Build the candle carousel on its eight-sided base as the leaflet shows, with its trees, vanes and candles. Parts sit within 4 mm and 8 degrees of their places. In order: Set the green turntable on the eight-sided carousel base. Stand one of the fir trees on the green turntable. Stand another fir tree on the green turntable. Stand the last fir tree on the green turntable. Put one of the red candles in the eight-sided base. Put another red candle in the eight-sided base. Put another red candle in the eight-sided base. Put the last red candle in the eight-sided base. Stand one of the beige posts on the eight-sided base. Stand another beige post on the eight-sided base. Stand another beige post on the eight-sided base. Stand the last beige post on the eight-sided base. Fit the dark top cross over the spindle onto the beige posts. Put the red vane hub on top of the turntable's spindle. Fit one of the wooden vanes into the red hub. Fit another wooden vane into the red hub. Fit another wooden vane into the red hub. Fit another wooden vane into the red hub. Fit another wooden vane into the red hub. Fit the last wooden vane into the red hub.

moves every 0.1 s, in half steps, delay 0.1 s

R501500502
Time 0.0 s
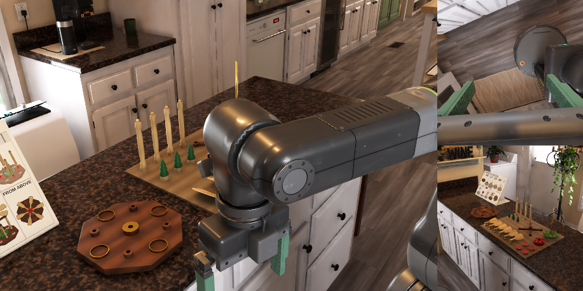C529 R503618355500600500581500558110e591544378

R501494502
R501482502e500482500
R501466502e500464500
R500454500e500458500
R500450500e503460501
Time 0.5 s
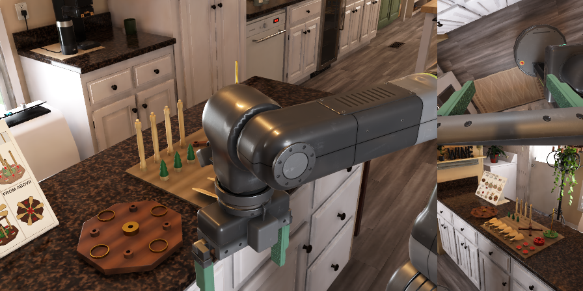C529 R503611355500600500581500558110e591538378

R501454502e503460501
R501458502e500460500
R501462502e500460500
R501466502e500460500
R501478502e497464499
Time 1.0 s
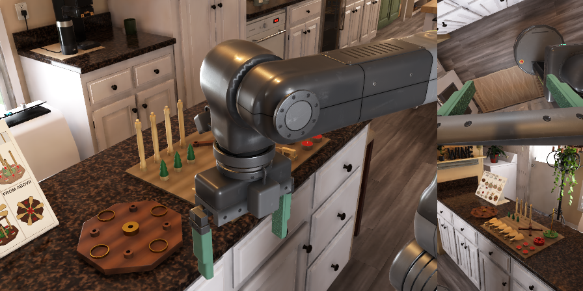C529 R503600355500600500581500558110e591527378

hold
hold
hold
hold
hold
B501499500
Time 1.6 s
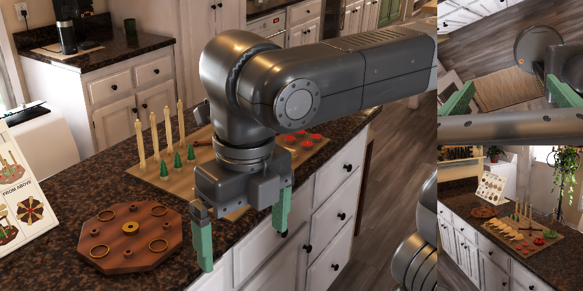C529 R503599355500600500581500558110e591525378

B506494500
B514486500
B522479500
B529472500
B534467499
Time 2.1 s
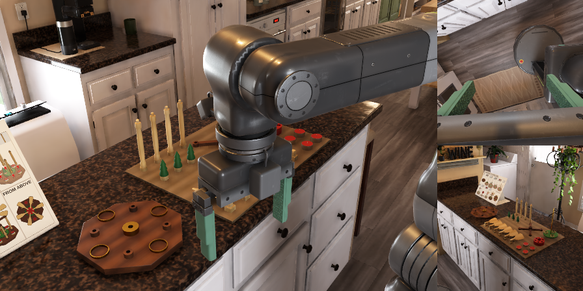C529 R504599365500600500581500558110e593525391

B539462499
B543459500
B546456500
R501500502 B547454499
B547454499
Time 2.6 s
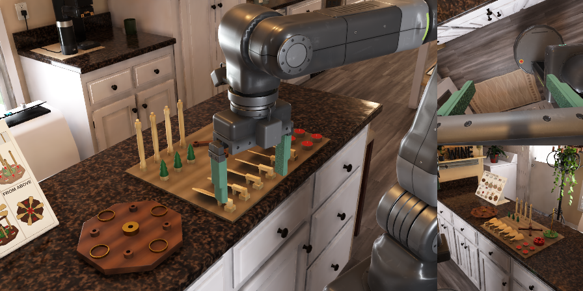C529 R508599394500600500582500558110e597525417

B545456500
B543459500
B539462499
B534467499
B528473500
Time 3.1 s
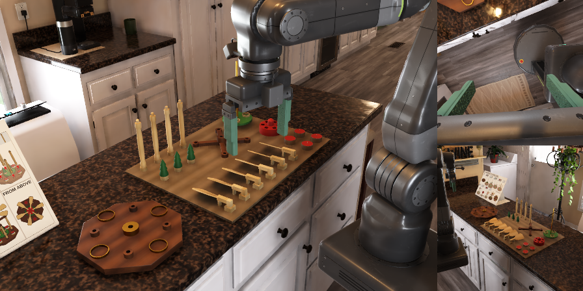C529 R514599428500600500582500558110e602525450

B522479500
B515486500
B507493500
hold
hold
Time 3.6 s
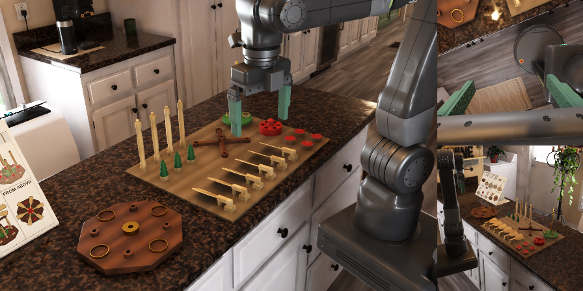C529 R516599443500600500582500558110e604525465

hold
hold
R501480508
R500464515500500500496
R500468532
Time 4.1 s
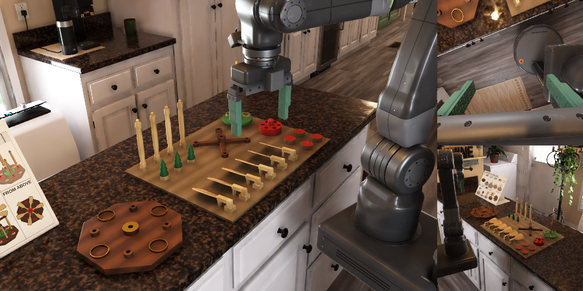C529 R516596443500600500582500558110e605525465

R501482554500500500492
R499496576
R498506594500500500495
R497512603
R498512605502500499494
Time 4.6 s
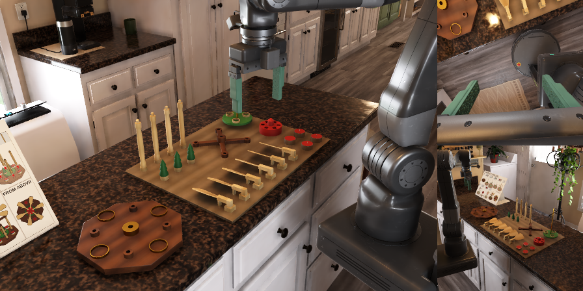C529 R516594460500600499582500558097e608525464

R498512605
R496514606503500501495
R496514606
R498512605502500499495
R498512605
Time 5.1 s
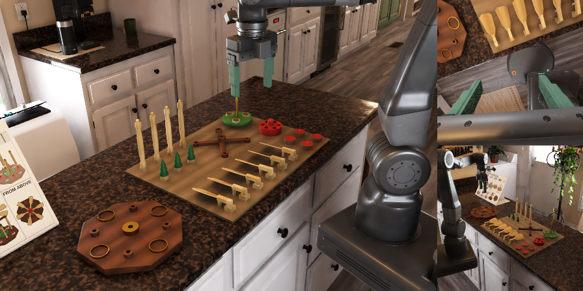C529 R515597491500600499582500558081e600524460

R497514607502500499495
R497512607
R498512605501500502495
R498512605
R498512605502500499495
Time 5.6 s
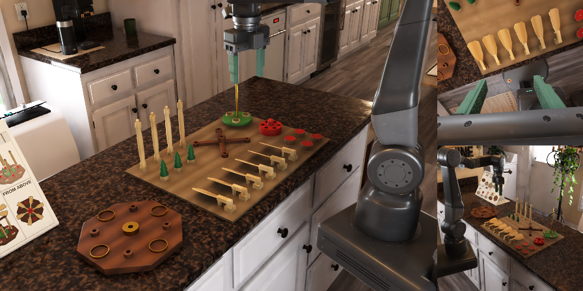C529 R514601520500600499582501558071e585525467

R498514605
R498514605502500499495
R498512605
R498512605503500501495
R498512605
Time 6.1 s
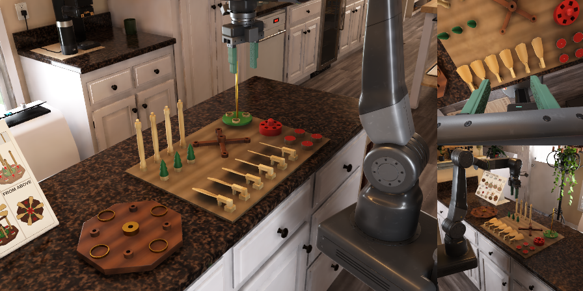C529 R514604550500600499582500558056e571529482

R499512602502500499495
R499512602
R499512602503500501495
R499512602
R498512600500498500495
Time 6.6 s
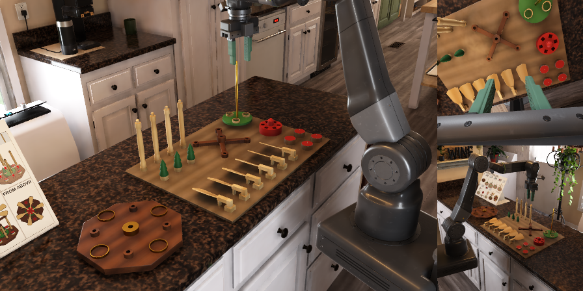C529 R513608579500600500582500558046e560539503

R499512598
R498512596502500499496
R498508585
R501508575
R501508565501500502500
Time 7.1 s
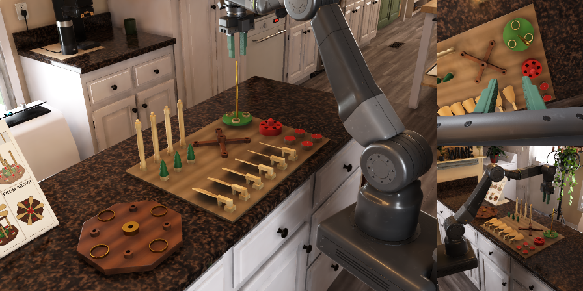C529 R512611605501600499581500558037e552556524

R500512552501500502497
R499518535
R500522522
R501520508
R500514500
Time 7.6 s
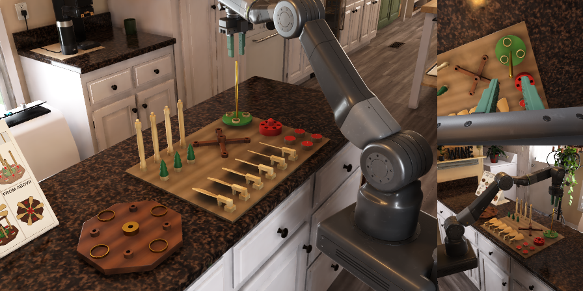C529 R512616617500600500581500559034e549566532

R501506497
hold
hold
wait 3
R502496495
hold
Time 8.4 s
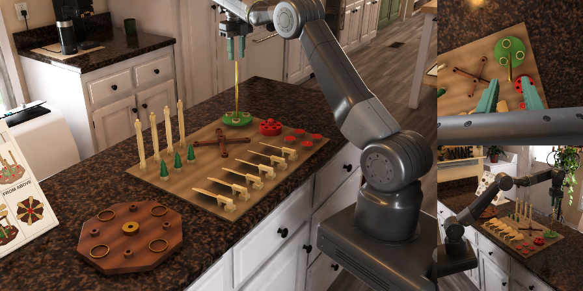C529 R512618617500600500581500558034e549565532

hold
hold
R501518497500500500497
R501536497500500500489
R501546497
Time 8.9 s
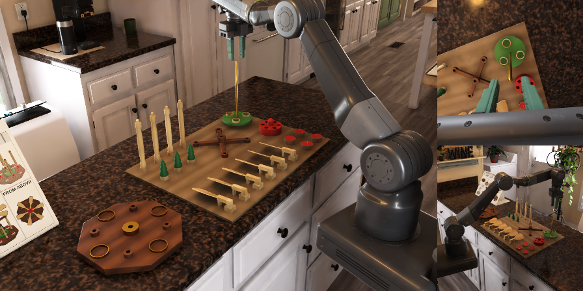C529 R513619617500600500581500558034e550565532

R501550497500500500497
R501540497
R501528497
R503512497
R501502497
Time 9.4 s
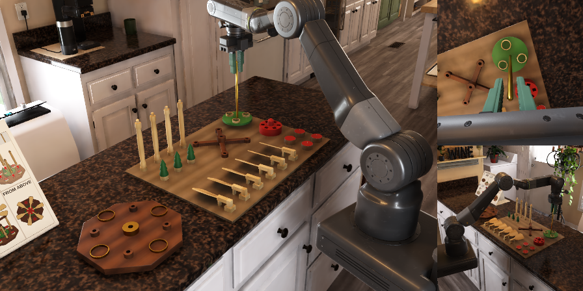C529 R512631617500600499581500558020e549565532

R501498497
R501498497500500500480
R501498497
hold
hold
hold
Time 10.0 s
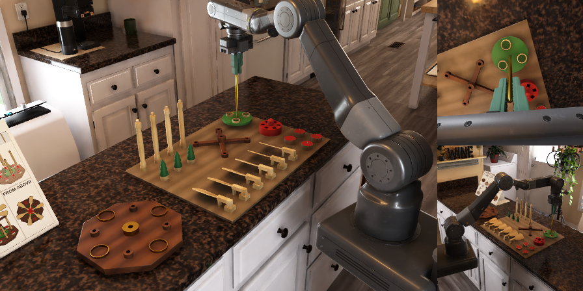C529 R513631616500600499581500558007e549565532

hold
R501476497
R500450496
R497428486
R490418476
R482426456
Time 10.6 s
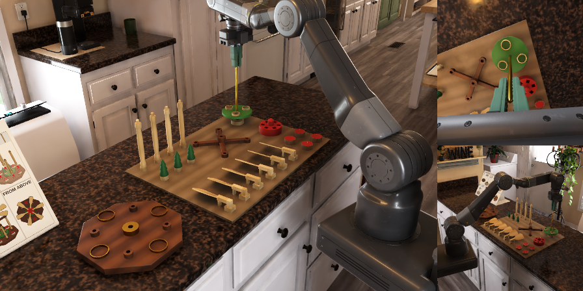C529 R512620615500600499581500558007e550563530

R474444437
R465464419
R460482408
R459492405
R459494405
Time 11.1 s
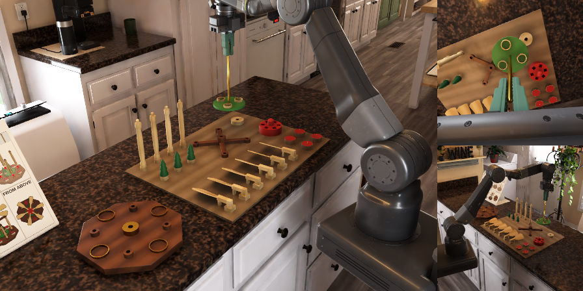C529 R504609597500600500581500558007e550552517

R459496405
R458496403
R459496405
R459498405
R459498405
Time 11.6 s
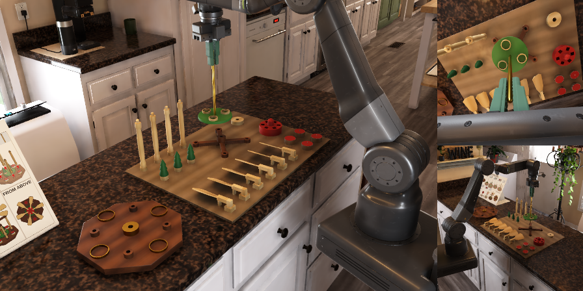C529 R490608568500600500581500558007e550541497

R459496405
R459496405
R459496405
R459496405
R459496406
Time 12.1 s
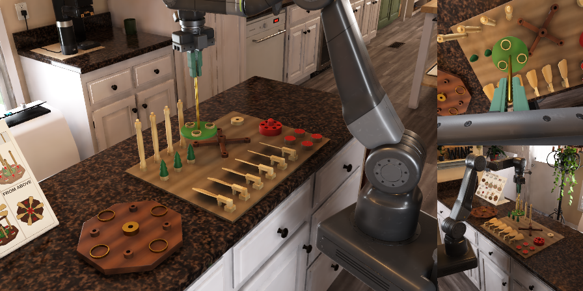C529 R477608542500600500581500558007e550537484

R461498406
R460498404
R459496405
R459496406
R459496406
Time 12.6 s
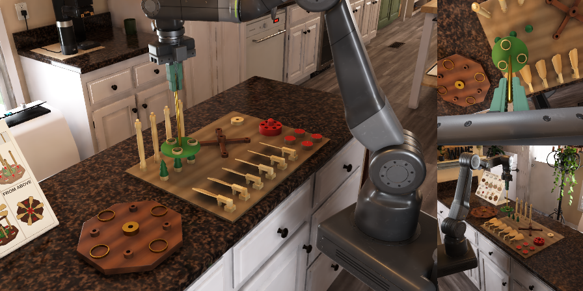C529 R465608515500600500581500558007e547537474

R461496406
R461496406
R461496406
R461496406
R459498406
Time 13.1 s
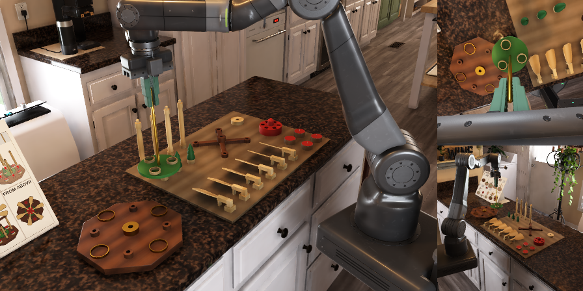C529 R453607489501600500581500558007e541539465

R460500408
R463502411
R468516422
R474530437
R482540457
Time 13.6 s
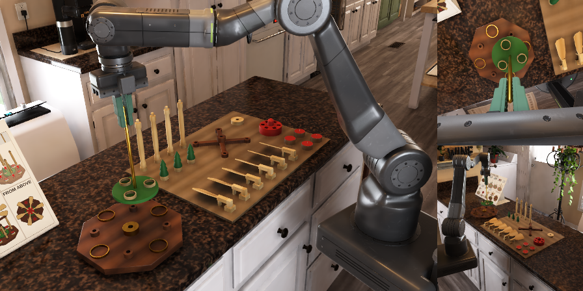C529 R442610465500600500581500558007e533545456

R491544473
R497542486
R500536494
R501526497
R502516499
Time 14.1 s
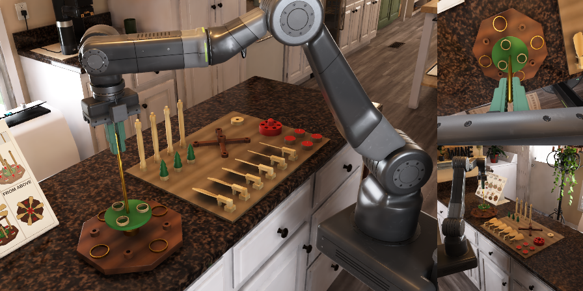C529 R439622460500600500581500558007e530547454

hold
hold
R503498501
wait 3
R504498500
R505498502
hold
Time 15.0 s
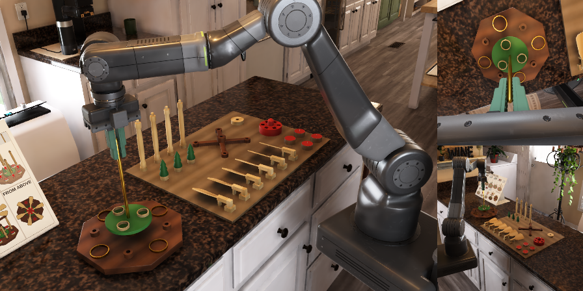C529 R439623460500600500581500558007e530547454

hold
hold
R503500501
R503504501
R503508501
R504508500
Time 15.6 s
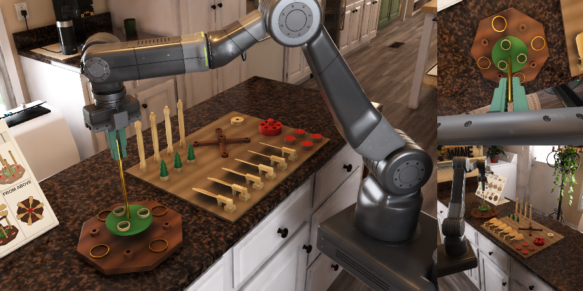C529 R439624460500600500581500558007e530547454

R504508500
R503506501
R503506501
R503508501
R502508499
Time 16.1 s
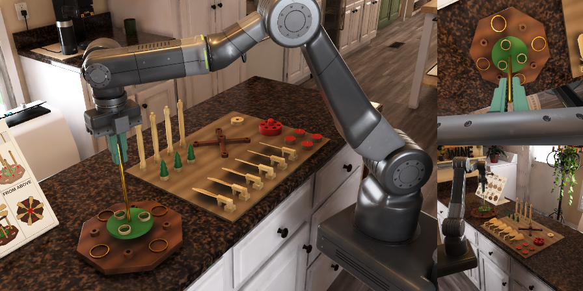C529 R439627460500600499581500558007e530547454

R502508499
R504506500
hold
hold
hold
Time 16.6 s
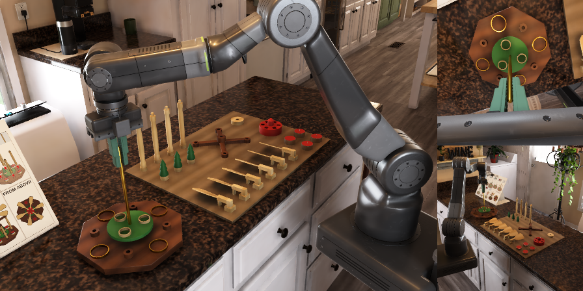C529 R439628460500600499581500559007e530547454

R502500499502500499512
hold
R503500501
hold
hold
hold
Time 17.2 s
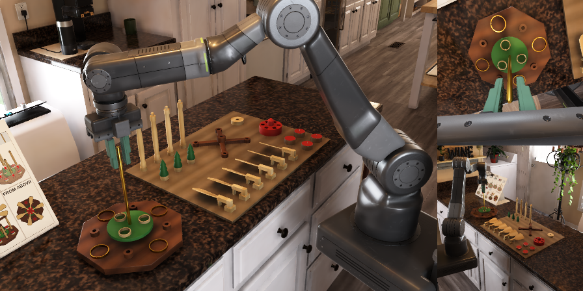C529 R439629460500600500581500559019e529548454

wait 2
R502476499
R503452501
R504434500
R503430503
R504444509501496502500
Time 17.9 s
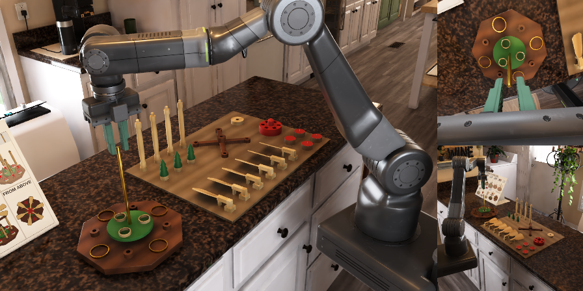C529 R439618460500600500581500559019e531546454

R506466519503490503504
R512494534506484504500
R514518549507478506507
R516536560508474508500
R517544567511470511510
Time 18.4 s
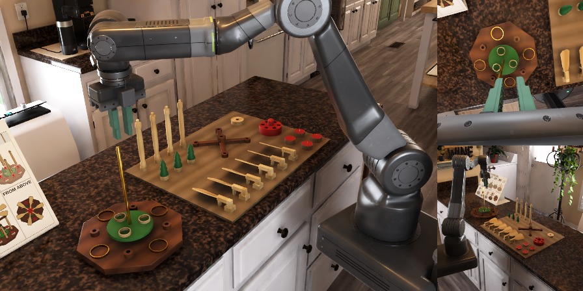C529 R441615469496600504572500570024e535543456

R517548569512468513500
R517548569509468511504
R517548569507468512500
R517548567508468514503
R517546567506468515500
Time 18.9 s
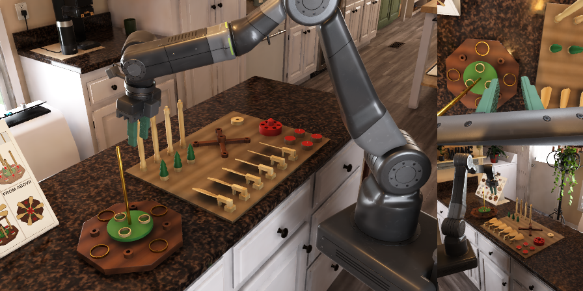C529 R446629488482598509547500588036e540540463

R517546567505468513503
R516548565505468513500
R518548564504470516503
R517544562504470516500
R516542560503470514503
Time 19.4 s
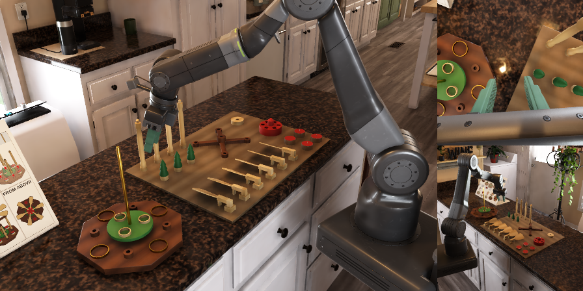C529 R450643507467594506518500598042e542539471

R515538552501474513500
R515534546500476511500
R512532540501480508500
R509530533501484508500
R508530520500488506500
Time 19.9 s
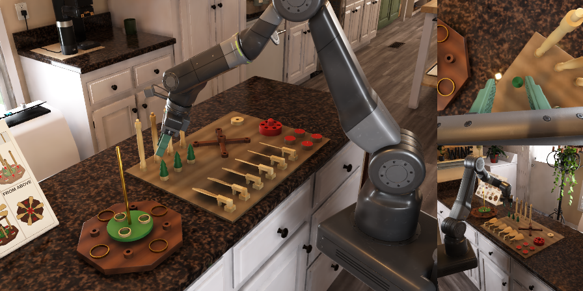C529 R453654521456590497494500600045e540543483

R507528512499492503503
R504520505
R503512501
R504506498
R504500498501500502503
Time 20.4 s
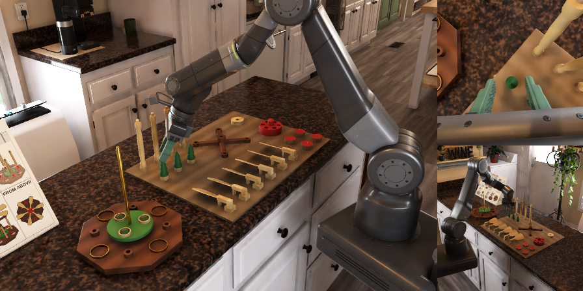C529 R453660523455589495490500599048e537545485

hold
R503498501500500500500
hold
hold
hold
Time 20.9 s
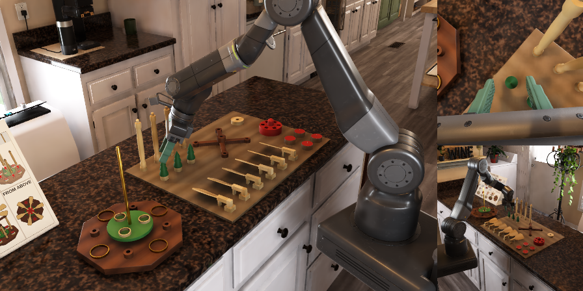C529 R453660523455589495490500599048e537545486

R504510498
R503528501500500500495
R503540501
R503544501501500502497
R504544498
R504540498
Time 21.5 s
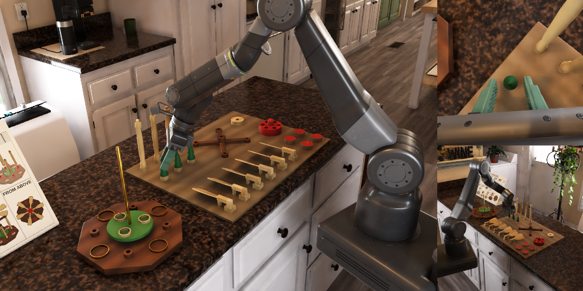C529 R453670523454589496490500599040e532550488

R504528498
R504520498
hold
R503500501
hold
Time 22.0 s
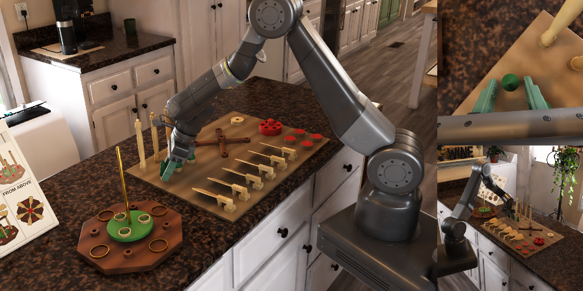C529 R454676523454589496490500599040e529552489

R502498499500500500460
hold
hold
hold
hold
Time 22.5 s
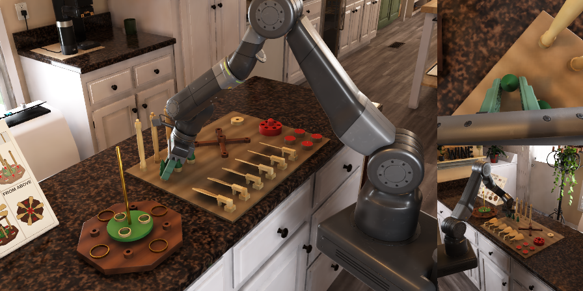C529 R453676523454589496490500599025e529552489

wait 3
R503478497500498500500
R500458489500494500500
R495456478500488500500
R489466468500480500500
R484476457500472500500
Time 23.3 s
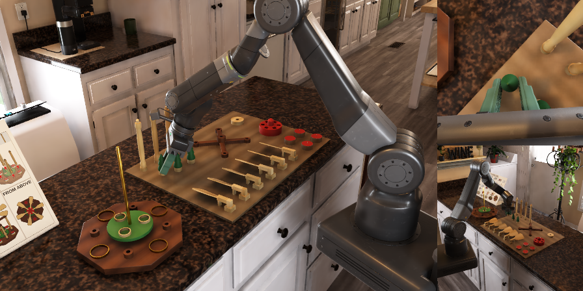C529 R452669519455589493483499599025e532549486

R481484447498466501500
R481488443498464501500
R482490445500464500500
R483490444500464500500
R483488444500464500500
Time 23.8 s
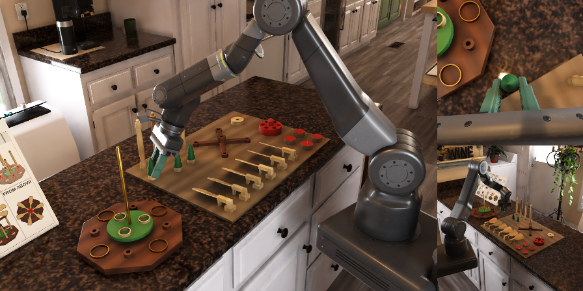C529 R446665505460589478452500588025e530550483

R483488444500464500500
R483490444498464501500
R482490445498464501500
R482488445500464500500
R484488446500464500500
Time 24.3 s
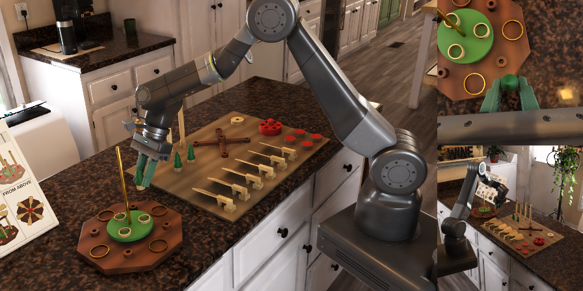C529 R441663491469589467427500568025e526552479

R486490445500464500500
R485490448500466500500
R484490450498466501500
R488492455498470501500
R490492459500474500500
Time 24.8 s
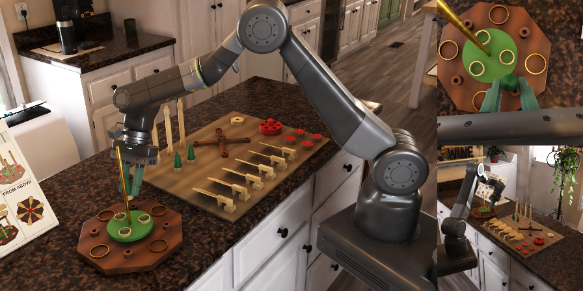C529 R436660475484589458407500537025e519557473

R490494465500476500500
R492500471500480500500
R495508478500484500500
R497514482498488501500
R500516489
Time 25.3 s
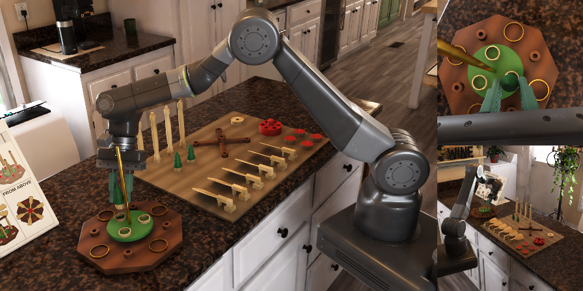C529 R433661467492589456402500519025e516561470

R501512497501498502500
R504506498
hold
hold
hold
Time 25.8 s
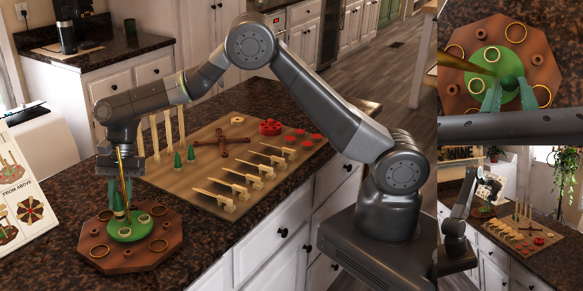C529 R432664466493589455401500516025e514563470

R503500501
R501504502499500498500
R500506500
R502508499
R504506498
R504506498
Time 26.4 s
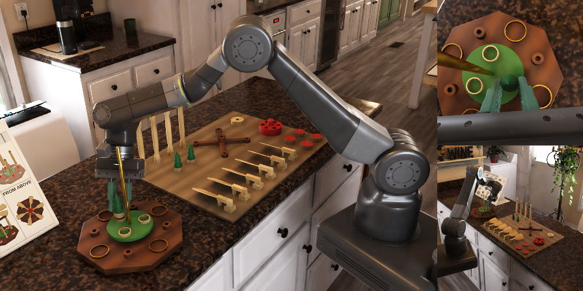C529 R432666466493589455401501516025e513564470

R502508499
R503508501
R503504501
hold
hold
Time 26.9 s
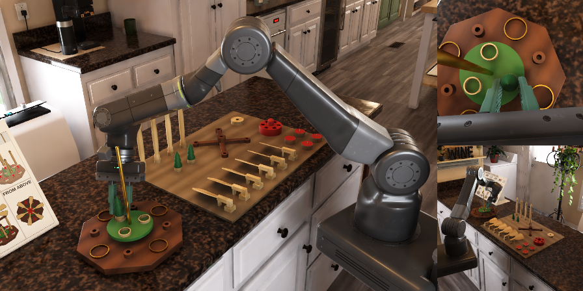C529 R432668466493589455401501516025e512565470

R502500499500502500514
hold
hold
hold
hold
hold
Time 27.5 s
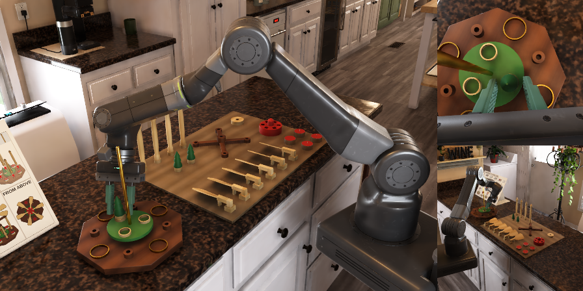C529 R432668466493589455401501517039e512565470

hold
hold
R504474500
R504450500
R508440508500504500500
R512444519500508500500
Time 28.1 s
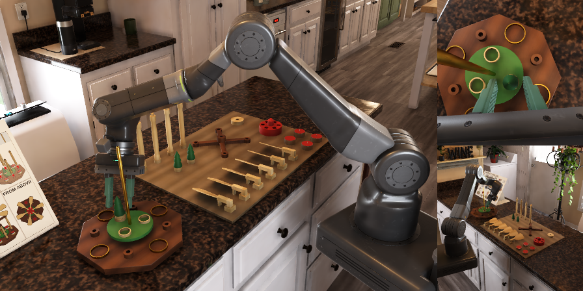C529 R433660467493589455402501518039e516561470

R519458540500516500500
R527476556500524500503
R533486571500532500500
R538490577501536502500
R540492581501536502500
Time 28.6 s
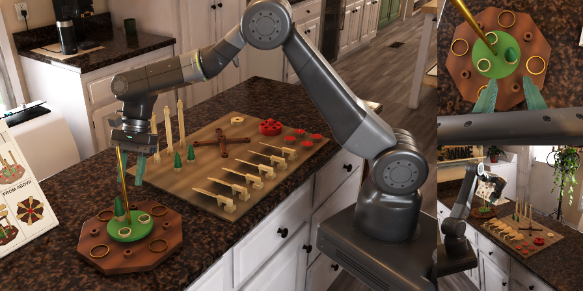C529 R439653481483589458408501539039e523554475

R540492581500536500500
R538494582500536500500
R539494584502536499500
R541494583502536499500
R540492581500536500503
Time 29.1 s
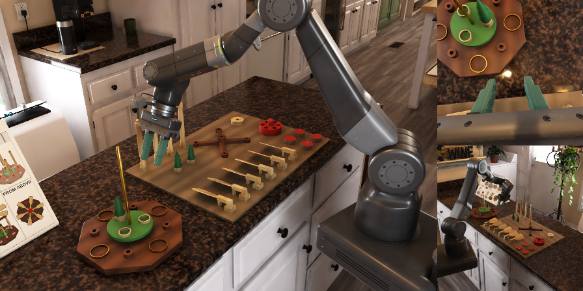C529 R450652506468589468429500571042e535546485

R540492581500536500500
R537494580502534499504
R536496572502530499500
R531500565500528500500
R527510554501524502500
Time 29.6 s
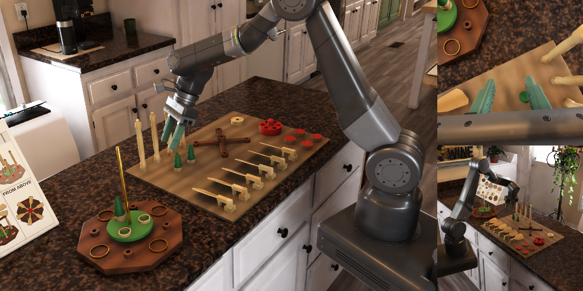C529 R460651528459589479455501589046e542544491

R524524542502518499500
R515532526502512499500
R508532514500506500500
R504526505500502500500
R503516501
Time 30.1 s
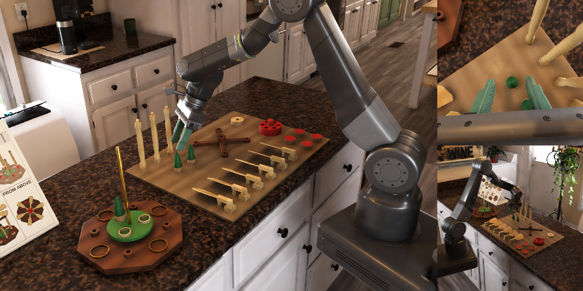C529 R463659535458589484464500593046e541546495

hold
hold
hold
R502514499
R502530499500502500497
R503542501
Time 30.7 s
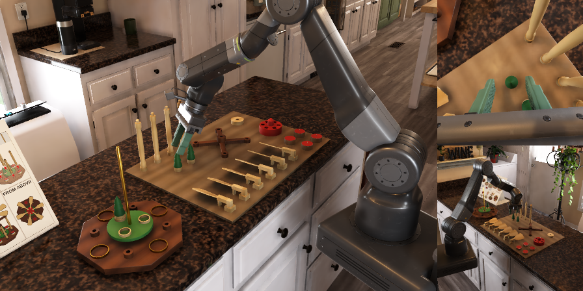C529 R463663534458589484465500594046e539548496

R502544499
R502544499
R504540498501500502494
R504532498
R504520498
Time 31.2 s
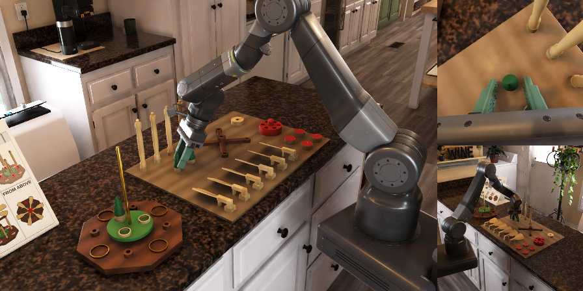C529 R463675534457589484465500594039e534553500

R502510499
hold
hold
R504496498500500500461
hold
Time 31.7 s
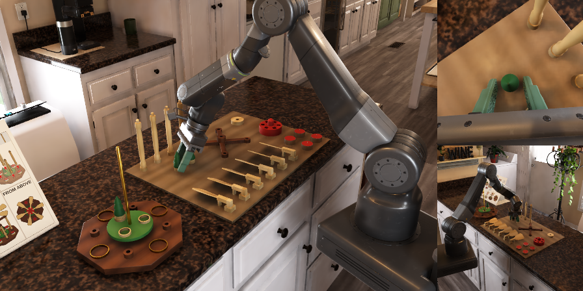C529 R463677534457589484465500594039e533554500

hold
hold
hold
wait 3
R501478497
R501456493500502500500
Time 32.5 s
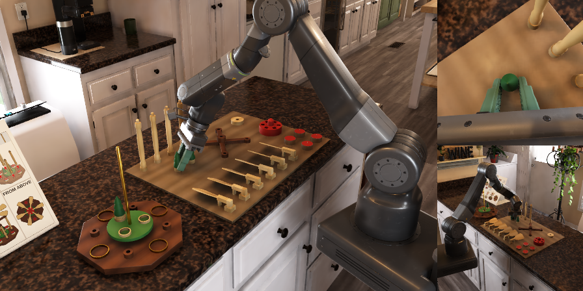C529 R463676534457589484465500594025e534553500

R504444479500506500500
R504444462500512500500
R503458438500520500500
R503474419500526500500
R503486408500528500500
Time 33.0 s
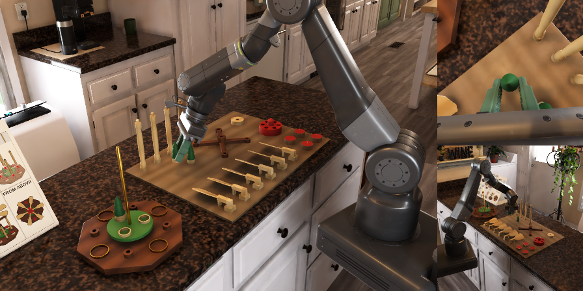C529 R463663523456589490477500597025e541543487

R503492403500530500500
R503494403500532500500
R505494403500532500500
R503494408500530500500
R500494416498528501500
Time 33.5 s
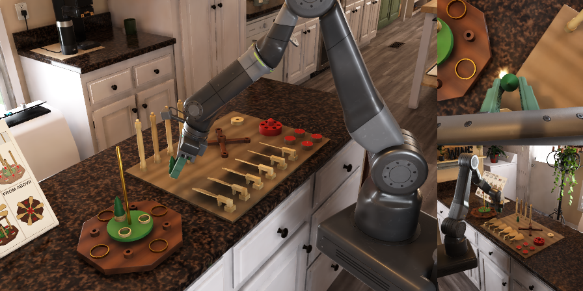C529 R464662497455589503506499600025e544538468

R497494419499528503500
R492496419499528503500
R487496417498528501500
R480496415498530501500
R469494415498532501500
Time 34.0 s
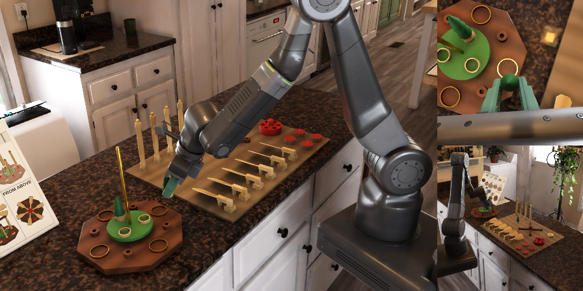C529 R461660473457589515533500595025e543538455

R458494420498532501500
R449494430500528500500
R448494442500524500500
R450498453498522501500
R456504466498516501500
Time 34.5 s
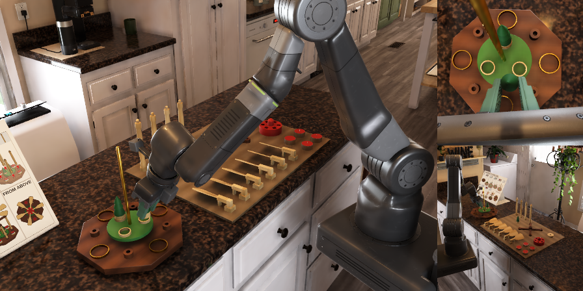C529 R448659453463589526557500582025e535545443

R462508481500512500500
R471514497501508502500
R479518507
R489514509
R494508507
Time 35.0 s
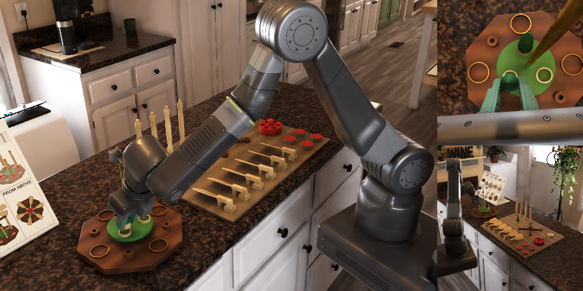C529 R439663450465589529564500577025e529550441

hold
R501500502
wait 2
R503500501
R503504501497500499500
R504506498497502497500
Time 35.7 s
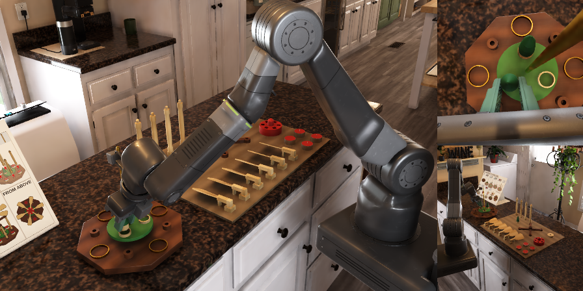C529 R438664451465589529563500577025e527551441

R502508499
R503508501
R503508501
R503508501
R503508501
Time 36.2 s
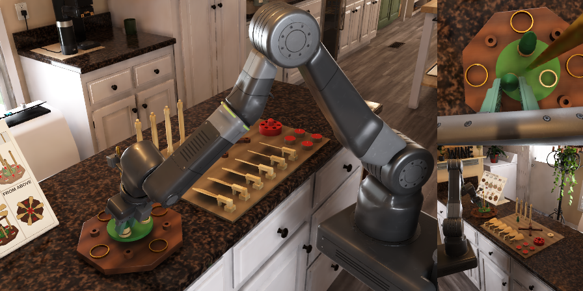C529 R438667451466590528564500577025e526553441

R503508501
hold
hold
hold
R503500501500500500514
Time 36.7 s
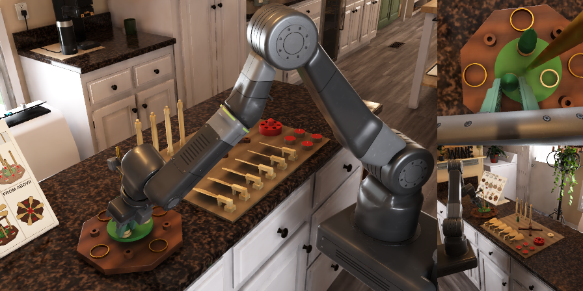C529 R438668451466590528564500577025e525553441

hold
hold
hold
hold
hold
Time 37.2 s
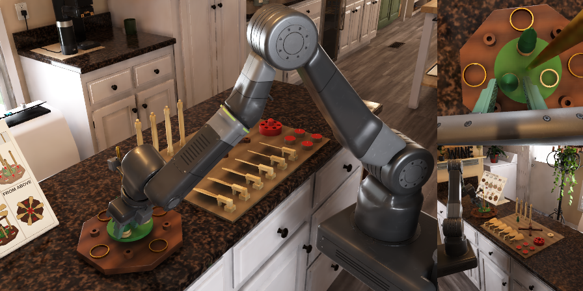C529 R438668451466590528564500577039e525553441

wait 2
R511478491
R524456484
R535436481500498500500
R539428484500496500500
R539440506500494500500
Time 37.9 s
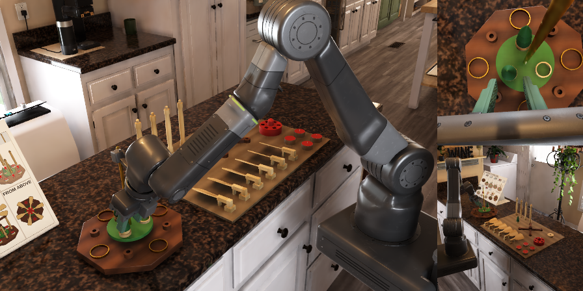C529 R444658448466590528563500578039e535545441

R535456531500490500500
R528476562500484500500
R527490586500480500503
R526496600500478500500
R526498604500478500500
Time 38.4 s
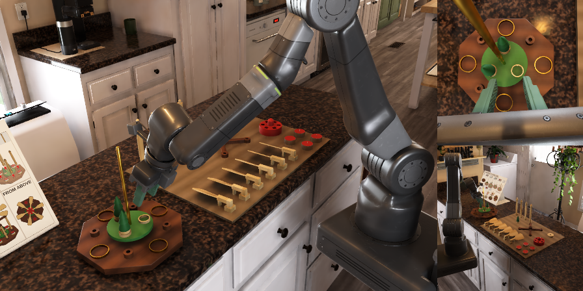C529 R452650462462590522551501586039e545537452

R526500604500478500500
R527500603503478501504
R526498604503478501500
R528498605502478499500
R526498606500476500500
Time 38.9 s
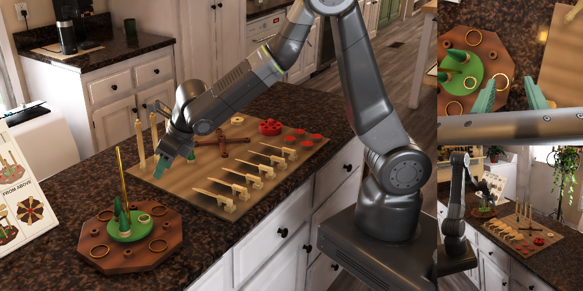C529 R459650492457589514532501595043e549535465

R527498603500476500500
R527500603502478499500
R527500601503478501503
R527498601503476501500
R526498600502476499504
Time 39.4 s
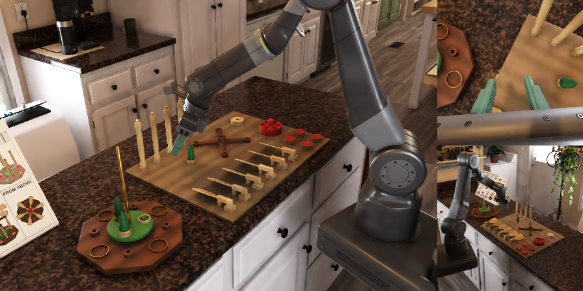C529 R466650520455589504510500599043e551536480

R525500591500480500500
R522504580500482500500
R520516563502486499500
R516528550502490499500
R509532531501492502500
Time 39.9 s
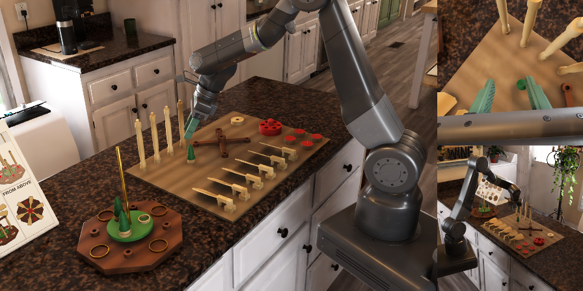C529 R471652541455589497494500600047e549540492

R506532515
R504526505
R502518499
hold
R504500498
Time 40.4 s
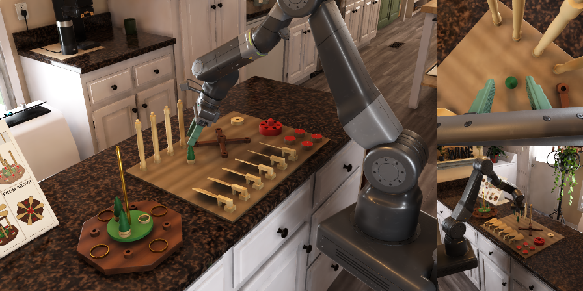C529 R472660546454589495490500600047e546544498

hold
hold
R502512499501500497500
R502528499501500497496
R502542499
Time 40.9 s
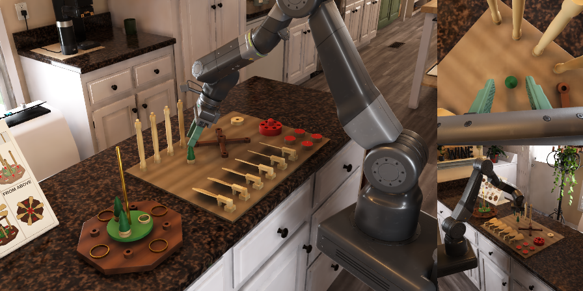C529 R473662546455589496490500600047e544545499

R503546501501500502494
R504544498
R504538498500500500500
R502530499
R502520499
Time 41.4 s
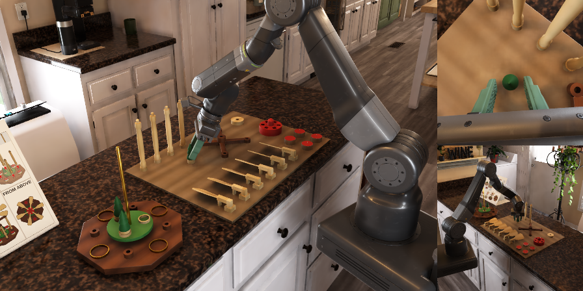C529 R473674546455589496490500600041e539551503

R502510499
hold
hold
R502498499500500500460
hold
hold
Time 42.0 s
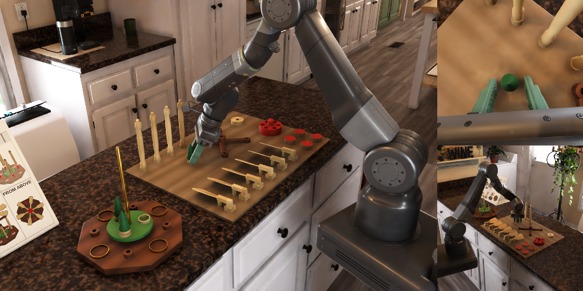C529 R473676546455589496490500600040e538552503

hold
hold
hold
R502476495
R499456487500498500500
R495454467500494500500
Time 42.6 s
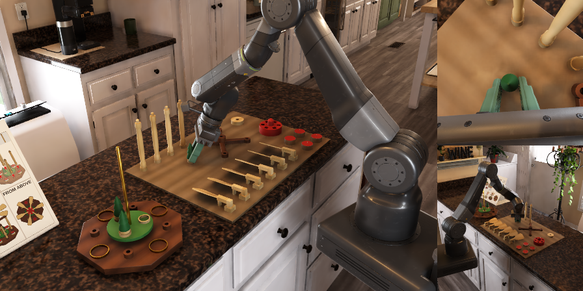C529 R472673546455589496490500599025e540549501

R489464446500490500500
R481476423500486500500
R476484406500482500500
R475486398498480501500
R476488395498480501500
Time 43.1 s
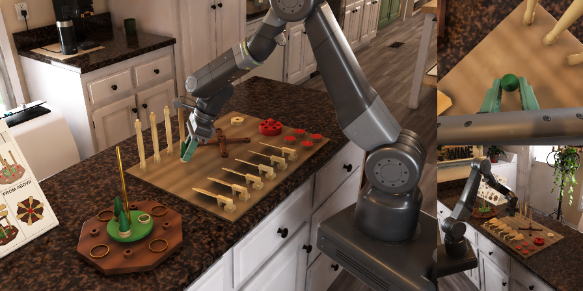C529 R467666526456589490477499597025e541544489

R476486395498480501500
R475486393500480500500
R476486395500480500500
R476486395498480501500
R477486397498480501500
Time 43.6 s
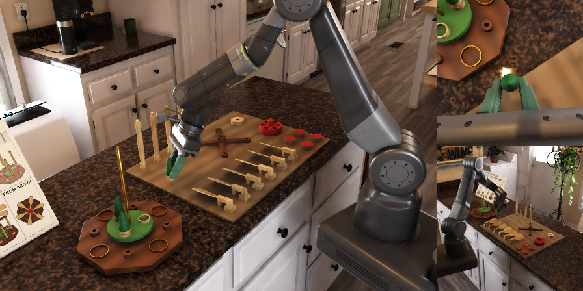C529 R460662497459589482459500591025e540541476

R477486401499480503500
R480486411498482501500
R482490421500486500500
R483496433500488500500
R482502445498490501500
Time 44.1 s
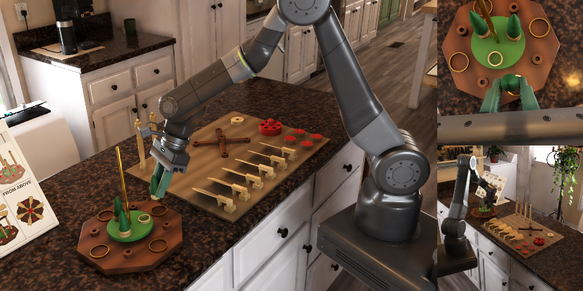C529 R453660472462589475445500583025e538541466

R481510460498494501500
R483518475
R488516486
R493510494
R499504498
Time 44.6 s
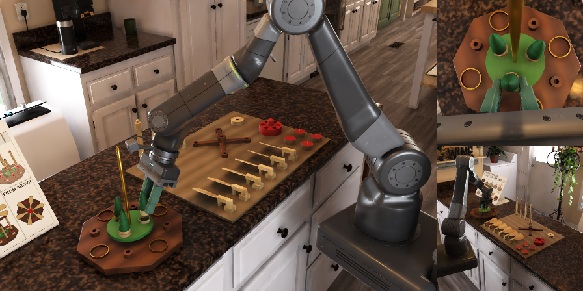C529 R448663464464589473442500581025e534544463

hold
R502498499
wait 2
R503502501502500499500
R502506504504500498500
R501510502
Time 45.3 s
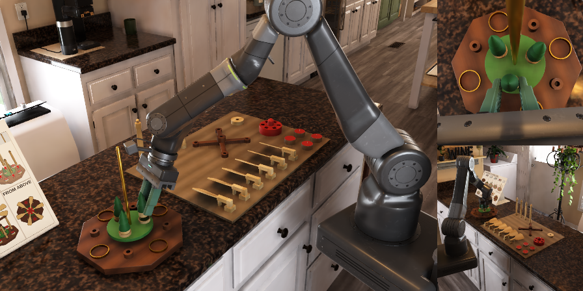C529 R448664463464590474442500581025e532545463

R503510501
R504508500
R503506501
R502508499502502499500
R503508497502506499500
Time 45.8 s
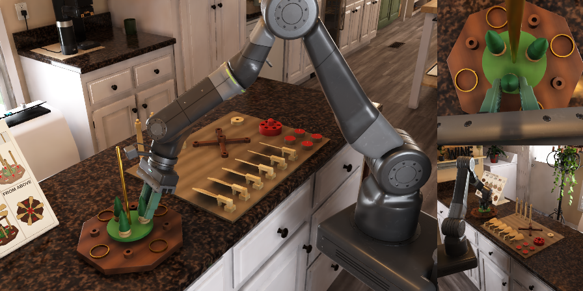C529 R448667464464590475442499581025e531546462

hold
hold
hold
R503500501500500500514
hold
hold
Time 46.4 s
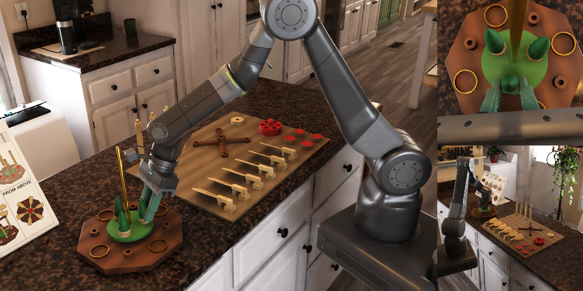C529 R448668463464590476444499583025e531546462

hold
hold
hold
R511478506
R523458514
R539438525
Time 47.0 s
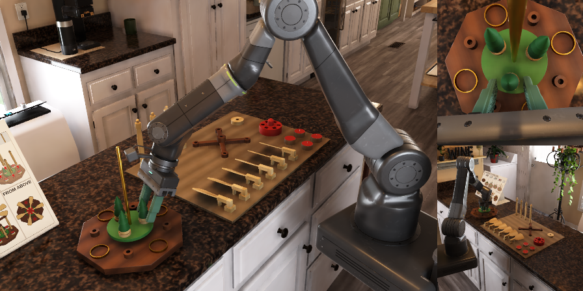C529 R449665464464590476444499583039e535543463

R550430533500498500500
R558440545500494500500
R565460558501490497503
R569482569503488497500
R572500574503484497504
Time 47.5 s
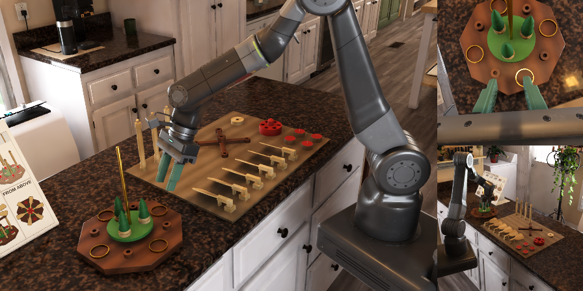C529 R464651477466591475440499580039e551535469

R574508575502482495500
R572510576504482494500
R572510576505484496500
R575510577503484497503
R575510577503482497500
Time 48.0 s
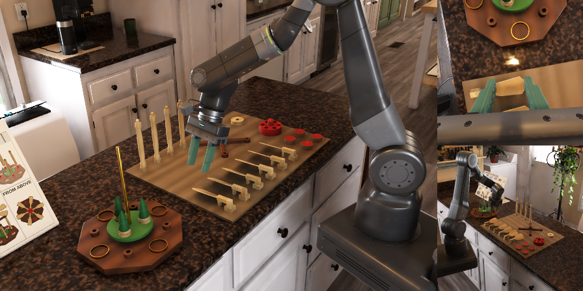C529 R484653498473592473427499569046e556533478

R572510576505482496500
R572512576505482496500
R573512578505482496503
R573510578505484496500
R572510576506484498500
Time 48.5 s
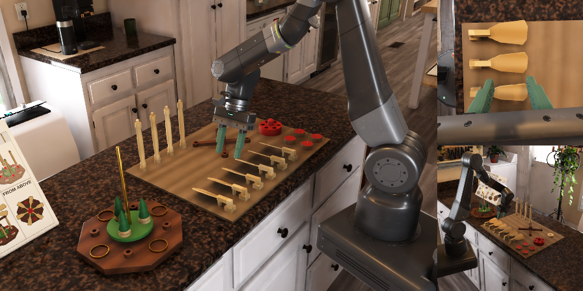C529 R505657519481594472417500555049e560534488

R572510576506482498500
R573510578505482496504
R571510579505484496500
R571512577506484498500
R571512577507482497500
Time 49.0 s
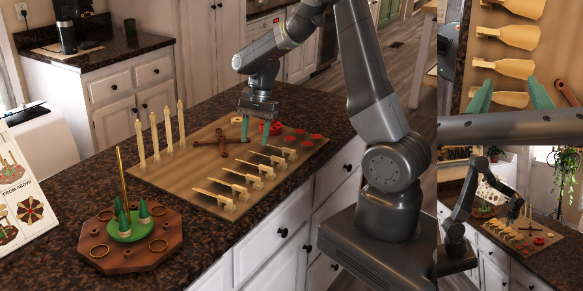C529 R523659539487595472409500542053e562536498

R572510576507482497500
R570510575506484498500
R567510572506484498504
R562508565506484498500
R554508558504486498500
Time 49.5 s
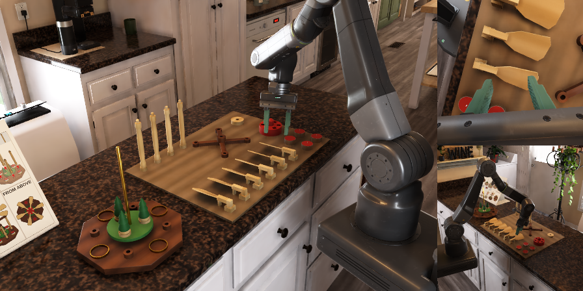C529 R542662560492597475404499527053e567541511

R546508548504490498500
R538510540504492498500
R527516528504494498500
R515522515502496499500
R507520506
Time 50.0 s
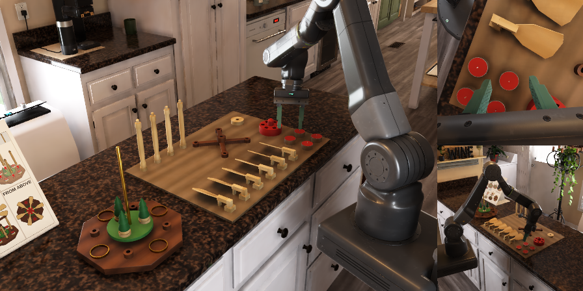C529 R554666573496597477402500517057e570545519

R503514501
R501508497
hold
hold
hold
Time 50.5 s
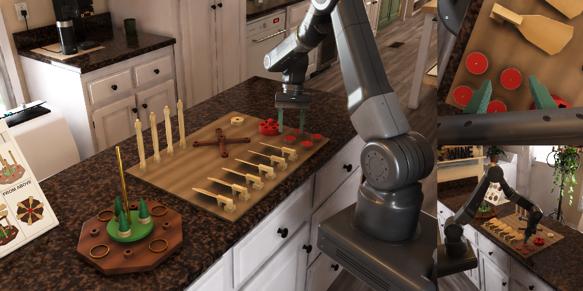C529 R555669574496597477401500516057e569547522

hold
hold
R498498496
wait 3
R499516498502500499500
R498530496502498499493
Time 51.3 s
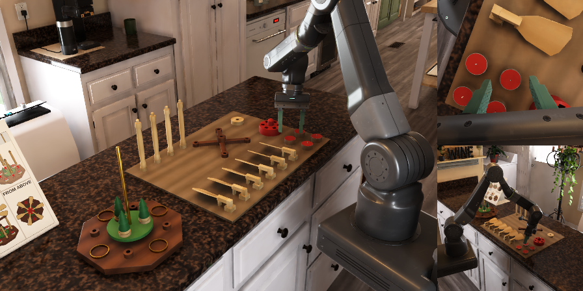C529 R555670574496597478401500516057e569547522

R498530496
R499524498
hold
R502502499
R501498497500500500460
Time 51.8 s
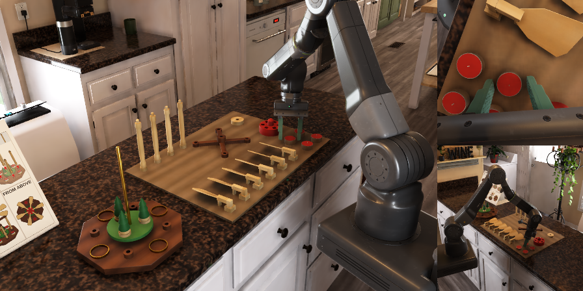C529 R555676574497597478401500516050e567550525

R501500497500500500460
R499498498500500500490
R499498498500500500490
R500500500500500500490
hold
hold
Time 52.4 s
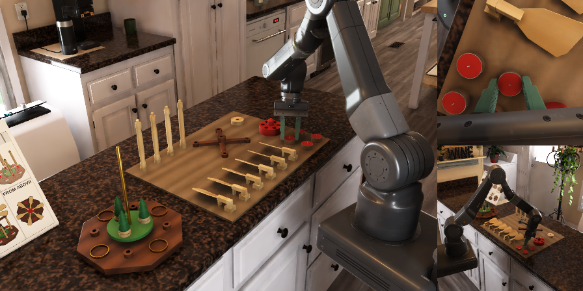C529 R555676574497597478401500516036e567550525

R501498497
hold
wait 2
R498476496
R496450495
R484432487
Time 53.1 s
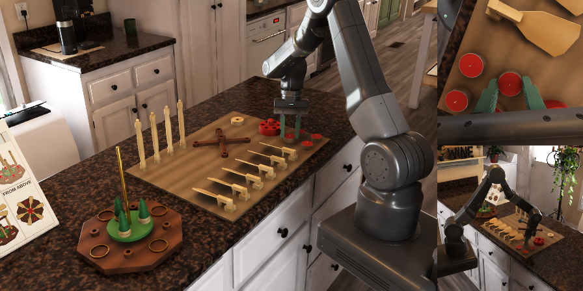C529 R554673574497597478401500516036e568549524

R470428475
R451440460
R434460449
R422482441
R416496437
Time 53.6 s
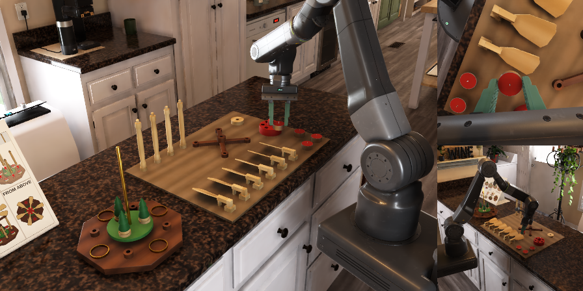C529 R539658563497598478401501516036e565540509

R412504434
R412504434
R415504436501502502500
R415504436
R414502434
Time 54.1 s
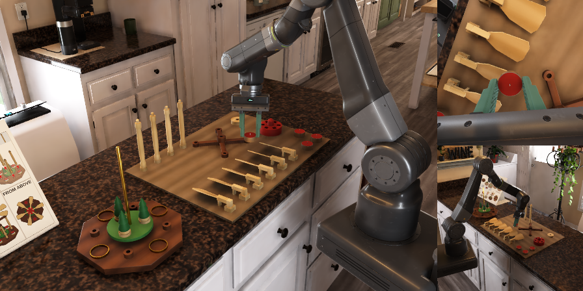C529 R514659545497598478401500516036e555540500

R415502436
R415504436
R415506436
R415504436
R416502437
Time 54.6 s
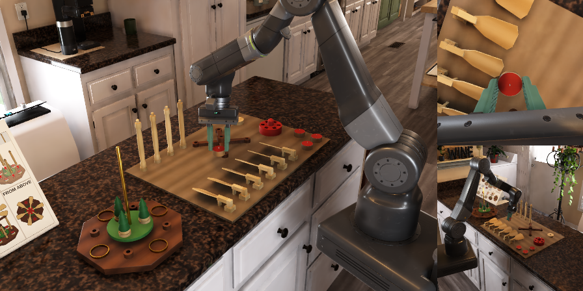C529 R490661527497598478401500516036e544543492

R416504437
R415504436
R415504436
R416502437
R416502437
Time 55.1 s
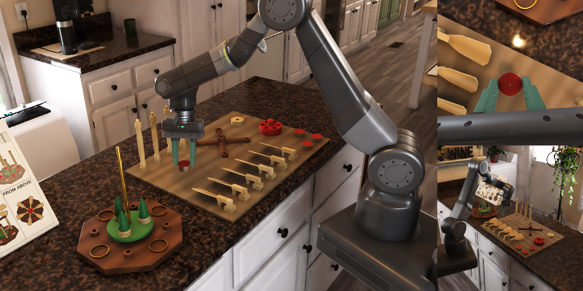C529 R465662510497598478401501516036e531549484

R418504437
R418504437
R416502437
R418502437
R421504440
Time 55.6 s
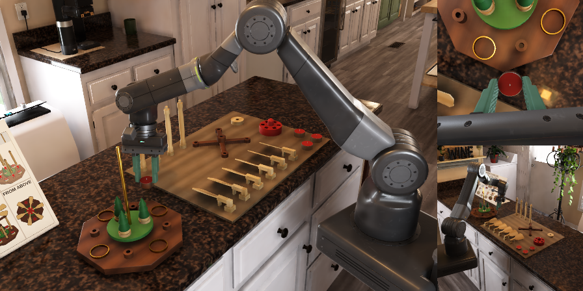C529 R441664492497598478401501516036e518559475

R428502445
R434502451
R446504457
R456508462
R471514471
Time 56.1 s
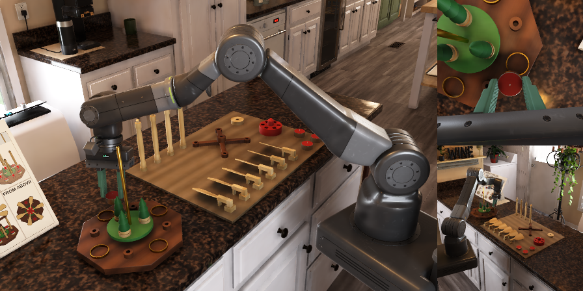C529 R423665479497598478401500516036e508571469

R485520478
R494518485
R500512489
hold
hold
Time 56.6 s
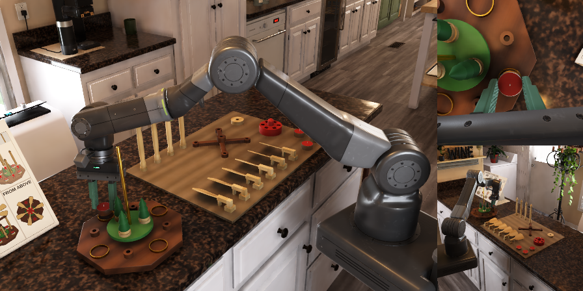C529 R420670475496598478401500516036e505574467

R503498501
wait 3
R504496500
R505496502
hold
hold
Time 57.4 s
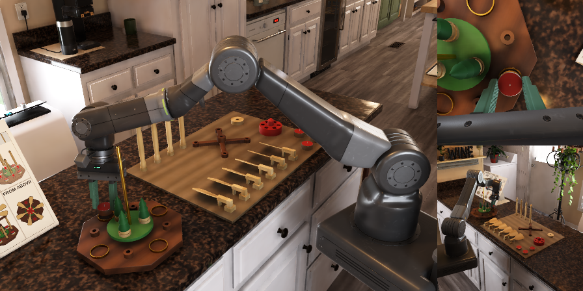C529 R421670476496598478401500516036e505574467

hold
R504500498
R504504498497500499500
R504506498
R503508501
R503506501
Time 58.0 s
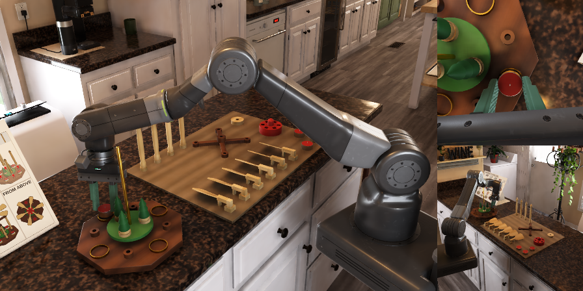C529 R421671475497597477401501516036e505575468

R502506499
R504506498
R504506498
R502504499
hold
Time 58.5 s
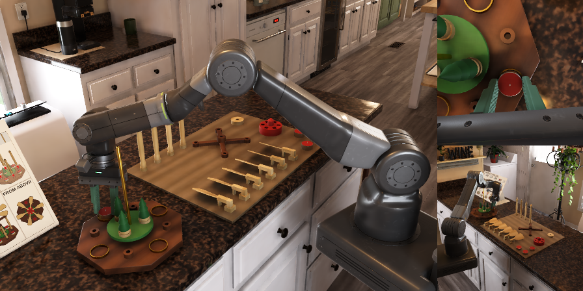C529 R421674475497597477401501516036e504576468

hold
hold
hold
R503500501500500500514
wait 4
R504498498
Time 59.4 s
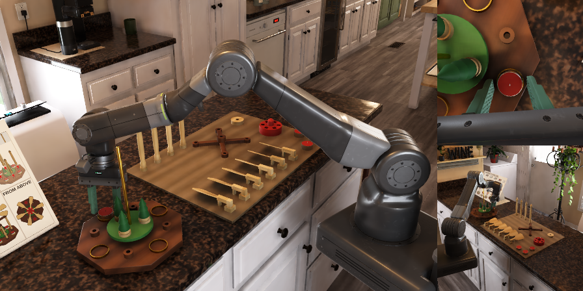C529 R421674476497597477401501516050e504576468

hold
hold
hold
R503476507
R507454517
R519448525502502499500
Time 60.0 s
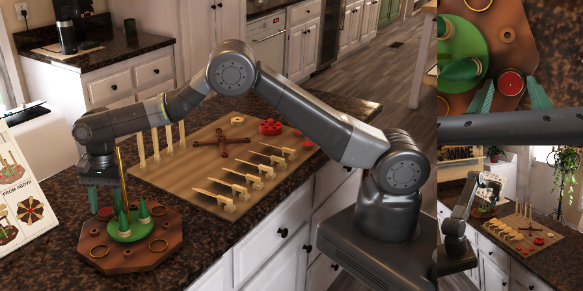C529 R421671477497597477401501516050e505574469

R534454529502506499500
R552468537503510501500
R572484544504514500500
R585494549504516498500
R590496551504518498500
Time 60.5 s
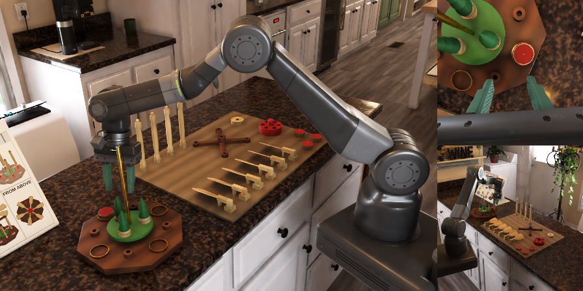C529 R434662487495598480403501525050e517560473

R591496553504520498500
R593496552504518498503
R593496552504518498500
R593496552506518498500
R591496553506518498500
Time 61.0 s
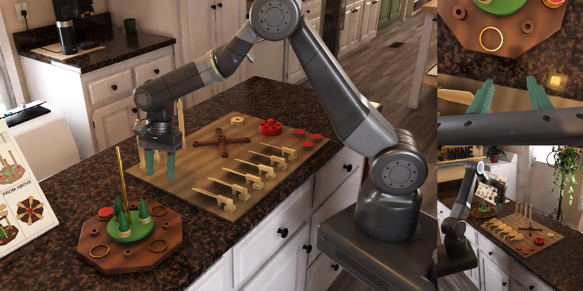C529 R460662502493598484410500543053e532547478

R590496551503518497500
R592496551503518497500
R593498552506520498500
R593496552506520498500
R593496552503518497500
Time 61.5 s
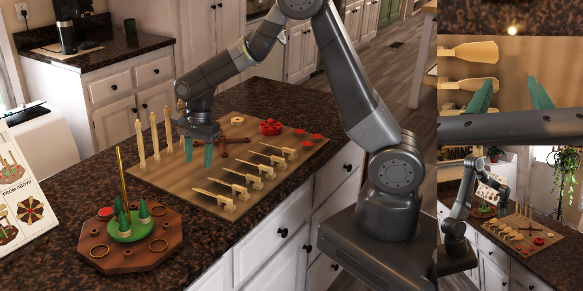C529 R485661516492599489419500559053e546539483

R593496552503518497500
R593498552503518497500
R593498552505518496500
R593496552505518496503
R592496551503518497500
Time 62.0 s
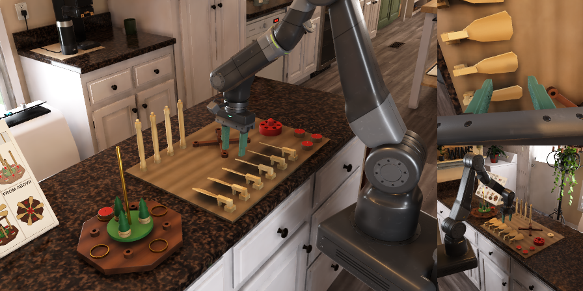C529 R510661531493600493431500572053e558535488

R590496551503518497500
R593498552504518494500
R593498552504518494500
R592498551503520497500
R590496551503520497500
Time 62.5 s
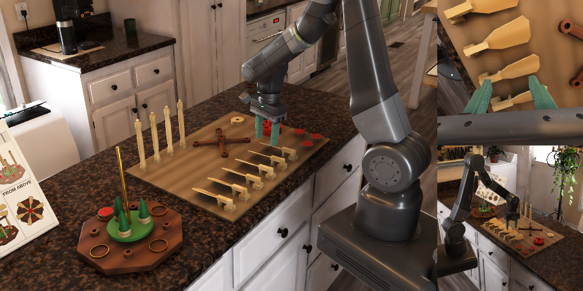C529 R536660546496600497445500583056e569533493

R589496552503518497500
R585498549502516495500
R579500545502516495500
R570504538503514497500
R555516529503510497500
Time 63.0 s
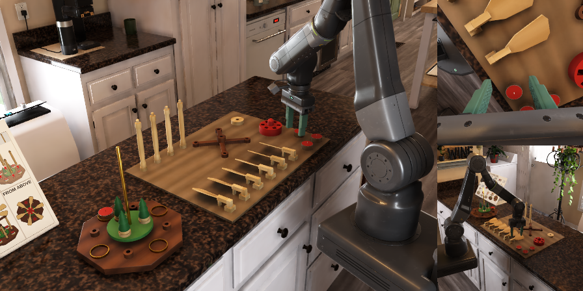C529 R560660559498600499460500591056e576533500

R540528523503508497500
R523534514501506497500
R511532506
R505524502
R502516499
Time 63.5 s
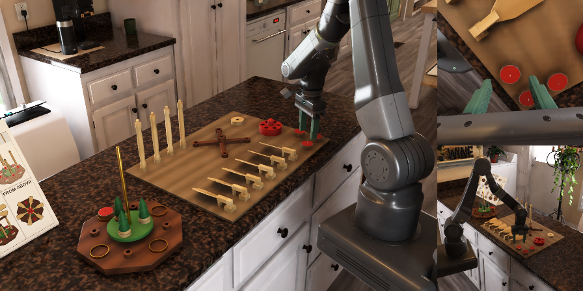C529 R568668564500600499465500594056e575537508

hold
hold
hold
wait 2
R498500496
hold
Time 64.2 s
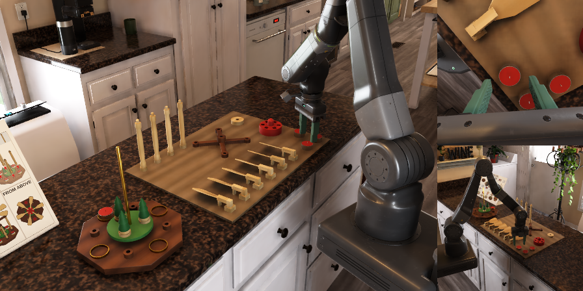C529 R568670564500600500465500593056e575537508

hold
hold
R499516498
R498532496500502500494
R498532496
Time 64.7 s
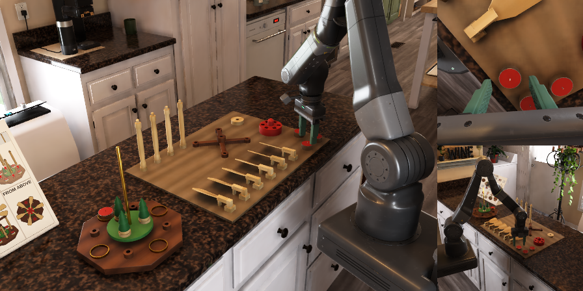C529 R567673563500600500465500594056e574539511

R501524497
R501512497
hold
hold
R501500497502500499460
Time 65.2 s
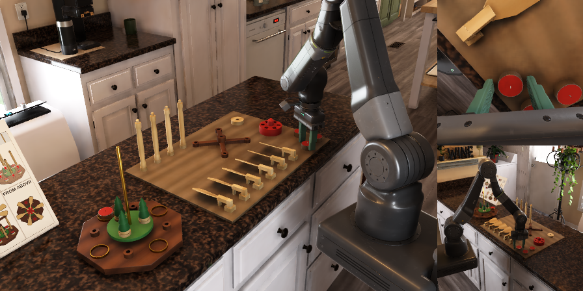C529 R567677563500600500465500594050e572540513

R502500499500500500460
R501498497500500500490
R499500498500500500490
R499500498500500500490
hold
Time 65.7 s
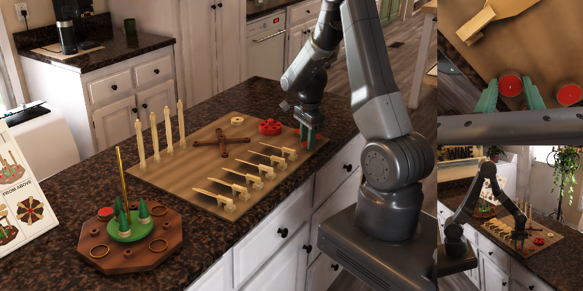C529 R567677563500600500465500594036e572541513

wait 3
R498476496
R495452493
R485436480
R470432465500504500500
R453442448500506500500
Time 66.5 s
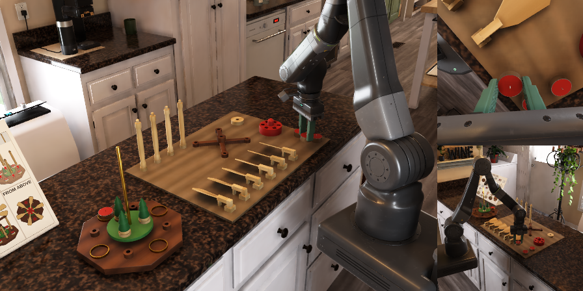C529 R564664559500600500467500594036e575534501

R440458434500506500500
R433466426500508500500
R429470423498508501500
R431472422499508503500
R430470425499508503500
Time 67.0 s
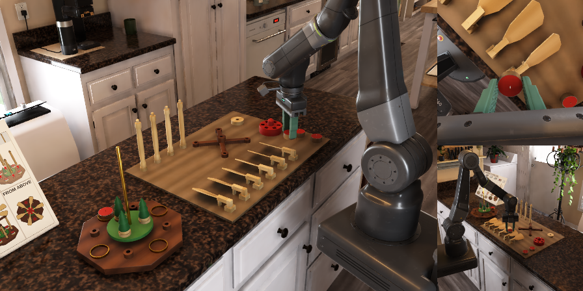C529 R547655542501600501473500596036e575529487

R429470423498508501500
R429472423498508501500
R430472425498508501500
R430470425498508501500
R429470423498508501500
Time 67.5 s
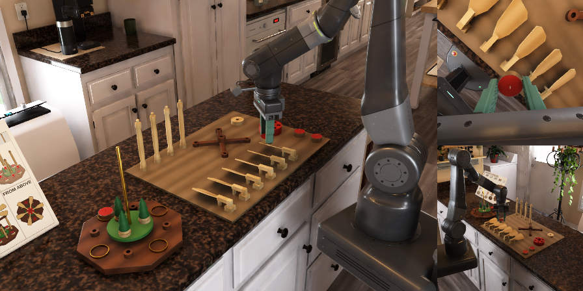C529 R525646519501600501481500598036e577527472

R429470423499508503500
R430472425499508503500
R430470425498508501500
R430470425498508501500
R430472425498508501500
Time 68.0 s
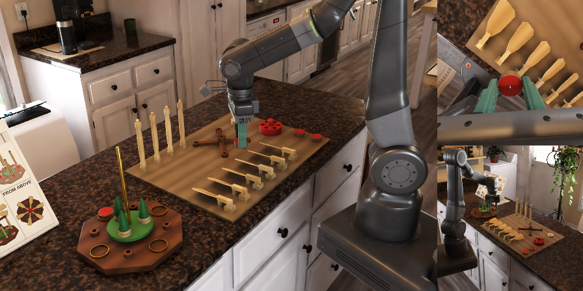C529 R506638498500600501489499599036e575526466

R430472425498508501500
R428472426498508501500
R428470426498508501500
R428470426498508501500
R428472426500508500500
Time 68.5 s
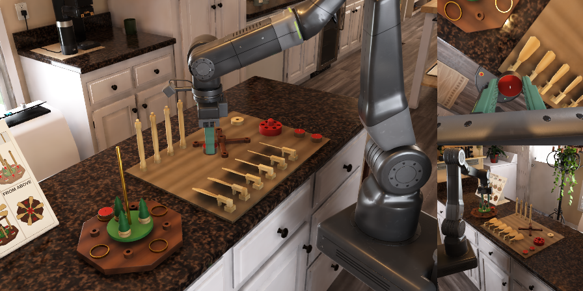C529 R485630477500600500497500600036e566528461

R429472428500508500500
R428470430498508501500
R427470433498508501500
R426470435498508501500
R424470436498508501500
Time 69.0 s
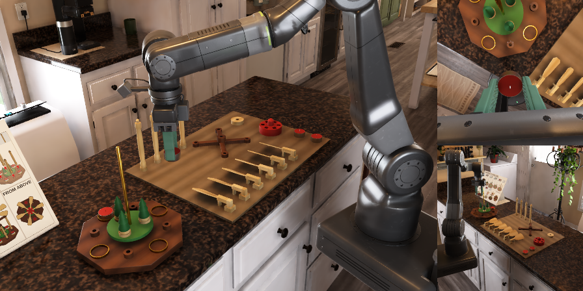C529 R464622457501600500505500600036e552534454

R421470440499508503500
R415472446501508502500
R412472459500508500500
R411478468498508501500
R418496480499506503500
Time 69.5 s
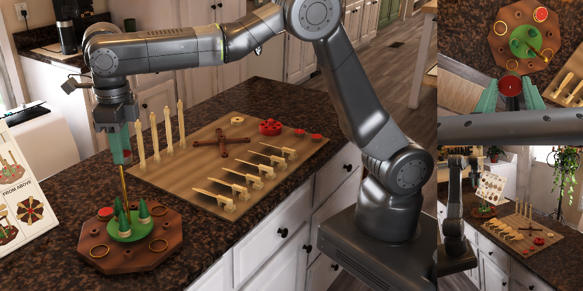C529 R440614444501600500513500599036e532546447

R431516490501504502500
R444546495500504500500
R457574496
R471592497
R484600498499502503500
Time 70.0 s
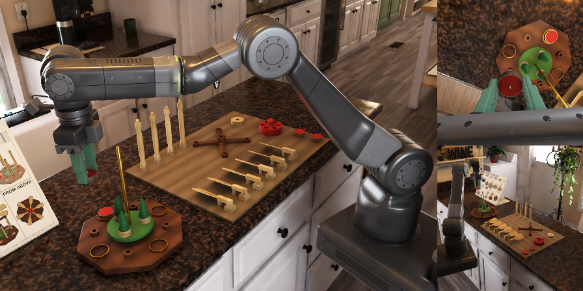C529 R425627442501600500516500599036e519559445

R496602500
R502598499
R503590501
R502580499
R503568501
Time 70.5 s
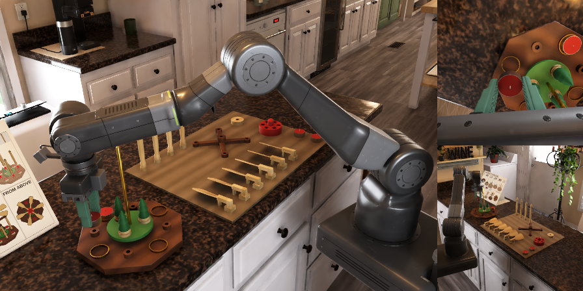C529 R424654442500600500516500599036e513566444

R503558501
R504546500
R504536498
R502524499
R502516499
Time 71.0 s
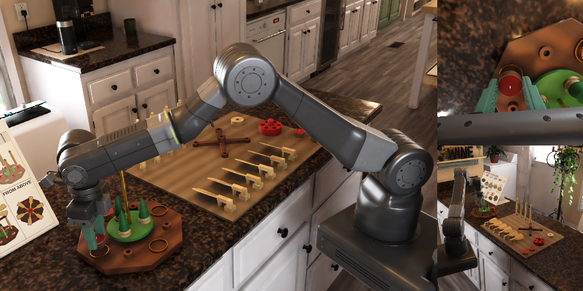C529 R424669441500600500516500599036e509571443

R503506501
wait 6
R503498501
hold
hold
hold
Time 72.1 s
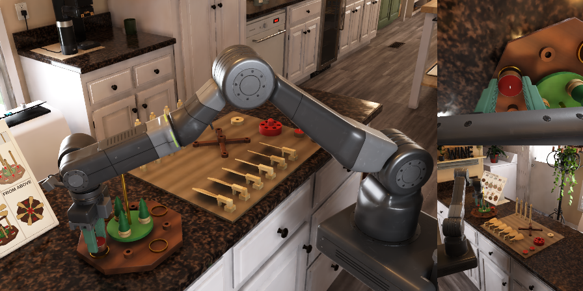C529 R424670442500600500516500599036e508572443

R503500501501500497500
R503504501
R503508501
R503508501
R503508501
R503508501
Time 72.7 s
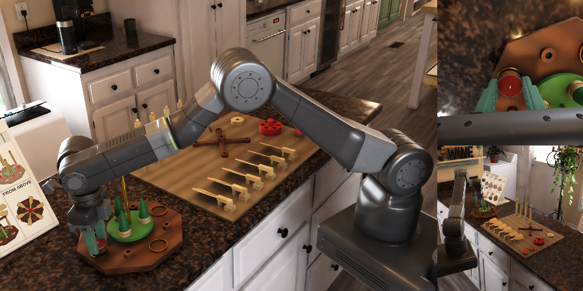C529 R424672442501600500516500599036e507573443

R503508501
R502506499
R504504498
hold
hold
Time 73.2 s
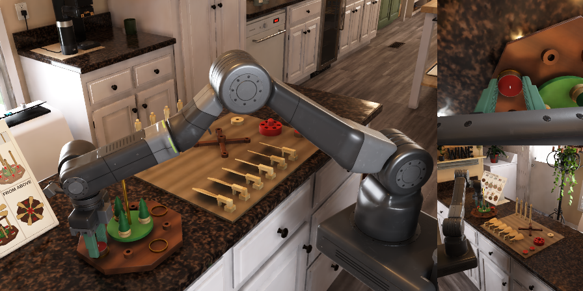C529 R424674442501600500516500599036e507574443

R503498501500500500514
hold
hold
hold
hold
hold
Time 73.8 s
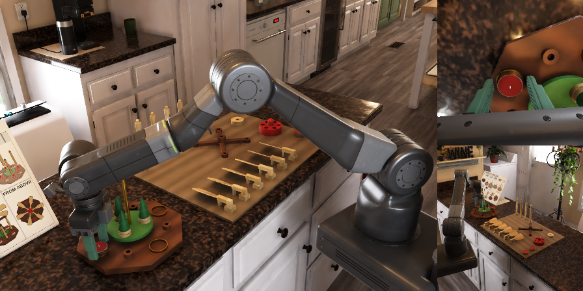C529 R424674442501600500516500599050e507574443

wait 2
R502476499
R502448499
R503422501
R502404506
R502396514
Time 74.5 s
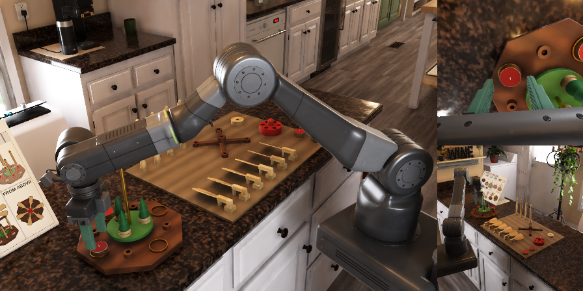C529 R424664442501600500516500599050e510570443

R499398524500498500500
R496408543
R495424561499496498500
R492448579
R491474593500496500500
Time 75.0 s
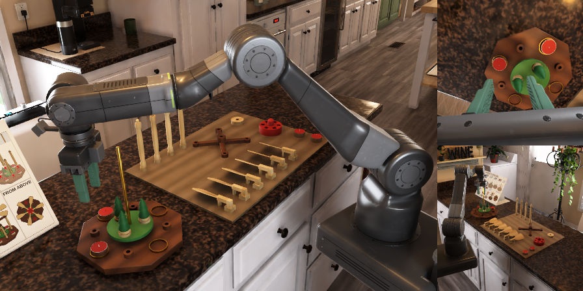C529 R422637454501600500514500599050e513564451

R498494600500494500500
R510506602500494500500
R529512601501494502500
R546514596501492502500
R560512588502492499500
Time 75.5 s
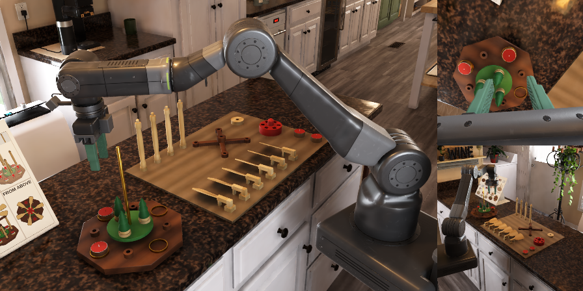C529 R425637482501600500509500600050e515561465

R568514580502492499500
R574514575501492502500
R579514571501494502500
R582514568500494500500
R583514565500492500503
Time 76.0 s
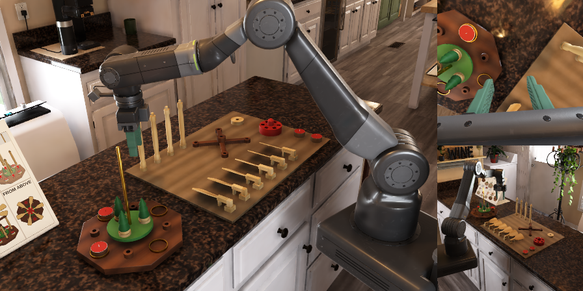C529 R445642503500600500501500600050e528550474

R587514564502492499500
R590514560502492499500
R589514558500492500500
R589514558500492500500
R590516560502492499500
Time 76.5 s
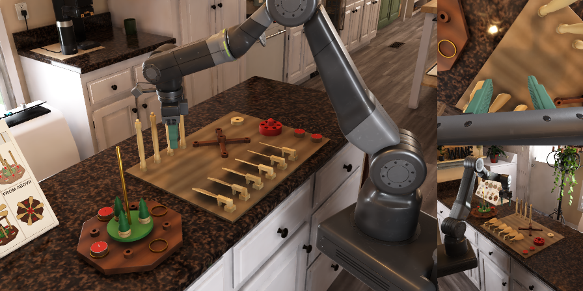C529 R469647521500600500493500600053e540542481

R590516560502492499500
R589514558500494500500
R589514558500494500500
R589514558500492500500
R589514558501492497500
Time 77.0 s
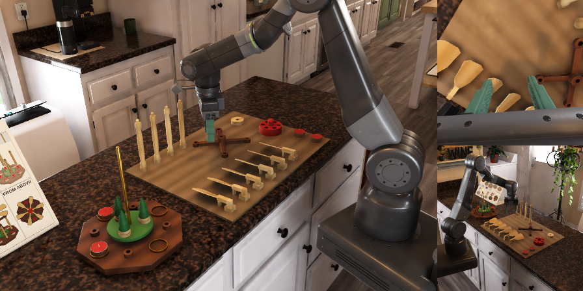C529 R491651536500600500487500599053e549539487

R589514558502492499500
R589514558500492500503
R590514560500492500500
R590516560502494499500
R589516558502494499500
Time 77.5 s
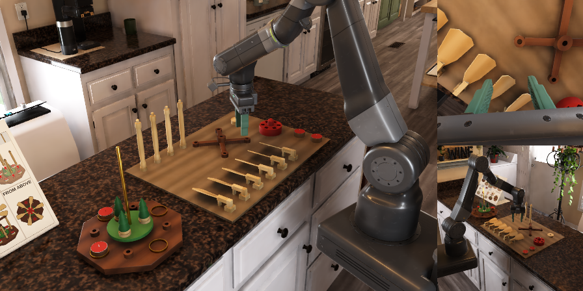C529 R515655553500600500479500598053e557537495

R588514557500492500500
R588514557500492500500
R587516559502492499500
R586514557502492499500
R584514556501494497500
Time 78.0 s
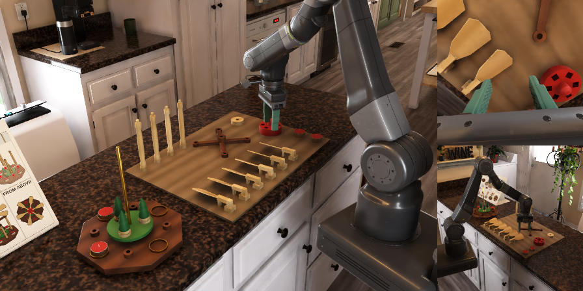C529 R542661571499600500471500596056e567539508

R577514550501494497500
R566512544500494500500
R556510537500494500500
R548512532502496499500
R534518520502498499500
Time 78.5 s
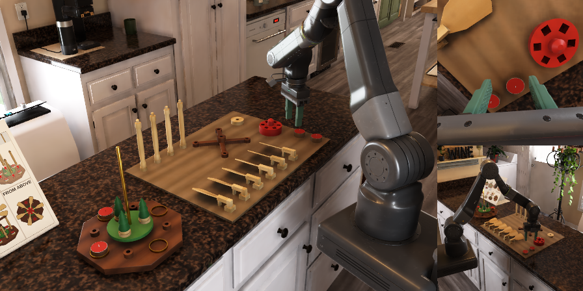C529 R561664584500600499465501594056e573543518

R522524511
R510520504
R503514501
R499506498
hold
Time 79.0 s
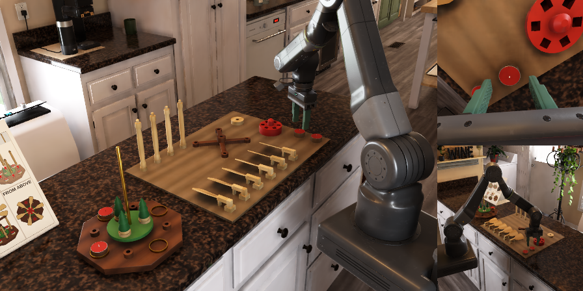C529 R565670587500600500465500594056e573546522

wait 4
R498500496
hold
hold
hold
R501514497500498500500
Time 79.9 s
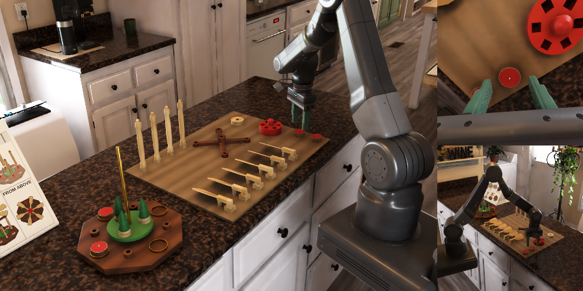C529 R565670587500600500465500594056e573546521

R500530496500498500494
R501532497
R501524497
R501510497
R499502498
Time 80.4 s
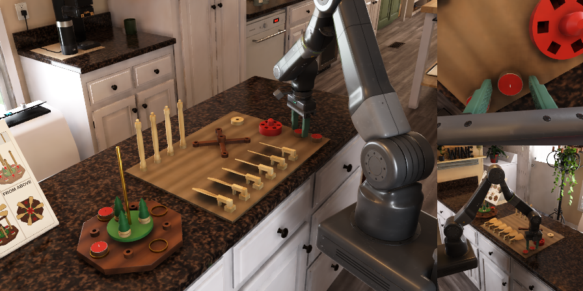C529 R565677586500600500464500593050e572549525

hold
R499498498500500500460
R501498497500500500460
R501498497501500502490
R501498497501500502490
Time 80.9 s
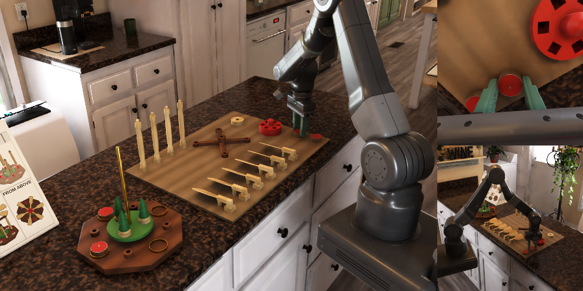C529 R565677586499600500464500593036e572549525

R501498497500500500490
hold
R499500498
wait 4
R498476496
R496452495
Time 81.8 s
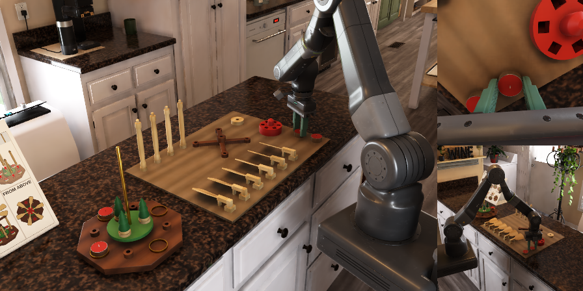C529 R565676586500600500464500593036e572548524

R488434486
R476428473500498500500
R461438458
R447456444500496500500
R435476436500494500500
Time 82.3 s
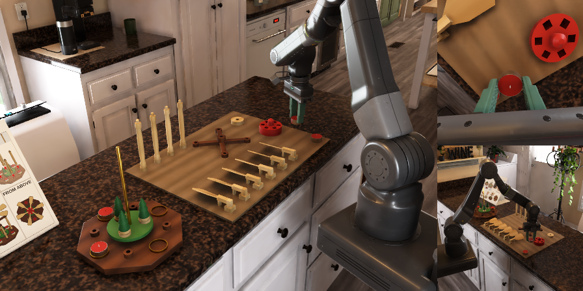C529 R558660579500600500463500593036e572539510

R428490430
R428498426500496500500
R428500424500494500500
R426500425498494501500
R426502426498494501500
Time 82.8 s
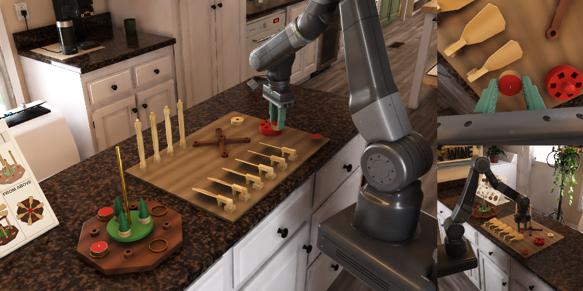C529 R538658560500600501458500591036e565535498

R428502426
R428500426499496503500
R428500426499494503500
R429500428500494500500
R427500428500496500500
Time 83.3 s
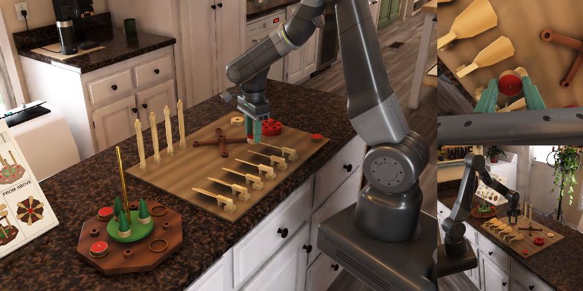C529 R517659539500600500454500589036e558535488

R426502426498496501500
R428502426498494501500
R429500428499494503500
R427500428499496503500
R427500428500496500500
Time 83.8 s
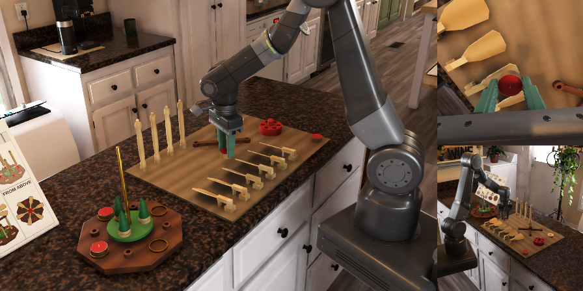C529 R496659519500600500450500587036e549537479

R429500428500494500500
R429502428498494501500
R429500428498496501500
R429500428498496501500
R430500429499494503500
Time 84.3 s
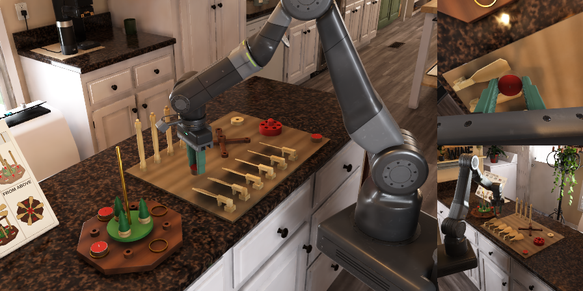C529 R477660501501600500446500584036e541540472

R434502434
R441502440501496502500
R447506446500496500500
R460518456498496501500
R472530468
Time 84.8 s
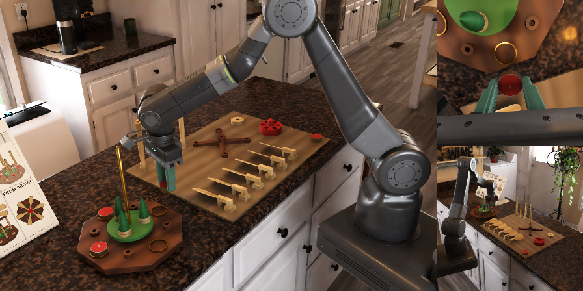C529 R458661482501600500442500582036e529548463

R484532483
R492530492
R498522496
R502516499
hold
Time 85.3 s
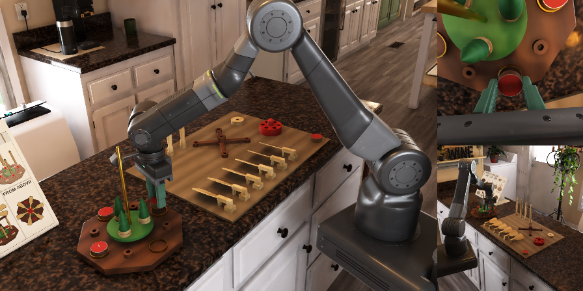C529 R454669478500600500442500581036e524552462

R503500501
hold
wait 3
R505498502
hold
hold
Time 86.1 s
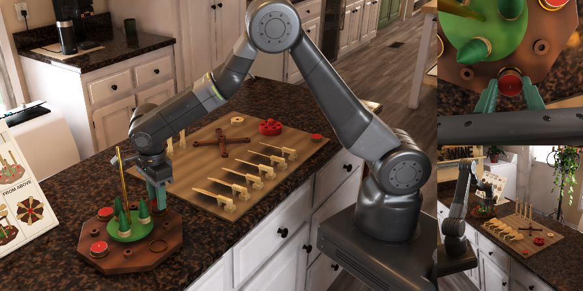C529 R454670479500600500442500581036e524552462

hold
R504500498
R504504500502500499500
R503508501
R502508499
R502506499
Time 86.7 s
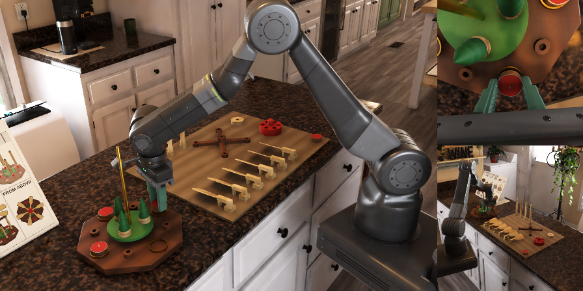C529 R454672479501600500442500581036e523553462

R504508500
R503508501
R503508501
R502506499
hold
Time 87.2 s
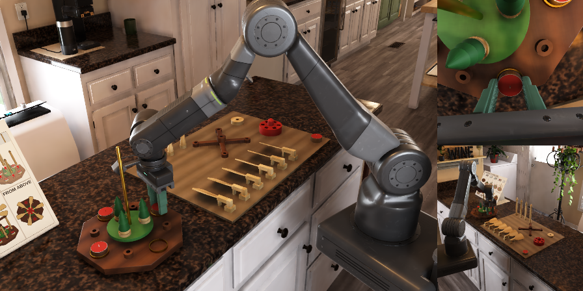C529 R455674479500600500442500581036e522554462

hold
R502500499500500500514
hold
hold
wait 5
R503474501
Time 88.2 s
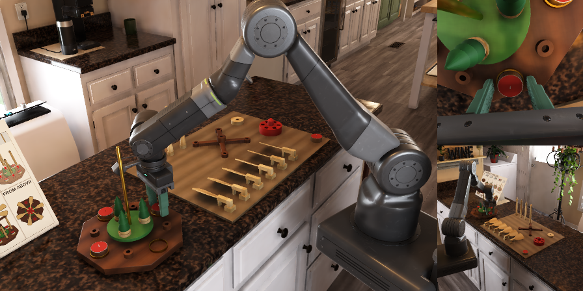C529 R454674479501600500442500581050e522554462

R505450502
R514438507
R524436516
R541450531
R557470544
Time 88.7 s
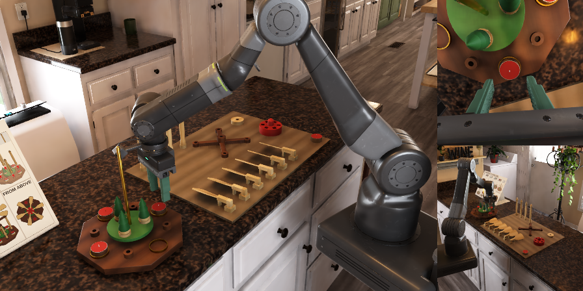C529 R458661482500600500442500581050e532546464

R572488555
R580500562
R583504565
R583504565500500500503
R583502565
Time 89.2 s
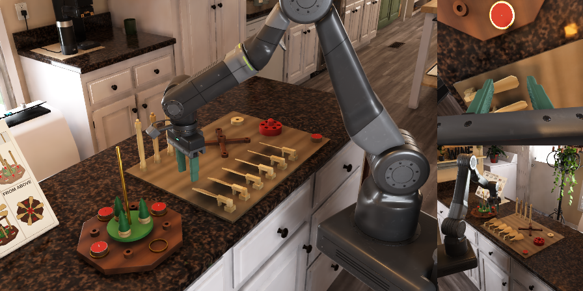C529 R476659496500600500442500581050e541540470

R585502564
R585504564
R583504565
R583504565
R583502565
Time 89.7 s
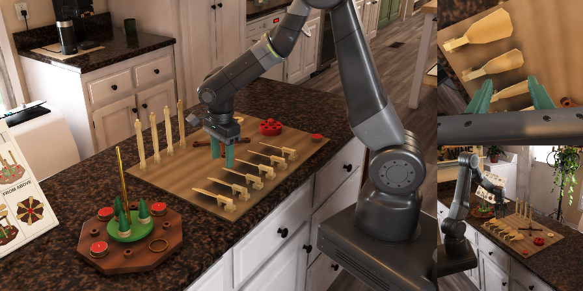C529 R502660516500600500442500581053e554534479

R585504564
R584504563
R582502563
R583504565502500499503
R581504566
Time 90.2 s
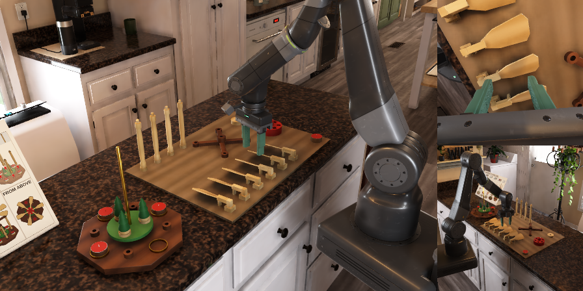C529 R525662534500600500442500581053e563533487

R581504566
R583504565
R583504565
R583504565
R582504563
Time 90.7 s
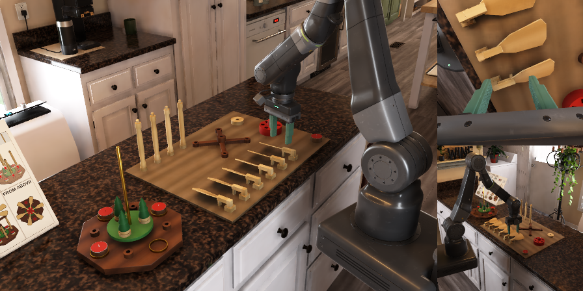C529 R548663552500600500442500581056e570534498

R580504562
R577504561
R569502558
R562502550
R552504541
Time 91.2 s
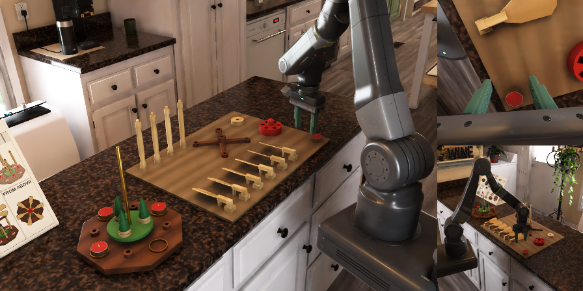C529 R569664569500600500442500581056e578537508

R544506534
R531516522
R519522514500500500500
R509520505
R503512501
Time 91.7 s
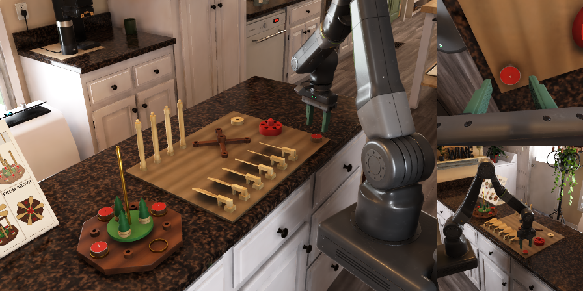C529 R578668576500600500442500581056e580540516

R501506497
hold
hold
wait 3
R497498497
R496498495
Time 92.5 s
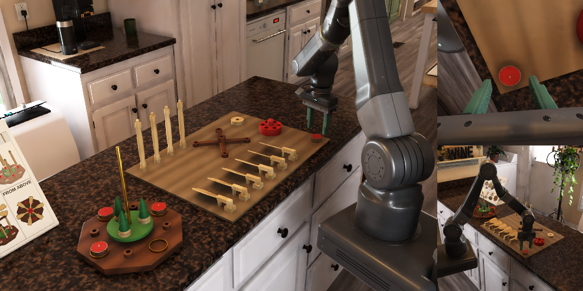C529 R578670577500600500442500581056e579541516

hold
hold
hold
R501516497
R500530496500500500494
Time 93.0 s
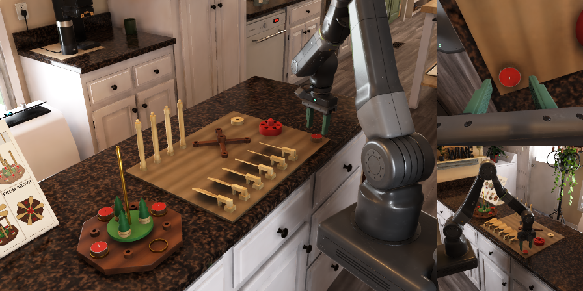C529 R578671576500600500442500581056e579541517

R500532496
R499522498
R499512498
hold
R501498497
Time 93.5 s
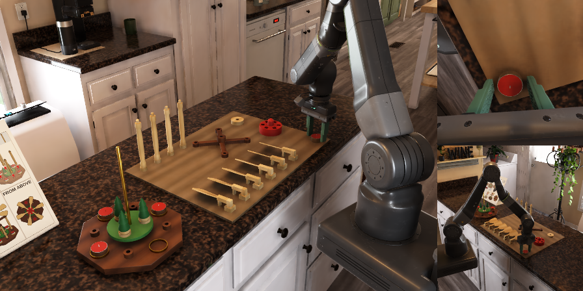C529 R578677576500600500442500581050e578544521

R501498497500500500460
R501498497500500500460
R501498497502500499490
R499498498502500499490
R499498498500500500490
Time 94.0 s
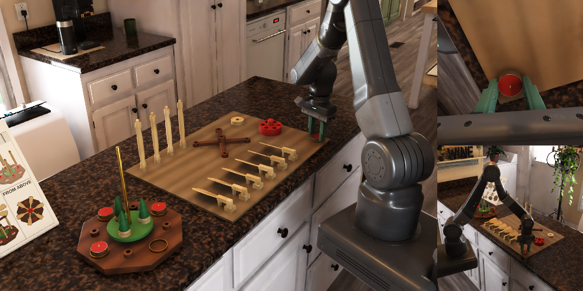C529 R578677576500600500442500581036e578544520

hold
hold
hold
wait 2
R498476494
R494452492
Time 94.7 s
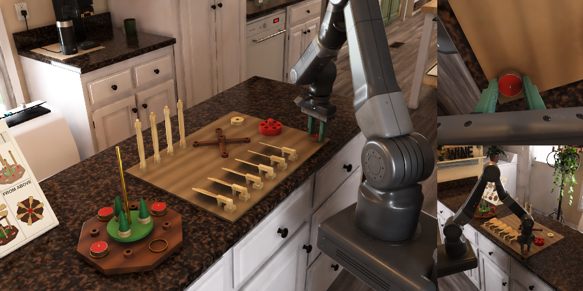C529 R578676576500600500442500581036e578544521

R485442478
R470446465
R452462446
R439480430
R433492422
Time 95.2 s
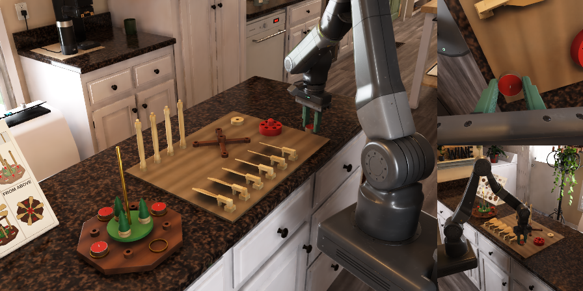C529 R569664567500600500442500581036e578536507

R430496419
R427496418
R427496418
R428498419
R428498419
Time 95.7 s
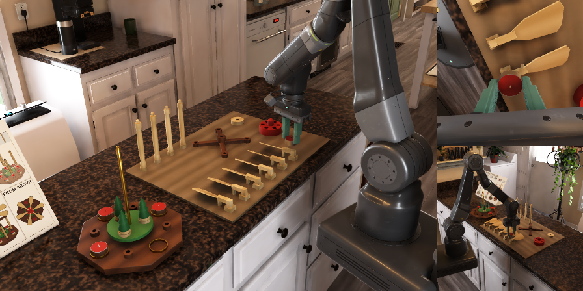C529 R547663542501600501442500581036e571531490

R428498419
R430496419
R428496419
R428498419
R428498419
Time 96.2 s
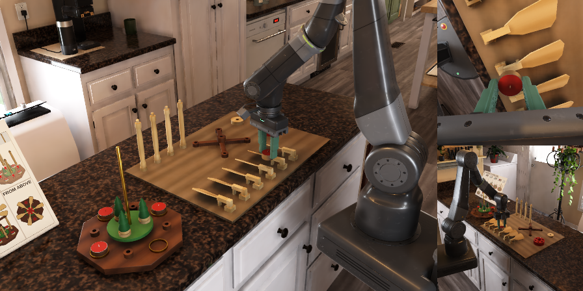C529 R526662520501600501442500581036e566530479

R428498419
R428498419
R428498419
R428498419
R426496420
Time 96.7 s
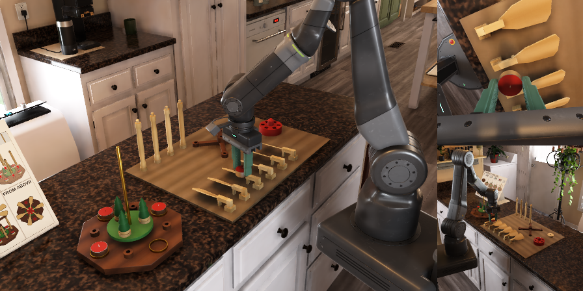C529 R506661498501600501442500581036e558531469

R428498419
R428498419
R427498422
R427498422
R428496419
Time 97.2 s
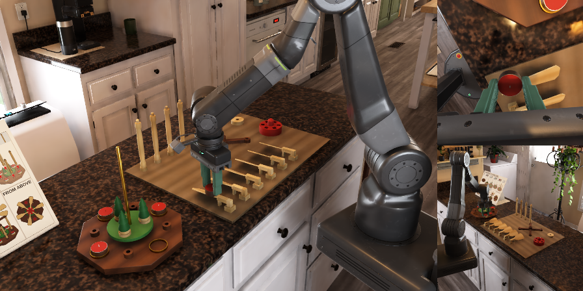C529 R486661475501600501442500581036e548536460

R428496419
R431498422
R433498426
R437498431
R444502439
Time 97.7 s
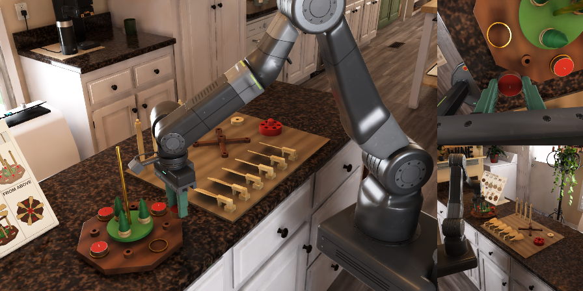C529 R468660456501600501442500581036e539541452

R458514450
R468526464
R480532478
R491534489
R498526496
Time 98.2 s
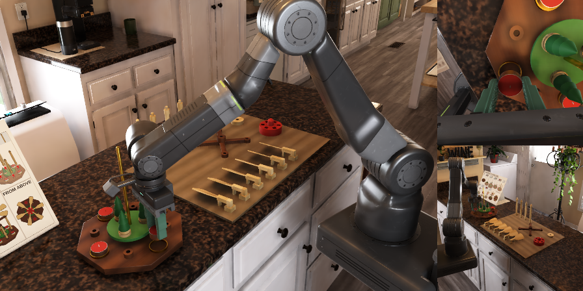C529 R458667445500600500442500581036e530548446

R502516499
R503506501
hold
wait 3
R503498501
R503498503
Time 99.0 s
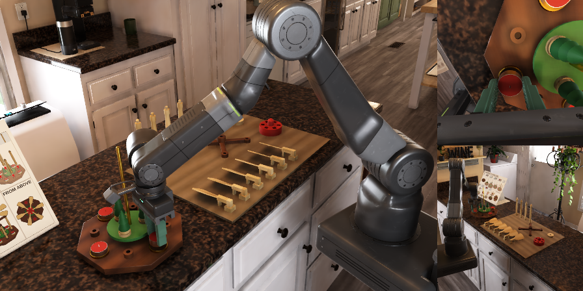C529 R458670445500600500442500581036e528550445

hold
hold
hold
R503502501
R503504501
R501508502
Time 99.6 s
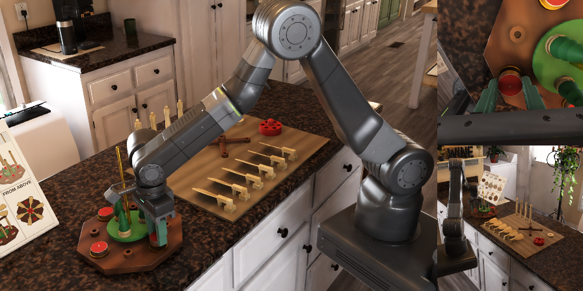C529 R458671445500600500442500581036e528550445

R501508502
R503508501
R503508501
R502508499
R502508499
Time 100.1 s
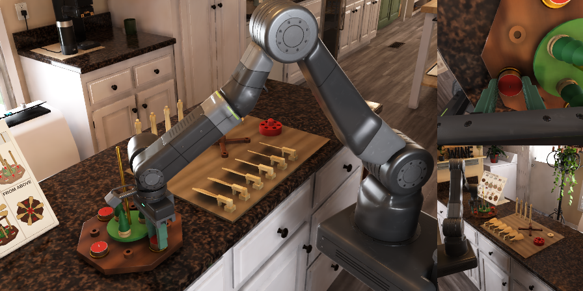C529 R458673445500600500442500581036e526552445

R503506501
hold
hold
R503500501501500502514
hold
R503500501500500500500
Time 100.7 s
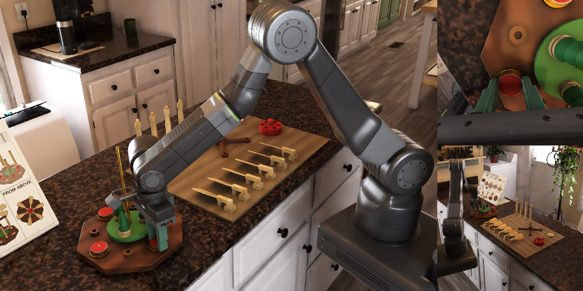C529 R458674445500600500442500581036e526552445

hold
hold
hold
R503476501
R503450501
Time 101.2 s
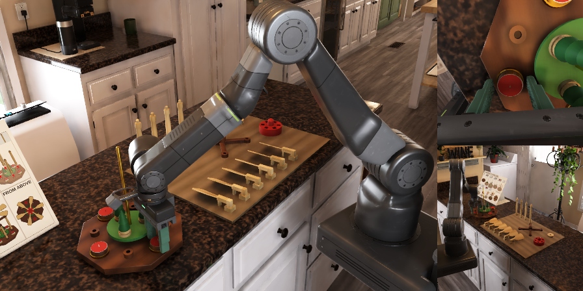C529 R458672445500600500442500581050e527551445

R502426499
R500410500
R501400502
R503398503
R505398507500498500500
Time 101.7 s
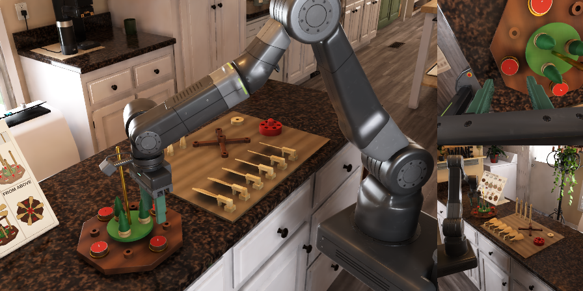C529 R458648445499600500442499581050e538542448

R506398515
R511404528500494500500
R516414539500492500500
R519436553500490500500
R522462564499486498500
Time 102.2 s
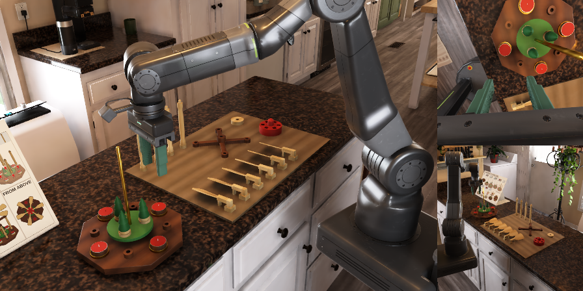C529 R460625452499600500438499578050e548536452

R521486582499482498500
R517500595502480499497
R504508600502478499500
R489508600500476500500
R477510601500476500500
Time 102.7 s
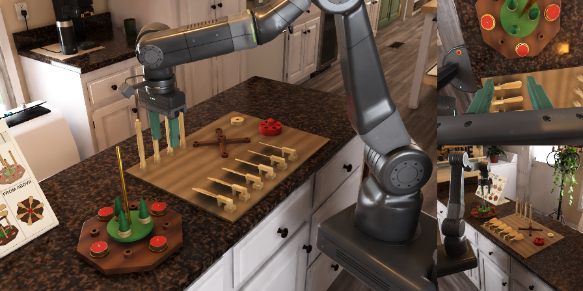C529 R463623480500600499422501563050e549535462

R471510598503476501500
R466508596503476501500
R461506594501476502496
R456508592500476500500
R455508590500476500500
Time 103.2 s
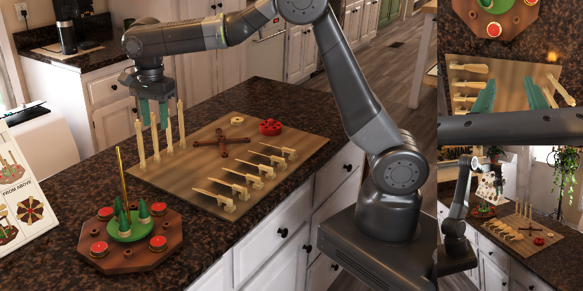C529 R454625504500600499411500545043e539541471

R456508587501476502500
R459506584501478502496
R464506575503480501500
R467506568503482501500
R472506557500486500500
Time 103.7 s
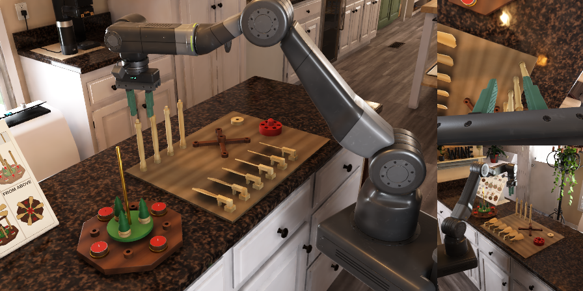C529 R440628529500600500403500523039e522558486

R476510547500488500500
R485516532501492502500
R492520518501496502500
R499518509501498502500
R502514504
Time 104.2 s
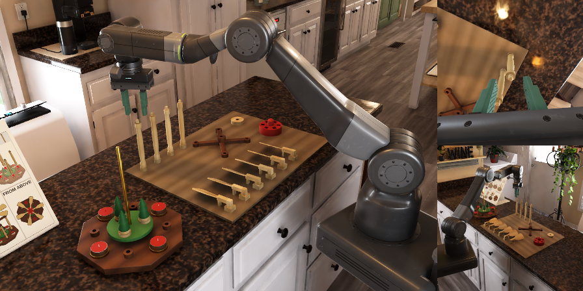C529 R436633537500600500401500516039e516566491

hold
R502500499
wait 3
R504498498
R506498498
hold
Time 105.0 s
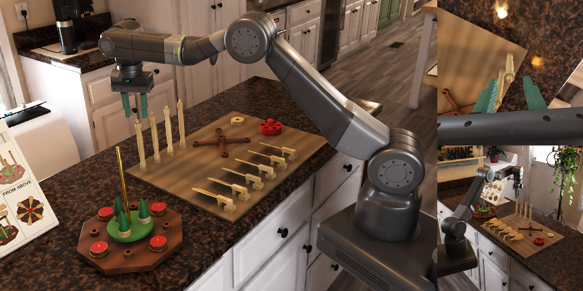C529 R436634537500600500401500516039e516566491

hold
hold
R502512499500500500497
R504528498
R504536500
R503536501
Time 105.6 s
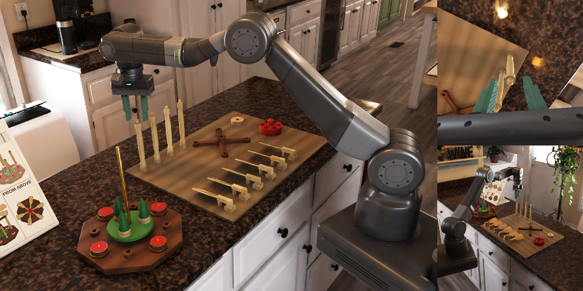C529 R436638537500600500401500516039e516567491

R503530501
R504520498500498500494
R504508498
hold
R502498499500502500470
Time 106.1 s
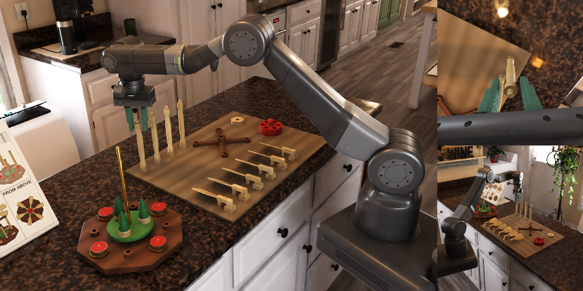C529 R436645537500600500401500516030e515568491

hold
hold
hold
R504498500
hold
hold
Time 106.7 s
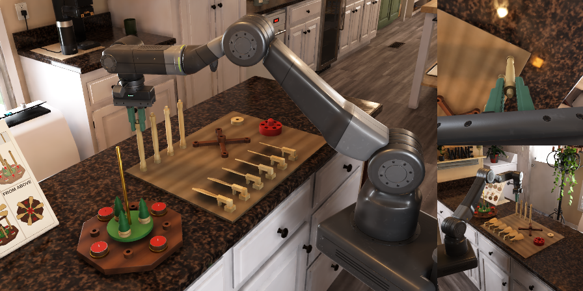C529 R436645537500600500401500516016e515568491

hold
R504474498
R501452493
R498446479500498500500
R494454459500494500500
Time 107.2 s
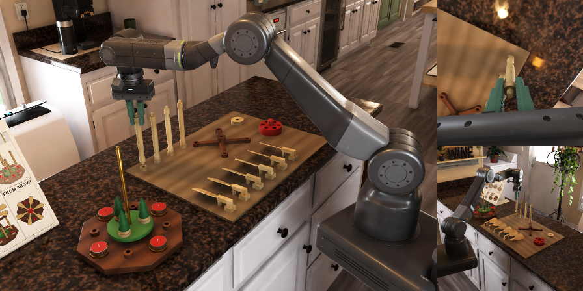C529 R436637535500600500401500516016e516566490

R488468434500492500500
R483482412500492500500
R480488400500492500500
R478488394500490500500
R478488394500490500500
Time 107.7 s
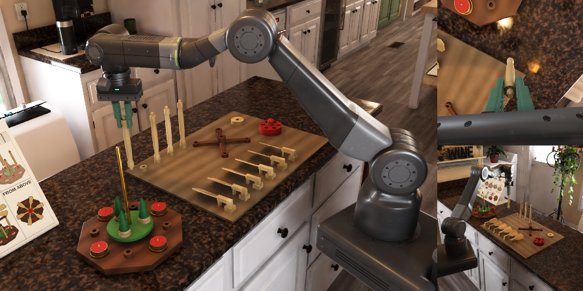C529 R430632511500600500400500508016e516562477

R480490394498490501500
R480490394498490501500
R478488394500490500500
R479488396500490500500
R480490398498490501500
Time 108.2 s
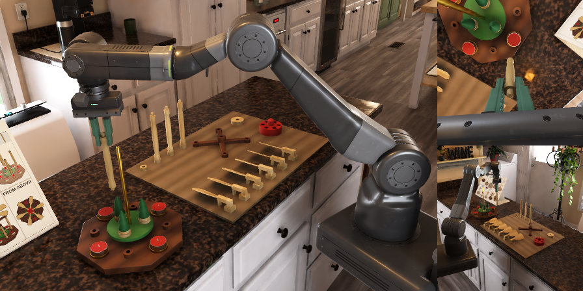C529 R423629485501600500400501499016e514562466

R483492405498492501500
R483494416500492500500
R487506432500494500500
R491522447499496503500
R495530467499496503500
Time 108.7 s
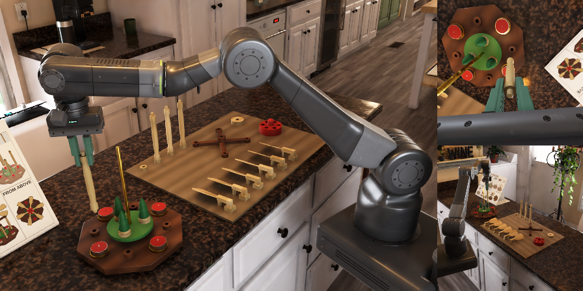C529 R418631460500600500400500491016e510567453

R500530485
R501526493
R503518497
hold
hold
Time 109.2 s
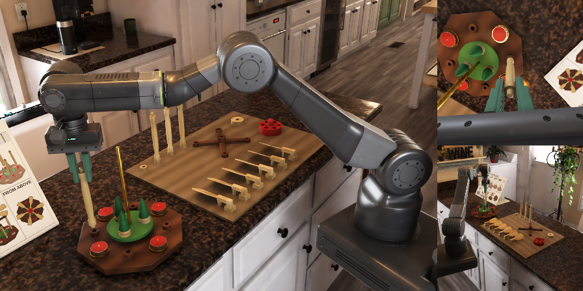C529 R417637458500600500400500490016e510568452

hold
R503500501
R502504499
R504508498501500497500
R504508498
R503508501
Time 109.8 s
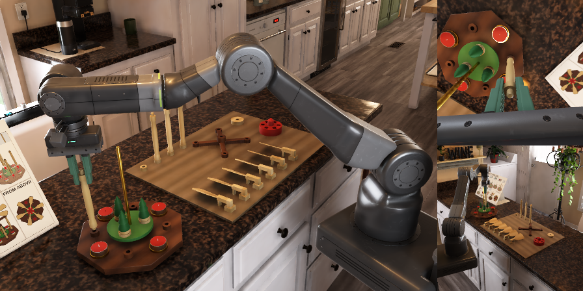C529 R417639458501600500400501490016e509569452

R504508500
R504508500
R504506500
R502508499
R502508499
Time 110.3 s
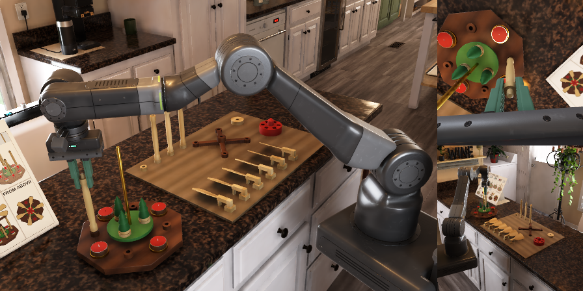C529 R417642458501600500400501490016e509569452

R504506498
R504504500
hold
hold
R502502499
R503500501
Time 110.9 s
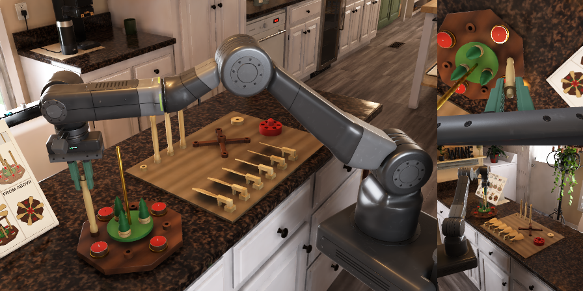C529 R417642458501600500400501490016e509570452

R504498500
R504496500
R504498500499500503500
R504500500
R502502499500500500500
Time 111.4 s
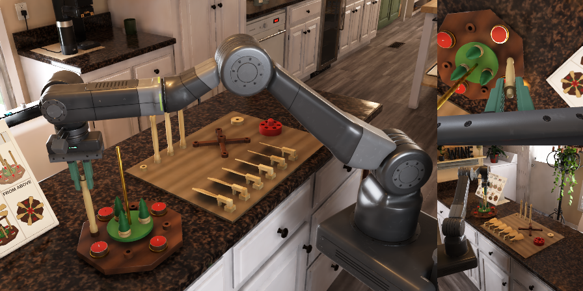C529 R417642458500600500400500490016e509569452

R502502499
hold
hold
R503498501
hold
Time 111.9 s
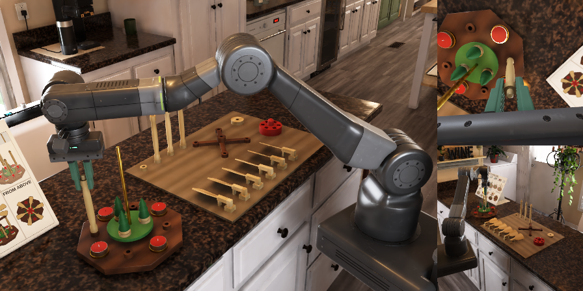C529 R417642458500600500400500490016e509569452

hold
hold
R504498498500500500514
hold
hold
hold
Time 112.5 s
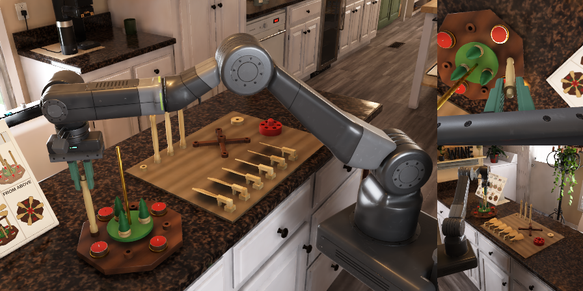C529 R417642458500600500400500490030e509569452

hold
R503498501
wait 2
R502476499
R504454498
R505436502
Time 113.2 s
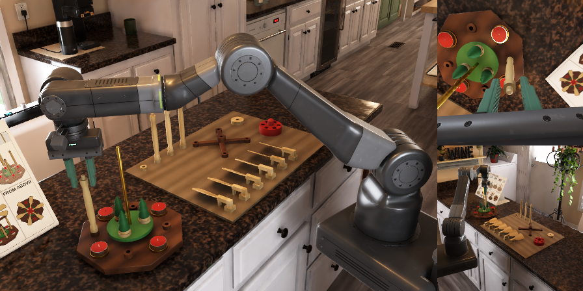C529 R417637458500600500400500490030e510568452

R506432510
R511446528
R518468549
R525486572
R530498589500500500503
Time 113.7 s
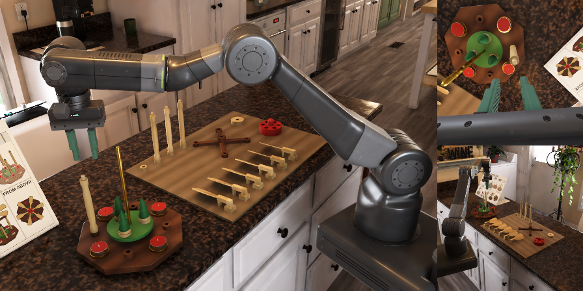C529 R421626469500600500400500490030e513564457

R532502599
R533504601
R535502600
R535502600
R532502599
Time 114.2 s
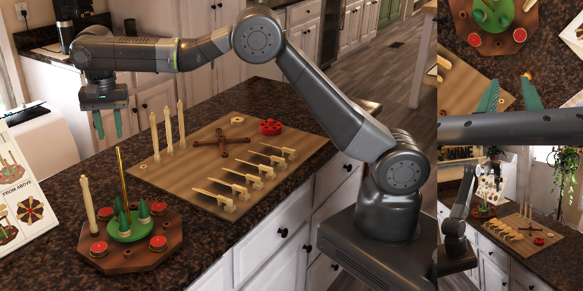C529 R429627494500600499400500490033e517559468

R532504599
R535502600
R535502600501500502503
R534502598
R533502595502500499504
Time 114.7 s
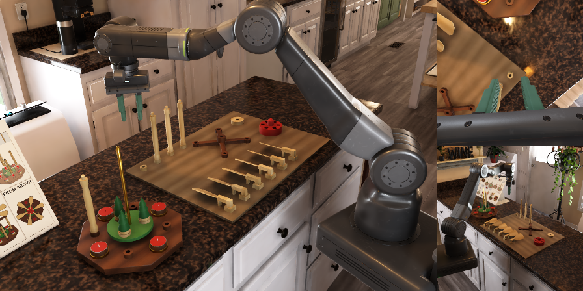C529 R438628525500600499400499490036e521558484

R529502585
R527502575
R524502564
R520504554
R514514540
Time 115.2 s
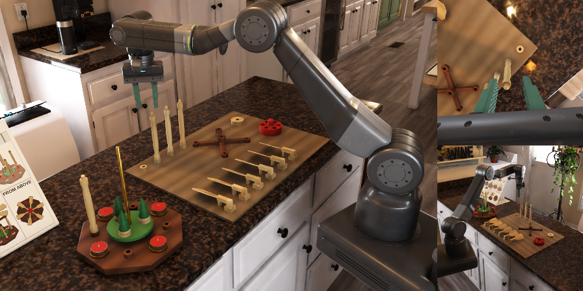C529 R445630545500600500400500490037e522561494

R510522524
R506520510
R505512502
R502506499
R502500499
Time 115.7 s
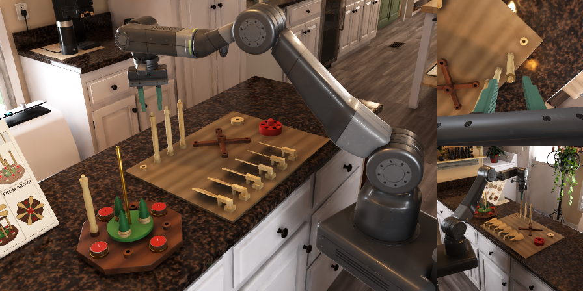C529 R446634549500600500400500490037e521563496

hold
hold
R504514500
R503528501501500502495
R502536499
R502536499500500500493
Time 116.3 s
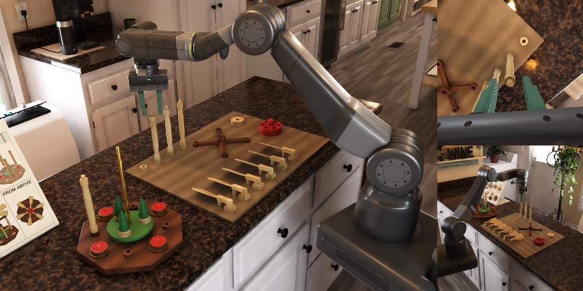C529 R445640549500600500400500490037e521563496

R502530499
R504522500
hold
R504500498
R502498499500500500470
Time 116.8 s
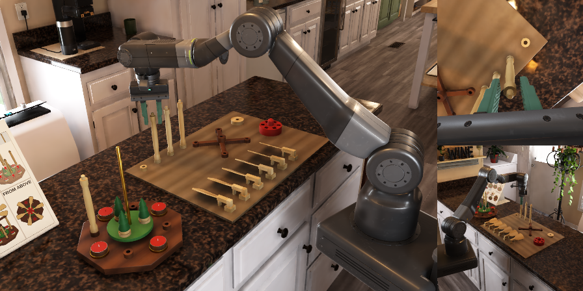C529 R445645549500600500400500490030e520565497

R502498499
hold
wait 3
R504476498
R502454495
R501446480501502502500
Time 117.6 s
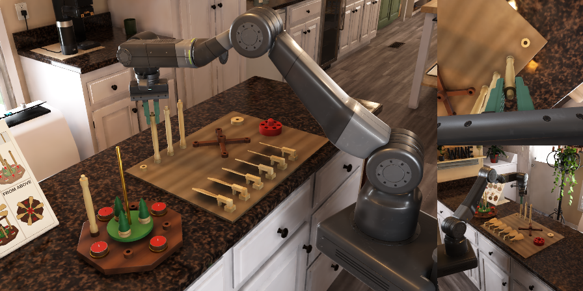C529 R445643549500600500400500490016e520564496

R500456463500504500500
R496472439500506500500
R492486419500510500500
R491492404500512500500
R490494398498512501500
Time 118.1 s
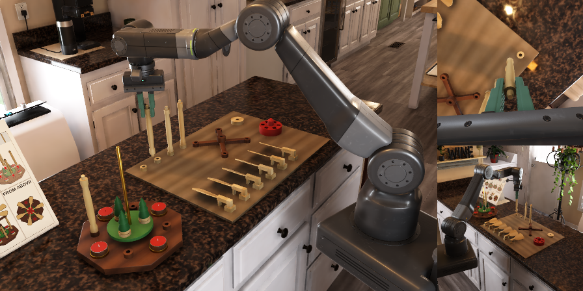C529 R444634535500600501400500495016e523558489

R491496395498510501500
R491494395500510500500
R490494398500512500500
R492496402497512499500
R493496410497510499500
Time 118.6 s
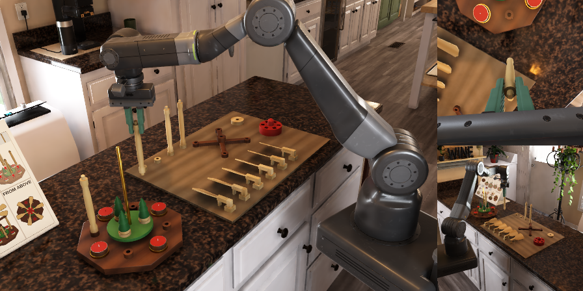C529 R440633504500600500400500508016e525552472

R493494421500508500500
R493496431500508500500
R496502443498506501500
R498512460498504501500
R500518474
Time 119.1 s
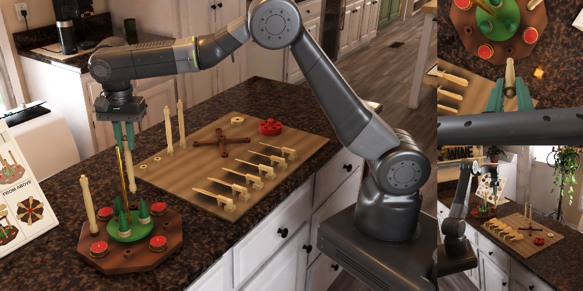C529 R437633486500600500401500515016e525551465

R501518487500502500500
R503514497
hold
hold
hold
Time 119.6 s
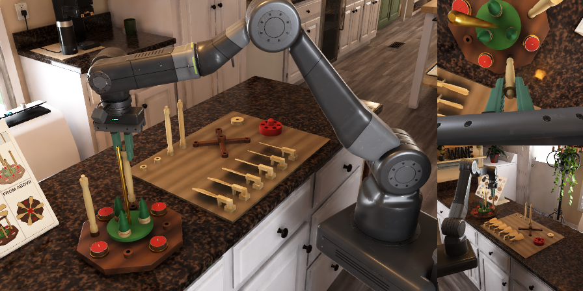C529 R437637482500600500401500516016e524552464

R502500499501500502500
R502504499
R504508498503500501500
R504508500
R504508498
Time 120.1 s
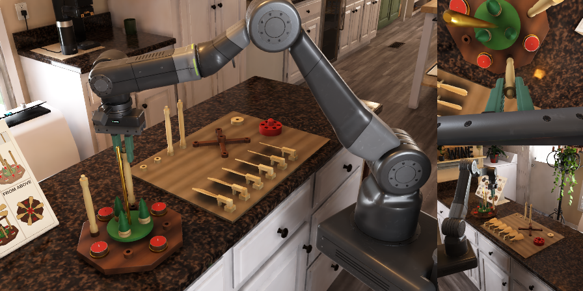C529 R437639482500600501401500516016e524552463

R502508499
R502508499
R503508501
R503508501
R503508501
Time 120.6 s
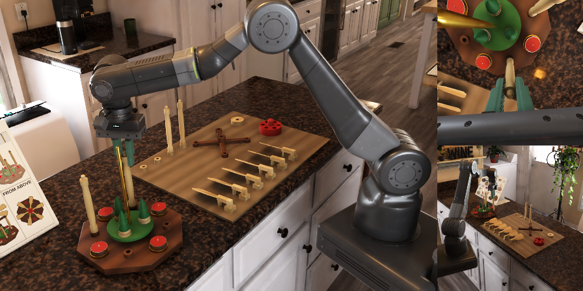C529 R437642482500600501401500516016e523553463

R503506501
hold
hold
R502502499
R502498499
hold
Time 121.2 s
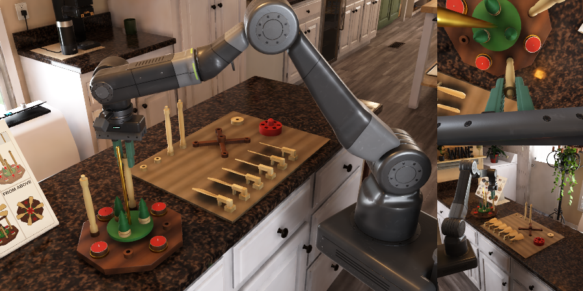C529 R437642482500600501401500516016e523553463

R504496500
hold
R503500501
R502504499
R502502499500500500500
hold
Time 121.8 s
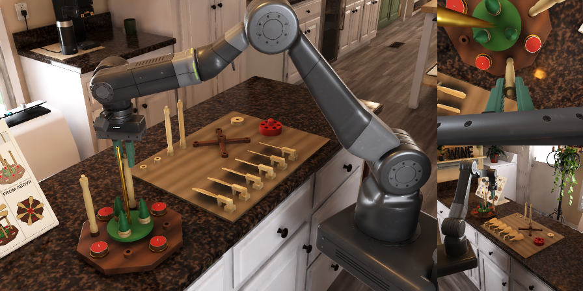C529 R437642482500600501401500516016e523553463

hold
R502498499
hold
hold
hold
R504498500500500500514
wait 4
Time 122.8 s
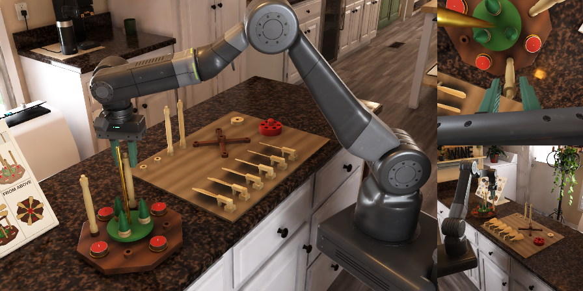C529 R437642482500600501401500516030e523553463

hold
R502498499
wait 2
R504478498
R504454500
R504436505
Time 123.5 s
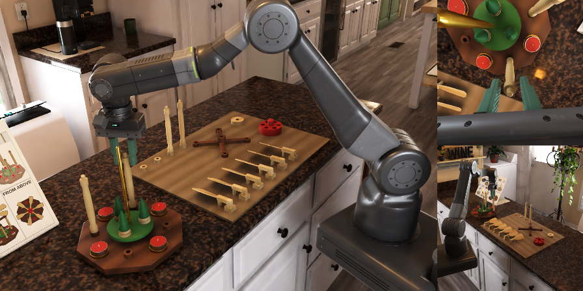C529 R437639482500600501401500516030e523552463

R505432511500502500500
R508446525500508500500
R514468544500514500503
R517486569498520501500
R523498588500524500500
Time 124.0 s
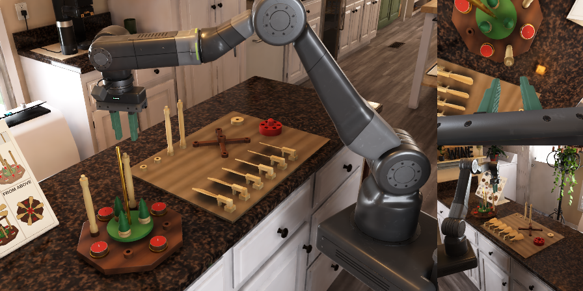C529 R439626490500600500403500524030e527549466

R525502598500528500500
R526502600500530500504
R526504600500530500500
R526504600500528500500
R526502600500528500500
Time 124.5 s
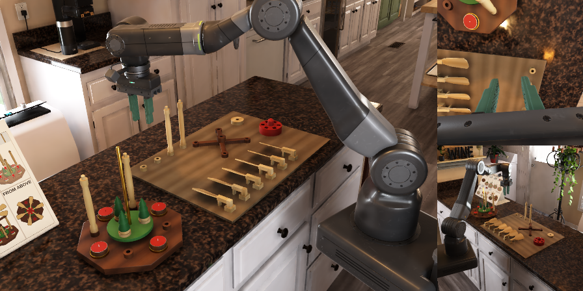C529 R446627520500600500414500552034e528551481

R526502600502530499500
R525502598502528499503
R524502594500526500500
R522504584501524502500
R520502574501522502500
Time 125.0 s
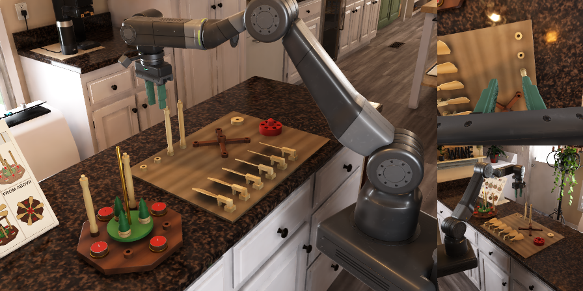C529 R452629547500600500431500572037e527556494

R518502564500520500500
R516506554500516500500
R512516539502510499500
R507520523502506499500
R506518508
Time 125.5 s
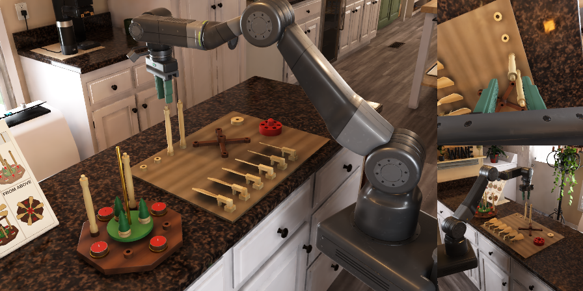C529 R455632560500600500441500581037e526561501

R503514503
hold
hold
R504498498
hold
R504500498
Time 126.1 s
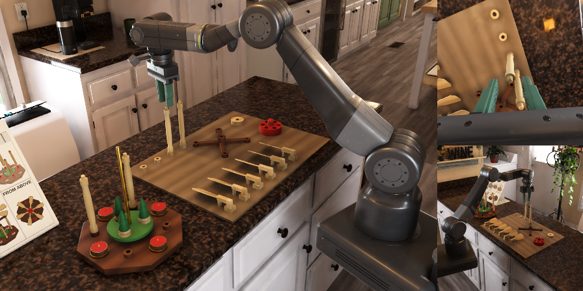C529 R455634560500600500441500581037e525561502

R502512499501502502500
R502526499501502502496
R504534498
R503536501500500500493
R504530500
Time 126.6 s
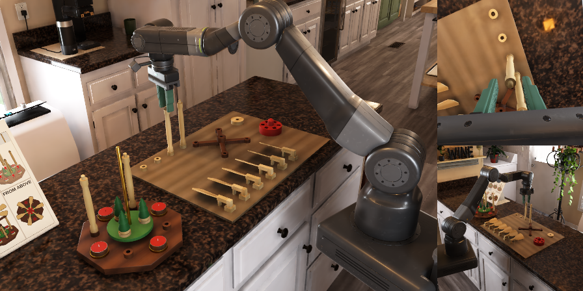C529 R455640560500600500442500582034e525562502

R504520498
R504508498
R502502499
hold
R504498498498500501470
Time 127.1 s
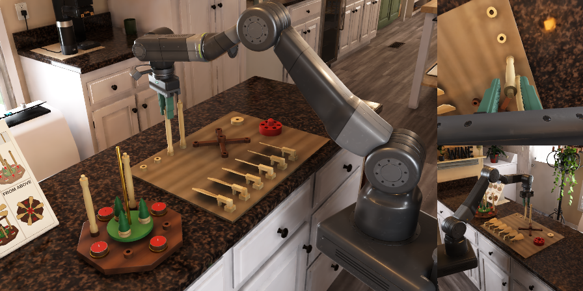C529 R455645560500600500442500582030e524563502

R504498498
hold
hold
hold
hold
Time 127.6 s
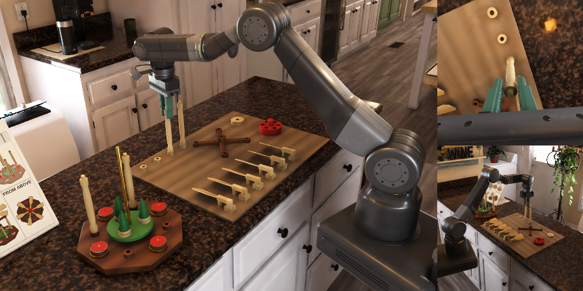C529 R455645560500600499442500582016e524563502

hold
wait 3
R504474498
R504452494
R505444481500502500500
R506450461500506500500
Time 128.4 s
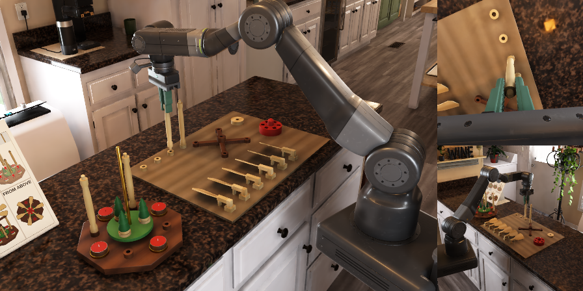C529 R455637558500600499443500582016e526560501

R507464434500508500500
R509474412500510500500
R511480400500512500500
R511480396500512500500
R511480396500512500500
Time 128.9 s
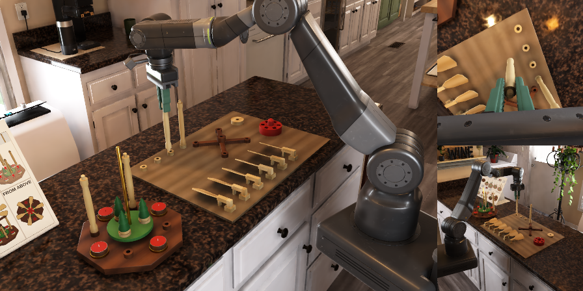C529 R457630534500600500451500587016e533548486

R511480396500512500500
R510480394497512499500
R510480394498512501500
R511482396500512500500
R510480394500512500500
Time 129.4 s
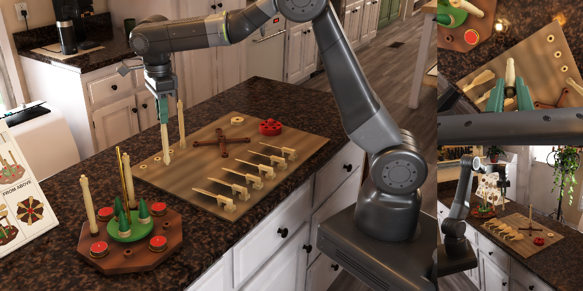C529 R459625508499600500461499592016e540541475

R506480394498512501500
R504480394497514499500
R502480395499514498500
R498480395500512500500
R491480395498512501500
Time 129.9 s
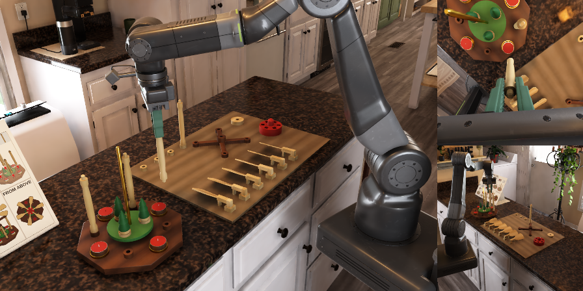C529 R459620475500600501474499597016e547536460

R486480398498512501500
R475482402500512500500
R464484407498512501500
R455496417498510501500
R452510431500508500500
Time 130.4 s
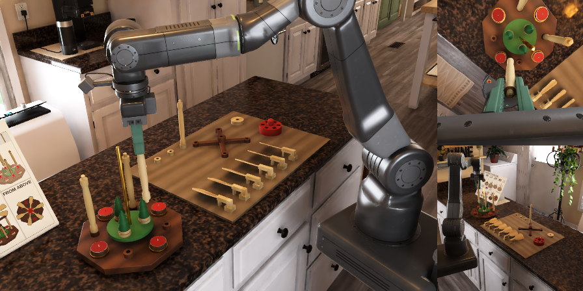C529 R450616449500600500485500599016e541540450

R459534448500508500500
R471552462498506501500
R484558476
R492556486
R497548493
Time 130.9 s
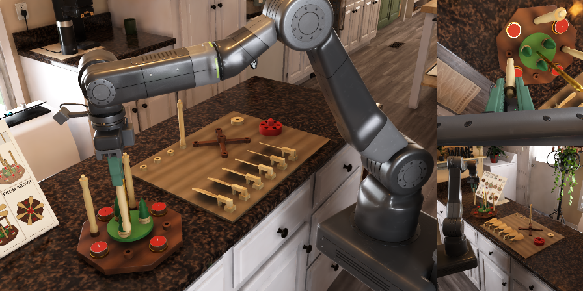C529 R442630439500600500489500599016e532547445

R499540498500502500500
R501528502
R503518501
R503508501
hold
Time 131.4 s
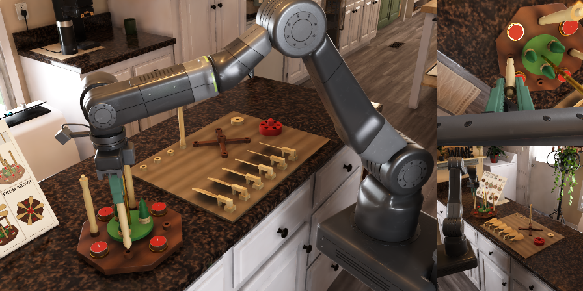C529 R442637438501600500490500600016e530549444

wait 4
R503500501
hold
hold
hold
R503500501
R501504502499500503500
R501506502
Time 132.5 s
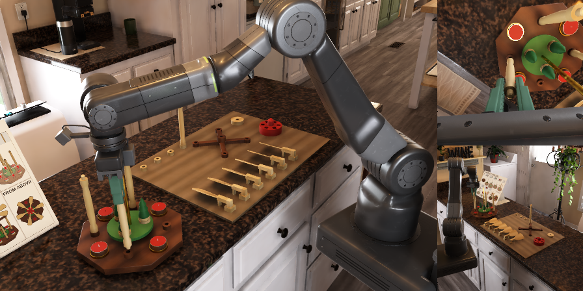C529 R441638438500600500490500600016e529549444

R503508501
R502508499
R502508499
R503508501
R503508501
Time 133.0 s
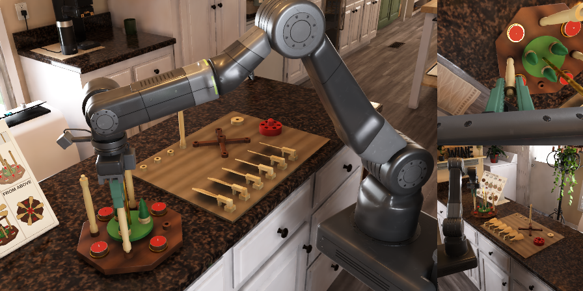C529 R441640438499600500490500600016e529550444

R503506501
R503506501
R503506501
hold
hold
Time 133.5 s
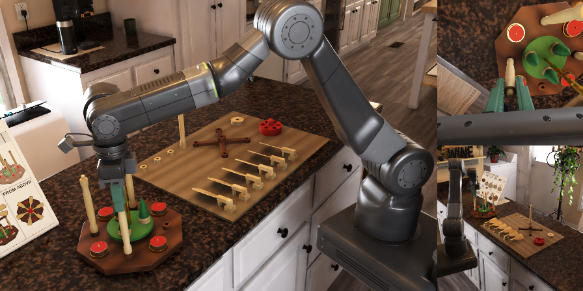C529 R441642438499600500490500600016e528550444

R503502501500500500514
hold
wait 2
R500500500
hold
R503498501
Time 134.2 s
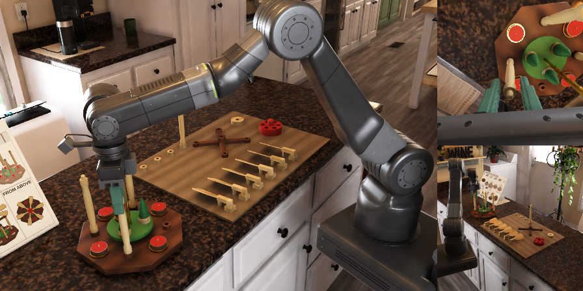C529 R441643438500600500490500600030e528550444

hold
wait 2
R503476501
R503450501
R506434504
R510432509
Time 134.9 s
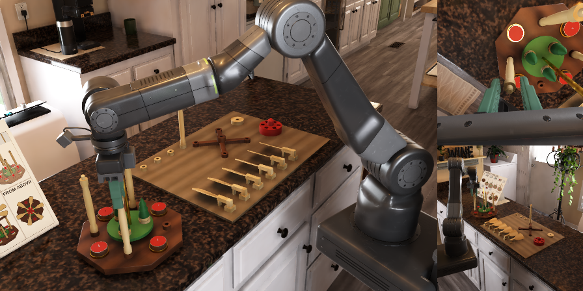C529 R441637439499600500490500600030e530549445

R521446519
R533466534
R548486554
R561496570
R558500584
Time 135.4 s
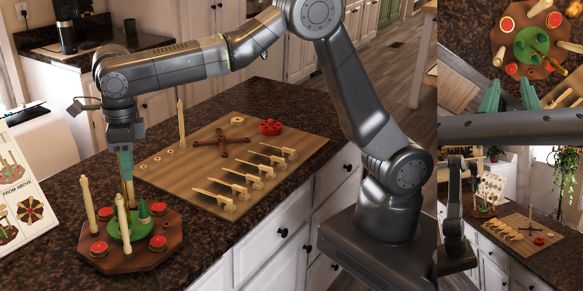C529 R450626448499600499490501600030e541540451

R549502592
R536504598
R528502599502500499503
R520500602
R517502603
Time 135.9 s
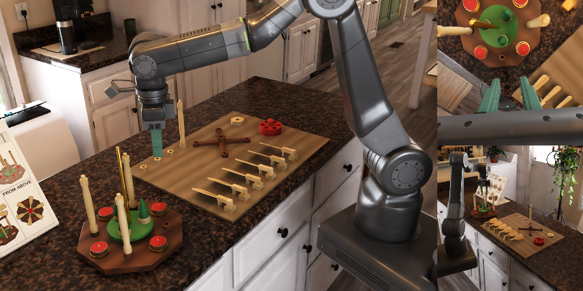C529 R461626475499600500490500600030e547536461

R513502605
R510502604
R509502605
R506500604
R504502604
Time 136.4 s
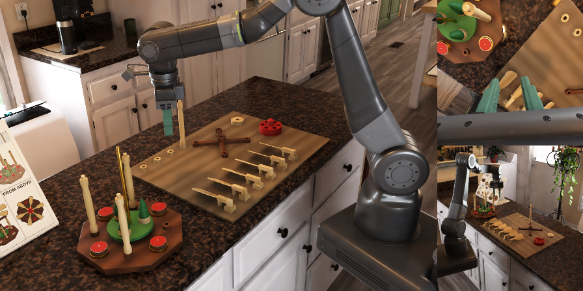C529 R463627501500600499490501600033e545537470

R504502604500500500503
R504502604
R504500604
R503500602
R503500602503500501503
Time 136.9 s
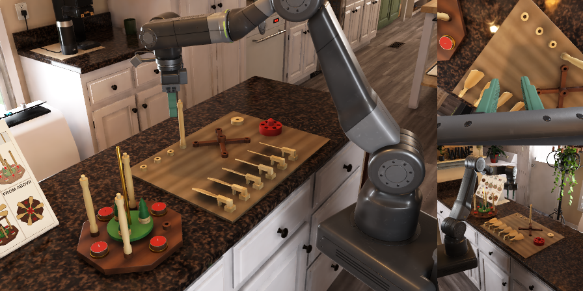C529 R464628531500600499490501600034e540543484

R504502600
R505502595
R504500589
R502500579
R503502566
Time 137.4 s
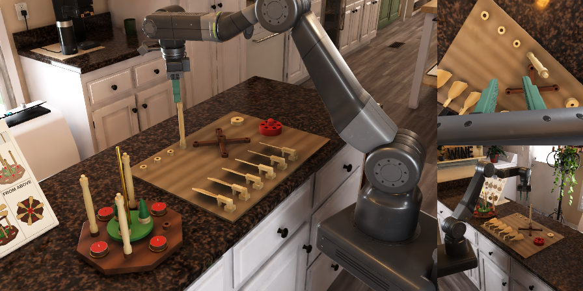C529 R464629560500600500490500600037e533554501

R505506554
R503514540
R501520523
R502518510
R503512503
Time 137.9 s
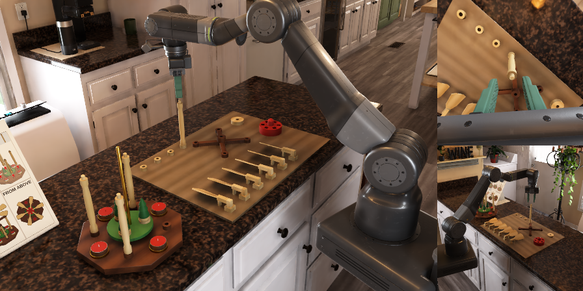C529 R464633572500600500490500600037e530560507

R504506498
R502502499
hold
hold
R504498498
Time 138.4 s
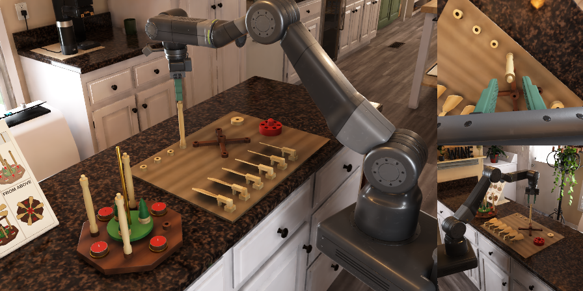C529 R464634572500600500490500600037e530561507

hold
R504506498499500498500
R504520498
R503532501500500500495
R503536501
R502534499500500500493
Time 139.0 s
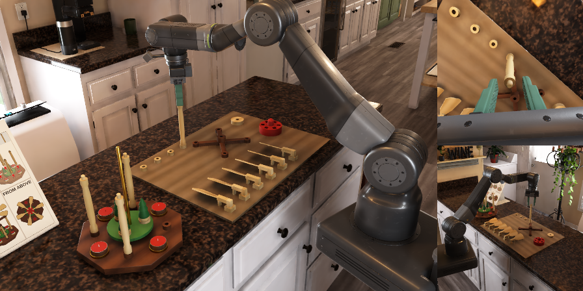C529 R465640572500600500490500600037e529562508

R503526497
R504516498
hold
hold
R502498499500500500470
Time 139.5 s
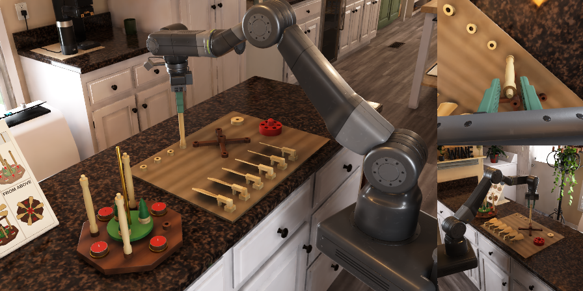C529 R465645572501600500490501600030e528563509

hold
hold
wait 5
R503498497
hold
hold
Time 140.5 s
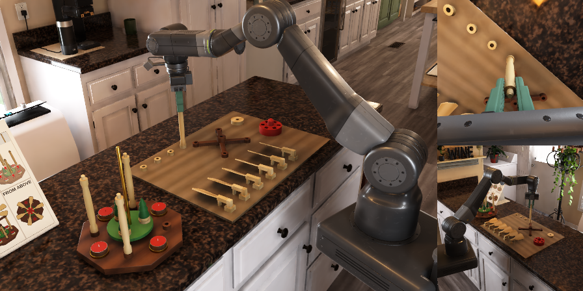C529 R465645572501600500490500600016e528563508

hold
R502476499
R502456495
R503450481
R503456466
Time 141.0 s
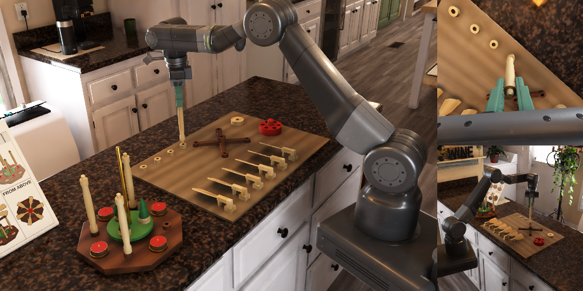C529 R465639571501600500490501600016e529562508

R502470443
R500486420
R498494406
R500496400
R501496398
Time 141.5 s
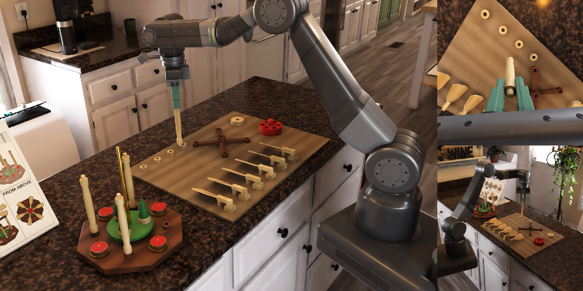C529 R464634548501600500490500600016e534550493

R501496398
R499496399
R499496399
R500496396
R500496396
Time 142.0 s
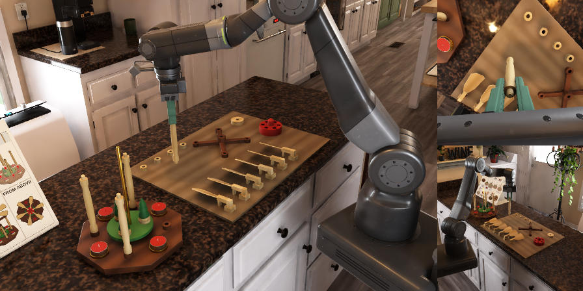C529 R463633523501600500490500600016e538543482

R501496398
R499496399
R499496399
R502494400
R503496402
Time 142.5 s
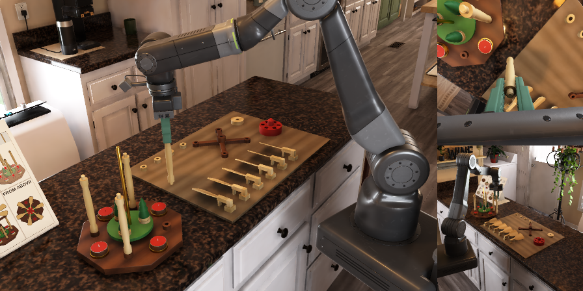C529 R462633491501600500490500600016e544538467

R500496405
R500496416
R502498426
R502500436
R499502446
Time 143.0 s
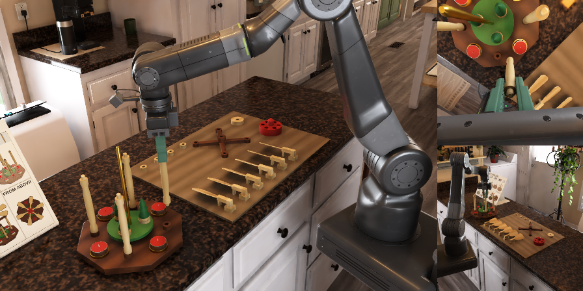C529 R462632470501600500490500600016e545537459

R499512461
R502520478
R502520490
R503514497501500502500
hold
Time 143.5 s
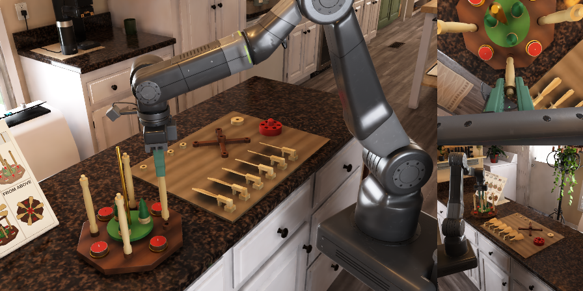C529 R461637462501600500490500600016e544538456

hold
hold
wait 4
R501498502
hold
R503500501
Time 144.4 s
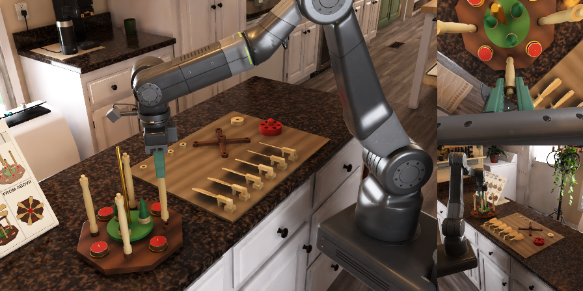C529 R461637462500600500490500600016e544538455

hold
hold
R503502501
R504506500
R504508500
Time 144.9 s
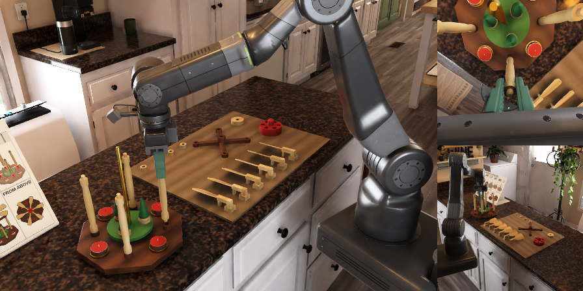C529 R461638462500600500490500600016e544538455

R503508501
R503508501
R503508501
R503508501
R503508501
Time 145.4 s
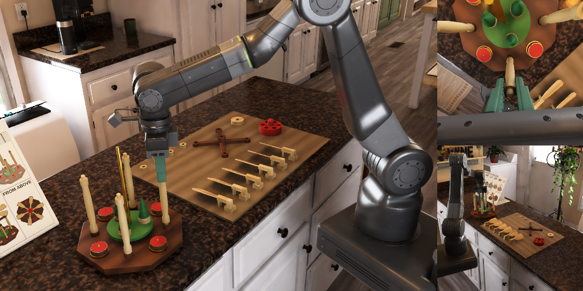C529 R461640463500600500490500600016e543538455

R502508499
R502508499
hold
R503502501
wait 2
R503498501
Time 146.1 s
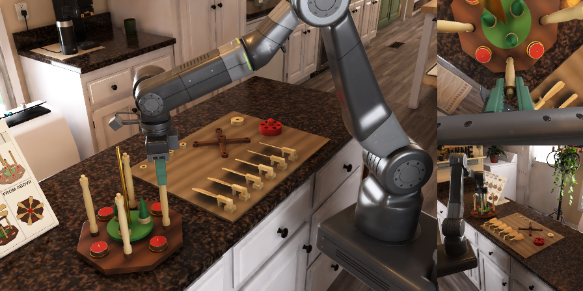C529 R461642463500600500490500600016e542539455

hold
hold
hold
R502498499500500500514
hold
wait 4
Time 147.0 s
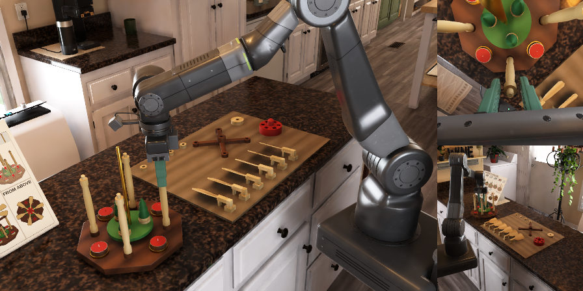C529 R461642462500600500490500600030e542539455

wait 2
R503478501
R503456503
R504440505
R504436509500498500500
R509454522500494500500
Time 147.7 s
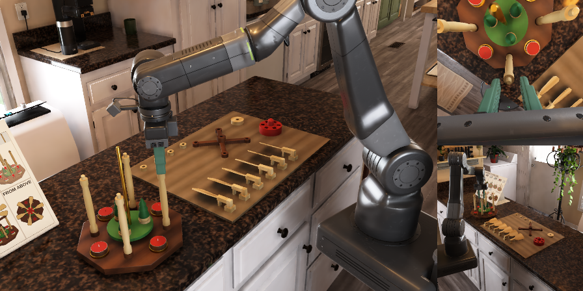C529 R462630464500600500490500599030e547536456

R513478538500492500504
R520502559499488498500
R526518578500486500506
R528528590500484500500
R532530593500482500508
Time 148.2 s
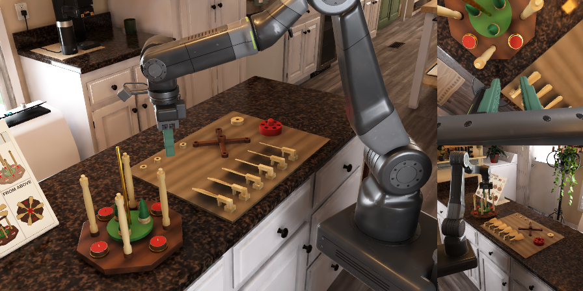C529 R467631481500600500478500597036e549535463

R532530593500480500500
R531530595501480502503
R531530595503482501500
R533530595502482499500
R532532593500482500500
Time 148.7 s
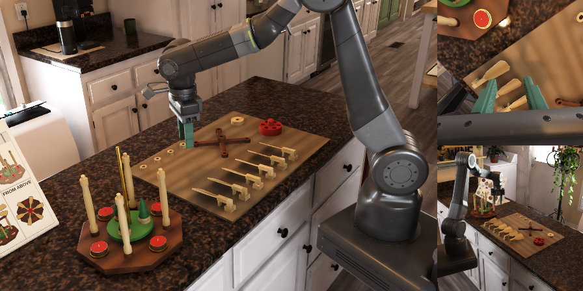C529 R474639505500600500462500592041e549536471

R532530593500482500505
R533528595503482501500
R533530595503482501500
R532530593502482499500
R530530594500482500504
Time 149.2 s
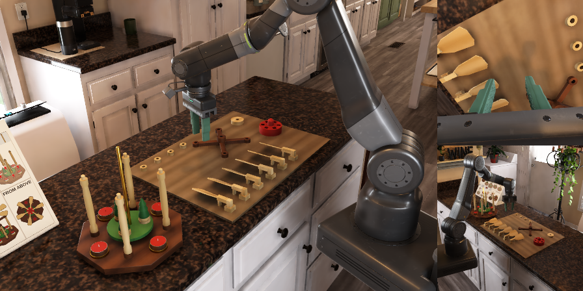C529 R483649531500600500446500584046e546539483

R530530594500480500500
R532530593503480501503
R531530591503482501500
R531528587500484500500
R526524580500486500500
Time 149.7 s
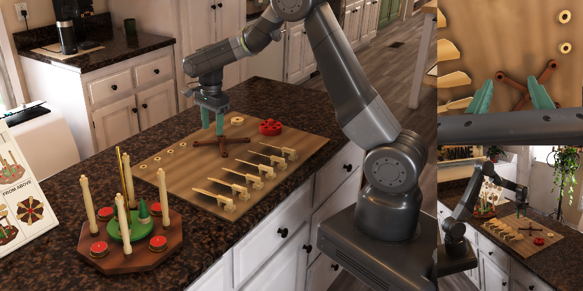C529 R491657558500600500431500573053e543546499

R523522571503486501503
R522522558503488501500
R519522546500490500500
R511522532500494500500
R508526518502496499500
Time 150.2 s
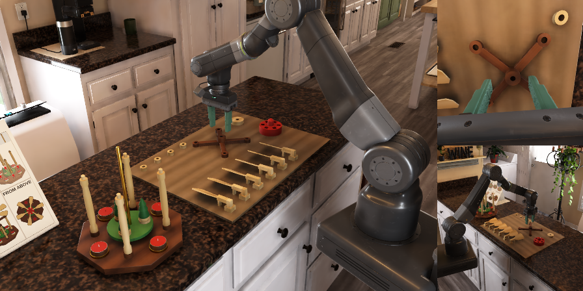C529 R497665575500600499423501564056e541555512

R503520507
R503514501
R502506499
hold
hold
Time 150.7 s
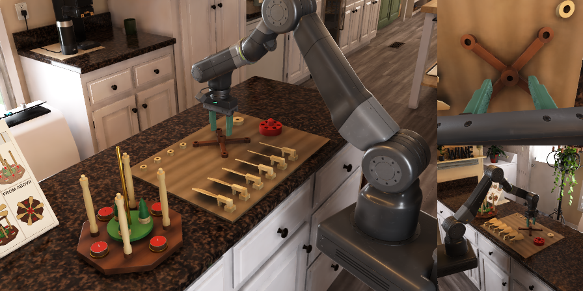C529 R497669576500600500423500563056e540556514

hold
hold
R501498497
hold
R501498497
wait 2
R501514497500500500496
R501530497499500503486
R502532499
R504524498
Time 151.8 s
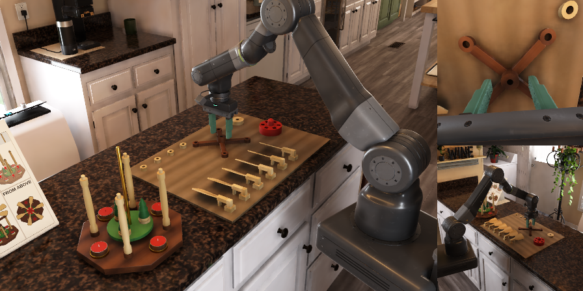C529 R497673576499600500423500563056e539558515

R504514498
hold
R502498499
R502498499502500499460
R502498499502500499460
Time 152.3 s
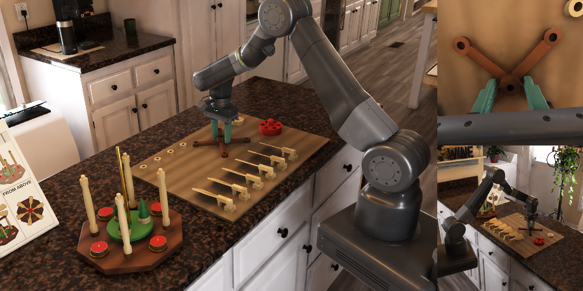C529 R497676576499600500423500563032e538559516

R501498497500500500490
R501498497500500500490
R502498499500500500490
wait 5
R501474497
R500448494
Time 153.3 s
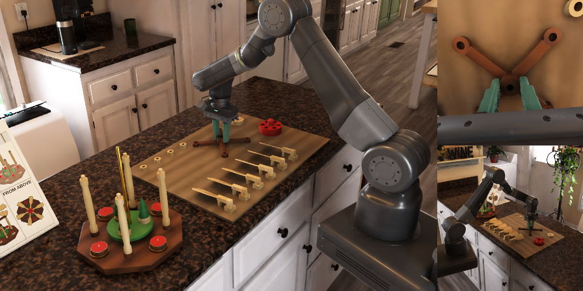C529 R497676576500600500423500563029e538559516

R493426483
R487414469
R478416451
R471428434
R463442420
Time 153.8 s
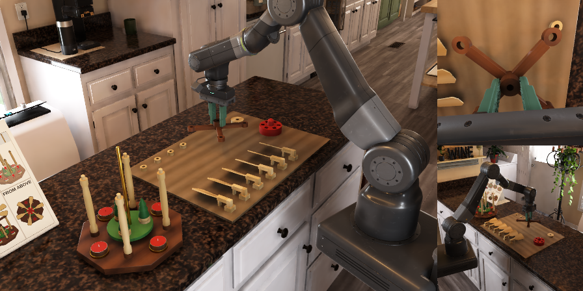C529 R494656569500600500423499563029e543550506

R460452413
R457458412
R457460412
R459460411
R461460410
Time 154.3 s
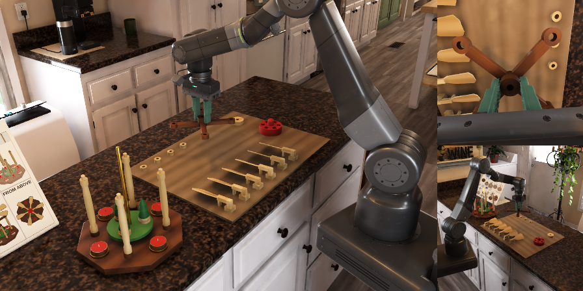C529 R481642543500600500423500563029e544541488

R459460411
R459460411
R459460411
R459460411
R459460411
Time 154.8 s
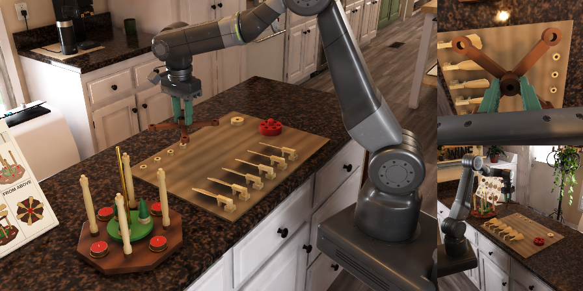C529 R468631519500600500423500563029e544539476

R459460411
R459460411
R460460413
R462460412
R462460412
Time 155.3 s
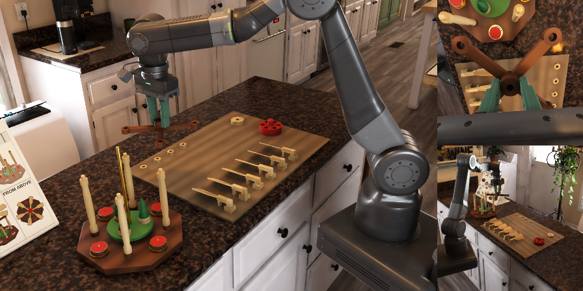C529 R456620494500600500423500563029e542539466

R460460413
R461462416
R467466425
R471470434
R475474443
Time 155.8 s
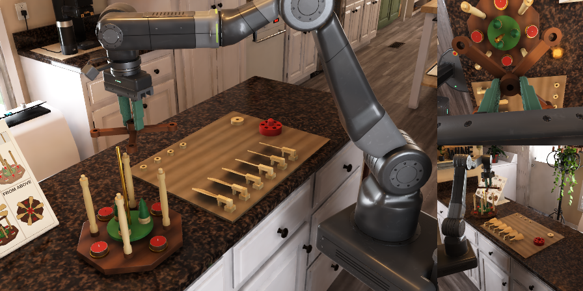C529 R445610471500600500423500563029e536543458

R478482451
R485496463
R490510476
R497514488
R500512496
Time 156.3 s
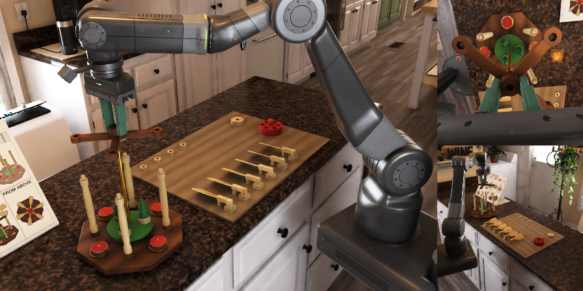C529 R439609460500600500423500563029e532546454

hold
R503500501
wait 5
R504498500
hold
hold
R503498501
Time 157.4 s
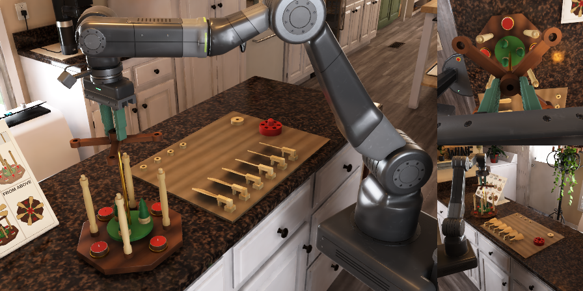C529 R439611460500600500423500563029e532546454

hold
R503500501
R502506499
R502510499
R504510500
R504508500
R503508501
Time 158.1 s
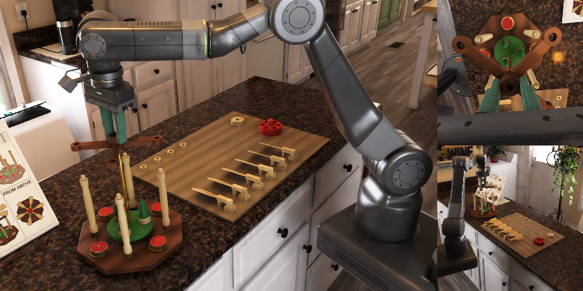C529 R439613460500600500423500563029e532546454

R502508499
R502508499
R504510500
R504510500
R503508501
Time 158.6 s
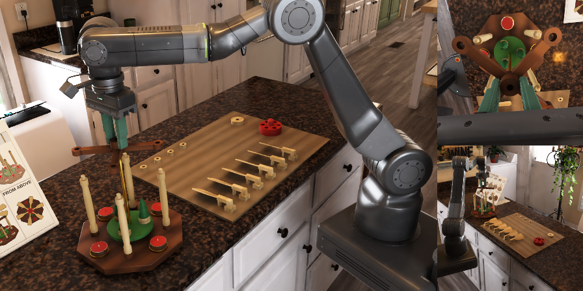C529 R439616460500600500423500563029e531546454

R502508499
R502510499
R504510500
R504508500
R503508501
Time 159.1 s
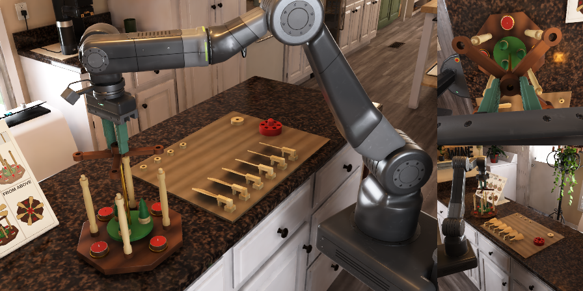C529 R439619460500600500423500563029e531546454

R502510499
R502510499
R503508501
R503508501
R503508501
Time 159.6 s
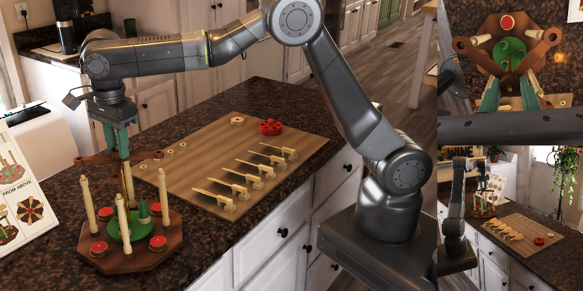C529 R439622460500600500423500563029e531547454

R504508498
R504508498
R503510501
R503510501
R503508501
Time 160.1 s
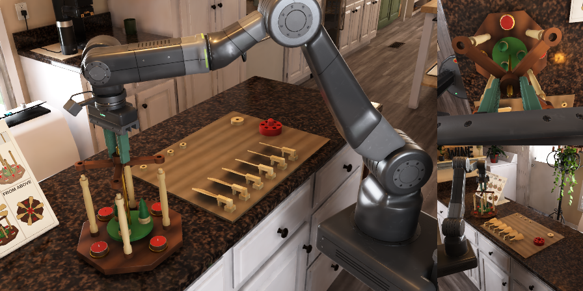C529 R439626460500600500423500563029e530547454

R502508499
R502508499
R504508500
R504508500
R503508501
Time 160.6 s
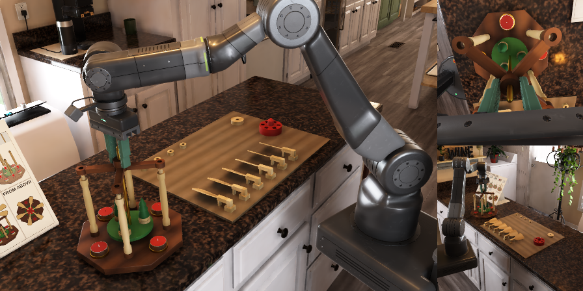C529 R439629460500600500423500563029e529548454

R502510499
R502510499
R502508499
R503508501
R504508500
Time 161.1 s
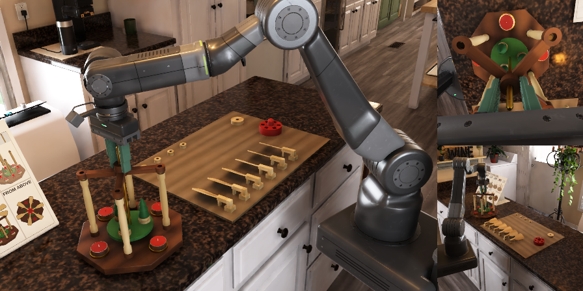C529 R439632460500600500423500563029e529548454

R504506500
hold
hold
R502502499500500500513
hold
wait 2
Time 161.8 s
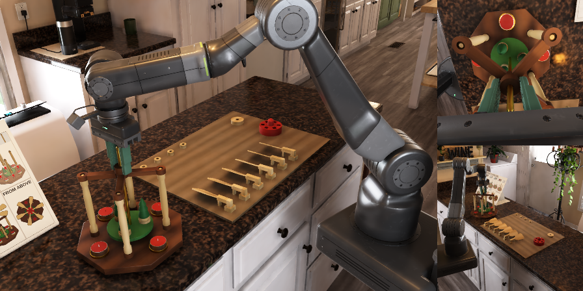C529 R439633460500600500423500563029e529548454

R503500501
hold
R503498501
hold
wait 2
R503474501
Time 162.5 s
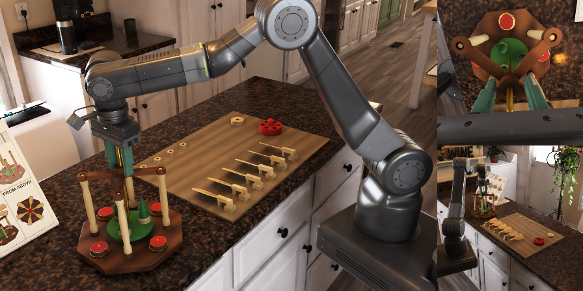C529 R439633460500600500423500563042e528548454

R505452502
R513448510
R520458522
R533482543
R546502559
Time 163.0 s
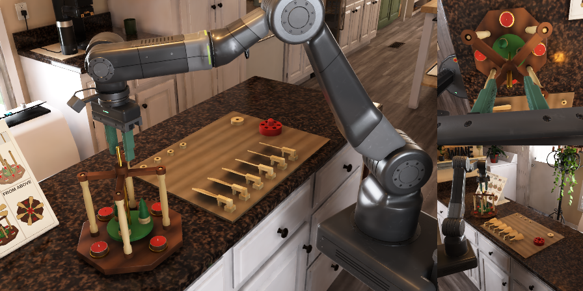C529 R442623464500600500422500563042e534544456

R556514572
R561518581
R566520585
R566522585
R565522584
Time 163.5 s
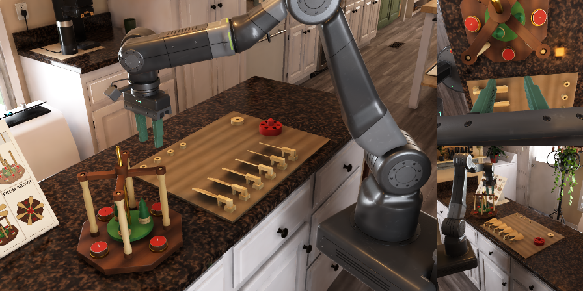C529 R456627483499600500423500563042e542539464

R565520584
R565520584
R565520584502500499503
R565522584
R565520584
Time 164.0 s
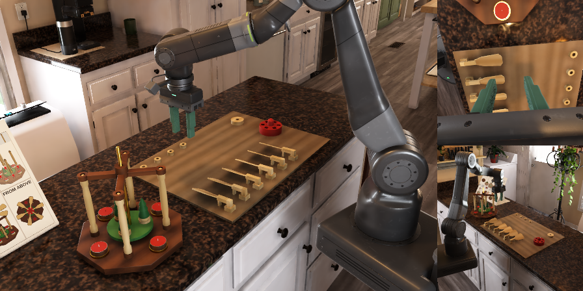C529 R476634509500600500423500563042e552535474

R565520584
R565522584
R565522584
R564522582
R564520582
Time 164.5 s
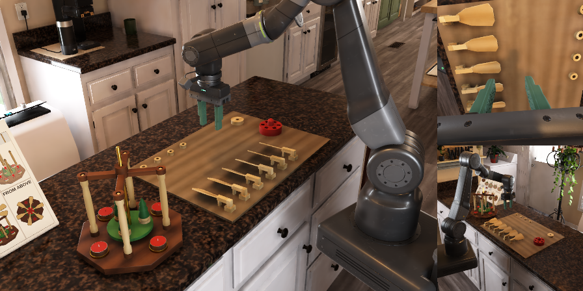C529 R493640532500600500423500563045e556535483

R565520584
R563520584
R564522582
R564522582
R565520584500500500503
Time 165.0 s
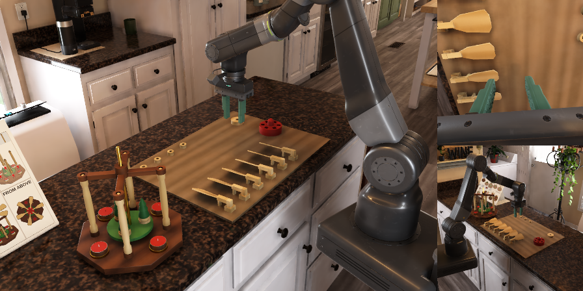C529 R509646553500600500423500563045e557537493

R565522584
R562522583
R561520581
R560518577
R557518570
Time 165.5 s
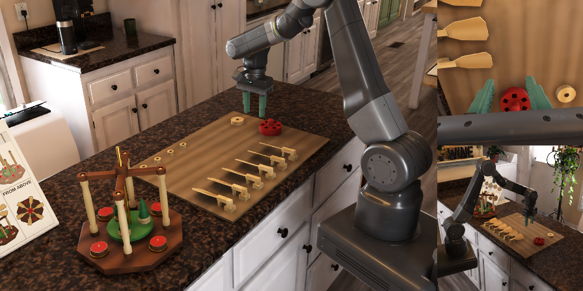C529 R528653579500600499423500563048e561543511

R550518564
R542516554
R535516544
R525520529
R513524516
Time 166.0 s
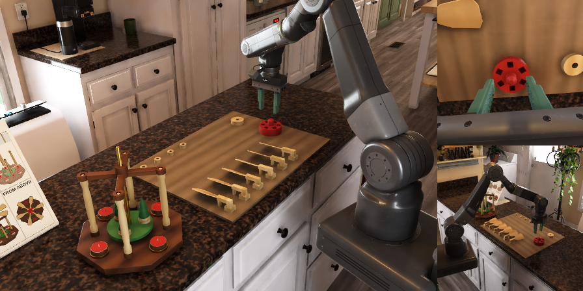C529 R539658594500600499423500563048e563548520

R505522507
R503514501
R502506499
hold
hold
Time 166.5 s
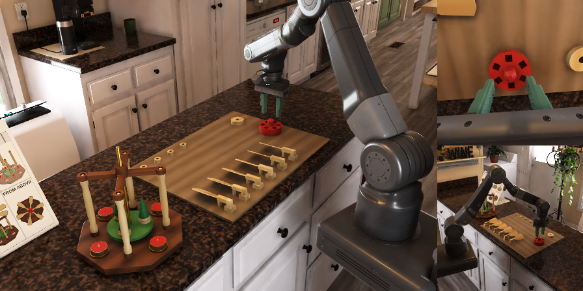C529 R541663597500600500423500563048e563551524

hold
hold
hold
R498498494
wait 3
R501512497
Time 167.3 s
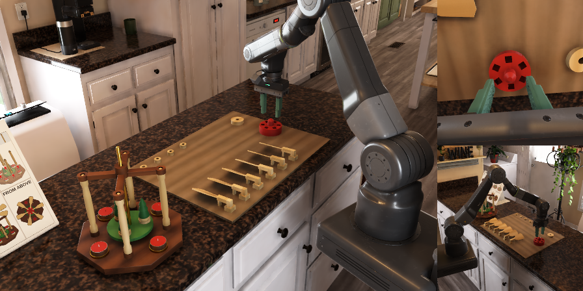C529 R541663596500600500423500563048e562551524

R501524497502500499491
R502528499
R501528497500500500486
R501524497
R501516497
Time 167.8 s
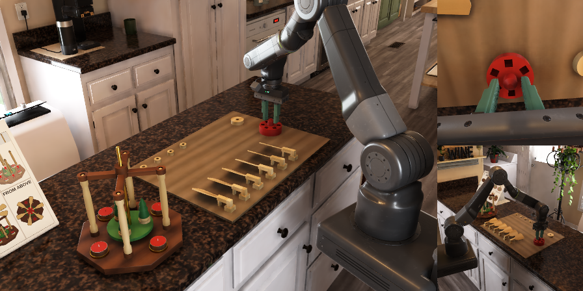C529 R541670596500600500423500563034e561553526

R502506499
hold
R499498498
R499498498500500500466
hold
hold
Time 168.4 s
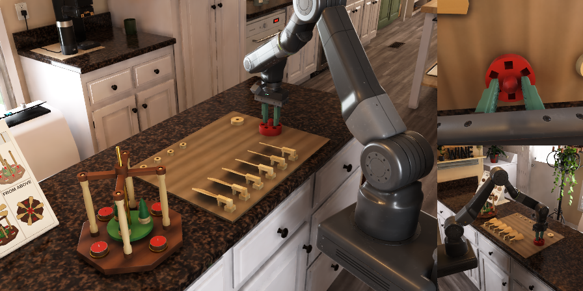C529 R541671596500600500423500563034e560554527

hold
hold
hold
hold
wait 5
R498476496
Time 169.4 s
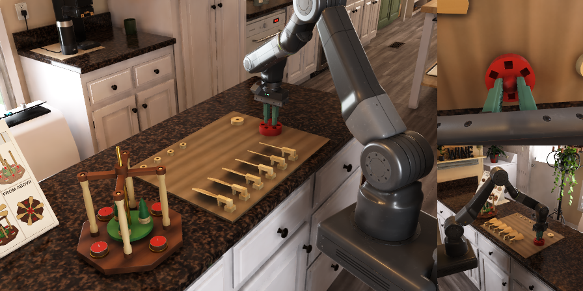C529 R541671596500600500423500563020e560554527

R496450491
R486432476
R473428461
R459436441
R447450424
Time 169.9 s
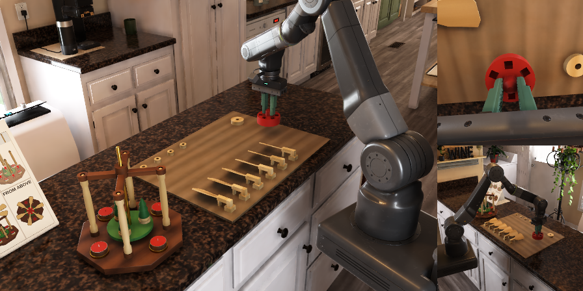C529 R537656590500600500423500563020e562545515

R440458419
R440460417
R442462416
R442462416
R440462417
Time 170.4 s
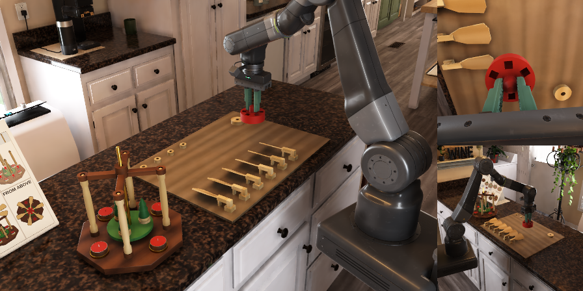C529 R520645568500600500423500563020e560537498

R440462417
R442462416
R442462418
R442462418
R440462419
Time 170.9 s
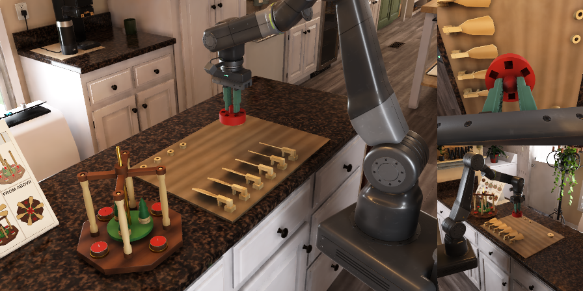C529 R502635545500600500423500563020e560533485

R440460417
R442462416
R442462418
R442460418
R442462418
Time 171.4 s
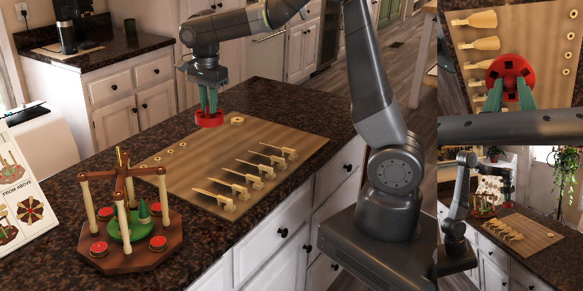C529 R485624522501600500423500563020e558532475

R442462418
R440462419
R440462419
R442462418
R443462420
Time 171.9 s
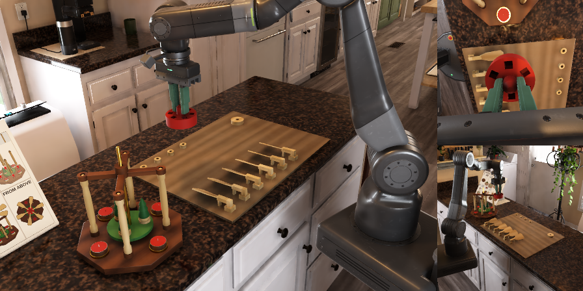C529 R470615501501600500423500563020e553533469

R443462420
R443462420
R443462420
R446464421
R451468427
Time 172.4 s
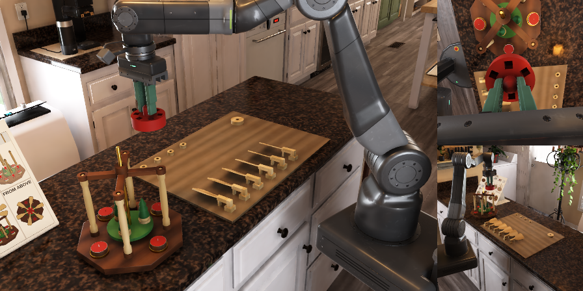C529 R453605478500600500423500563020e543538462

R457474438
R463488448
R472506458
R481520471
R492528486
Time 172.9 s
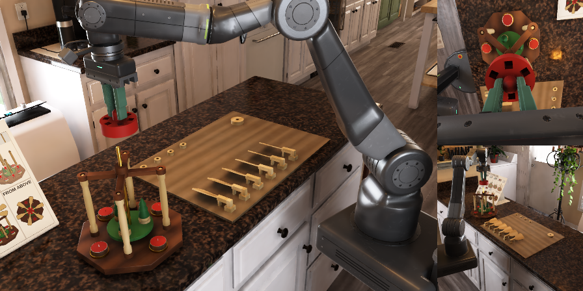C529 R440601461501600500423500563020e532546454

R498524496
R502516499
R502508499
hold
R504498500
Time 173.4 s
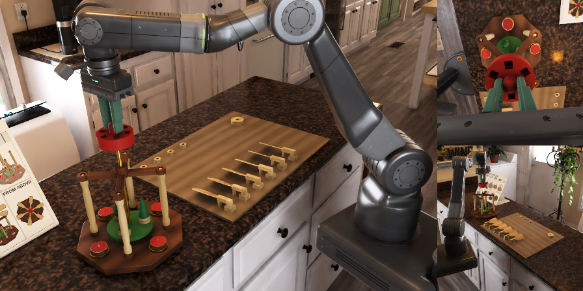C529 R439607460500600500423500563020e531546454

hold
hold
R503502501
R503506501
R503510501
R504510500
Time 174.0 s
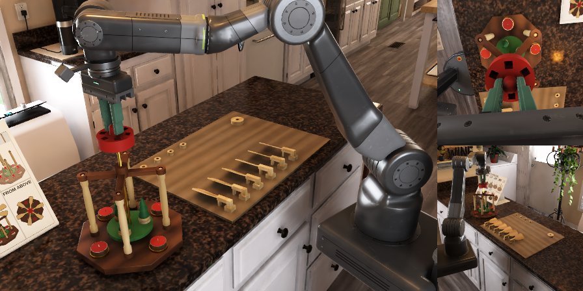C529 R439608460500600500423500563020e531546454

R504508500
R502506499
R502508499
R503510501
R504508500
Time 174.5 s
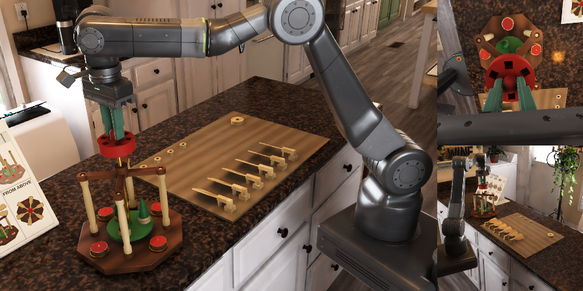C529 R439611460500600500423500563020e531546454

R504508500
R502508499
R502508499
R503508501
R503508501
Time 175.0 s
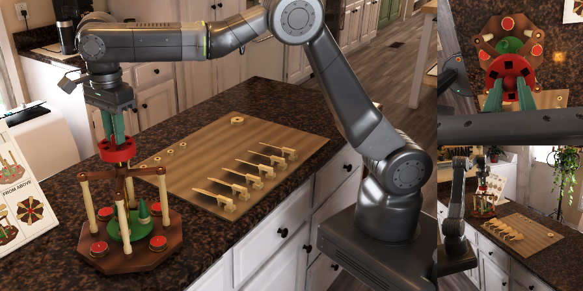C529 R439614460500600500423500563020e531546454

hold
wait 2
R504500498500500500514
hold
hold
R503500501
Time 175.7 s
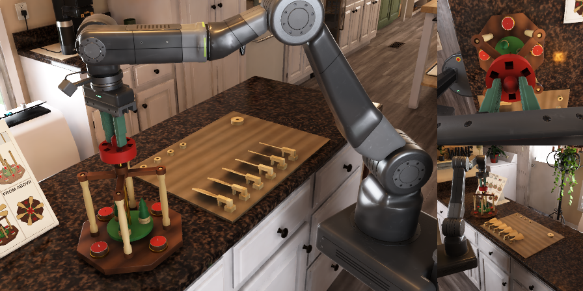C529 R439615460500600500423500563034e531546454

hold
R503498501
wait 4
R505498502
hold
hold
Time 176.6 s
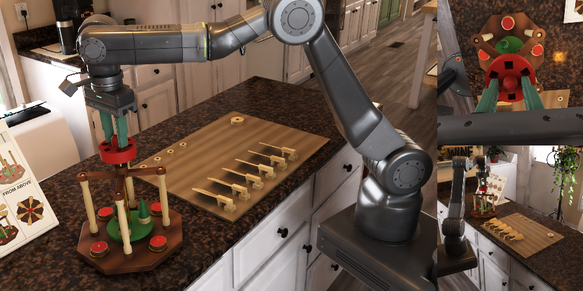C529 R439615460500600500423500563034e531546454

hold
R503476501
R504452500
R510434502501496502500
R512430504500492500500
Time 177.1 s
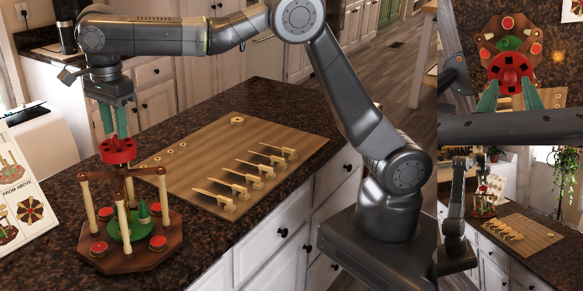C529 R440606461500600500422500562034e533545454

R520448507498488501500
R526474511498482501500
R538500514500474500500
R545522516500468500500
R551538518500466500500
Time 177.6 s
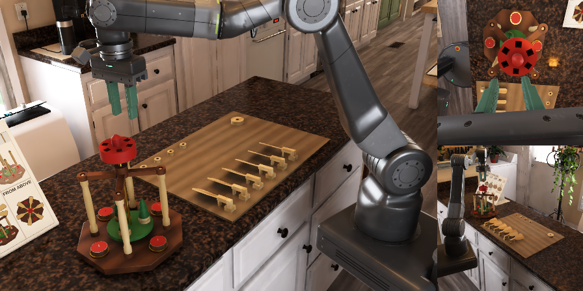C529 R448601463500600499411500545034e541540456

R551548520498464501500
R551554518498464501500
R549556519500464500500
R549556519500464500500
R551556520500464500500
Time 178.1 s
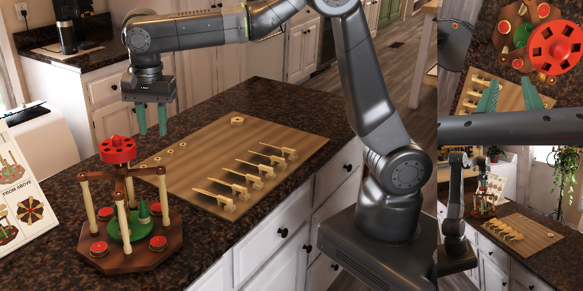C529 R461617469500600498401500511034e550534459

R551554520498464501500
R551554518498464501500
R551556518500464500500
R551556518500464500500
R551556518500464500500
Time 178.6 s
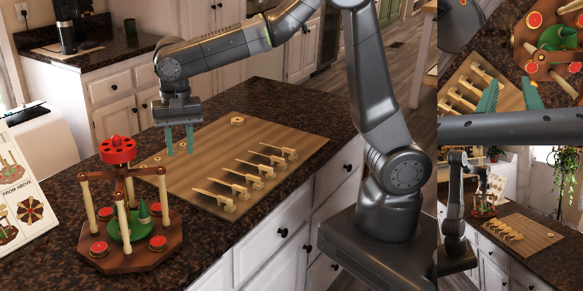C529 R475633474501600497403500476034e556532461

R551556520500464500500
R551556520498464501500
R549554519498466501497
R549554519500466500500
R548552517499466498500
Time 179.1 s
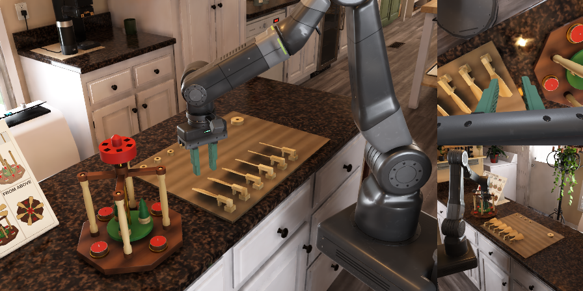C529 R488649479501600497417499444034e557532462

R544548517499470498500
R539544516500474500500
R533540512500476500500
R528536510500480500500
R521534509500486500500
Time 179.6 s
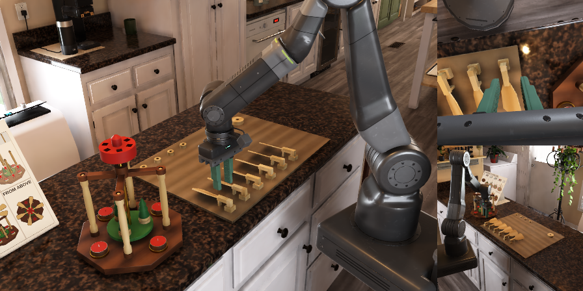C529 R498661482503600497434499425031e554533464

R513532505500492500500
R507524501
R504514500
R503506501
hold
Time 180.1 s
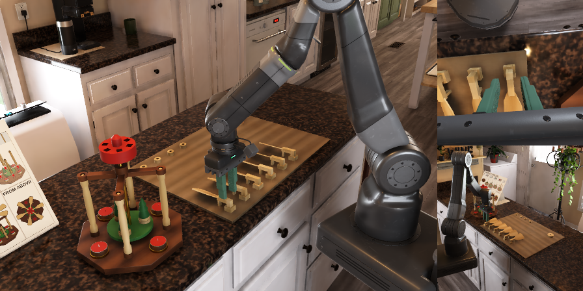C529 R500667483503600497436500423031e550535465

hold
R501512502500498500500
R501526502500498500493
R501528502
R503522501
R503510501
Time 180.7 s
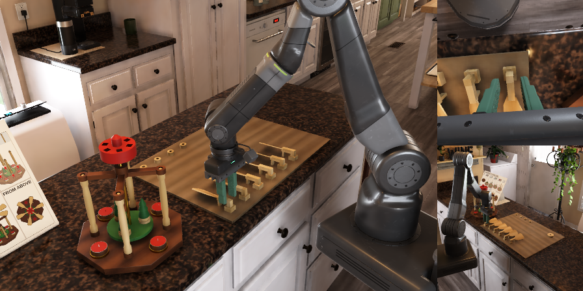C529 R500672483504600497437500422031e546537465

hold
hold
R502500499500500500476
hold
hold
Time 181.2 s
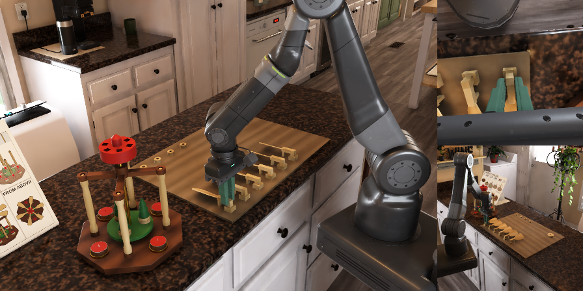C529 R500673484504600497437500422011e545537465

hold
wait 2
R503476501
R502450499500502500500
R496434495500512500500
R488428492500520500500
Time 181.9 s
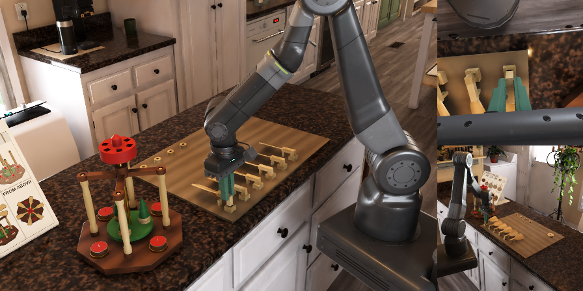C529 R499666483504600497435500424011e552534465

R481434491500528500500
R476444490500534500500
R476454490500536500500
R476462488500536500500
R476468488500536500500
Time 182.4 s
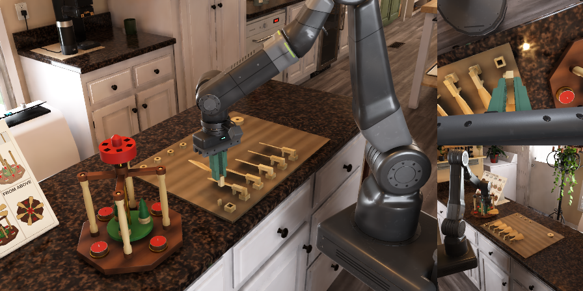C529 R493650480502600496416500446011e559531463

R476470488501536502500
R478470488501538502500
R478470488500538500500
R476470488500536500500
R476472488500536500500
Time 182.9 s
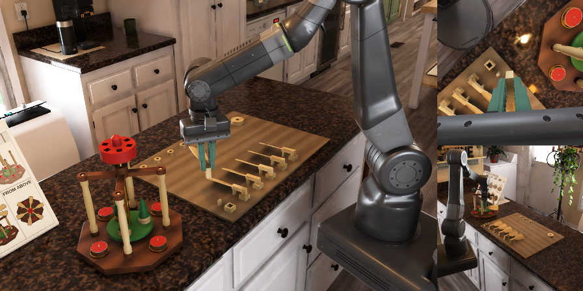C529 R486642477501600496402500480011e560531462

R476470488500536500500
R478470489500536500500
R478470489500536500500
R478470488500536500500
R476470488500536500500
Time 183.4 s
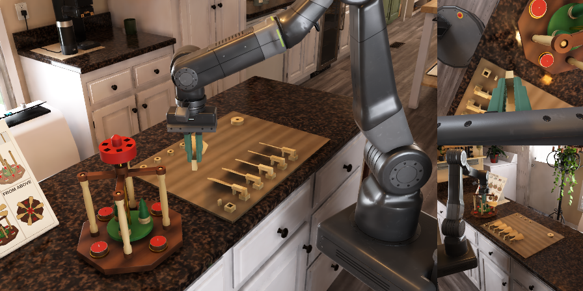C529 R479634474500600497401500515011e559531461

R476470488501536502500
R478470489502536499500
R478470489500538500500
R476470488500538500500
R478470488500536500500
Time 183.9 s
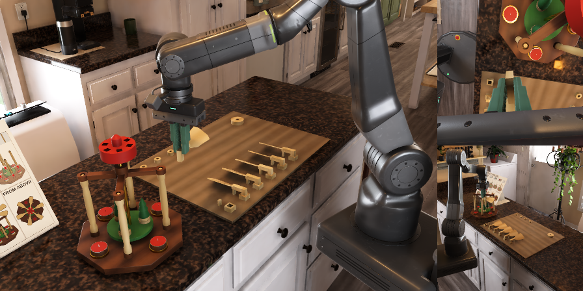C529 R472627471499600498411500546011e557531460

R476470488500536500500
R476470490500536500500
R478470489500536500500
R478470489500536500500
R478470488502536499500
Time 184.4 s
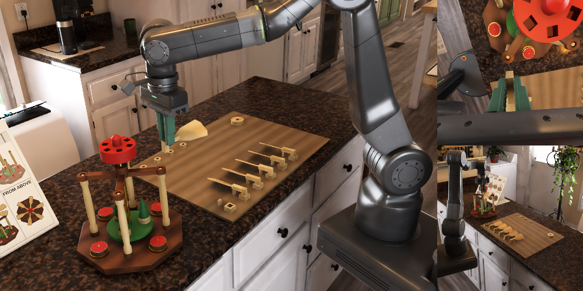C529 R464618467498600499436500577011e554533458

R478470488502536499500
R478470488500536500500
R478470489498538501500
R476470490499538498500
R478470488499536498500
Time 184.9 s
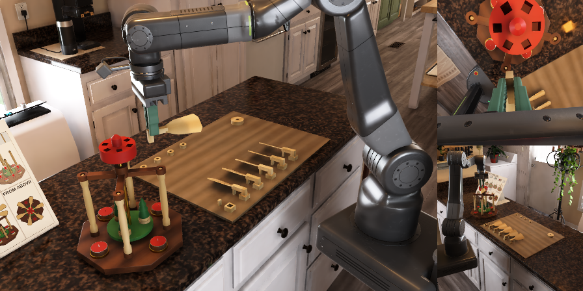C529 R457609464499600500467500594011e549535456

R478472488500534500500
R480474489500534500500
R481478491500532500500
R483486490500528500500
R485496491500524500500
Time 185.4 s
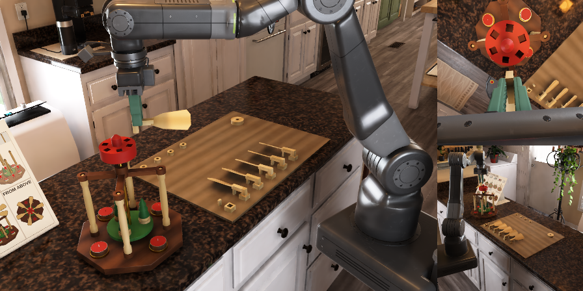C529 R451603461500600500497500600011e544538455

R487504495500522500500
R492516497500516500500
R497524497498510501500
R499520498498506501500
R500514500
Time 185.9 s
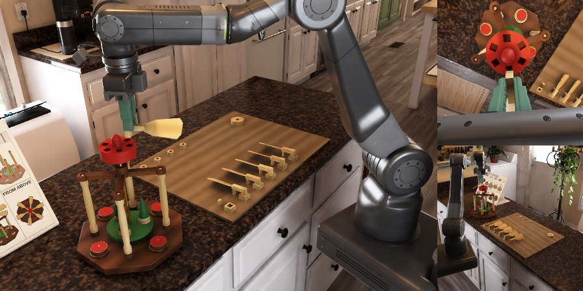C529 R448607459500600500515501599011e540540454

R503508501
hold
hold
hold
hold
R502502499502502499500
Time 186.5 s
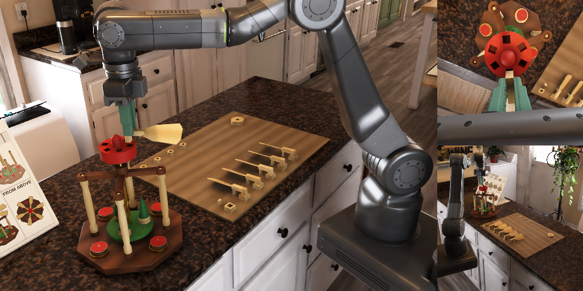C529 R448608459500600499516501599011e540540454

R504508500
R504510500500502500500
R503508501
R503510501
R502510499
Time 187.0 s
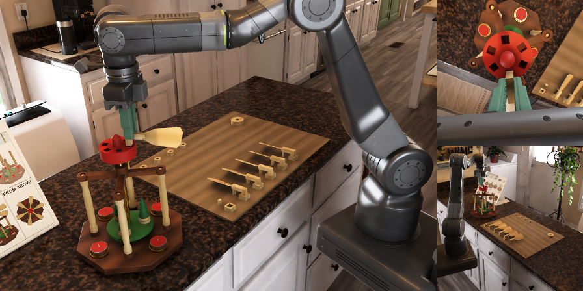C529 R448611459500600500517500598011e540540454

R502510499
R503510501
R503510501
R503508501
hold
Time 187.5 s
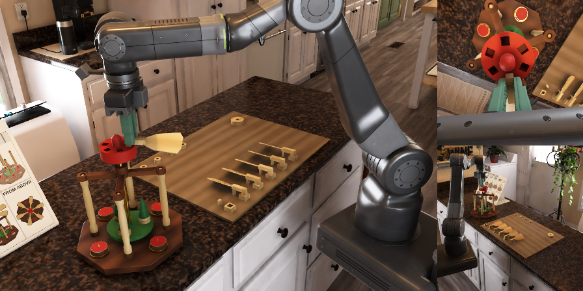C529 R448614459500600500517500598011e539541454

hold
hold
R504500500500500500513
hold
R502498499
hold
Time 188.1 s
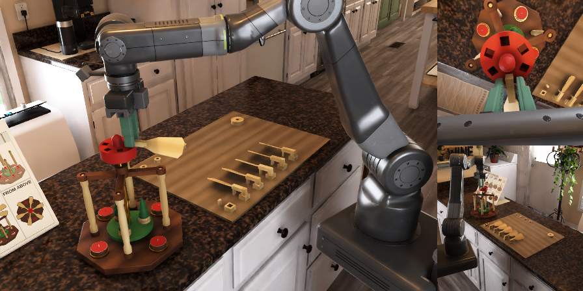C529 R448614459500600500517500598024e539541454

hold
hold
R503474501
R503452503
R508448508
R512458514500502500500
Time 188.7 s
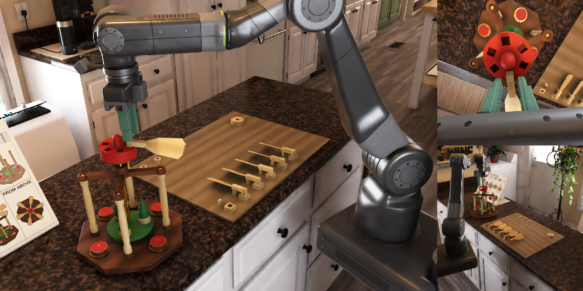C529 R448608459500600500517500599024e540540455

R522484528500506500500
R530514542500510500500
R539540558499512498500
R545554568499514498500
R551560572499516498500
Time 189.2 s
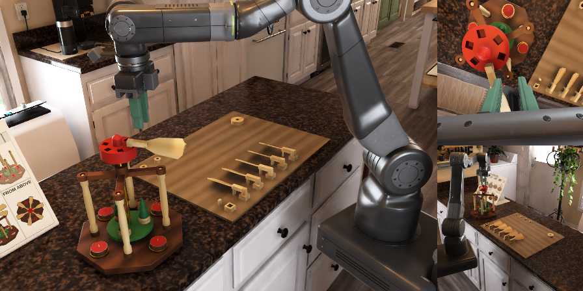C529 R454609468501600500524500597024e545537458

R557560570500518500500
R562562565500518500500
R567564557499516498503
R572564548501516497500
R577564540502518499504
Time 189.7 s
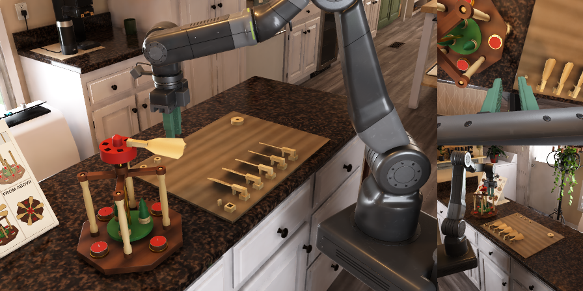C529 R472629488502600498541501591024e553533466

R584564530500518500500
R589564522499516498500
R588560514499516498500
R586558510499516498503
R579554508500514500500
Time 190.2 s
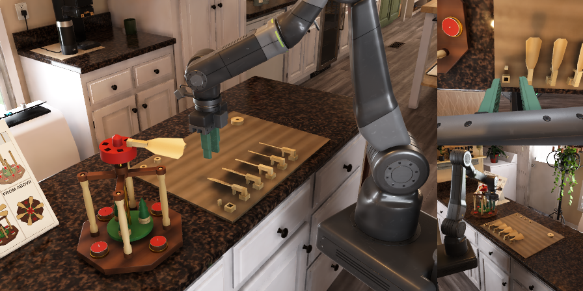C529 R495647495503600497555501583031e561530468

R570554506500512500500
R554552504499510498500
R536550503499506498500
R520546502500504500500
R511538500
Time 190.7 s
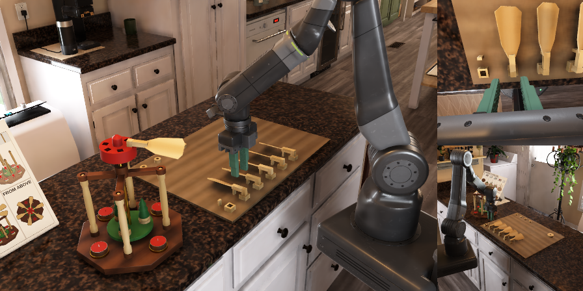C529 R510662496503600496563501578031e558531470

R506528500
R503518501
R503508501
hold
hold
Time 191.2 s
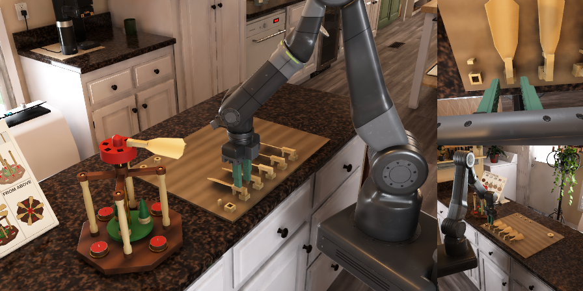C529 R510667496503600497563501577031e555533471

hold
hold
hold
R500500500
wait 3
R500512500499500498500
R500526500499500498493
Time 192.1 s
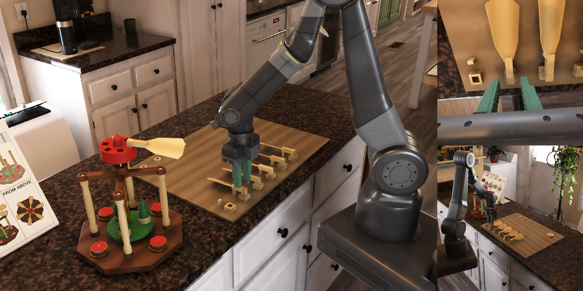C529 R510669496504600496563500577031e553534471

R501528502
R503522501
hold
R502502499
R502500499500500500476
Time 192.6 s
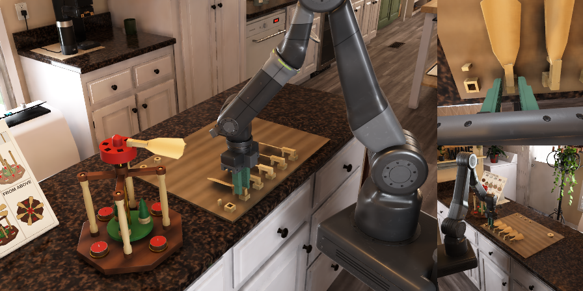C529 R510674496504600496563500577024e549536472

hold
hold
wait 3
R502476499
R500450500
R497424497
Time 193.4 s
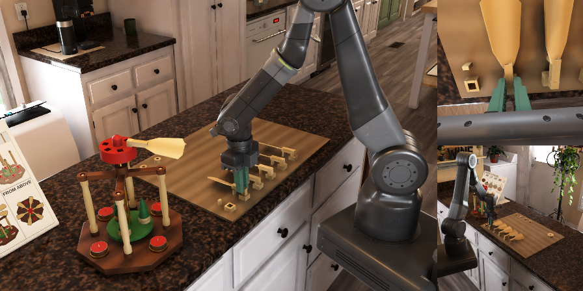C529 R510670496504600496563500577011e553534471

R490408496500498500500
R478400489500494500500
R465402484500494500500
R454410478500492500500
R444416473500488500500
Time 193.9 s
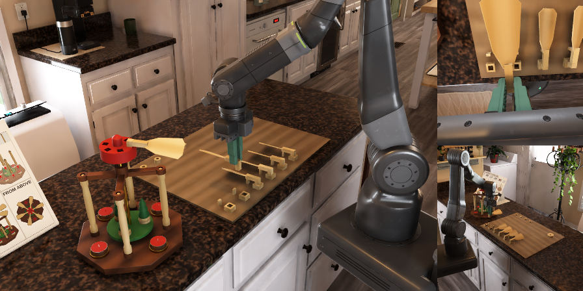C529 R503644493504600497560500580011e568528466

R431426470500486500500
R424434468501486502500
R421440466501484502500
R419444462501484502500
R418446463501484502500
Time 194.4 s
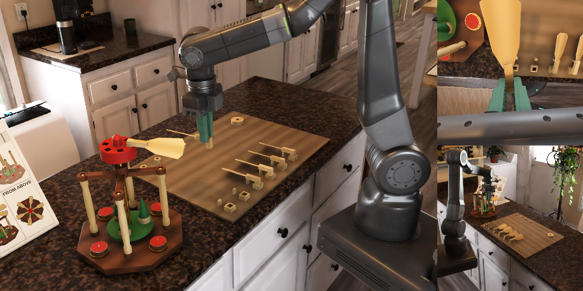C529 R483625484504600498549500587011e562530463

R418448464499484503500
R418446464499484503500
R418446464501484502500
R418446463501484502500
R418446463499484503500
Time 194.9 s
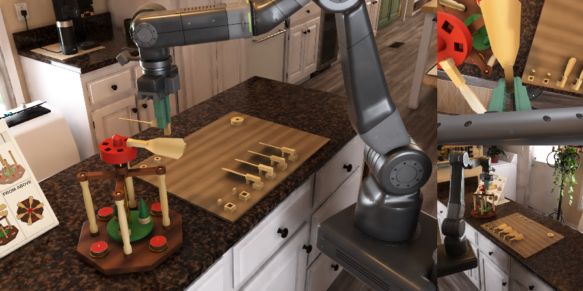C529 R461612475503600499536500593011e550535461

R421448466500484504500
R425452466502486504500
R431466468501488502500
R438484471499488503500
R452510479499490503500
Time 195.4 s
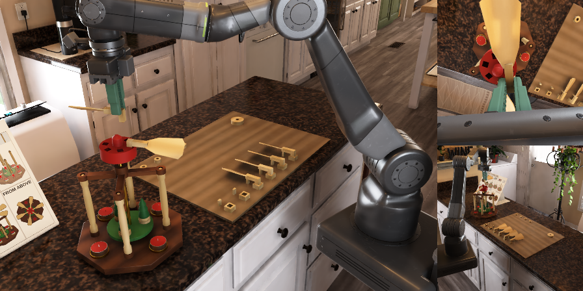C529 R437598465501600500521500598011e528549455

R471530486500492500500
R484536493
R494534496
R499526498499500503500
R502518499
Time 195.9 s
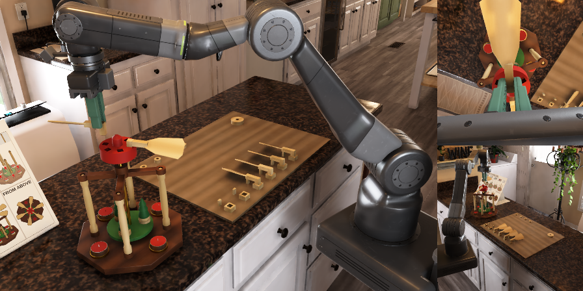C529 R431606462501600500517500599011e523553454

hold
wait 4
R504498500
hold
hold
hold
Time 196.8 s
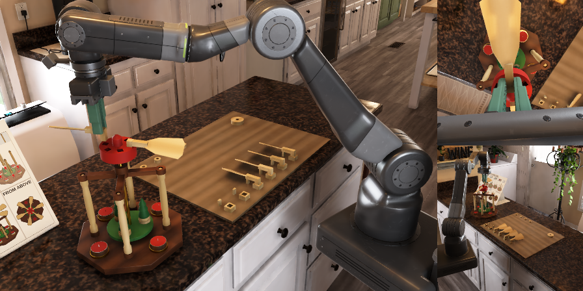C529 R431608462500600500516500599011e523553454

R504500500499498498500
R504504500498496496500
R504508498498496496500
R504508498
R504506500
R504506500
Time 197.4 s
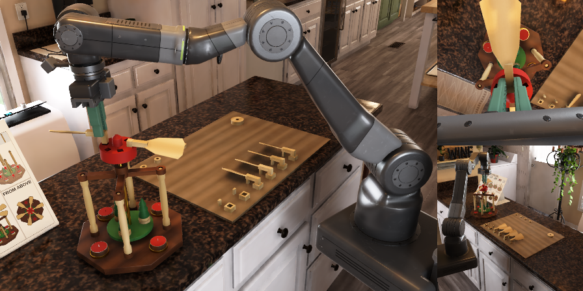C529 R431610461502600499514501599011e522554455

R503508501
R503508501500502500500
R503510501
R503512501
R503508501500502500500
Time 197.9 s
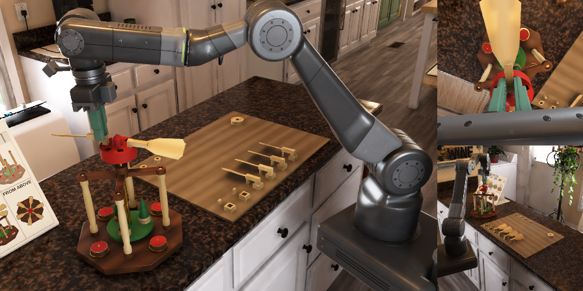C529 R431613462502600499515501599011e522554455

R504506500
R504504498
hold
hold
hold
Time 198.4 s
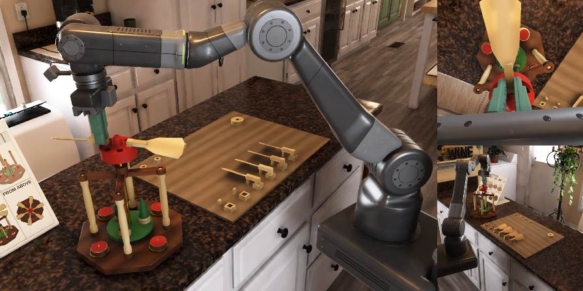C529 R431614462502600499516501599011e522554455

R503498501500500500513
hold
hold
hold
hold
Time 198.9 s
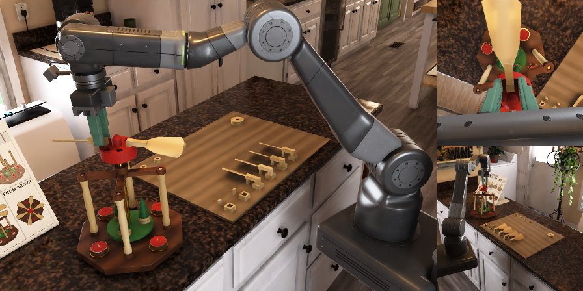C529 R431614462503600499516501599024e522554455

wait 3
R504476500
R504450500
R510436502500502500500
R518440508
R533462517500504500500
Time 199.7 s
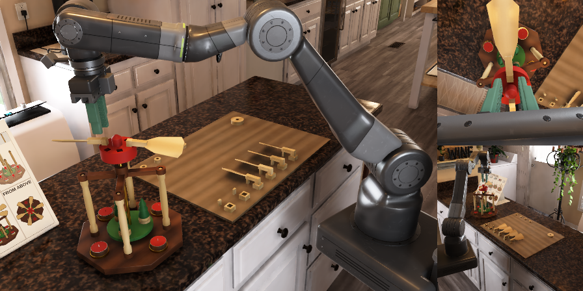C529 R432604462503600499517501599024e523553455

R547490524500508500500
R563518532500510500500
R576540538500512500503
R582550542500514500500
R584552541500514500500
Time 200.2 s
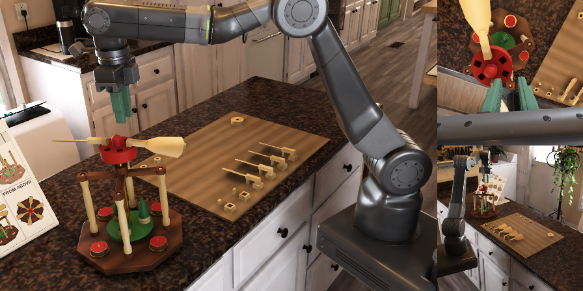C529 R445606469503600498524501597024e536542459

R582554542502514499500
R583554544502514499500
R583554544499514498500
R585554543499514498500
R583554544500514500503
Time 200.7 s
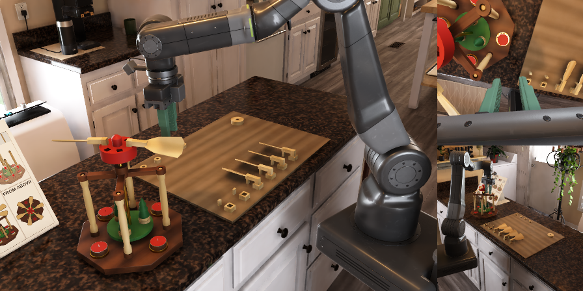C529 R468621481503600498537501593027e553533463

R584552541500512500500
R584554541502512499500
R583554544502514499500
R583554544499514498500
R583554544499514498500
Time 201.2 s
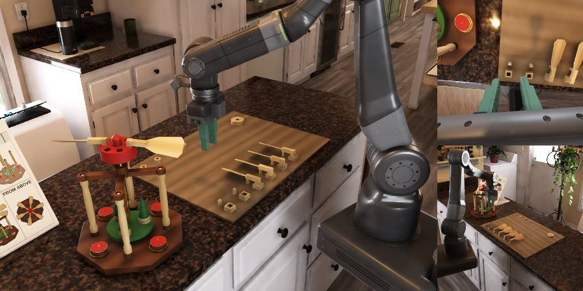C529 R491637493503600498549501587030e563529466

R580554543500514500500
R580552541500512500500
R572548537502512499500
R561548531502510499500
R546548522500508500500
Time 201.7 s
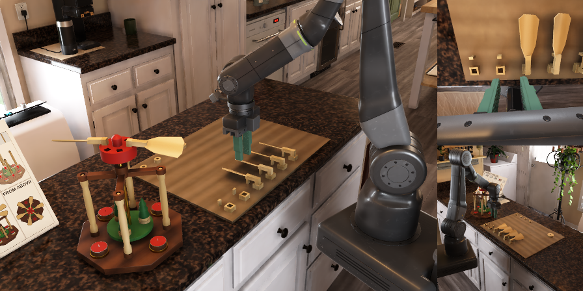C529 R514654505503600497561501580030e567529472

R533548517500506500500
R519544509
R510538504
R505526502
R503516501
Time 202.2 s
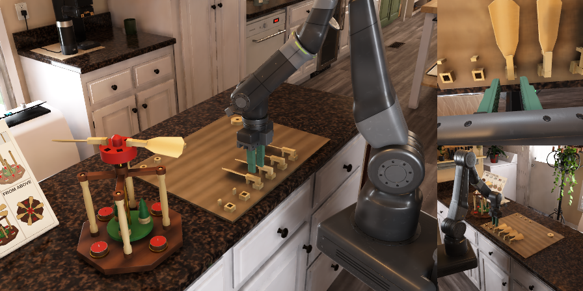C529 R521666509503600497563501578030e560532476

R502508499
hold
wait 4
R500500500
hold
hold
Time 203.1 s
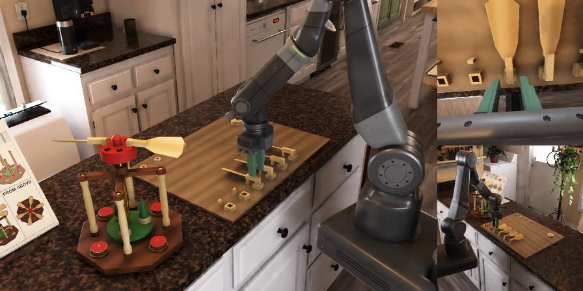C529 R521667509503600497563501578030e559532477

hold
R502514499499502498500
R500528500499502498494
R500528500499500498500
R501520502
R503512501
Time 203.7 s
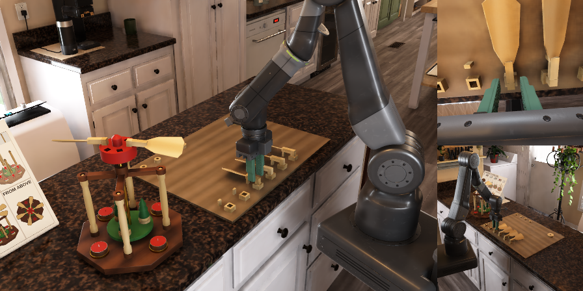C529 R520672509504600496564500577030e554534479

hold
hold
R502498499500500500476
hold
hold
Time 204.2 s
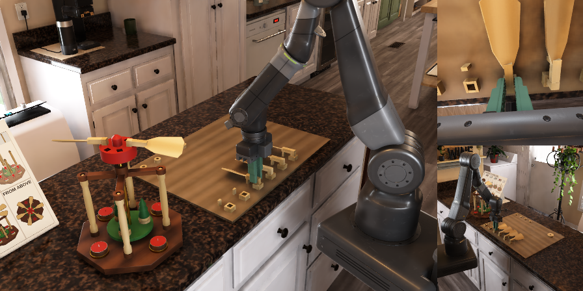C529 R520674509504600496564500577011e552535479

hold
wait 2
R502476499
R499450498
R489428494501502502500
R475418487500504500500
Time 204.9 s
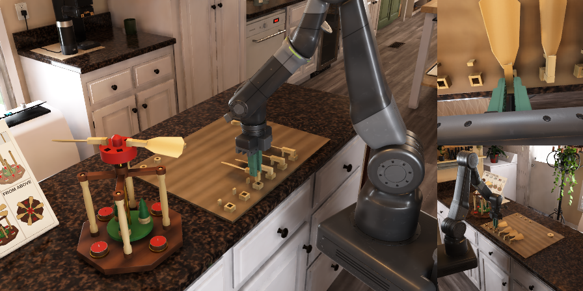C529 R519664508504600496564500577011e560531476

R456420477500508500500
R437428468500512500500
R426436463500512500500
R424442462501512502500
R424444462501514502500
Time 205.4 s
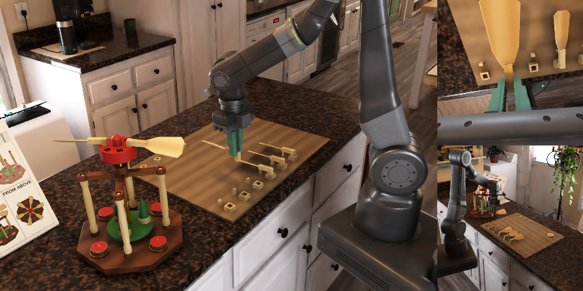C529 R502644500503600497572500570011e565529469

R423444460501514502500
R421444461501514502500
R424444462501514502500
R424444462501514502500
R424444462501512502500
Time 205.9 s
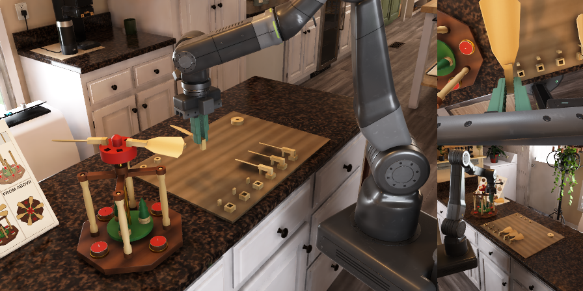C529 R482630490502600498580499560011e561530466

R424444462501512502500
R424444462501514502500
R424444462501514502500
R424444462501514502500
R427446465501512502500
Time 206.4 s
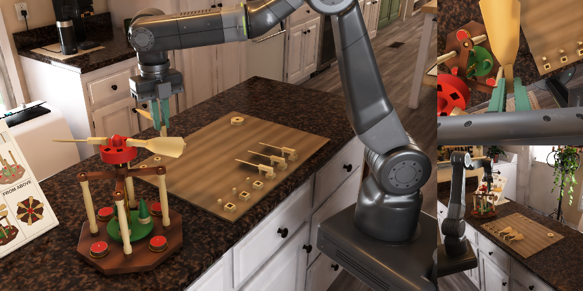C529 R459615479501600499587499549011e549535462

R432448465501512502500
R439454469501512502500
R445462471499510503500
R453480476498508501500
R464500480500506500500
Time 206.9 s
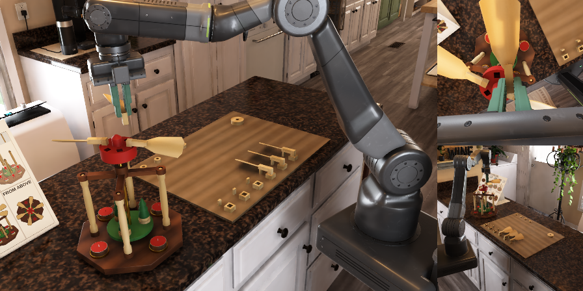C529 R440602470500600499592500539011e532545458

R478516488
R491524493501502502500
R497522499
R502516499
R503508501
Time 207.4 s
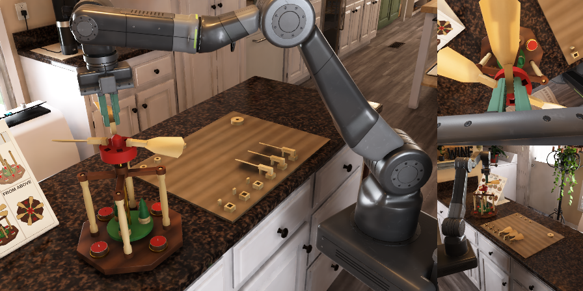C529 R436608468500600500593500537011e528548457

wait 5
R504498500
hold
hold
hold
R504500500500502500500
R506504500500506500500
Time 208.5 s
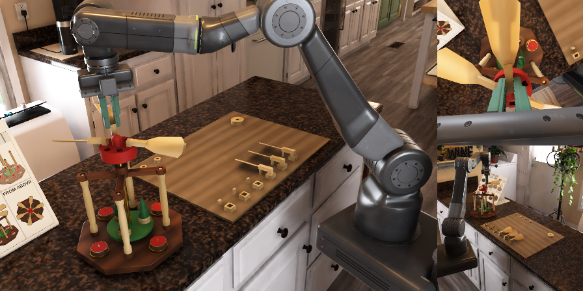C529 R436608468500600500593500536011e529548457

R504506500500506500500
R504508498
R504510498
R503508501
R503506501
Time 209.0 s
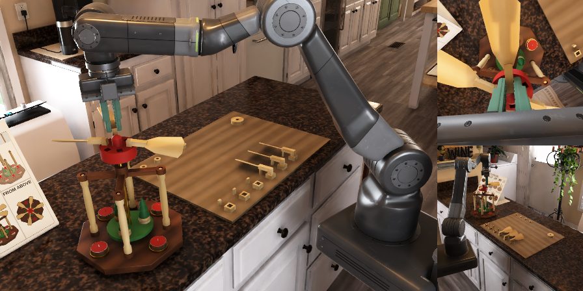C529 R436611468500600500594500534011e529548457

R503508501
R504508498
R504508498500498500500
R502508499
R503508501
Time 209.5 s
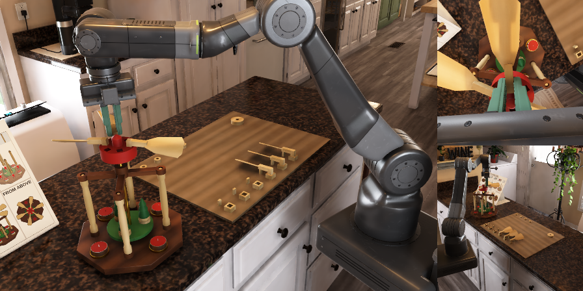C529 R436614468500600500594500535011e528548457

R503506501
hold
hold
hold
R504498498500500500513
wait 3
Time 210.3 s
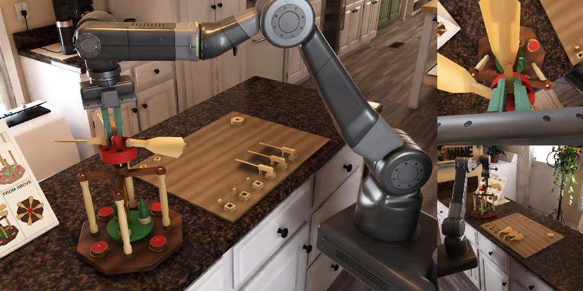C529 R436615468500600500594500535011e528548457

hold
hold
R503498501
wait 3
R504476500
R504454500
R510448502
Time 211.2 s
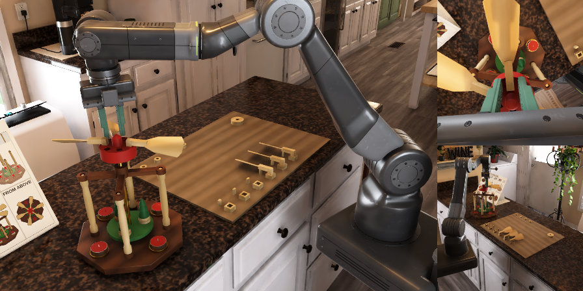C529 R436613468500600500594500535024e529548457

R516454507500498500500
R530476516500494500500
R544500523500492500500
R559522532498492501500
R572536539497490499503
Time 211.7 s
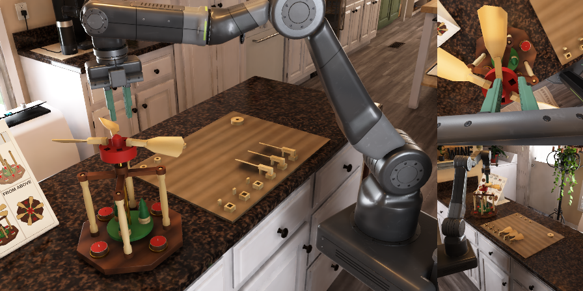C529 R444605472500600500592500539024e538541460

R579544545499488498500
R581546544500486500500
R581546544500486500500
R583544544500488500500
R581544544500488500500
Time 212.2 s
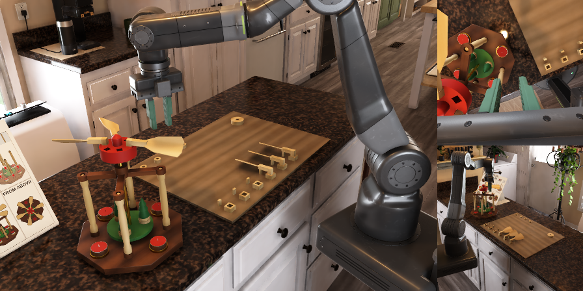C529 R463617483501600498587500549027e550534464

R582544546499488498500
R582546546499488498500
R581546544500488500503
R581544544500486500500
R581544544499486498500
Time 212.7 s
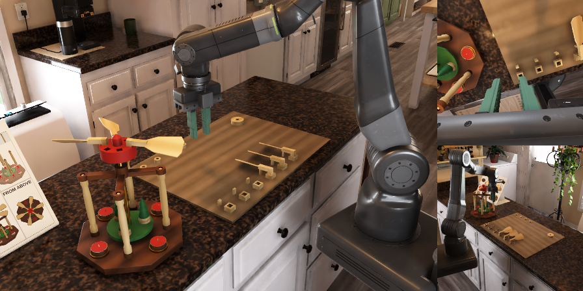C529 R488632497501600498580501560027e564529468

R581546544499488498500
R581546544500488500500
R582546546502488499500
R581546544501488497500
R578544543499488498500
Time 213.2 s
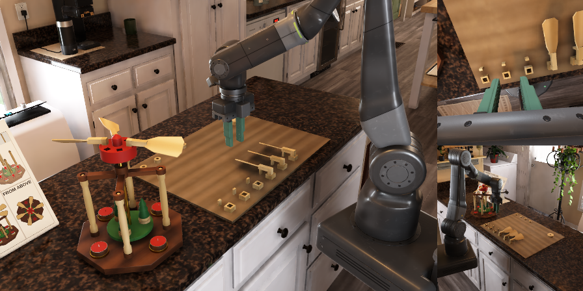C529 R508644508502600497573501569030e569528471

R574542543500488500500
R565542538500490500500
R555542529501492497503
R541544522501494497500
R528544515500496500500
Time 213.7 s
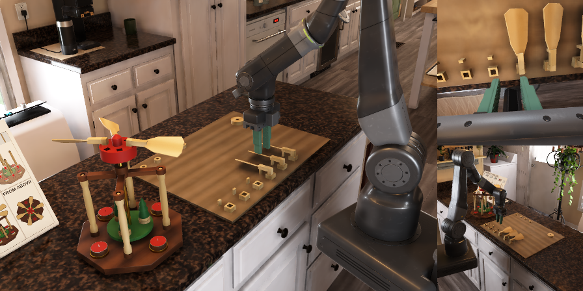C529 R528657520503600497565501576030e568529478

R516540508500498500500
R510534504502498499500
R505524502
R502516499
hold
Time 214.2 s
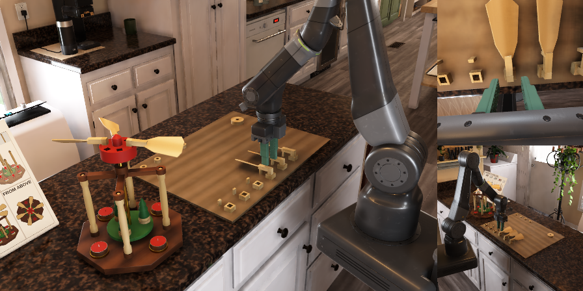C529 R531667522503600497563500577033e562532483

hold
R502498499
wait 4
R500500500
hold
hold
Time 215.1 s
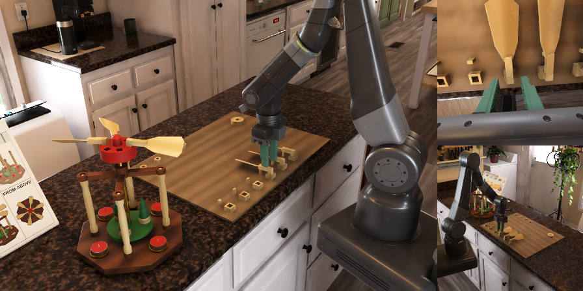C529 R531668522503600497563500577033e562532483

hold
R500514500499500498497
R498526501497500499500
R498528501
R502522499
R504512498500500500494
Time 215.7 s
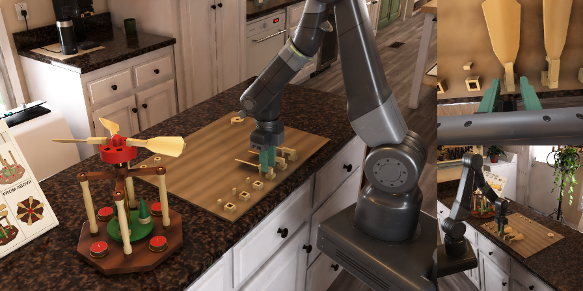C529 R531673522504600496563501577030e558534486

hold
hold
R500498500500500500476
hold
hold
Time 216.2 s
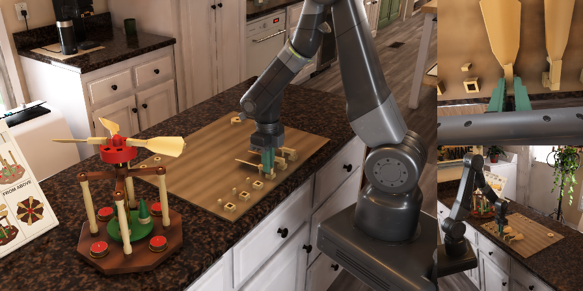C529 R531674522504600496563501577011e556535487

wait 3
R502474499
R502448499
R501422497
R496404495500498500500
R487396490500492500500
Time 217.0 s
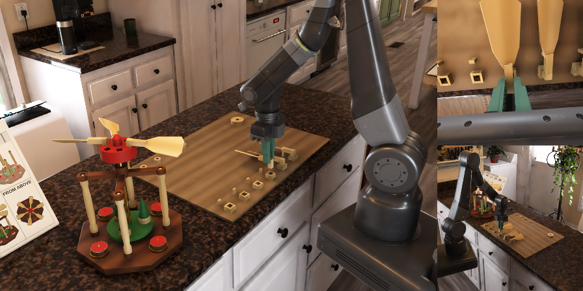C529 R530660522504600496563501577011e569529478

R480396482500488500500
R468400474500484500500
R456408466500480500500
R444418458500474500500
R435428453500470500500
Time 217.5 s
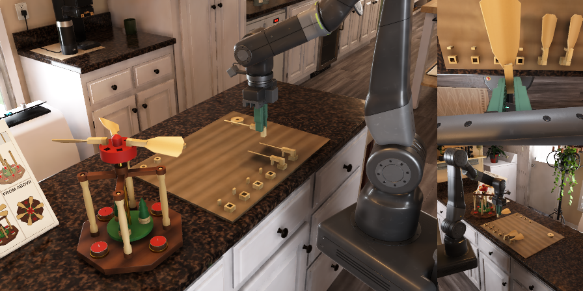C529 R523635516504600497553500585011e581526469

R427438450498466501500
R423448445498464501500
R421456444499462503500
R420460442499462503500
R420460442499464503500
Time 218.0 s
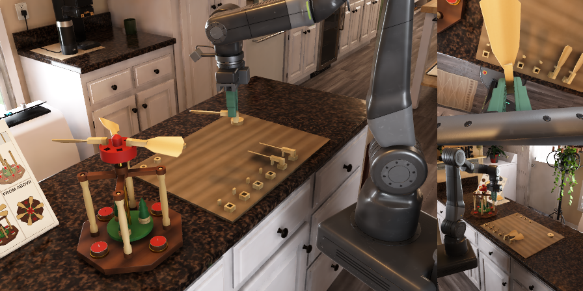C529 R500617500504600499519500598011e576526466

R420460442501464502500
R421458444499462503500
R421458444499462503500
R421460444499462503500
R422460441499462503500
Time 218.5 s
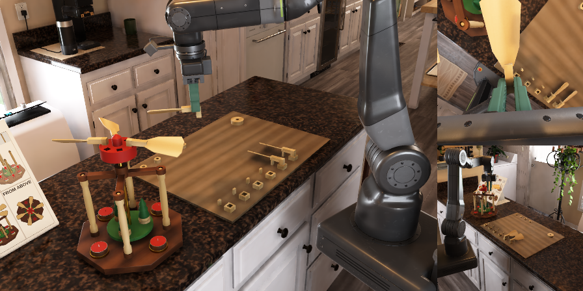C529 R477606484503600500483500598011e562530463

R423460443499462503500
R423460443499464503500
R423460443499464503500
R423460443499462503500
R423468445498462501500
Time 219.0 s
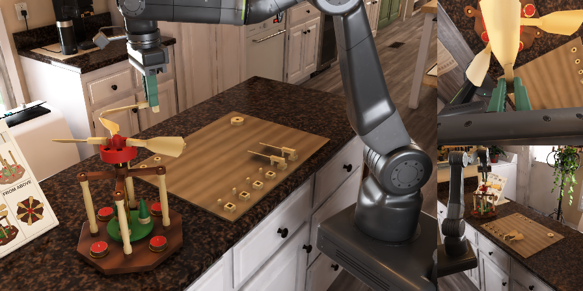C529 R454595468501600501448500586011e544538457

R426482446498466501500
R435506453499470503500
R448528463499474503500
R466544475499482503500
R481552484498490501500
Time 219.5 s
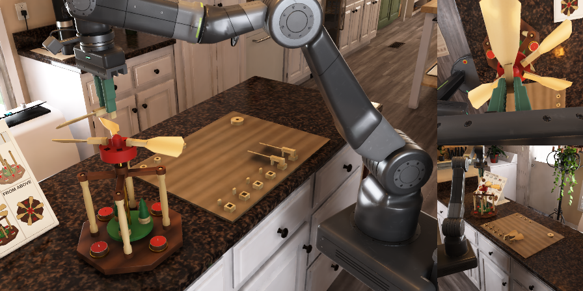C529 R436596455500600500426500567011e528549452

R492548490500496500500
R497540497501498502500
R502528499
R503518501
R502508499500500500500
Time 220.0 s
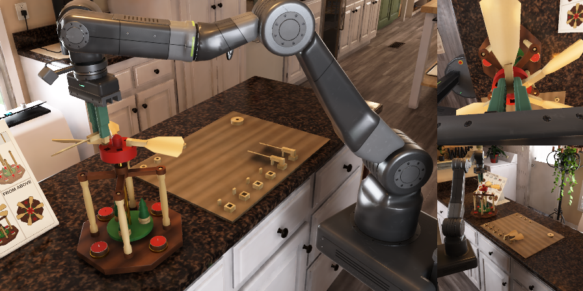C529 R434607454500600500423500564011e527550451

hold
hold
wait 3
R505498502
hold
hold
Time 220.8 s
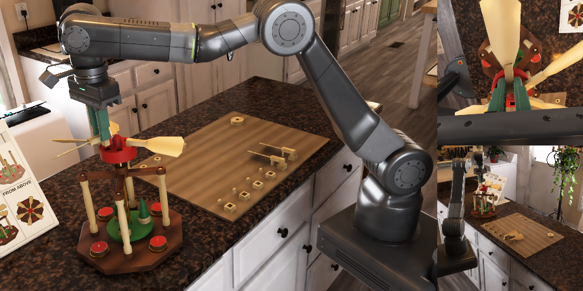C529 R434608454500600500423500564011e527550451

hold
hold
R503502501
R503506501
R503508501
R502508499
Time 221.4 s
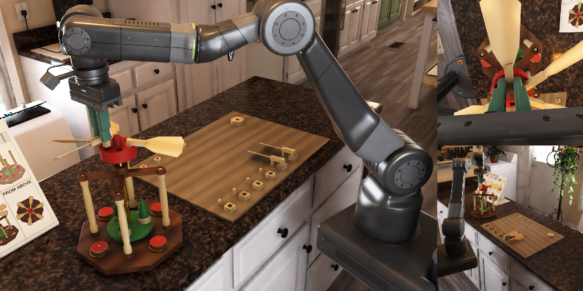C529 R434609454500600500423500564011e527550451

R502508499500500500500
R502508499
R504508500
R504508500
R504508500500498500500
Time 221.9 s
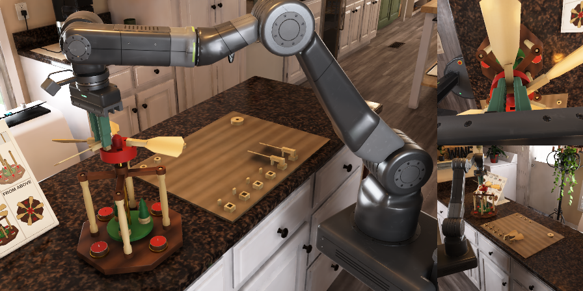C529 R434612454500600500423500564011e527550451

R503508501
R502508499
R502508499
hold
hold
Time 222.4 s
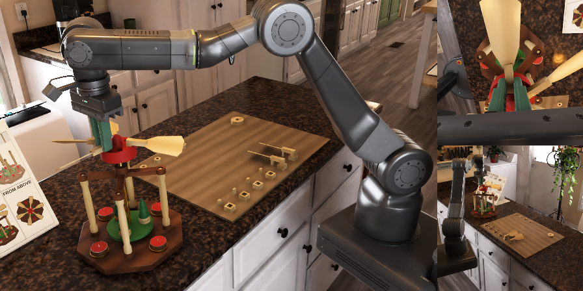C529 R434615454500600500423500564011e526550451

hold
R504498500500498500513
hold
R503498501500500500500
hold
hold
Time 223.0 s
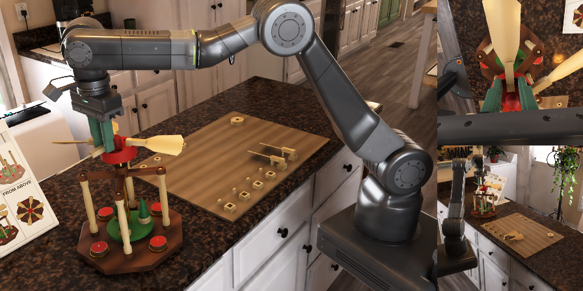C529 R434614454501600500422500563024e526550451

hold
R504476500
R504450500
R508428503500502500500
R515422509500506500500
R528438521500512500500
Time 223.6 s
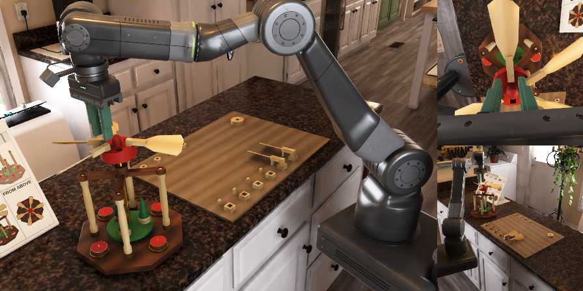C529 R435603454501600500423500564024e528549452

R543462530500516500500
R558492541500522500500
R568516550502528499500
R575532556502530499500
R577542555500530500503
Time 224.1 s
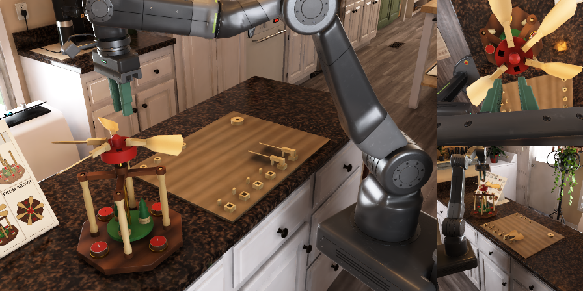C529 R449599465501600501438500579024e543538457

R577546557499532498500
R577546557501532497500
R577546557502532499500
R577544557500532500500
R578544559499530498500
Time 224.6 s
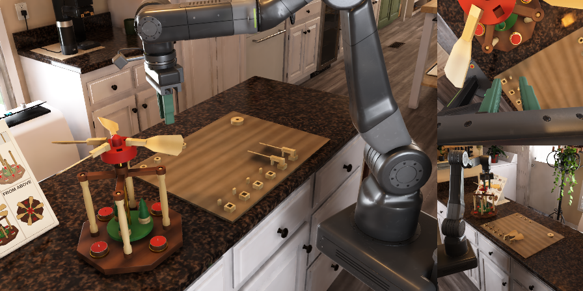C529 R468611479501600500462500593027e556532462

R577546557501530497500
R577546557502532499500
R577544557502532499503
R577544557500532500500
R577546557499532498500
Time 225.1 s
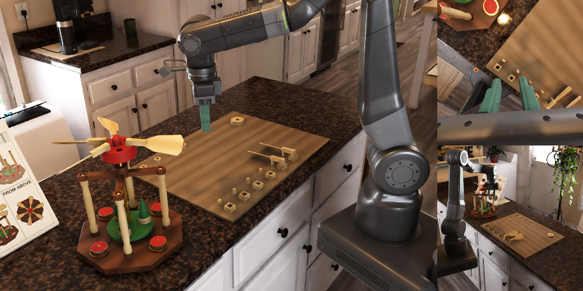C529 R491626497502600500495501600027e569528467

R577546557501530497500
R576546558502530499500
R577546557502532499500
R577546557499532498500
R576546558499532498500
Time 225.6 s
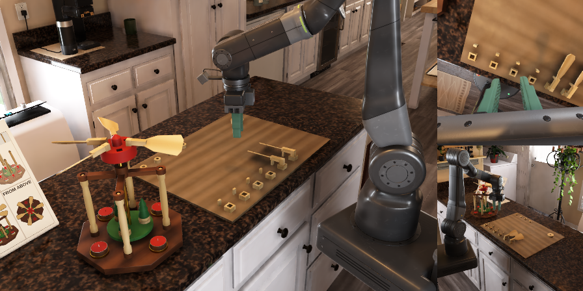C529 R513639512503600498526501597030e573527471

R575546556502532499500
R574546554502530499500
R571544553501528497500
R566542549501526497500
R556542542502524499503
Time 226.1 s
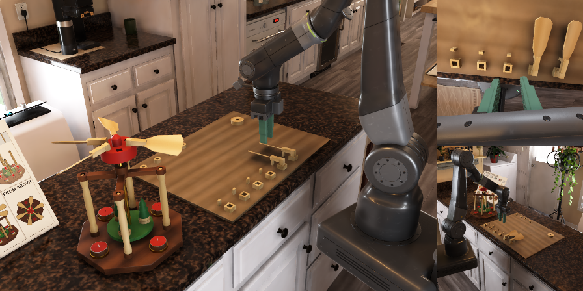C529 R531651526503600497550501586030e573528478

R541544531502518499500
R528546521500510500500
R515542511500506500500
R509536505
R504526500502502499500
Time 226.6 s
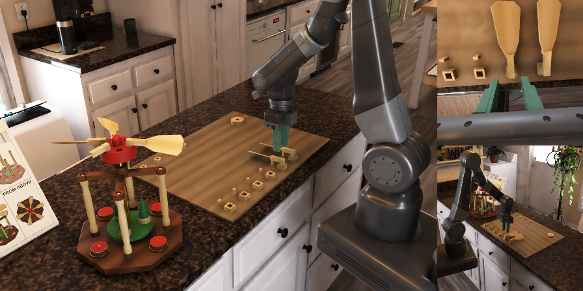C529 R541664534503600496563501578033e567532489

R502516499
R502506499
hold
hold
hold
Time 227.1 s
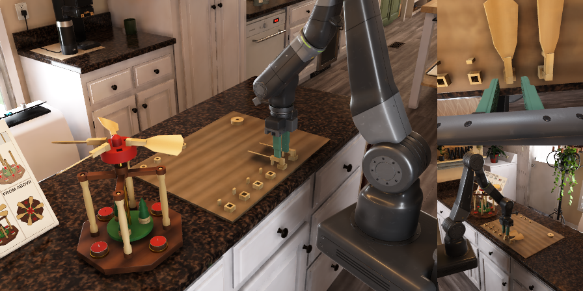C529 R542668534503600497564500577033e566533490

hold
R499500498
hold
R499500498
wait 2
R500512500499500498497
R498526501
R498528501497498499500
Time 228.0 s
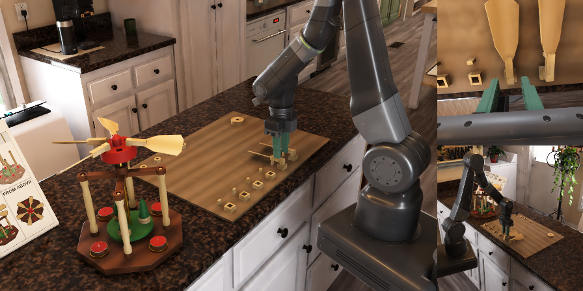C529 R541670534504600497564500577033e563534492

R502520499
R502510499500500500494
hold
hold
R502498499500500500476
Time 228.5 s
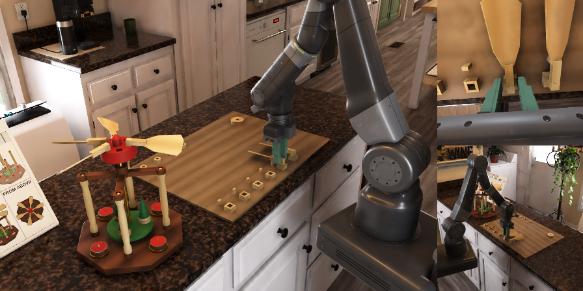C529 R541674534505600496563500578024e561536494

hold
hold
hold
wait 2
R499476498
R496452495500502500500
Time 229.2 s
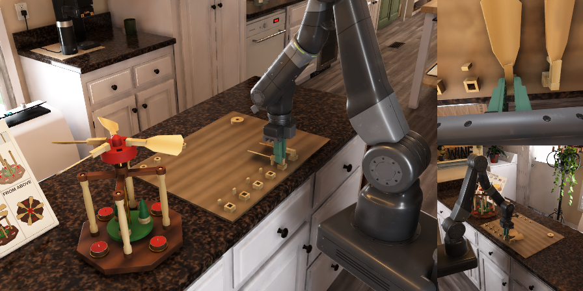C529 R541672534505600496563500578011e562535493

R483438485501508502500
R468436474501516502500
R449442460500526500500
R432450450500532500500
R423452445500536500500
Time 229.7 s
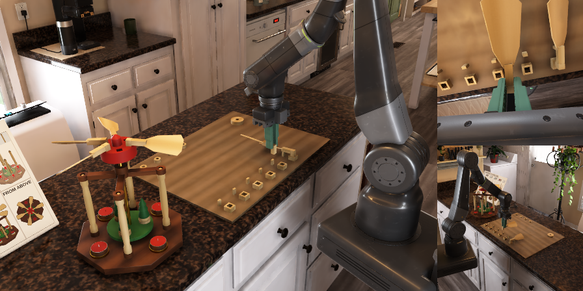C529 R532657528504600496575500567011e568530483

R423450443501538502500
R423452443501538502500
R423452445501536502500
R423452445499536503500
R423452443499538503500
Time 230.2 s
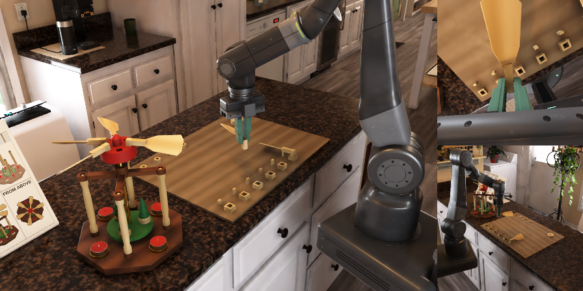C529 R508642511501600497594500533011e569528472

R421450444501538502500
R421450446500536500500
R423452445500536500500
R423452445501538502500
R425452444501538502500
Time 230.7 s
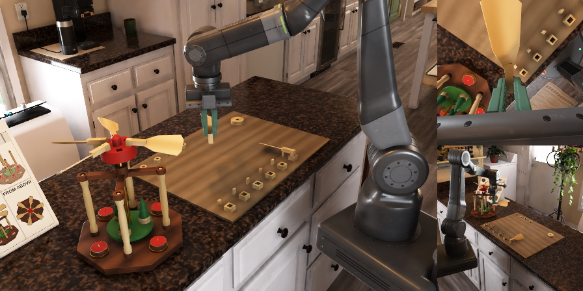C529 R487630497500600498600500501011e565529468

R425452444500536500500
R424450447500536500500
R424452447501538502500
R426452446501536502500
R431454448500534500500
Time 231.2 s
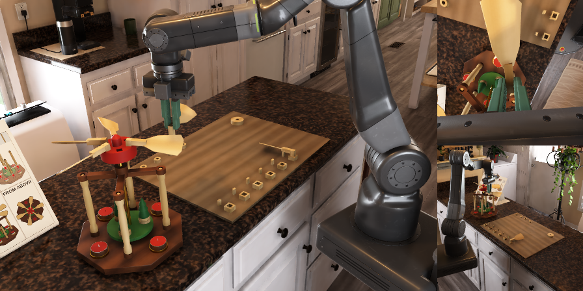C529 R463615480499600499593500462011e552534462

R437458452500532500500
R444462458500528500500
R451468464500524500500
R460476471500522500500
R471492477500516500500
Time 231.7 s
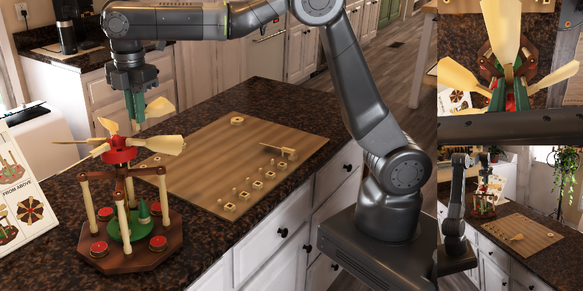C529 R448605469500600500579500439011e540540458

R481506484500510500500
R491514493
R499512498501502502500
hold
hold
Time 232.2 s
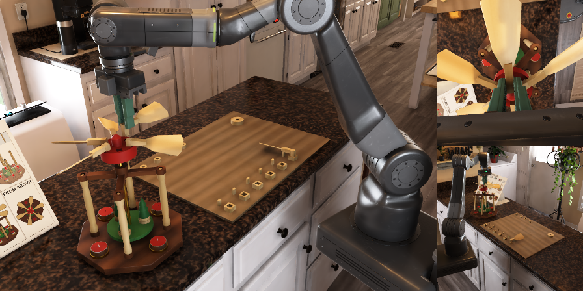C529 R444608467500600500576500435011e537542457

hold
R503500501
hold
R503504501500498500500
R502506499500496500500
R502508499
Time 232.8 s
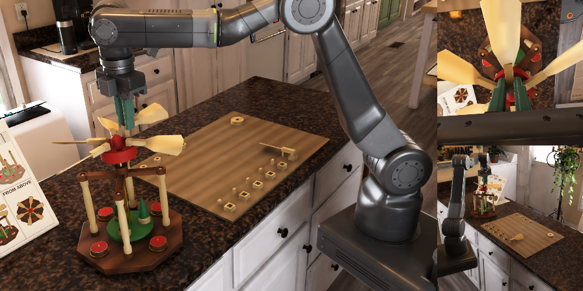C529 R444609467500600500577500436011e537542457

R504508500
R504508500
R503508501
R503510501
R503510501
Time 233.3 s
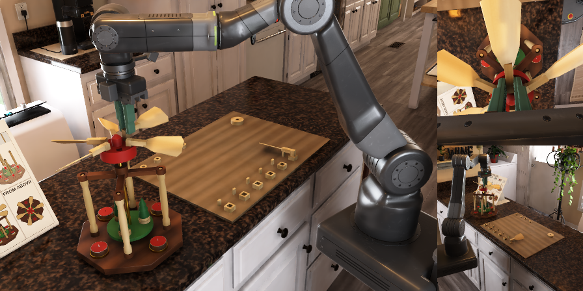C529 R444612467500600500577500437011e536542457

R502508499
R502508499
R504508498
R504508500
hold
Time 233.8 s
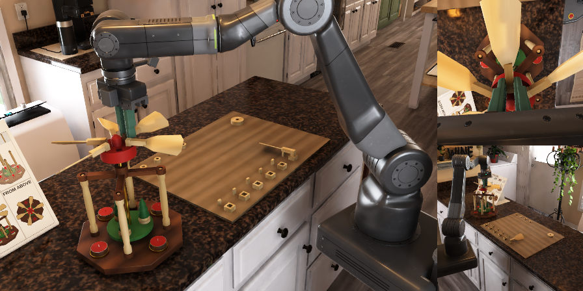C529 R444615467500600500577500437011e536543457

hold
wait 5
R504498500500498500513
hold
R503498501
hold
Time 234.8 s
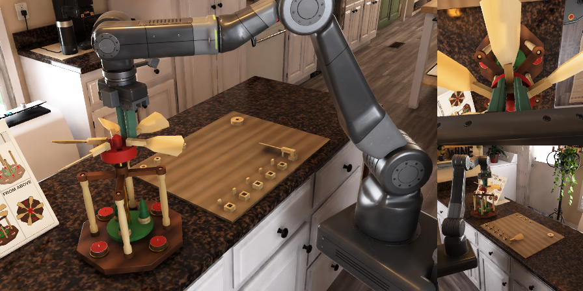C529 R445615467500600500578500437011e536542457

hold
hold
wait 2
R504476500
R504450500
R508430503500498500500
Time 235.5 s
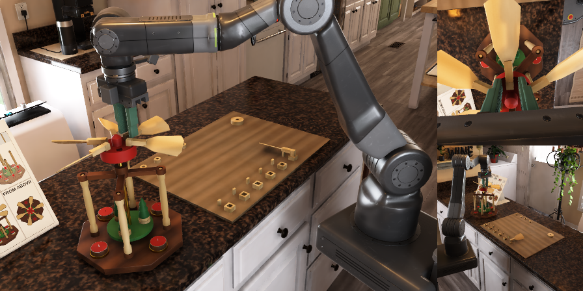C529 R445609467500600500578500437024e537542457

R515422509500496500500
R527436519500490500500
R541460531500484500500
R556492542500478500500
R568516550500472500500
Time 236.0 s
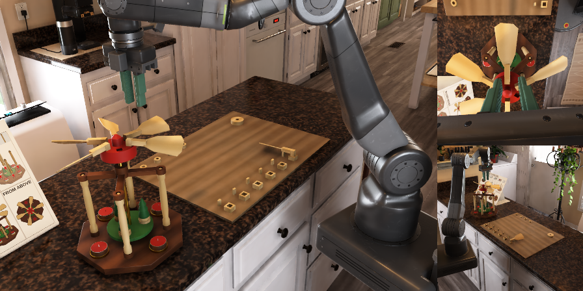C529 R451596472500600500584500445024e542539459

R574534554498470501500
R577542555498470501503
R577546557500468500500
R577546557500468500500
R577546557500468500500
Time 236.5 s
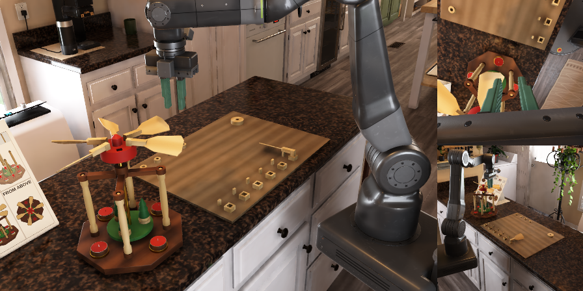C529 R472607487500600499596500473024e559531464

R577546557500468500500
R577546557500470500500
R577544557500470500500
R577544557500468500500
R577546555500468500500
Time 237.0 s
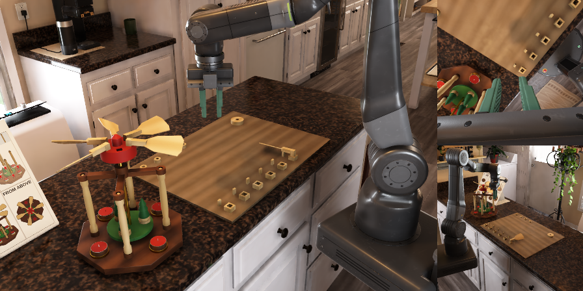C529 R495622505499600498600501506027e572527468

R577546555500468500500
R577546557499468498503
R577546557499470498500
R575546556502470499500
R575546556502468499500
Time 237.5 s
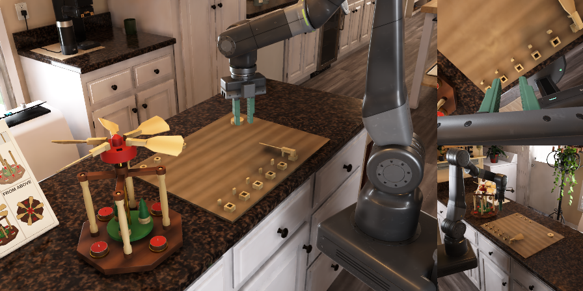C529 R516635520500600497593501536027e576527472

R577546557499468498504
R577548557499468498500
R575546556502468499500
R575544556502470499500
R572544555499470498500
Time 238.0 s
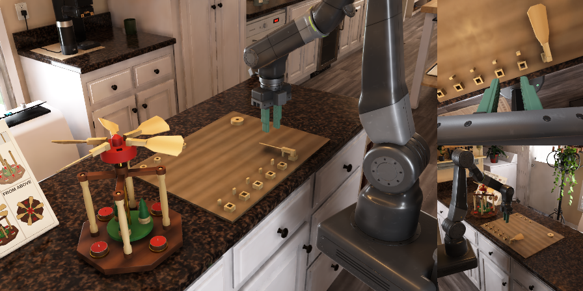C529 R536647534501600496580501560031e576528478

R564544549499472498500
R554544541502478499500
R541544531502484499500
R528544521502488499500
R517542510502492499500
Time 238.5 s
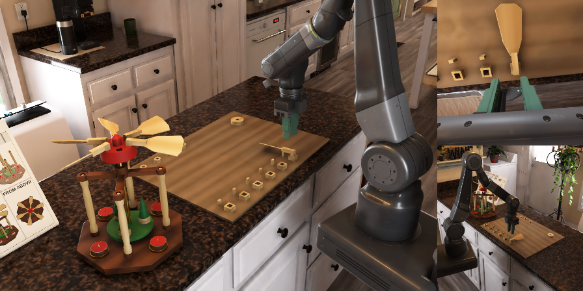C529 R551661546503600496565501576031e572532493

R509536505
R503524501
R502516499
hold
hold
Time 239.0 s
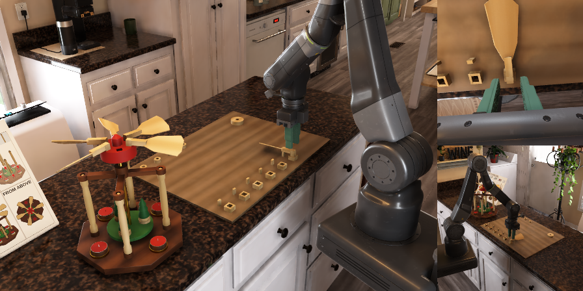C529 R552668547503600497563501577031e569534497

hold
hold
R499500498
hold
R499500498
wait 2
R499512498499500498500
R499526498497500497493
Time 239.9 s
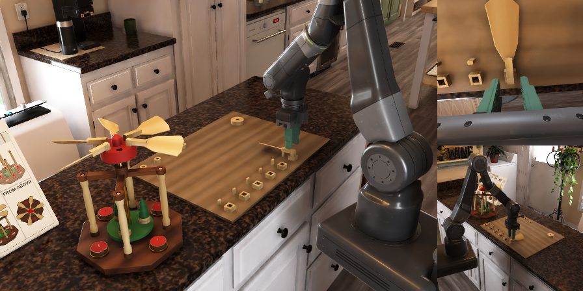C529 R552669547503600497564500577031e568535498

R500528500
R500520500
R502510499
hold
hold
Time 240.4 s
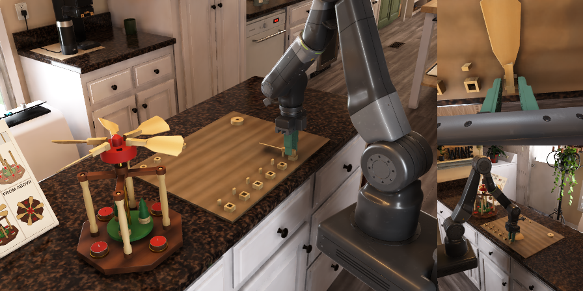C529 R552674547504600495564501577024e565537502

R499498498500500500476
hold
hold
hold
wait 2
R501476497
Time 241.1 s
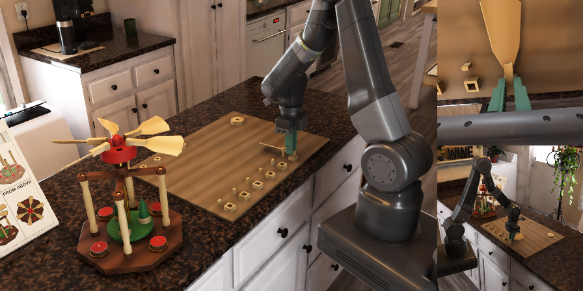C529 R552674547505600495563501577011e565537502

R501450497
R502424499
R500406500
R498396496499498498500
R497396493499496498500
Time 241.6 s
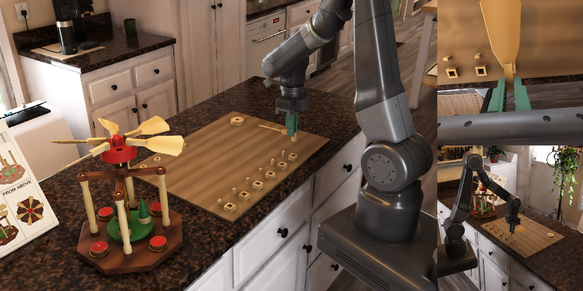C529 R551655547504600496563501577011e573531492

R491396489500492500500
R482398482500486500500
R469406472500478500500
R459414463500472500500
R452428457500466500500
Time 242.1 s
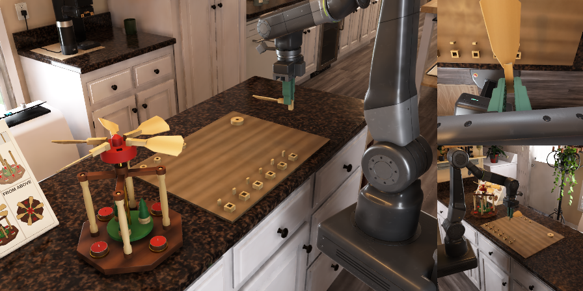C529 R545625541505600497549500587011e586525472

R449444454498464501500
R446458453498464501500
R446468453499464503500
R447474455499464503500
R449478454501462502500
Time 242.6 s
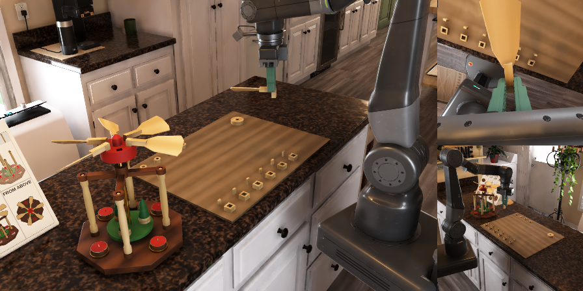C529 R530613528505600499516500599011e588525467

R449482454501462502500
R448482452499464503500
R448482452498464501500
R447482455498464501500
R447484455499464503500
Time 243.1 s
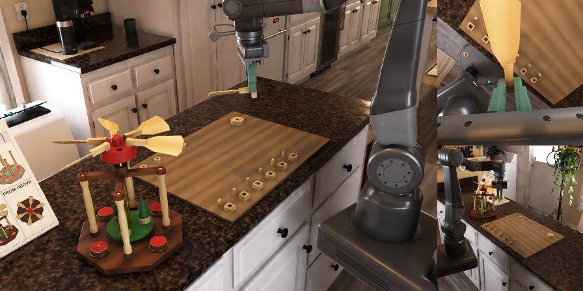C529 R516608516505600501484500599011e587525465

R449482454499464503500
R450482453498464501500
R449482454498464501500
R449482454499464503500
R449482454499464503500
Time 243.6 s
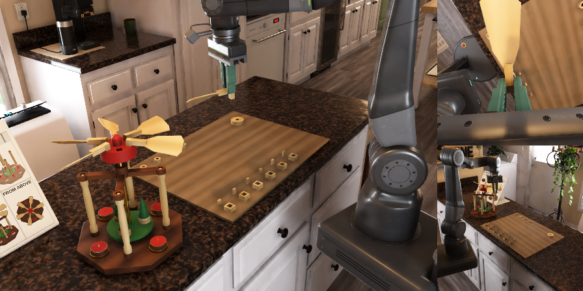C529 R500603502503600501447500585011e581525465

R449482454501464502500
R449482454500464500500
R449482454498464501500
R449482454498464501500
R449482454499464503500
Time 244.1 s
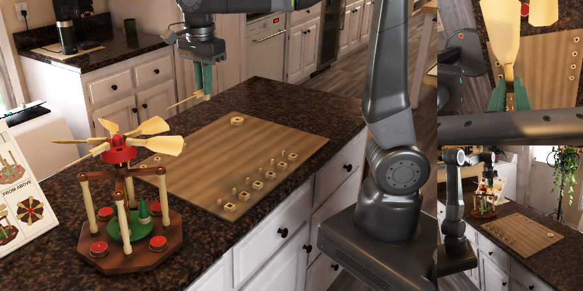C529 R485598489502600502421500561011e572527464

R449482454499464503500
R450482453498464501500
R450482453498464501500
R449482456498464501500
R449482456498464501500
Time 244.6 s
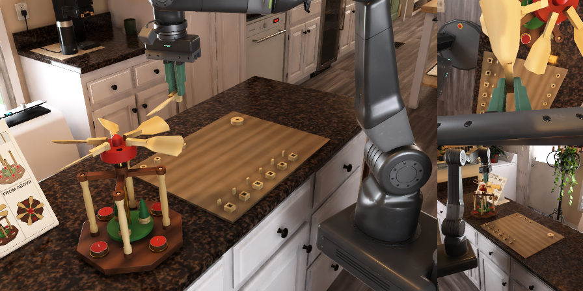C529 R471594477501600502406500534011e563529461

R450482453498464501500
R450482453498464501500
R450484453498464501500
R451488455498464501500
R451498455498464501500
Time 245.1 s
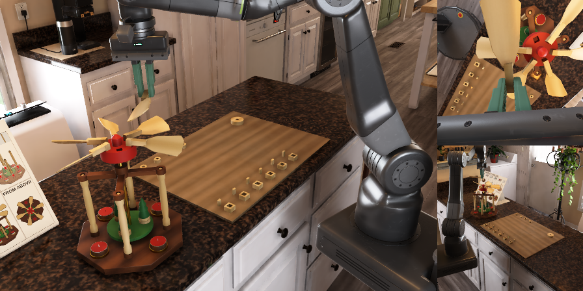C529 R455589463501600501400501495011e547536456

R452508457498466501500
R458526461499468503500
R465540467499474503500
R475548476500482500500
R485552485500488500500
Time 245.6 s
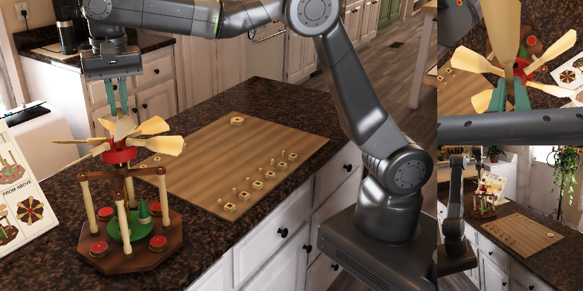C529 R444596454500600500405500470011e537542452

R494548492
R498538496498496501500
R502526499
R503518501
R503508501
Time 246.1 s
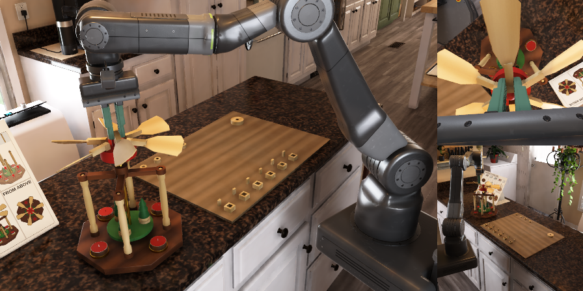C529 R442608452500600500406500465011e535544451

hold
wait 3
R505498502
hold
hold
hold
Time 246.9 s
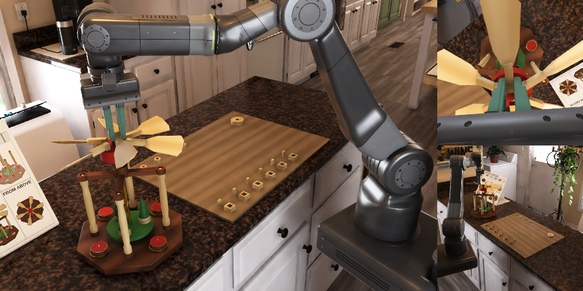C529 R442608452500600500406500465011e535544451

hold
R504502500
R504506500
R503508501
R502510499
R502510499
R503508501
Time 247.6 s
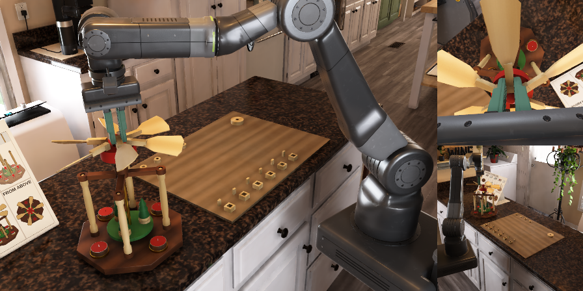C529 R442610452500600500406500465011e535544451

R503508501
R503508501
R504508500
R504508500
R502508499
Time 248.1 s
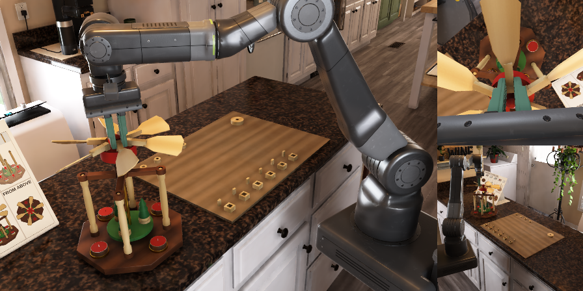C529 R442613452500600500406500465011e535544451

R502508499
hold
R503500501
hold
hold
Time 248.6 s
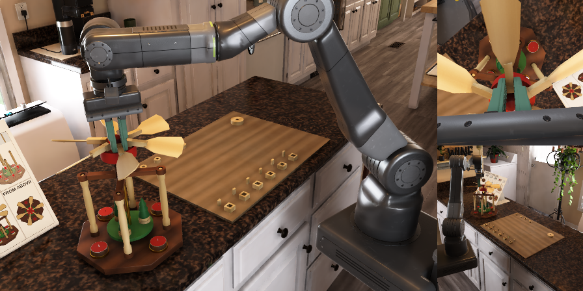C529 R442615452500600500406500465011e534544451

R503498501500500500513
hold
hold
hold
hold
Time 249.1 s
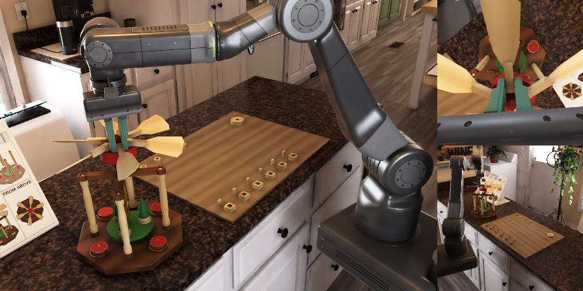C529 R442615452500600500406500465023e534544451

hold
hold
hold
R504478500
R504456500
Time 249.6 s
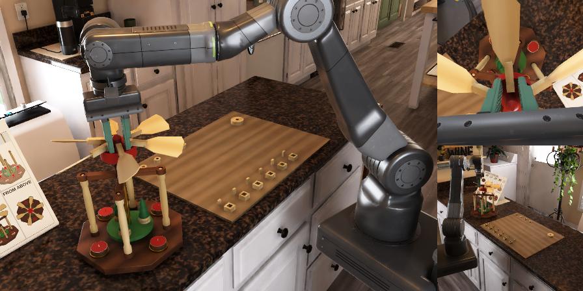C529 R442615452500600500406500465024e534544451

R511442500
R520438502500500500508
R541446505
R564462508500500500516
R582468510
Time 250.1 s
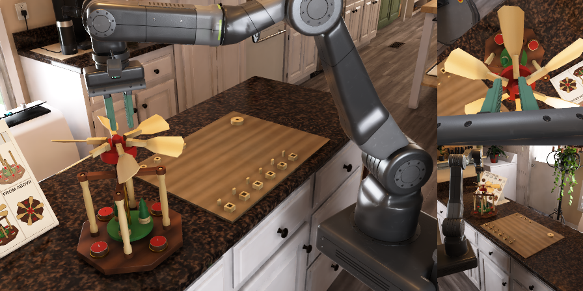C529 R449600453500600500406500465040e544538453

R591472510500500500508
R593474509
R588476509500500500506
R577478509
R568480509502500499504
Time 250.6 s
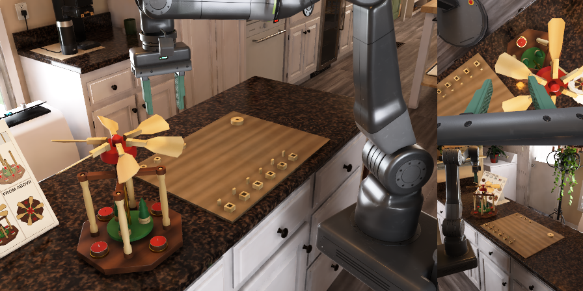C529 R470593455499600500406499465054e563529455

R560486508
R551492507
R537504506
R523514503
R512516502
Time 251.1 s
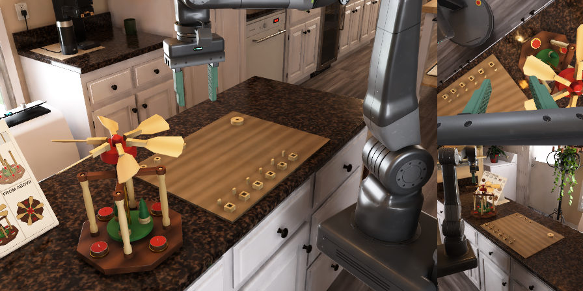C529 R486592457500600500406500465058e579526458

R505512502499500498503
hold
hold
R503500501
R503500501501500502503
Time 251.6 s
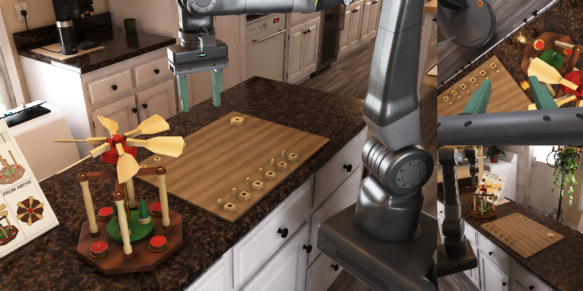C529 R487594457501600500406501465061e579526458

hold
hold
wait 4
R502500504
hold
hold
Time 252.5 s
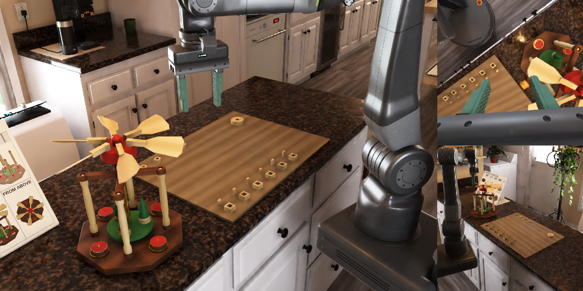C529 R487594457500600500406500465061e579526458

hold
hold
hold
hold
hold
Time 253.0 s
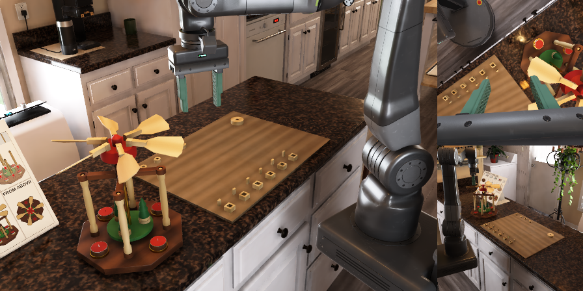C529 R487594457500600500406500465061e579526458

hold
hold
hold
hold
hold
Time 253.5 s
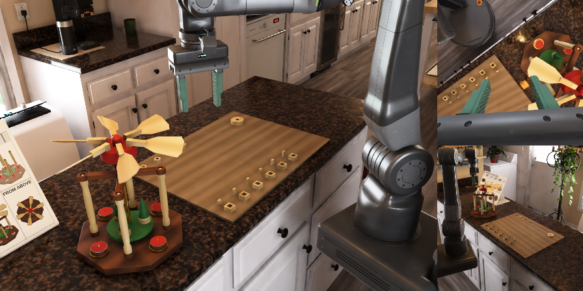C529 R487594457500600500406500465061e579526458

done
